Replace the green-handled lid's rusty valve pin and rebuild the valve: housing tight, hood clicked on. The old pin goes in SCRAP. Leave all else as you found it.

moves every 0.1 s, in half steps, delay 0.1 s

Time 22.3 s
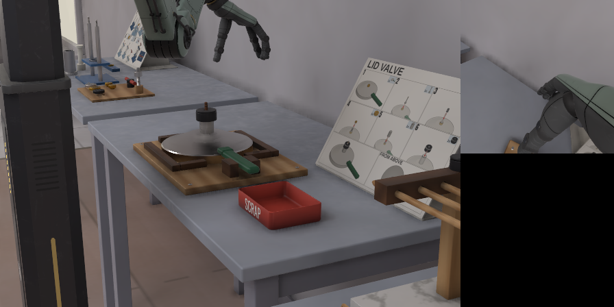C517 R507582755500600500593500536115t519487648i527625649m505626650r484626645e464556662

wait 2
Ri501500500m501500500r500488501
Ri502500500m502500500r500451492
Ri503500500m502500500r502430465
Rm502500500r503439437
Rr504471444
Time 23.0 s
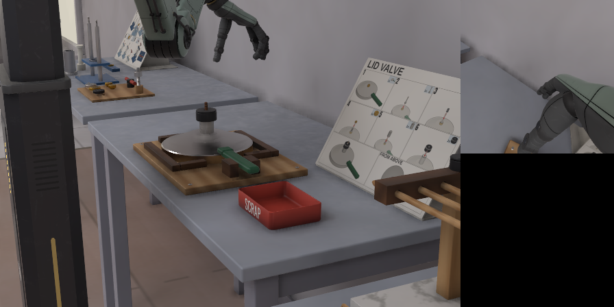C517 R507582755500600500593500536115t519487648i529625649m507626650r483578637e464556662

hold
Rr500500491
hold
B496500500
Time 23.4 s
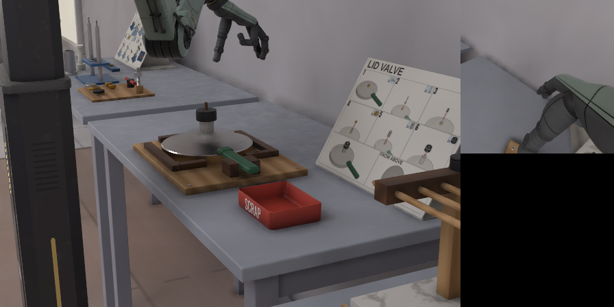C517 R507582755500600500593500536115t519487647i530625649m508626650r487549581e464556662

B487500500
B475500500
B463500500
B454500500
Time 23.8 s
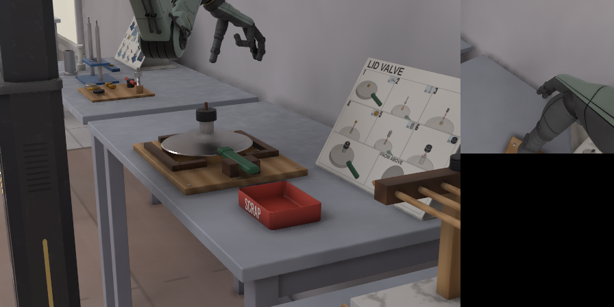C517 R503583754499600500593501536115t519487647i530625649m508626650r487549580e459556660

B449500500
B447500500
B448500500
B453500500
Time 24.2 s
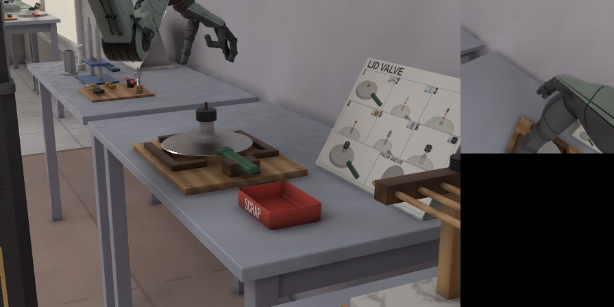C517 R481582745500600500593500536115t519487647i530625649m508626650r487549580e438556652

B461500500
B471500500
B483500500
hold
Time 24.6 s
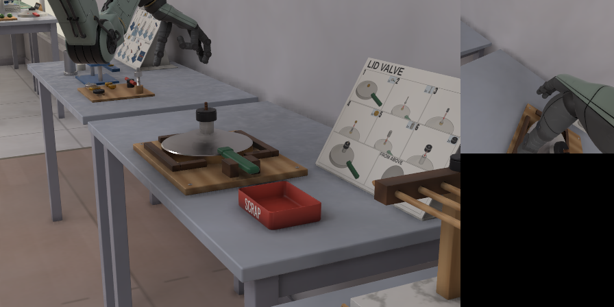C517 R464581739500600500593500536115t519487647i530625649m508626650r487549580e421556646

hold
hold
hold
hold
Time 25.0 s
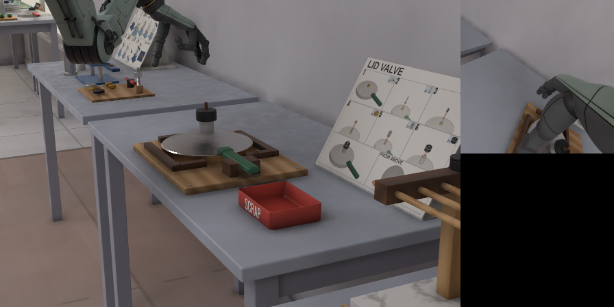C517 R464582739500600500593500536115t519487647i530625649m508626650r487549580e420556645

hold
hold
hold
R509502484t500503501i500495501m500497500
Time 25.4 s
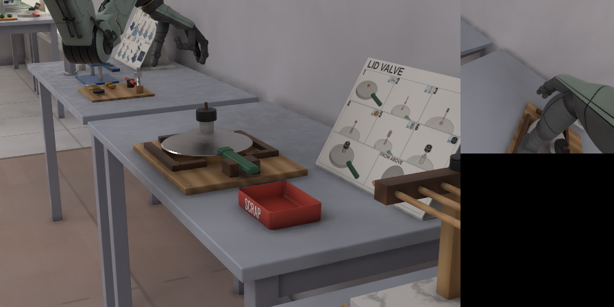C517 R464582739500600500593500536115t519487647i530625649m508626650r487549580e420556645

R516504463t500506501i500491501m500494500
R526508439t500509501i500489500m500491500
R538512421t500510500i500489500m500490500
R544514412t500510500i500490500m500489500
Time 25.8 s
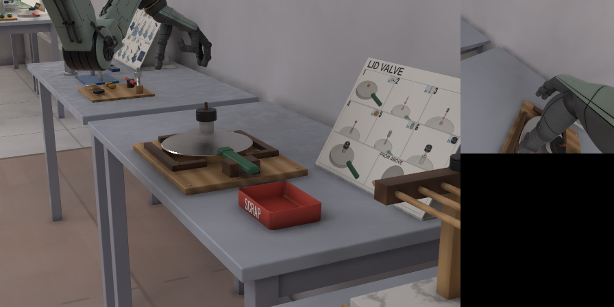C517 R467583731500600500593500536106t520493649i530616650m508620650r487549580e421560640

R545514409t500511500i500490500m500489500
R543516407t500511500i500489500m500489500
R543518407t500511500i500491500m500489500
R542524413t500509500i500496500m500495500
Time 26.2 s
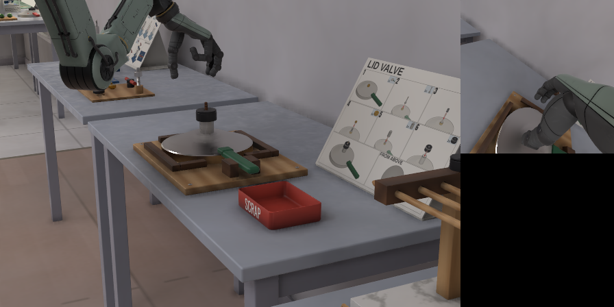C517 R477586711500600500593500536079t520506649i530603650m508606650r487549580e423568624

R538528424t500504500i500497500m500495500
R527526443t500503500m500496500
R517520464t500503500i500497500m500497500r500500499
R508510483t501515499i500492500m500493499r500500497
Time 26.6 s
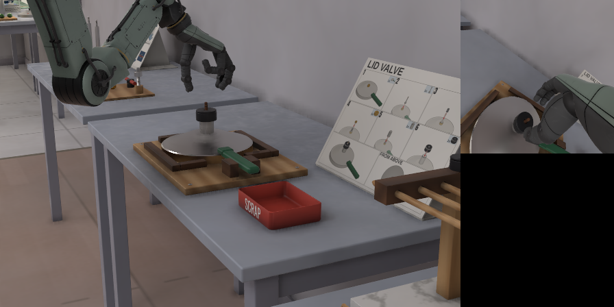C517 R485592694500600500593500536065t520514649i530597650m508599650r487549580e422573611

Rt499500500i501500500m500499500r500500499
Rt500498500r500500501
hold
R498502501t500497500i500502500r500500501
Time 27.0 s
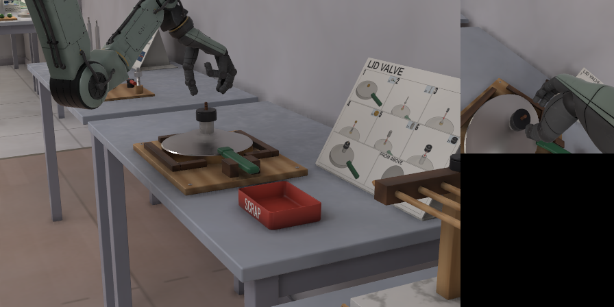C517 R486593692500600500593500536058t519518649i531595650m508595650r487549579e421573610

R490510510
R481520518
R486538515
R496554505
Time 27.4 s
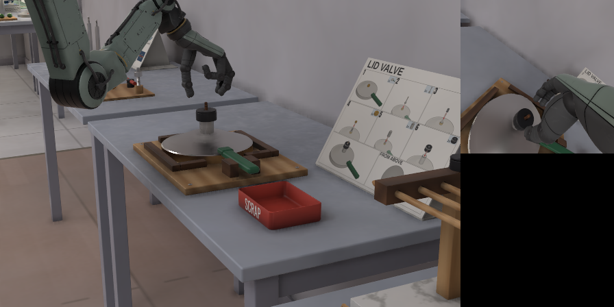C517 R484595694500600500593500536062t519516649i531597650m508596650r487549580e421573610

R500556500
R501548497t500502500i500498500m500498500
R500530500t500506500i500495500m500495500
R500516500
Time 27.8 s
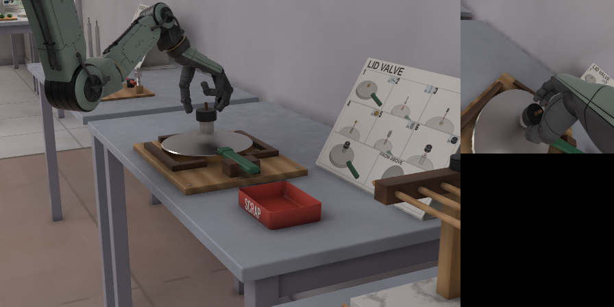C517 R483607695500600500593500536061t519516649i531596650m508596650r487549580e419574607

R500506500i500495500m500495500
R499504498t500504500i500495500m500501500
Ri500494500
Rt500504500i500499500
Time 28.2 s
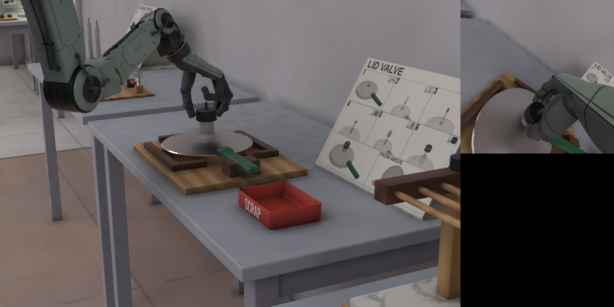C517 R483609695500600500593500536051t520522649i531591650m508593650r487549580e419575606

Rt500504500
Rt500504500
Rt500504500
Rt500504499i499495499m500497499r500500499
Rt501514497i499490498m500491498r500500497
Rt502524494i498485497m500486497r500500496
Rt502526493i498484497
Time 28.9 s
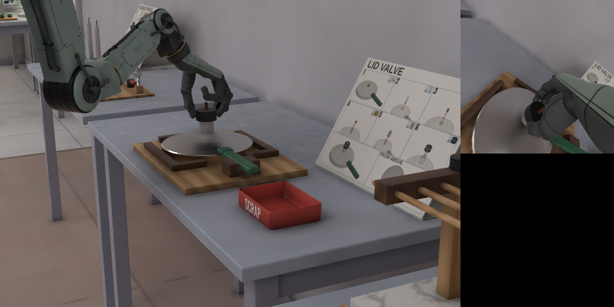C517 R483609695500600500593500536045t520527648i531590650m508593649r487549578e418575606

Rt502526493m500487497r500500496
hold
Ri499484497r500500497
Rr500501497
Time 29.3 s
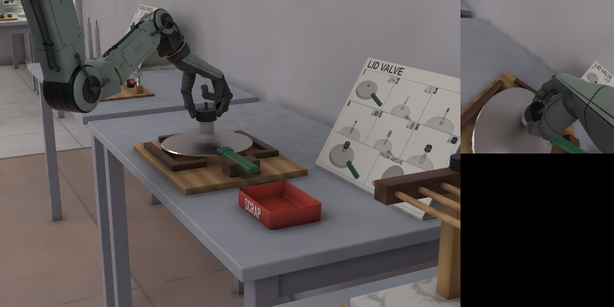C517 R483609695500600500593500536044t520528648i531589650m508592650r487549574e418575606

hold
R500494500r500501497
R500492500
R500488500i498485497r500501497
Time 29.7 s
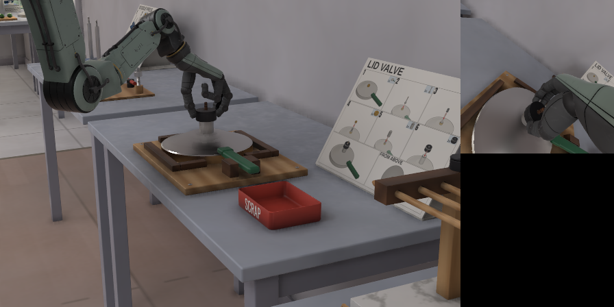C517 R483609695500600500593500536044t520527649i532589650m508592650r487550570e418575606

R500484500
hold
Rr499501499
hold
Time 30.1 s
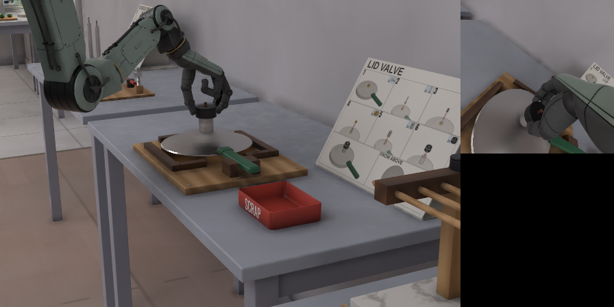C517 R483607695500600500593500536044t520527649i532589650m508592650r487551568e419574607

hold
R500486500
R499468498
R499452498
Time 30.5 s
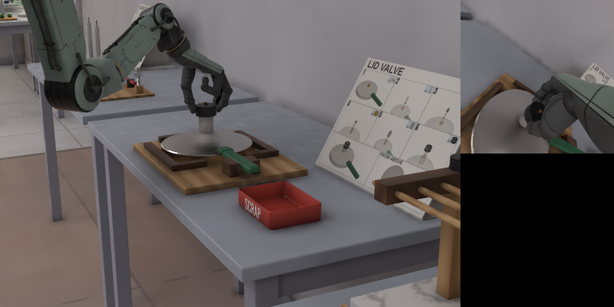C517 R483604695500600500593500536044t520527649i532589650m508592650r486551567e419574607

R498444504
R481450525
R461464546500498500500
R445484562500496500500
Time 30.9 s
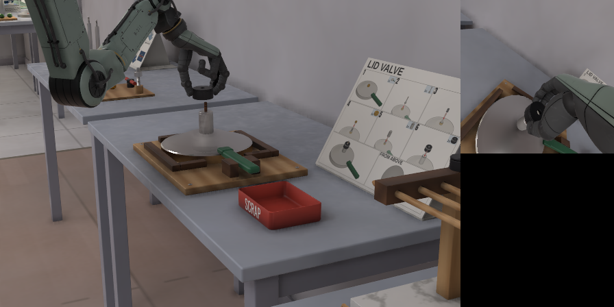C517 R480594698500600500593500536044t519527649i532589650m508592650r486551567e420573611

R437502572498496501500
R435512576500496500500
R434518574500496500500
R436526573500496500500
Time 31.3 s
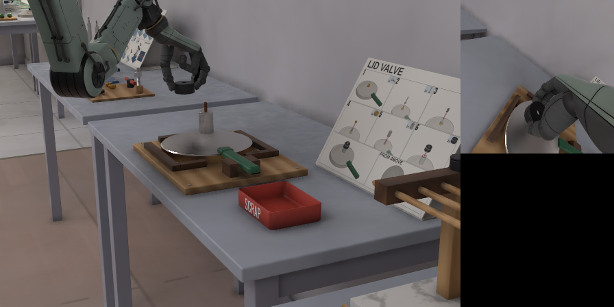C517 R466595714500600500592500539044t519527649i532589650m508592650r486551567e418570621

R437530572501496502500
R439534570501496502500
R439536570503496501500
R438538569503496501500
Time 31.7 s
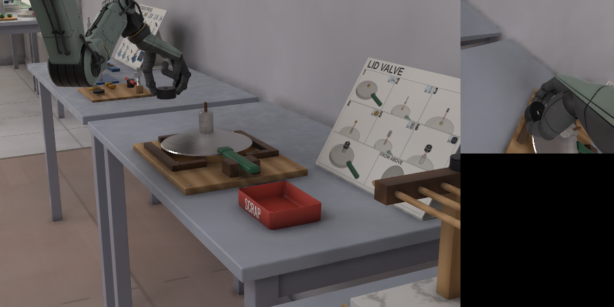C517 R453602730500600499591500541044t519527649i532589650m508592650r486551567e415566630

R440538568
R442540568502496499500
R443544565502496499500
R448544559501496502500t503527492
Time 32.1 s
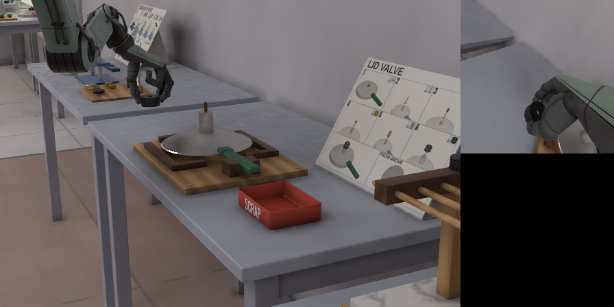C517 R439611746501600499590500544044t519527649i532589650m508592650r486551567e410560641

R456544552
R465546541503498501500
R476552529
R485556520
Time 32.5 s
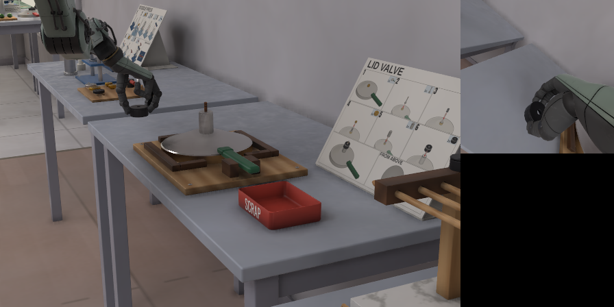C517 R430621756500600499589500545044t520528648i532589650m508592650r486551567e406551653

R492556510
R498550504
R502534499
R502516499t502520495i498489498m500490497
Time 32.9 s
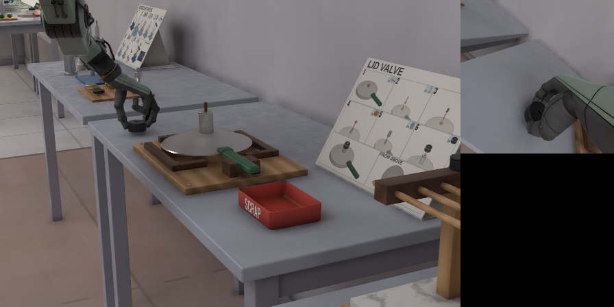C517 R428633758500600500589500545044t520528648i532589650m508592650r486551567e405543661

R502508499t501507499i499496500m500497500
Rt500499500i500501500m500501500
hold
R502502499i500501500m500501500
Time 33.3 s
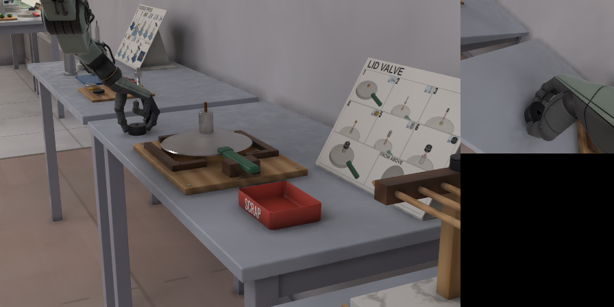C517 R428634758500600500589500545047t520526649i531590650m508593650r486551567e405541662

Rt500500499i500501500m500501500
Rt500498500i500503500m500503500
R500500500t500491500i500507500m500507500r500499503
Rt500490501r500499506
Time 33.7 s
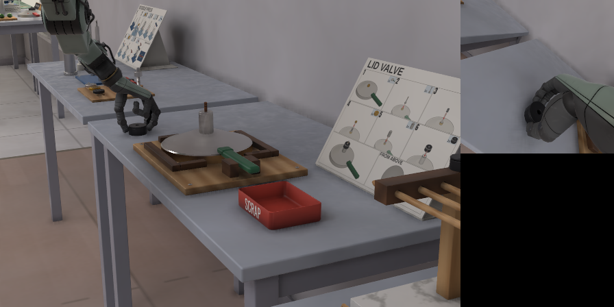C517 R428635758500600500589500545051t519524648i531592650m508596650r486551567e405541662

Rt500493500i499503500m500503500r500499506
R500494500t500497500m500499500r501499507e501496497
R500480500m500498500r501499506e501482497
R499464498m500497500r501498505e501472497
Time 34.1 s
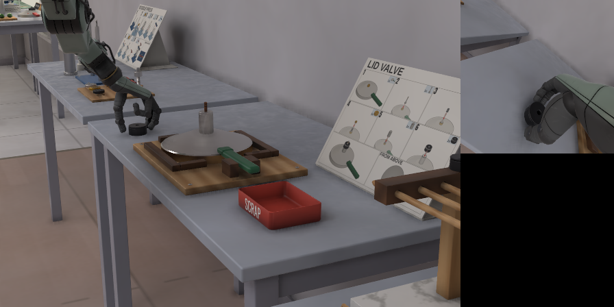C517 R428634758500600500589500545063t519516648i531597650m508599650r486550575e405541662

R499452498r500499503e502470492
R501452497e502470492
R502456499e501464497
R500466500e501456504
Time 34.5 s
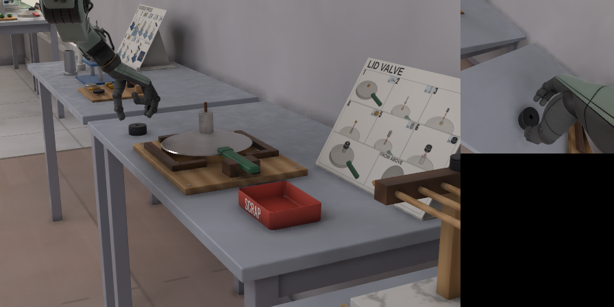C517 R428623758500600500589500545063t519515648i531597650m508597650r487548579e405534661

R500478500e501450512
hold
hold
hold
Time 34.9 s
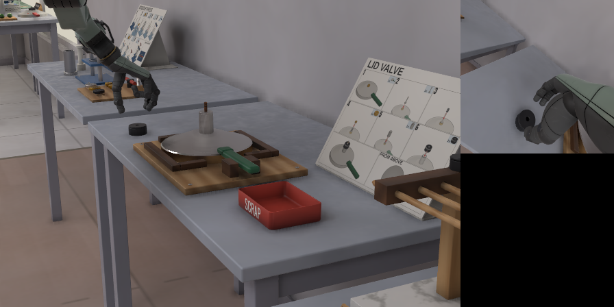C517 R428620758500600500589500545063t519515648i531597650m508597650r487548579e405525662

hold
hold
R508488490500504500500t500503500i500497500m500497500
R520476479500510500500t500507500i500493500m500493500
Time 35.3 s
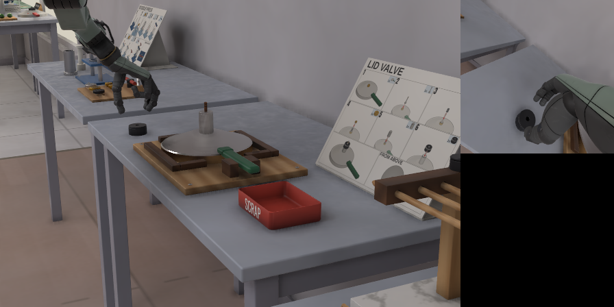C517 R429619758500600500589500545062t519516648i531597650m508597650r487548579e405526662

R531472464500516500500t500510500i500490500m500490500
R539470454500520500500t500503500i500499500m500498500
R545468445500524500500t500498500i500499500m500499500
R555462438498530501500t500500501i500498500m500498500
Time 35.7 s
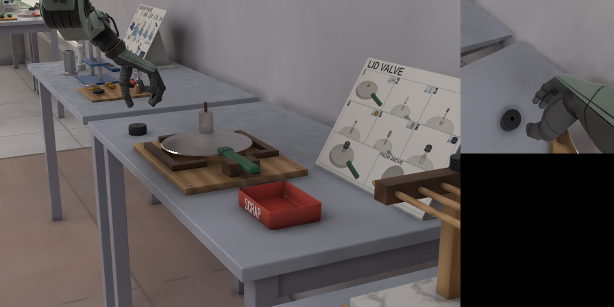C517 R436613750500600501594500533048t519523649i531590650m508590650r487548579e407536652

R561458430498534501500t500504500i500495500m500495500
R564454427499534498500
R565454424499534498500t500507499i500496499m500496499
R566456426497536499500t500500499i500499500m500499500
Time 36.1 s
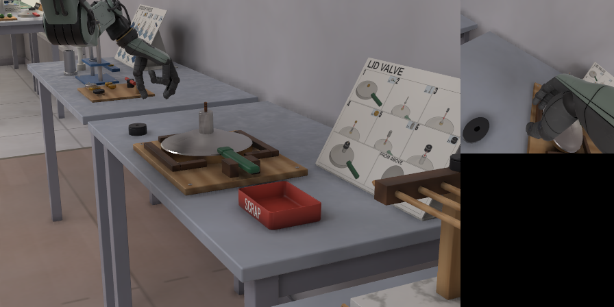C517 R449603734500600501600500509042t519525649i531586650m508586650r487548579e411544642

R566460426497536499500t500501500m500501500
R567464425497536499500m500501500
R570472421497538499500
R570482421497538499500
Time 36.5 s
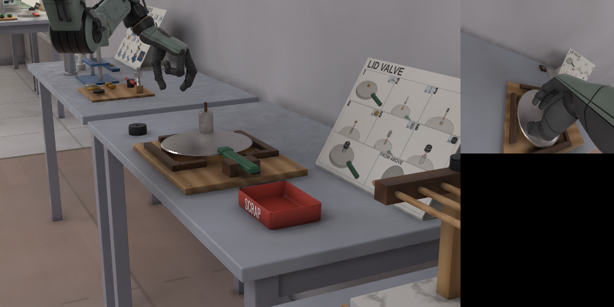C517 R463595718500600501598500482040t519527648i531585650m508586650r487548579e416548635

R570490421497538499500
R567498425499538498500
R560504432499534498500
R544504448497524499500
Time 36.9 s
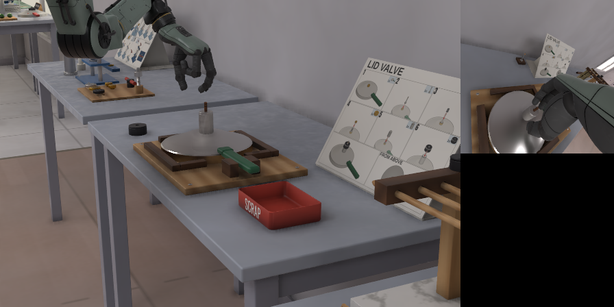C517 R478593701500600501589500455040t519527649i531585650m508585650r487548579e421550630

R527502469498514501500
R513502487
R502500496499502498500
R500500500
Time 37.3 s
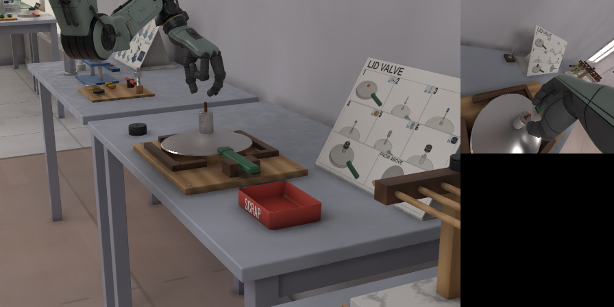C517 R483594695499600500585501447040t519527649i531585650m508586650r487548579e424551628

hold
R503502501
R504510499
R507518500500504500500
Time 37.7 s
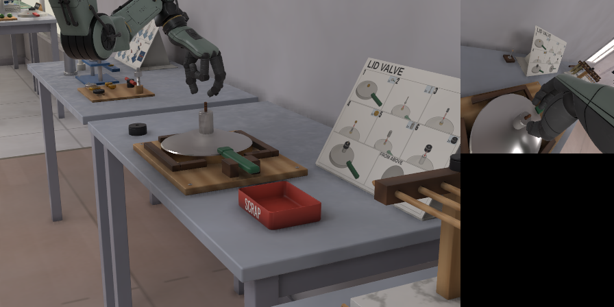C517 R483594695500600500585500447040t519527649i531585650m508586650r487548579e424551628

R504522499500512500500
R501524502500522500500
R500528500500528500500
R500532500500532500500
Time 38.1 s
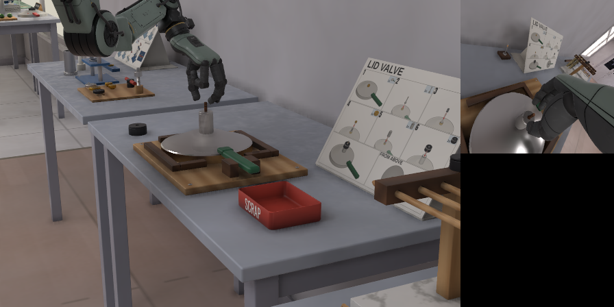C517 R484600695500600500577500437040t519527649i531585650m508586650r487548579e425549631

R500532500500532500500
R500532500500532500500
R500532500500530500500
R500528500501528502500
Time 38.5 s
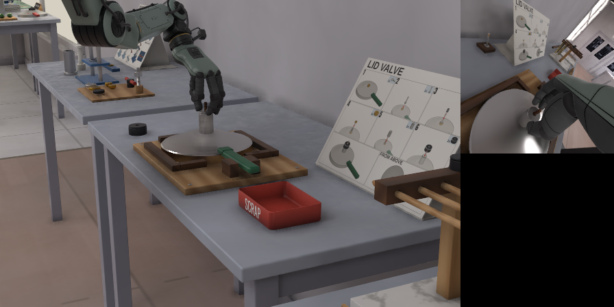C517 R484607695500600500559499420040t519527649i531585650m508586650r487548579e429545637

R500522500501522502500
R500516500500516500500t500502500i500497500m500498500
R500512500t500505500i500494500m500495500
R502510499
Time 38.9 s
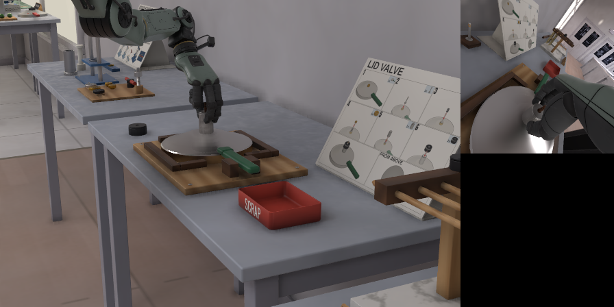C517 R484612695500600500546500411038t520528649i531584650m508585650r487548579e432541642

Rt500504500i500499500m500495500
R500500500t500499500i500498500m500499500
Rt501507499i499495499m500497499r500500499
Rt501513497i499492498m500494498r500500496
hold
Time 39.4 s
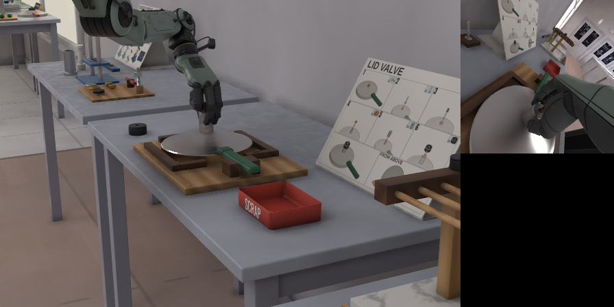C517 R484613695500600500547500412031t520531649i531580650m508581650r487548579e432540642

Rt501514497i499492498m500493498r500500496
Ri499492498r500500497
Rm500493498r500500497
Rt501514496i499491498r500500497
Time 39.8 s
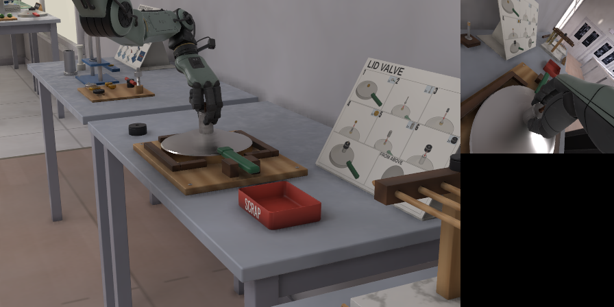C517 R484613695500600500547500412029t520532649i531580650m508581650r487549574e432540642

Rt501515496m500492497r500501497
Rr500501497
Rr500501497
R500500500500498500500t501516496r500501497
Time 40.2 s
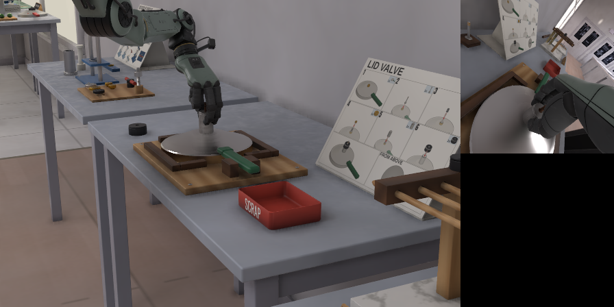C517 R484613695500600500547500412029t520532648i531580650m508581650r487550570e432540642

R500500500500490500500
R498500501500478500500t501517496i499491498r500502499
R500500500500466500500i499490497m499491497
R500498500502454499500t500518495
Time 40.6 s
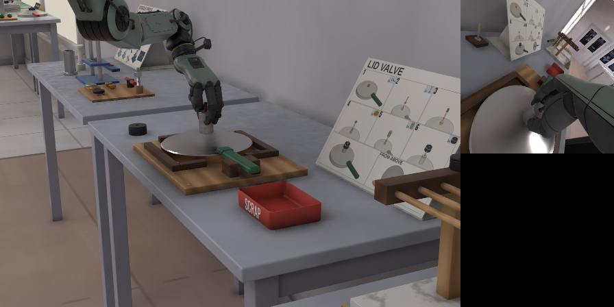C517 R484613695500600499557500418028t521533648i531580650m508581649r487551568e431542640

R500500500502444499500i498490497
R500500500500434500500t496517495
R501500502500424500500t494517495
R501500502502416499500
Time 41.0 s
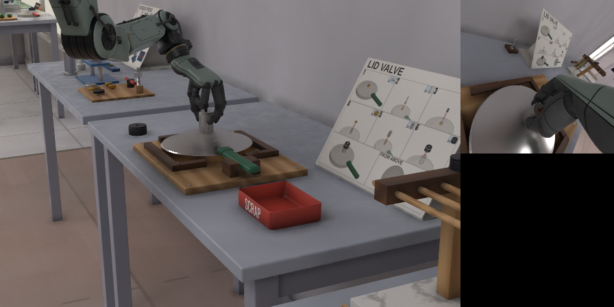C517 R484613695499600499587500451027t525533648i531579650m507579649r487552568e425551628

R500498500502418499500
R499500498502424499500t497516495i499492498
R502500499502428499500t498518495
R502500499500432500500
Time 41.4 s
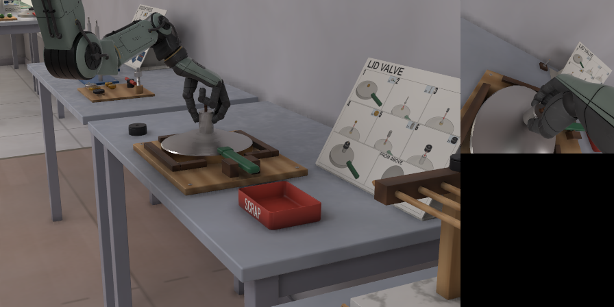C517 R484613695500600500600500510028t520532648i531578650m507580649r487552568e419558611

R502500499500436500500
R502500499502440499500
R502500499503444501500
R500498500501444502500
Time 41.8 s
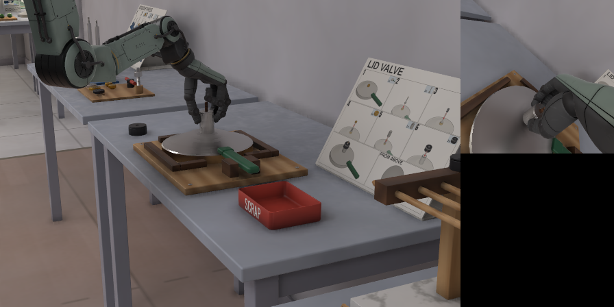C517 R484613695501600500583499555027t519533648i531578650m507580649r487552568e417561601

R500500500501444502500
R500500500501446502500
R500500500500446500500
R501500502500446500500
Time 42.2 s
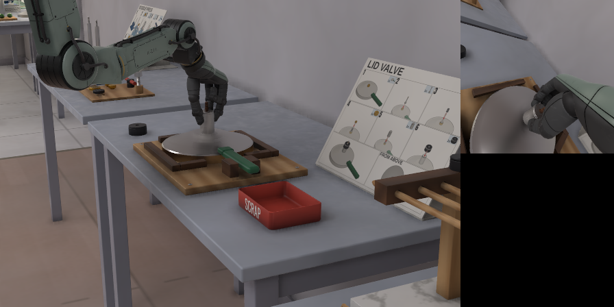C517 R484613695501600500554500584027t519533648i531578650m507580649r487552568e418561599

R501500502499444503500
R501500502499442503500
R500500500499440503500
R500500500498436501500
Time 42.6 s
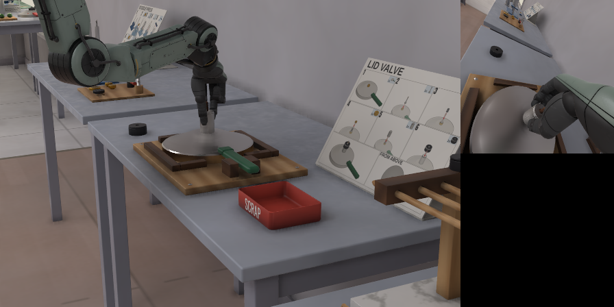C517 R484613695501600500513500599027t519532648i531578650m507580649r487552568e424560602

R501500502498432501500
R499500503499426503500
R499500503499422503500
R499500503498418501500
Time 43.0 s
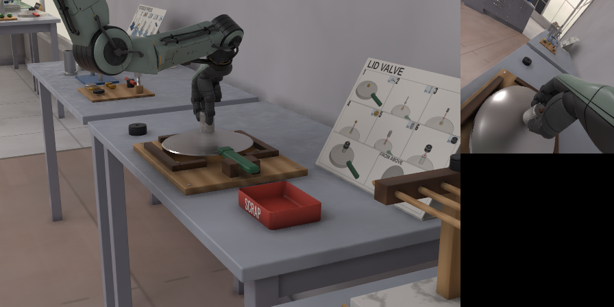C517 R484613694501600501460500592027t519532648i531577650m507580649r487552568e435555609

R499500503498416501500
R498500504497416502500
R498500504497420502500
R498500504497424502500
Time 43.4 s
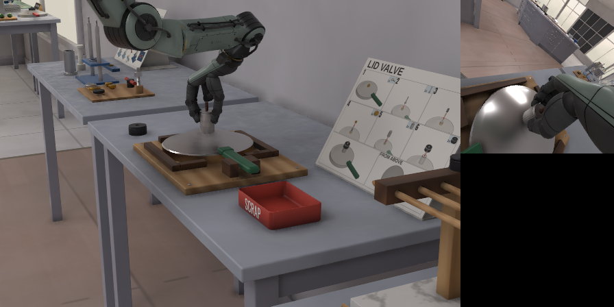C517 R485612694501600501414501551027t520532648i531577650m507579649r487552568e449545623

R496498505498432501500
R495500503498440501500
R495500503498446501500
R495500503497454502500
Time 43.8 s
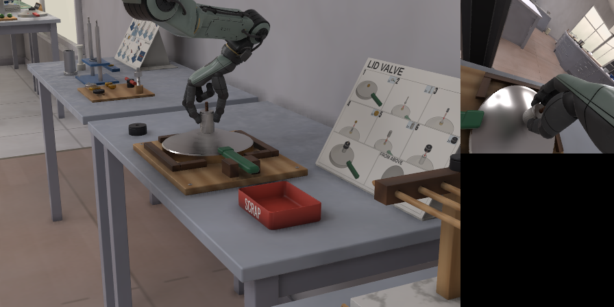C517 R485612694500600501400500504027t521532649i531578650m507579649r487552568e458531637

R495500503496466501500
R493500505497476499500
R495498503498478501500t498515496i499494498m501494498
R494498502498484501500t499506499i499498500m500498500
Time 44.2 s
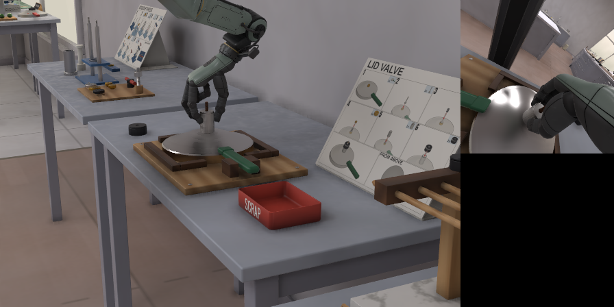C517 R485612694500600501402500480027t521532649i531578650m507579649r487552568e463519647

R493498500498490501500t499500500i499500500m499500500e498490511
Rt499500500i500501500m499501500
Rt499499500
Ri500501500m500502500
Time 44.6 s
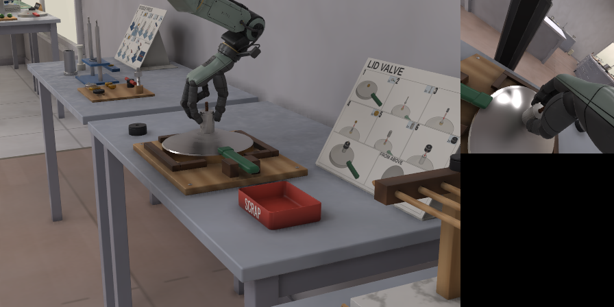C517 R485612695500600501404500473031t521529649i531579650m507580649r487552568e464514650

Rt499499499i500503500m500503500
Rt499498499i500504500m500504500
Rt499498499
R498500501500510500500
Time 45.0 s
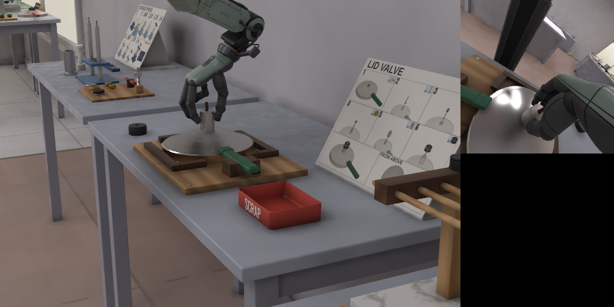C517 R484612695500600500404500473037t521527648i531582650m507583649r487552568e464514650

R501500502500524500500
R501502497500532500500i500502500m501500500r500499503
R501502497500540500500t500501500m501501500r500498506
R499500498500548500500r500499506
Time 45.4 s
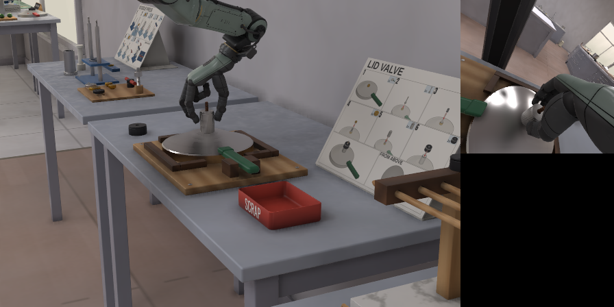C517 R484612695500600500400500492039t520526648i531584650m507584649r487551569e461523644

R499500498500554500500r500499506
R499502498500560500500r500499504
R500502500500566500500
R502500499502572499500
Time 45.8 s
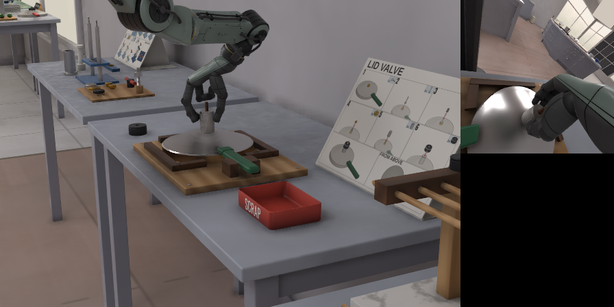C517 R484612695500600499406500535040t520526648i531585650m508585649r487549576e455537632

R499500498502578499500
R499502498503584501500
R500502500503584501500t499500500r500500501
R500502500500580500500r500499502
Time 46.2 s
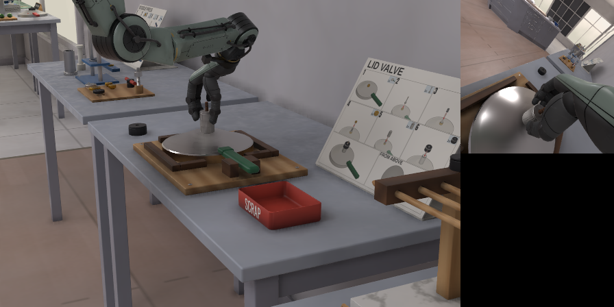C517 R484612695500600500444500583040t520527648i531585650m508585649r487549577e444550617

R500500500500576500500i499501500
R500502500501572497500r500500502
R500502500501568497500r500500501
R500500500501564497500
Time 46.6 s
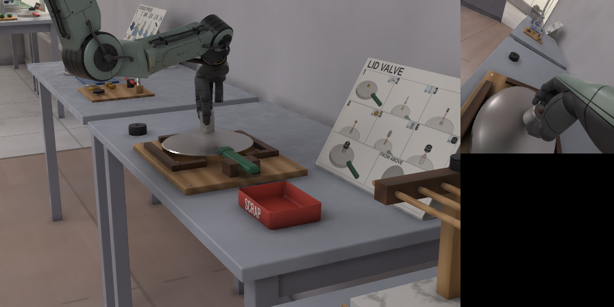C517 R484612695499600500498500600040t519527648i530586650m508585649r487548579e430558606

R500500500501560497500
R501502502501558497500
R501502502500556500500
R500502500500554500500
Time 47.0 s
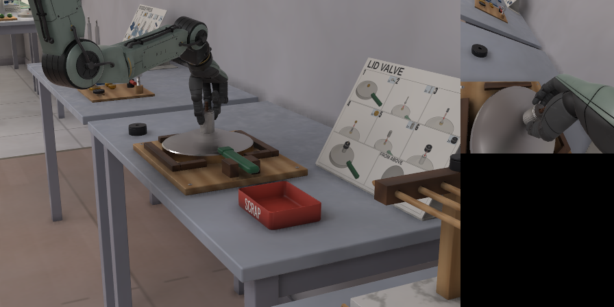C517 R484612695500600500543500590040t519527648i530586650m508585649r487548580e421561600

R500500500499554498500
R500502500499554498500
R500500500500554500500
R498500501500554500500
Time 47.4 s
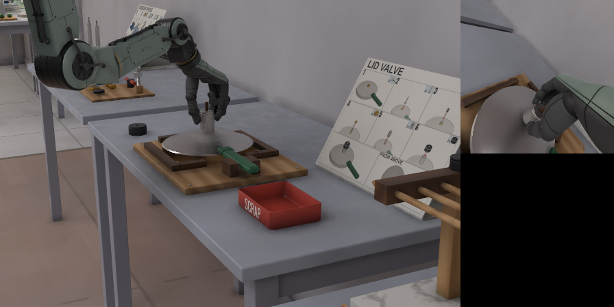C517 R484612695500600500576500565040t519527648i530586650m508585649r487548580e417561599

R498500501499558498500
R500502500499562498500
R501500502500564500500
R501500502498566501500
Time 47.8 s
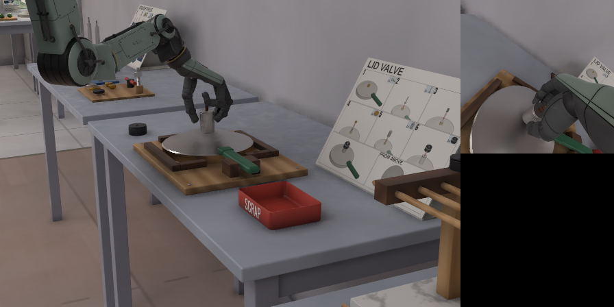C517 R484612695500600500597499525040t519527648i530586650m508585649r487548580e417560604

R499500503498570501500
R498502501498576501500
R500500500498582501500
R501500502498584501500
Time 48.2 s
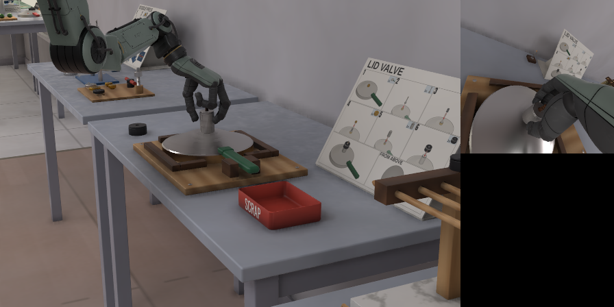C517 R484613695500600501595500469040t519527648i530586650m508585649r487548580e421556617

R501500502498582501500
R500500500499580503500
R500498500499578503500
R500498500499576503500
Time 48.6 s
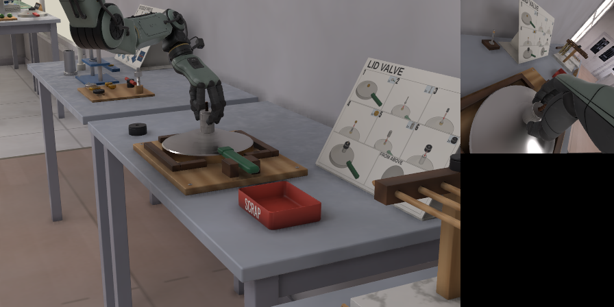C517 R484613695501600501559500419040t519527648i530586650m508585649r487548580e428546636

R500498500499568503500
R502500499499560503500
R500500500499558503500t500499500
R500498500499548503500t500503500i500496500m500497500
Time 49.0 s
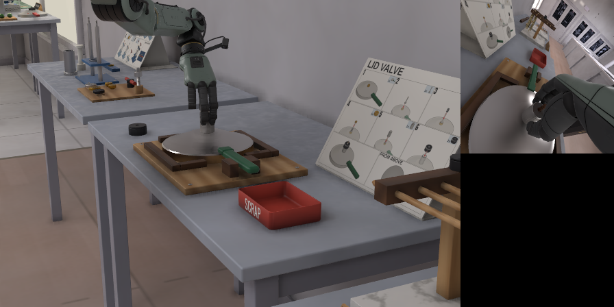C517 R484613695501600500513500401040t519526648i530586650m508585649r487548580e438533649

R500498500501536502500m500496500
R502500499501530502500i500496500
R500498500501524502500t500503500i500496500m500496500
R500496500498512501500i500496500m500496500e517458518
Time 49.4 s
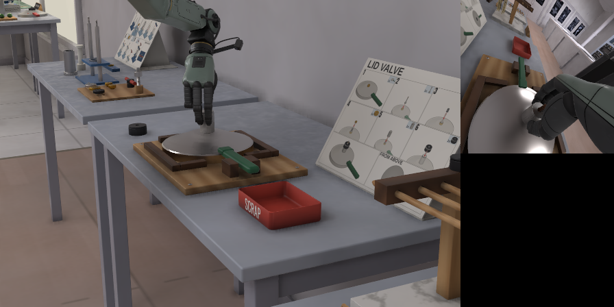C517 R484612695500600500483500402033t520529648i530582650m508581649r487548580e448518658

Rt500503500i501500500m500496500e508474512
R500500500500500500500t500498501i500501500m500496501e502492503
Rt500501500i500498500m501500500e501502497
Rt501509499i499494499m500497499r500500498
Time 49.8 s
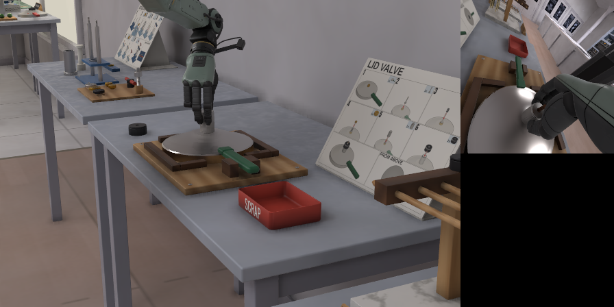C517 R484612695500600500481500402032t519529649i531582650m508578650r487548580e449515660

R500500500t501513497i499492498m500496497r500500496
R500500500500496500500m499495498
R500500500500486500500t501512497i499493498r500500496
R500498500500476500500t501514497i499491498m500494498r500500497
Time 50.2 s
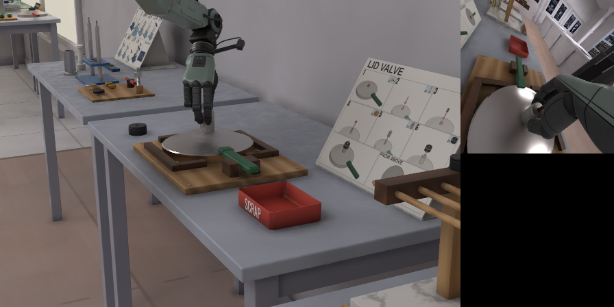C517 R484613695500600500484500401029t520531648i531580650m508578649r487548576e448517659

R500498500500474500500t501514497m500493498r500500497
R500500500500466500500t501515497r500501497
R500500500500452500500i499490498r500501497
R500498500500444500500t501516496m500493497r500501497
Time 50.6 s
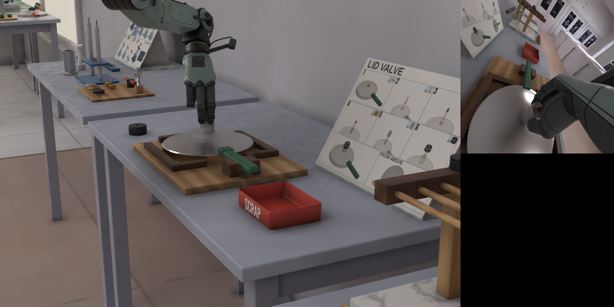C517 R484612695499600500508500400028t520532649i531580650m508577650r487549572e442527653

R498500501502438499500t501518495i498489497m500492497r500501497
R498500501502432499500
R498500501501426497500i498488497r500501498
R499500503501422497500r499502499
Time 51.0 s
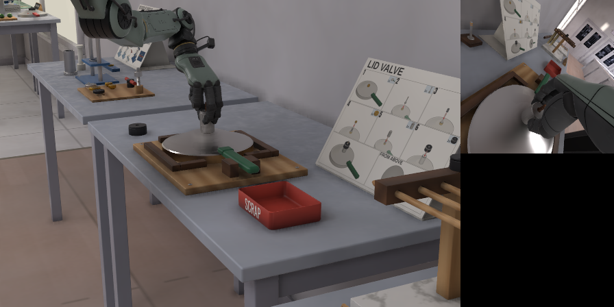C517 R484612695499600500555500416028t520532648i531580650m508577650r487550569e432541642

R499500503502420499500
R499500503500418500500
R499500503500416500500
R498500504503418501500
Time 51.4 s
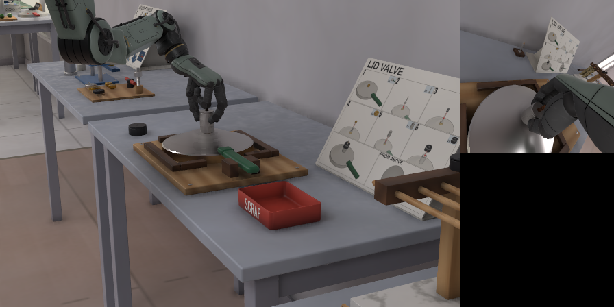C517 R484612694500600499593500463028t519532648i531580650m508578650r486552568e423553625

R497500502503422501500
R498500504503426501500
R498500504503432501500
R498500504503436501500
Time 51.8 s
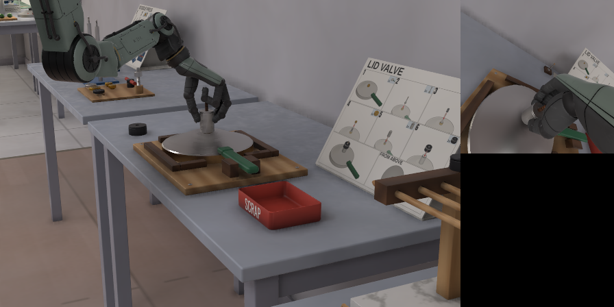C517 R485612694500600499598500521028t519532648i531580650m508578650r486552568e419559608

R496500505503438501500
R495500503503440501500
R495498503501442502500
R496500505501444502500
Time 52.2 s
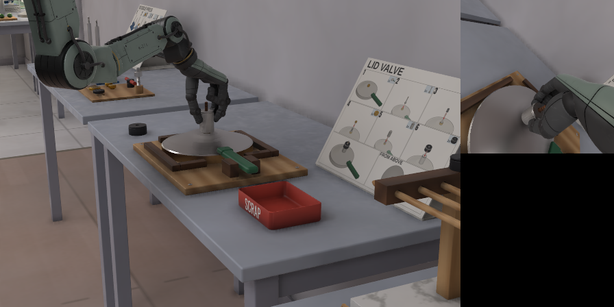C517 R485612694501600499578500563028t518532648i531580650m508578650r486552568e417561600

R495500503501446502500
R497498502502446503500
R497500502502446503500t504517496m500491497
R497500502501444502500
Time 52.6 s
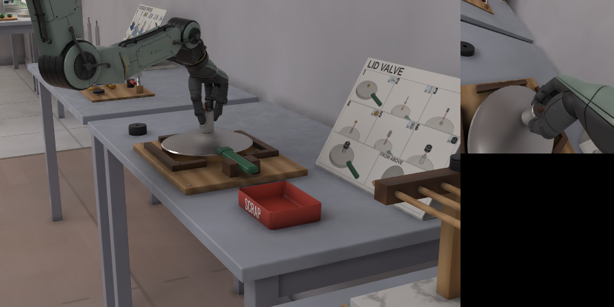C517 R485612694501600500546500589028t517532648i531579650m508578650r486552568e419561599

R495500503499442503500
R495500503499440503500
R496500501499436503500t505518495
R496500501499434503500
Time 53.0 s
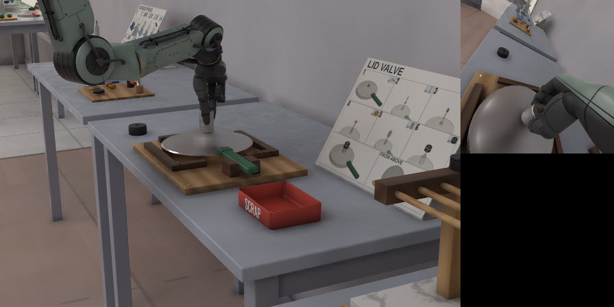C517 R485612695502600500502500600028t518531648i531579650m508577650r486552568e426559603

R496500501499428503500
R496500501499424503500
R497500499498420504500
R498500501498416501500
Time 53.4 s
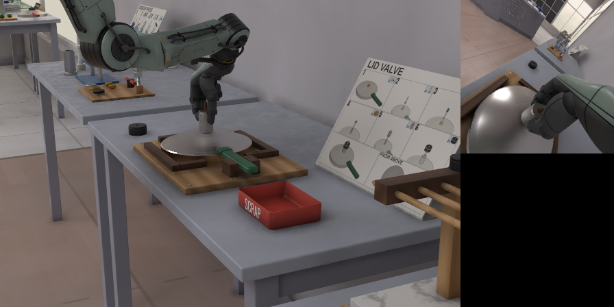C517 R484612695501600501448500586028t520531648i531579650m508576649r486552568e438554612

R500500500498418501500
R500500500498422501500t501519495m500494498
R500500500500426500500
R502498499500434500500
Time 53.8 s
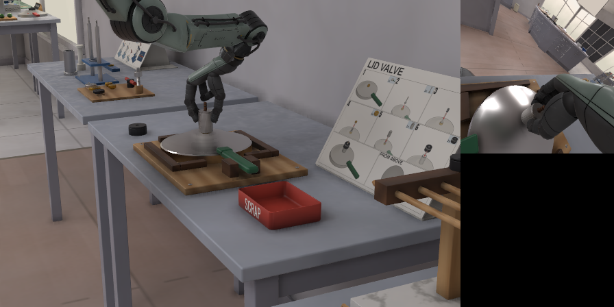C517 R484612695500600500408500539028t520531648i531579650m508576649r486552568e452542627

R502500499500440500500
R502500499499444498500
R502500499499452498500
R503500501499464498500
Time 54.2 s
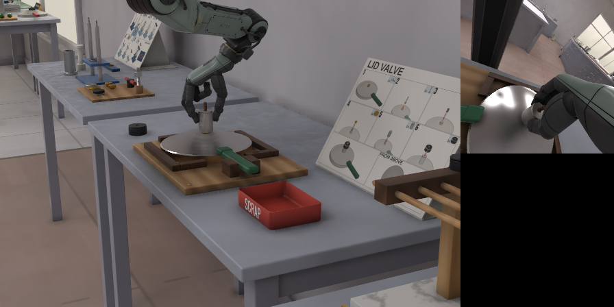C517 R484612695500600501400500495028t520531648i531579650m508577650r486552568e459528640

R503500501499470498500t502517496
R503500501500478500500t501508499i499495499m500497499
R503500501500486500500t499500500i500501500m500500501e514450527
Rt500499500m500501500
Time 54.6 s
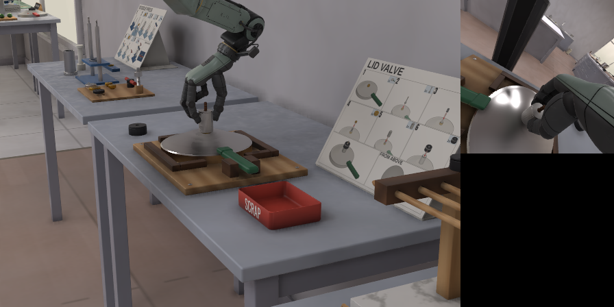C517 R484612695499600500403499474029t520531649i531580650m508577650r486552568e463516649

R502500499
Rt500499499i500500499m500501499e500498500
Rt500499500i500501500m500501500
Rt500495500i500506500m500506500r500499501
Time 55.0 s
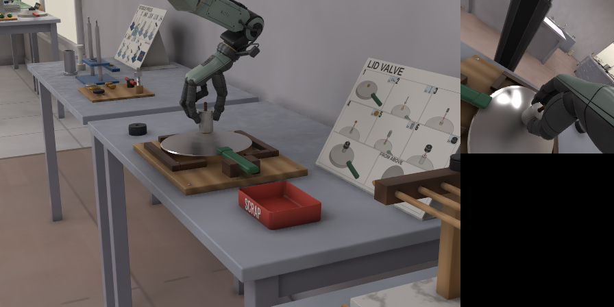C517 R484612695500600500404500473033t520529648i531582650m508580650r486552568e464513651

Rt500496501i500506500m500508500r500498505
Rt500498500i500504499m500508499r501497508
R501500502500504500500i500500499m500503500r501497508e495514493
R501500502500514500500t500501500i500499500m500499500r501499506e488542475
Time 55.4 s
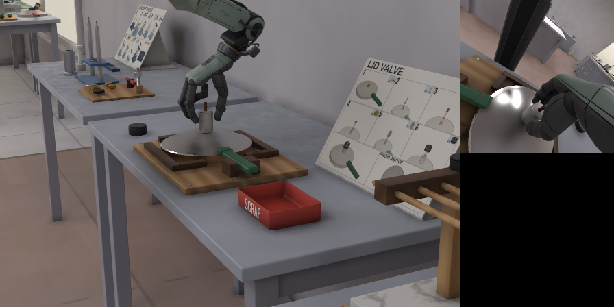C517 R484612695500600500404500474042t519526649i531587650m508587650r486549574e464513651

R500500500500522500500r500500504
R499500498500524500500
R499500498500530500500r500500502
R500500500500544500500
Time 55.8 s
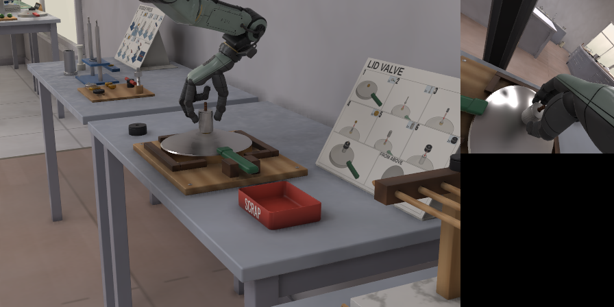C517 R484612695500600500401500490041t520526649i531586650m508586650r487549579e461523645

R500500500500552500500
R499500498502558499500
R499502498503564501500
R499502498501572502500
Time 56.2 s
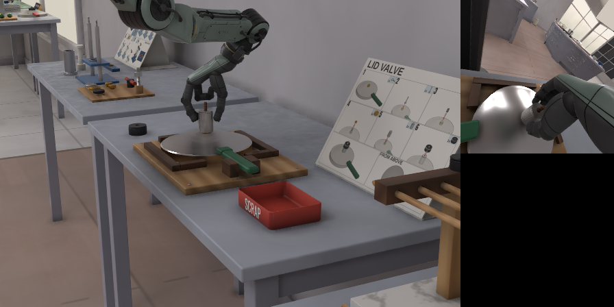C517 R484612695500600500405501531041t520526649i531586650m508586650r487549580e456536633

R502500499500578500500
R500502500502582499500
R500502500502582499500
R500502500502582499500
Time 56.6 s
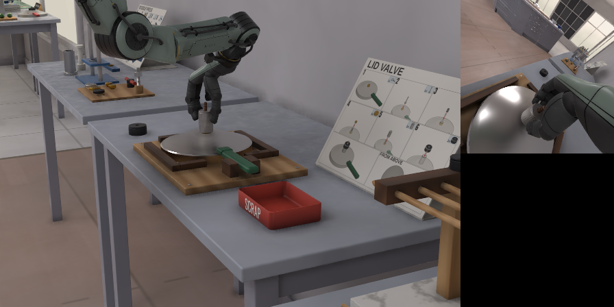C517 R484612695500600500440500580041t520526649i531586650m508586650r487549580e445549618

R500500500502578499500
R500500500502572499500
R500502500501568497500
R500502500499566498500
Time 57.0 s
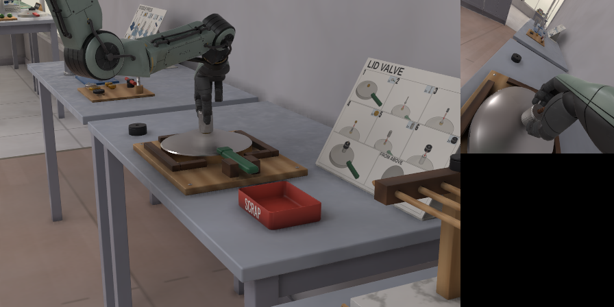C517 R484612695499600500494500600041t520526649i531586650m508586650r487549580e431557606

R501502502500562500500
R501502502502558499500
R500502500501556497500
R500500500499554498500
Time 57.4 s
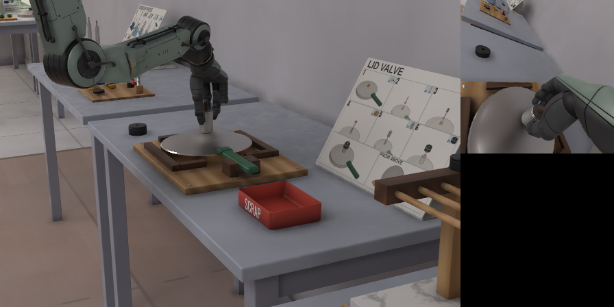C517 R484612695499600501540500592041t520526649i531586650m508586650r487549580e422560600

R498500501499554498500
R498502501499554498500
R500502500499554498500
R501500502500554500500
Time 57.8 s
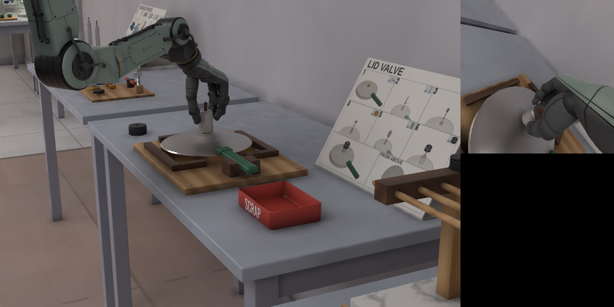C517 R484612695500600500574500568041t520526649i531586650m508586650r487549580e418561599

R499500503500556500500
R498500501500560500500
R500500500500564500500
R501500502497566499500
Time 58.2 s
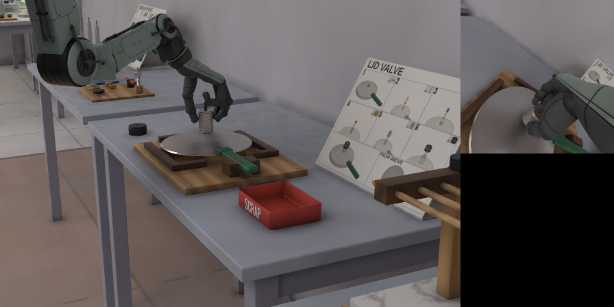C517 R484612695500600501596500529041t520526649i531586650m508586650r487549580e417560604

R499500503497570499500
R499500503498574501500
R500500500498580501500
R500500500498584501500
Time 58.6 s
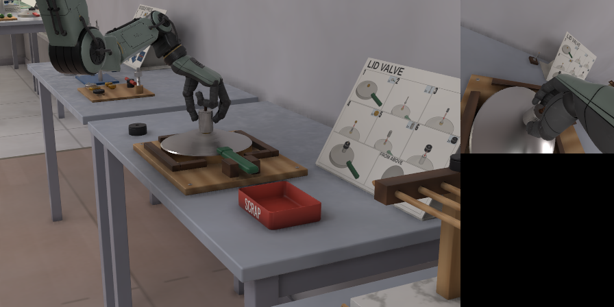C517 R484612695500600500597500474041t520526649i531586650m508586650r487549580e420557616

R500500500498582501500
R500500500499580503500
R500500500499578503500
R500500500498576501500
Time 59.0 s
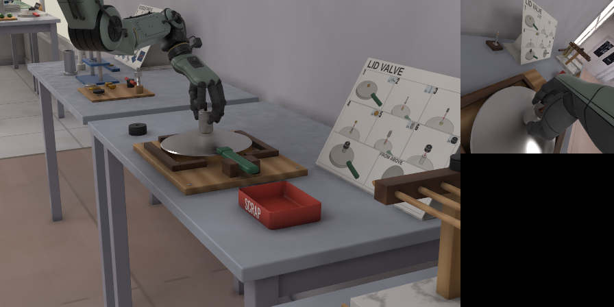C517 R484612695501600501563500422041t520526649i531586650m508586650r487549580e427547634

R500498500499572503500
R500498500499566503500
R502500499499560503500
R502498499499554503500t500504500i500496500m500497500
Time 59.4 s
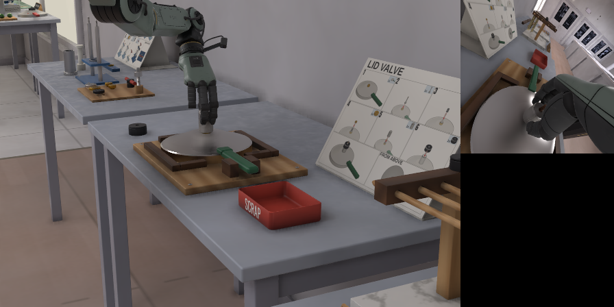C517 R484612695501600500515500401041t520526649i531586650m508586650r487549580e437533649

R500498500501544502500t500505500i500495500m500495500
R501498502501536502500t500505500i500495500
R500500500501524502500t500505500i500499500m501500500
Rt500504500m500501500
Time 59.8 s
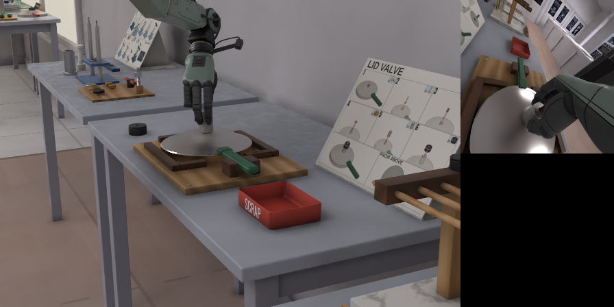C517 R484612695501600500483500401032t520531649i531582650m508583650r487549580e447519657

Rt500501500
Rt500506498i499495499m500495498r500500499
Rt501513496i499491498m500491497r500500496
Rt501518495i498488498m500489497
R500498500i498489497r500500496
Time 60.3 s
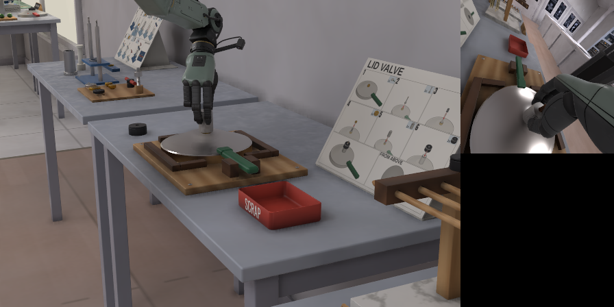C517 R484612695500600500481500402030t520533648i531581650m508582650r487549579e448518658

R500498500500492500500r500500497
R500498500500478500500i499490497r500500497
R500498500500470500500r500500497
R500498500500460500500r500501497
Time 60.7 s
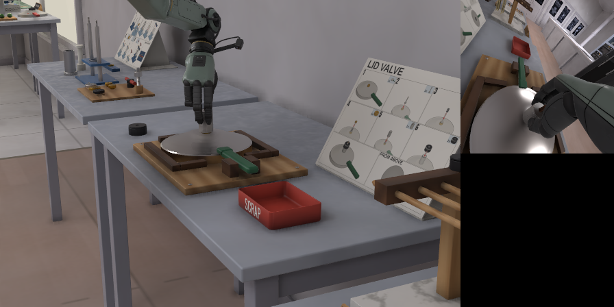C517 R484612695500600500489500401028t520533648i531580650m508581650r487549574e445522656

R500498500500448500500
R500498500499442498500r500501497
R500498500501438497500
R500498500502432499500i498491498r500501497
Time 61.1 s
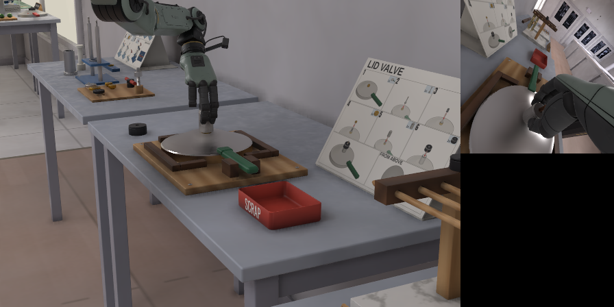C517 R484612695499600500526500403028t520533648i531580650m508581650r487550571e437534648

R499498498500426500500
R499498498499422498500
R500498500501420497500r499501499
R500498500502418499500
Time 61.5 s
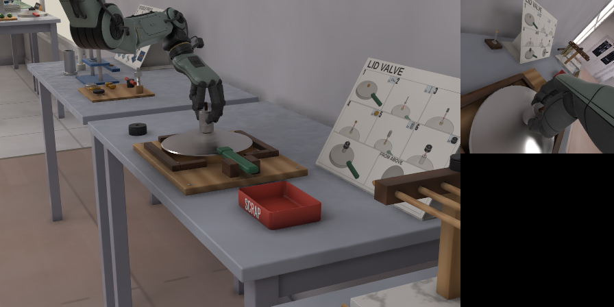C517 R484612695499600499573500432028t520533648i531580650m508581650r487551568e427548633

R500498500502416499500
R500498500502418499500
R500498500502424499500
R500498500502428499500
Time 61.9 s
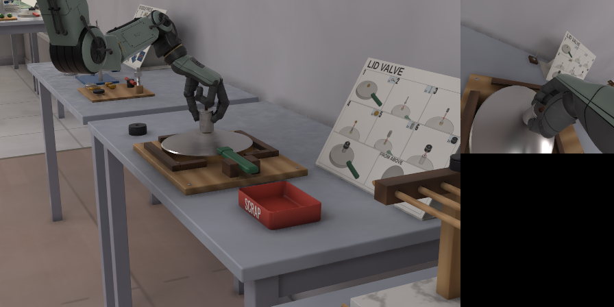C517 R484612695500600499599500488028t520533648i531580650m508581650r486551567e420557615

R500498500502434499500
R500498500500436500500
R501498502500438500500
R501498502503442501500
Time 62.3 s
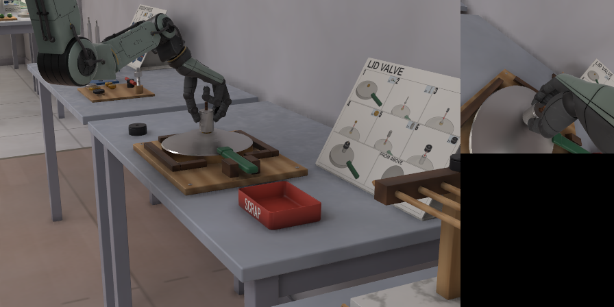C517 R484612695500600499592500540028t520533648i531580650m508581650r486551567e417560603

R501498502503446501500
R501498502500446500500
R501498502500444500500
R499498503500444500500
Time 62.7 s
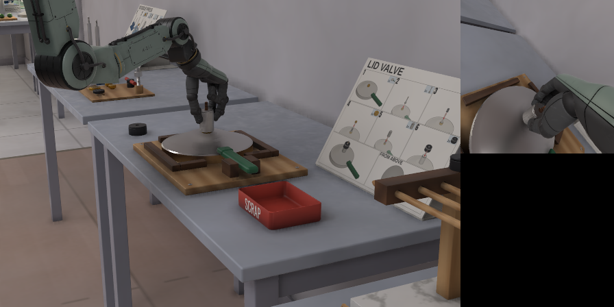C517 R484612695500600500567500575028t519533649i531580650m508581650r486551567e418561599

R499498503501444502500
R499498503501442502500
R499498503500440500500
R499500503498438501500
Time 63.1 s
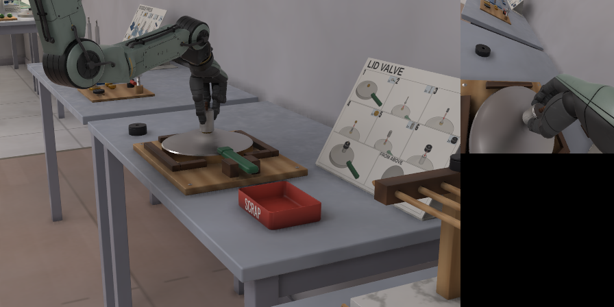C517 R484612694501600500529500596028t519533649i530579650m508581650r486551567e422560601

R499498503499436503500
R499498503499432503500
R499500503498426501500
R497500502498422501500
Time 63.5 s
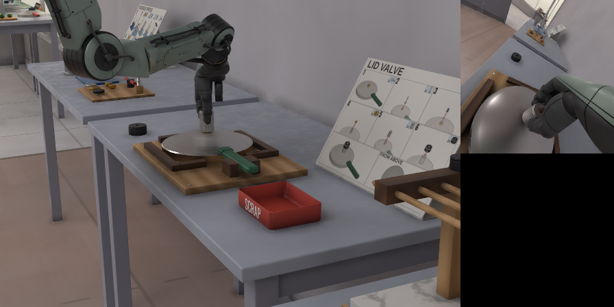C517 R484612694501600500480500598028t520532649i530579650m508580650r486551567e432557607

R497500502499418503500
R497500502498416504500
R497498502497416502500
R497498502498420501500
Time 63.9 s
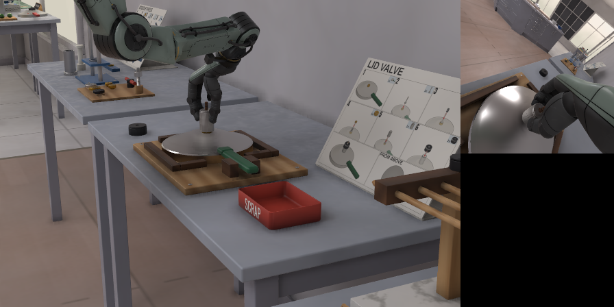C517 R485612695501600501428500569028t520532649i530579650m508580650r486551567e446548619

R497498502498424501500
R497498502497432502500i499493498m500494498
R496498501496440501500t499520495
R496500501497444499500
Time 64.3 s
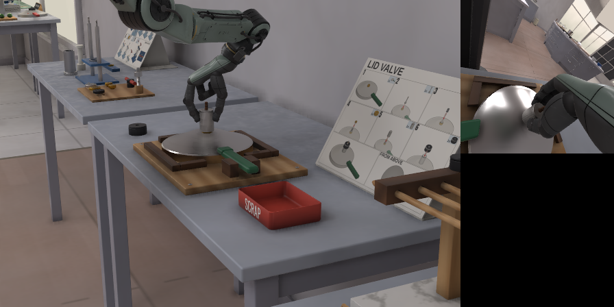C517 R485612695500600501402500519028t521532649i531579650m508580650r486551567e457534634

R496498501498450501500
R494498502498460501500
R494500502496470501500t499512497i499494499m500495499
R494498499496480501500t500503500i500499500m500499500
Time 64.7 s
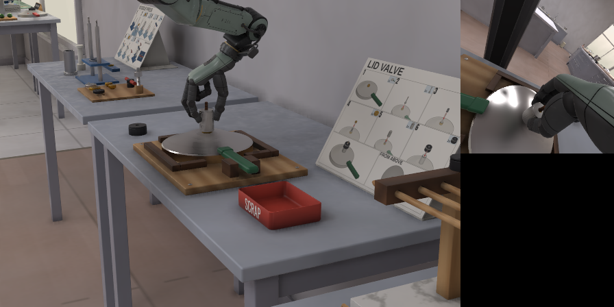C517 R485612695500600502402500483028t521533649i531580650m508580650r486551567e461522645

R494498499497488499500t500499500i500501500m500500499
Rm500501500
Rt499499500
Ri500501500m500501500
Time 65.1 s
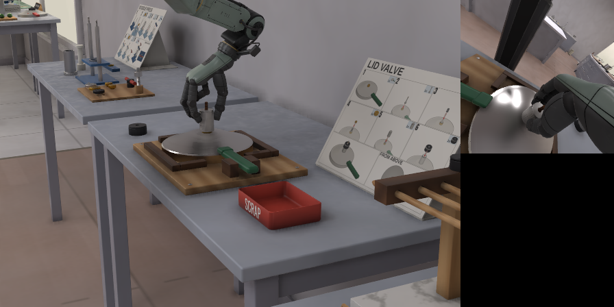C517 R485612695500600501404501473032t522531649i531582650m508581650r486551567e463515649

Rt499497500i500504500m500504500
Rt499496499r500498504
R497500499t498496499r500499506
R497500499r501499506
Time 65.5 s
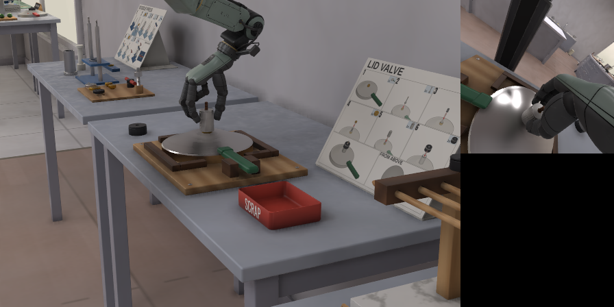C517 R484611695500600500404500473038t521528649i531585650m508585650r486551568e463515650

Rt499500500r501499507
R499500498r500499506
Rr500499505
hold
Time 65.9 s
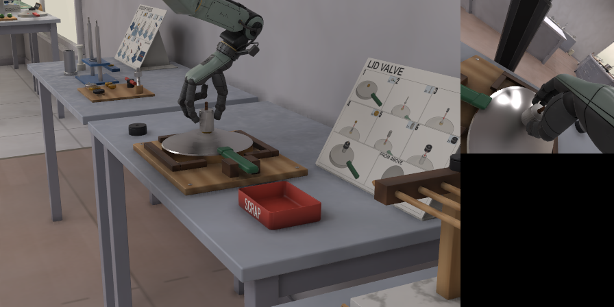C517 R484612695500600500404500473041t520526649i531586650m508586650r487549577e462516649

hold
R500500500500510500500r500500501
R500500500500524500500
R501500497500532500500
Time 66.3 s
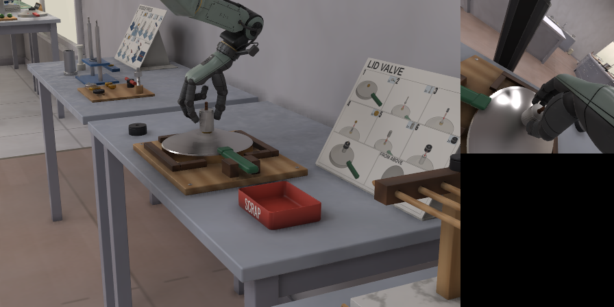C517 R484611695500600500403500476041t520526649i531586650m508586650r487549579e462518648

R501500497501542502500
R499500498501552502500
R500502500500558500500
R500502500502566499500
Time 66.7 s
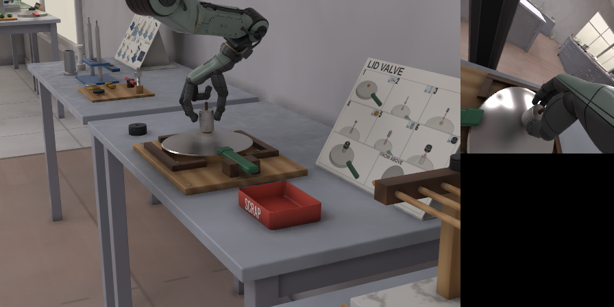C517 R484611695500600500400500508041t519526649i531586650m508586650r487549580e458531638

R499500498502572499500
R499500498500576500500
R500500500501580502500
R500502500502582499500
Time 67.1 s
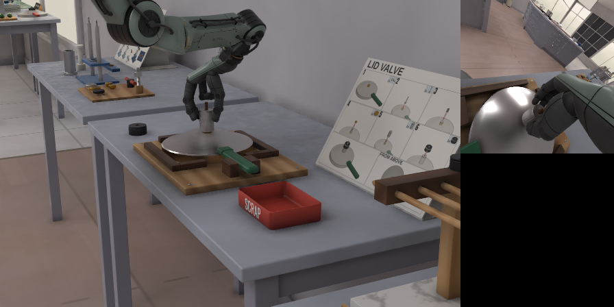C517 R484611695500600499419501558041t519526649i531586650m508586650r487549580e449545623

R500502500502582499500
R499502498502580499500
R500500500502576499500
R500500500502570499500
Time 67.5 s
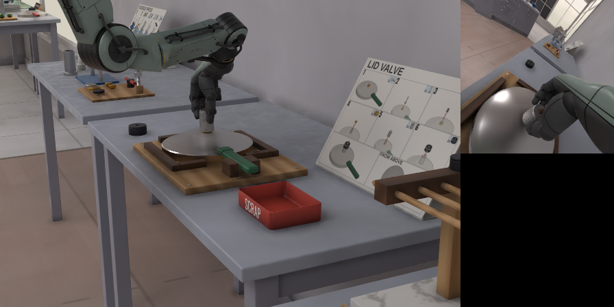C517 R484611695500600500468500595041t519526649i531586650m508586650r487549580e435555610

R500502500499566498500
R500502500499562498500
R501502502501560497500
R501502502501558497500
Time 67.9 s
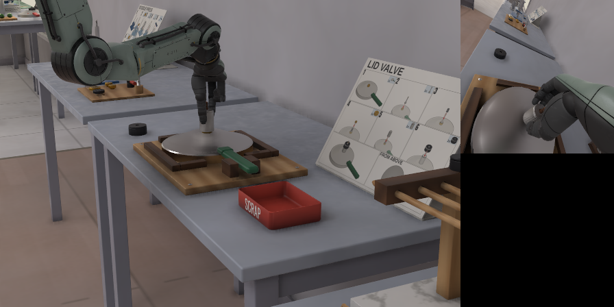C517 R484611695499600500519500598041t519526649i531586650m508586650r487549580e424560602

R500502500499556498500
R500502500500554500500
R501500502500554500500
R500500500499556498500
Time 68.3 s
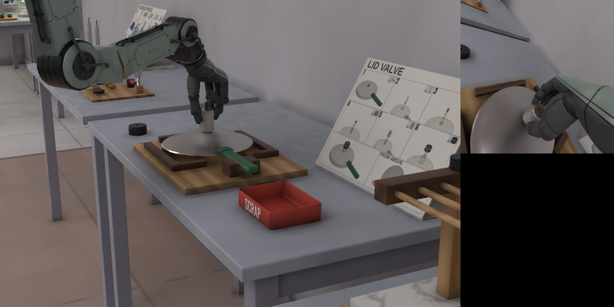C517 R484611695499600500559500581041t519526649i531586650m508586650r487549580e418561599

R498500501499556498500
R498502501500556500500
R500502500500558500500
R501500502499562498500
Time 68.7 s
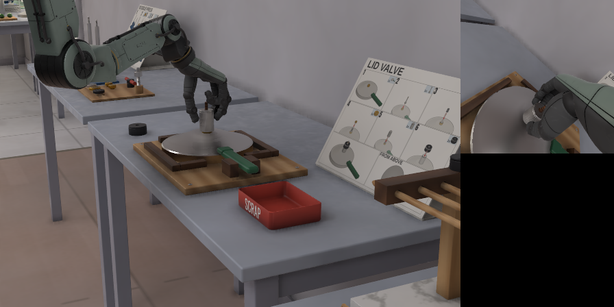C517 R484611695500600500588500548041t519526649i531586650m508586650r487549580e417561601

R501500502497566499500
R498500501498570501500
R498500501500572500500
R501500502500578500500
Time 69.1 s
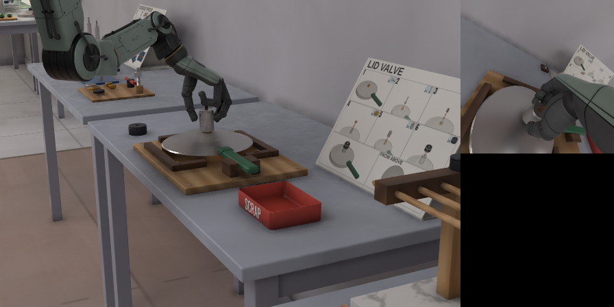C517 R484612695500600500600500500041t519526649i531586650m508586650r487549580e419558611

R501500502498582501500
R501500502498582501500
R500500500499582503500
R500500500499580503500
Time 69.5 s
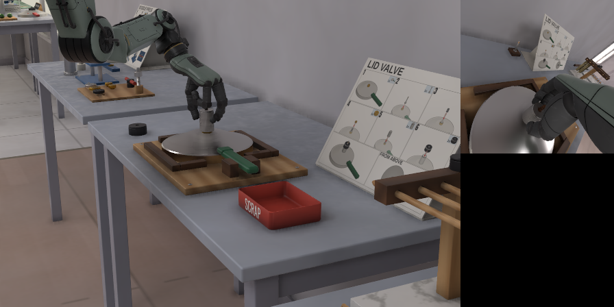C517 R484612695501600501582499443041t519526649i531586650m508586650r487549580e424551628

R500500500498578504500
R500498500498576504500
R500498500499568503500
R502500499499562503500
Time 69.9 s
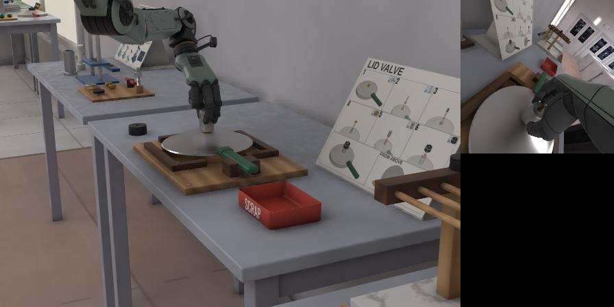C517 R484612695501600500535500406041t519526649i531586650m508586650r487549580e434538645

R499500498499556503500t500503500i500496500m500497500
R500498500501550502500t500505500i500494500m500494500
R500498500501542502500t500505500i500494500
R502498499501524502500t500504500i500494500m500494500
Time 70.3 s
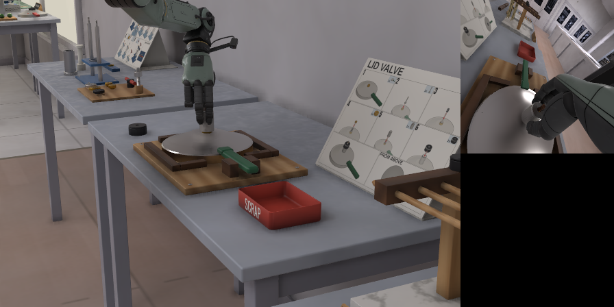C517 R484612695501600500492500400035t520528649i531582650m508583650r487549580e444524655

R500498500501508502500t500499500i499499500m500494500
Rt501503499i499497499m500498499
Rt501511498i499494498m500496498r500500497
Rt502519496i499491498m499494497r500500496
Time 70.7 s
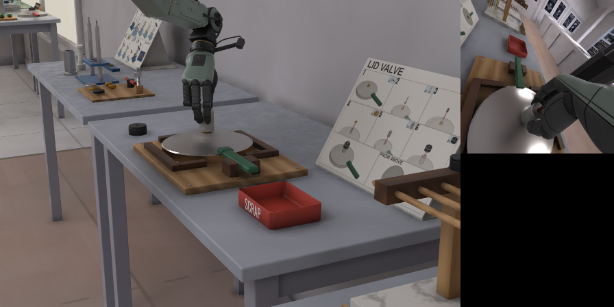C517 R484612695500600500481500402031t519529649i531580650m508578651r487549580e447519657

Rt501514497i499493498m500495498
Rt502514497i499491498m500494498r500500497
Rr500500497
R502498499r500500497
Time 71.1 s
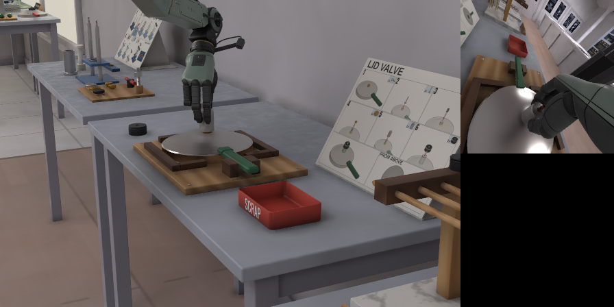C517 R484612695500600500481500402028t519532649i531580650m508578650r487549575e447519657

Rm500495498r500501497
Rt501514497r500501497
Rt501515496r500501497
Rt502517496i498490498m499494498r500501497
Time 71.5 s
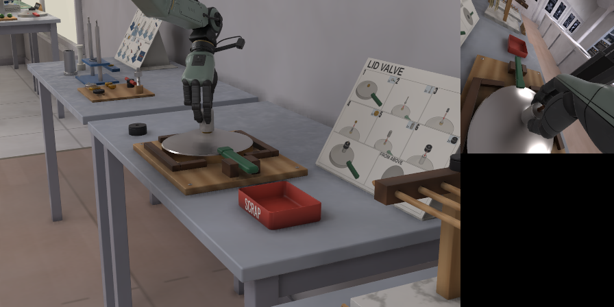C517 R484612695500600500481500402028t519531649i531580650m508578650r487550571e447519657

Rt502515496m500495498r500501497
R502498499500490500500
R502498499500474500500t502513497i499491497r500501498
R500498500500460500500
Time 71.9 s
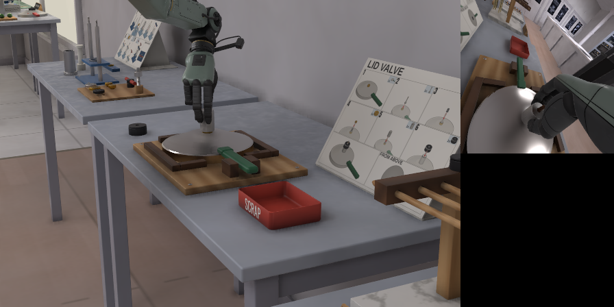C517 R484612695500600500487500401028t519531649i531579651m508577650r487551568e447521657

R500498500500448500500
R500498500500440500500
R500498500501436497500t501515496
R498498501501432497500t501517496i498490498m499494498
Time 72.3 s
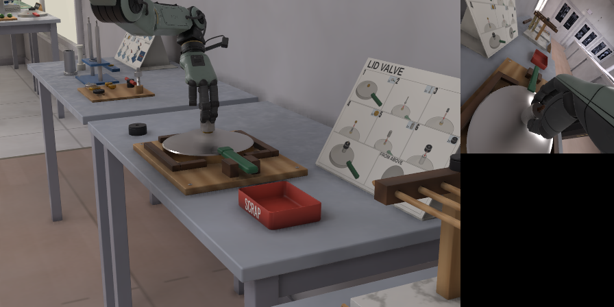C517 R484612695499600500527500404028t519531649i531580650m508578650r486552567e438533649

R498498501502426499500t501518495i498489497m499493497
R498498501500422500500t501519495i498488497
R498498501502418499500i498487496m500492497
R498498501502418499500t501518495
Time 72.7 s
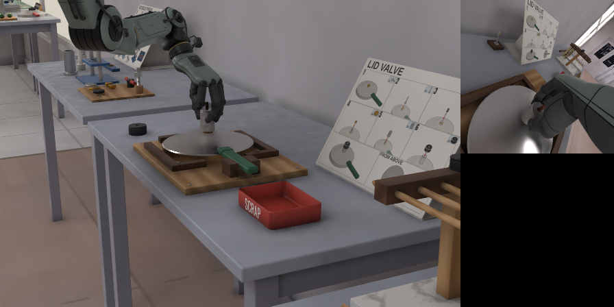C517 R484612694499600499575500434027t519533648i531581650m507578649r486552567e428547634

R498498501502418499500
R498498504502418499500
R497498502502420499500
R497498502503424501500
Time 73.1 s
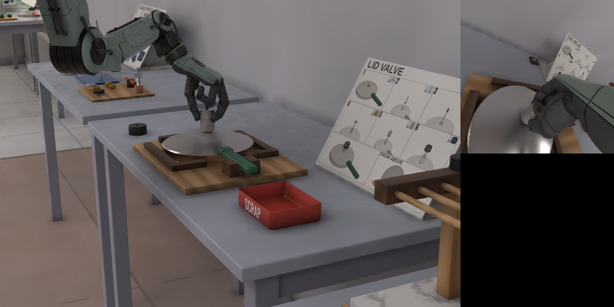C517 R485612694500600499600500498027t519533648i531581650m508578650r486552567e419558612

R497498502503430501500
R495498503503434501500
R495498503503438501500
R495498503501440502500
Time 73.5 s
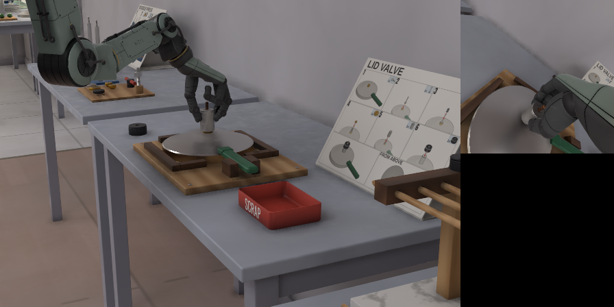C517 R485611694501600499591500542027t518533648i531581650m508578650r486552567e417560603

R495498503501442502500
R495498503502444503500
R495498503502444503500
R495498503502444503500
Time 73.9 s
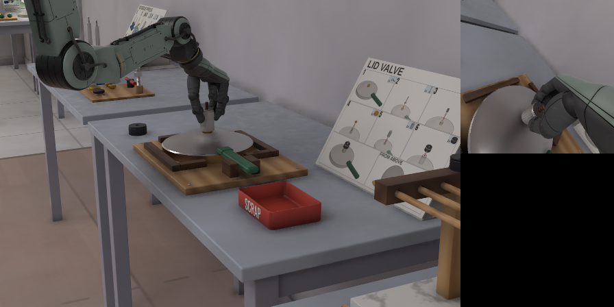C517 R485611694501600499564500577027t518533648i531580650m508578650r486552567e418561599

R492498503501444502500
R492498503501444502500
R495498503501442504500
R495498503501438504500
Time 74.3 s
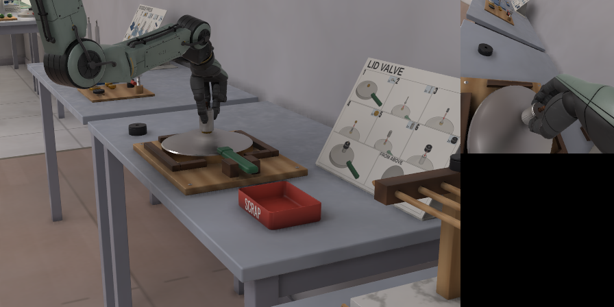C517 R485611694502600500526500597027t517533648i531580650m508578650r486552567e422560600

R495498503501434504500
R497498502499432503500t505518495
R496498501499426503500
R496498501499422503500
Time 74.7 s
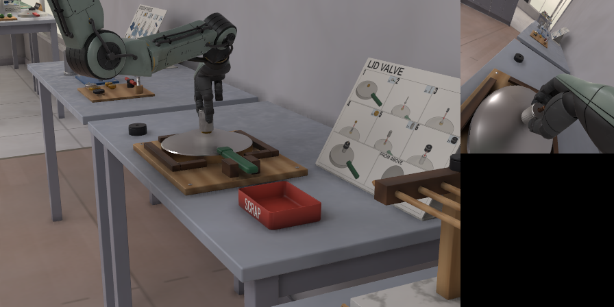C517 R485611695501600500475500597027t518532648i531580650m507577649r486552567e432557607

R498498501499418503500
R498498501498416501500
R500498500498416501500
R500498500498418501500
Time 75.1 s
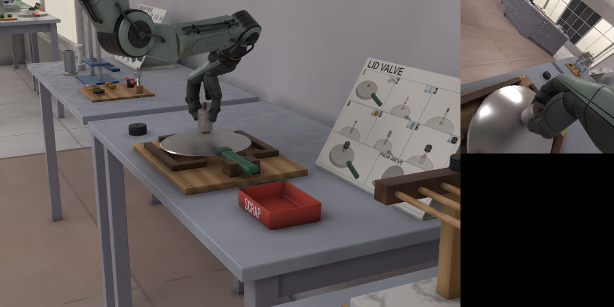C517 R484611695501600500422500563027t520532648i531580650m508576649r486552567e446548619

R500498500498424501500
R502498499500430500500t501519495m500494498
R502498499500442500500
R502498499500456500500
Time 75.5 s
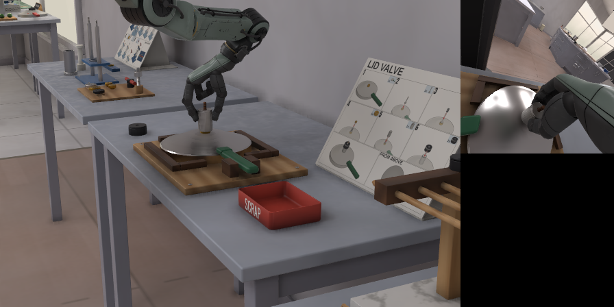C517 R484611695500600501401500511027t519532648i531580650m508577649r486552567e457534635

R502492499499470498500
R503486501499482498500
R500486500500490500500
R500492500500496500500t502517496i499488497m500495498
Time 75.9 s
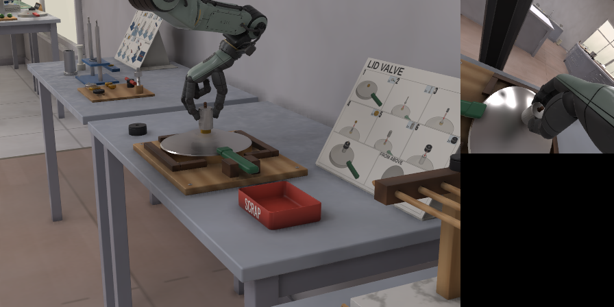C517 R484610695500600500400500490027t519532648i531580650m508577649r486552567e459527642

Rt502515497i499489498
Rt501513497i499491498m500496499
hold
hold
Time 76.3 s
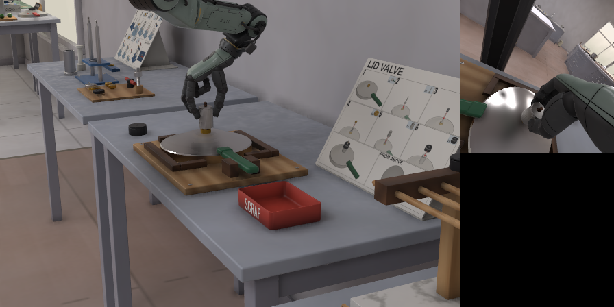C517 R484609695500600500401500489028t518532648i531580650m508577650r486552567e459526642

Rt502513497
R500498500
R500494500500506500500
R500488500500514500500
R500480500500522500500
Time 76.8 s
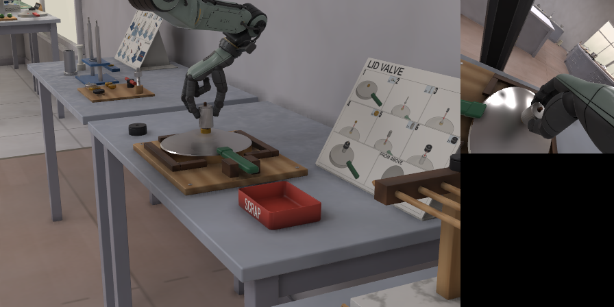C517 R484609695500600500400500491028t518532648i531580650m508577650r486552567e459527641

R499472498500528500500
R501468497500532500500t503515496i498490497m500495498
R501468497500532500500t503517496i498489497m500494498
R500470500500532500500t503519495i498488496m500493497
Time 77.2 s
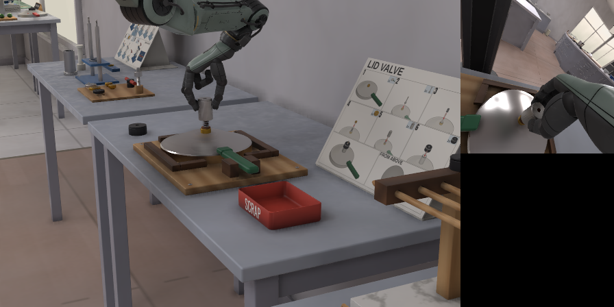C517 R484603695500600500401500512028t518532648i531580650m508577650r486552567e456534635

R500470500500534500500
R500468500501534502500
R500468500501534502500i498488497m500494498
R499472498500532500500
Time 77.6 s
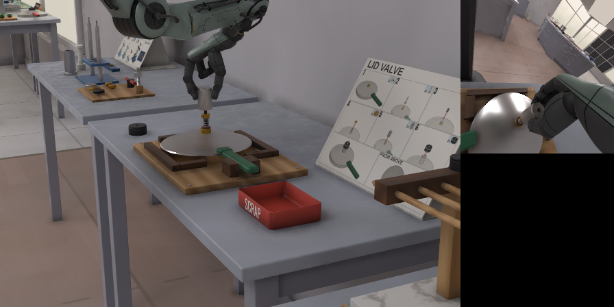C517 R484596695500600500407500537027t519532648i531579650m508577649r486552567e453540628

R498472504500530500500
R492470524500528500500
R486472543500528500500
R483484560500532500500
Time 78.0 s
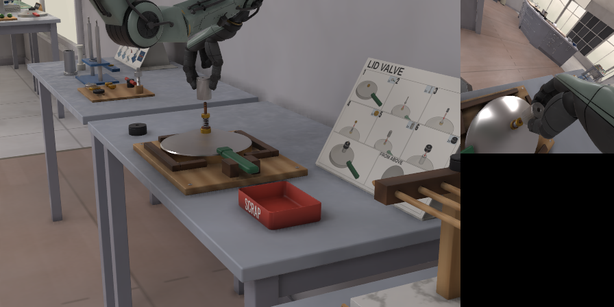C517 R483589697500600500418500558027t519532648i531580650m508577650r486552567e450544625

R480498567500536500500
R478508568501538502500
R478514568503538501500
R478522568502536499500
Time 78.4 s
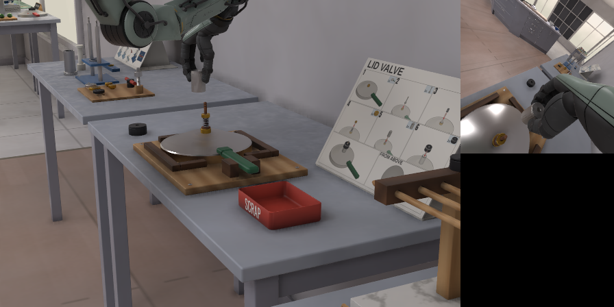C517 R479588711499600499437500577027t519532648i531580650m508577650r486552567e446544628

R478532568502536499500
R478542568502538499500
R478550568502538499500
R477556569502538499500
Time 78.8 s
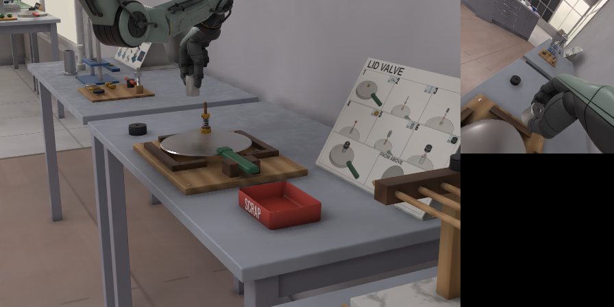C517 R475595726499600499461500592027t519532648i531580650m508577650r486552567e441544631

R477560569502538496500
R478562568502538496500
R480564562502536499500
R485564549502528499500
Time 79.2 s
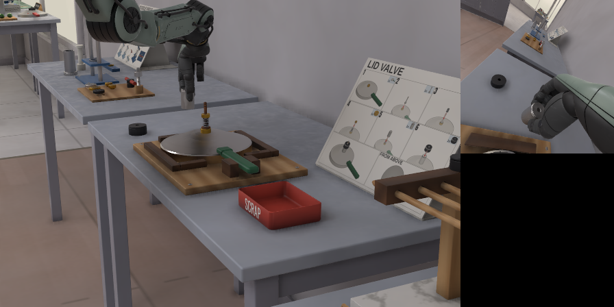C517 R470608741499600499490501599027t519532648i531580650m508577650r486552567e437542638

R489564534503518498500
R494560519503510498500
R496554508501506497500
R499544503501502497500
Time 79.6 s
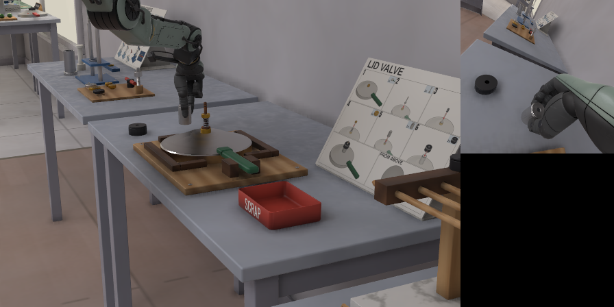C517 R467622750499600500506500600027t519532648i531580650m508577650r486552567e436536646

R502530499
R502516499t501512497i499492498m500496499
R502506499t500503500i500498500m500499500
R500502500t500499500i500501500m500501500
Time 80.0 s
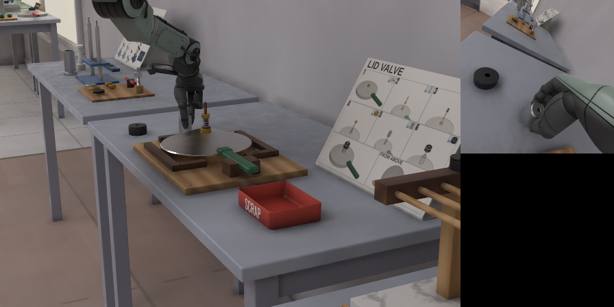C517 R467629750500600500507500600027t519532648i531580650m508577650r486552567e438531651

hold
Rt500500499i500501500m500501500
Rt500499500i500501500m500501500
Rt500497500i500504500m500504500
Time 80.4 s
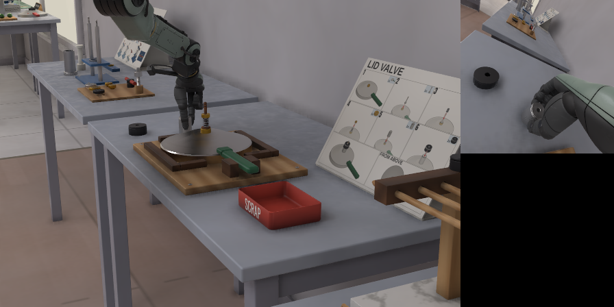C517 R467630750500600500506500600031t518530649i531581650m508578650r486552567e439530652

Rt501495500i499505499m500507499r500498505
Rt501496500m500506500r500498506
Rt501501500i499499500m500502500r500499506
R500490500t500499500i500501500m500503500r500499507
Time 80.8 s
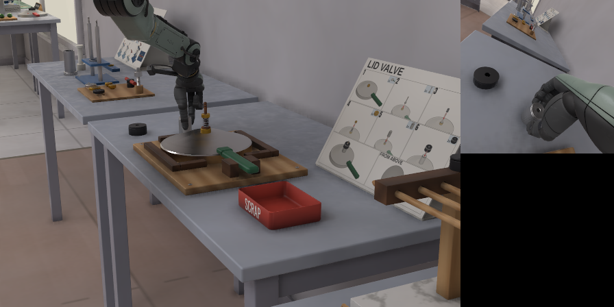C517 R467630750500600500506500600041t519525648i531586650m508584649r487550571e439530652

R500474500t500496500i500505500m500506500r500499506
R499456498t500491500i500509500m500509500r500499505
R501442497t500492500i500509500m500509500
R501444497
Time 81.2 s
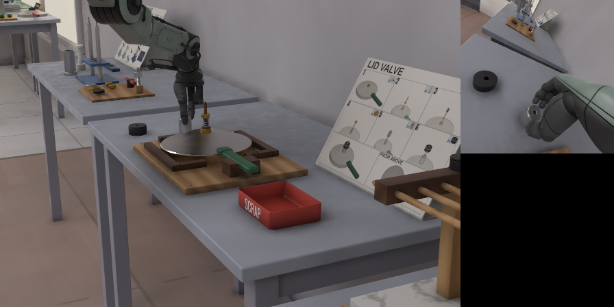C517 R467624750500600500507500600049t519522649i531590650m508590650r487549578e436535647

R500456500r500500501
R501474502
R501490502
hold
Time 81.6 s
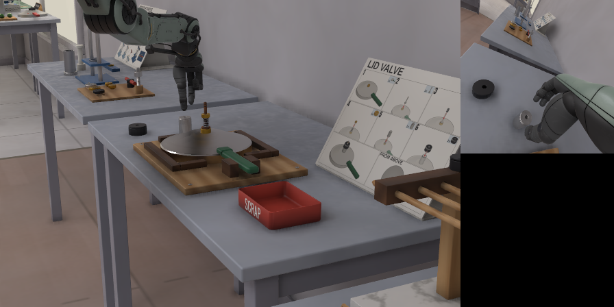C517 R467614750501600500506500600060t519517649i531596650m508596650r487548580e435539643

hold
hold
Rt500499500i499502500m500499500
Rt500492502i497509502m499488496
Rt500482501i494519501m499466475
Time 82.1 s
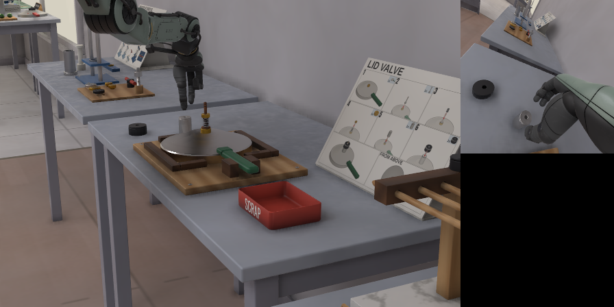C517 R467614750500600500506500600060t519517649i530597650m508595650r487549580e435539643

Rt500475499i493524499m500459452
Rt501478498i493520497m501471449
Rm501491468
Ri497503499m501499487
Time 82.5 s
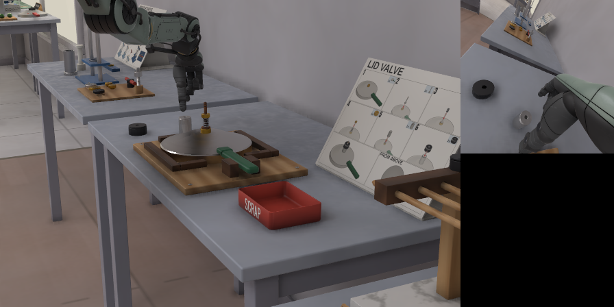C517 R467614750500600500506500600080t519490648i522624649m508553598r487549580e435539643

Rm500500495
hold
R501492494
R504478488
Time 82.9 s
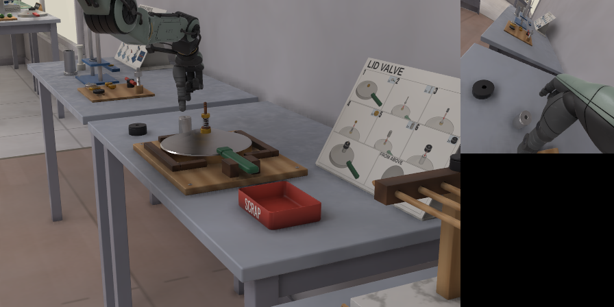C517 R467614750500600500506500600082t520487648i520625649m508553590r487549580e435539643

R509468470501502502500t499507501i499497501
R516466448503504501500t499511501i499494501
R523466431t500513501i500491502
R527462419500504500500t500512500i500490501
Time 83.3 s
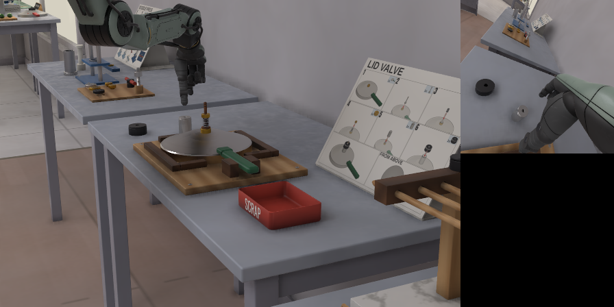C517 R470607742500600501508499600071t519496649i519620650m508553590r487549580e433545636

R530462412500506500500t500511500i500490500
R531470407500504500500t500510499i500490500
R531478407503504501500t500510494i500491499
R531486404503506501500t501511487i500490495
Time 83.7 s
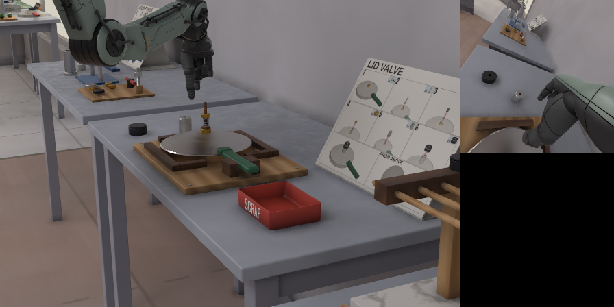C517 R476600722501600503512497599051t520509648i520607650m508553590r487549580e431553621

R531492404t501510483i500490489
R532500408500504500500i501490485
R527506419500504500500t501506492i502491485
R520506440498504501500t501507497i502491491
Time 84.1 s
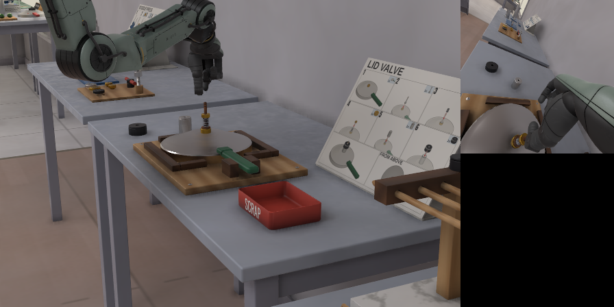C517 R483598702501600506515494599032t521521631i520593637m508553590r487549580e427558607

R511504463t501507498i502491496
R506502484t501504499i501497499
Rt500505499i500497499
Rt499495501i500498499
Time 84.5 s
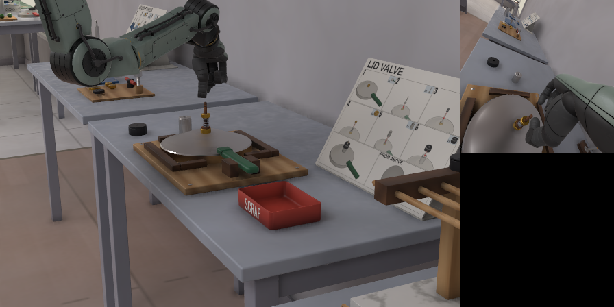C517 R485599695501600505517495598021t522529629i523584630m508553590r487549580e425560602

Rt500496500i500499500
Rt500501500i500498501
hold
Ri500498500
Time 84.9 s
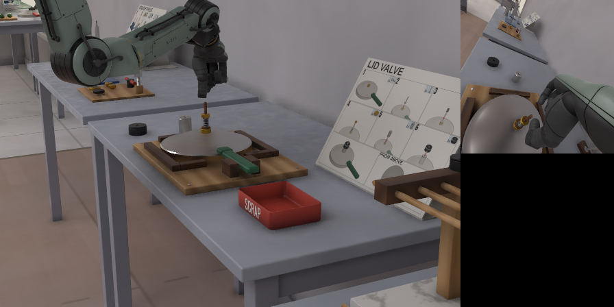C517 R485599695501600505517495598021t522528629i523582631m508553590r487549580e425560602

Rt501502499i501496499m500500499
R499506496t500501500i500499500m500500499
R499516491t500502499i500497499r500500499
R498532494t500501500i500502500m500500501r500499500
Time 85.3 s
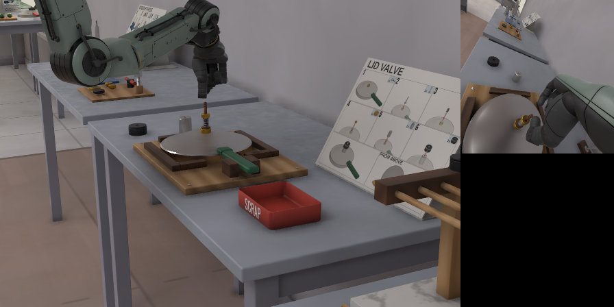C517 R485600694501600505517495598016t522531629i523580630m508553589r487549580e425560602

R499546498502500499500m500500501r500500501
R500550500r500500501
R500546500
R500534500
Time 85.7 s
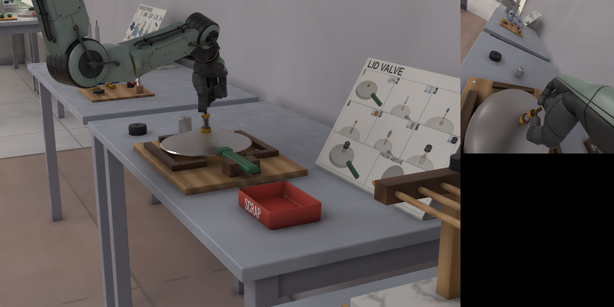C517 R485610694501600505517495598016t522532628i523581630m508553590r487548580e423560600

R499520498
R499508498
hold
R500500500
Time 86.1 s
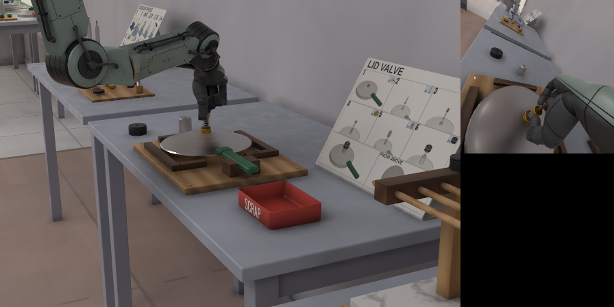C517 R485614694501600505517495598016t522532628i523581630m508553590r487548580e423560600

Rt500502500i500498500
Rt500505500i500495500
hold
Ri500495500
Ri501495500
Rt500501500i501495500
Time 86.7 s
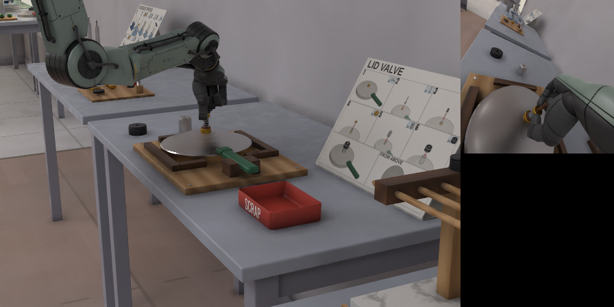C517 R485614694501600505517495598009t522536628i523577630m508553590r487548580e423560600

Rt500498500i500499500
Rt500502498i500497498m500500498r500500498
Rt501506497i501494496m500499496r500500496
Rt501508496i501493496
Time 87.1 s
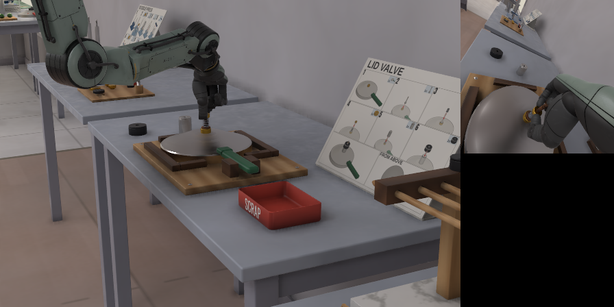C517 R485614694501600505517495598009t522536628i524574631m508553590r487548580e423560600

Rt501507497m500500496r500500496
Rt501508498i502491497m500500496r500500497
Rm500500496r500500497
Rm500500496r500500497
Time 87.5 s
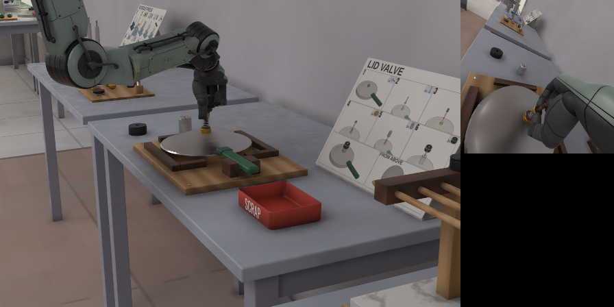C517 R485614694501600505517495598006t523538627i524573630m508552584r487548575e423560600

Rt500508497i501491496m500500496r500501497
hold
R500494500m500500496r500501497
R500486500
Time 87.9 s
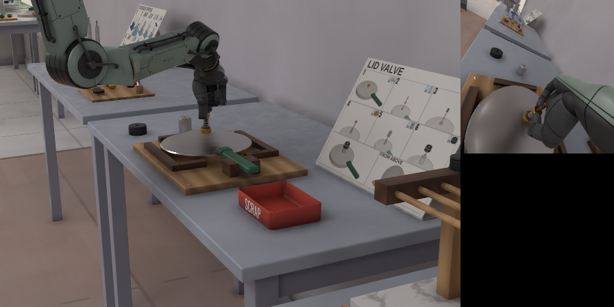C517 R485614694501600505517495598006t523538628i524573631m508552579r487549571e423560600

R500476500
R500466500m500502499r500501498
R500452500
R495446506
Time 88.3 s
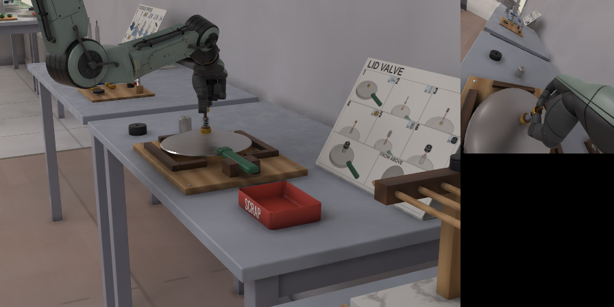C517 R485609694501600505517494598006t523538628i524573631m508553576r487550569e423560600

R476454529r500501499
R457470551
R442490568
R436510577
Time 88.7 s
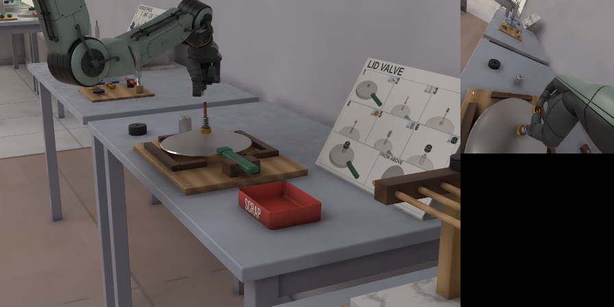C517 R480599700501600505517495598007t523538628i524573631m508554576r487551567e423560603

R434526577
R439536573
R442548568
R445556564
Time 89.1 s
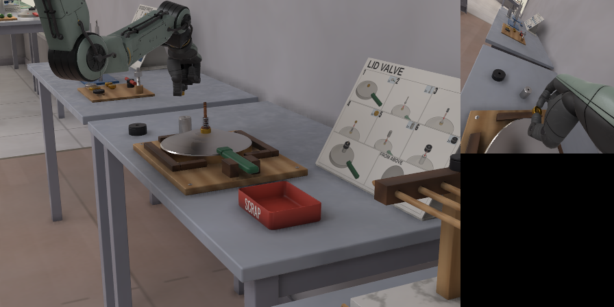C517 R466604717501600504517495598007t523538628i524573631m508554576r487551567e422558610

R446562563
R446564563
R447564560
R454566553
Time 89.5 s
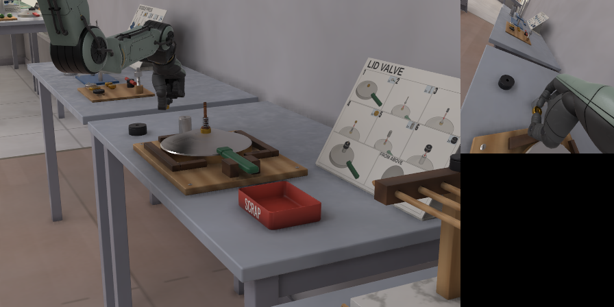C517 R454617731501600504517496598007t523538628i524573631m508554576r487551567e421556618

R465572541
R478572525
R490564510
R498552501
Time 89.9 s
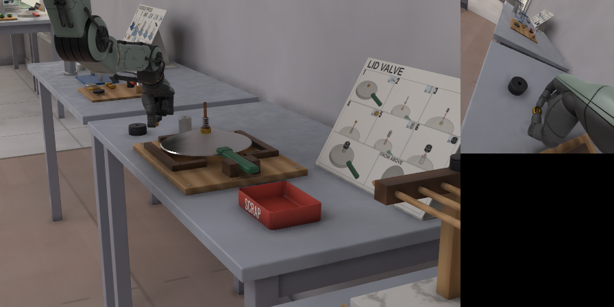C517 R445632741501600504517495599007t523538628i524573631m508554576r487551567e421551629

R502534499
R502516499t500505498i501494497
R502506499t500501500i500498500
R502504499t500499500i500501500
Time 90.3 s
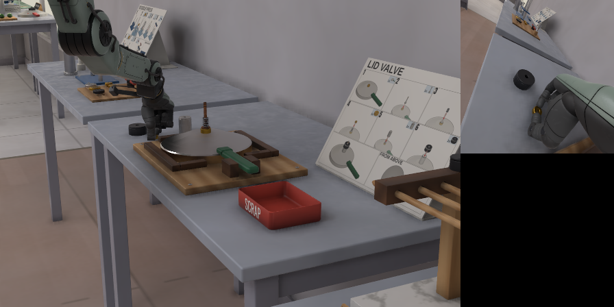C517 R445641741501600505517495598007t523538628i524573631m508554576r487551567e422549632

hold
Rt500499499i500501499
Rt500499500i500501500
Rt500496500i499504500
Rt500493501i499508500m500499505r500498505
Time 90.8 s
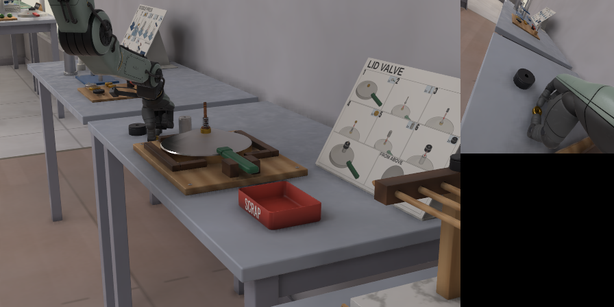C517 R445641741501600505517495598010t522536628i524575631m508554576r487551567e422549633

R500496500t500495501i499506500m500500507r500499506
R500482500t500499501i500503500m500500507r500500508
R502464499m500500507r500499507
R506446491m500499506r500499506
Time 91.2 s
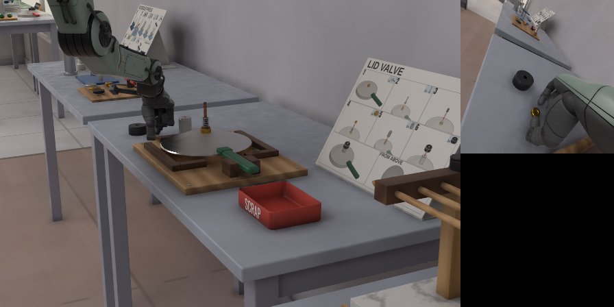C517 R445637741501600506517494598018t522531629i523582631m508554584r487550576e421550630

R512432482t500501500i500499500m500499505r500498504
R526426470498500501500t500504500i500496500
R540428456t500502499i500497499
R546432447497500499500t500500499i500499500
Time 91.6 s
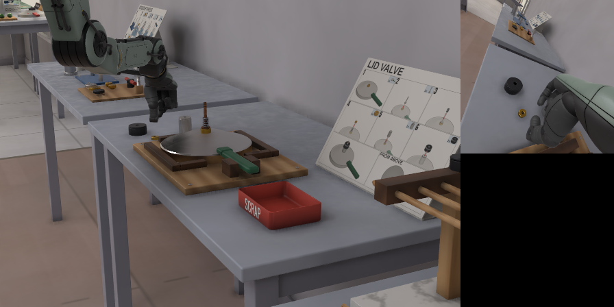C517 R449623736501600505517495598014t522533629i523579631m508553589r487548579e420554623

R547434444496500501500t500502500i500498500
R548434443t500501499i500497499
R551436443t500499500i500499500
R553444440496500501500t500499500
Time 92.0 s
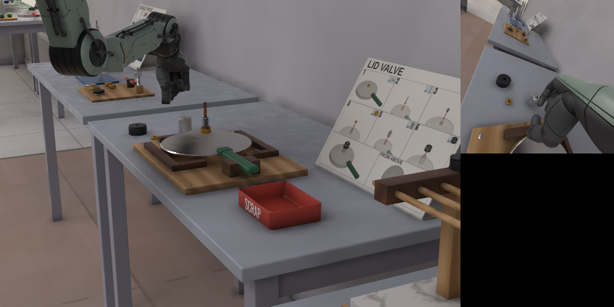C517 R460608723501600504517496598011t522535628i523577630m508553589r487548580e421557614

R557454435t500503499i500497499m500500499r500500499
R561468430t500500501i500499500m500500501r500500501
R564480427496500501500t500501500r500500501
R563492428t500500501i500501501m500500501r500500501
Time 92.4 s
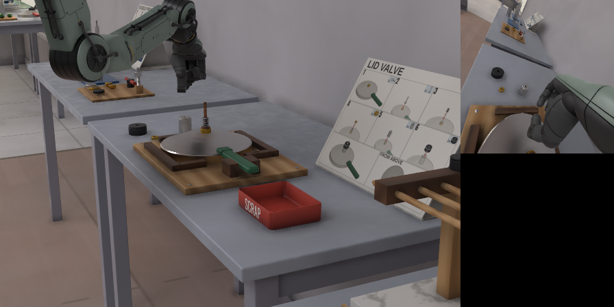C517 R472599709501600503517497599010t522535628i524576630m508552589r487548580e423559608

R559502433496500501500i500501500
R546506447
R531504464
R516502482
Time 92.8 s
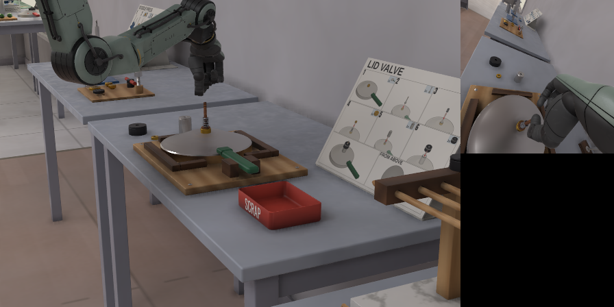C517 R483599695500600501517499599010t522535629i524577630m508552590r487548580e425559603

hold
hold
hold
hold
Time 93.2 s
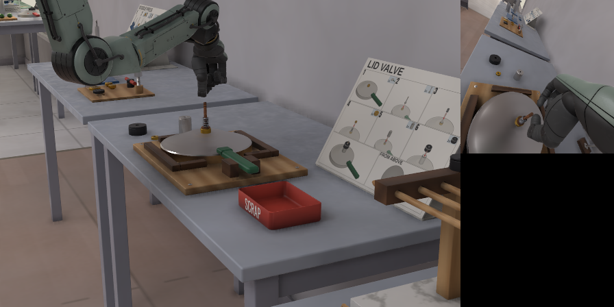C517 R485599694500600500517499599010t522535629i524577630m508552590r487548580e425559603

R500518500
R500538500
R498552501
R500558500
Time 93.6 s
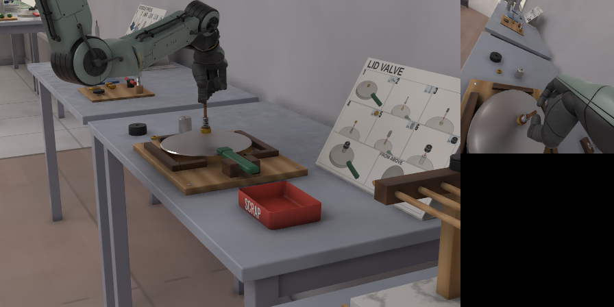C517 R485605694500600500517500599010t522535629i524577630m508552590r487548580e425559602

R500558500
R499550498t500502500i500499500
R499532498500500500500t500505500i500495500
R500516500
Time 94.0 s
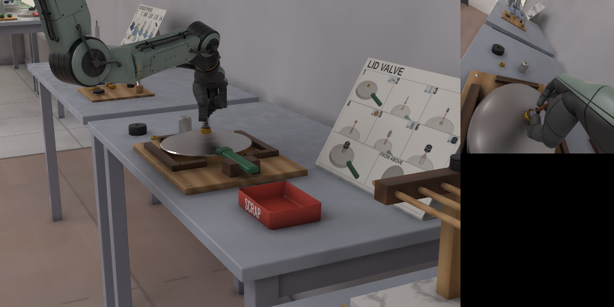C517 R484617694500600500517500599009t522536629i524577630m508552590r487548580e424560602

Ri501495500
R500502500i501495500
Rt500497500i500499500
Rt500499499i500498499m500500498r500500498
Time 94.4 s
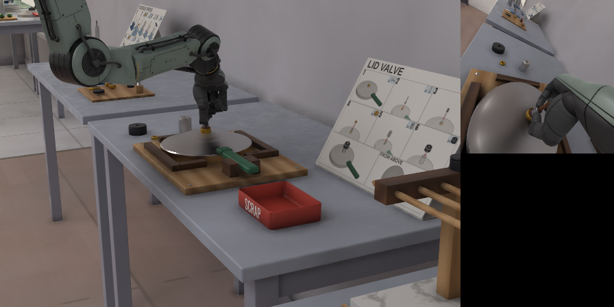C517 R485618694500600500517500599003t522540629i524571631m508552590r487548580e424560602

Rt500501498m500499496r500500496
Rt500504498i500496498
Rm500500496r500500496
Rm500500496r500500497
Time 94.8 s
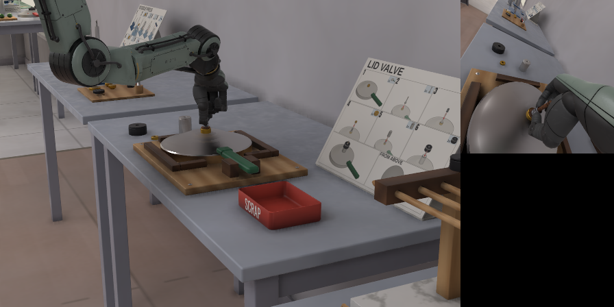C517 R485618694500600500517500599003t522539628i524570630m508552586r487548576e424560602

Rm500500496r500500497
Rm500500496r500500497
R500498500i501497499m500500496r500501497
R500494500r500501497
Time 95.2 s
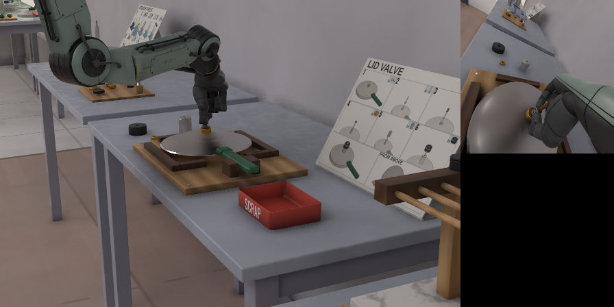C517 R485618694500600500517500599003t522539628i524570630m508552581r487548573e424560602

R500488500m500501498r500501498
R500480500
R500470500t501503499i500496499m500501499r500502499
R500458500
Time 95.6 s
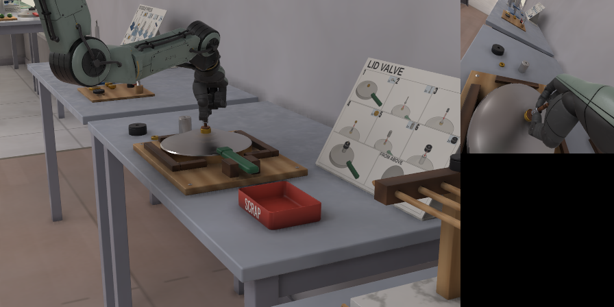C517 R485614694500600500517500599003t522539628i525570630m508553578r487549570e424560602

R500448500
R500442500
R495444503
R472452519
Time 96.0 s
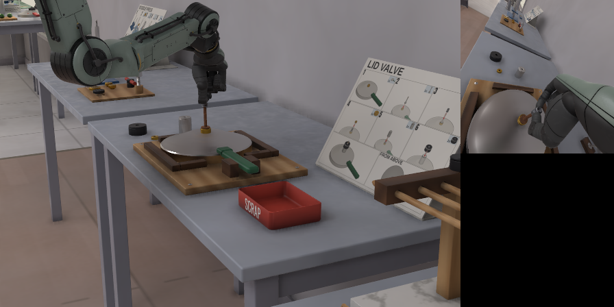C517 R485603694500600500517500599003t523539628i524569631m508553578r487551569e425559602

R447466539
R429488556
R417508563
R416524565
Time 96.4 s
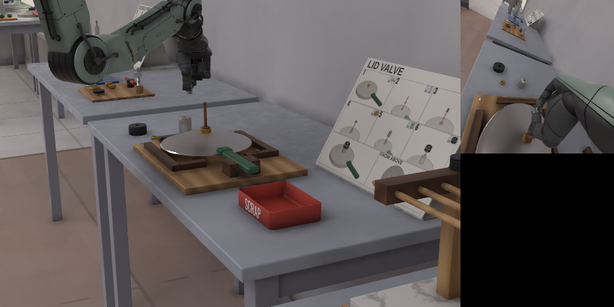C517 R472597703500600500517500599003t523539628i524569631m508553578r487551569e423559605

R419534562
R424544559
R427554557
R428558554
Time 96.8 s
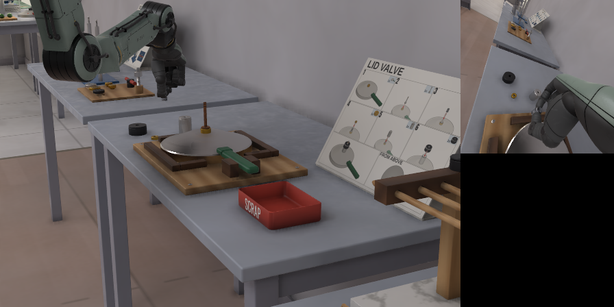C517 R454606717500600499517501599003t523539628i524569631m508553578r487551569e419559609

R428560554
R428560554
R431562552
R448570540
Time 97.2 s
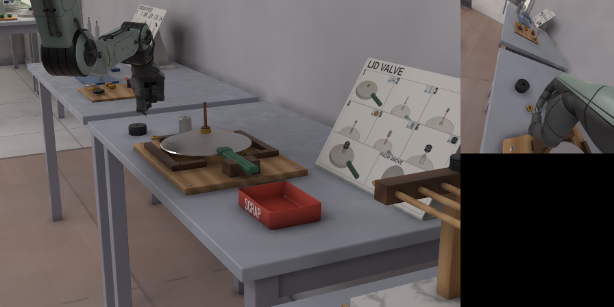C517 R438619729500600499517501599003t523539628i524569631m508553578r487551569e416557615

R464574529
R481568515
R495556503
R502538499
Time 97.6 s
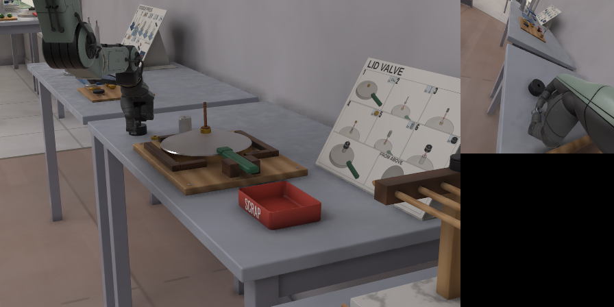C517 R431634735500600499517501599003t523539628i524569631m508553578r487551569e415555623

R503522498t500502500
Rt500501500i500499500
R502504499t500499500i500501500
hold
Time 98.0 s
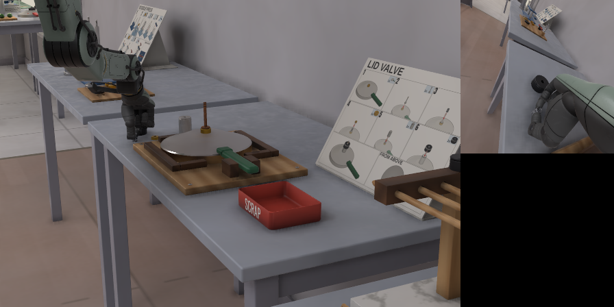C517 R431638735500600500517500599004t523539629i524570631m508553578r487551569e415554624

Ri500501500
Rt500499500i500501500
Rt500497500i499503500
Rt500494500i499505499
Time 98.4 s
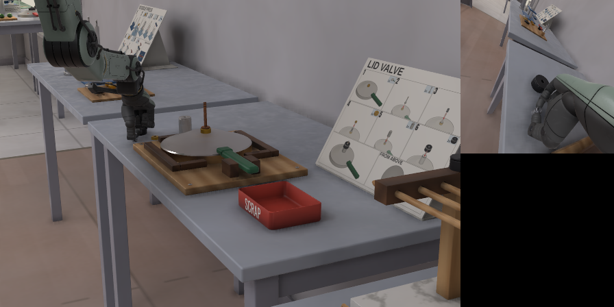C517 R431639735500600500517500599006t523537628i524571631m508553578r487551569e415554624

R500498500t500497500i499505500m500500502r500499502
R500484500t500499500m500499506r500498505
R500466500t500502500i500502500m500499508r500498507
R505444494500502500500t500502500m500500507r500499506
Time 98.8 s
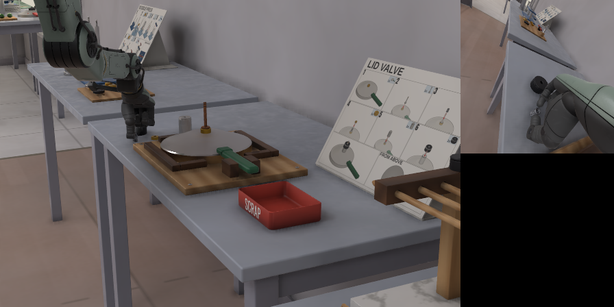C517 R432635735500600500517500599011t522534628i523577631m508552583r487549574e415555623

R515424487t500501500i500499500m500500506r500499506
R535420474500504500500t500501500i499500500
R554430458498508501500t500502499i500498499m500500501r500500501
R566438451498510501500t500501500i500499500m500500501r500500501
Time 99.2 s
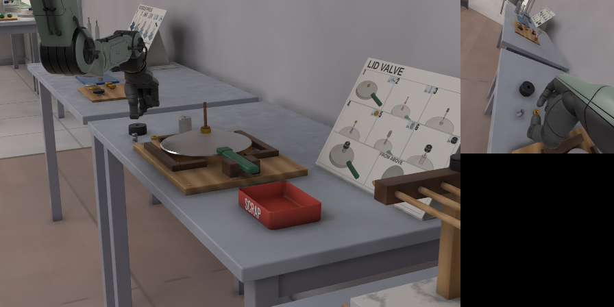C517 R437620731500600501520499598010t522535628i523577631m508552589r487548580e415557617

R570440450500510500500
R570442447500510500500t500502500i500498500m500500499r500500499
R570444447497508499500t500503499i501497498m500500496r500500496
R572450446497510499500t500501500i500499500m500500501r499500500
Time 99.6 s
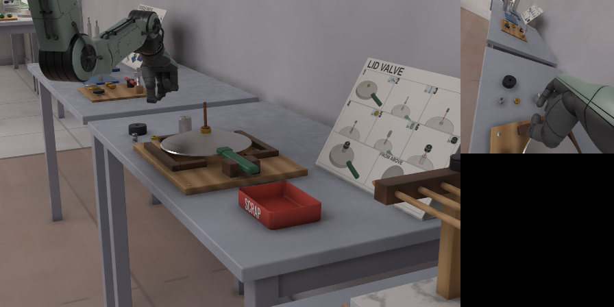C517 R452607719500600501527499596008t522537628i524575630m508552588r487548579e417559609

R577458443497510499500i500501501r500500502
R579472439498510501500m500500503
R582482439500512500500
R580492440499512498500
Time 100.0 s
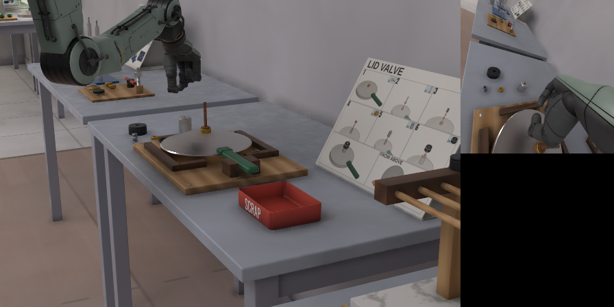C517 R469599706499600501534500594007t522537628i524575631m508552590r487548580e419560604

R575500444497510499500
R559506455497508499500
R540506470499506498500
R520504484
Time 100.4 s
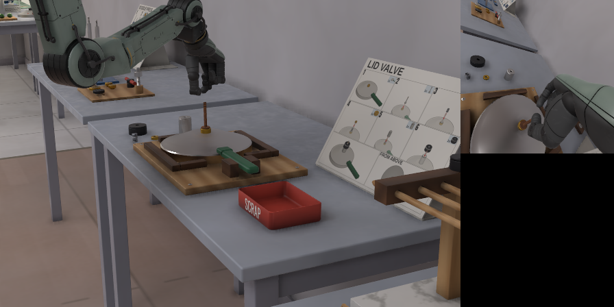C517 R483599695500600500541500591007t522537628i524575631m508552590r487548580e421560601

hold
hold
hold
hold
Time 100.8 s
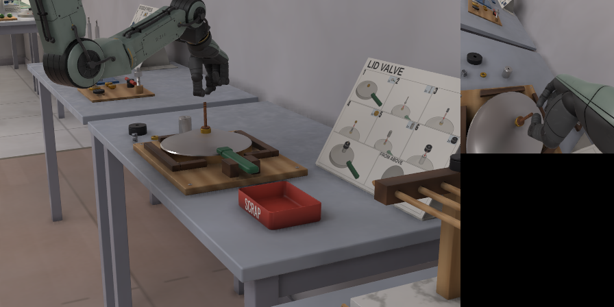C517 R485599694500600500542500591007t522537628i524575631m508552590r487549580e422560601

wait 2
R501500502
hold
R500500500
hold
R499506498
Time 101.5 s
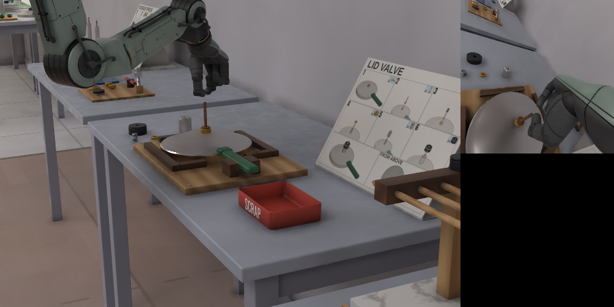C517 R485599694500600500542500591007t522537628i524575631m508552590r487548580e422560601

R497518499
R497530499
R500536500
R500536500t500503501i500497500
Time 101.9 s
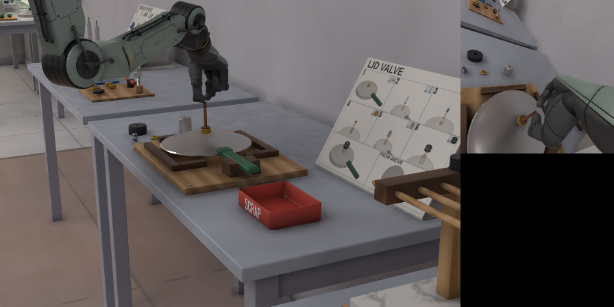C517 R484604694500600500542500591007t522537628i524575631m508552590r487549580e421560600

R500524500t500505501i501495500
R500512500t500505500i501495500
R500504500i501495500
Rt500503500i500495500
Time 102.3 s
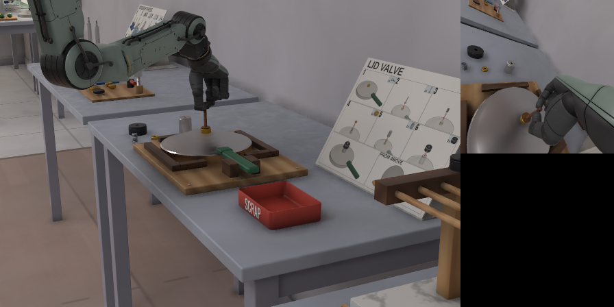C517 R484609694500600500542500591000t522542629i525571631m508552590r487549580e420561599

Ri500495500
Rt500503500i500497500
Rt500500499i500498499m500501499r500500499
Rt501502497i501497497m500500497r500500496
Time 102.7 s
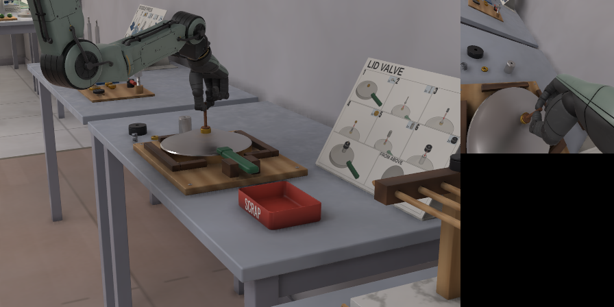C517 R484609694500600500542500591000t522543629i525567632m508552590r487549580e420561599

Rm500499496
Rt501505498i501496498m500500496r500500496
Rt500504499m500500496r500500497
Rm500500496r500500497
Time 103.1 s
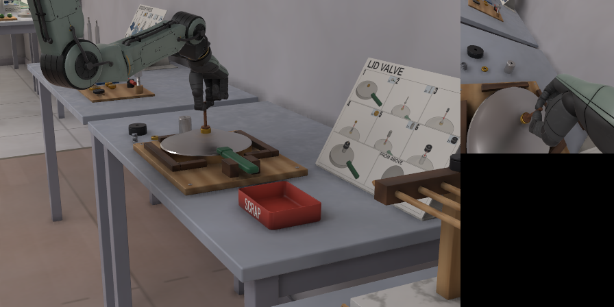C517 R485609694500600500542500591000t523543628i525566630m508552585r487549576e420561599

R500498500m500500496r500500497
R500492500m500500496r500501497
R500480500
R500466500m500501497r500501498
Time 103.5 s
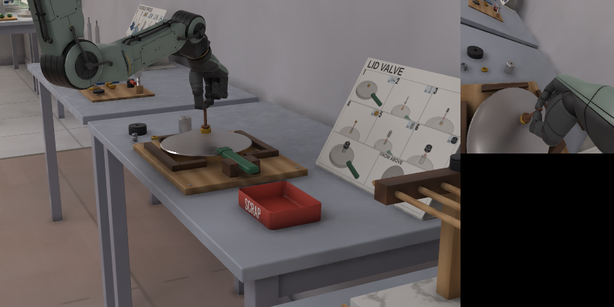C517 R485608694500600500542500591000t522543628i525566631m508552580r487549572e420561599

R504458488500504500500
R515460461502512499500r500501498
R527470433506520498500
R534488414508524497500
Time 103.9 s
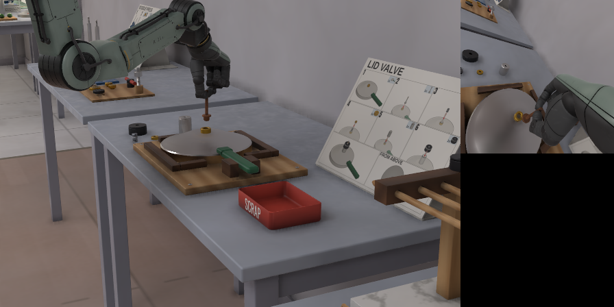C517 R487599688501600501547498588000t522544628i525566631m508553578r487550570e420561598

R537500405507528495500
R537506402505530494500
R537506402507528493500
R537506402505528494500
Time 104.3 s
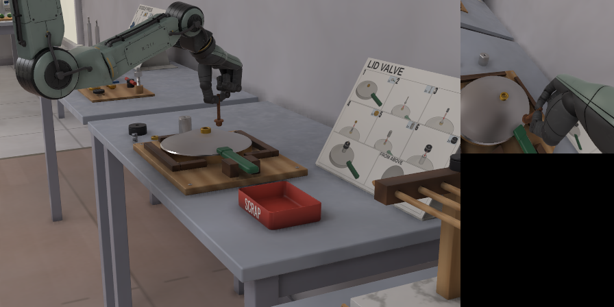C517 R495599668505600507565491576000t522544628i525566631m508553578r487551569e411563587

R538506404504530492500
R538506404504530492500
R537506402504530492500
R538506404503530491500
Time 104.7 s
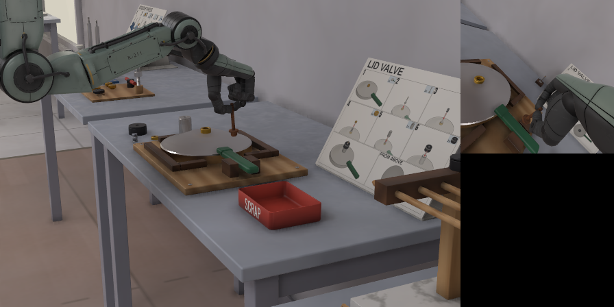C517 R505600643513599510581483557000t522544628i525566631m508553578r487551569e399562580

R538506404503528491500
R537506402503528491500
R538508404502530492500
R538512404500530490500
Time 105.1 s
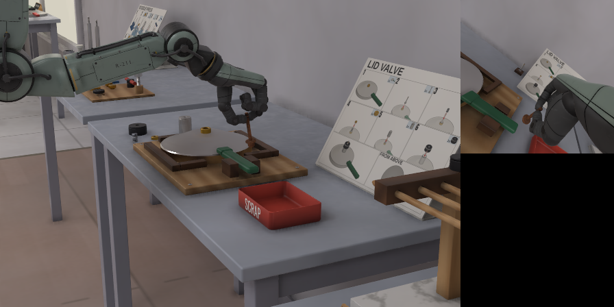C517 R512601625520597510589477540000t522544628i525566631m508553578r487551569e393562580

R538516406500530490500
R536524408500530490500
R536534410500528490500
R533544417500526493500
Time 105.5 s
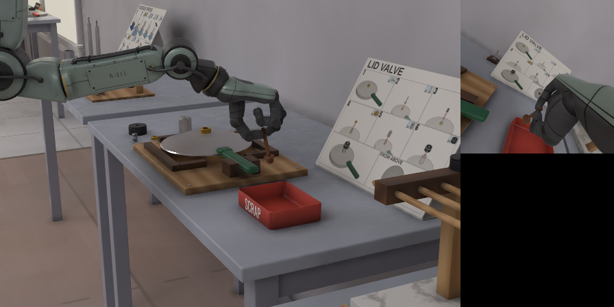C517 R521605604529595507593470519000t522544628i525566631m508553578r487551569e391561582

R528544430498522494500
R519534450498516494500
R511522470499510496500
R507510488
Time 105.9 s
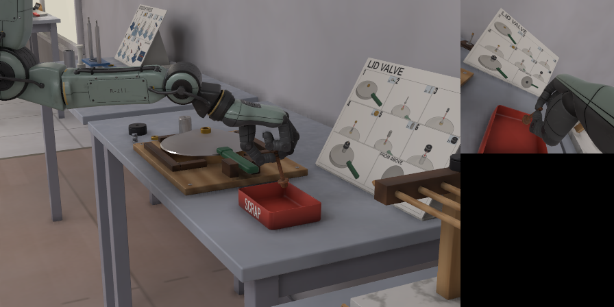C517 R526613590534594503594466506000t522544628i525566631m508553578r487551569e393562584

hold
R500500500497500499500
hold
hold
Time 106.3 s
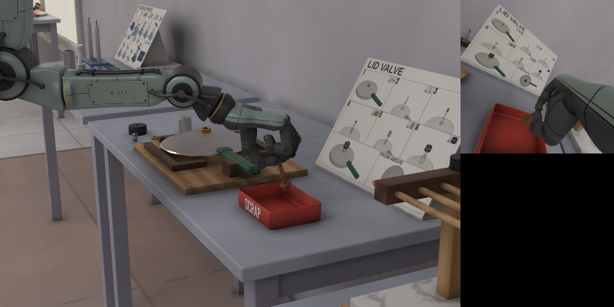C517 R526614589534594502594466505000t522544628i525566631m508553578r487551569e393562584

R500514500
R500530500
R500542500
R500544500
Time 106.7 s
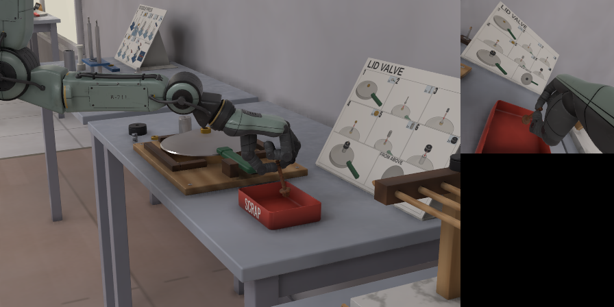C517 R526618589534594502594466506000t522544628i525566631m508553578r487551569e394562584

R500534500
R500520500t501503499i500497499
R500508500t500501500i500499500
R500502500t500499500i500501500
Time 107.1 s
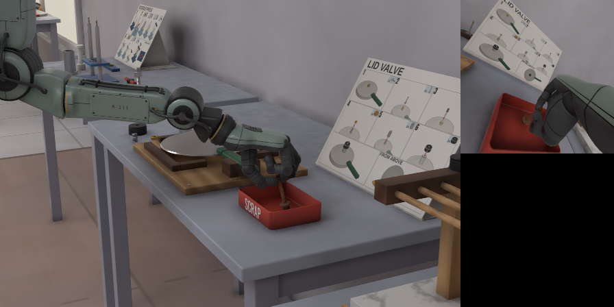C517 R526625589534594502594466505000t522544628i525566631m508553578r487551569e395562584

hold
R500500500t500499500i500501499
Rt500499500
Rt500496500i500503500
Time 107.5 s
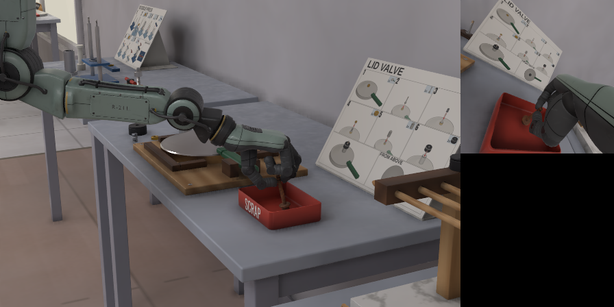C517 R526625589534594502594466505000t522542628i525568631m508553578r487551569e395562584

Rt500493500i499508500m500499503r500499503
Rt500495500i499507500m500500507r500499506
Rm500499508r500498507
Rt500501500m500500507r500499506
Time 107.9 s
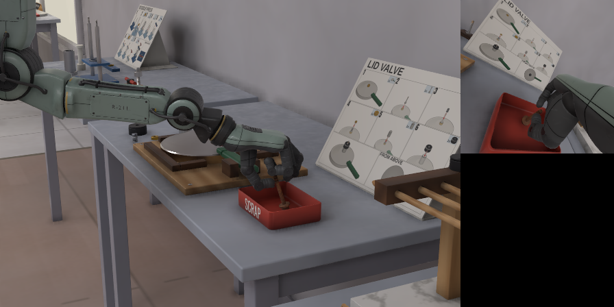C517 R526625589534594502594466505008t522537628i524575631m508552582r487549573e395562584

Rm500500505r500499505
hold
R494488499
R488470501
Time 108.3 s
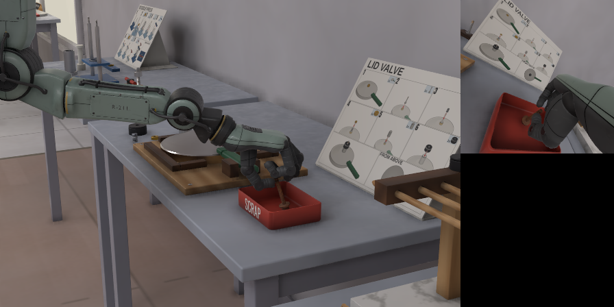C517 R526625589534594502594466506007t522538628i524575631m508552589r487548579e395562584

R486456505m500500501
R488448508
R506442530501496504500
R526440560500494507500
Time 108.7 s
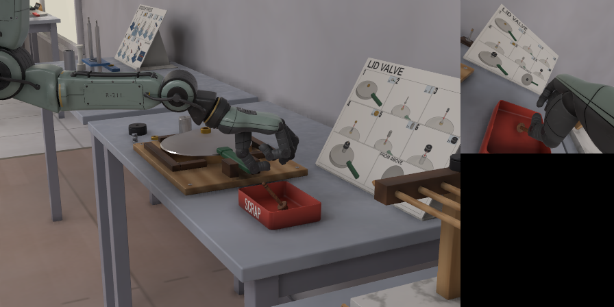C517 R524614591534594502594466506007t522538628i524575631m508552589r487548579e391561584

R541440574498494508500
R544442579500492510500
R545444581500492510500
R544444582498492508500
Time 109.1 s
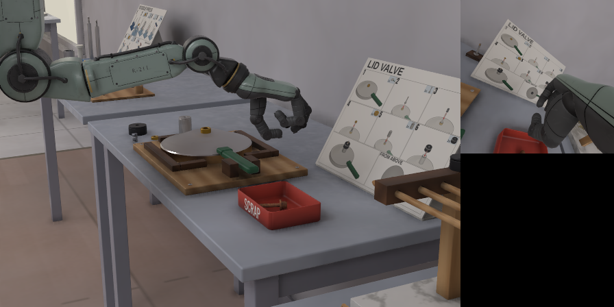C517 R532601607527596503596473511007t522538628i524575631m508552590r487548579e402563583

R544446582496490508500
R545448581496490508500
R545448581496492508500
R544446582495492506500
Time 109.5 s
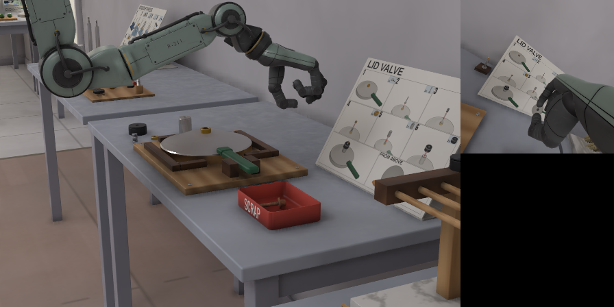C517 R542590625521598501596479518007t522538628i524575631m508552590r487548579e420562588

R544446582495492506500
R544448582495492506500
R545448583495492506500
R545448583495490506500
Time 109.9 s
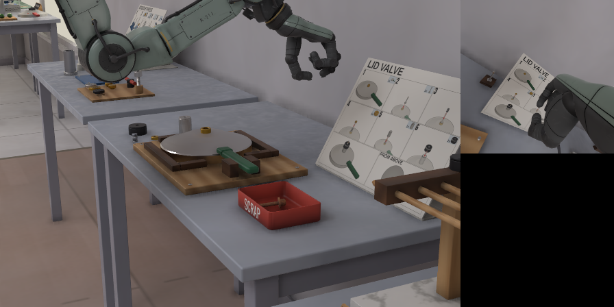C517 R552578643516599497596485524007t522538628i524575631m508552590r487548579e439557598

R545446581495490506500
R544446582496492505500
R544448582495492503500
R544448582493490505500
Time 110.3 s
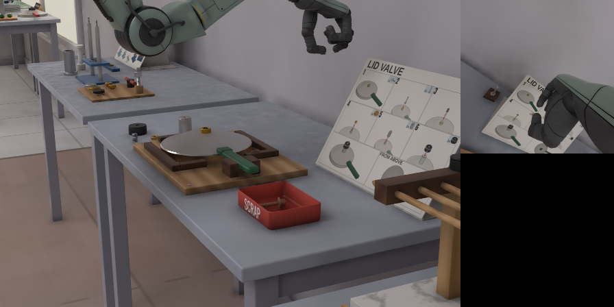C517 R562567662512599493595491531007t522538628i524575631m508552590r487548579e456546611

R544446582493490505500
R544448582493492505500
R542452580495492503500
R540456577497492502500
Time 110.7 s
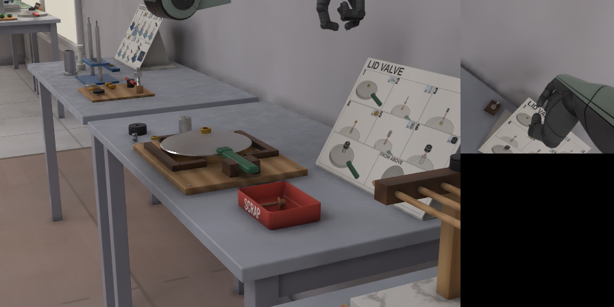C517 R571555680508599488592497538007t522538628i524575631m508552590r487548579e471529625

R535464568497494502500
R531476556
R528484549500498500500
R526488545
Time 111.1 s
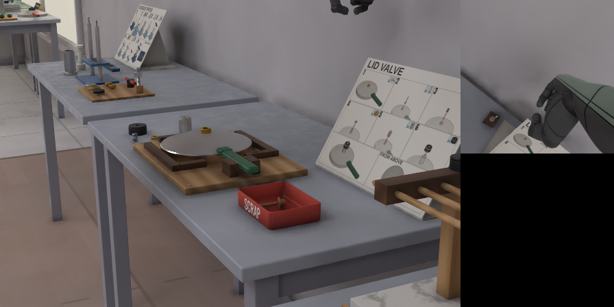C517 R579548694506599485591501541007t522538628i524575631m508552590r487548579e480510636

R524490542
R517494532
R508498516
hold
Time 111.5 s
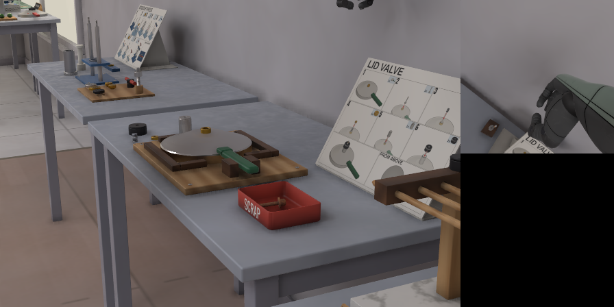C517 R583546702506599485591501542007t522538628i524575631m508552590r487548579e485493642

hold
hold
hold
hold
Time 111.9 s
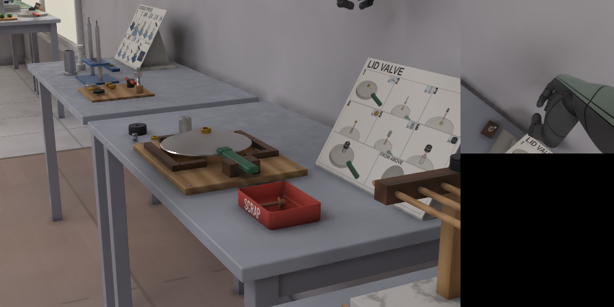C517 R583546702507599486591500542007t522538628i524575631m508552590r487548579e485493642

R500506500
R500514500e500514500
R502524499e500526500
R502532499e500536500
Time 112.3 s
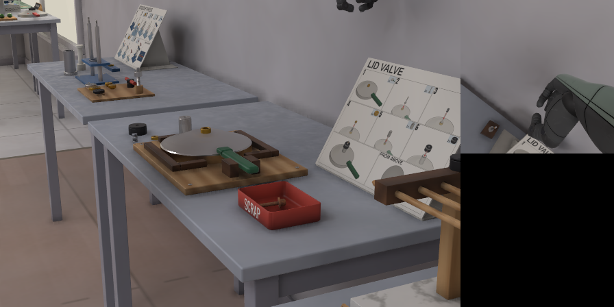C517 R583549702507599486591500542007t522538628i524575631m508552590r487548579e485494642

R500538500e500540500
R500548500e500542500
R500554500e500542500
R500546500e500542500
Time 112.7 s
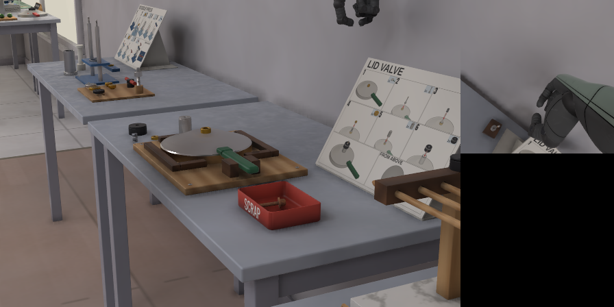C517 R583559702506599486591500542007t522538628i524575631m508552590r487548579e485502642

R500542500e500542500
R500542500e500542500
R500538500e500542500
R500542500e500542500
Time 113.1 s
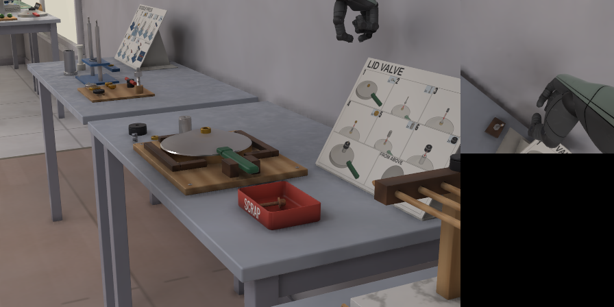C517 R583569702507599486591500542007t522538628i524575631m508552590r487548579e485512642

R500540500e500542500
R500542500e500542500
R500542500e500542500
R500540500e500542500
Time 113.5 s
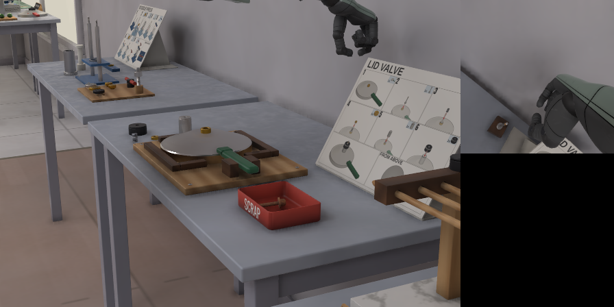C517 R583578702507599486591500542007t522538628i524575631m508552590r487548579e485521642

R500540500e500544500
R500544500e500544500
R499546498e500544500
R500540500e500540500
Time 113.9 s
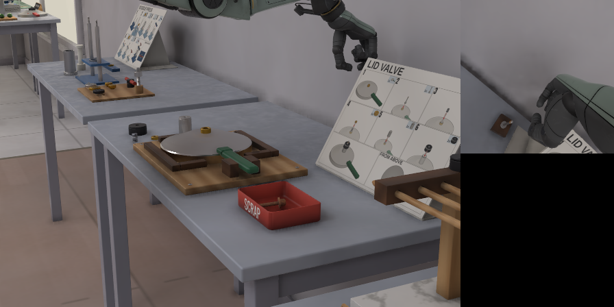C517 R583588702507599486591500542007t522538628i524575631m508552590r487548579e485531642

R500538500e500540500
R500538500e500540500
R500540500e500542500
R500542500e500542500
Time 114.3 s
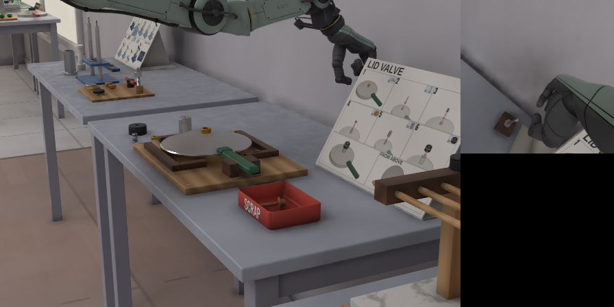C517 R583596702507599486591500542007t522538628i524575631m508552590r487548579e485540642

R500542500e500542500
R500542500e500542500
R500540500e500542500
R499536498e500542500
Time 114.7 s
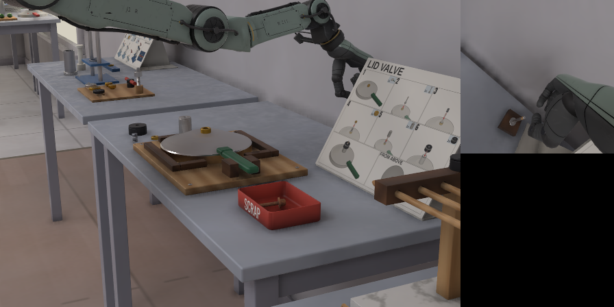C517 R583606702507599486591500542007t522538628i524575631m508552590r487548579e485549642

R500528500e500538500
R500518500e500528500
R500508500e500514500
hold
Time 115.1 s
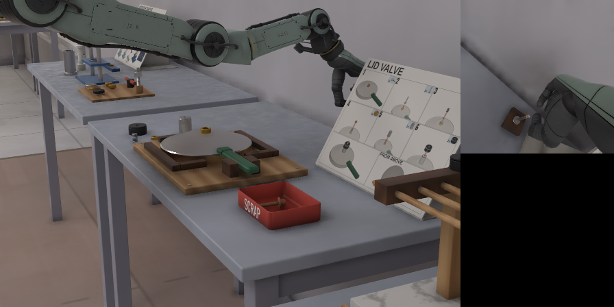C517 R583611702507599486591500542007t522538628i524575631m508552590r487548579e485557642

hold
hold
hold
R502522499
R503544498
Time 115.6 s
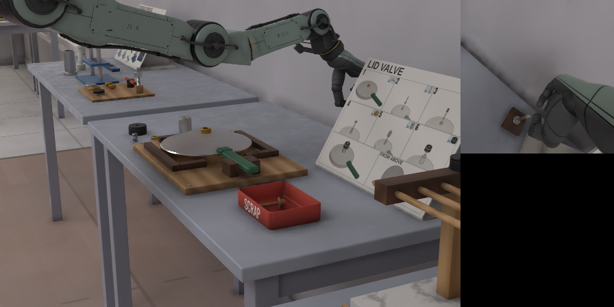C517 R583612702507599486591500542007t522538628i524575631m508552590r487548579e485557642

R505554494
R504552492i500498500
R503536493t500504500i500495500
R501518497
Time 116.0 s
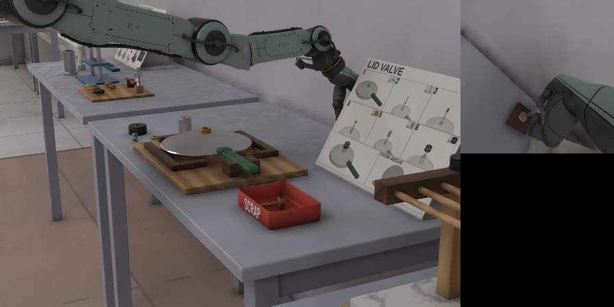C517 R584623701506599486591500542007t522538628i524575631m508552590r487548579e486556641

Ri501495500
R500502500t500502501i501495500
Rt500502500i501495500
Rt500503500i500495500
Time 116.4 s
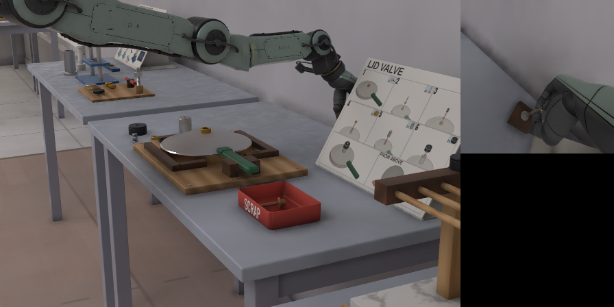C517 R584624701507599486591500542000t522542629i525568631m508552590r487548579e486556641

Rt500501500i500499500
Rt500501499i500498499m500500499r500500499
Rt501503498i501497498m500500496r500500497
Rr500500496
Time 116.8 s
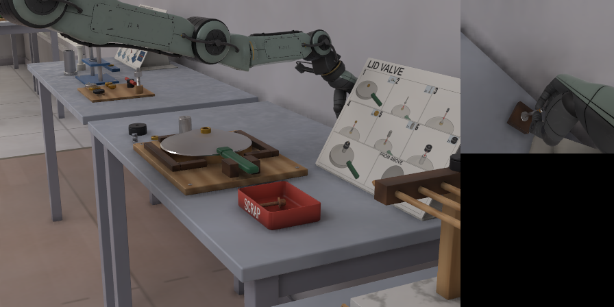C517 R584624701507599486591500542000t522542629i525566631m508552589r487548579e486556641

Rt501504498i501496498m500500496
Rm500500496r500500497
R500498500m500500496r500500497
R500494500m500500496r500500497
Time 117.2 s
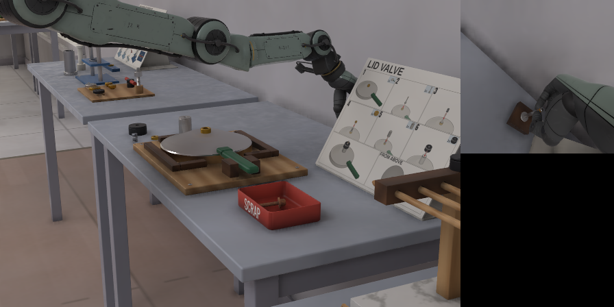C517 R584624701507599486591500542000t522543628i525565631m508552584r487548575e486556641

R500486500m500500496r500501497
R500480500
R498474501m500501497r500501498
R492472506
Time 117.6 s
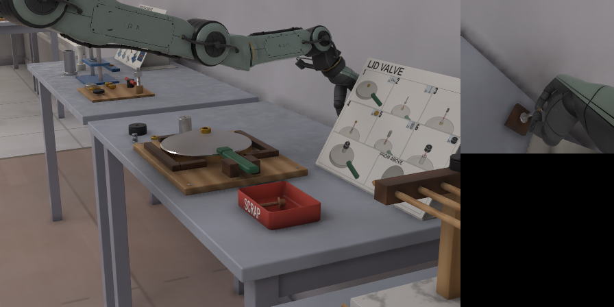C517 R584621701507599486591500542000t522543628i525565631m508553579r487549571e486557641

R488476508r500501498
R492486506
hold
hold
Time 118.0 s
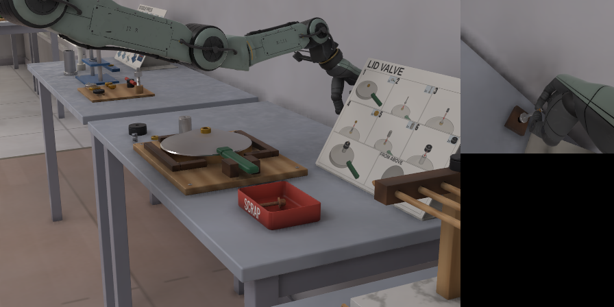C517 R583617702507599486591500542000t522543628i525565631m508554578r487550569e484559641

hold
hold
R498494501e501490502
R498482501e501480502
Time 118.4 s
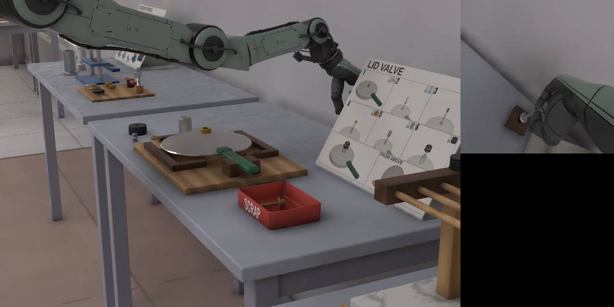C517 R583617702507599486591500542000t522543628i525565631m508554578r487550569e484559642

R500470500e500470500
R500462500e500460500
R500452500e500456500
R500444500e500456500
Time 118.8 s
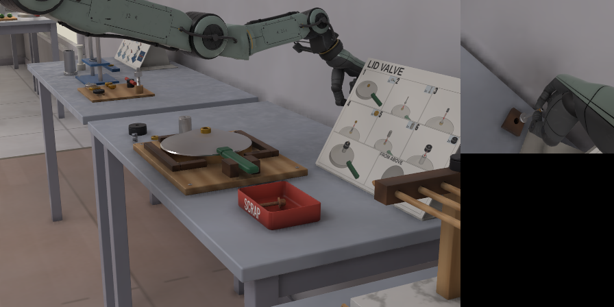C517 R583609702507599486591500542000t522543628i525565631m508554578r487550569e484553642

R500446500e500456500
R499456498e500458500
R499460498e500458500
R500456500e500456500
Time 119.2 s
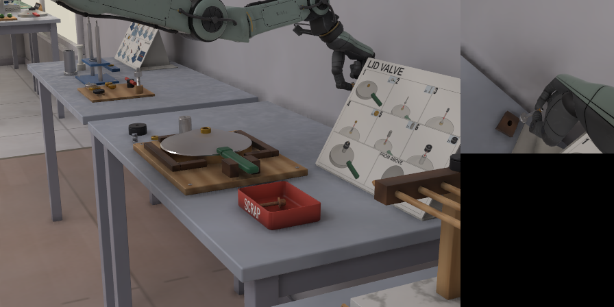C517 R583598702507599486591500542000t522543628i525565631m508554578r487550569e484543642

R500458500e501456502
R500458500e500456500
R500458500e500458500
R500458500e500460500
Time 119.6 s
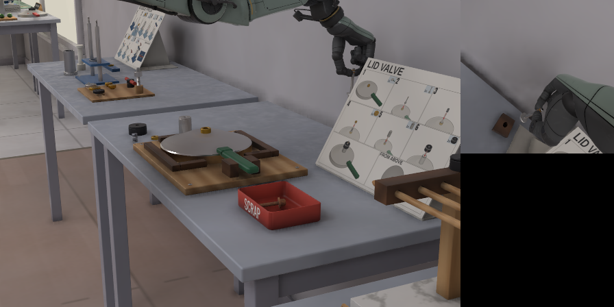C517 R583589702507599486591500542000t522543628i525565631m508554578r487550569e484534642

R500462500e500460500
R500460500e500460500
R500460500e500460500
R499462498e500462500
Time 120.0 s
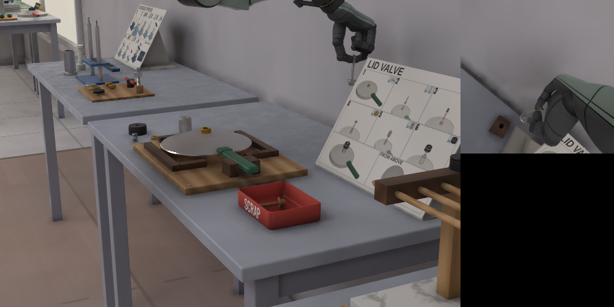C517 R583580702507599486591500542000t522543628i525565631m508554578r487550569e484525642

R499464498e500460500
R500468500e500456500
R500478500e500466500
R500490500
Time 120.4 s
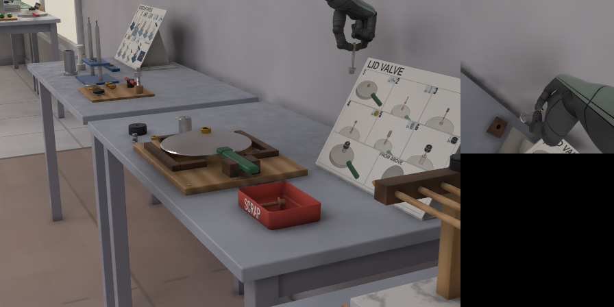C517 R583572702507599486591500542000t522543628i525565631m508554578r487550569e484515642

R500498500
hold
hold
hold
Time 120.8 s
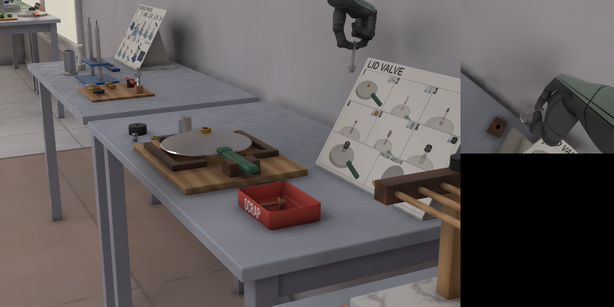C517 R583572702506599486591500542000t522543628i525565631m508554578r487550569e484514642

R484500498500498500500
R467506498500496500500
R452518497500494500500
R445520494500494500500
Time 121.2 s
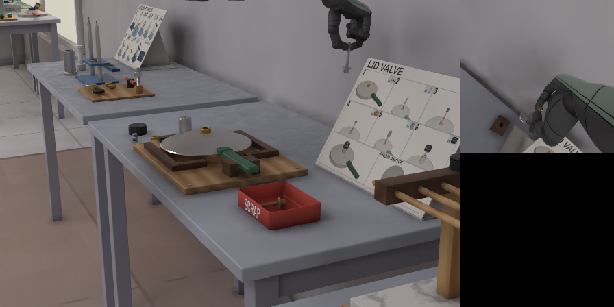C517 R578573702507599486590500544000t522543628i525565631m508554578r487550569e482521641

R440522490500494500500
R431524491500494500500
R419530492500492500500
R409534491500490500500
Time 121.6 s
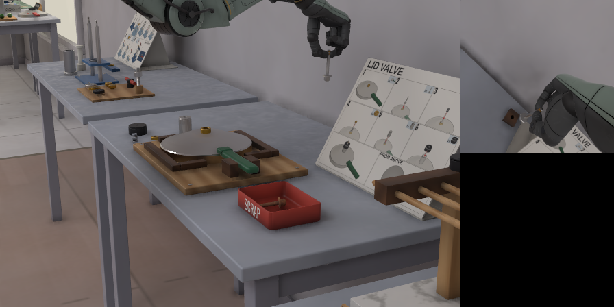C517 R564578700509599487588498548000t522543628i525565631m508554578r487550569e472540636

R403538489500490500500
R400538491500490500500
R398538489500490500500
R398538489500490500500
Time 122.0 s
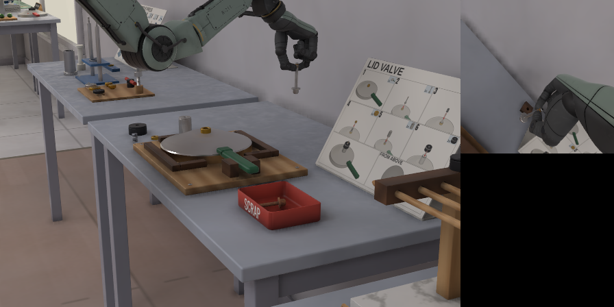C517 R542586699511599489583496555000t522543628i525565631m508554578r487550569e457557630

R400538488501490502500
R398536489501490502500
R397534490500490500500
R396528489500488500500
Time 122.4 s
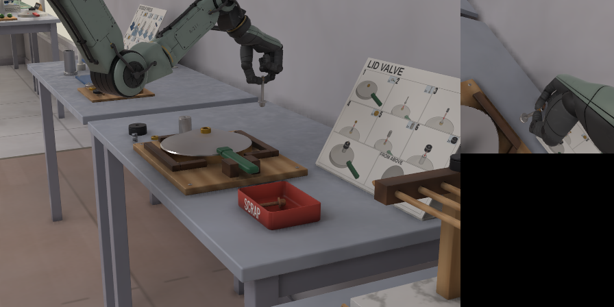C517 R520594696513599491579495561000t522543628i525565631m508554578r487550569e441570621

R393522488501488502500
R396518489501490502500t500503500i500496498r500501500
R400514491500490500500
R412510492500490500500
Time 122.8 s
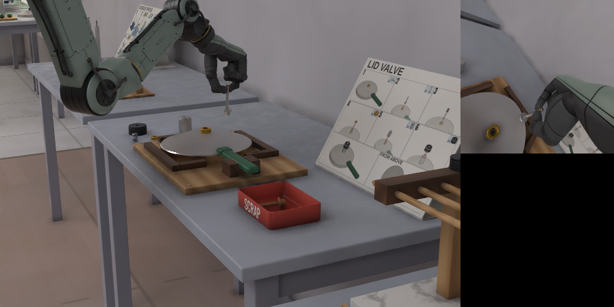C517 R497598694515599494573494568000t522543629i525565631m508554578r487551569e426577611

R438506494501494502500
R463504496501496502500
R484504498
hold
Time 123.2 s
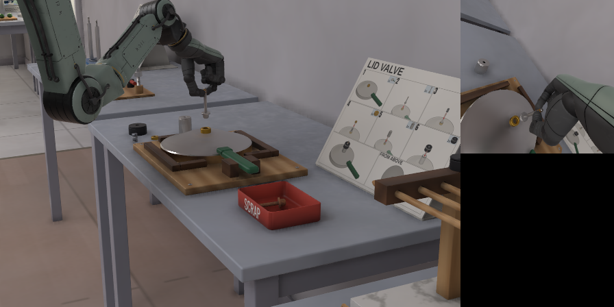C517 R485599693515599495570493571000t522543629i525565631m508553578r487551569e419580604

hold
R499512503498500501500
R501524504497500502500
R501524504
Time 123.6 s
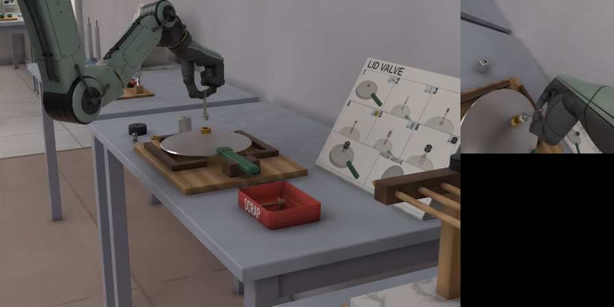C517 R485601693514599494570494571000t522543629i525565631m508553578r487551569e419580604

R501520502
R500518500
R499518498
R499516498
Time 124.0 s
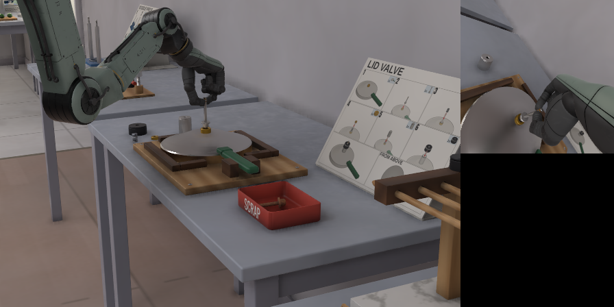C517 R485606694514599493570495571000t522543629i525565631m508553578r487551569e418580603

R500514500t501503499i501497498
R500508500t500501500i500499500
R500504500t500499500i500501500
hold
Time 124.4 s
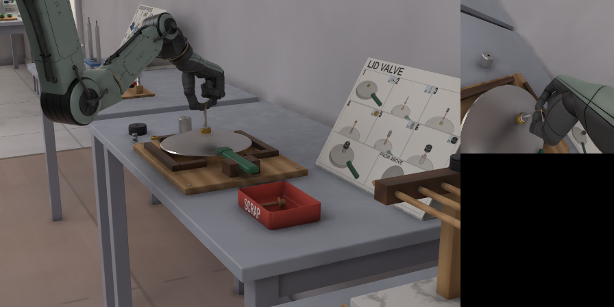C517 R485609694514599493570495571000t522543629i525566631m508553578r487551569e418580602

Rt500499500
Rt500499500i500501500
Rt500496500i499503500
Rt501493499i499510499m500499503r500499503
R500498500t500495499i499508499m500499507r500499506
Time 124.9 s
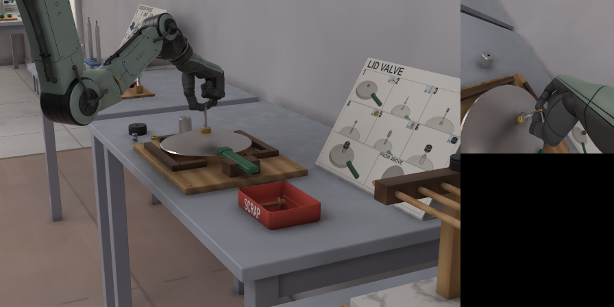C517 R485609694514599494570495571001t522541629i525568631m508553578r487551569e418580602

R500478500t500498500m500500507r500499506
R498456501i500502500m499500507r500499506
R477452516501500502500t500499500i500502500m499500505r500498505
R452462535502500503500m500500504
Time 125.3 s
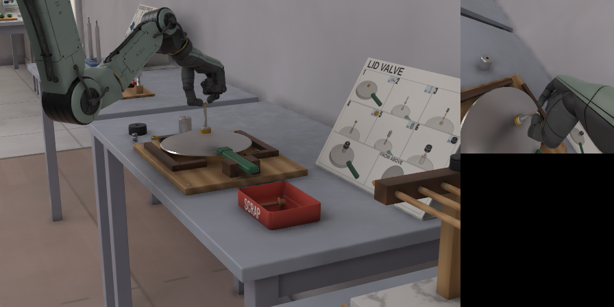C517 R485604694514599494570494571009t522536629i524576630m508553585r487550576e418580604

R431482554501500504500
R419504562502500506500r500500501
R416522565503500508500m500500501
R416534562503500508500
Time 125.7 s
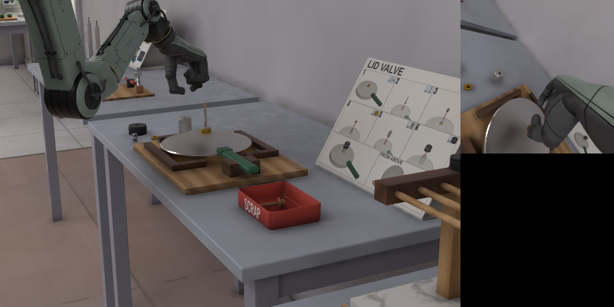C517 R470600705511599495570496571011t522535628i524577630m508553589r487548579e417579610

R421546558503498508500
R425554556505498507500
R426558555505500507500
R426560555503500508500
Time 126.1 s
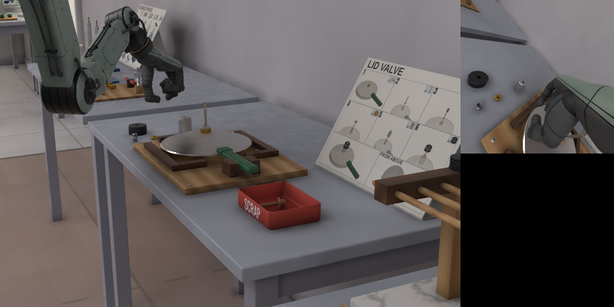C517 R453609718506600497570498571011t522535628i524577630m508553590r487548580e414578615

R428558554
R434554552503500505500
R448542540505500507500
R465528526
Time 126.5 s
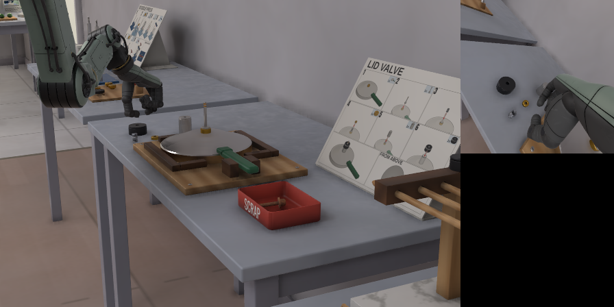C517 R436622730502600498571500571011t522535628i524577630m508553590r487548580e410575622

R482516512
hold
R500500500
hold
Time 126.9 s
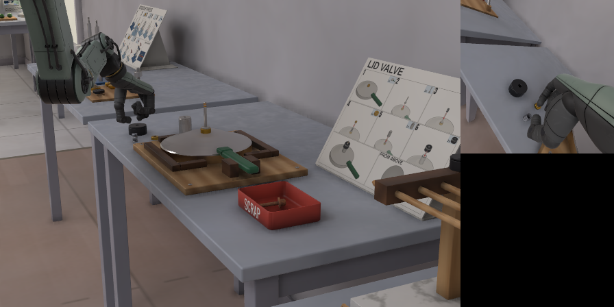C517 R431626734500600499571500571011t522535628i524577630m508553590r487548580e409574624

R500502500
R499516498
R499534498
R497546499
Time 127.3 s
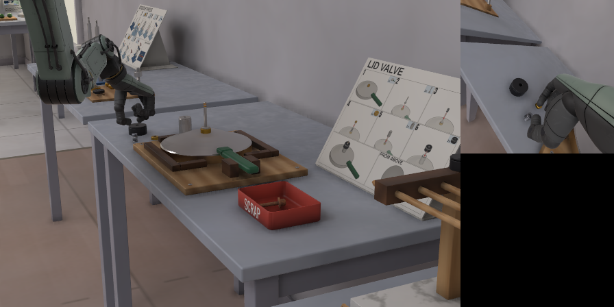C517 R431629734500600499570500571011t522535628i524577630m508553590r487548580e409574624

R497550499t500501500i500499500
R500538500t500504500i500496500
R502520499t500505500
R502508499i500495500
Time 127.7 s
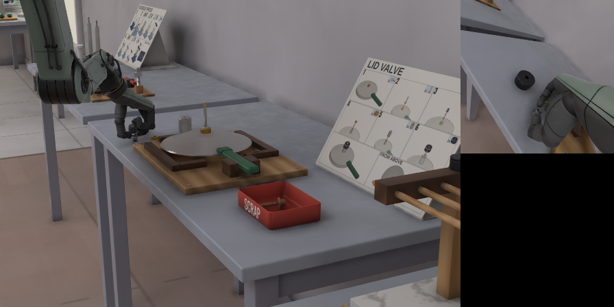C517 R431638734500600499570500571008t522537628i524575630m508553590r487548580e409574624

Ri500495500
hold
Rt500497500i500500499
Rt500500499i500499499m500500498r500500498
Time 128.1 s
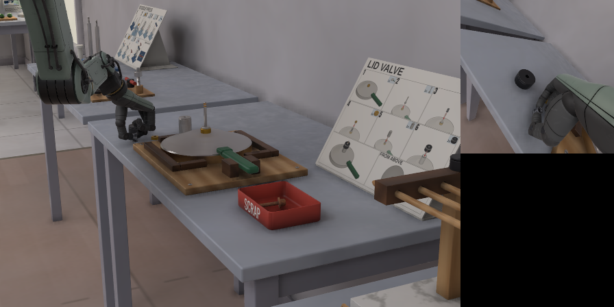C517 R431639734500600500571500571004t522539629i524571631m508553590r487548580e409574624

Rt501501498i501498498m500499496r500500496
Rt501503499i501496499
Rm500500496r500500496
Rm500500496r500500497
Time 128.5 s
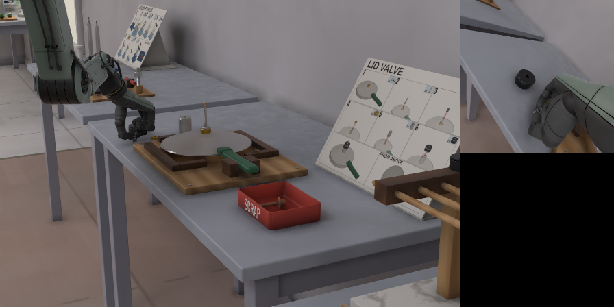C517 R431639734500600500571500571003t522539628i525570630m508552586r487548576e409574624

Rt500503499m500500496r500500497
Ri500497499m500500496r500501497
R500494500t500504499m500500496r500501497
R500488500m500501497
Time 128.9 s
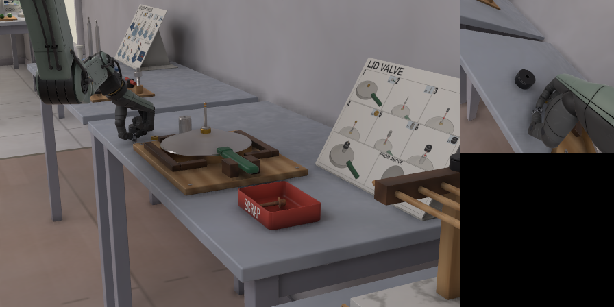C517 R431639734500600500571500571003t522539628i525570630m508552581r487549572e409574624

R500478500m500501498r500501498
R503466498
R518450488
R535438474
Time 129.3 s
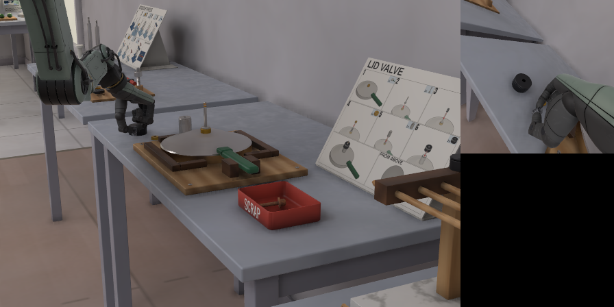C517 R432632734500600500571500571003t522540628i524570630m508553578r487550570e409575623

R547434463
R557434456
R562434456
R562436456
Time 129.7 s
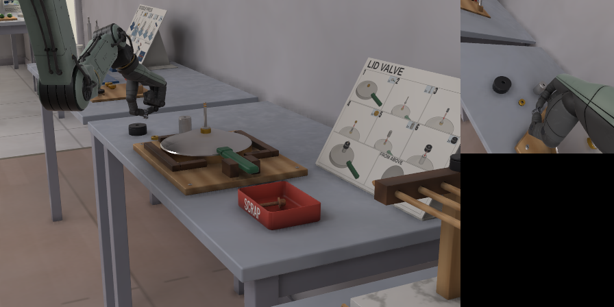C517 R443618725500600500570500571003t522540628i524570630m508553578r487550570e412577618

R562438456
R564438452
R569446448
R572456446
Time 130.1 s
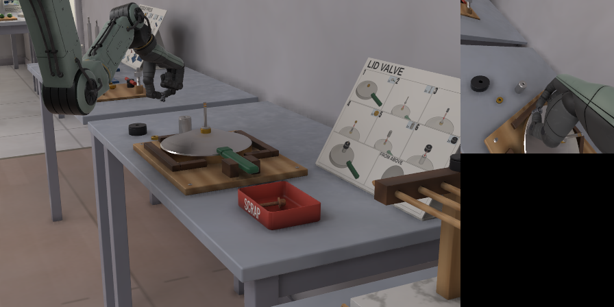C517 R456604715500600500570500571003t522540628i524570630m508553578r487550570e415578613

R577468445
R578482444
R575494444
R570500447
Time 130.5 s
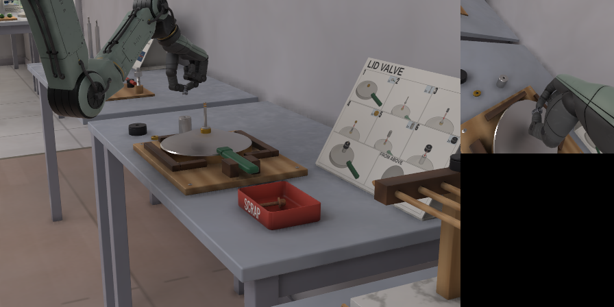C517 R473598702500600500570500571003t522540628i524570630m508553578r487550570e420578610

R556504457
R537504472
R520502486
hold
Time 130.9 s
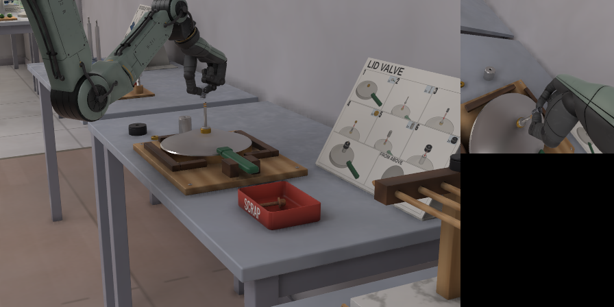C517 R484599694500600500570500571003t522540628i524570630m508553578r487550570e422579606

hold
R498506501
R500512500
R500518500
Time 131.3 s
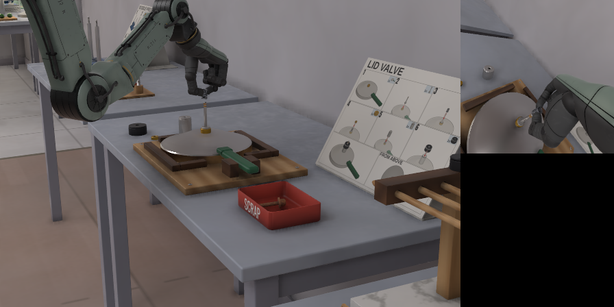C517 R484600694500600500570500571003t522540628i524570630m508553578r487550570e422579606

R500522500
R500530500
R500536500
R500540500
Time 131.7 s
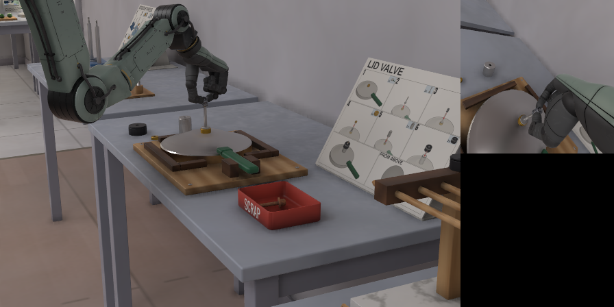C517 R484605694500600499570500571003t522540628i524570630m508553578r487550570e421580604

R500540500
R500540500
R500538500
R499526498
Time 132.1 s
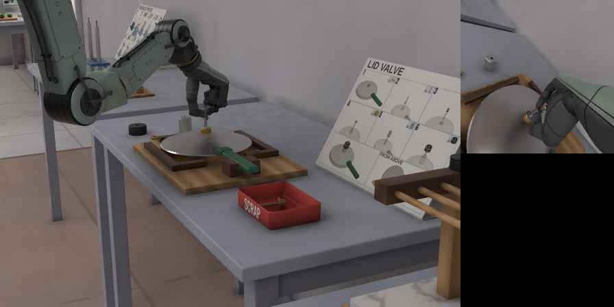C517 R484614694500600499570501571003t522540628i524570630m508553578r487550570e420580602

R499514498t500502500r500501500
R500506500t500501500i500499500r500501500
R500504500t500499500i500501500r500499500
Rr500499500
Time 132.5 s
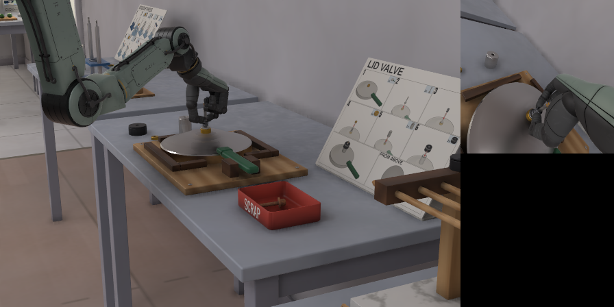C517 R484617694500600500571500571003t522539629i524570630m508553578r487551570e419580601

Ri500501500
Rt500499500i500501500
Rt500497500i499503500
Rt500495500i499504500
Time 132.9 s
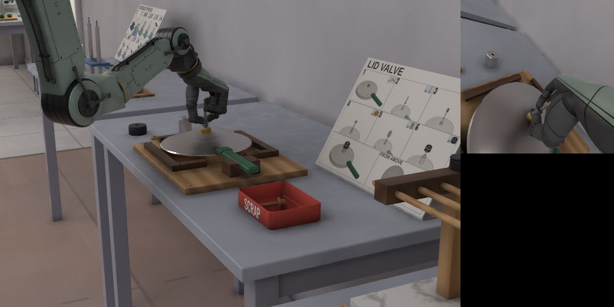C517 R484618694500600500571500571005t522538629i524572631m508553578r487550570e419581601

R500498500t500497500i499505500m500500502r500500502
R500480500t500499500m500499506r500499506
R500458500t501501500m500499508r500499507
R500436500t500501500m500500507r500499506
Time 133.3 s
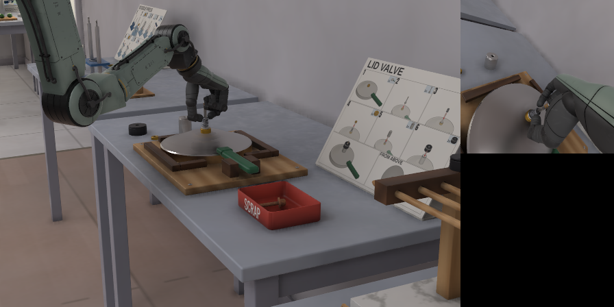C517 R484615694500600500571500571011t522535629i523577631m508552582r487549573e419580601

R499422503t500499500i500502500m500500505r500500504
R483434521500500500500t500496500i500504500m500500503r500500503
R463456545
R445484564500500500500m500500501
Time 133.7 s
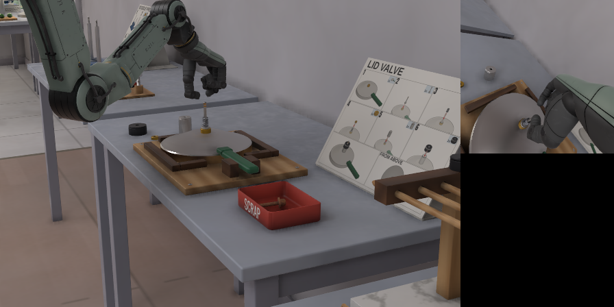C517 R482600697501600500571499571014t522533628i523580631m508552589r487549579e421579605

R435504576502500499500
R432524578
R435538576503498498500
R440552568
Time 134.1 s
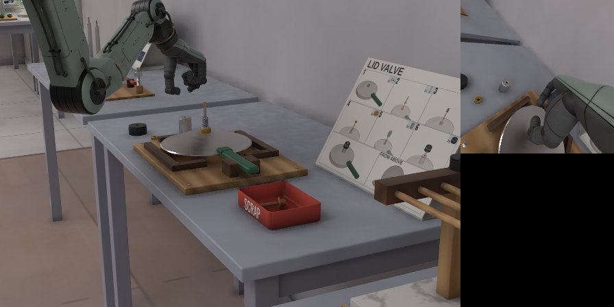C517 R468602714501600501571499571016t522531628i523581631m508552589r487549579e420577614

R445562564503500498500
R446568563
R447572560
R450570558504500499500
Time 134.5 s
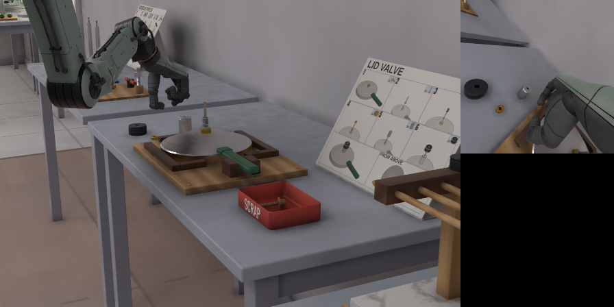C517 R455616728503600501570497571016t522531628i523581631m508552589r487549579e416576619

R452566554
R462550543
R474536530
R487520513502500499500
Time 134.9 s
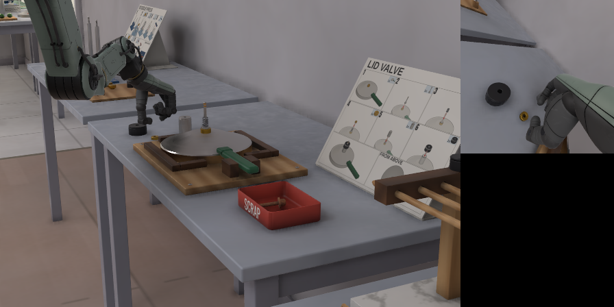C517 R446629739503600503570496571016t522531628i523581631m508552589r487549579e414573627

hold
hold
hold
R503516501
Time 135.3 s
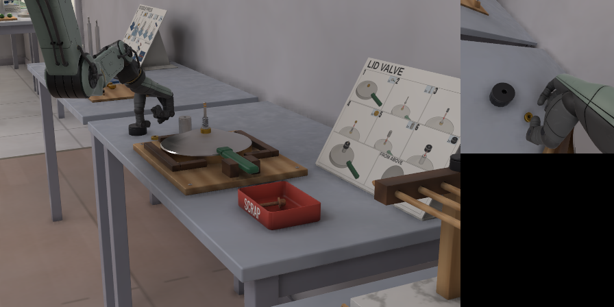C517 R445631740504600503570495571016t522531628i523581631m508552589r487549579e413572629

R503532501
R500542500
R500542500
R499530498
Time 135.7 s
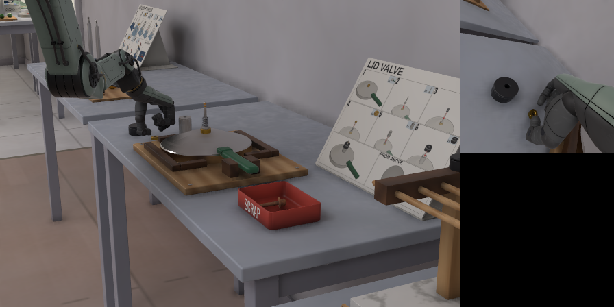C517 R445638740504600503570495571016t522531628i523581631m508552589r487549579e413572629

R499516498
R500506500
hold
hold
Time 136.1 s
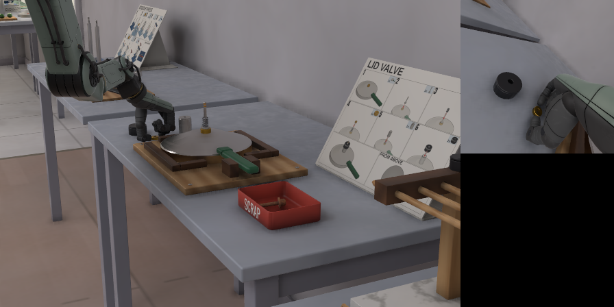C517 R445641740504600503570495571016t522531628i523581631m508552589r487549579e413572630

Rt500501500i500498500
Rt500505500i500495500
Ri500495500
Ri501495500
Rt500502500i501495500
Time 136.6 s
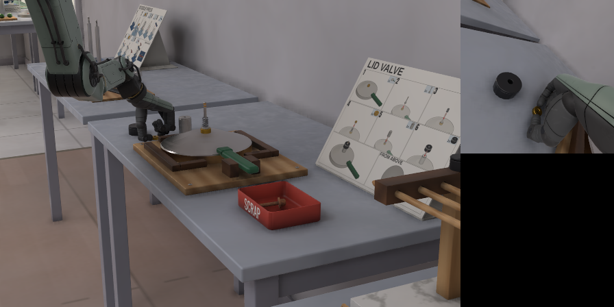C517 R445641740504600503570495571010t522535629i523576631m508552589r487549579e413572630

Ri501495500
Rt500497500i500499500
Rt500501499i500497498m500500499r500500499
Rt501506497i501495496m500500496r500500496
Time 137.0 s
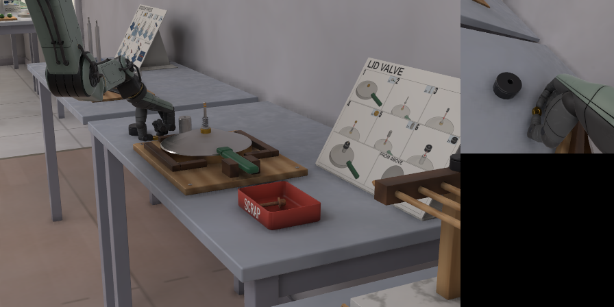C517 R445641740504600503570495571009t522535629i524573631m508552589r487549579e413572630

Rt501509496i501493496
Rm500500496r500500496
Rt500509497i501491497m500500496r500500497
Rt501509497m500500496r500500497
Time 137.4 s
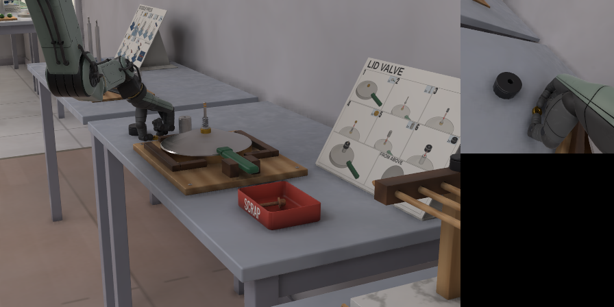C517 R445641740504600503570495571006t523537628i524572630m508552585r487549575e413572630

Rm500500496r500500497
Rm500500496r500501497
hold
R500496500m500500497r500501497
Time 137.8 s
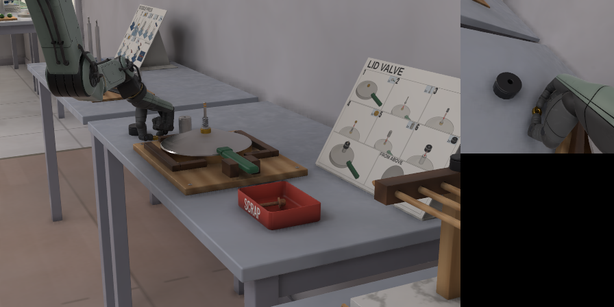C517 R445641740504600503570495571006t522537628i524572631m508552579r487549571e413572630

R499488498
R501472497m500501498r500501498
R505458494
R520440479m500502499r499502499
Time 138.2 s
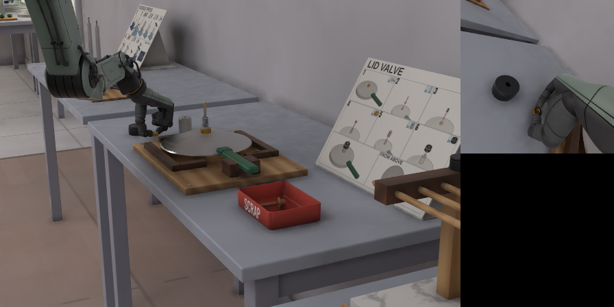C517 R445637740504600503570495571007t522537628i524572631m508553577r487550569e413572629

R533426463
R543422449
R548422443
R550422442
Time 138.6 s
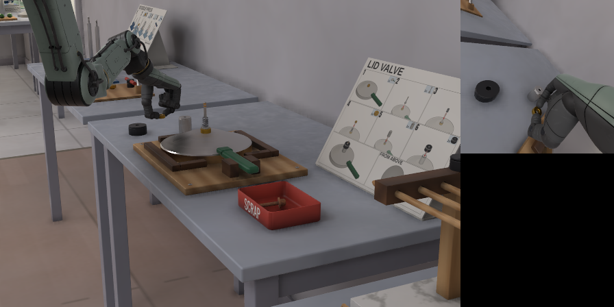C517 R453621731504600504570495571007t522537628i524572631m508554576r486552568e415575622

R550424442
R555432438
R560442432
R566456426
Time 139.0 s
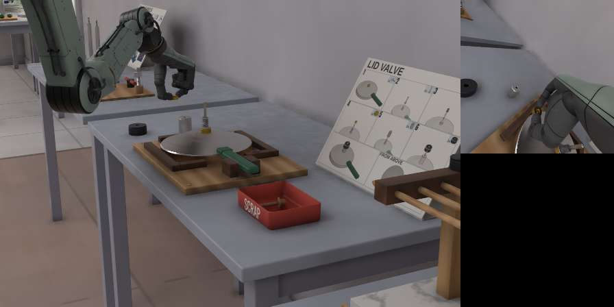C517 R464605718504600504570494571007t522537628i524572631m508554576r486552568e417577615

R567472421
R565488422
R563500428
R549504445
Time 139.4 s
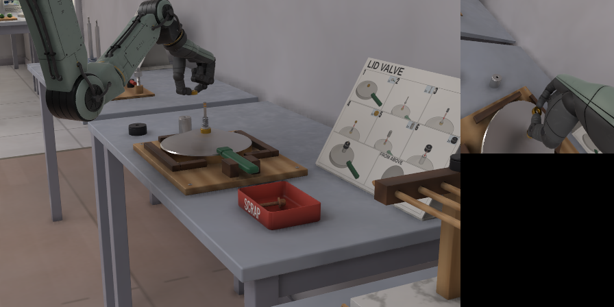C517 R478600701504600504570495571007t522537628i524572631m508554576r486552568e419579607

R531504464
R515502483
hold
R500500500
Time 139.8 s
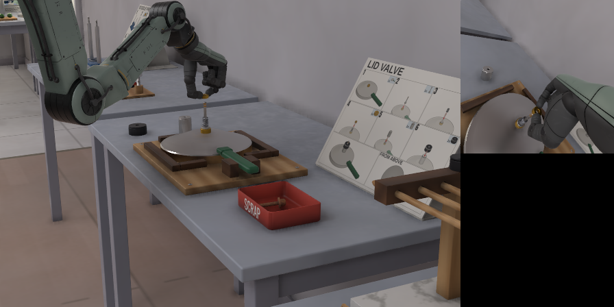C517 R484601694504600504570495571007t522537628i524572631m508554576r486552568e420580602

hold
hold
R501506502
R499512503
R498518501
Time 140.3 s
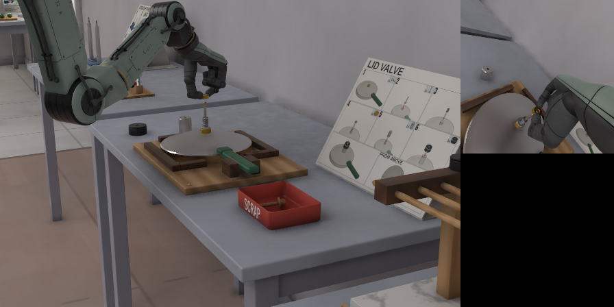C517 R485601694504600503570495571007t522537628i524572631m508554576r486552568e420580602

R500524500
R500528500
R500528500
R500530500
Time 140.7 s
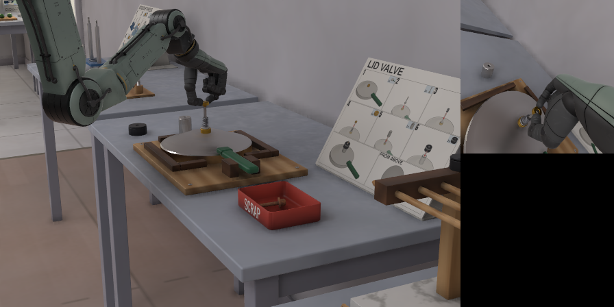C517 R484606694504600503570495571007t522537628i524572631m508554576r486552568e419580601

R500528500
R500522500
R499514498t500507497i501493497
R499506498t500502499i500498499
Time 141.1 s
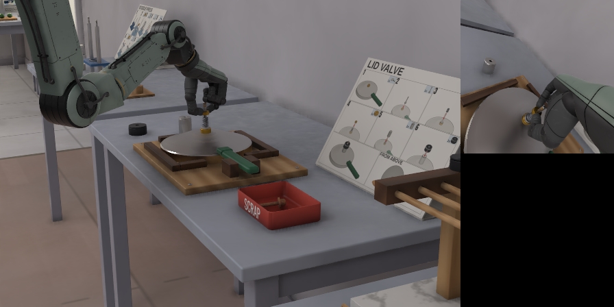C517 R484612694504600503570495571007t522537628i524572631m508554576r486552568e418581600

R500504500t500499500i500501500
hold
Rt500498500i500501500
hold
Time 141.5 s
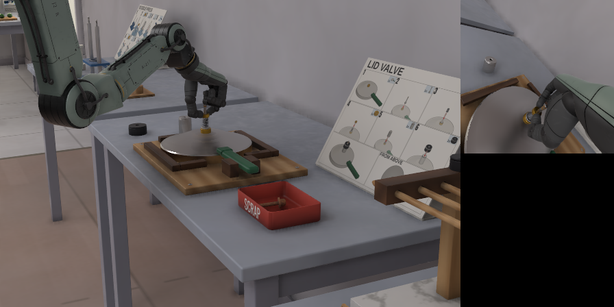C517 R484613694504600503570495571009t522536629i524574631m508554576r486552568e417581599

Rt500497500i499503500
Rt500494500i499507499m500499504r500498503
Rt500496500m500498508r501497507
R500492500m500498509r501497508e500494500
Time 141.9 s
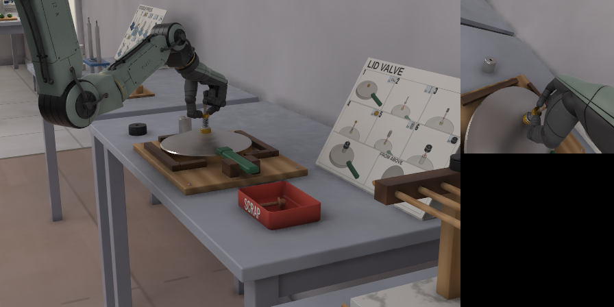C517 R484613694504600503570495571014t522532629i523577631m508554577r486552568e418581599

R500478500t500501500m500499508r501498507e500480500
R500464500m500500506r500499505e500466500
R499452498e500460500
R499450498r500500502e501458502
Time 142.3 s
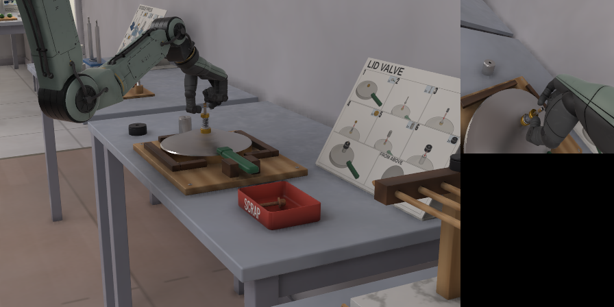C517 R484609694504600503570495571017t522531629i523581630m508552587r487548577e418577599

R500454500e501458502
R501458502e500458500
R500460500e500458500
R500466500e499460498
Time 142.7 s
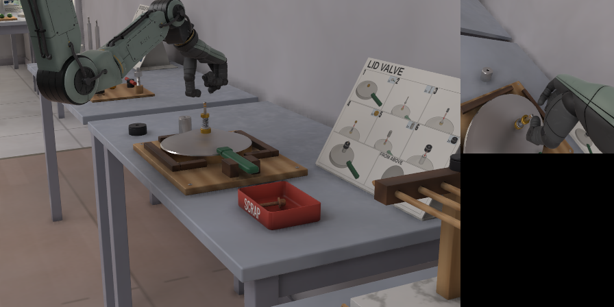C517 R484598694504600503570495571016t522531628i523581630m508552589r487548579e418567600

R500480500e498468497
hold
hold
hold
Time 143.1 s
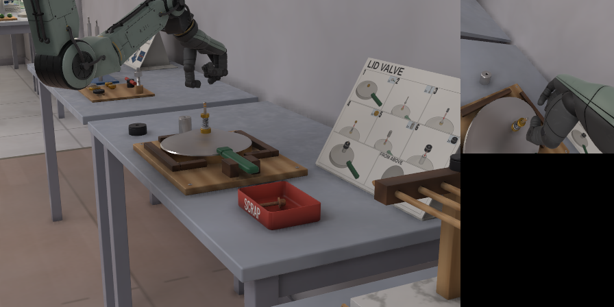C517 R484593694504600503570495571016t522531628i523581630m508552589r487548579e417561599

hold
hold
Rt500500501i500501502m500500501
Rt501494509i500509511m499501512
Rt500479518i501525519m498514537
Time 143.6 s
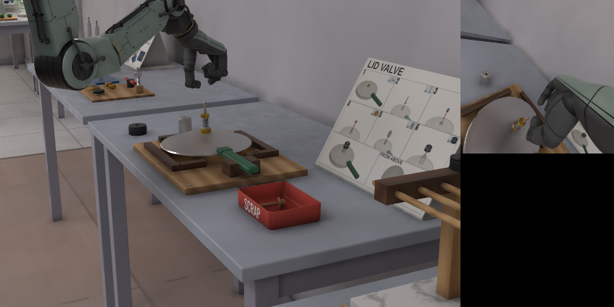C517 R484593694504600503570495571017t522531629i523582631m508552590r487548579e418561599

Rt501468519i503537516m499547555
Rt498464510i505533507m501563546
Ri507518501m502553523
Rt497488498i505506499m501533504
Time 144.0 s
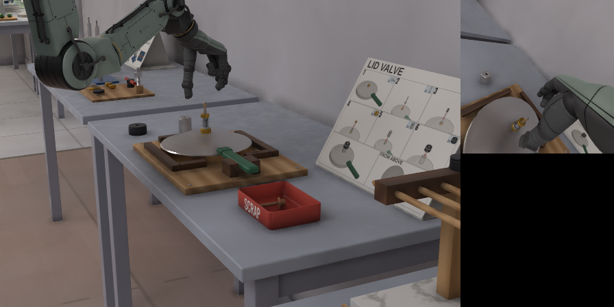C517 R484593694504600503570495571099t522495649i526622650m507603649r487548579e418561599

Rt498495499m500515500
Rm500508500
hold
R499498503500498500500
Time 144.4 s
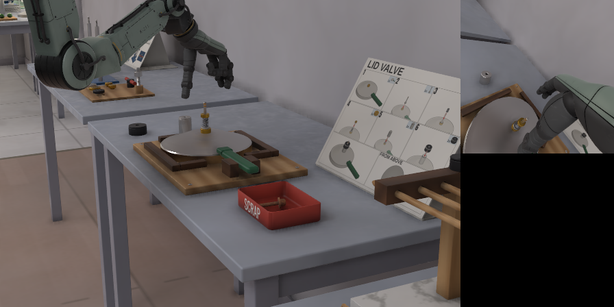C517 R484593694504600503570495571115t519486647i530625649m508625650r487548579e418561599

R495494518500494500500
R489492537500486500500t500504502i501495501m500498500
R481498564498476501500t500508502i501492501m500494500
R474506586498470501500t500510501i500489501m500491500
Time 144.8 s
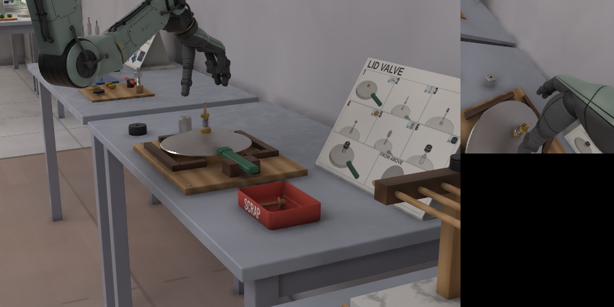C517 R483592700504600503564495576115t519489648i531622650m508625650r487548579e419561602

R470516595498466501500t500511500i500490500m500489500
R470524598499464503500t500510500i500490500m500489500
R472534594499466503500t500510500i500490500m500489500
R471542590498468501500t500510500i500490500m500489500
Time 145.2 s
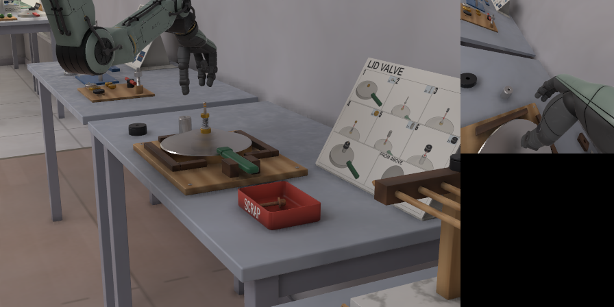C517 R476597721501600502543498590089t519502649i531608650m508611650r487548579e425556615

R474546583500468500500t500511500i500490500m500489500
R476548579501470502500t500510500i500490500m500489500
R480546570501476502500t500510500i500489500m500489500
R481540561502478499500t500509500i500489500m500489500
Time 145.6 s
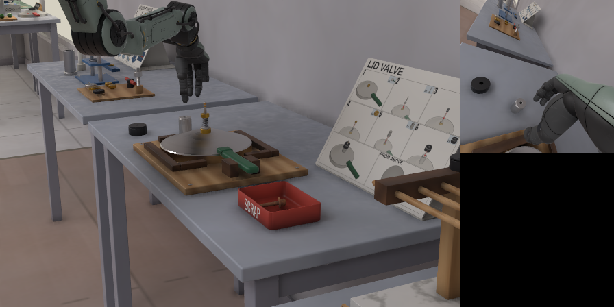C517 R471607739500600500521500598063t519515649i531596650m508598650r487548579e430549630

R483534553502480499500t500509500i500494500m500494500
R487526541500486500500t500507500i500495500m500495500
R492518524500492500500t500503500m500496500
R498508511503496501500t500499500m500499500
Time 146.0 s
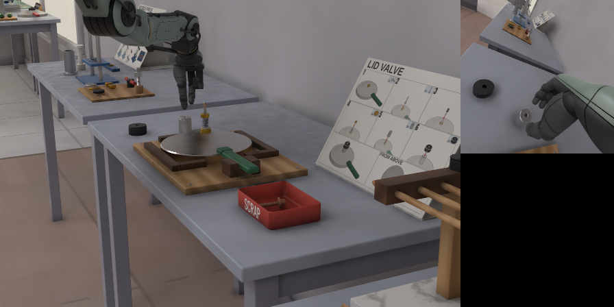C517 R467614750500600499508501600044t519525649i531587650m508589650r487548579e434540642

Rt500504499i500497499m500497499
Rt500502500i500500499m500499500
Ri500501500
R497504499
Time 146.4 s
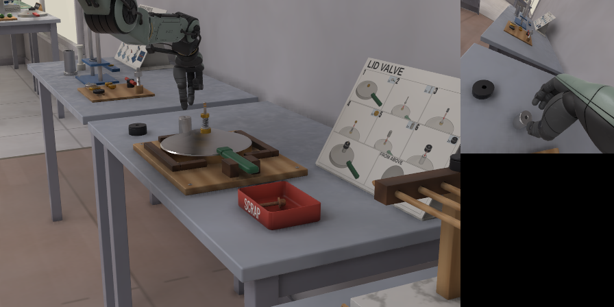C517 R467615750500600500507500600039t519527649i531584650m508586650r487548579e435539644

R493512497
R492526496
R496544498
R500552500
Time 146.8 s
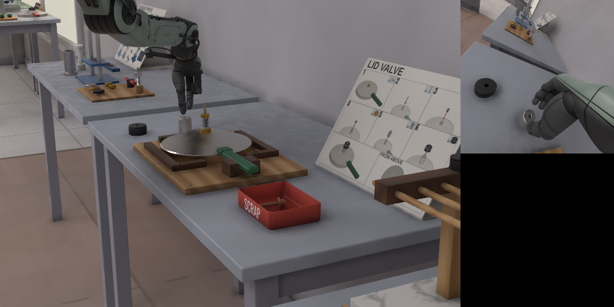C517 R466619750500600500507500600040t519527649i531586650m508586650r487548579e434539643

R501550502
R500540500t500504500i500496500m500497500
R500524500t500506500i500494500m500495500
R500510500i500494500m500495500
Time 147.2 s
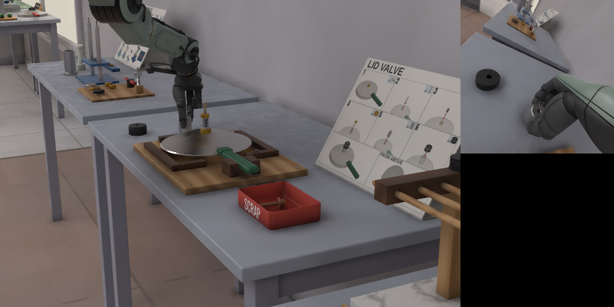C517 R466629750500600500507500600037t519528649i531584650m508585650r487548579e437534649

Rt500505500i500494500m500495500
Rt500503499i500498499m500499499
R499502498t501510497i499495498m500496498r500501498
Rt502518495i499492497m500493497r500500496
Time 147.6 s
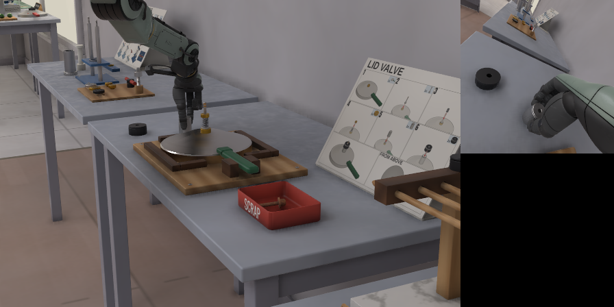C517 R466630750500600500507500600031t519531649i531581650m508582650r487548579e437532650

Rt502520495i499490498m500491497
Rr500500496
Rt502518495r500500497
Rr500500497
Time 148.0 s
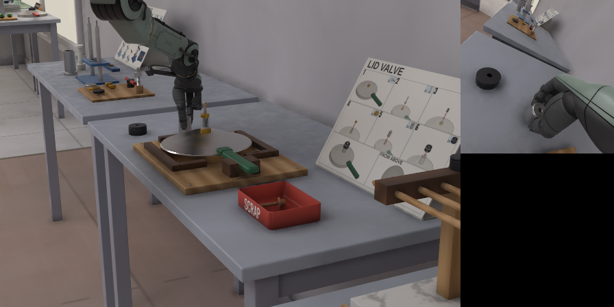C517 R466630750500600500507500600028t519533648i531580650m508581649r487548574e437532650

R500492500r500501497
R500476500
R502462496500496500500r500501497
R506450484500492500500
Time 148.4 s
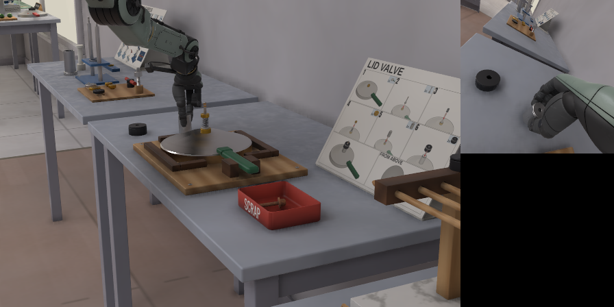C517 R466625750500600500506500600028t519533648i531580650m508581649r487550571e436536646

R508446476500488500500r500501497
R511444466500482500500
R516438453498474501500
R520432440498468501500i498490497r499501499
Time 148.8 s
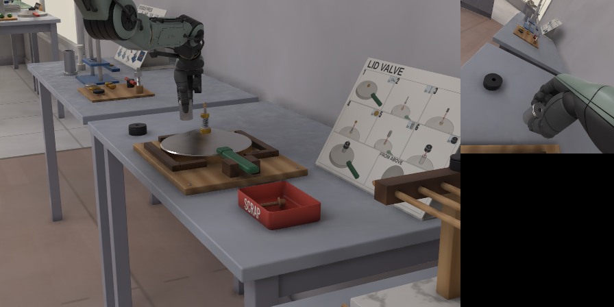C517 R468614744500600500495500600028t519533648i531580650m508581649r487550568e435542639

R520426438500466500500
R521428435498466501500
R523436434498464501500
R522444437498464501500
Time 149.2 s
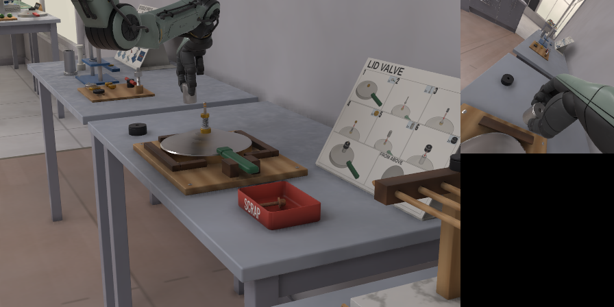C517 R472599729501600501470500595028t519533648i531580650m508581649r486551567e438546631

R522456437497464502500
R522468437497464502500
R522478437498466501500
R522486437498466501500
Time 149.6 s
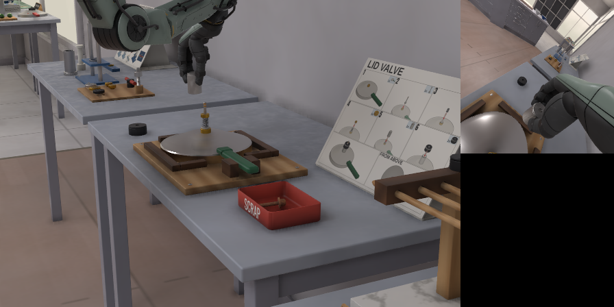C517 R477590715500600501445500584028t519533648i531580650m508581649r486551567e442546627

R521494435498464501500
R522498437498464501500
R521502442498468501500
R517502450498472501500
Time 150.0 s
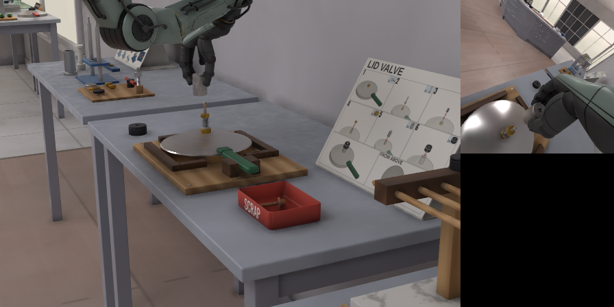C517 R481589701500600501425500566028t519533648i531580650m508581649r486551567e447546624

R513502462498480501500
R509502477497486499500t504518495
hold
hold
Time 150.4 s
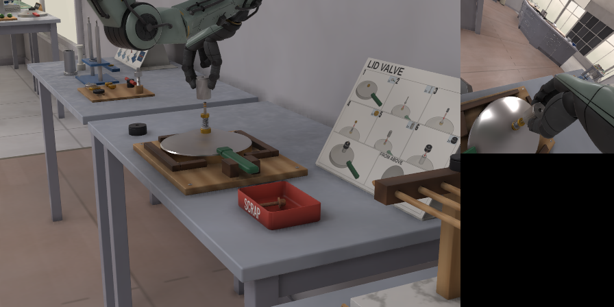C517 R483590694500600500417500555028t520533648i531580650m508581649r486551567e449545623

hold
R502504499
R503510498
R502516499500492500500
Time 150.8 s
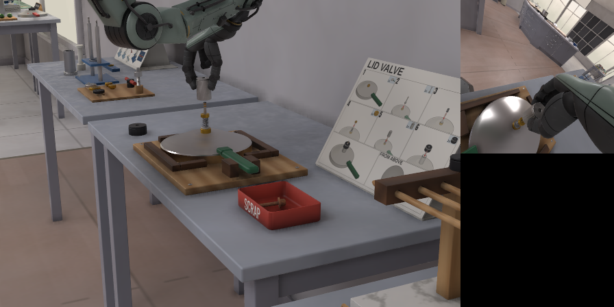C517 R484591694500600500417500555028t520533648i531580650m508581649r486551567e450545623

R500518500500482500500
R501524502500474500500
R500530500500468500500
R500534500500466500500t501518495
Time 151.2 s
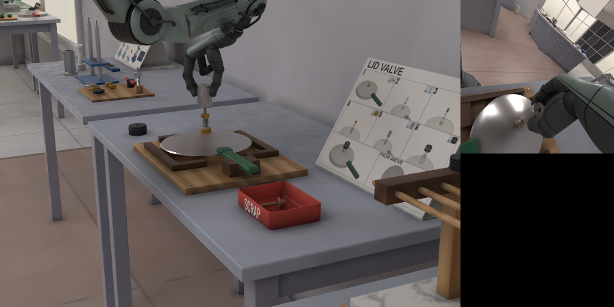C517 R484596694500600500409500542028t520533648i531580650m508581649r486551567e451543626

R500532500500466500500
R500530500500466500500
R500528500500468500500
R501526502500468500500
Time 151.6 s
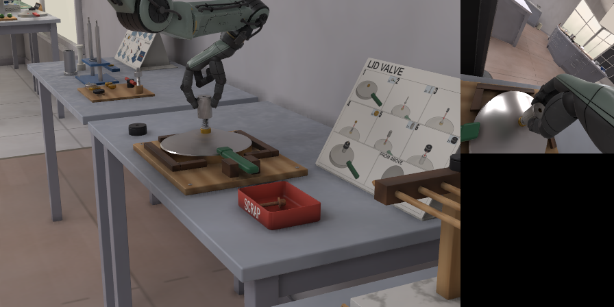C517 R484603694500600500401500517028t519533648i531580650m508581649r486551567e455537632

R498526501502470499500
R498524501502474499500
R499520498499480498500
R500516500499486498500
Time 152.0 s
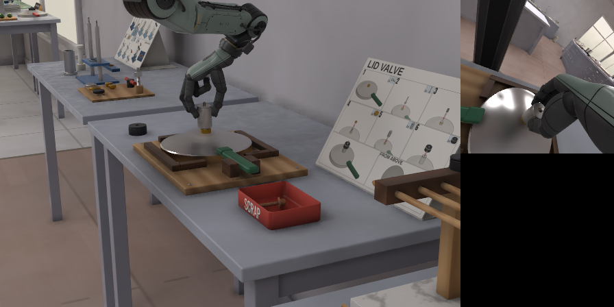C517 R484609694500600500400500495028t519533648i531580650m508581649r486551567e458530639

R500514500500490500500
hold
hold
hold
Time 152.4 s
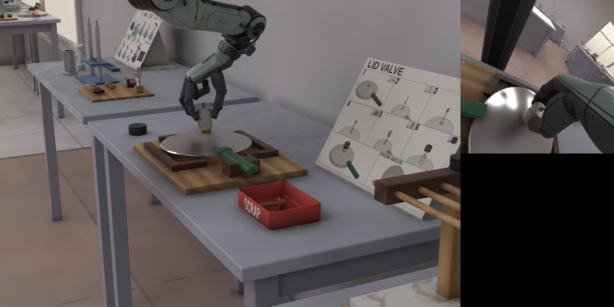C517 R484610694500600500401500489028t520534648i531581650m508581649r486551567e459526642

R501500502
R500494500
R502494499
R503498501
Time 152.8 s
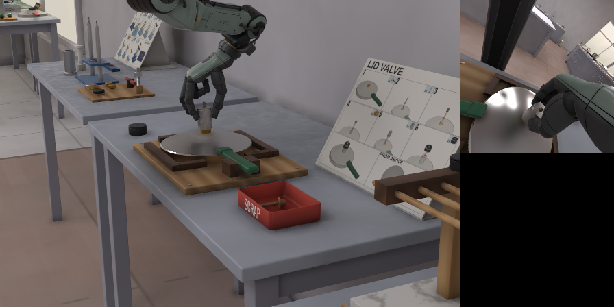C517 R484610694500600500401500489028t520534648i531581650m508581650r486551567e459528641

R502506499
R500512500
R500508500
hold
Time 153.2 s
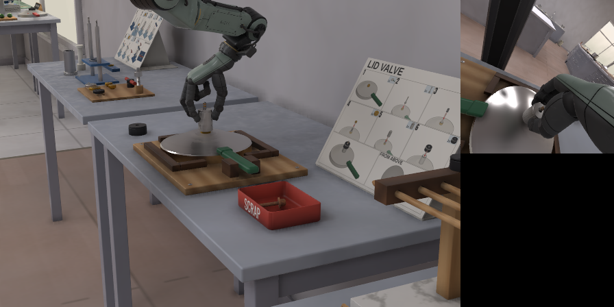C517 R484611694500600500401500489028t520533648i531580650m508581649r486551567e460526642

hold
R500502500500520500500
R500502500500542500500
R500500500500558500500
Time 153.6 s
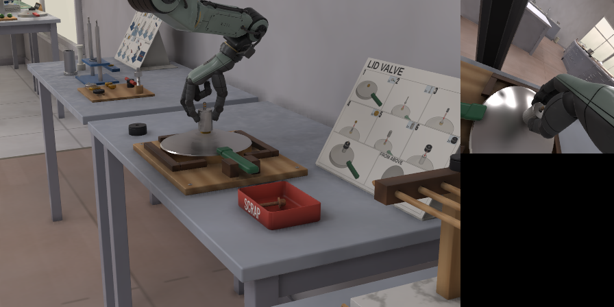C517 R484611694500600500400500500028t520533648i531580650m508581649r486551567e460527641

R500502500502568499500
R500502500502574499500
R500502500502580499500
R501502502500584500500
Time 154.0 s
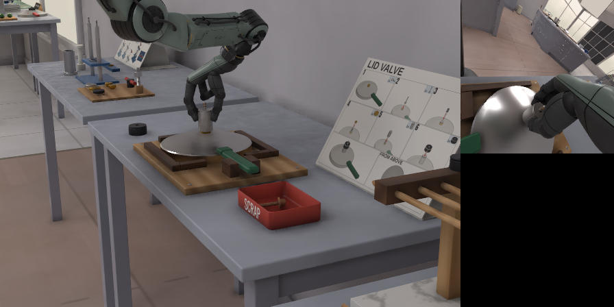C517 R484611694500600500413500550028t519533648i531580650m508581649r486551567e452541627

R501502502500586500500
R501502502502584499500
R501500502502582499500
R501500502502578499500
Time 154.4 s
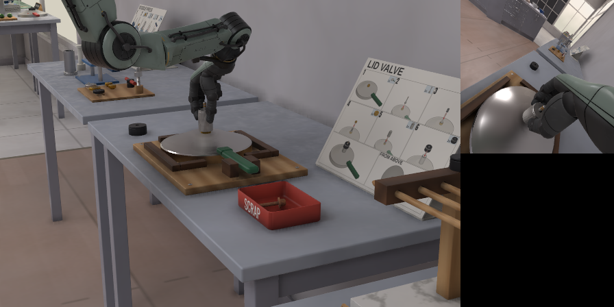C517 R484611694499600499461500592028t519533648i531580650m508581649r486551567e439553612

R501500502501572497500
R501500502501568497500
R500500500502564499500
R500500500500560500500
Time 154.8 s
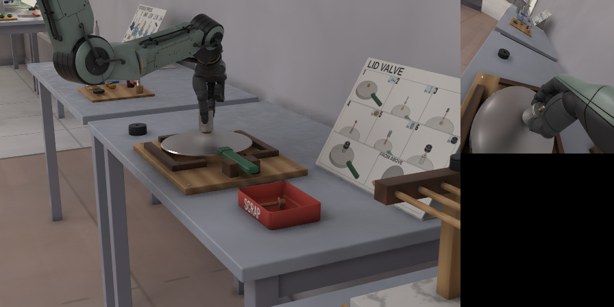C517 R484611694500600500514500599028t519533648i531580650m508581649r486551567e426559603

R500500500499558498500
R500500500501556497500
R500500500502554499500
R502500499500556500500
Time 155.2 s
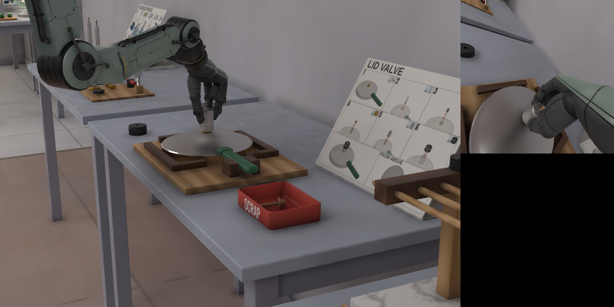C517 R484612694500600500555500583028t519533648i531580650m508581649r486551567e419561599

R502500499498556501500t504517495
R502500499499556498500
R500500500499556498500
R500500500500558500500
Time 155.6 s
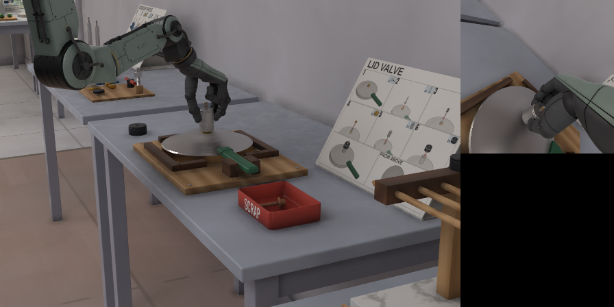C517 R484612694501600500585499553028t520533648i531580650m508580649r486551567e417561600

R500500500500562500500
R500500500498566501500
R500500500498570501500
R502500499500576500500
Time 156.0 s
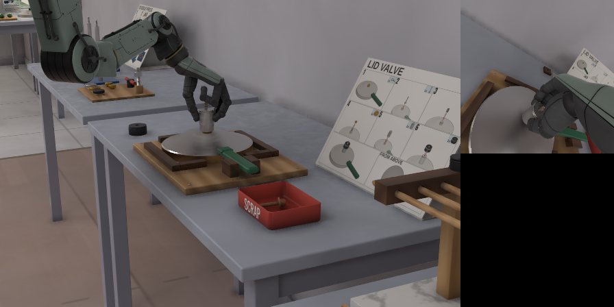C517 R484612694500600500600500507028t521533648i531580650m508580649r486551567e418559608

R502500499500580500500
R499500498498580501500
R500500500498580501500t501518496m500493498
R500500500500582500500
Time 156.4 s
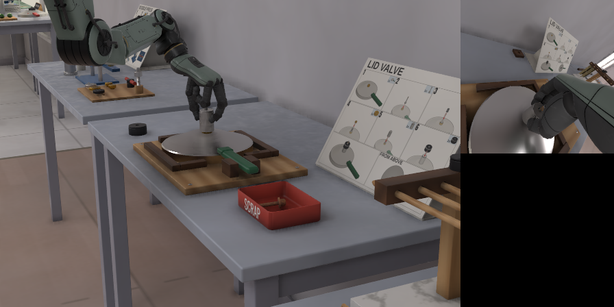C517 R484612694501600500586499448028t521533648i531580650m508580649r486551567e423553624

R502500499500582500500
R501502497499580503500
R499502498499576503500
R499500498500570500500
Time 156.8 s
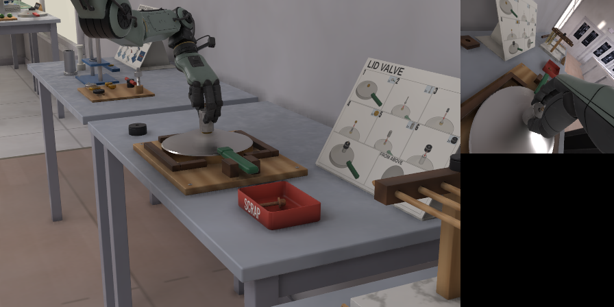C517 R484612694500600500539500408028t520533649i531579650m508580649r486551567e432541642

R499500498500564500500
R501502497501558502500
R499500498501548502500
R499500498499532503500t501508498i499496499m500497499
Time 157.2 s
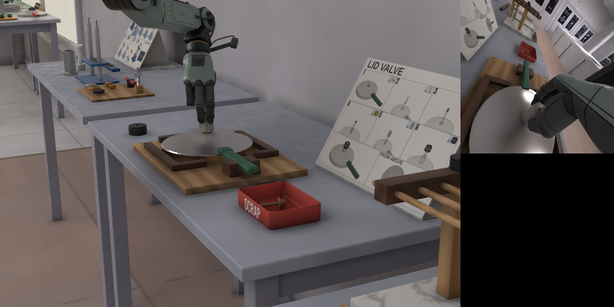C517 R484612694501600500493500400028t519533649i531579650m508580649r486551567e443527653

R499502498499518503500t501500500i500501500m500501500
Rt500499500
Ri500501500m500501500
Rt500500499i500501500m500501500
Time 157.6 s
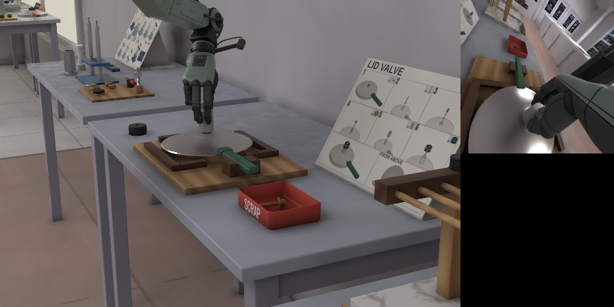C517 R484612694500600500481500402032t520530649i531581650m508581650r486551567e448519657

Rt500499500i500502500m500502500
Rt500496500i500504500m500504500
Rm500503500
R500498500502492499500
R500500500502474499500r500498505
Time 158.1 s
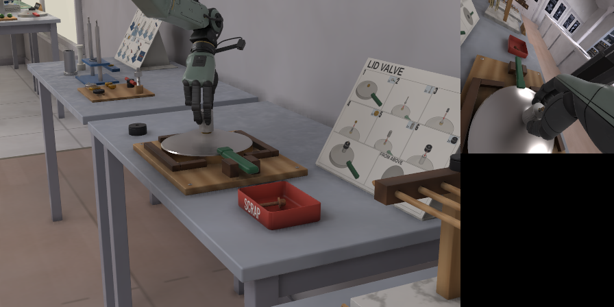C517 R484612694500600500481500402038t520527649i531584650m508585650r486551567e448519657

R499502498500456500500r500499506
R500500500500444500500r501499506
R500500500499438498500r501499507
R500500500499432498500i499501500
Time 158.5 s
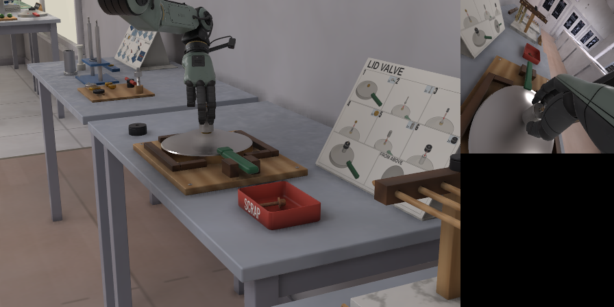C517 R484612694499600500511500401040t520526649i531585650m508585650r486550573e440531650

R498500501502426499500r500499505
R499500498502424499500
R499500498501422497500
R500500500501420497500
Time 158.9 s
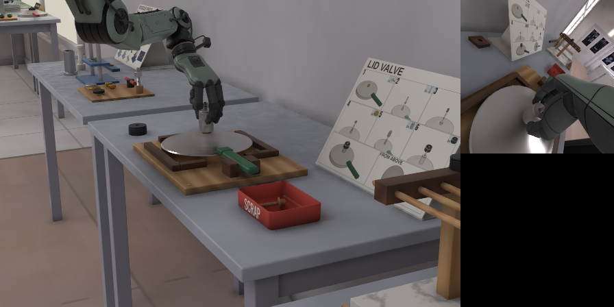C517 R484612694499600500562501421040t520526649i530586650m508585650r487548579e429545637

R500502500502416499500
R500502500502416499500
R502500499502420499500
R500500500502424499500
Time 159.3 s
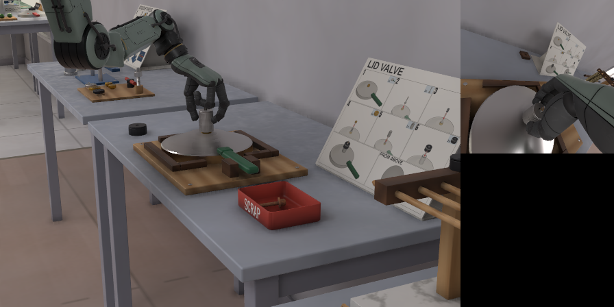C517 R484612694499600499596500473040t520526649i530586650m508585650r487548579e421556619

R500500500502428499500
R500500500502432499500
R501500502503436501500
R501500502503440501500
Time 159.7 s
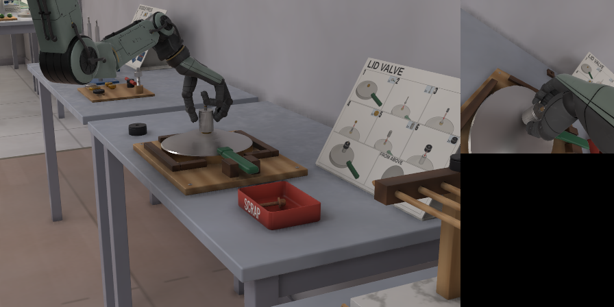C517 R484612694500600499596500528040t520526649i530586650m508585650r487548579e418560605

R500500500503442501500
R500500500503444501500
R500500500500444500500
R501502502500444500500
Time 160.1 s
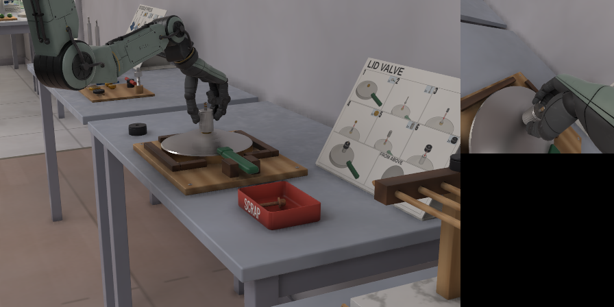C517 R484612694500600500574500567040t520526649i530586650m508585650r487548579e417561599

R501500502501446502500
R502500499501444502500
R502500499500442500500
R500500500500442500500
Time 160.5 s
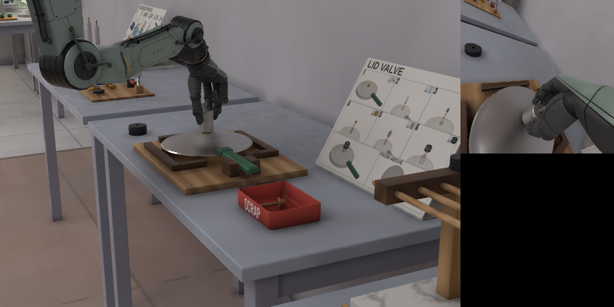C517 R484612694500600500539500592040t520526649i530586650m508585650r487548579e421561600

R500500500501440502500
R503500501501434502500
R503500501498430501500
R500500500498426501500
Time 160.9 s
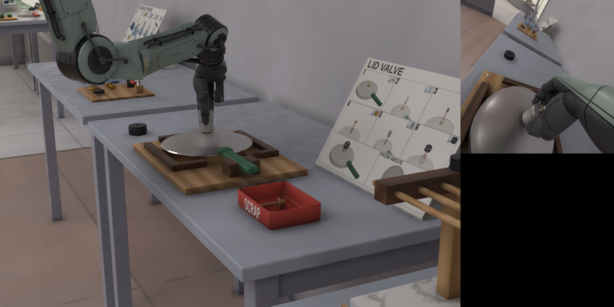C517 R484612694500600500493500600041t520526649i530586650m508585650r487548579e429558605

R500500500498422501500
R500500500498418501500
R500500500498416501500
R500500500498418501500
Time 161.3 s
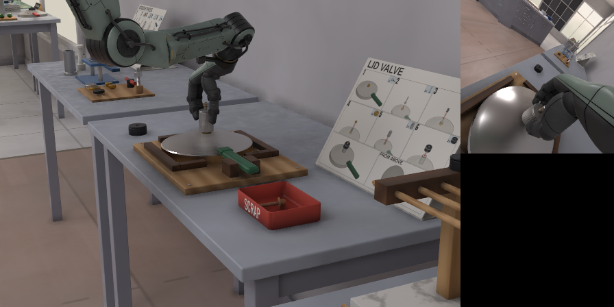C517 R484612694500600500438500578041t520526649i530586650m508585650r487548579e443551616

R500498500498420501500
R500498500497424499500
R500498500497430499500
R500498500497434499500
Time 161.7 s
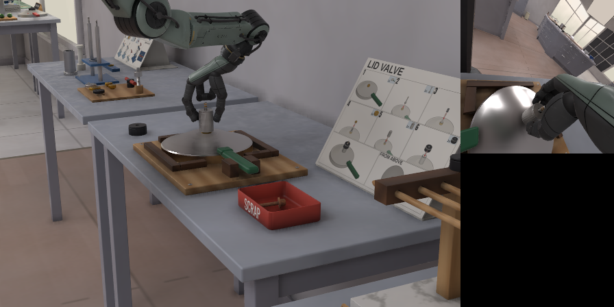C517 R484612694500600501404500528041t520526649i530586650m508585650r487548579e455538631

R500498500499440498500t500504500i500497500m500497500
R500498500500448500500t500506500i500495500m500496500
R499500498497460499500m500496500
R500498500499478498500t500505500i500495500m500495500
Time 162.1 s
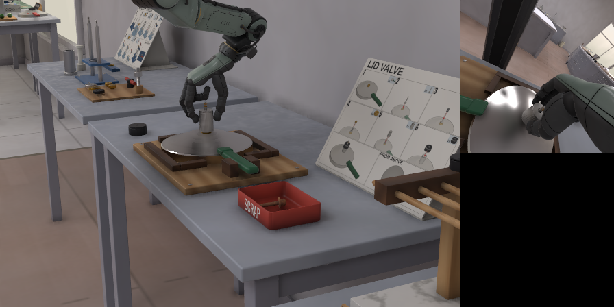C517 R484612694500600501402500483035t520529649i530584650m508583650r487548579e461523644

Rt500499500i500495500m500496500
Rt499501500i501500500m500501500
Rt500509498i500497499m500498499r500500499
Rt501517496i499495498m500495498r500500496
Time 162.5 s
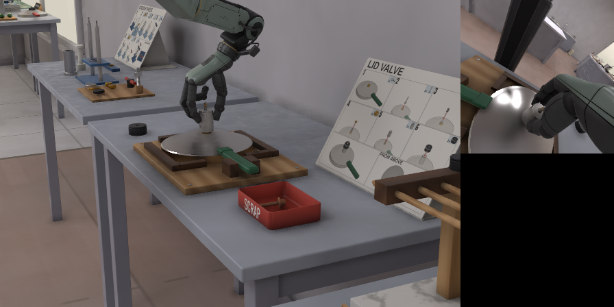C517 R484612694500600500404500473032t520529649i531580650m508580650r487548579e461519647

Rt501521494i499491497m500491497
R500500500500504500500r500500496
R497500499500520500500i499491498r500500497
R497498499500536500500m499491497r500500497
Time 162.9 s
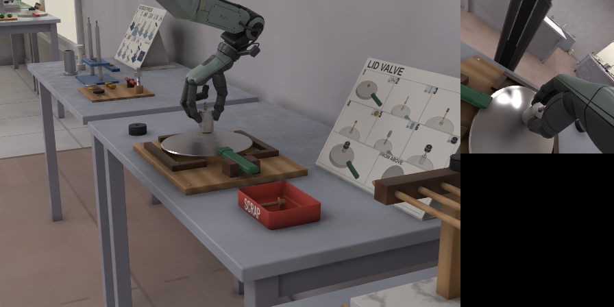C517 R484612694500600500403500474028t520533648i531579649m508580649r487549575e461520647

R499498498500548500500t502519495r500501497
R500500500500558500500r500501497
R500500500501564502500
R500500500503570501500t503519495r500501497
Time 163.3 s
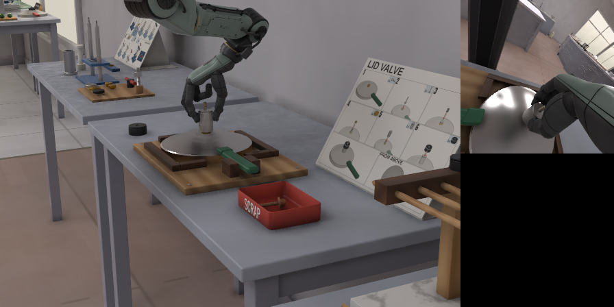C517 R484612694500600499400500509028t519533648i531579650m508579649r487549572e458532637

R500500500502574499500
R500500500500580500500
R500500500500582500500r500501498
R500500500502582499500
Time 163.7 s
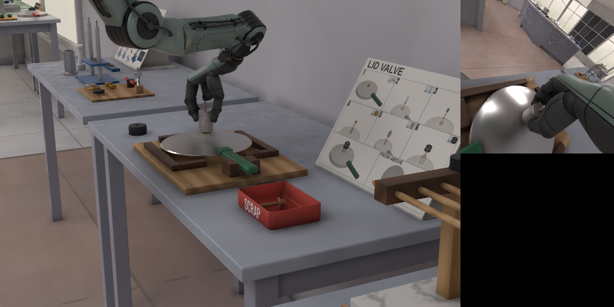C517 R484612694500600500421500562028t520533648i531579650m508579649r487550569e449546622

R500500500502582499500
R500500500500580500500
R500500500500576500500
R500500500502572499500
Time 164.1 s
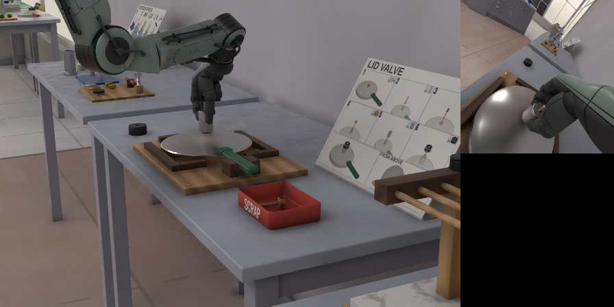C517 R484612694500600500473500596028t520533648i531579650m507579649r487551567e434556609

R500498500502566499500
R500498500499560498500
R500498500499560498500
R500498500502558499500
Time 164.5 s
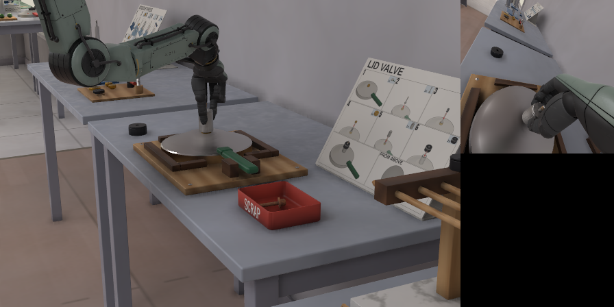C517 R484612694500600500524500597028t520533648i531579650m507579649r487551567e423560601

R498498501502556499500
R500498500500556500500
R500498500500556500500
R500498500500556500500
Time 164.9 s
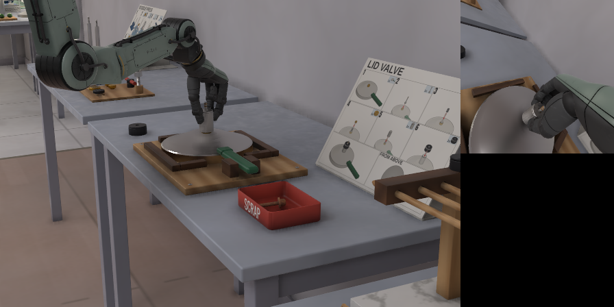C517 R484612694500600500563500578028t520533648i531580650m507579649r487551567e418561598

R498498501500556500500
R500498500500556500500
R500498500500560500500
R500500500498564501500
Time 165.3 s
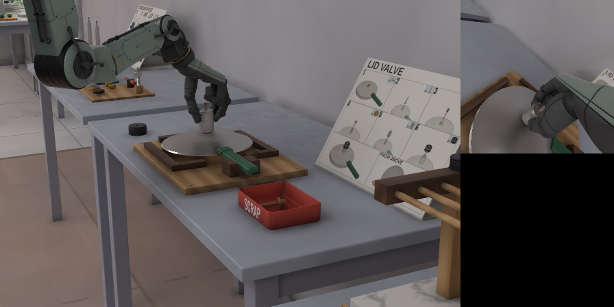C517 R484612694500600501590500544028t520533648i531579650m507579649r487551567e417561601

R500498500498568501500
R500498500498570501500
R500500500498574501500
R500500500498580501500
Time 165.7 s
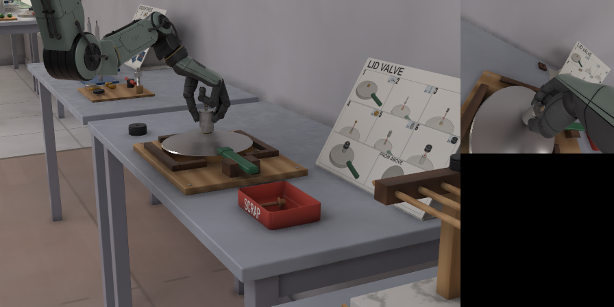C517 R484612694500600500600500494028t520533648i531579650m507579649r487551567e419558612

R500500500498584501500
R500500500498582501500
R500500500498580501500
R500500500499580503500
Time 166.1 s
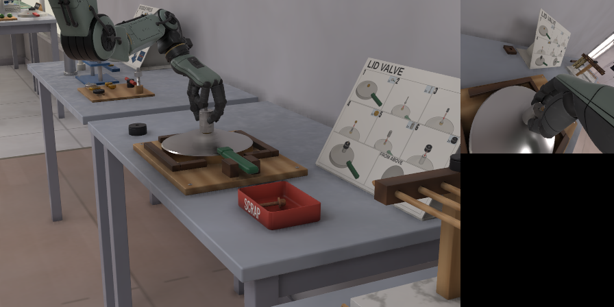C517 R484612694500600500578500437028t520533648i531579650m507579649r487551567e425550630

R501498497499578503500
R499498498498572501500
R499500498500566500500
R502500499501562502500i498490497
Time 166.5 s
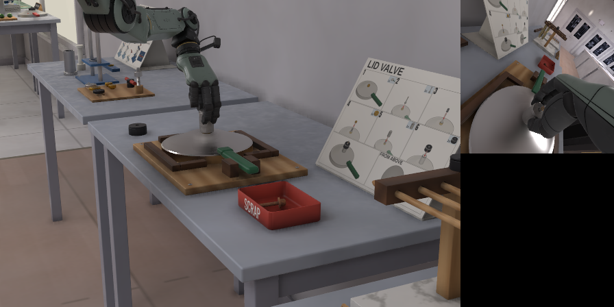C517 R484612694500600500530500404028t520533649i531579650m507579649r487551567e435537646

R502498499501554502500
R499498498501546502500t502516496i498492498m500493498
R499498498501532502500t501507498i499497499m500497499
R500498500501516502500t501500500i500501500m500501500
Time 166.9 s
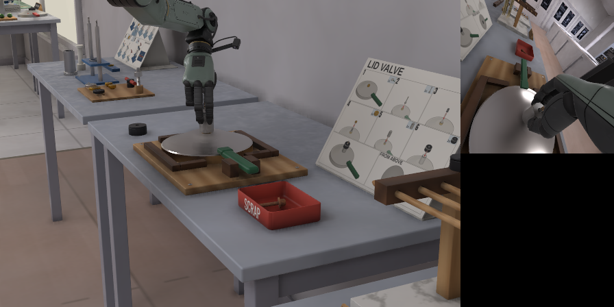C517 R484612694500600500488500401028t520533649i531579650m507579649r487551567e445524655

Rt500499500
R500500500500500500500i500501500m500501500
R500500500t500499500i500501500m500501500
Rt500499500i500502500m500503500
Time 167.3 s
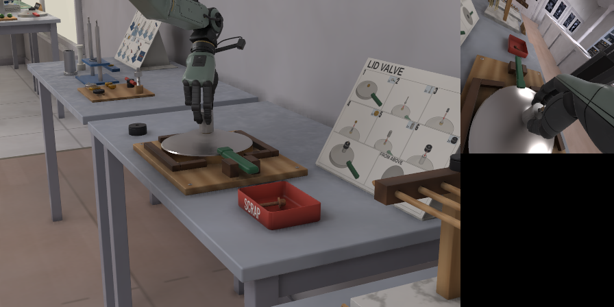C517 R484612694500600500481500402031t520530649i531581650m507580650r487551567e447520656

Rt500496500i500505500m500505500r500499502
Rr500499506
R500500500500490500500i500502500r500498509
R500500500500470500500t500499500m501501500r500498508
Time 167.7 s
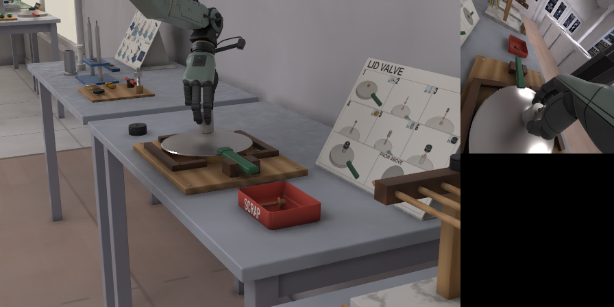C517 R484612694500600500481500402039t520527649i531585650m507585650r487550569e447520656

R499500498500454500500r500499506
R499500498500444500500r500500504
R499500498499438498500
R498500501499432498500r500500501
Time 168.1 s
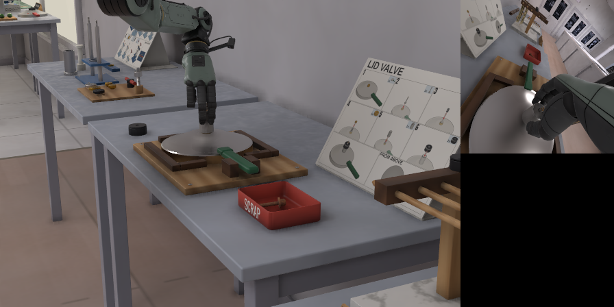C517 R484612694499600500512500401040t520526649i531585650m508586650r487549578e440532650

R498500501502426499500
R499502498502422499500
R501502497501420497500
R500500500501420497500
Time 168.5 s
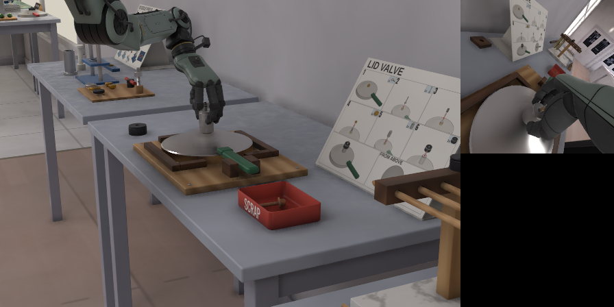C517 R484612694499600500569501427040t520526649i531585650m508586650r487549579e426549632

R500500500502418499500
R500500500500416500500
R500500500502420499500
R500500500502424499500
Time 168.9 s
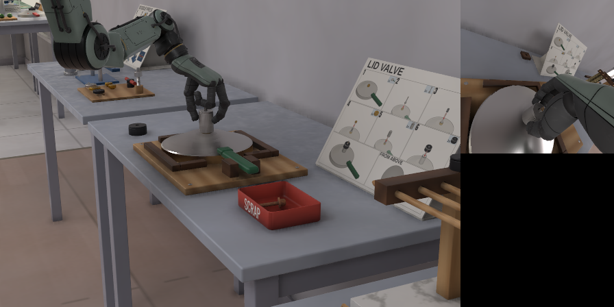C517 R484612694499600499597501474040t520526649i531585650m508586650r487549579e421556618

R500502500502428499500
R500502500502432499500
R500500500503436501500
R501500502503440501500
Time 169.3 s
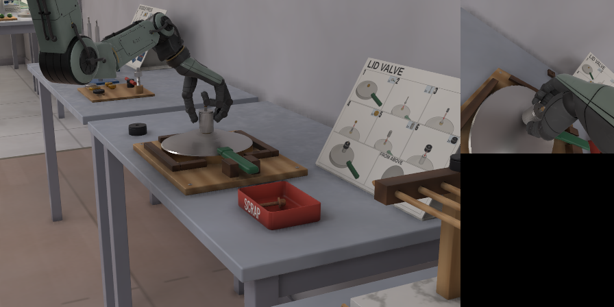C517 R484612694500600499596500529040t520526649i531585650m508586650r487549579e418560605

R501500502503442501500
R501500502503444501500
R500500500503446501500
R500500500500444500500
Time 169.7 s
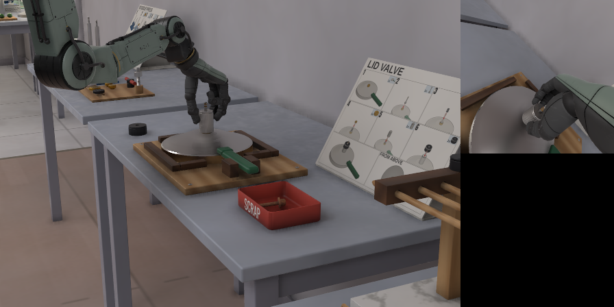C517 R484612694500600500573500568040t520526649i531585650m508586650r487549579e417561599

R500500500500444500500
R501500502501444502500
R502500499501442502500
R502500499500442500500
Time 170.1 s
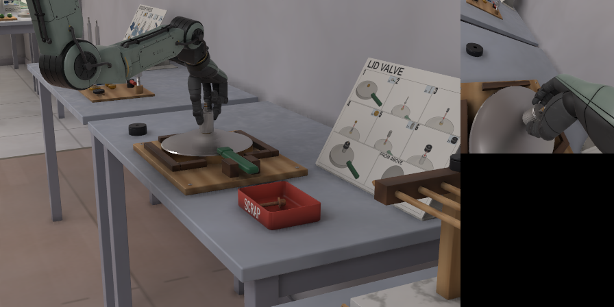C517 R484612694500600500538500592040t520526649i531585650m508586650r487549579e421561600

R500500500500440500500
R501500502500436500500
R503500501498432501500
R502500499498428501500
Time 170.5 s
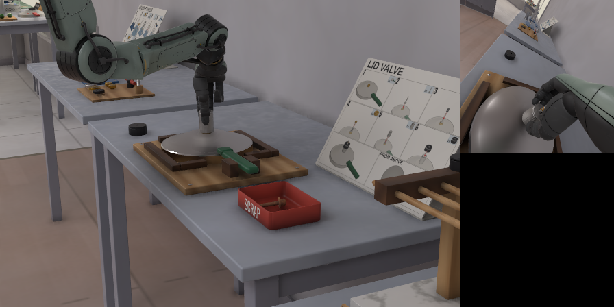C517 R484612694501600500492500600040t520526649i531585650m508586650r487549579e429558605

R500500500498422501500
R500500500498418501500
R501500502498416501500
R500500500498418501500
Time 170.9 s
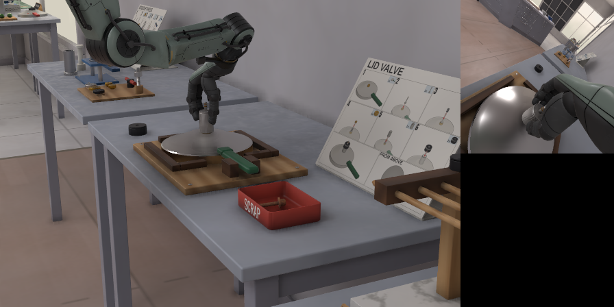C517 R484612694501600500438500578040t520526649i531585650m508586650r487549579e443551616

R500498500498420501500
R500498500498424501500
R500498500497432499500
R499500498497436499500
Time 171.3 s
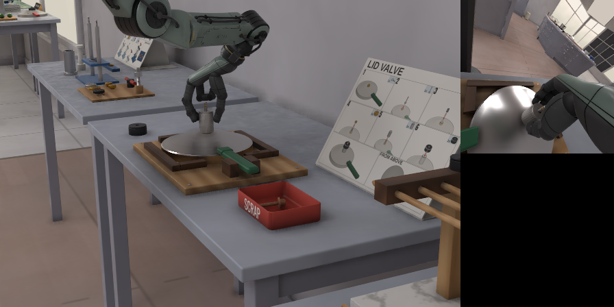C517 R484612694500600501404499528040t520526649i531585650m508586650r487549579e455537631

R499498498497442499500t500503500i500498500m500497500
R500498500499452498500t500505500i500496500m500495500
R501500502499460498500t500505500i500496500
R500500500500474500500t500505500i500496500m500495500
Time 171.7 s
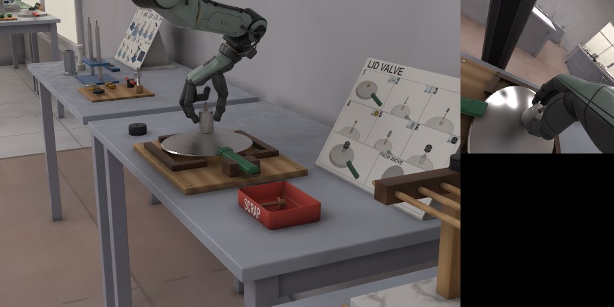C517 R484612694500600500401500485036t520529649i531583650m508583650r487549579e460524644

R500498500500490500500t500499500i500496500m500495500
Ri499500500m500495500
Rt500506498i499498499m500498499
Rt501515497i499496499m499497498r500500497
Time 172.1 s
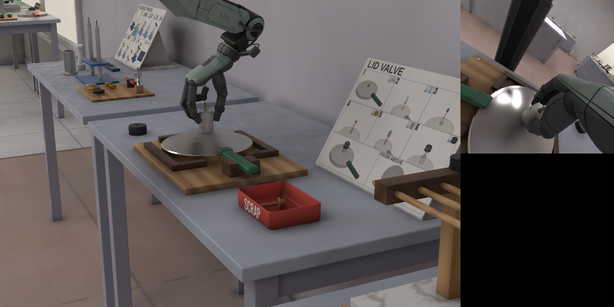C517 R484612694500600500404500473032t520529649i531580650m508579650r487549579e462518648

Rt501516497i499494499m499496498
Rr500500496
R497498499500512500500t501514497i499493499m500494498r500500497
R497500499500528500500r500500497
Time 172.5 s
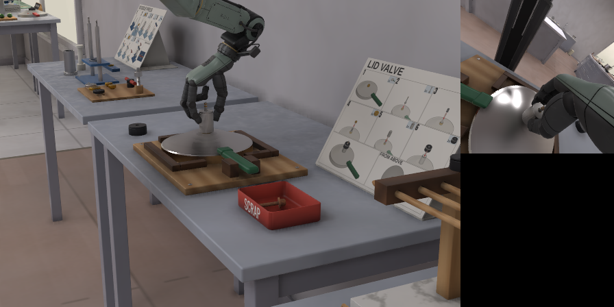C517 R484612694500600500404500473029t520532649i530580650m508579650r487549576e462518648

R499500498500538500500t501515496i499493498r500500497
R500500500500548500500t502517495i499492497m500493497r500501497
R500500500500558500500t502519495i499491497m500492497r500501497
R500500500500564500500t503519495r500501497
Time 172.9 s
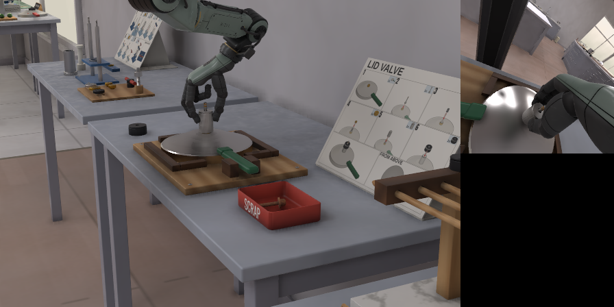C517 R484612694500600500400500501028t519532649i530580650m508579650r487549572e459529639

R499500498502570499500r500501497
R499500498502574499500
R499500498503580501500
R500500500503584501500r500501499
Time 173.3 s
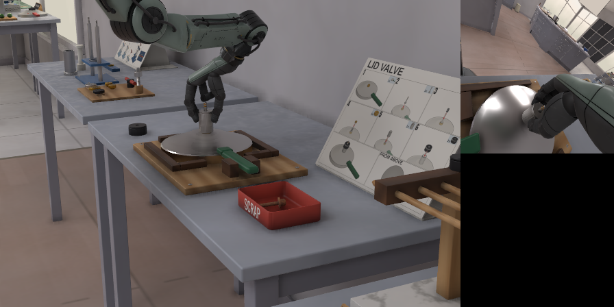C517 R484612694500600499414501551028t519532648i531580650m508579649r487550569e451543625

R500500500500582500500
R500500500500582500500
R498500501502578499500
R498498501501572497500
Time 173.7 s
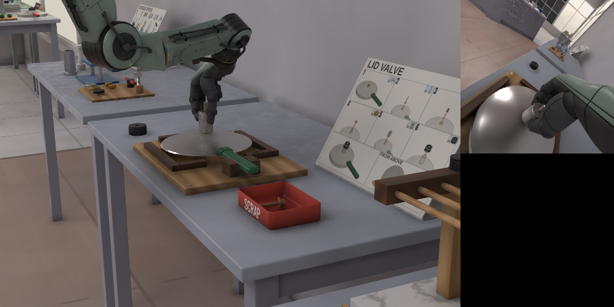C517 R484612694499600499461500592028t519532648i531580650m508579649r487551568e437554611

R500500500501568497500
R501500502502564499500
R501498502502562499500
R501498502499560498500
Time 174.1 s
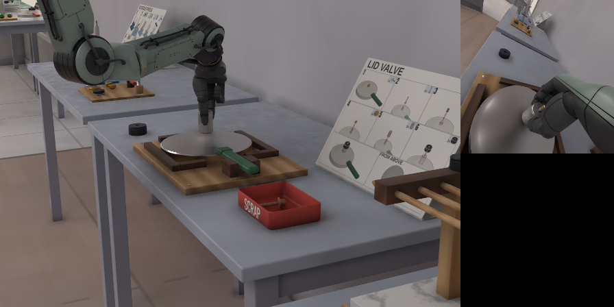C517 R484612694499600500513500599028t519532648i531580650m508579649r487551568e425560602

R501498502499556498500
R501498502501554497500
R500498500501554497500
R500498500500554500500
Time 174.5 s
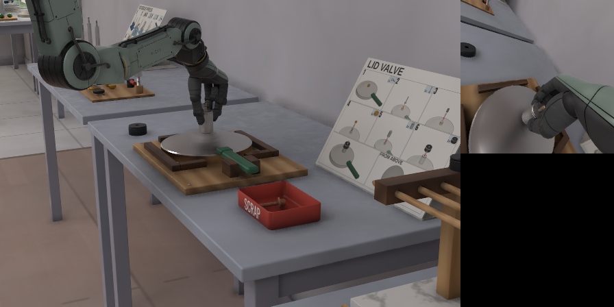C517 R484612694500600500554500584028t519532648i531580650m508579649r487551568e419561599

R500498500500556500500
R500498500500556500500
R500498500500556500500
R500498500500560500500
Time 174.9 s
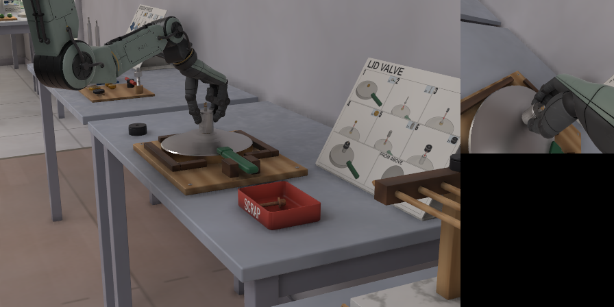C517 R484612694500600500584500554028t520533648i531580650m508579649r487551568e417561600

R500498500500564500500
R500498500500568500500
R500498500498572501500
R500500500498574501500
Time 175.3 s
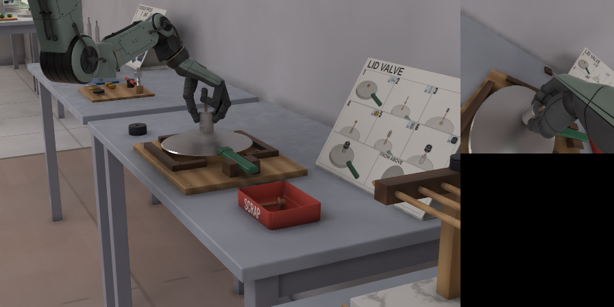C517 R484612694500600501600500508028t520533648i531580650m508579649r487551568e418559608

R500500500498578501500
R500498500498582501500
R500500500498584501500
R500500500498582501500
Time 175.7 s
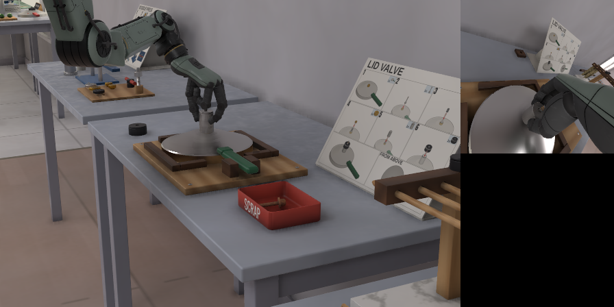C517 R484612694500600501587500450028t520533648i531580650m508579649r487551568e423553625

R502498499498580501500
R502498499500578500500
R502500499500572500500
R502498499501564502500
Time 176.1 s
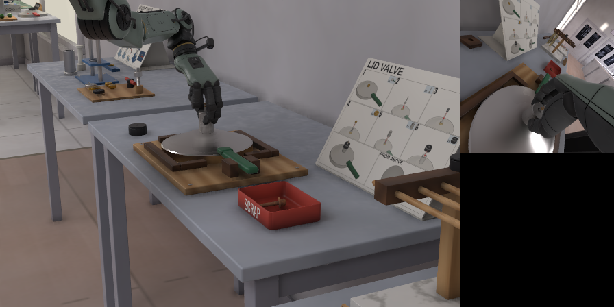C517 R484612694501600500542500409028t520533648i531580650m508579649r487551568e433540643

R502498499501560502500
R502500499499554503500
R502500499501546502500t503517496i498492498m500493498
R501498497501532502500t501508498i499496499m500497499
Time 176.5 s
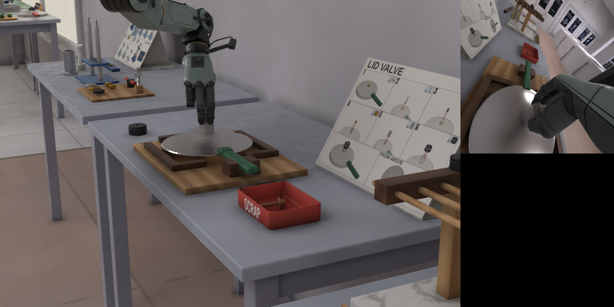C517 R484612694501600499497499400028t520532648i531580650m508579649r487551568e443526654

R499498498501516502500t500499500i501500500m500500499
R500500500501506502500i500501500m500501500
Ri500501500m500501500
Rt500499500m500501500
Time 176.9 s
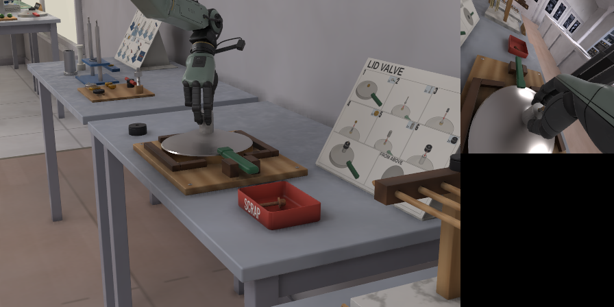C517 R484612694500600500481500402031t519530649i531581650m508580649r487551568e448519657

Rt500499500i500502500m500502500
Rt500496500i500505500m500504500
Rm500504500
R500500500500490500500i500502500r500499503
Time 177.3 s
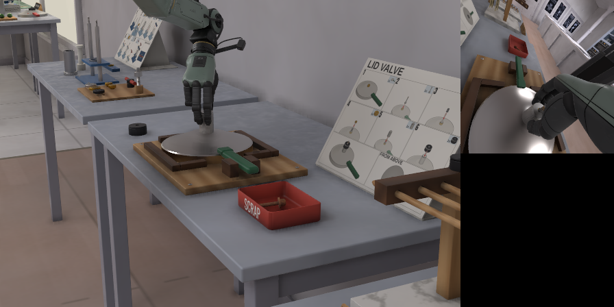C517 R484612694500600500481500402037t519528649i531585650m508583650r487551568e448518658

R500500500500472500500r500498507
R499500498500458500500r500497508
R499500498502448499500r500498508
R498500501502440499500
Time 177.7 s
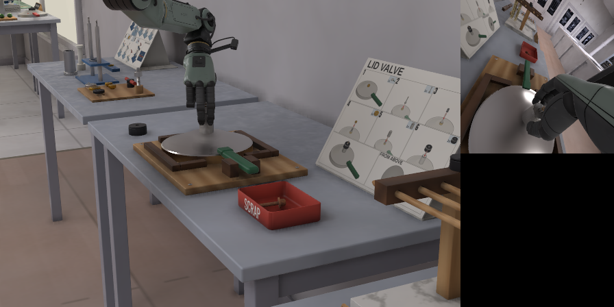C517 R484612694499600500505500400040t519526649i531586650m508585650r487549575e443527653

R499500498499434498500r500500503
R500500500499428498500
R500502500502424499500r500500501
R500502500502420499500
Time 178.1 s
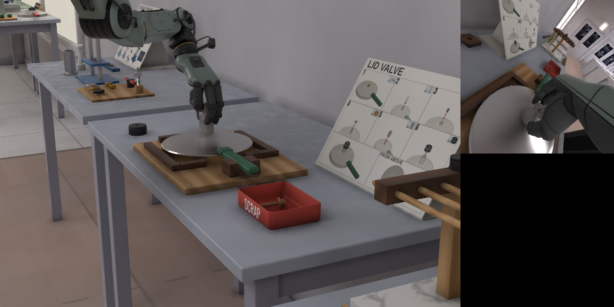C517 R484612694499600500554500416040t519526649i531586650m508585650r487548579e432541641

R499500498501418497500
R497500499501418497500
R500500500502416499500
R500500500502418499500
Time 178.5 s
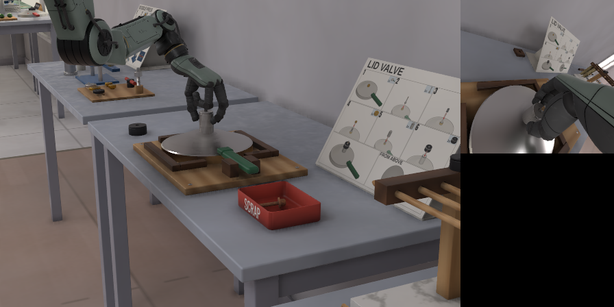C517 R484612694499600500593500464040t519526649i531586650m508585650r487548580e423553624

R500500500502424499500
R500502500502428499500
R500502500502432499500
R500500500502434499500
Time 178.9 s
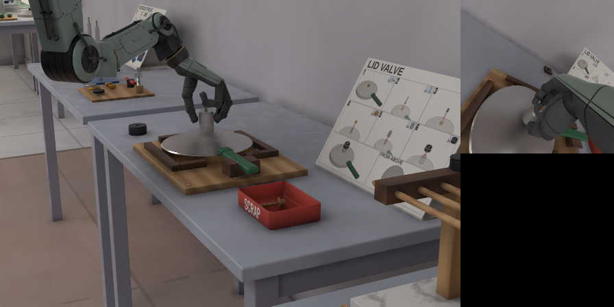C517 R484612694500600499598500521040t519526649i531586650m508585650r487548580e418559608

R501500502503438501500
R501500502501442502500
R500500500501444502500
R500502500503446501500
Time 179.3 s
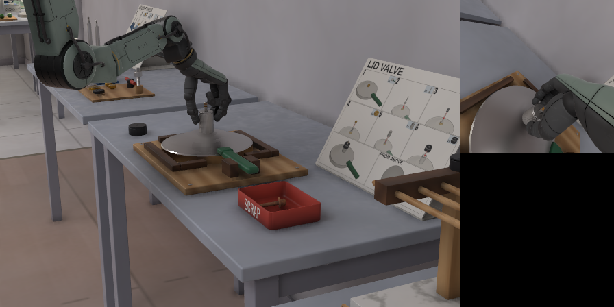C517 R484612694500600499578501563040t519526649i531586650m508585650r487548580e417561600

R502500499503446501500
R502500499500446500500
R501500502500446500500
R500500500500444500500
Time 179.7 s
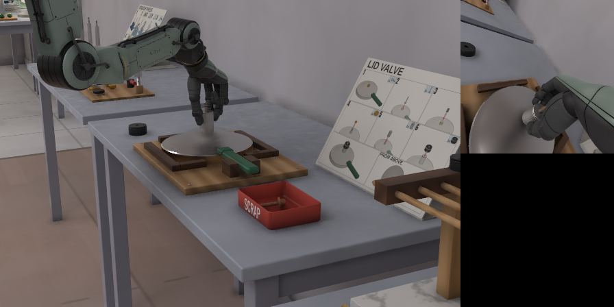C517 R484612694501600500546500589040t519526649i531586650m508585650r487548580e419561599

R502500499500442500500
R502500499501440502500
R500500500499438503500
R501500502498434501500
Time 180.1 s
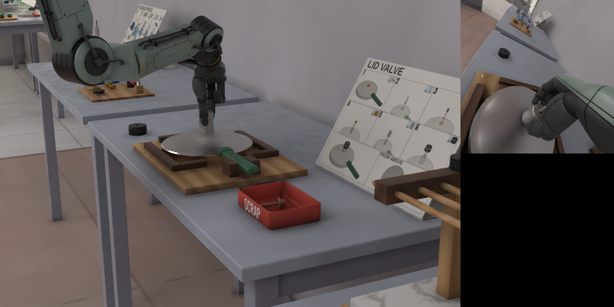C517 R484612694500600500502500600040t519526649i531586650m508585650r487548580e426559603

R501500502500428500500
R502500499500424500500
R502500499498420501500
R500500500498416501500
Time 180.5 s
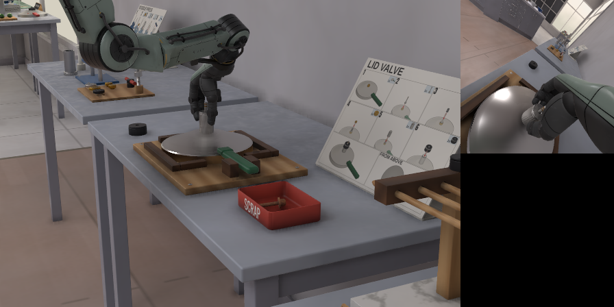C517 R484612694501600501448500586040t519526649i531586650m508585650r487548580e438554611

R500500500498416501500
R500500500497422499500
R500498500497424499500
R499498498497430499500
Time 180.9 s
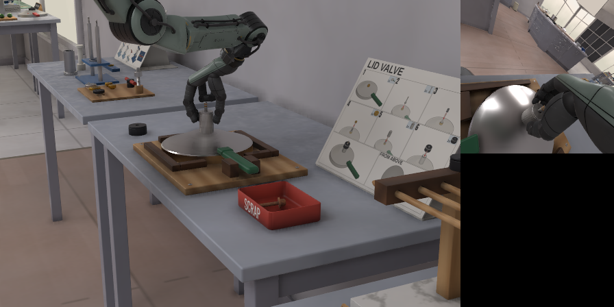C517 R484613694500600501408500540040t519526649i531586650m508585650r487548580e452542626

R500498500497438499500
R500500500497444499500t500501500
R500498500498450501500t500504500i500496500m500496500
R500498500500460500500t500505500
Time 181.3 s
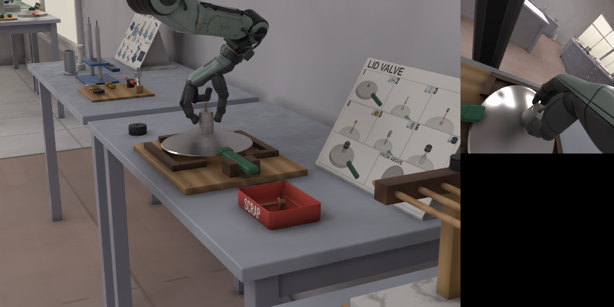C517 R484613694500600500400500494040t519527649i531585650m508585650r487548580e459528640

R500498500499468498500t500505500i500495500m500495500
R497500499499478498500t500501500i500495500m500495500
Rt500499500
R500500500i500501500m500495500
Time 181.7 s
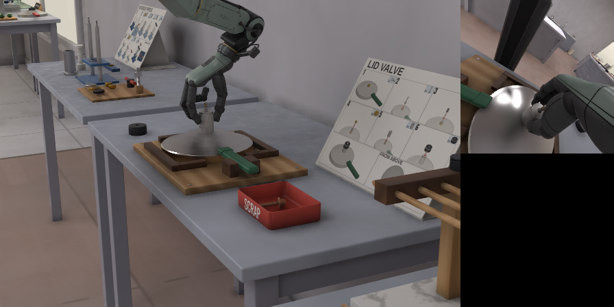C517 R484612694500600500404500473031t519529649i531580650m508579650r487548580e462518648

Rt500507498i499498499m500499499
Rt501516496i499495498m500497498r500500497
Rt501518496i499492498m500495497r500500496
Rt501514497i499494499m500495498
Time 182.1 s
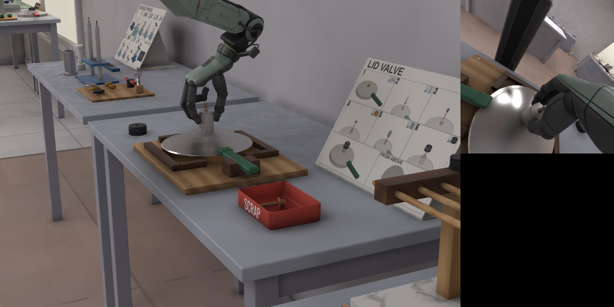C517 R484612694500600500404500473029t519531648i531580650m508579649r487548578e462517648

R500498500500510500500i499493499m500494498r500500496
R500500500500524500500
R499500498500530500500t502514497r500500497
R499500498500540500500r500501497
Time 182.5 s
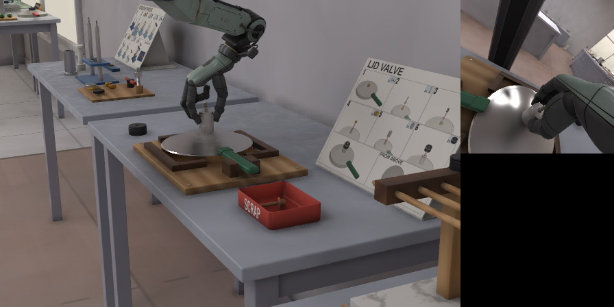C517 R484612694500600500401500485029t519531648i531580650m508579649r487548573e461521646

R499500498500552500500t502515497i499493498r500501497
R499500498501558502500t502517496i499492498m499493498r500501497
R499500498503564501500t503519495i499491497m499492497r500501497
R497500499502570499500
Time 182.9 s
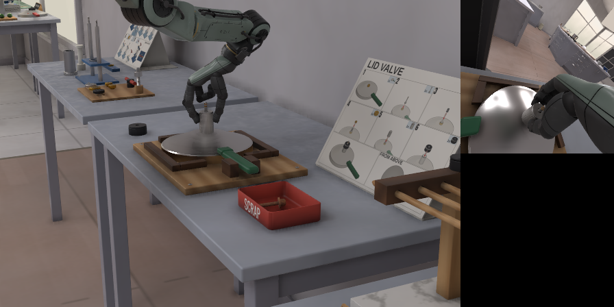C517 R484612694500600500403500524028t519531648i531579650m508578649r487549570e457534634

R497500499500576500500r500501498
R498500501500582500500i498492498r500502499
R500500500502584499500
R499500498502584499500
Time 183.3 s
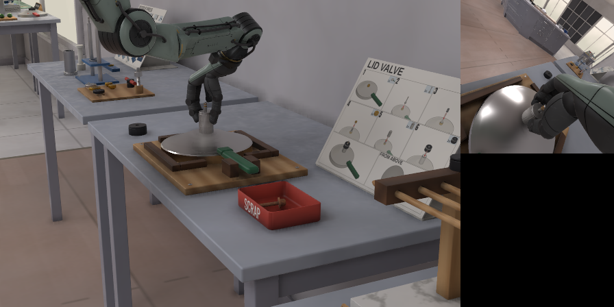C517 R484613694500600499433501575028t519532648i531579650m508578649r487551567e447548620

R498500501502580499500
R498500501502576499500
R498498501502572499500
R498498501502570499500
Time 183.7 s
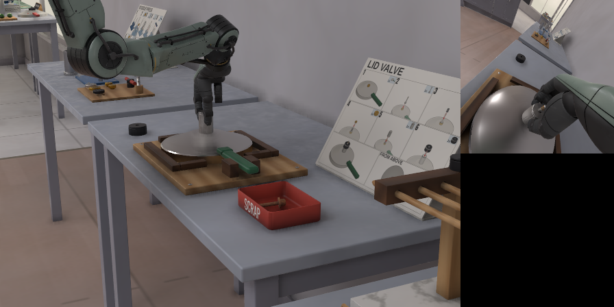C517 R484613694499600499487501599028t519532648i531579650m507578649r487552567e432557607

R500500500501564497500
R501498502501560497500
R501498502501558497500
R501498502501558497500
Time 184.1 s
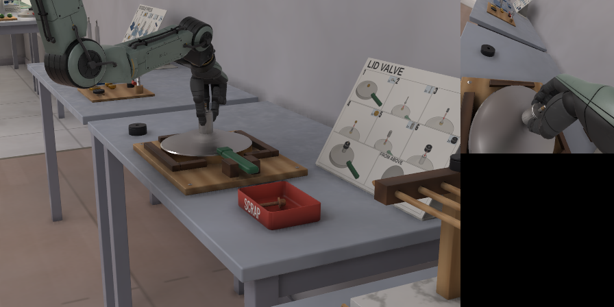C517 R484613694499600500535500594028t519532648i531580650m507578649r487552567e422560600

R501498502501556497500
R501498502500554500500
R501498502500554500500
R501498502499556498500
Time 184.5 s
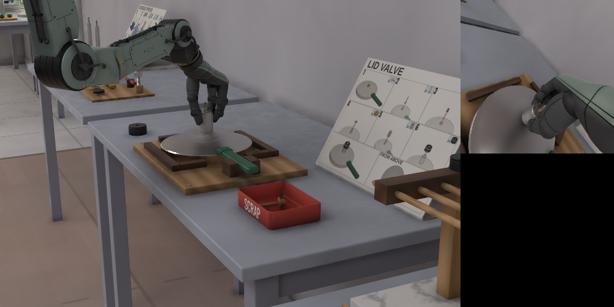C517 R484613694499600500571501571028t519532648i531580650m507578649r487552567e418561599

R501498502499556498500
R501498502499556498500
R501498502500560500500
R501498502500564500500
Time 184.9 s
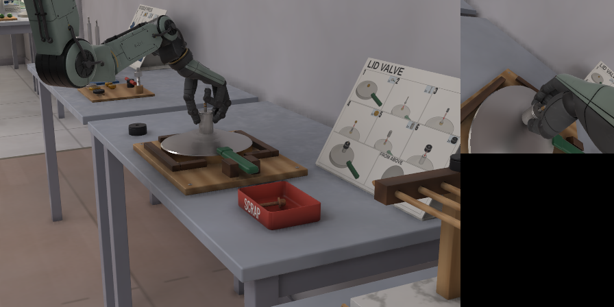C517 R484613694500600500594500534028t520532648i531580650m507578649r487552567e417561602

R501500502497568499500
R500500500497574499500
R500498500498578501500
R500500500498580501500
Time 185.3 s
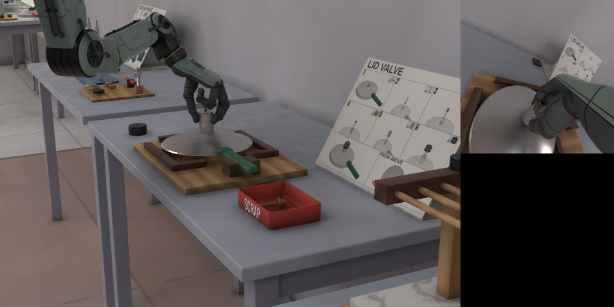C517 R484613694500600501598500481028t516532648i531579650m508579649r487552567e420558614

R501498502498578501500
R500498500498568501500t509517496i498490497
R500498500498552501500
R500498500498528501500t512517496
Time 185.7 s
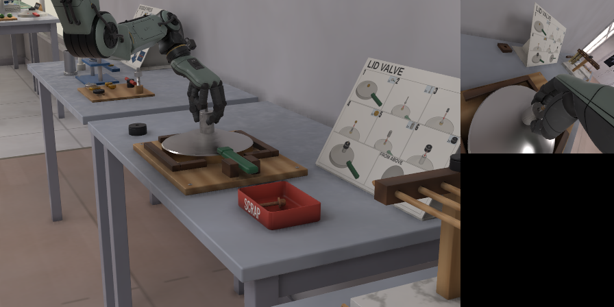C517 R484613694501600500575500434027t513533648i531579650m508578649r487552567e425550630

hold
Rt512517496i498489497m500497499
hold
Rt507512497i499492498m500499500
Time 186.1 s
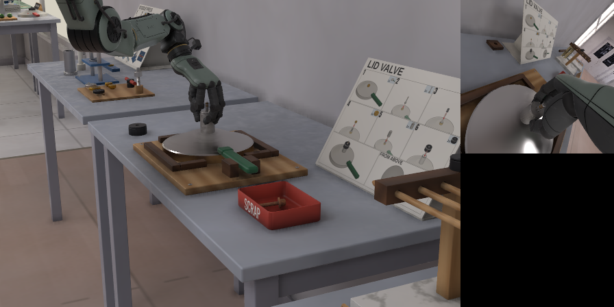C517 R484613694500600500570500428025t516533648i531580650m507574648r487552567e427548634

R502498503501498502500t502504500i500498500m500499500
R502498503501496502500t499500500i500501500m500501500
R502500503500494500500t500499500
R502500503500492500500t500499500m500501500
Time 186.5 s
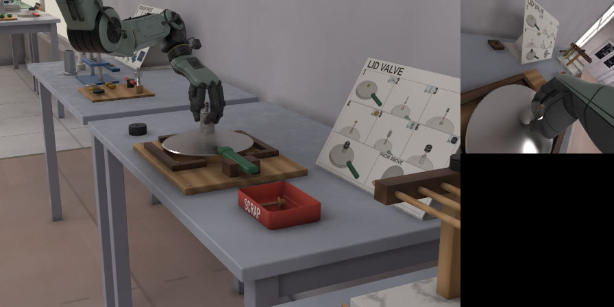C517 R484613694500600500571500429027t515532648i531582650m507575648r487552567e427548633

R501500502500492500500t501499500i500501500m500501500
R501498502500492500500t501497500i500503500m500504500
R501492502500488500500t503492500i500508500m500512501r500498504
R500482500501484502500t503490500i500510500m501518501r500497507
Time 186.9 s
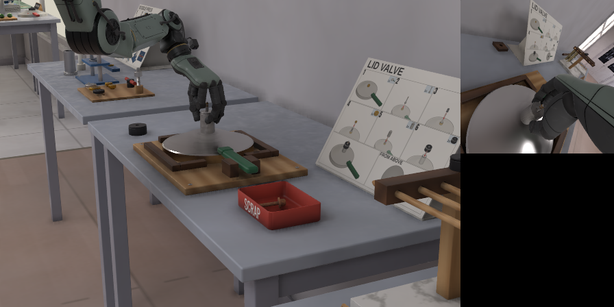C517 R484612694500600500575500434032t515530648i531584650m507578648r487552568e426549632

R499472498501478502500t503489500i500511500m501518501r500497508
R502464499500470500500t502491501i500508500m501511501r500499507
R500460500500466500500i500504500r500500505
R500456500500466500500t501497500
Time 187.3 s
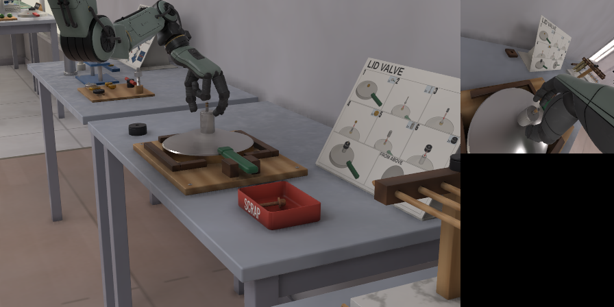C517 R484605694500600500586500450060t519517649i531596650m508597650r487549577e424552627

R499458498500468500500r500500502
R497460502500468500500
R481464522500470500500
R463470542500472500500
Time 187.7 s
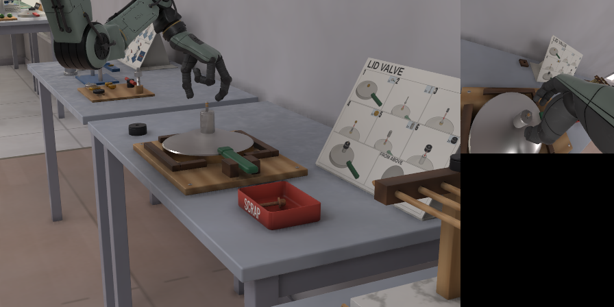C517 R483596695500600500596500473062t519516648i531597650m508597650r487549579e422555621

R451484555500468500500
R445502562500464500500
R445510564502462499500
R443514563502462499500
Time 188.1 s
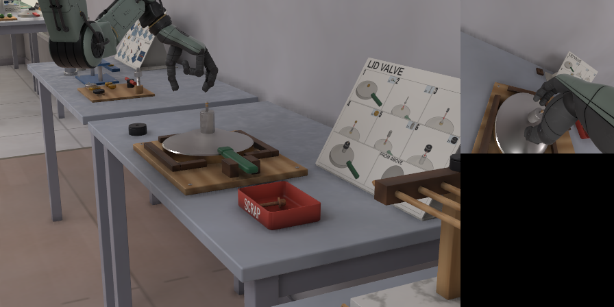C517 R472594708500600499600500498062t519516648i531597650m508597650r487549579e419554623

R445518562501462502500
R445524562501462502500
R443528565501462502500
R445532564503464501500
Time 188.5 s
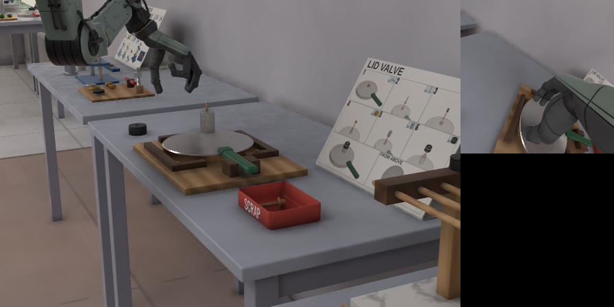C517 R458599723500600499595500531062t519516648i531597650m508597650r487549579e415553627

R445532564503464501500
R443534563501462502500
R443534563501462502500
R443538563503462501500
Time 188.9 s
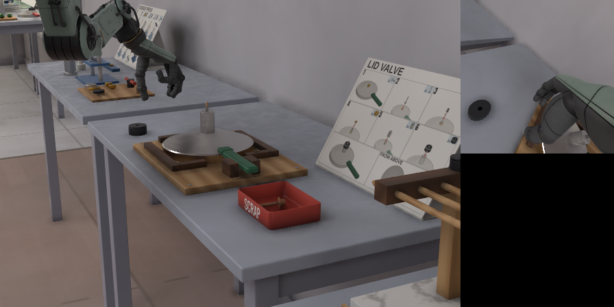C517 R448606736500600499584501554062t519516648i531597650m508597650r487549579e413551630

R445540564503462501500
R446544563501462502500
R448546562503464501500
R452546554504468502500
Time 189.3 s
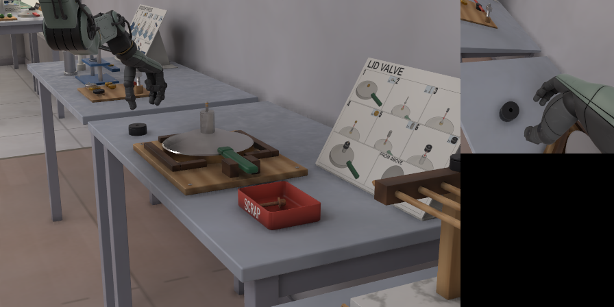C517 R435615750501600499565501576063t519516648i531597650m508597650r487549579e412547638

R463536542501476502500
R478522527501484502500
R489510512503492501500
hold
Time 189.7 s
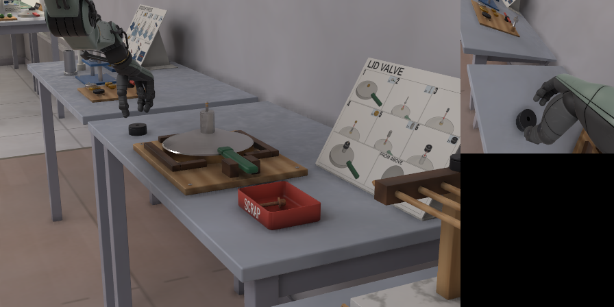C517 R428622758501600499552501586063t519516648i531597650m508597650r487549579e411540648

hold
hold
R508508497
R511520495
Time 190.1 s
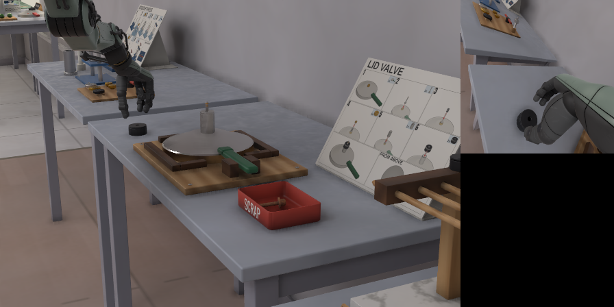C517 R428622758500600500551500586063t519516648i531597650m508597650r487549579e411541647

R507534495
R502542499
R500542500
R500536500t500502500i500498500m500498500
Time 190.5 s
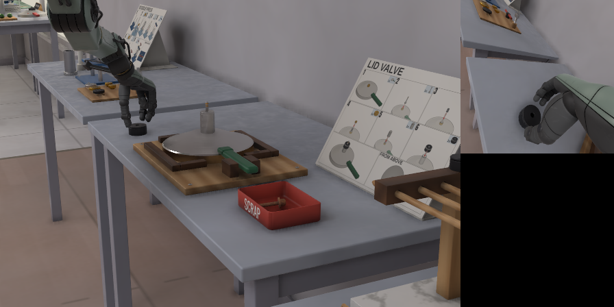C517 R430630757500600500552500586063t519516648i531597650m508597650r487549579e412538650

R500524500t500505500i500495500m500495500
R499514498
Rt500504500i500495500m500495500
Rt500504500i500495500m500495500
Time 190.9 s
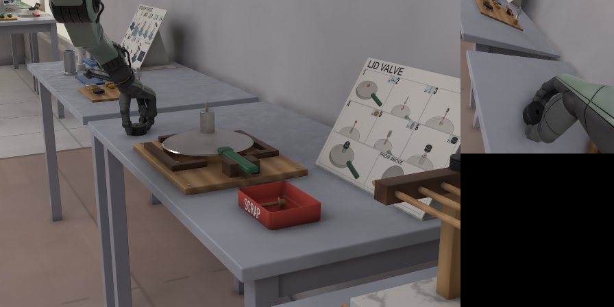C517 R429635757500600500552500586053t520520648i531592650m508592650r487549579e412534655

Ri500494500m500495500
Rt500503500i500495500m500495500
Rt500507499i499496499m500497499
Rt502525495i498489498m499490497r500500497
Rt504540488i498482495m499482493
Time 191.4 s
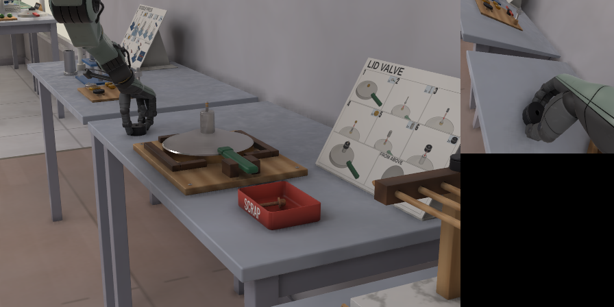C517 R429635757500600500552500586048t519521649i531587650m508588650r487549579e412534655

Rt505544485i498479494m499479492r500500496
R501496502t504544485i498476494m499477492r500500497
R501482502r500500497
R503466498r500500497
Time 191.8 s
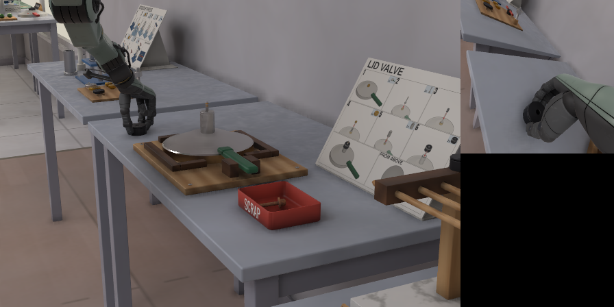C517 R429635757500600500552500586044t520524648i531587650m508588649r487549575e412534655

R511460488t505544485r500500497
R519460478r500501497
R522462473
R529462468r500501497
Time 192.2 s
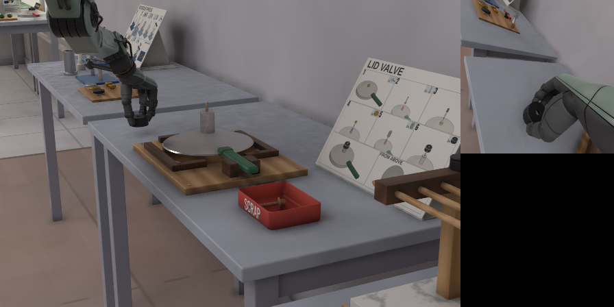C517 R432627755500600500552500586044t519524648i532586650m508587649r487549572e413542645

R538458457
R546456447
R555452438r500501498
R560448435
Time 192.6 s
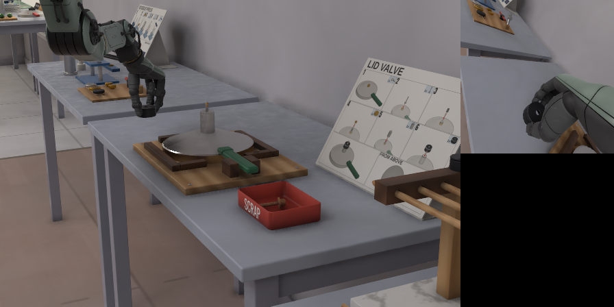C517 R440617746500600500552499586044t519524648i532586650m508587649r487550569e415550633

R560446435
R560448435
R561450434
R563450433
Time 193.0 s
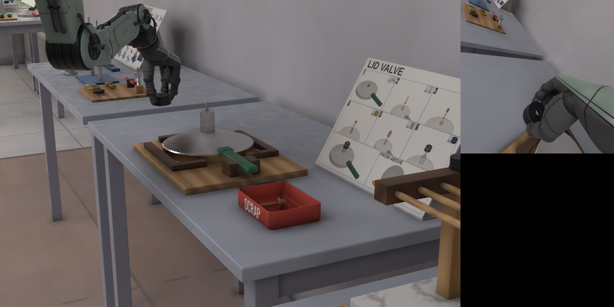C517 R452605731500600501551499586044t519524648i532586650m508587649r487551567e417556620

R564456430
R567466428
R569478427
R570486426
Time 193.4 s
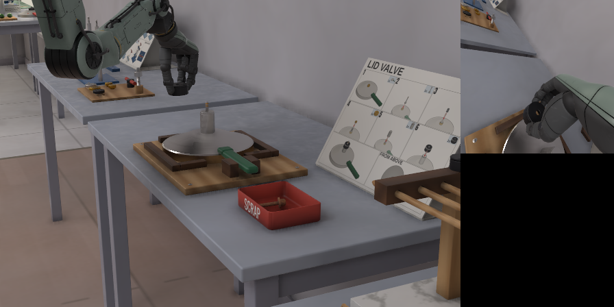C517 R466596716500600501551499586044t519524648i532586650m508587649r487551567e420558611

R569496427
R561502434
R546506450
R531504467
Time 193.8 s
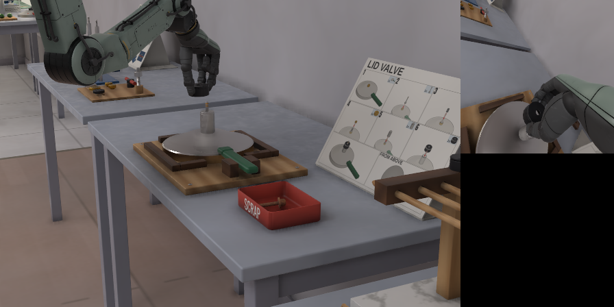C517 R481594700500600501551499586044t519524648i532586650m508587649r487551567e421560604

R516502484
hold
hold
hold
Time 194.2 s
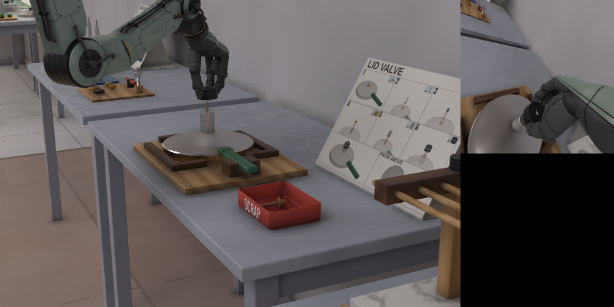C517 R485595695500600500551500586044t519524648i532586650m508587649r487551567e421560602

R497504499
R497512499t506545484i496477493r500501500
R498524501
R500532500
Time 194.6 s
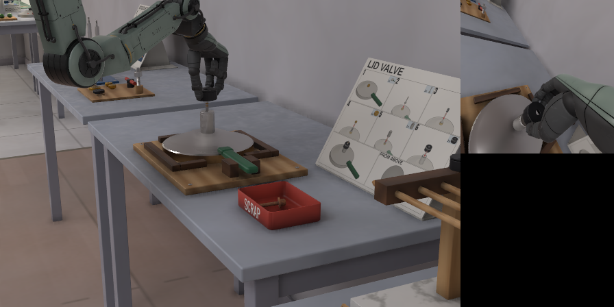C517 R485596695500600500552500586044t519524648i531586650m508587649r487551567e421560602

R500536500
R500534500
R500530500
R500526500
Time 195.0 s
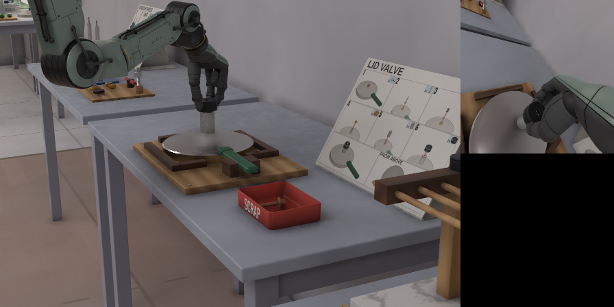C517 R485604695500600500552500586044t519524648i530586650m507587649r487552567e420561601

R500522500
R500520500
R500518500
R500516500m500479493
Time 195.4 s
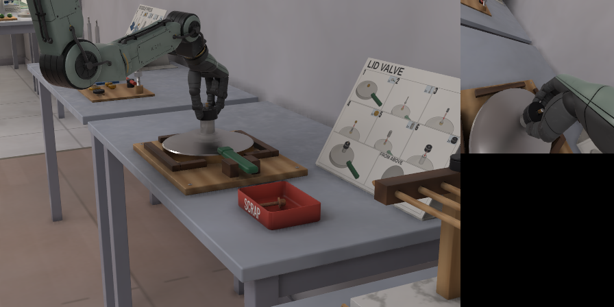C517 R485609695500600500552500586044t519524648i530586650m507587649r487552567e420561600

R500524500
R500530500
R500534500
R500540500
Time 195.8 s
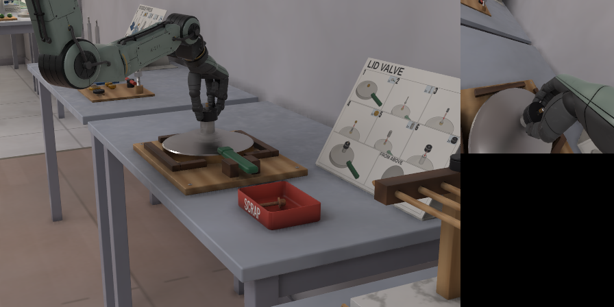C517 R485609695501600501552499586044t519523648i530586650m507586649r487552567e420561600

hold
hold
R499526498
R499514498t504546485i499479495
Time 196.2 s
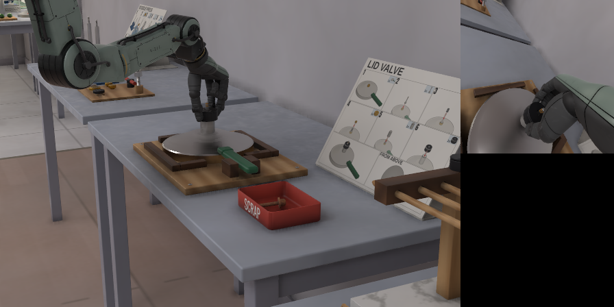C517 R485610695501600501552498586044t520522648i530585649m507585649r487552567e420561600

R499502498
R499494498
R499492498
hold
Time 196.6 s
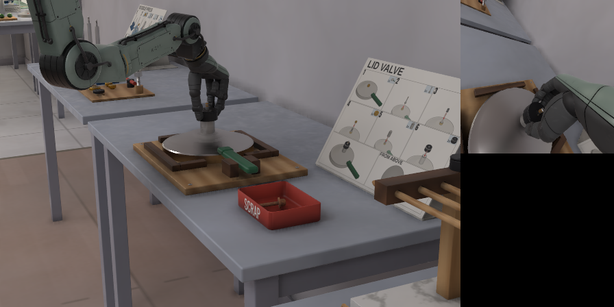C517 R485609695500600500552500586044t520523649i531585650m507586649r487552567e420561600

hold
hold
R501498502t503535490i498483496m500484495
R501500502t501512498i499494499m500494499
R500500500t499500500i500501500m500501500
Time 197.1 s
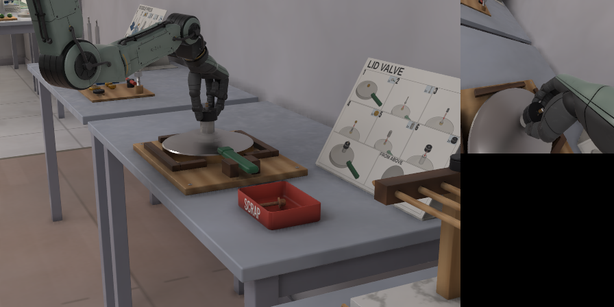C517 R485609695501600501552499586044t520522649i531585650m508586649r487552567e420561600

R500502500t499500500
Rt500500499i500501500m500501500
R500496500i500501500m500501500
R500480500t500499500i500503500m500503500
R500458500t500495500i500507500m500507500r500498503
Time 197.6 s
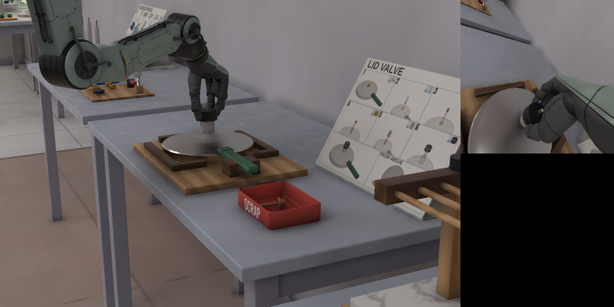C517 R485609695500600500552500586049t520520648i531587650m508588650r487552567e420561600

R498430497t499493500i500509500m500510500r500497507
R494410492t499492500i500511500m500511500r500497508
R485406479r500498507
R476416465t500498500m500503500r500500506
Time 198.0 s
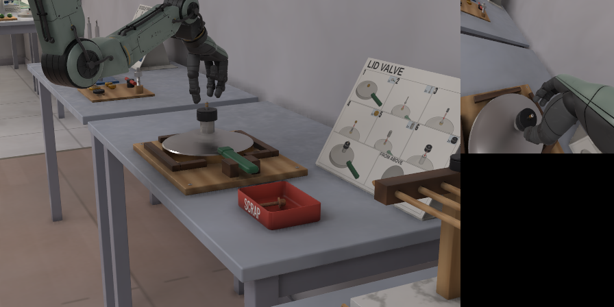C517 R484595695501600500552499586065t520513648i531596650m508598650r487549573e421560601

R475442464r500500504
R480466470
R489486483
hold
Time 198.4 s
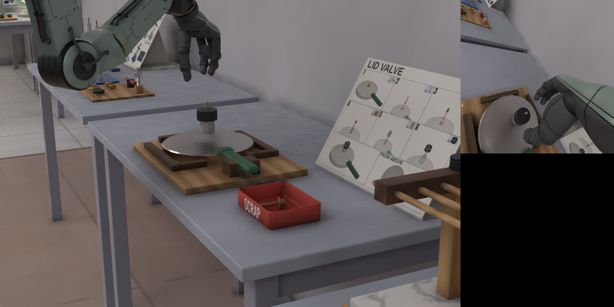C517 R479581688501600501552499586071t520511648i531601650m508601650r487548579e419561599

hold
R500500500
hold
hold
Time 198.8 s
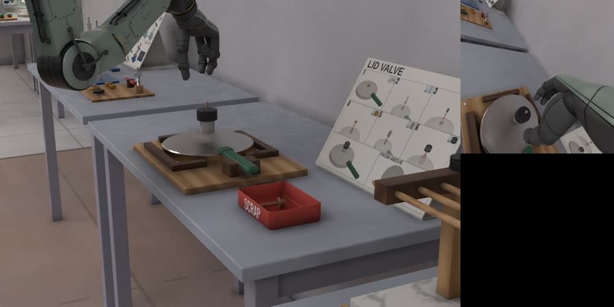C517 R479581687500600500552500586071t520511648i531601650m508601650r487548579e419561599

hold
hold
hold
hold
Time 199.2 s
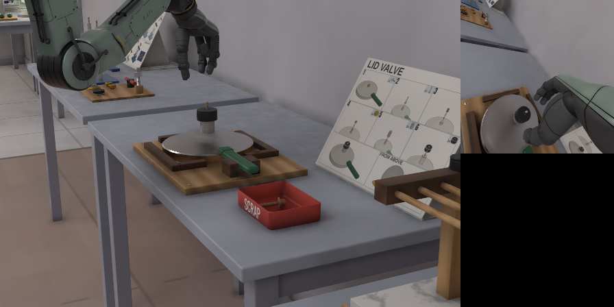C517 R479580687500600500552500586071t520511648i531601650m508601650r487548579e419561599

hold
hold
hold
hold
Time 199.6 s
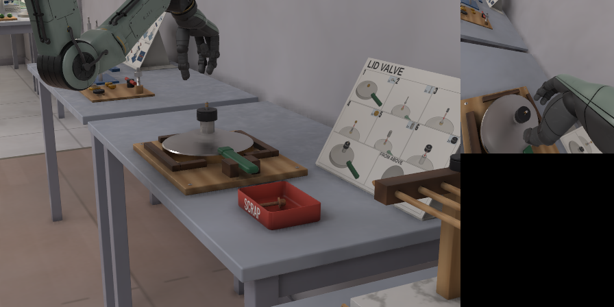C517 R479580687500600500552500586071t520511648i531601650m508601650r487548579e419561599

done
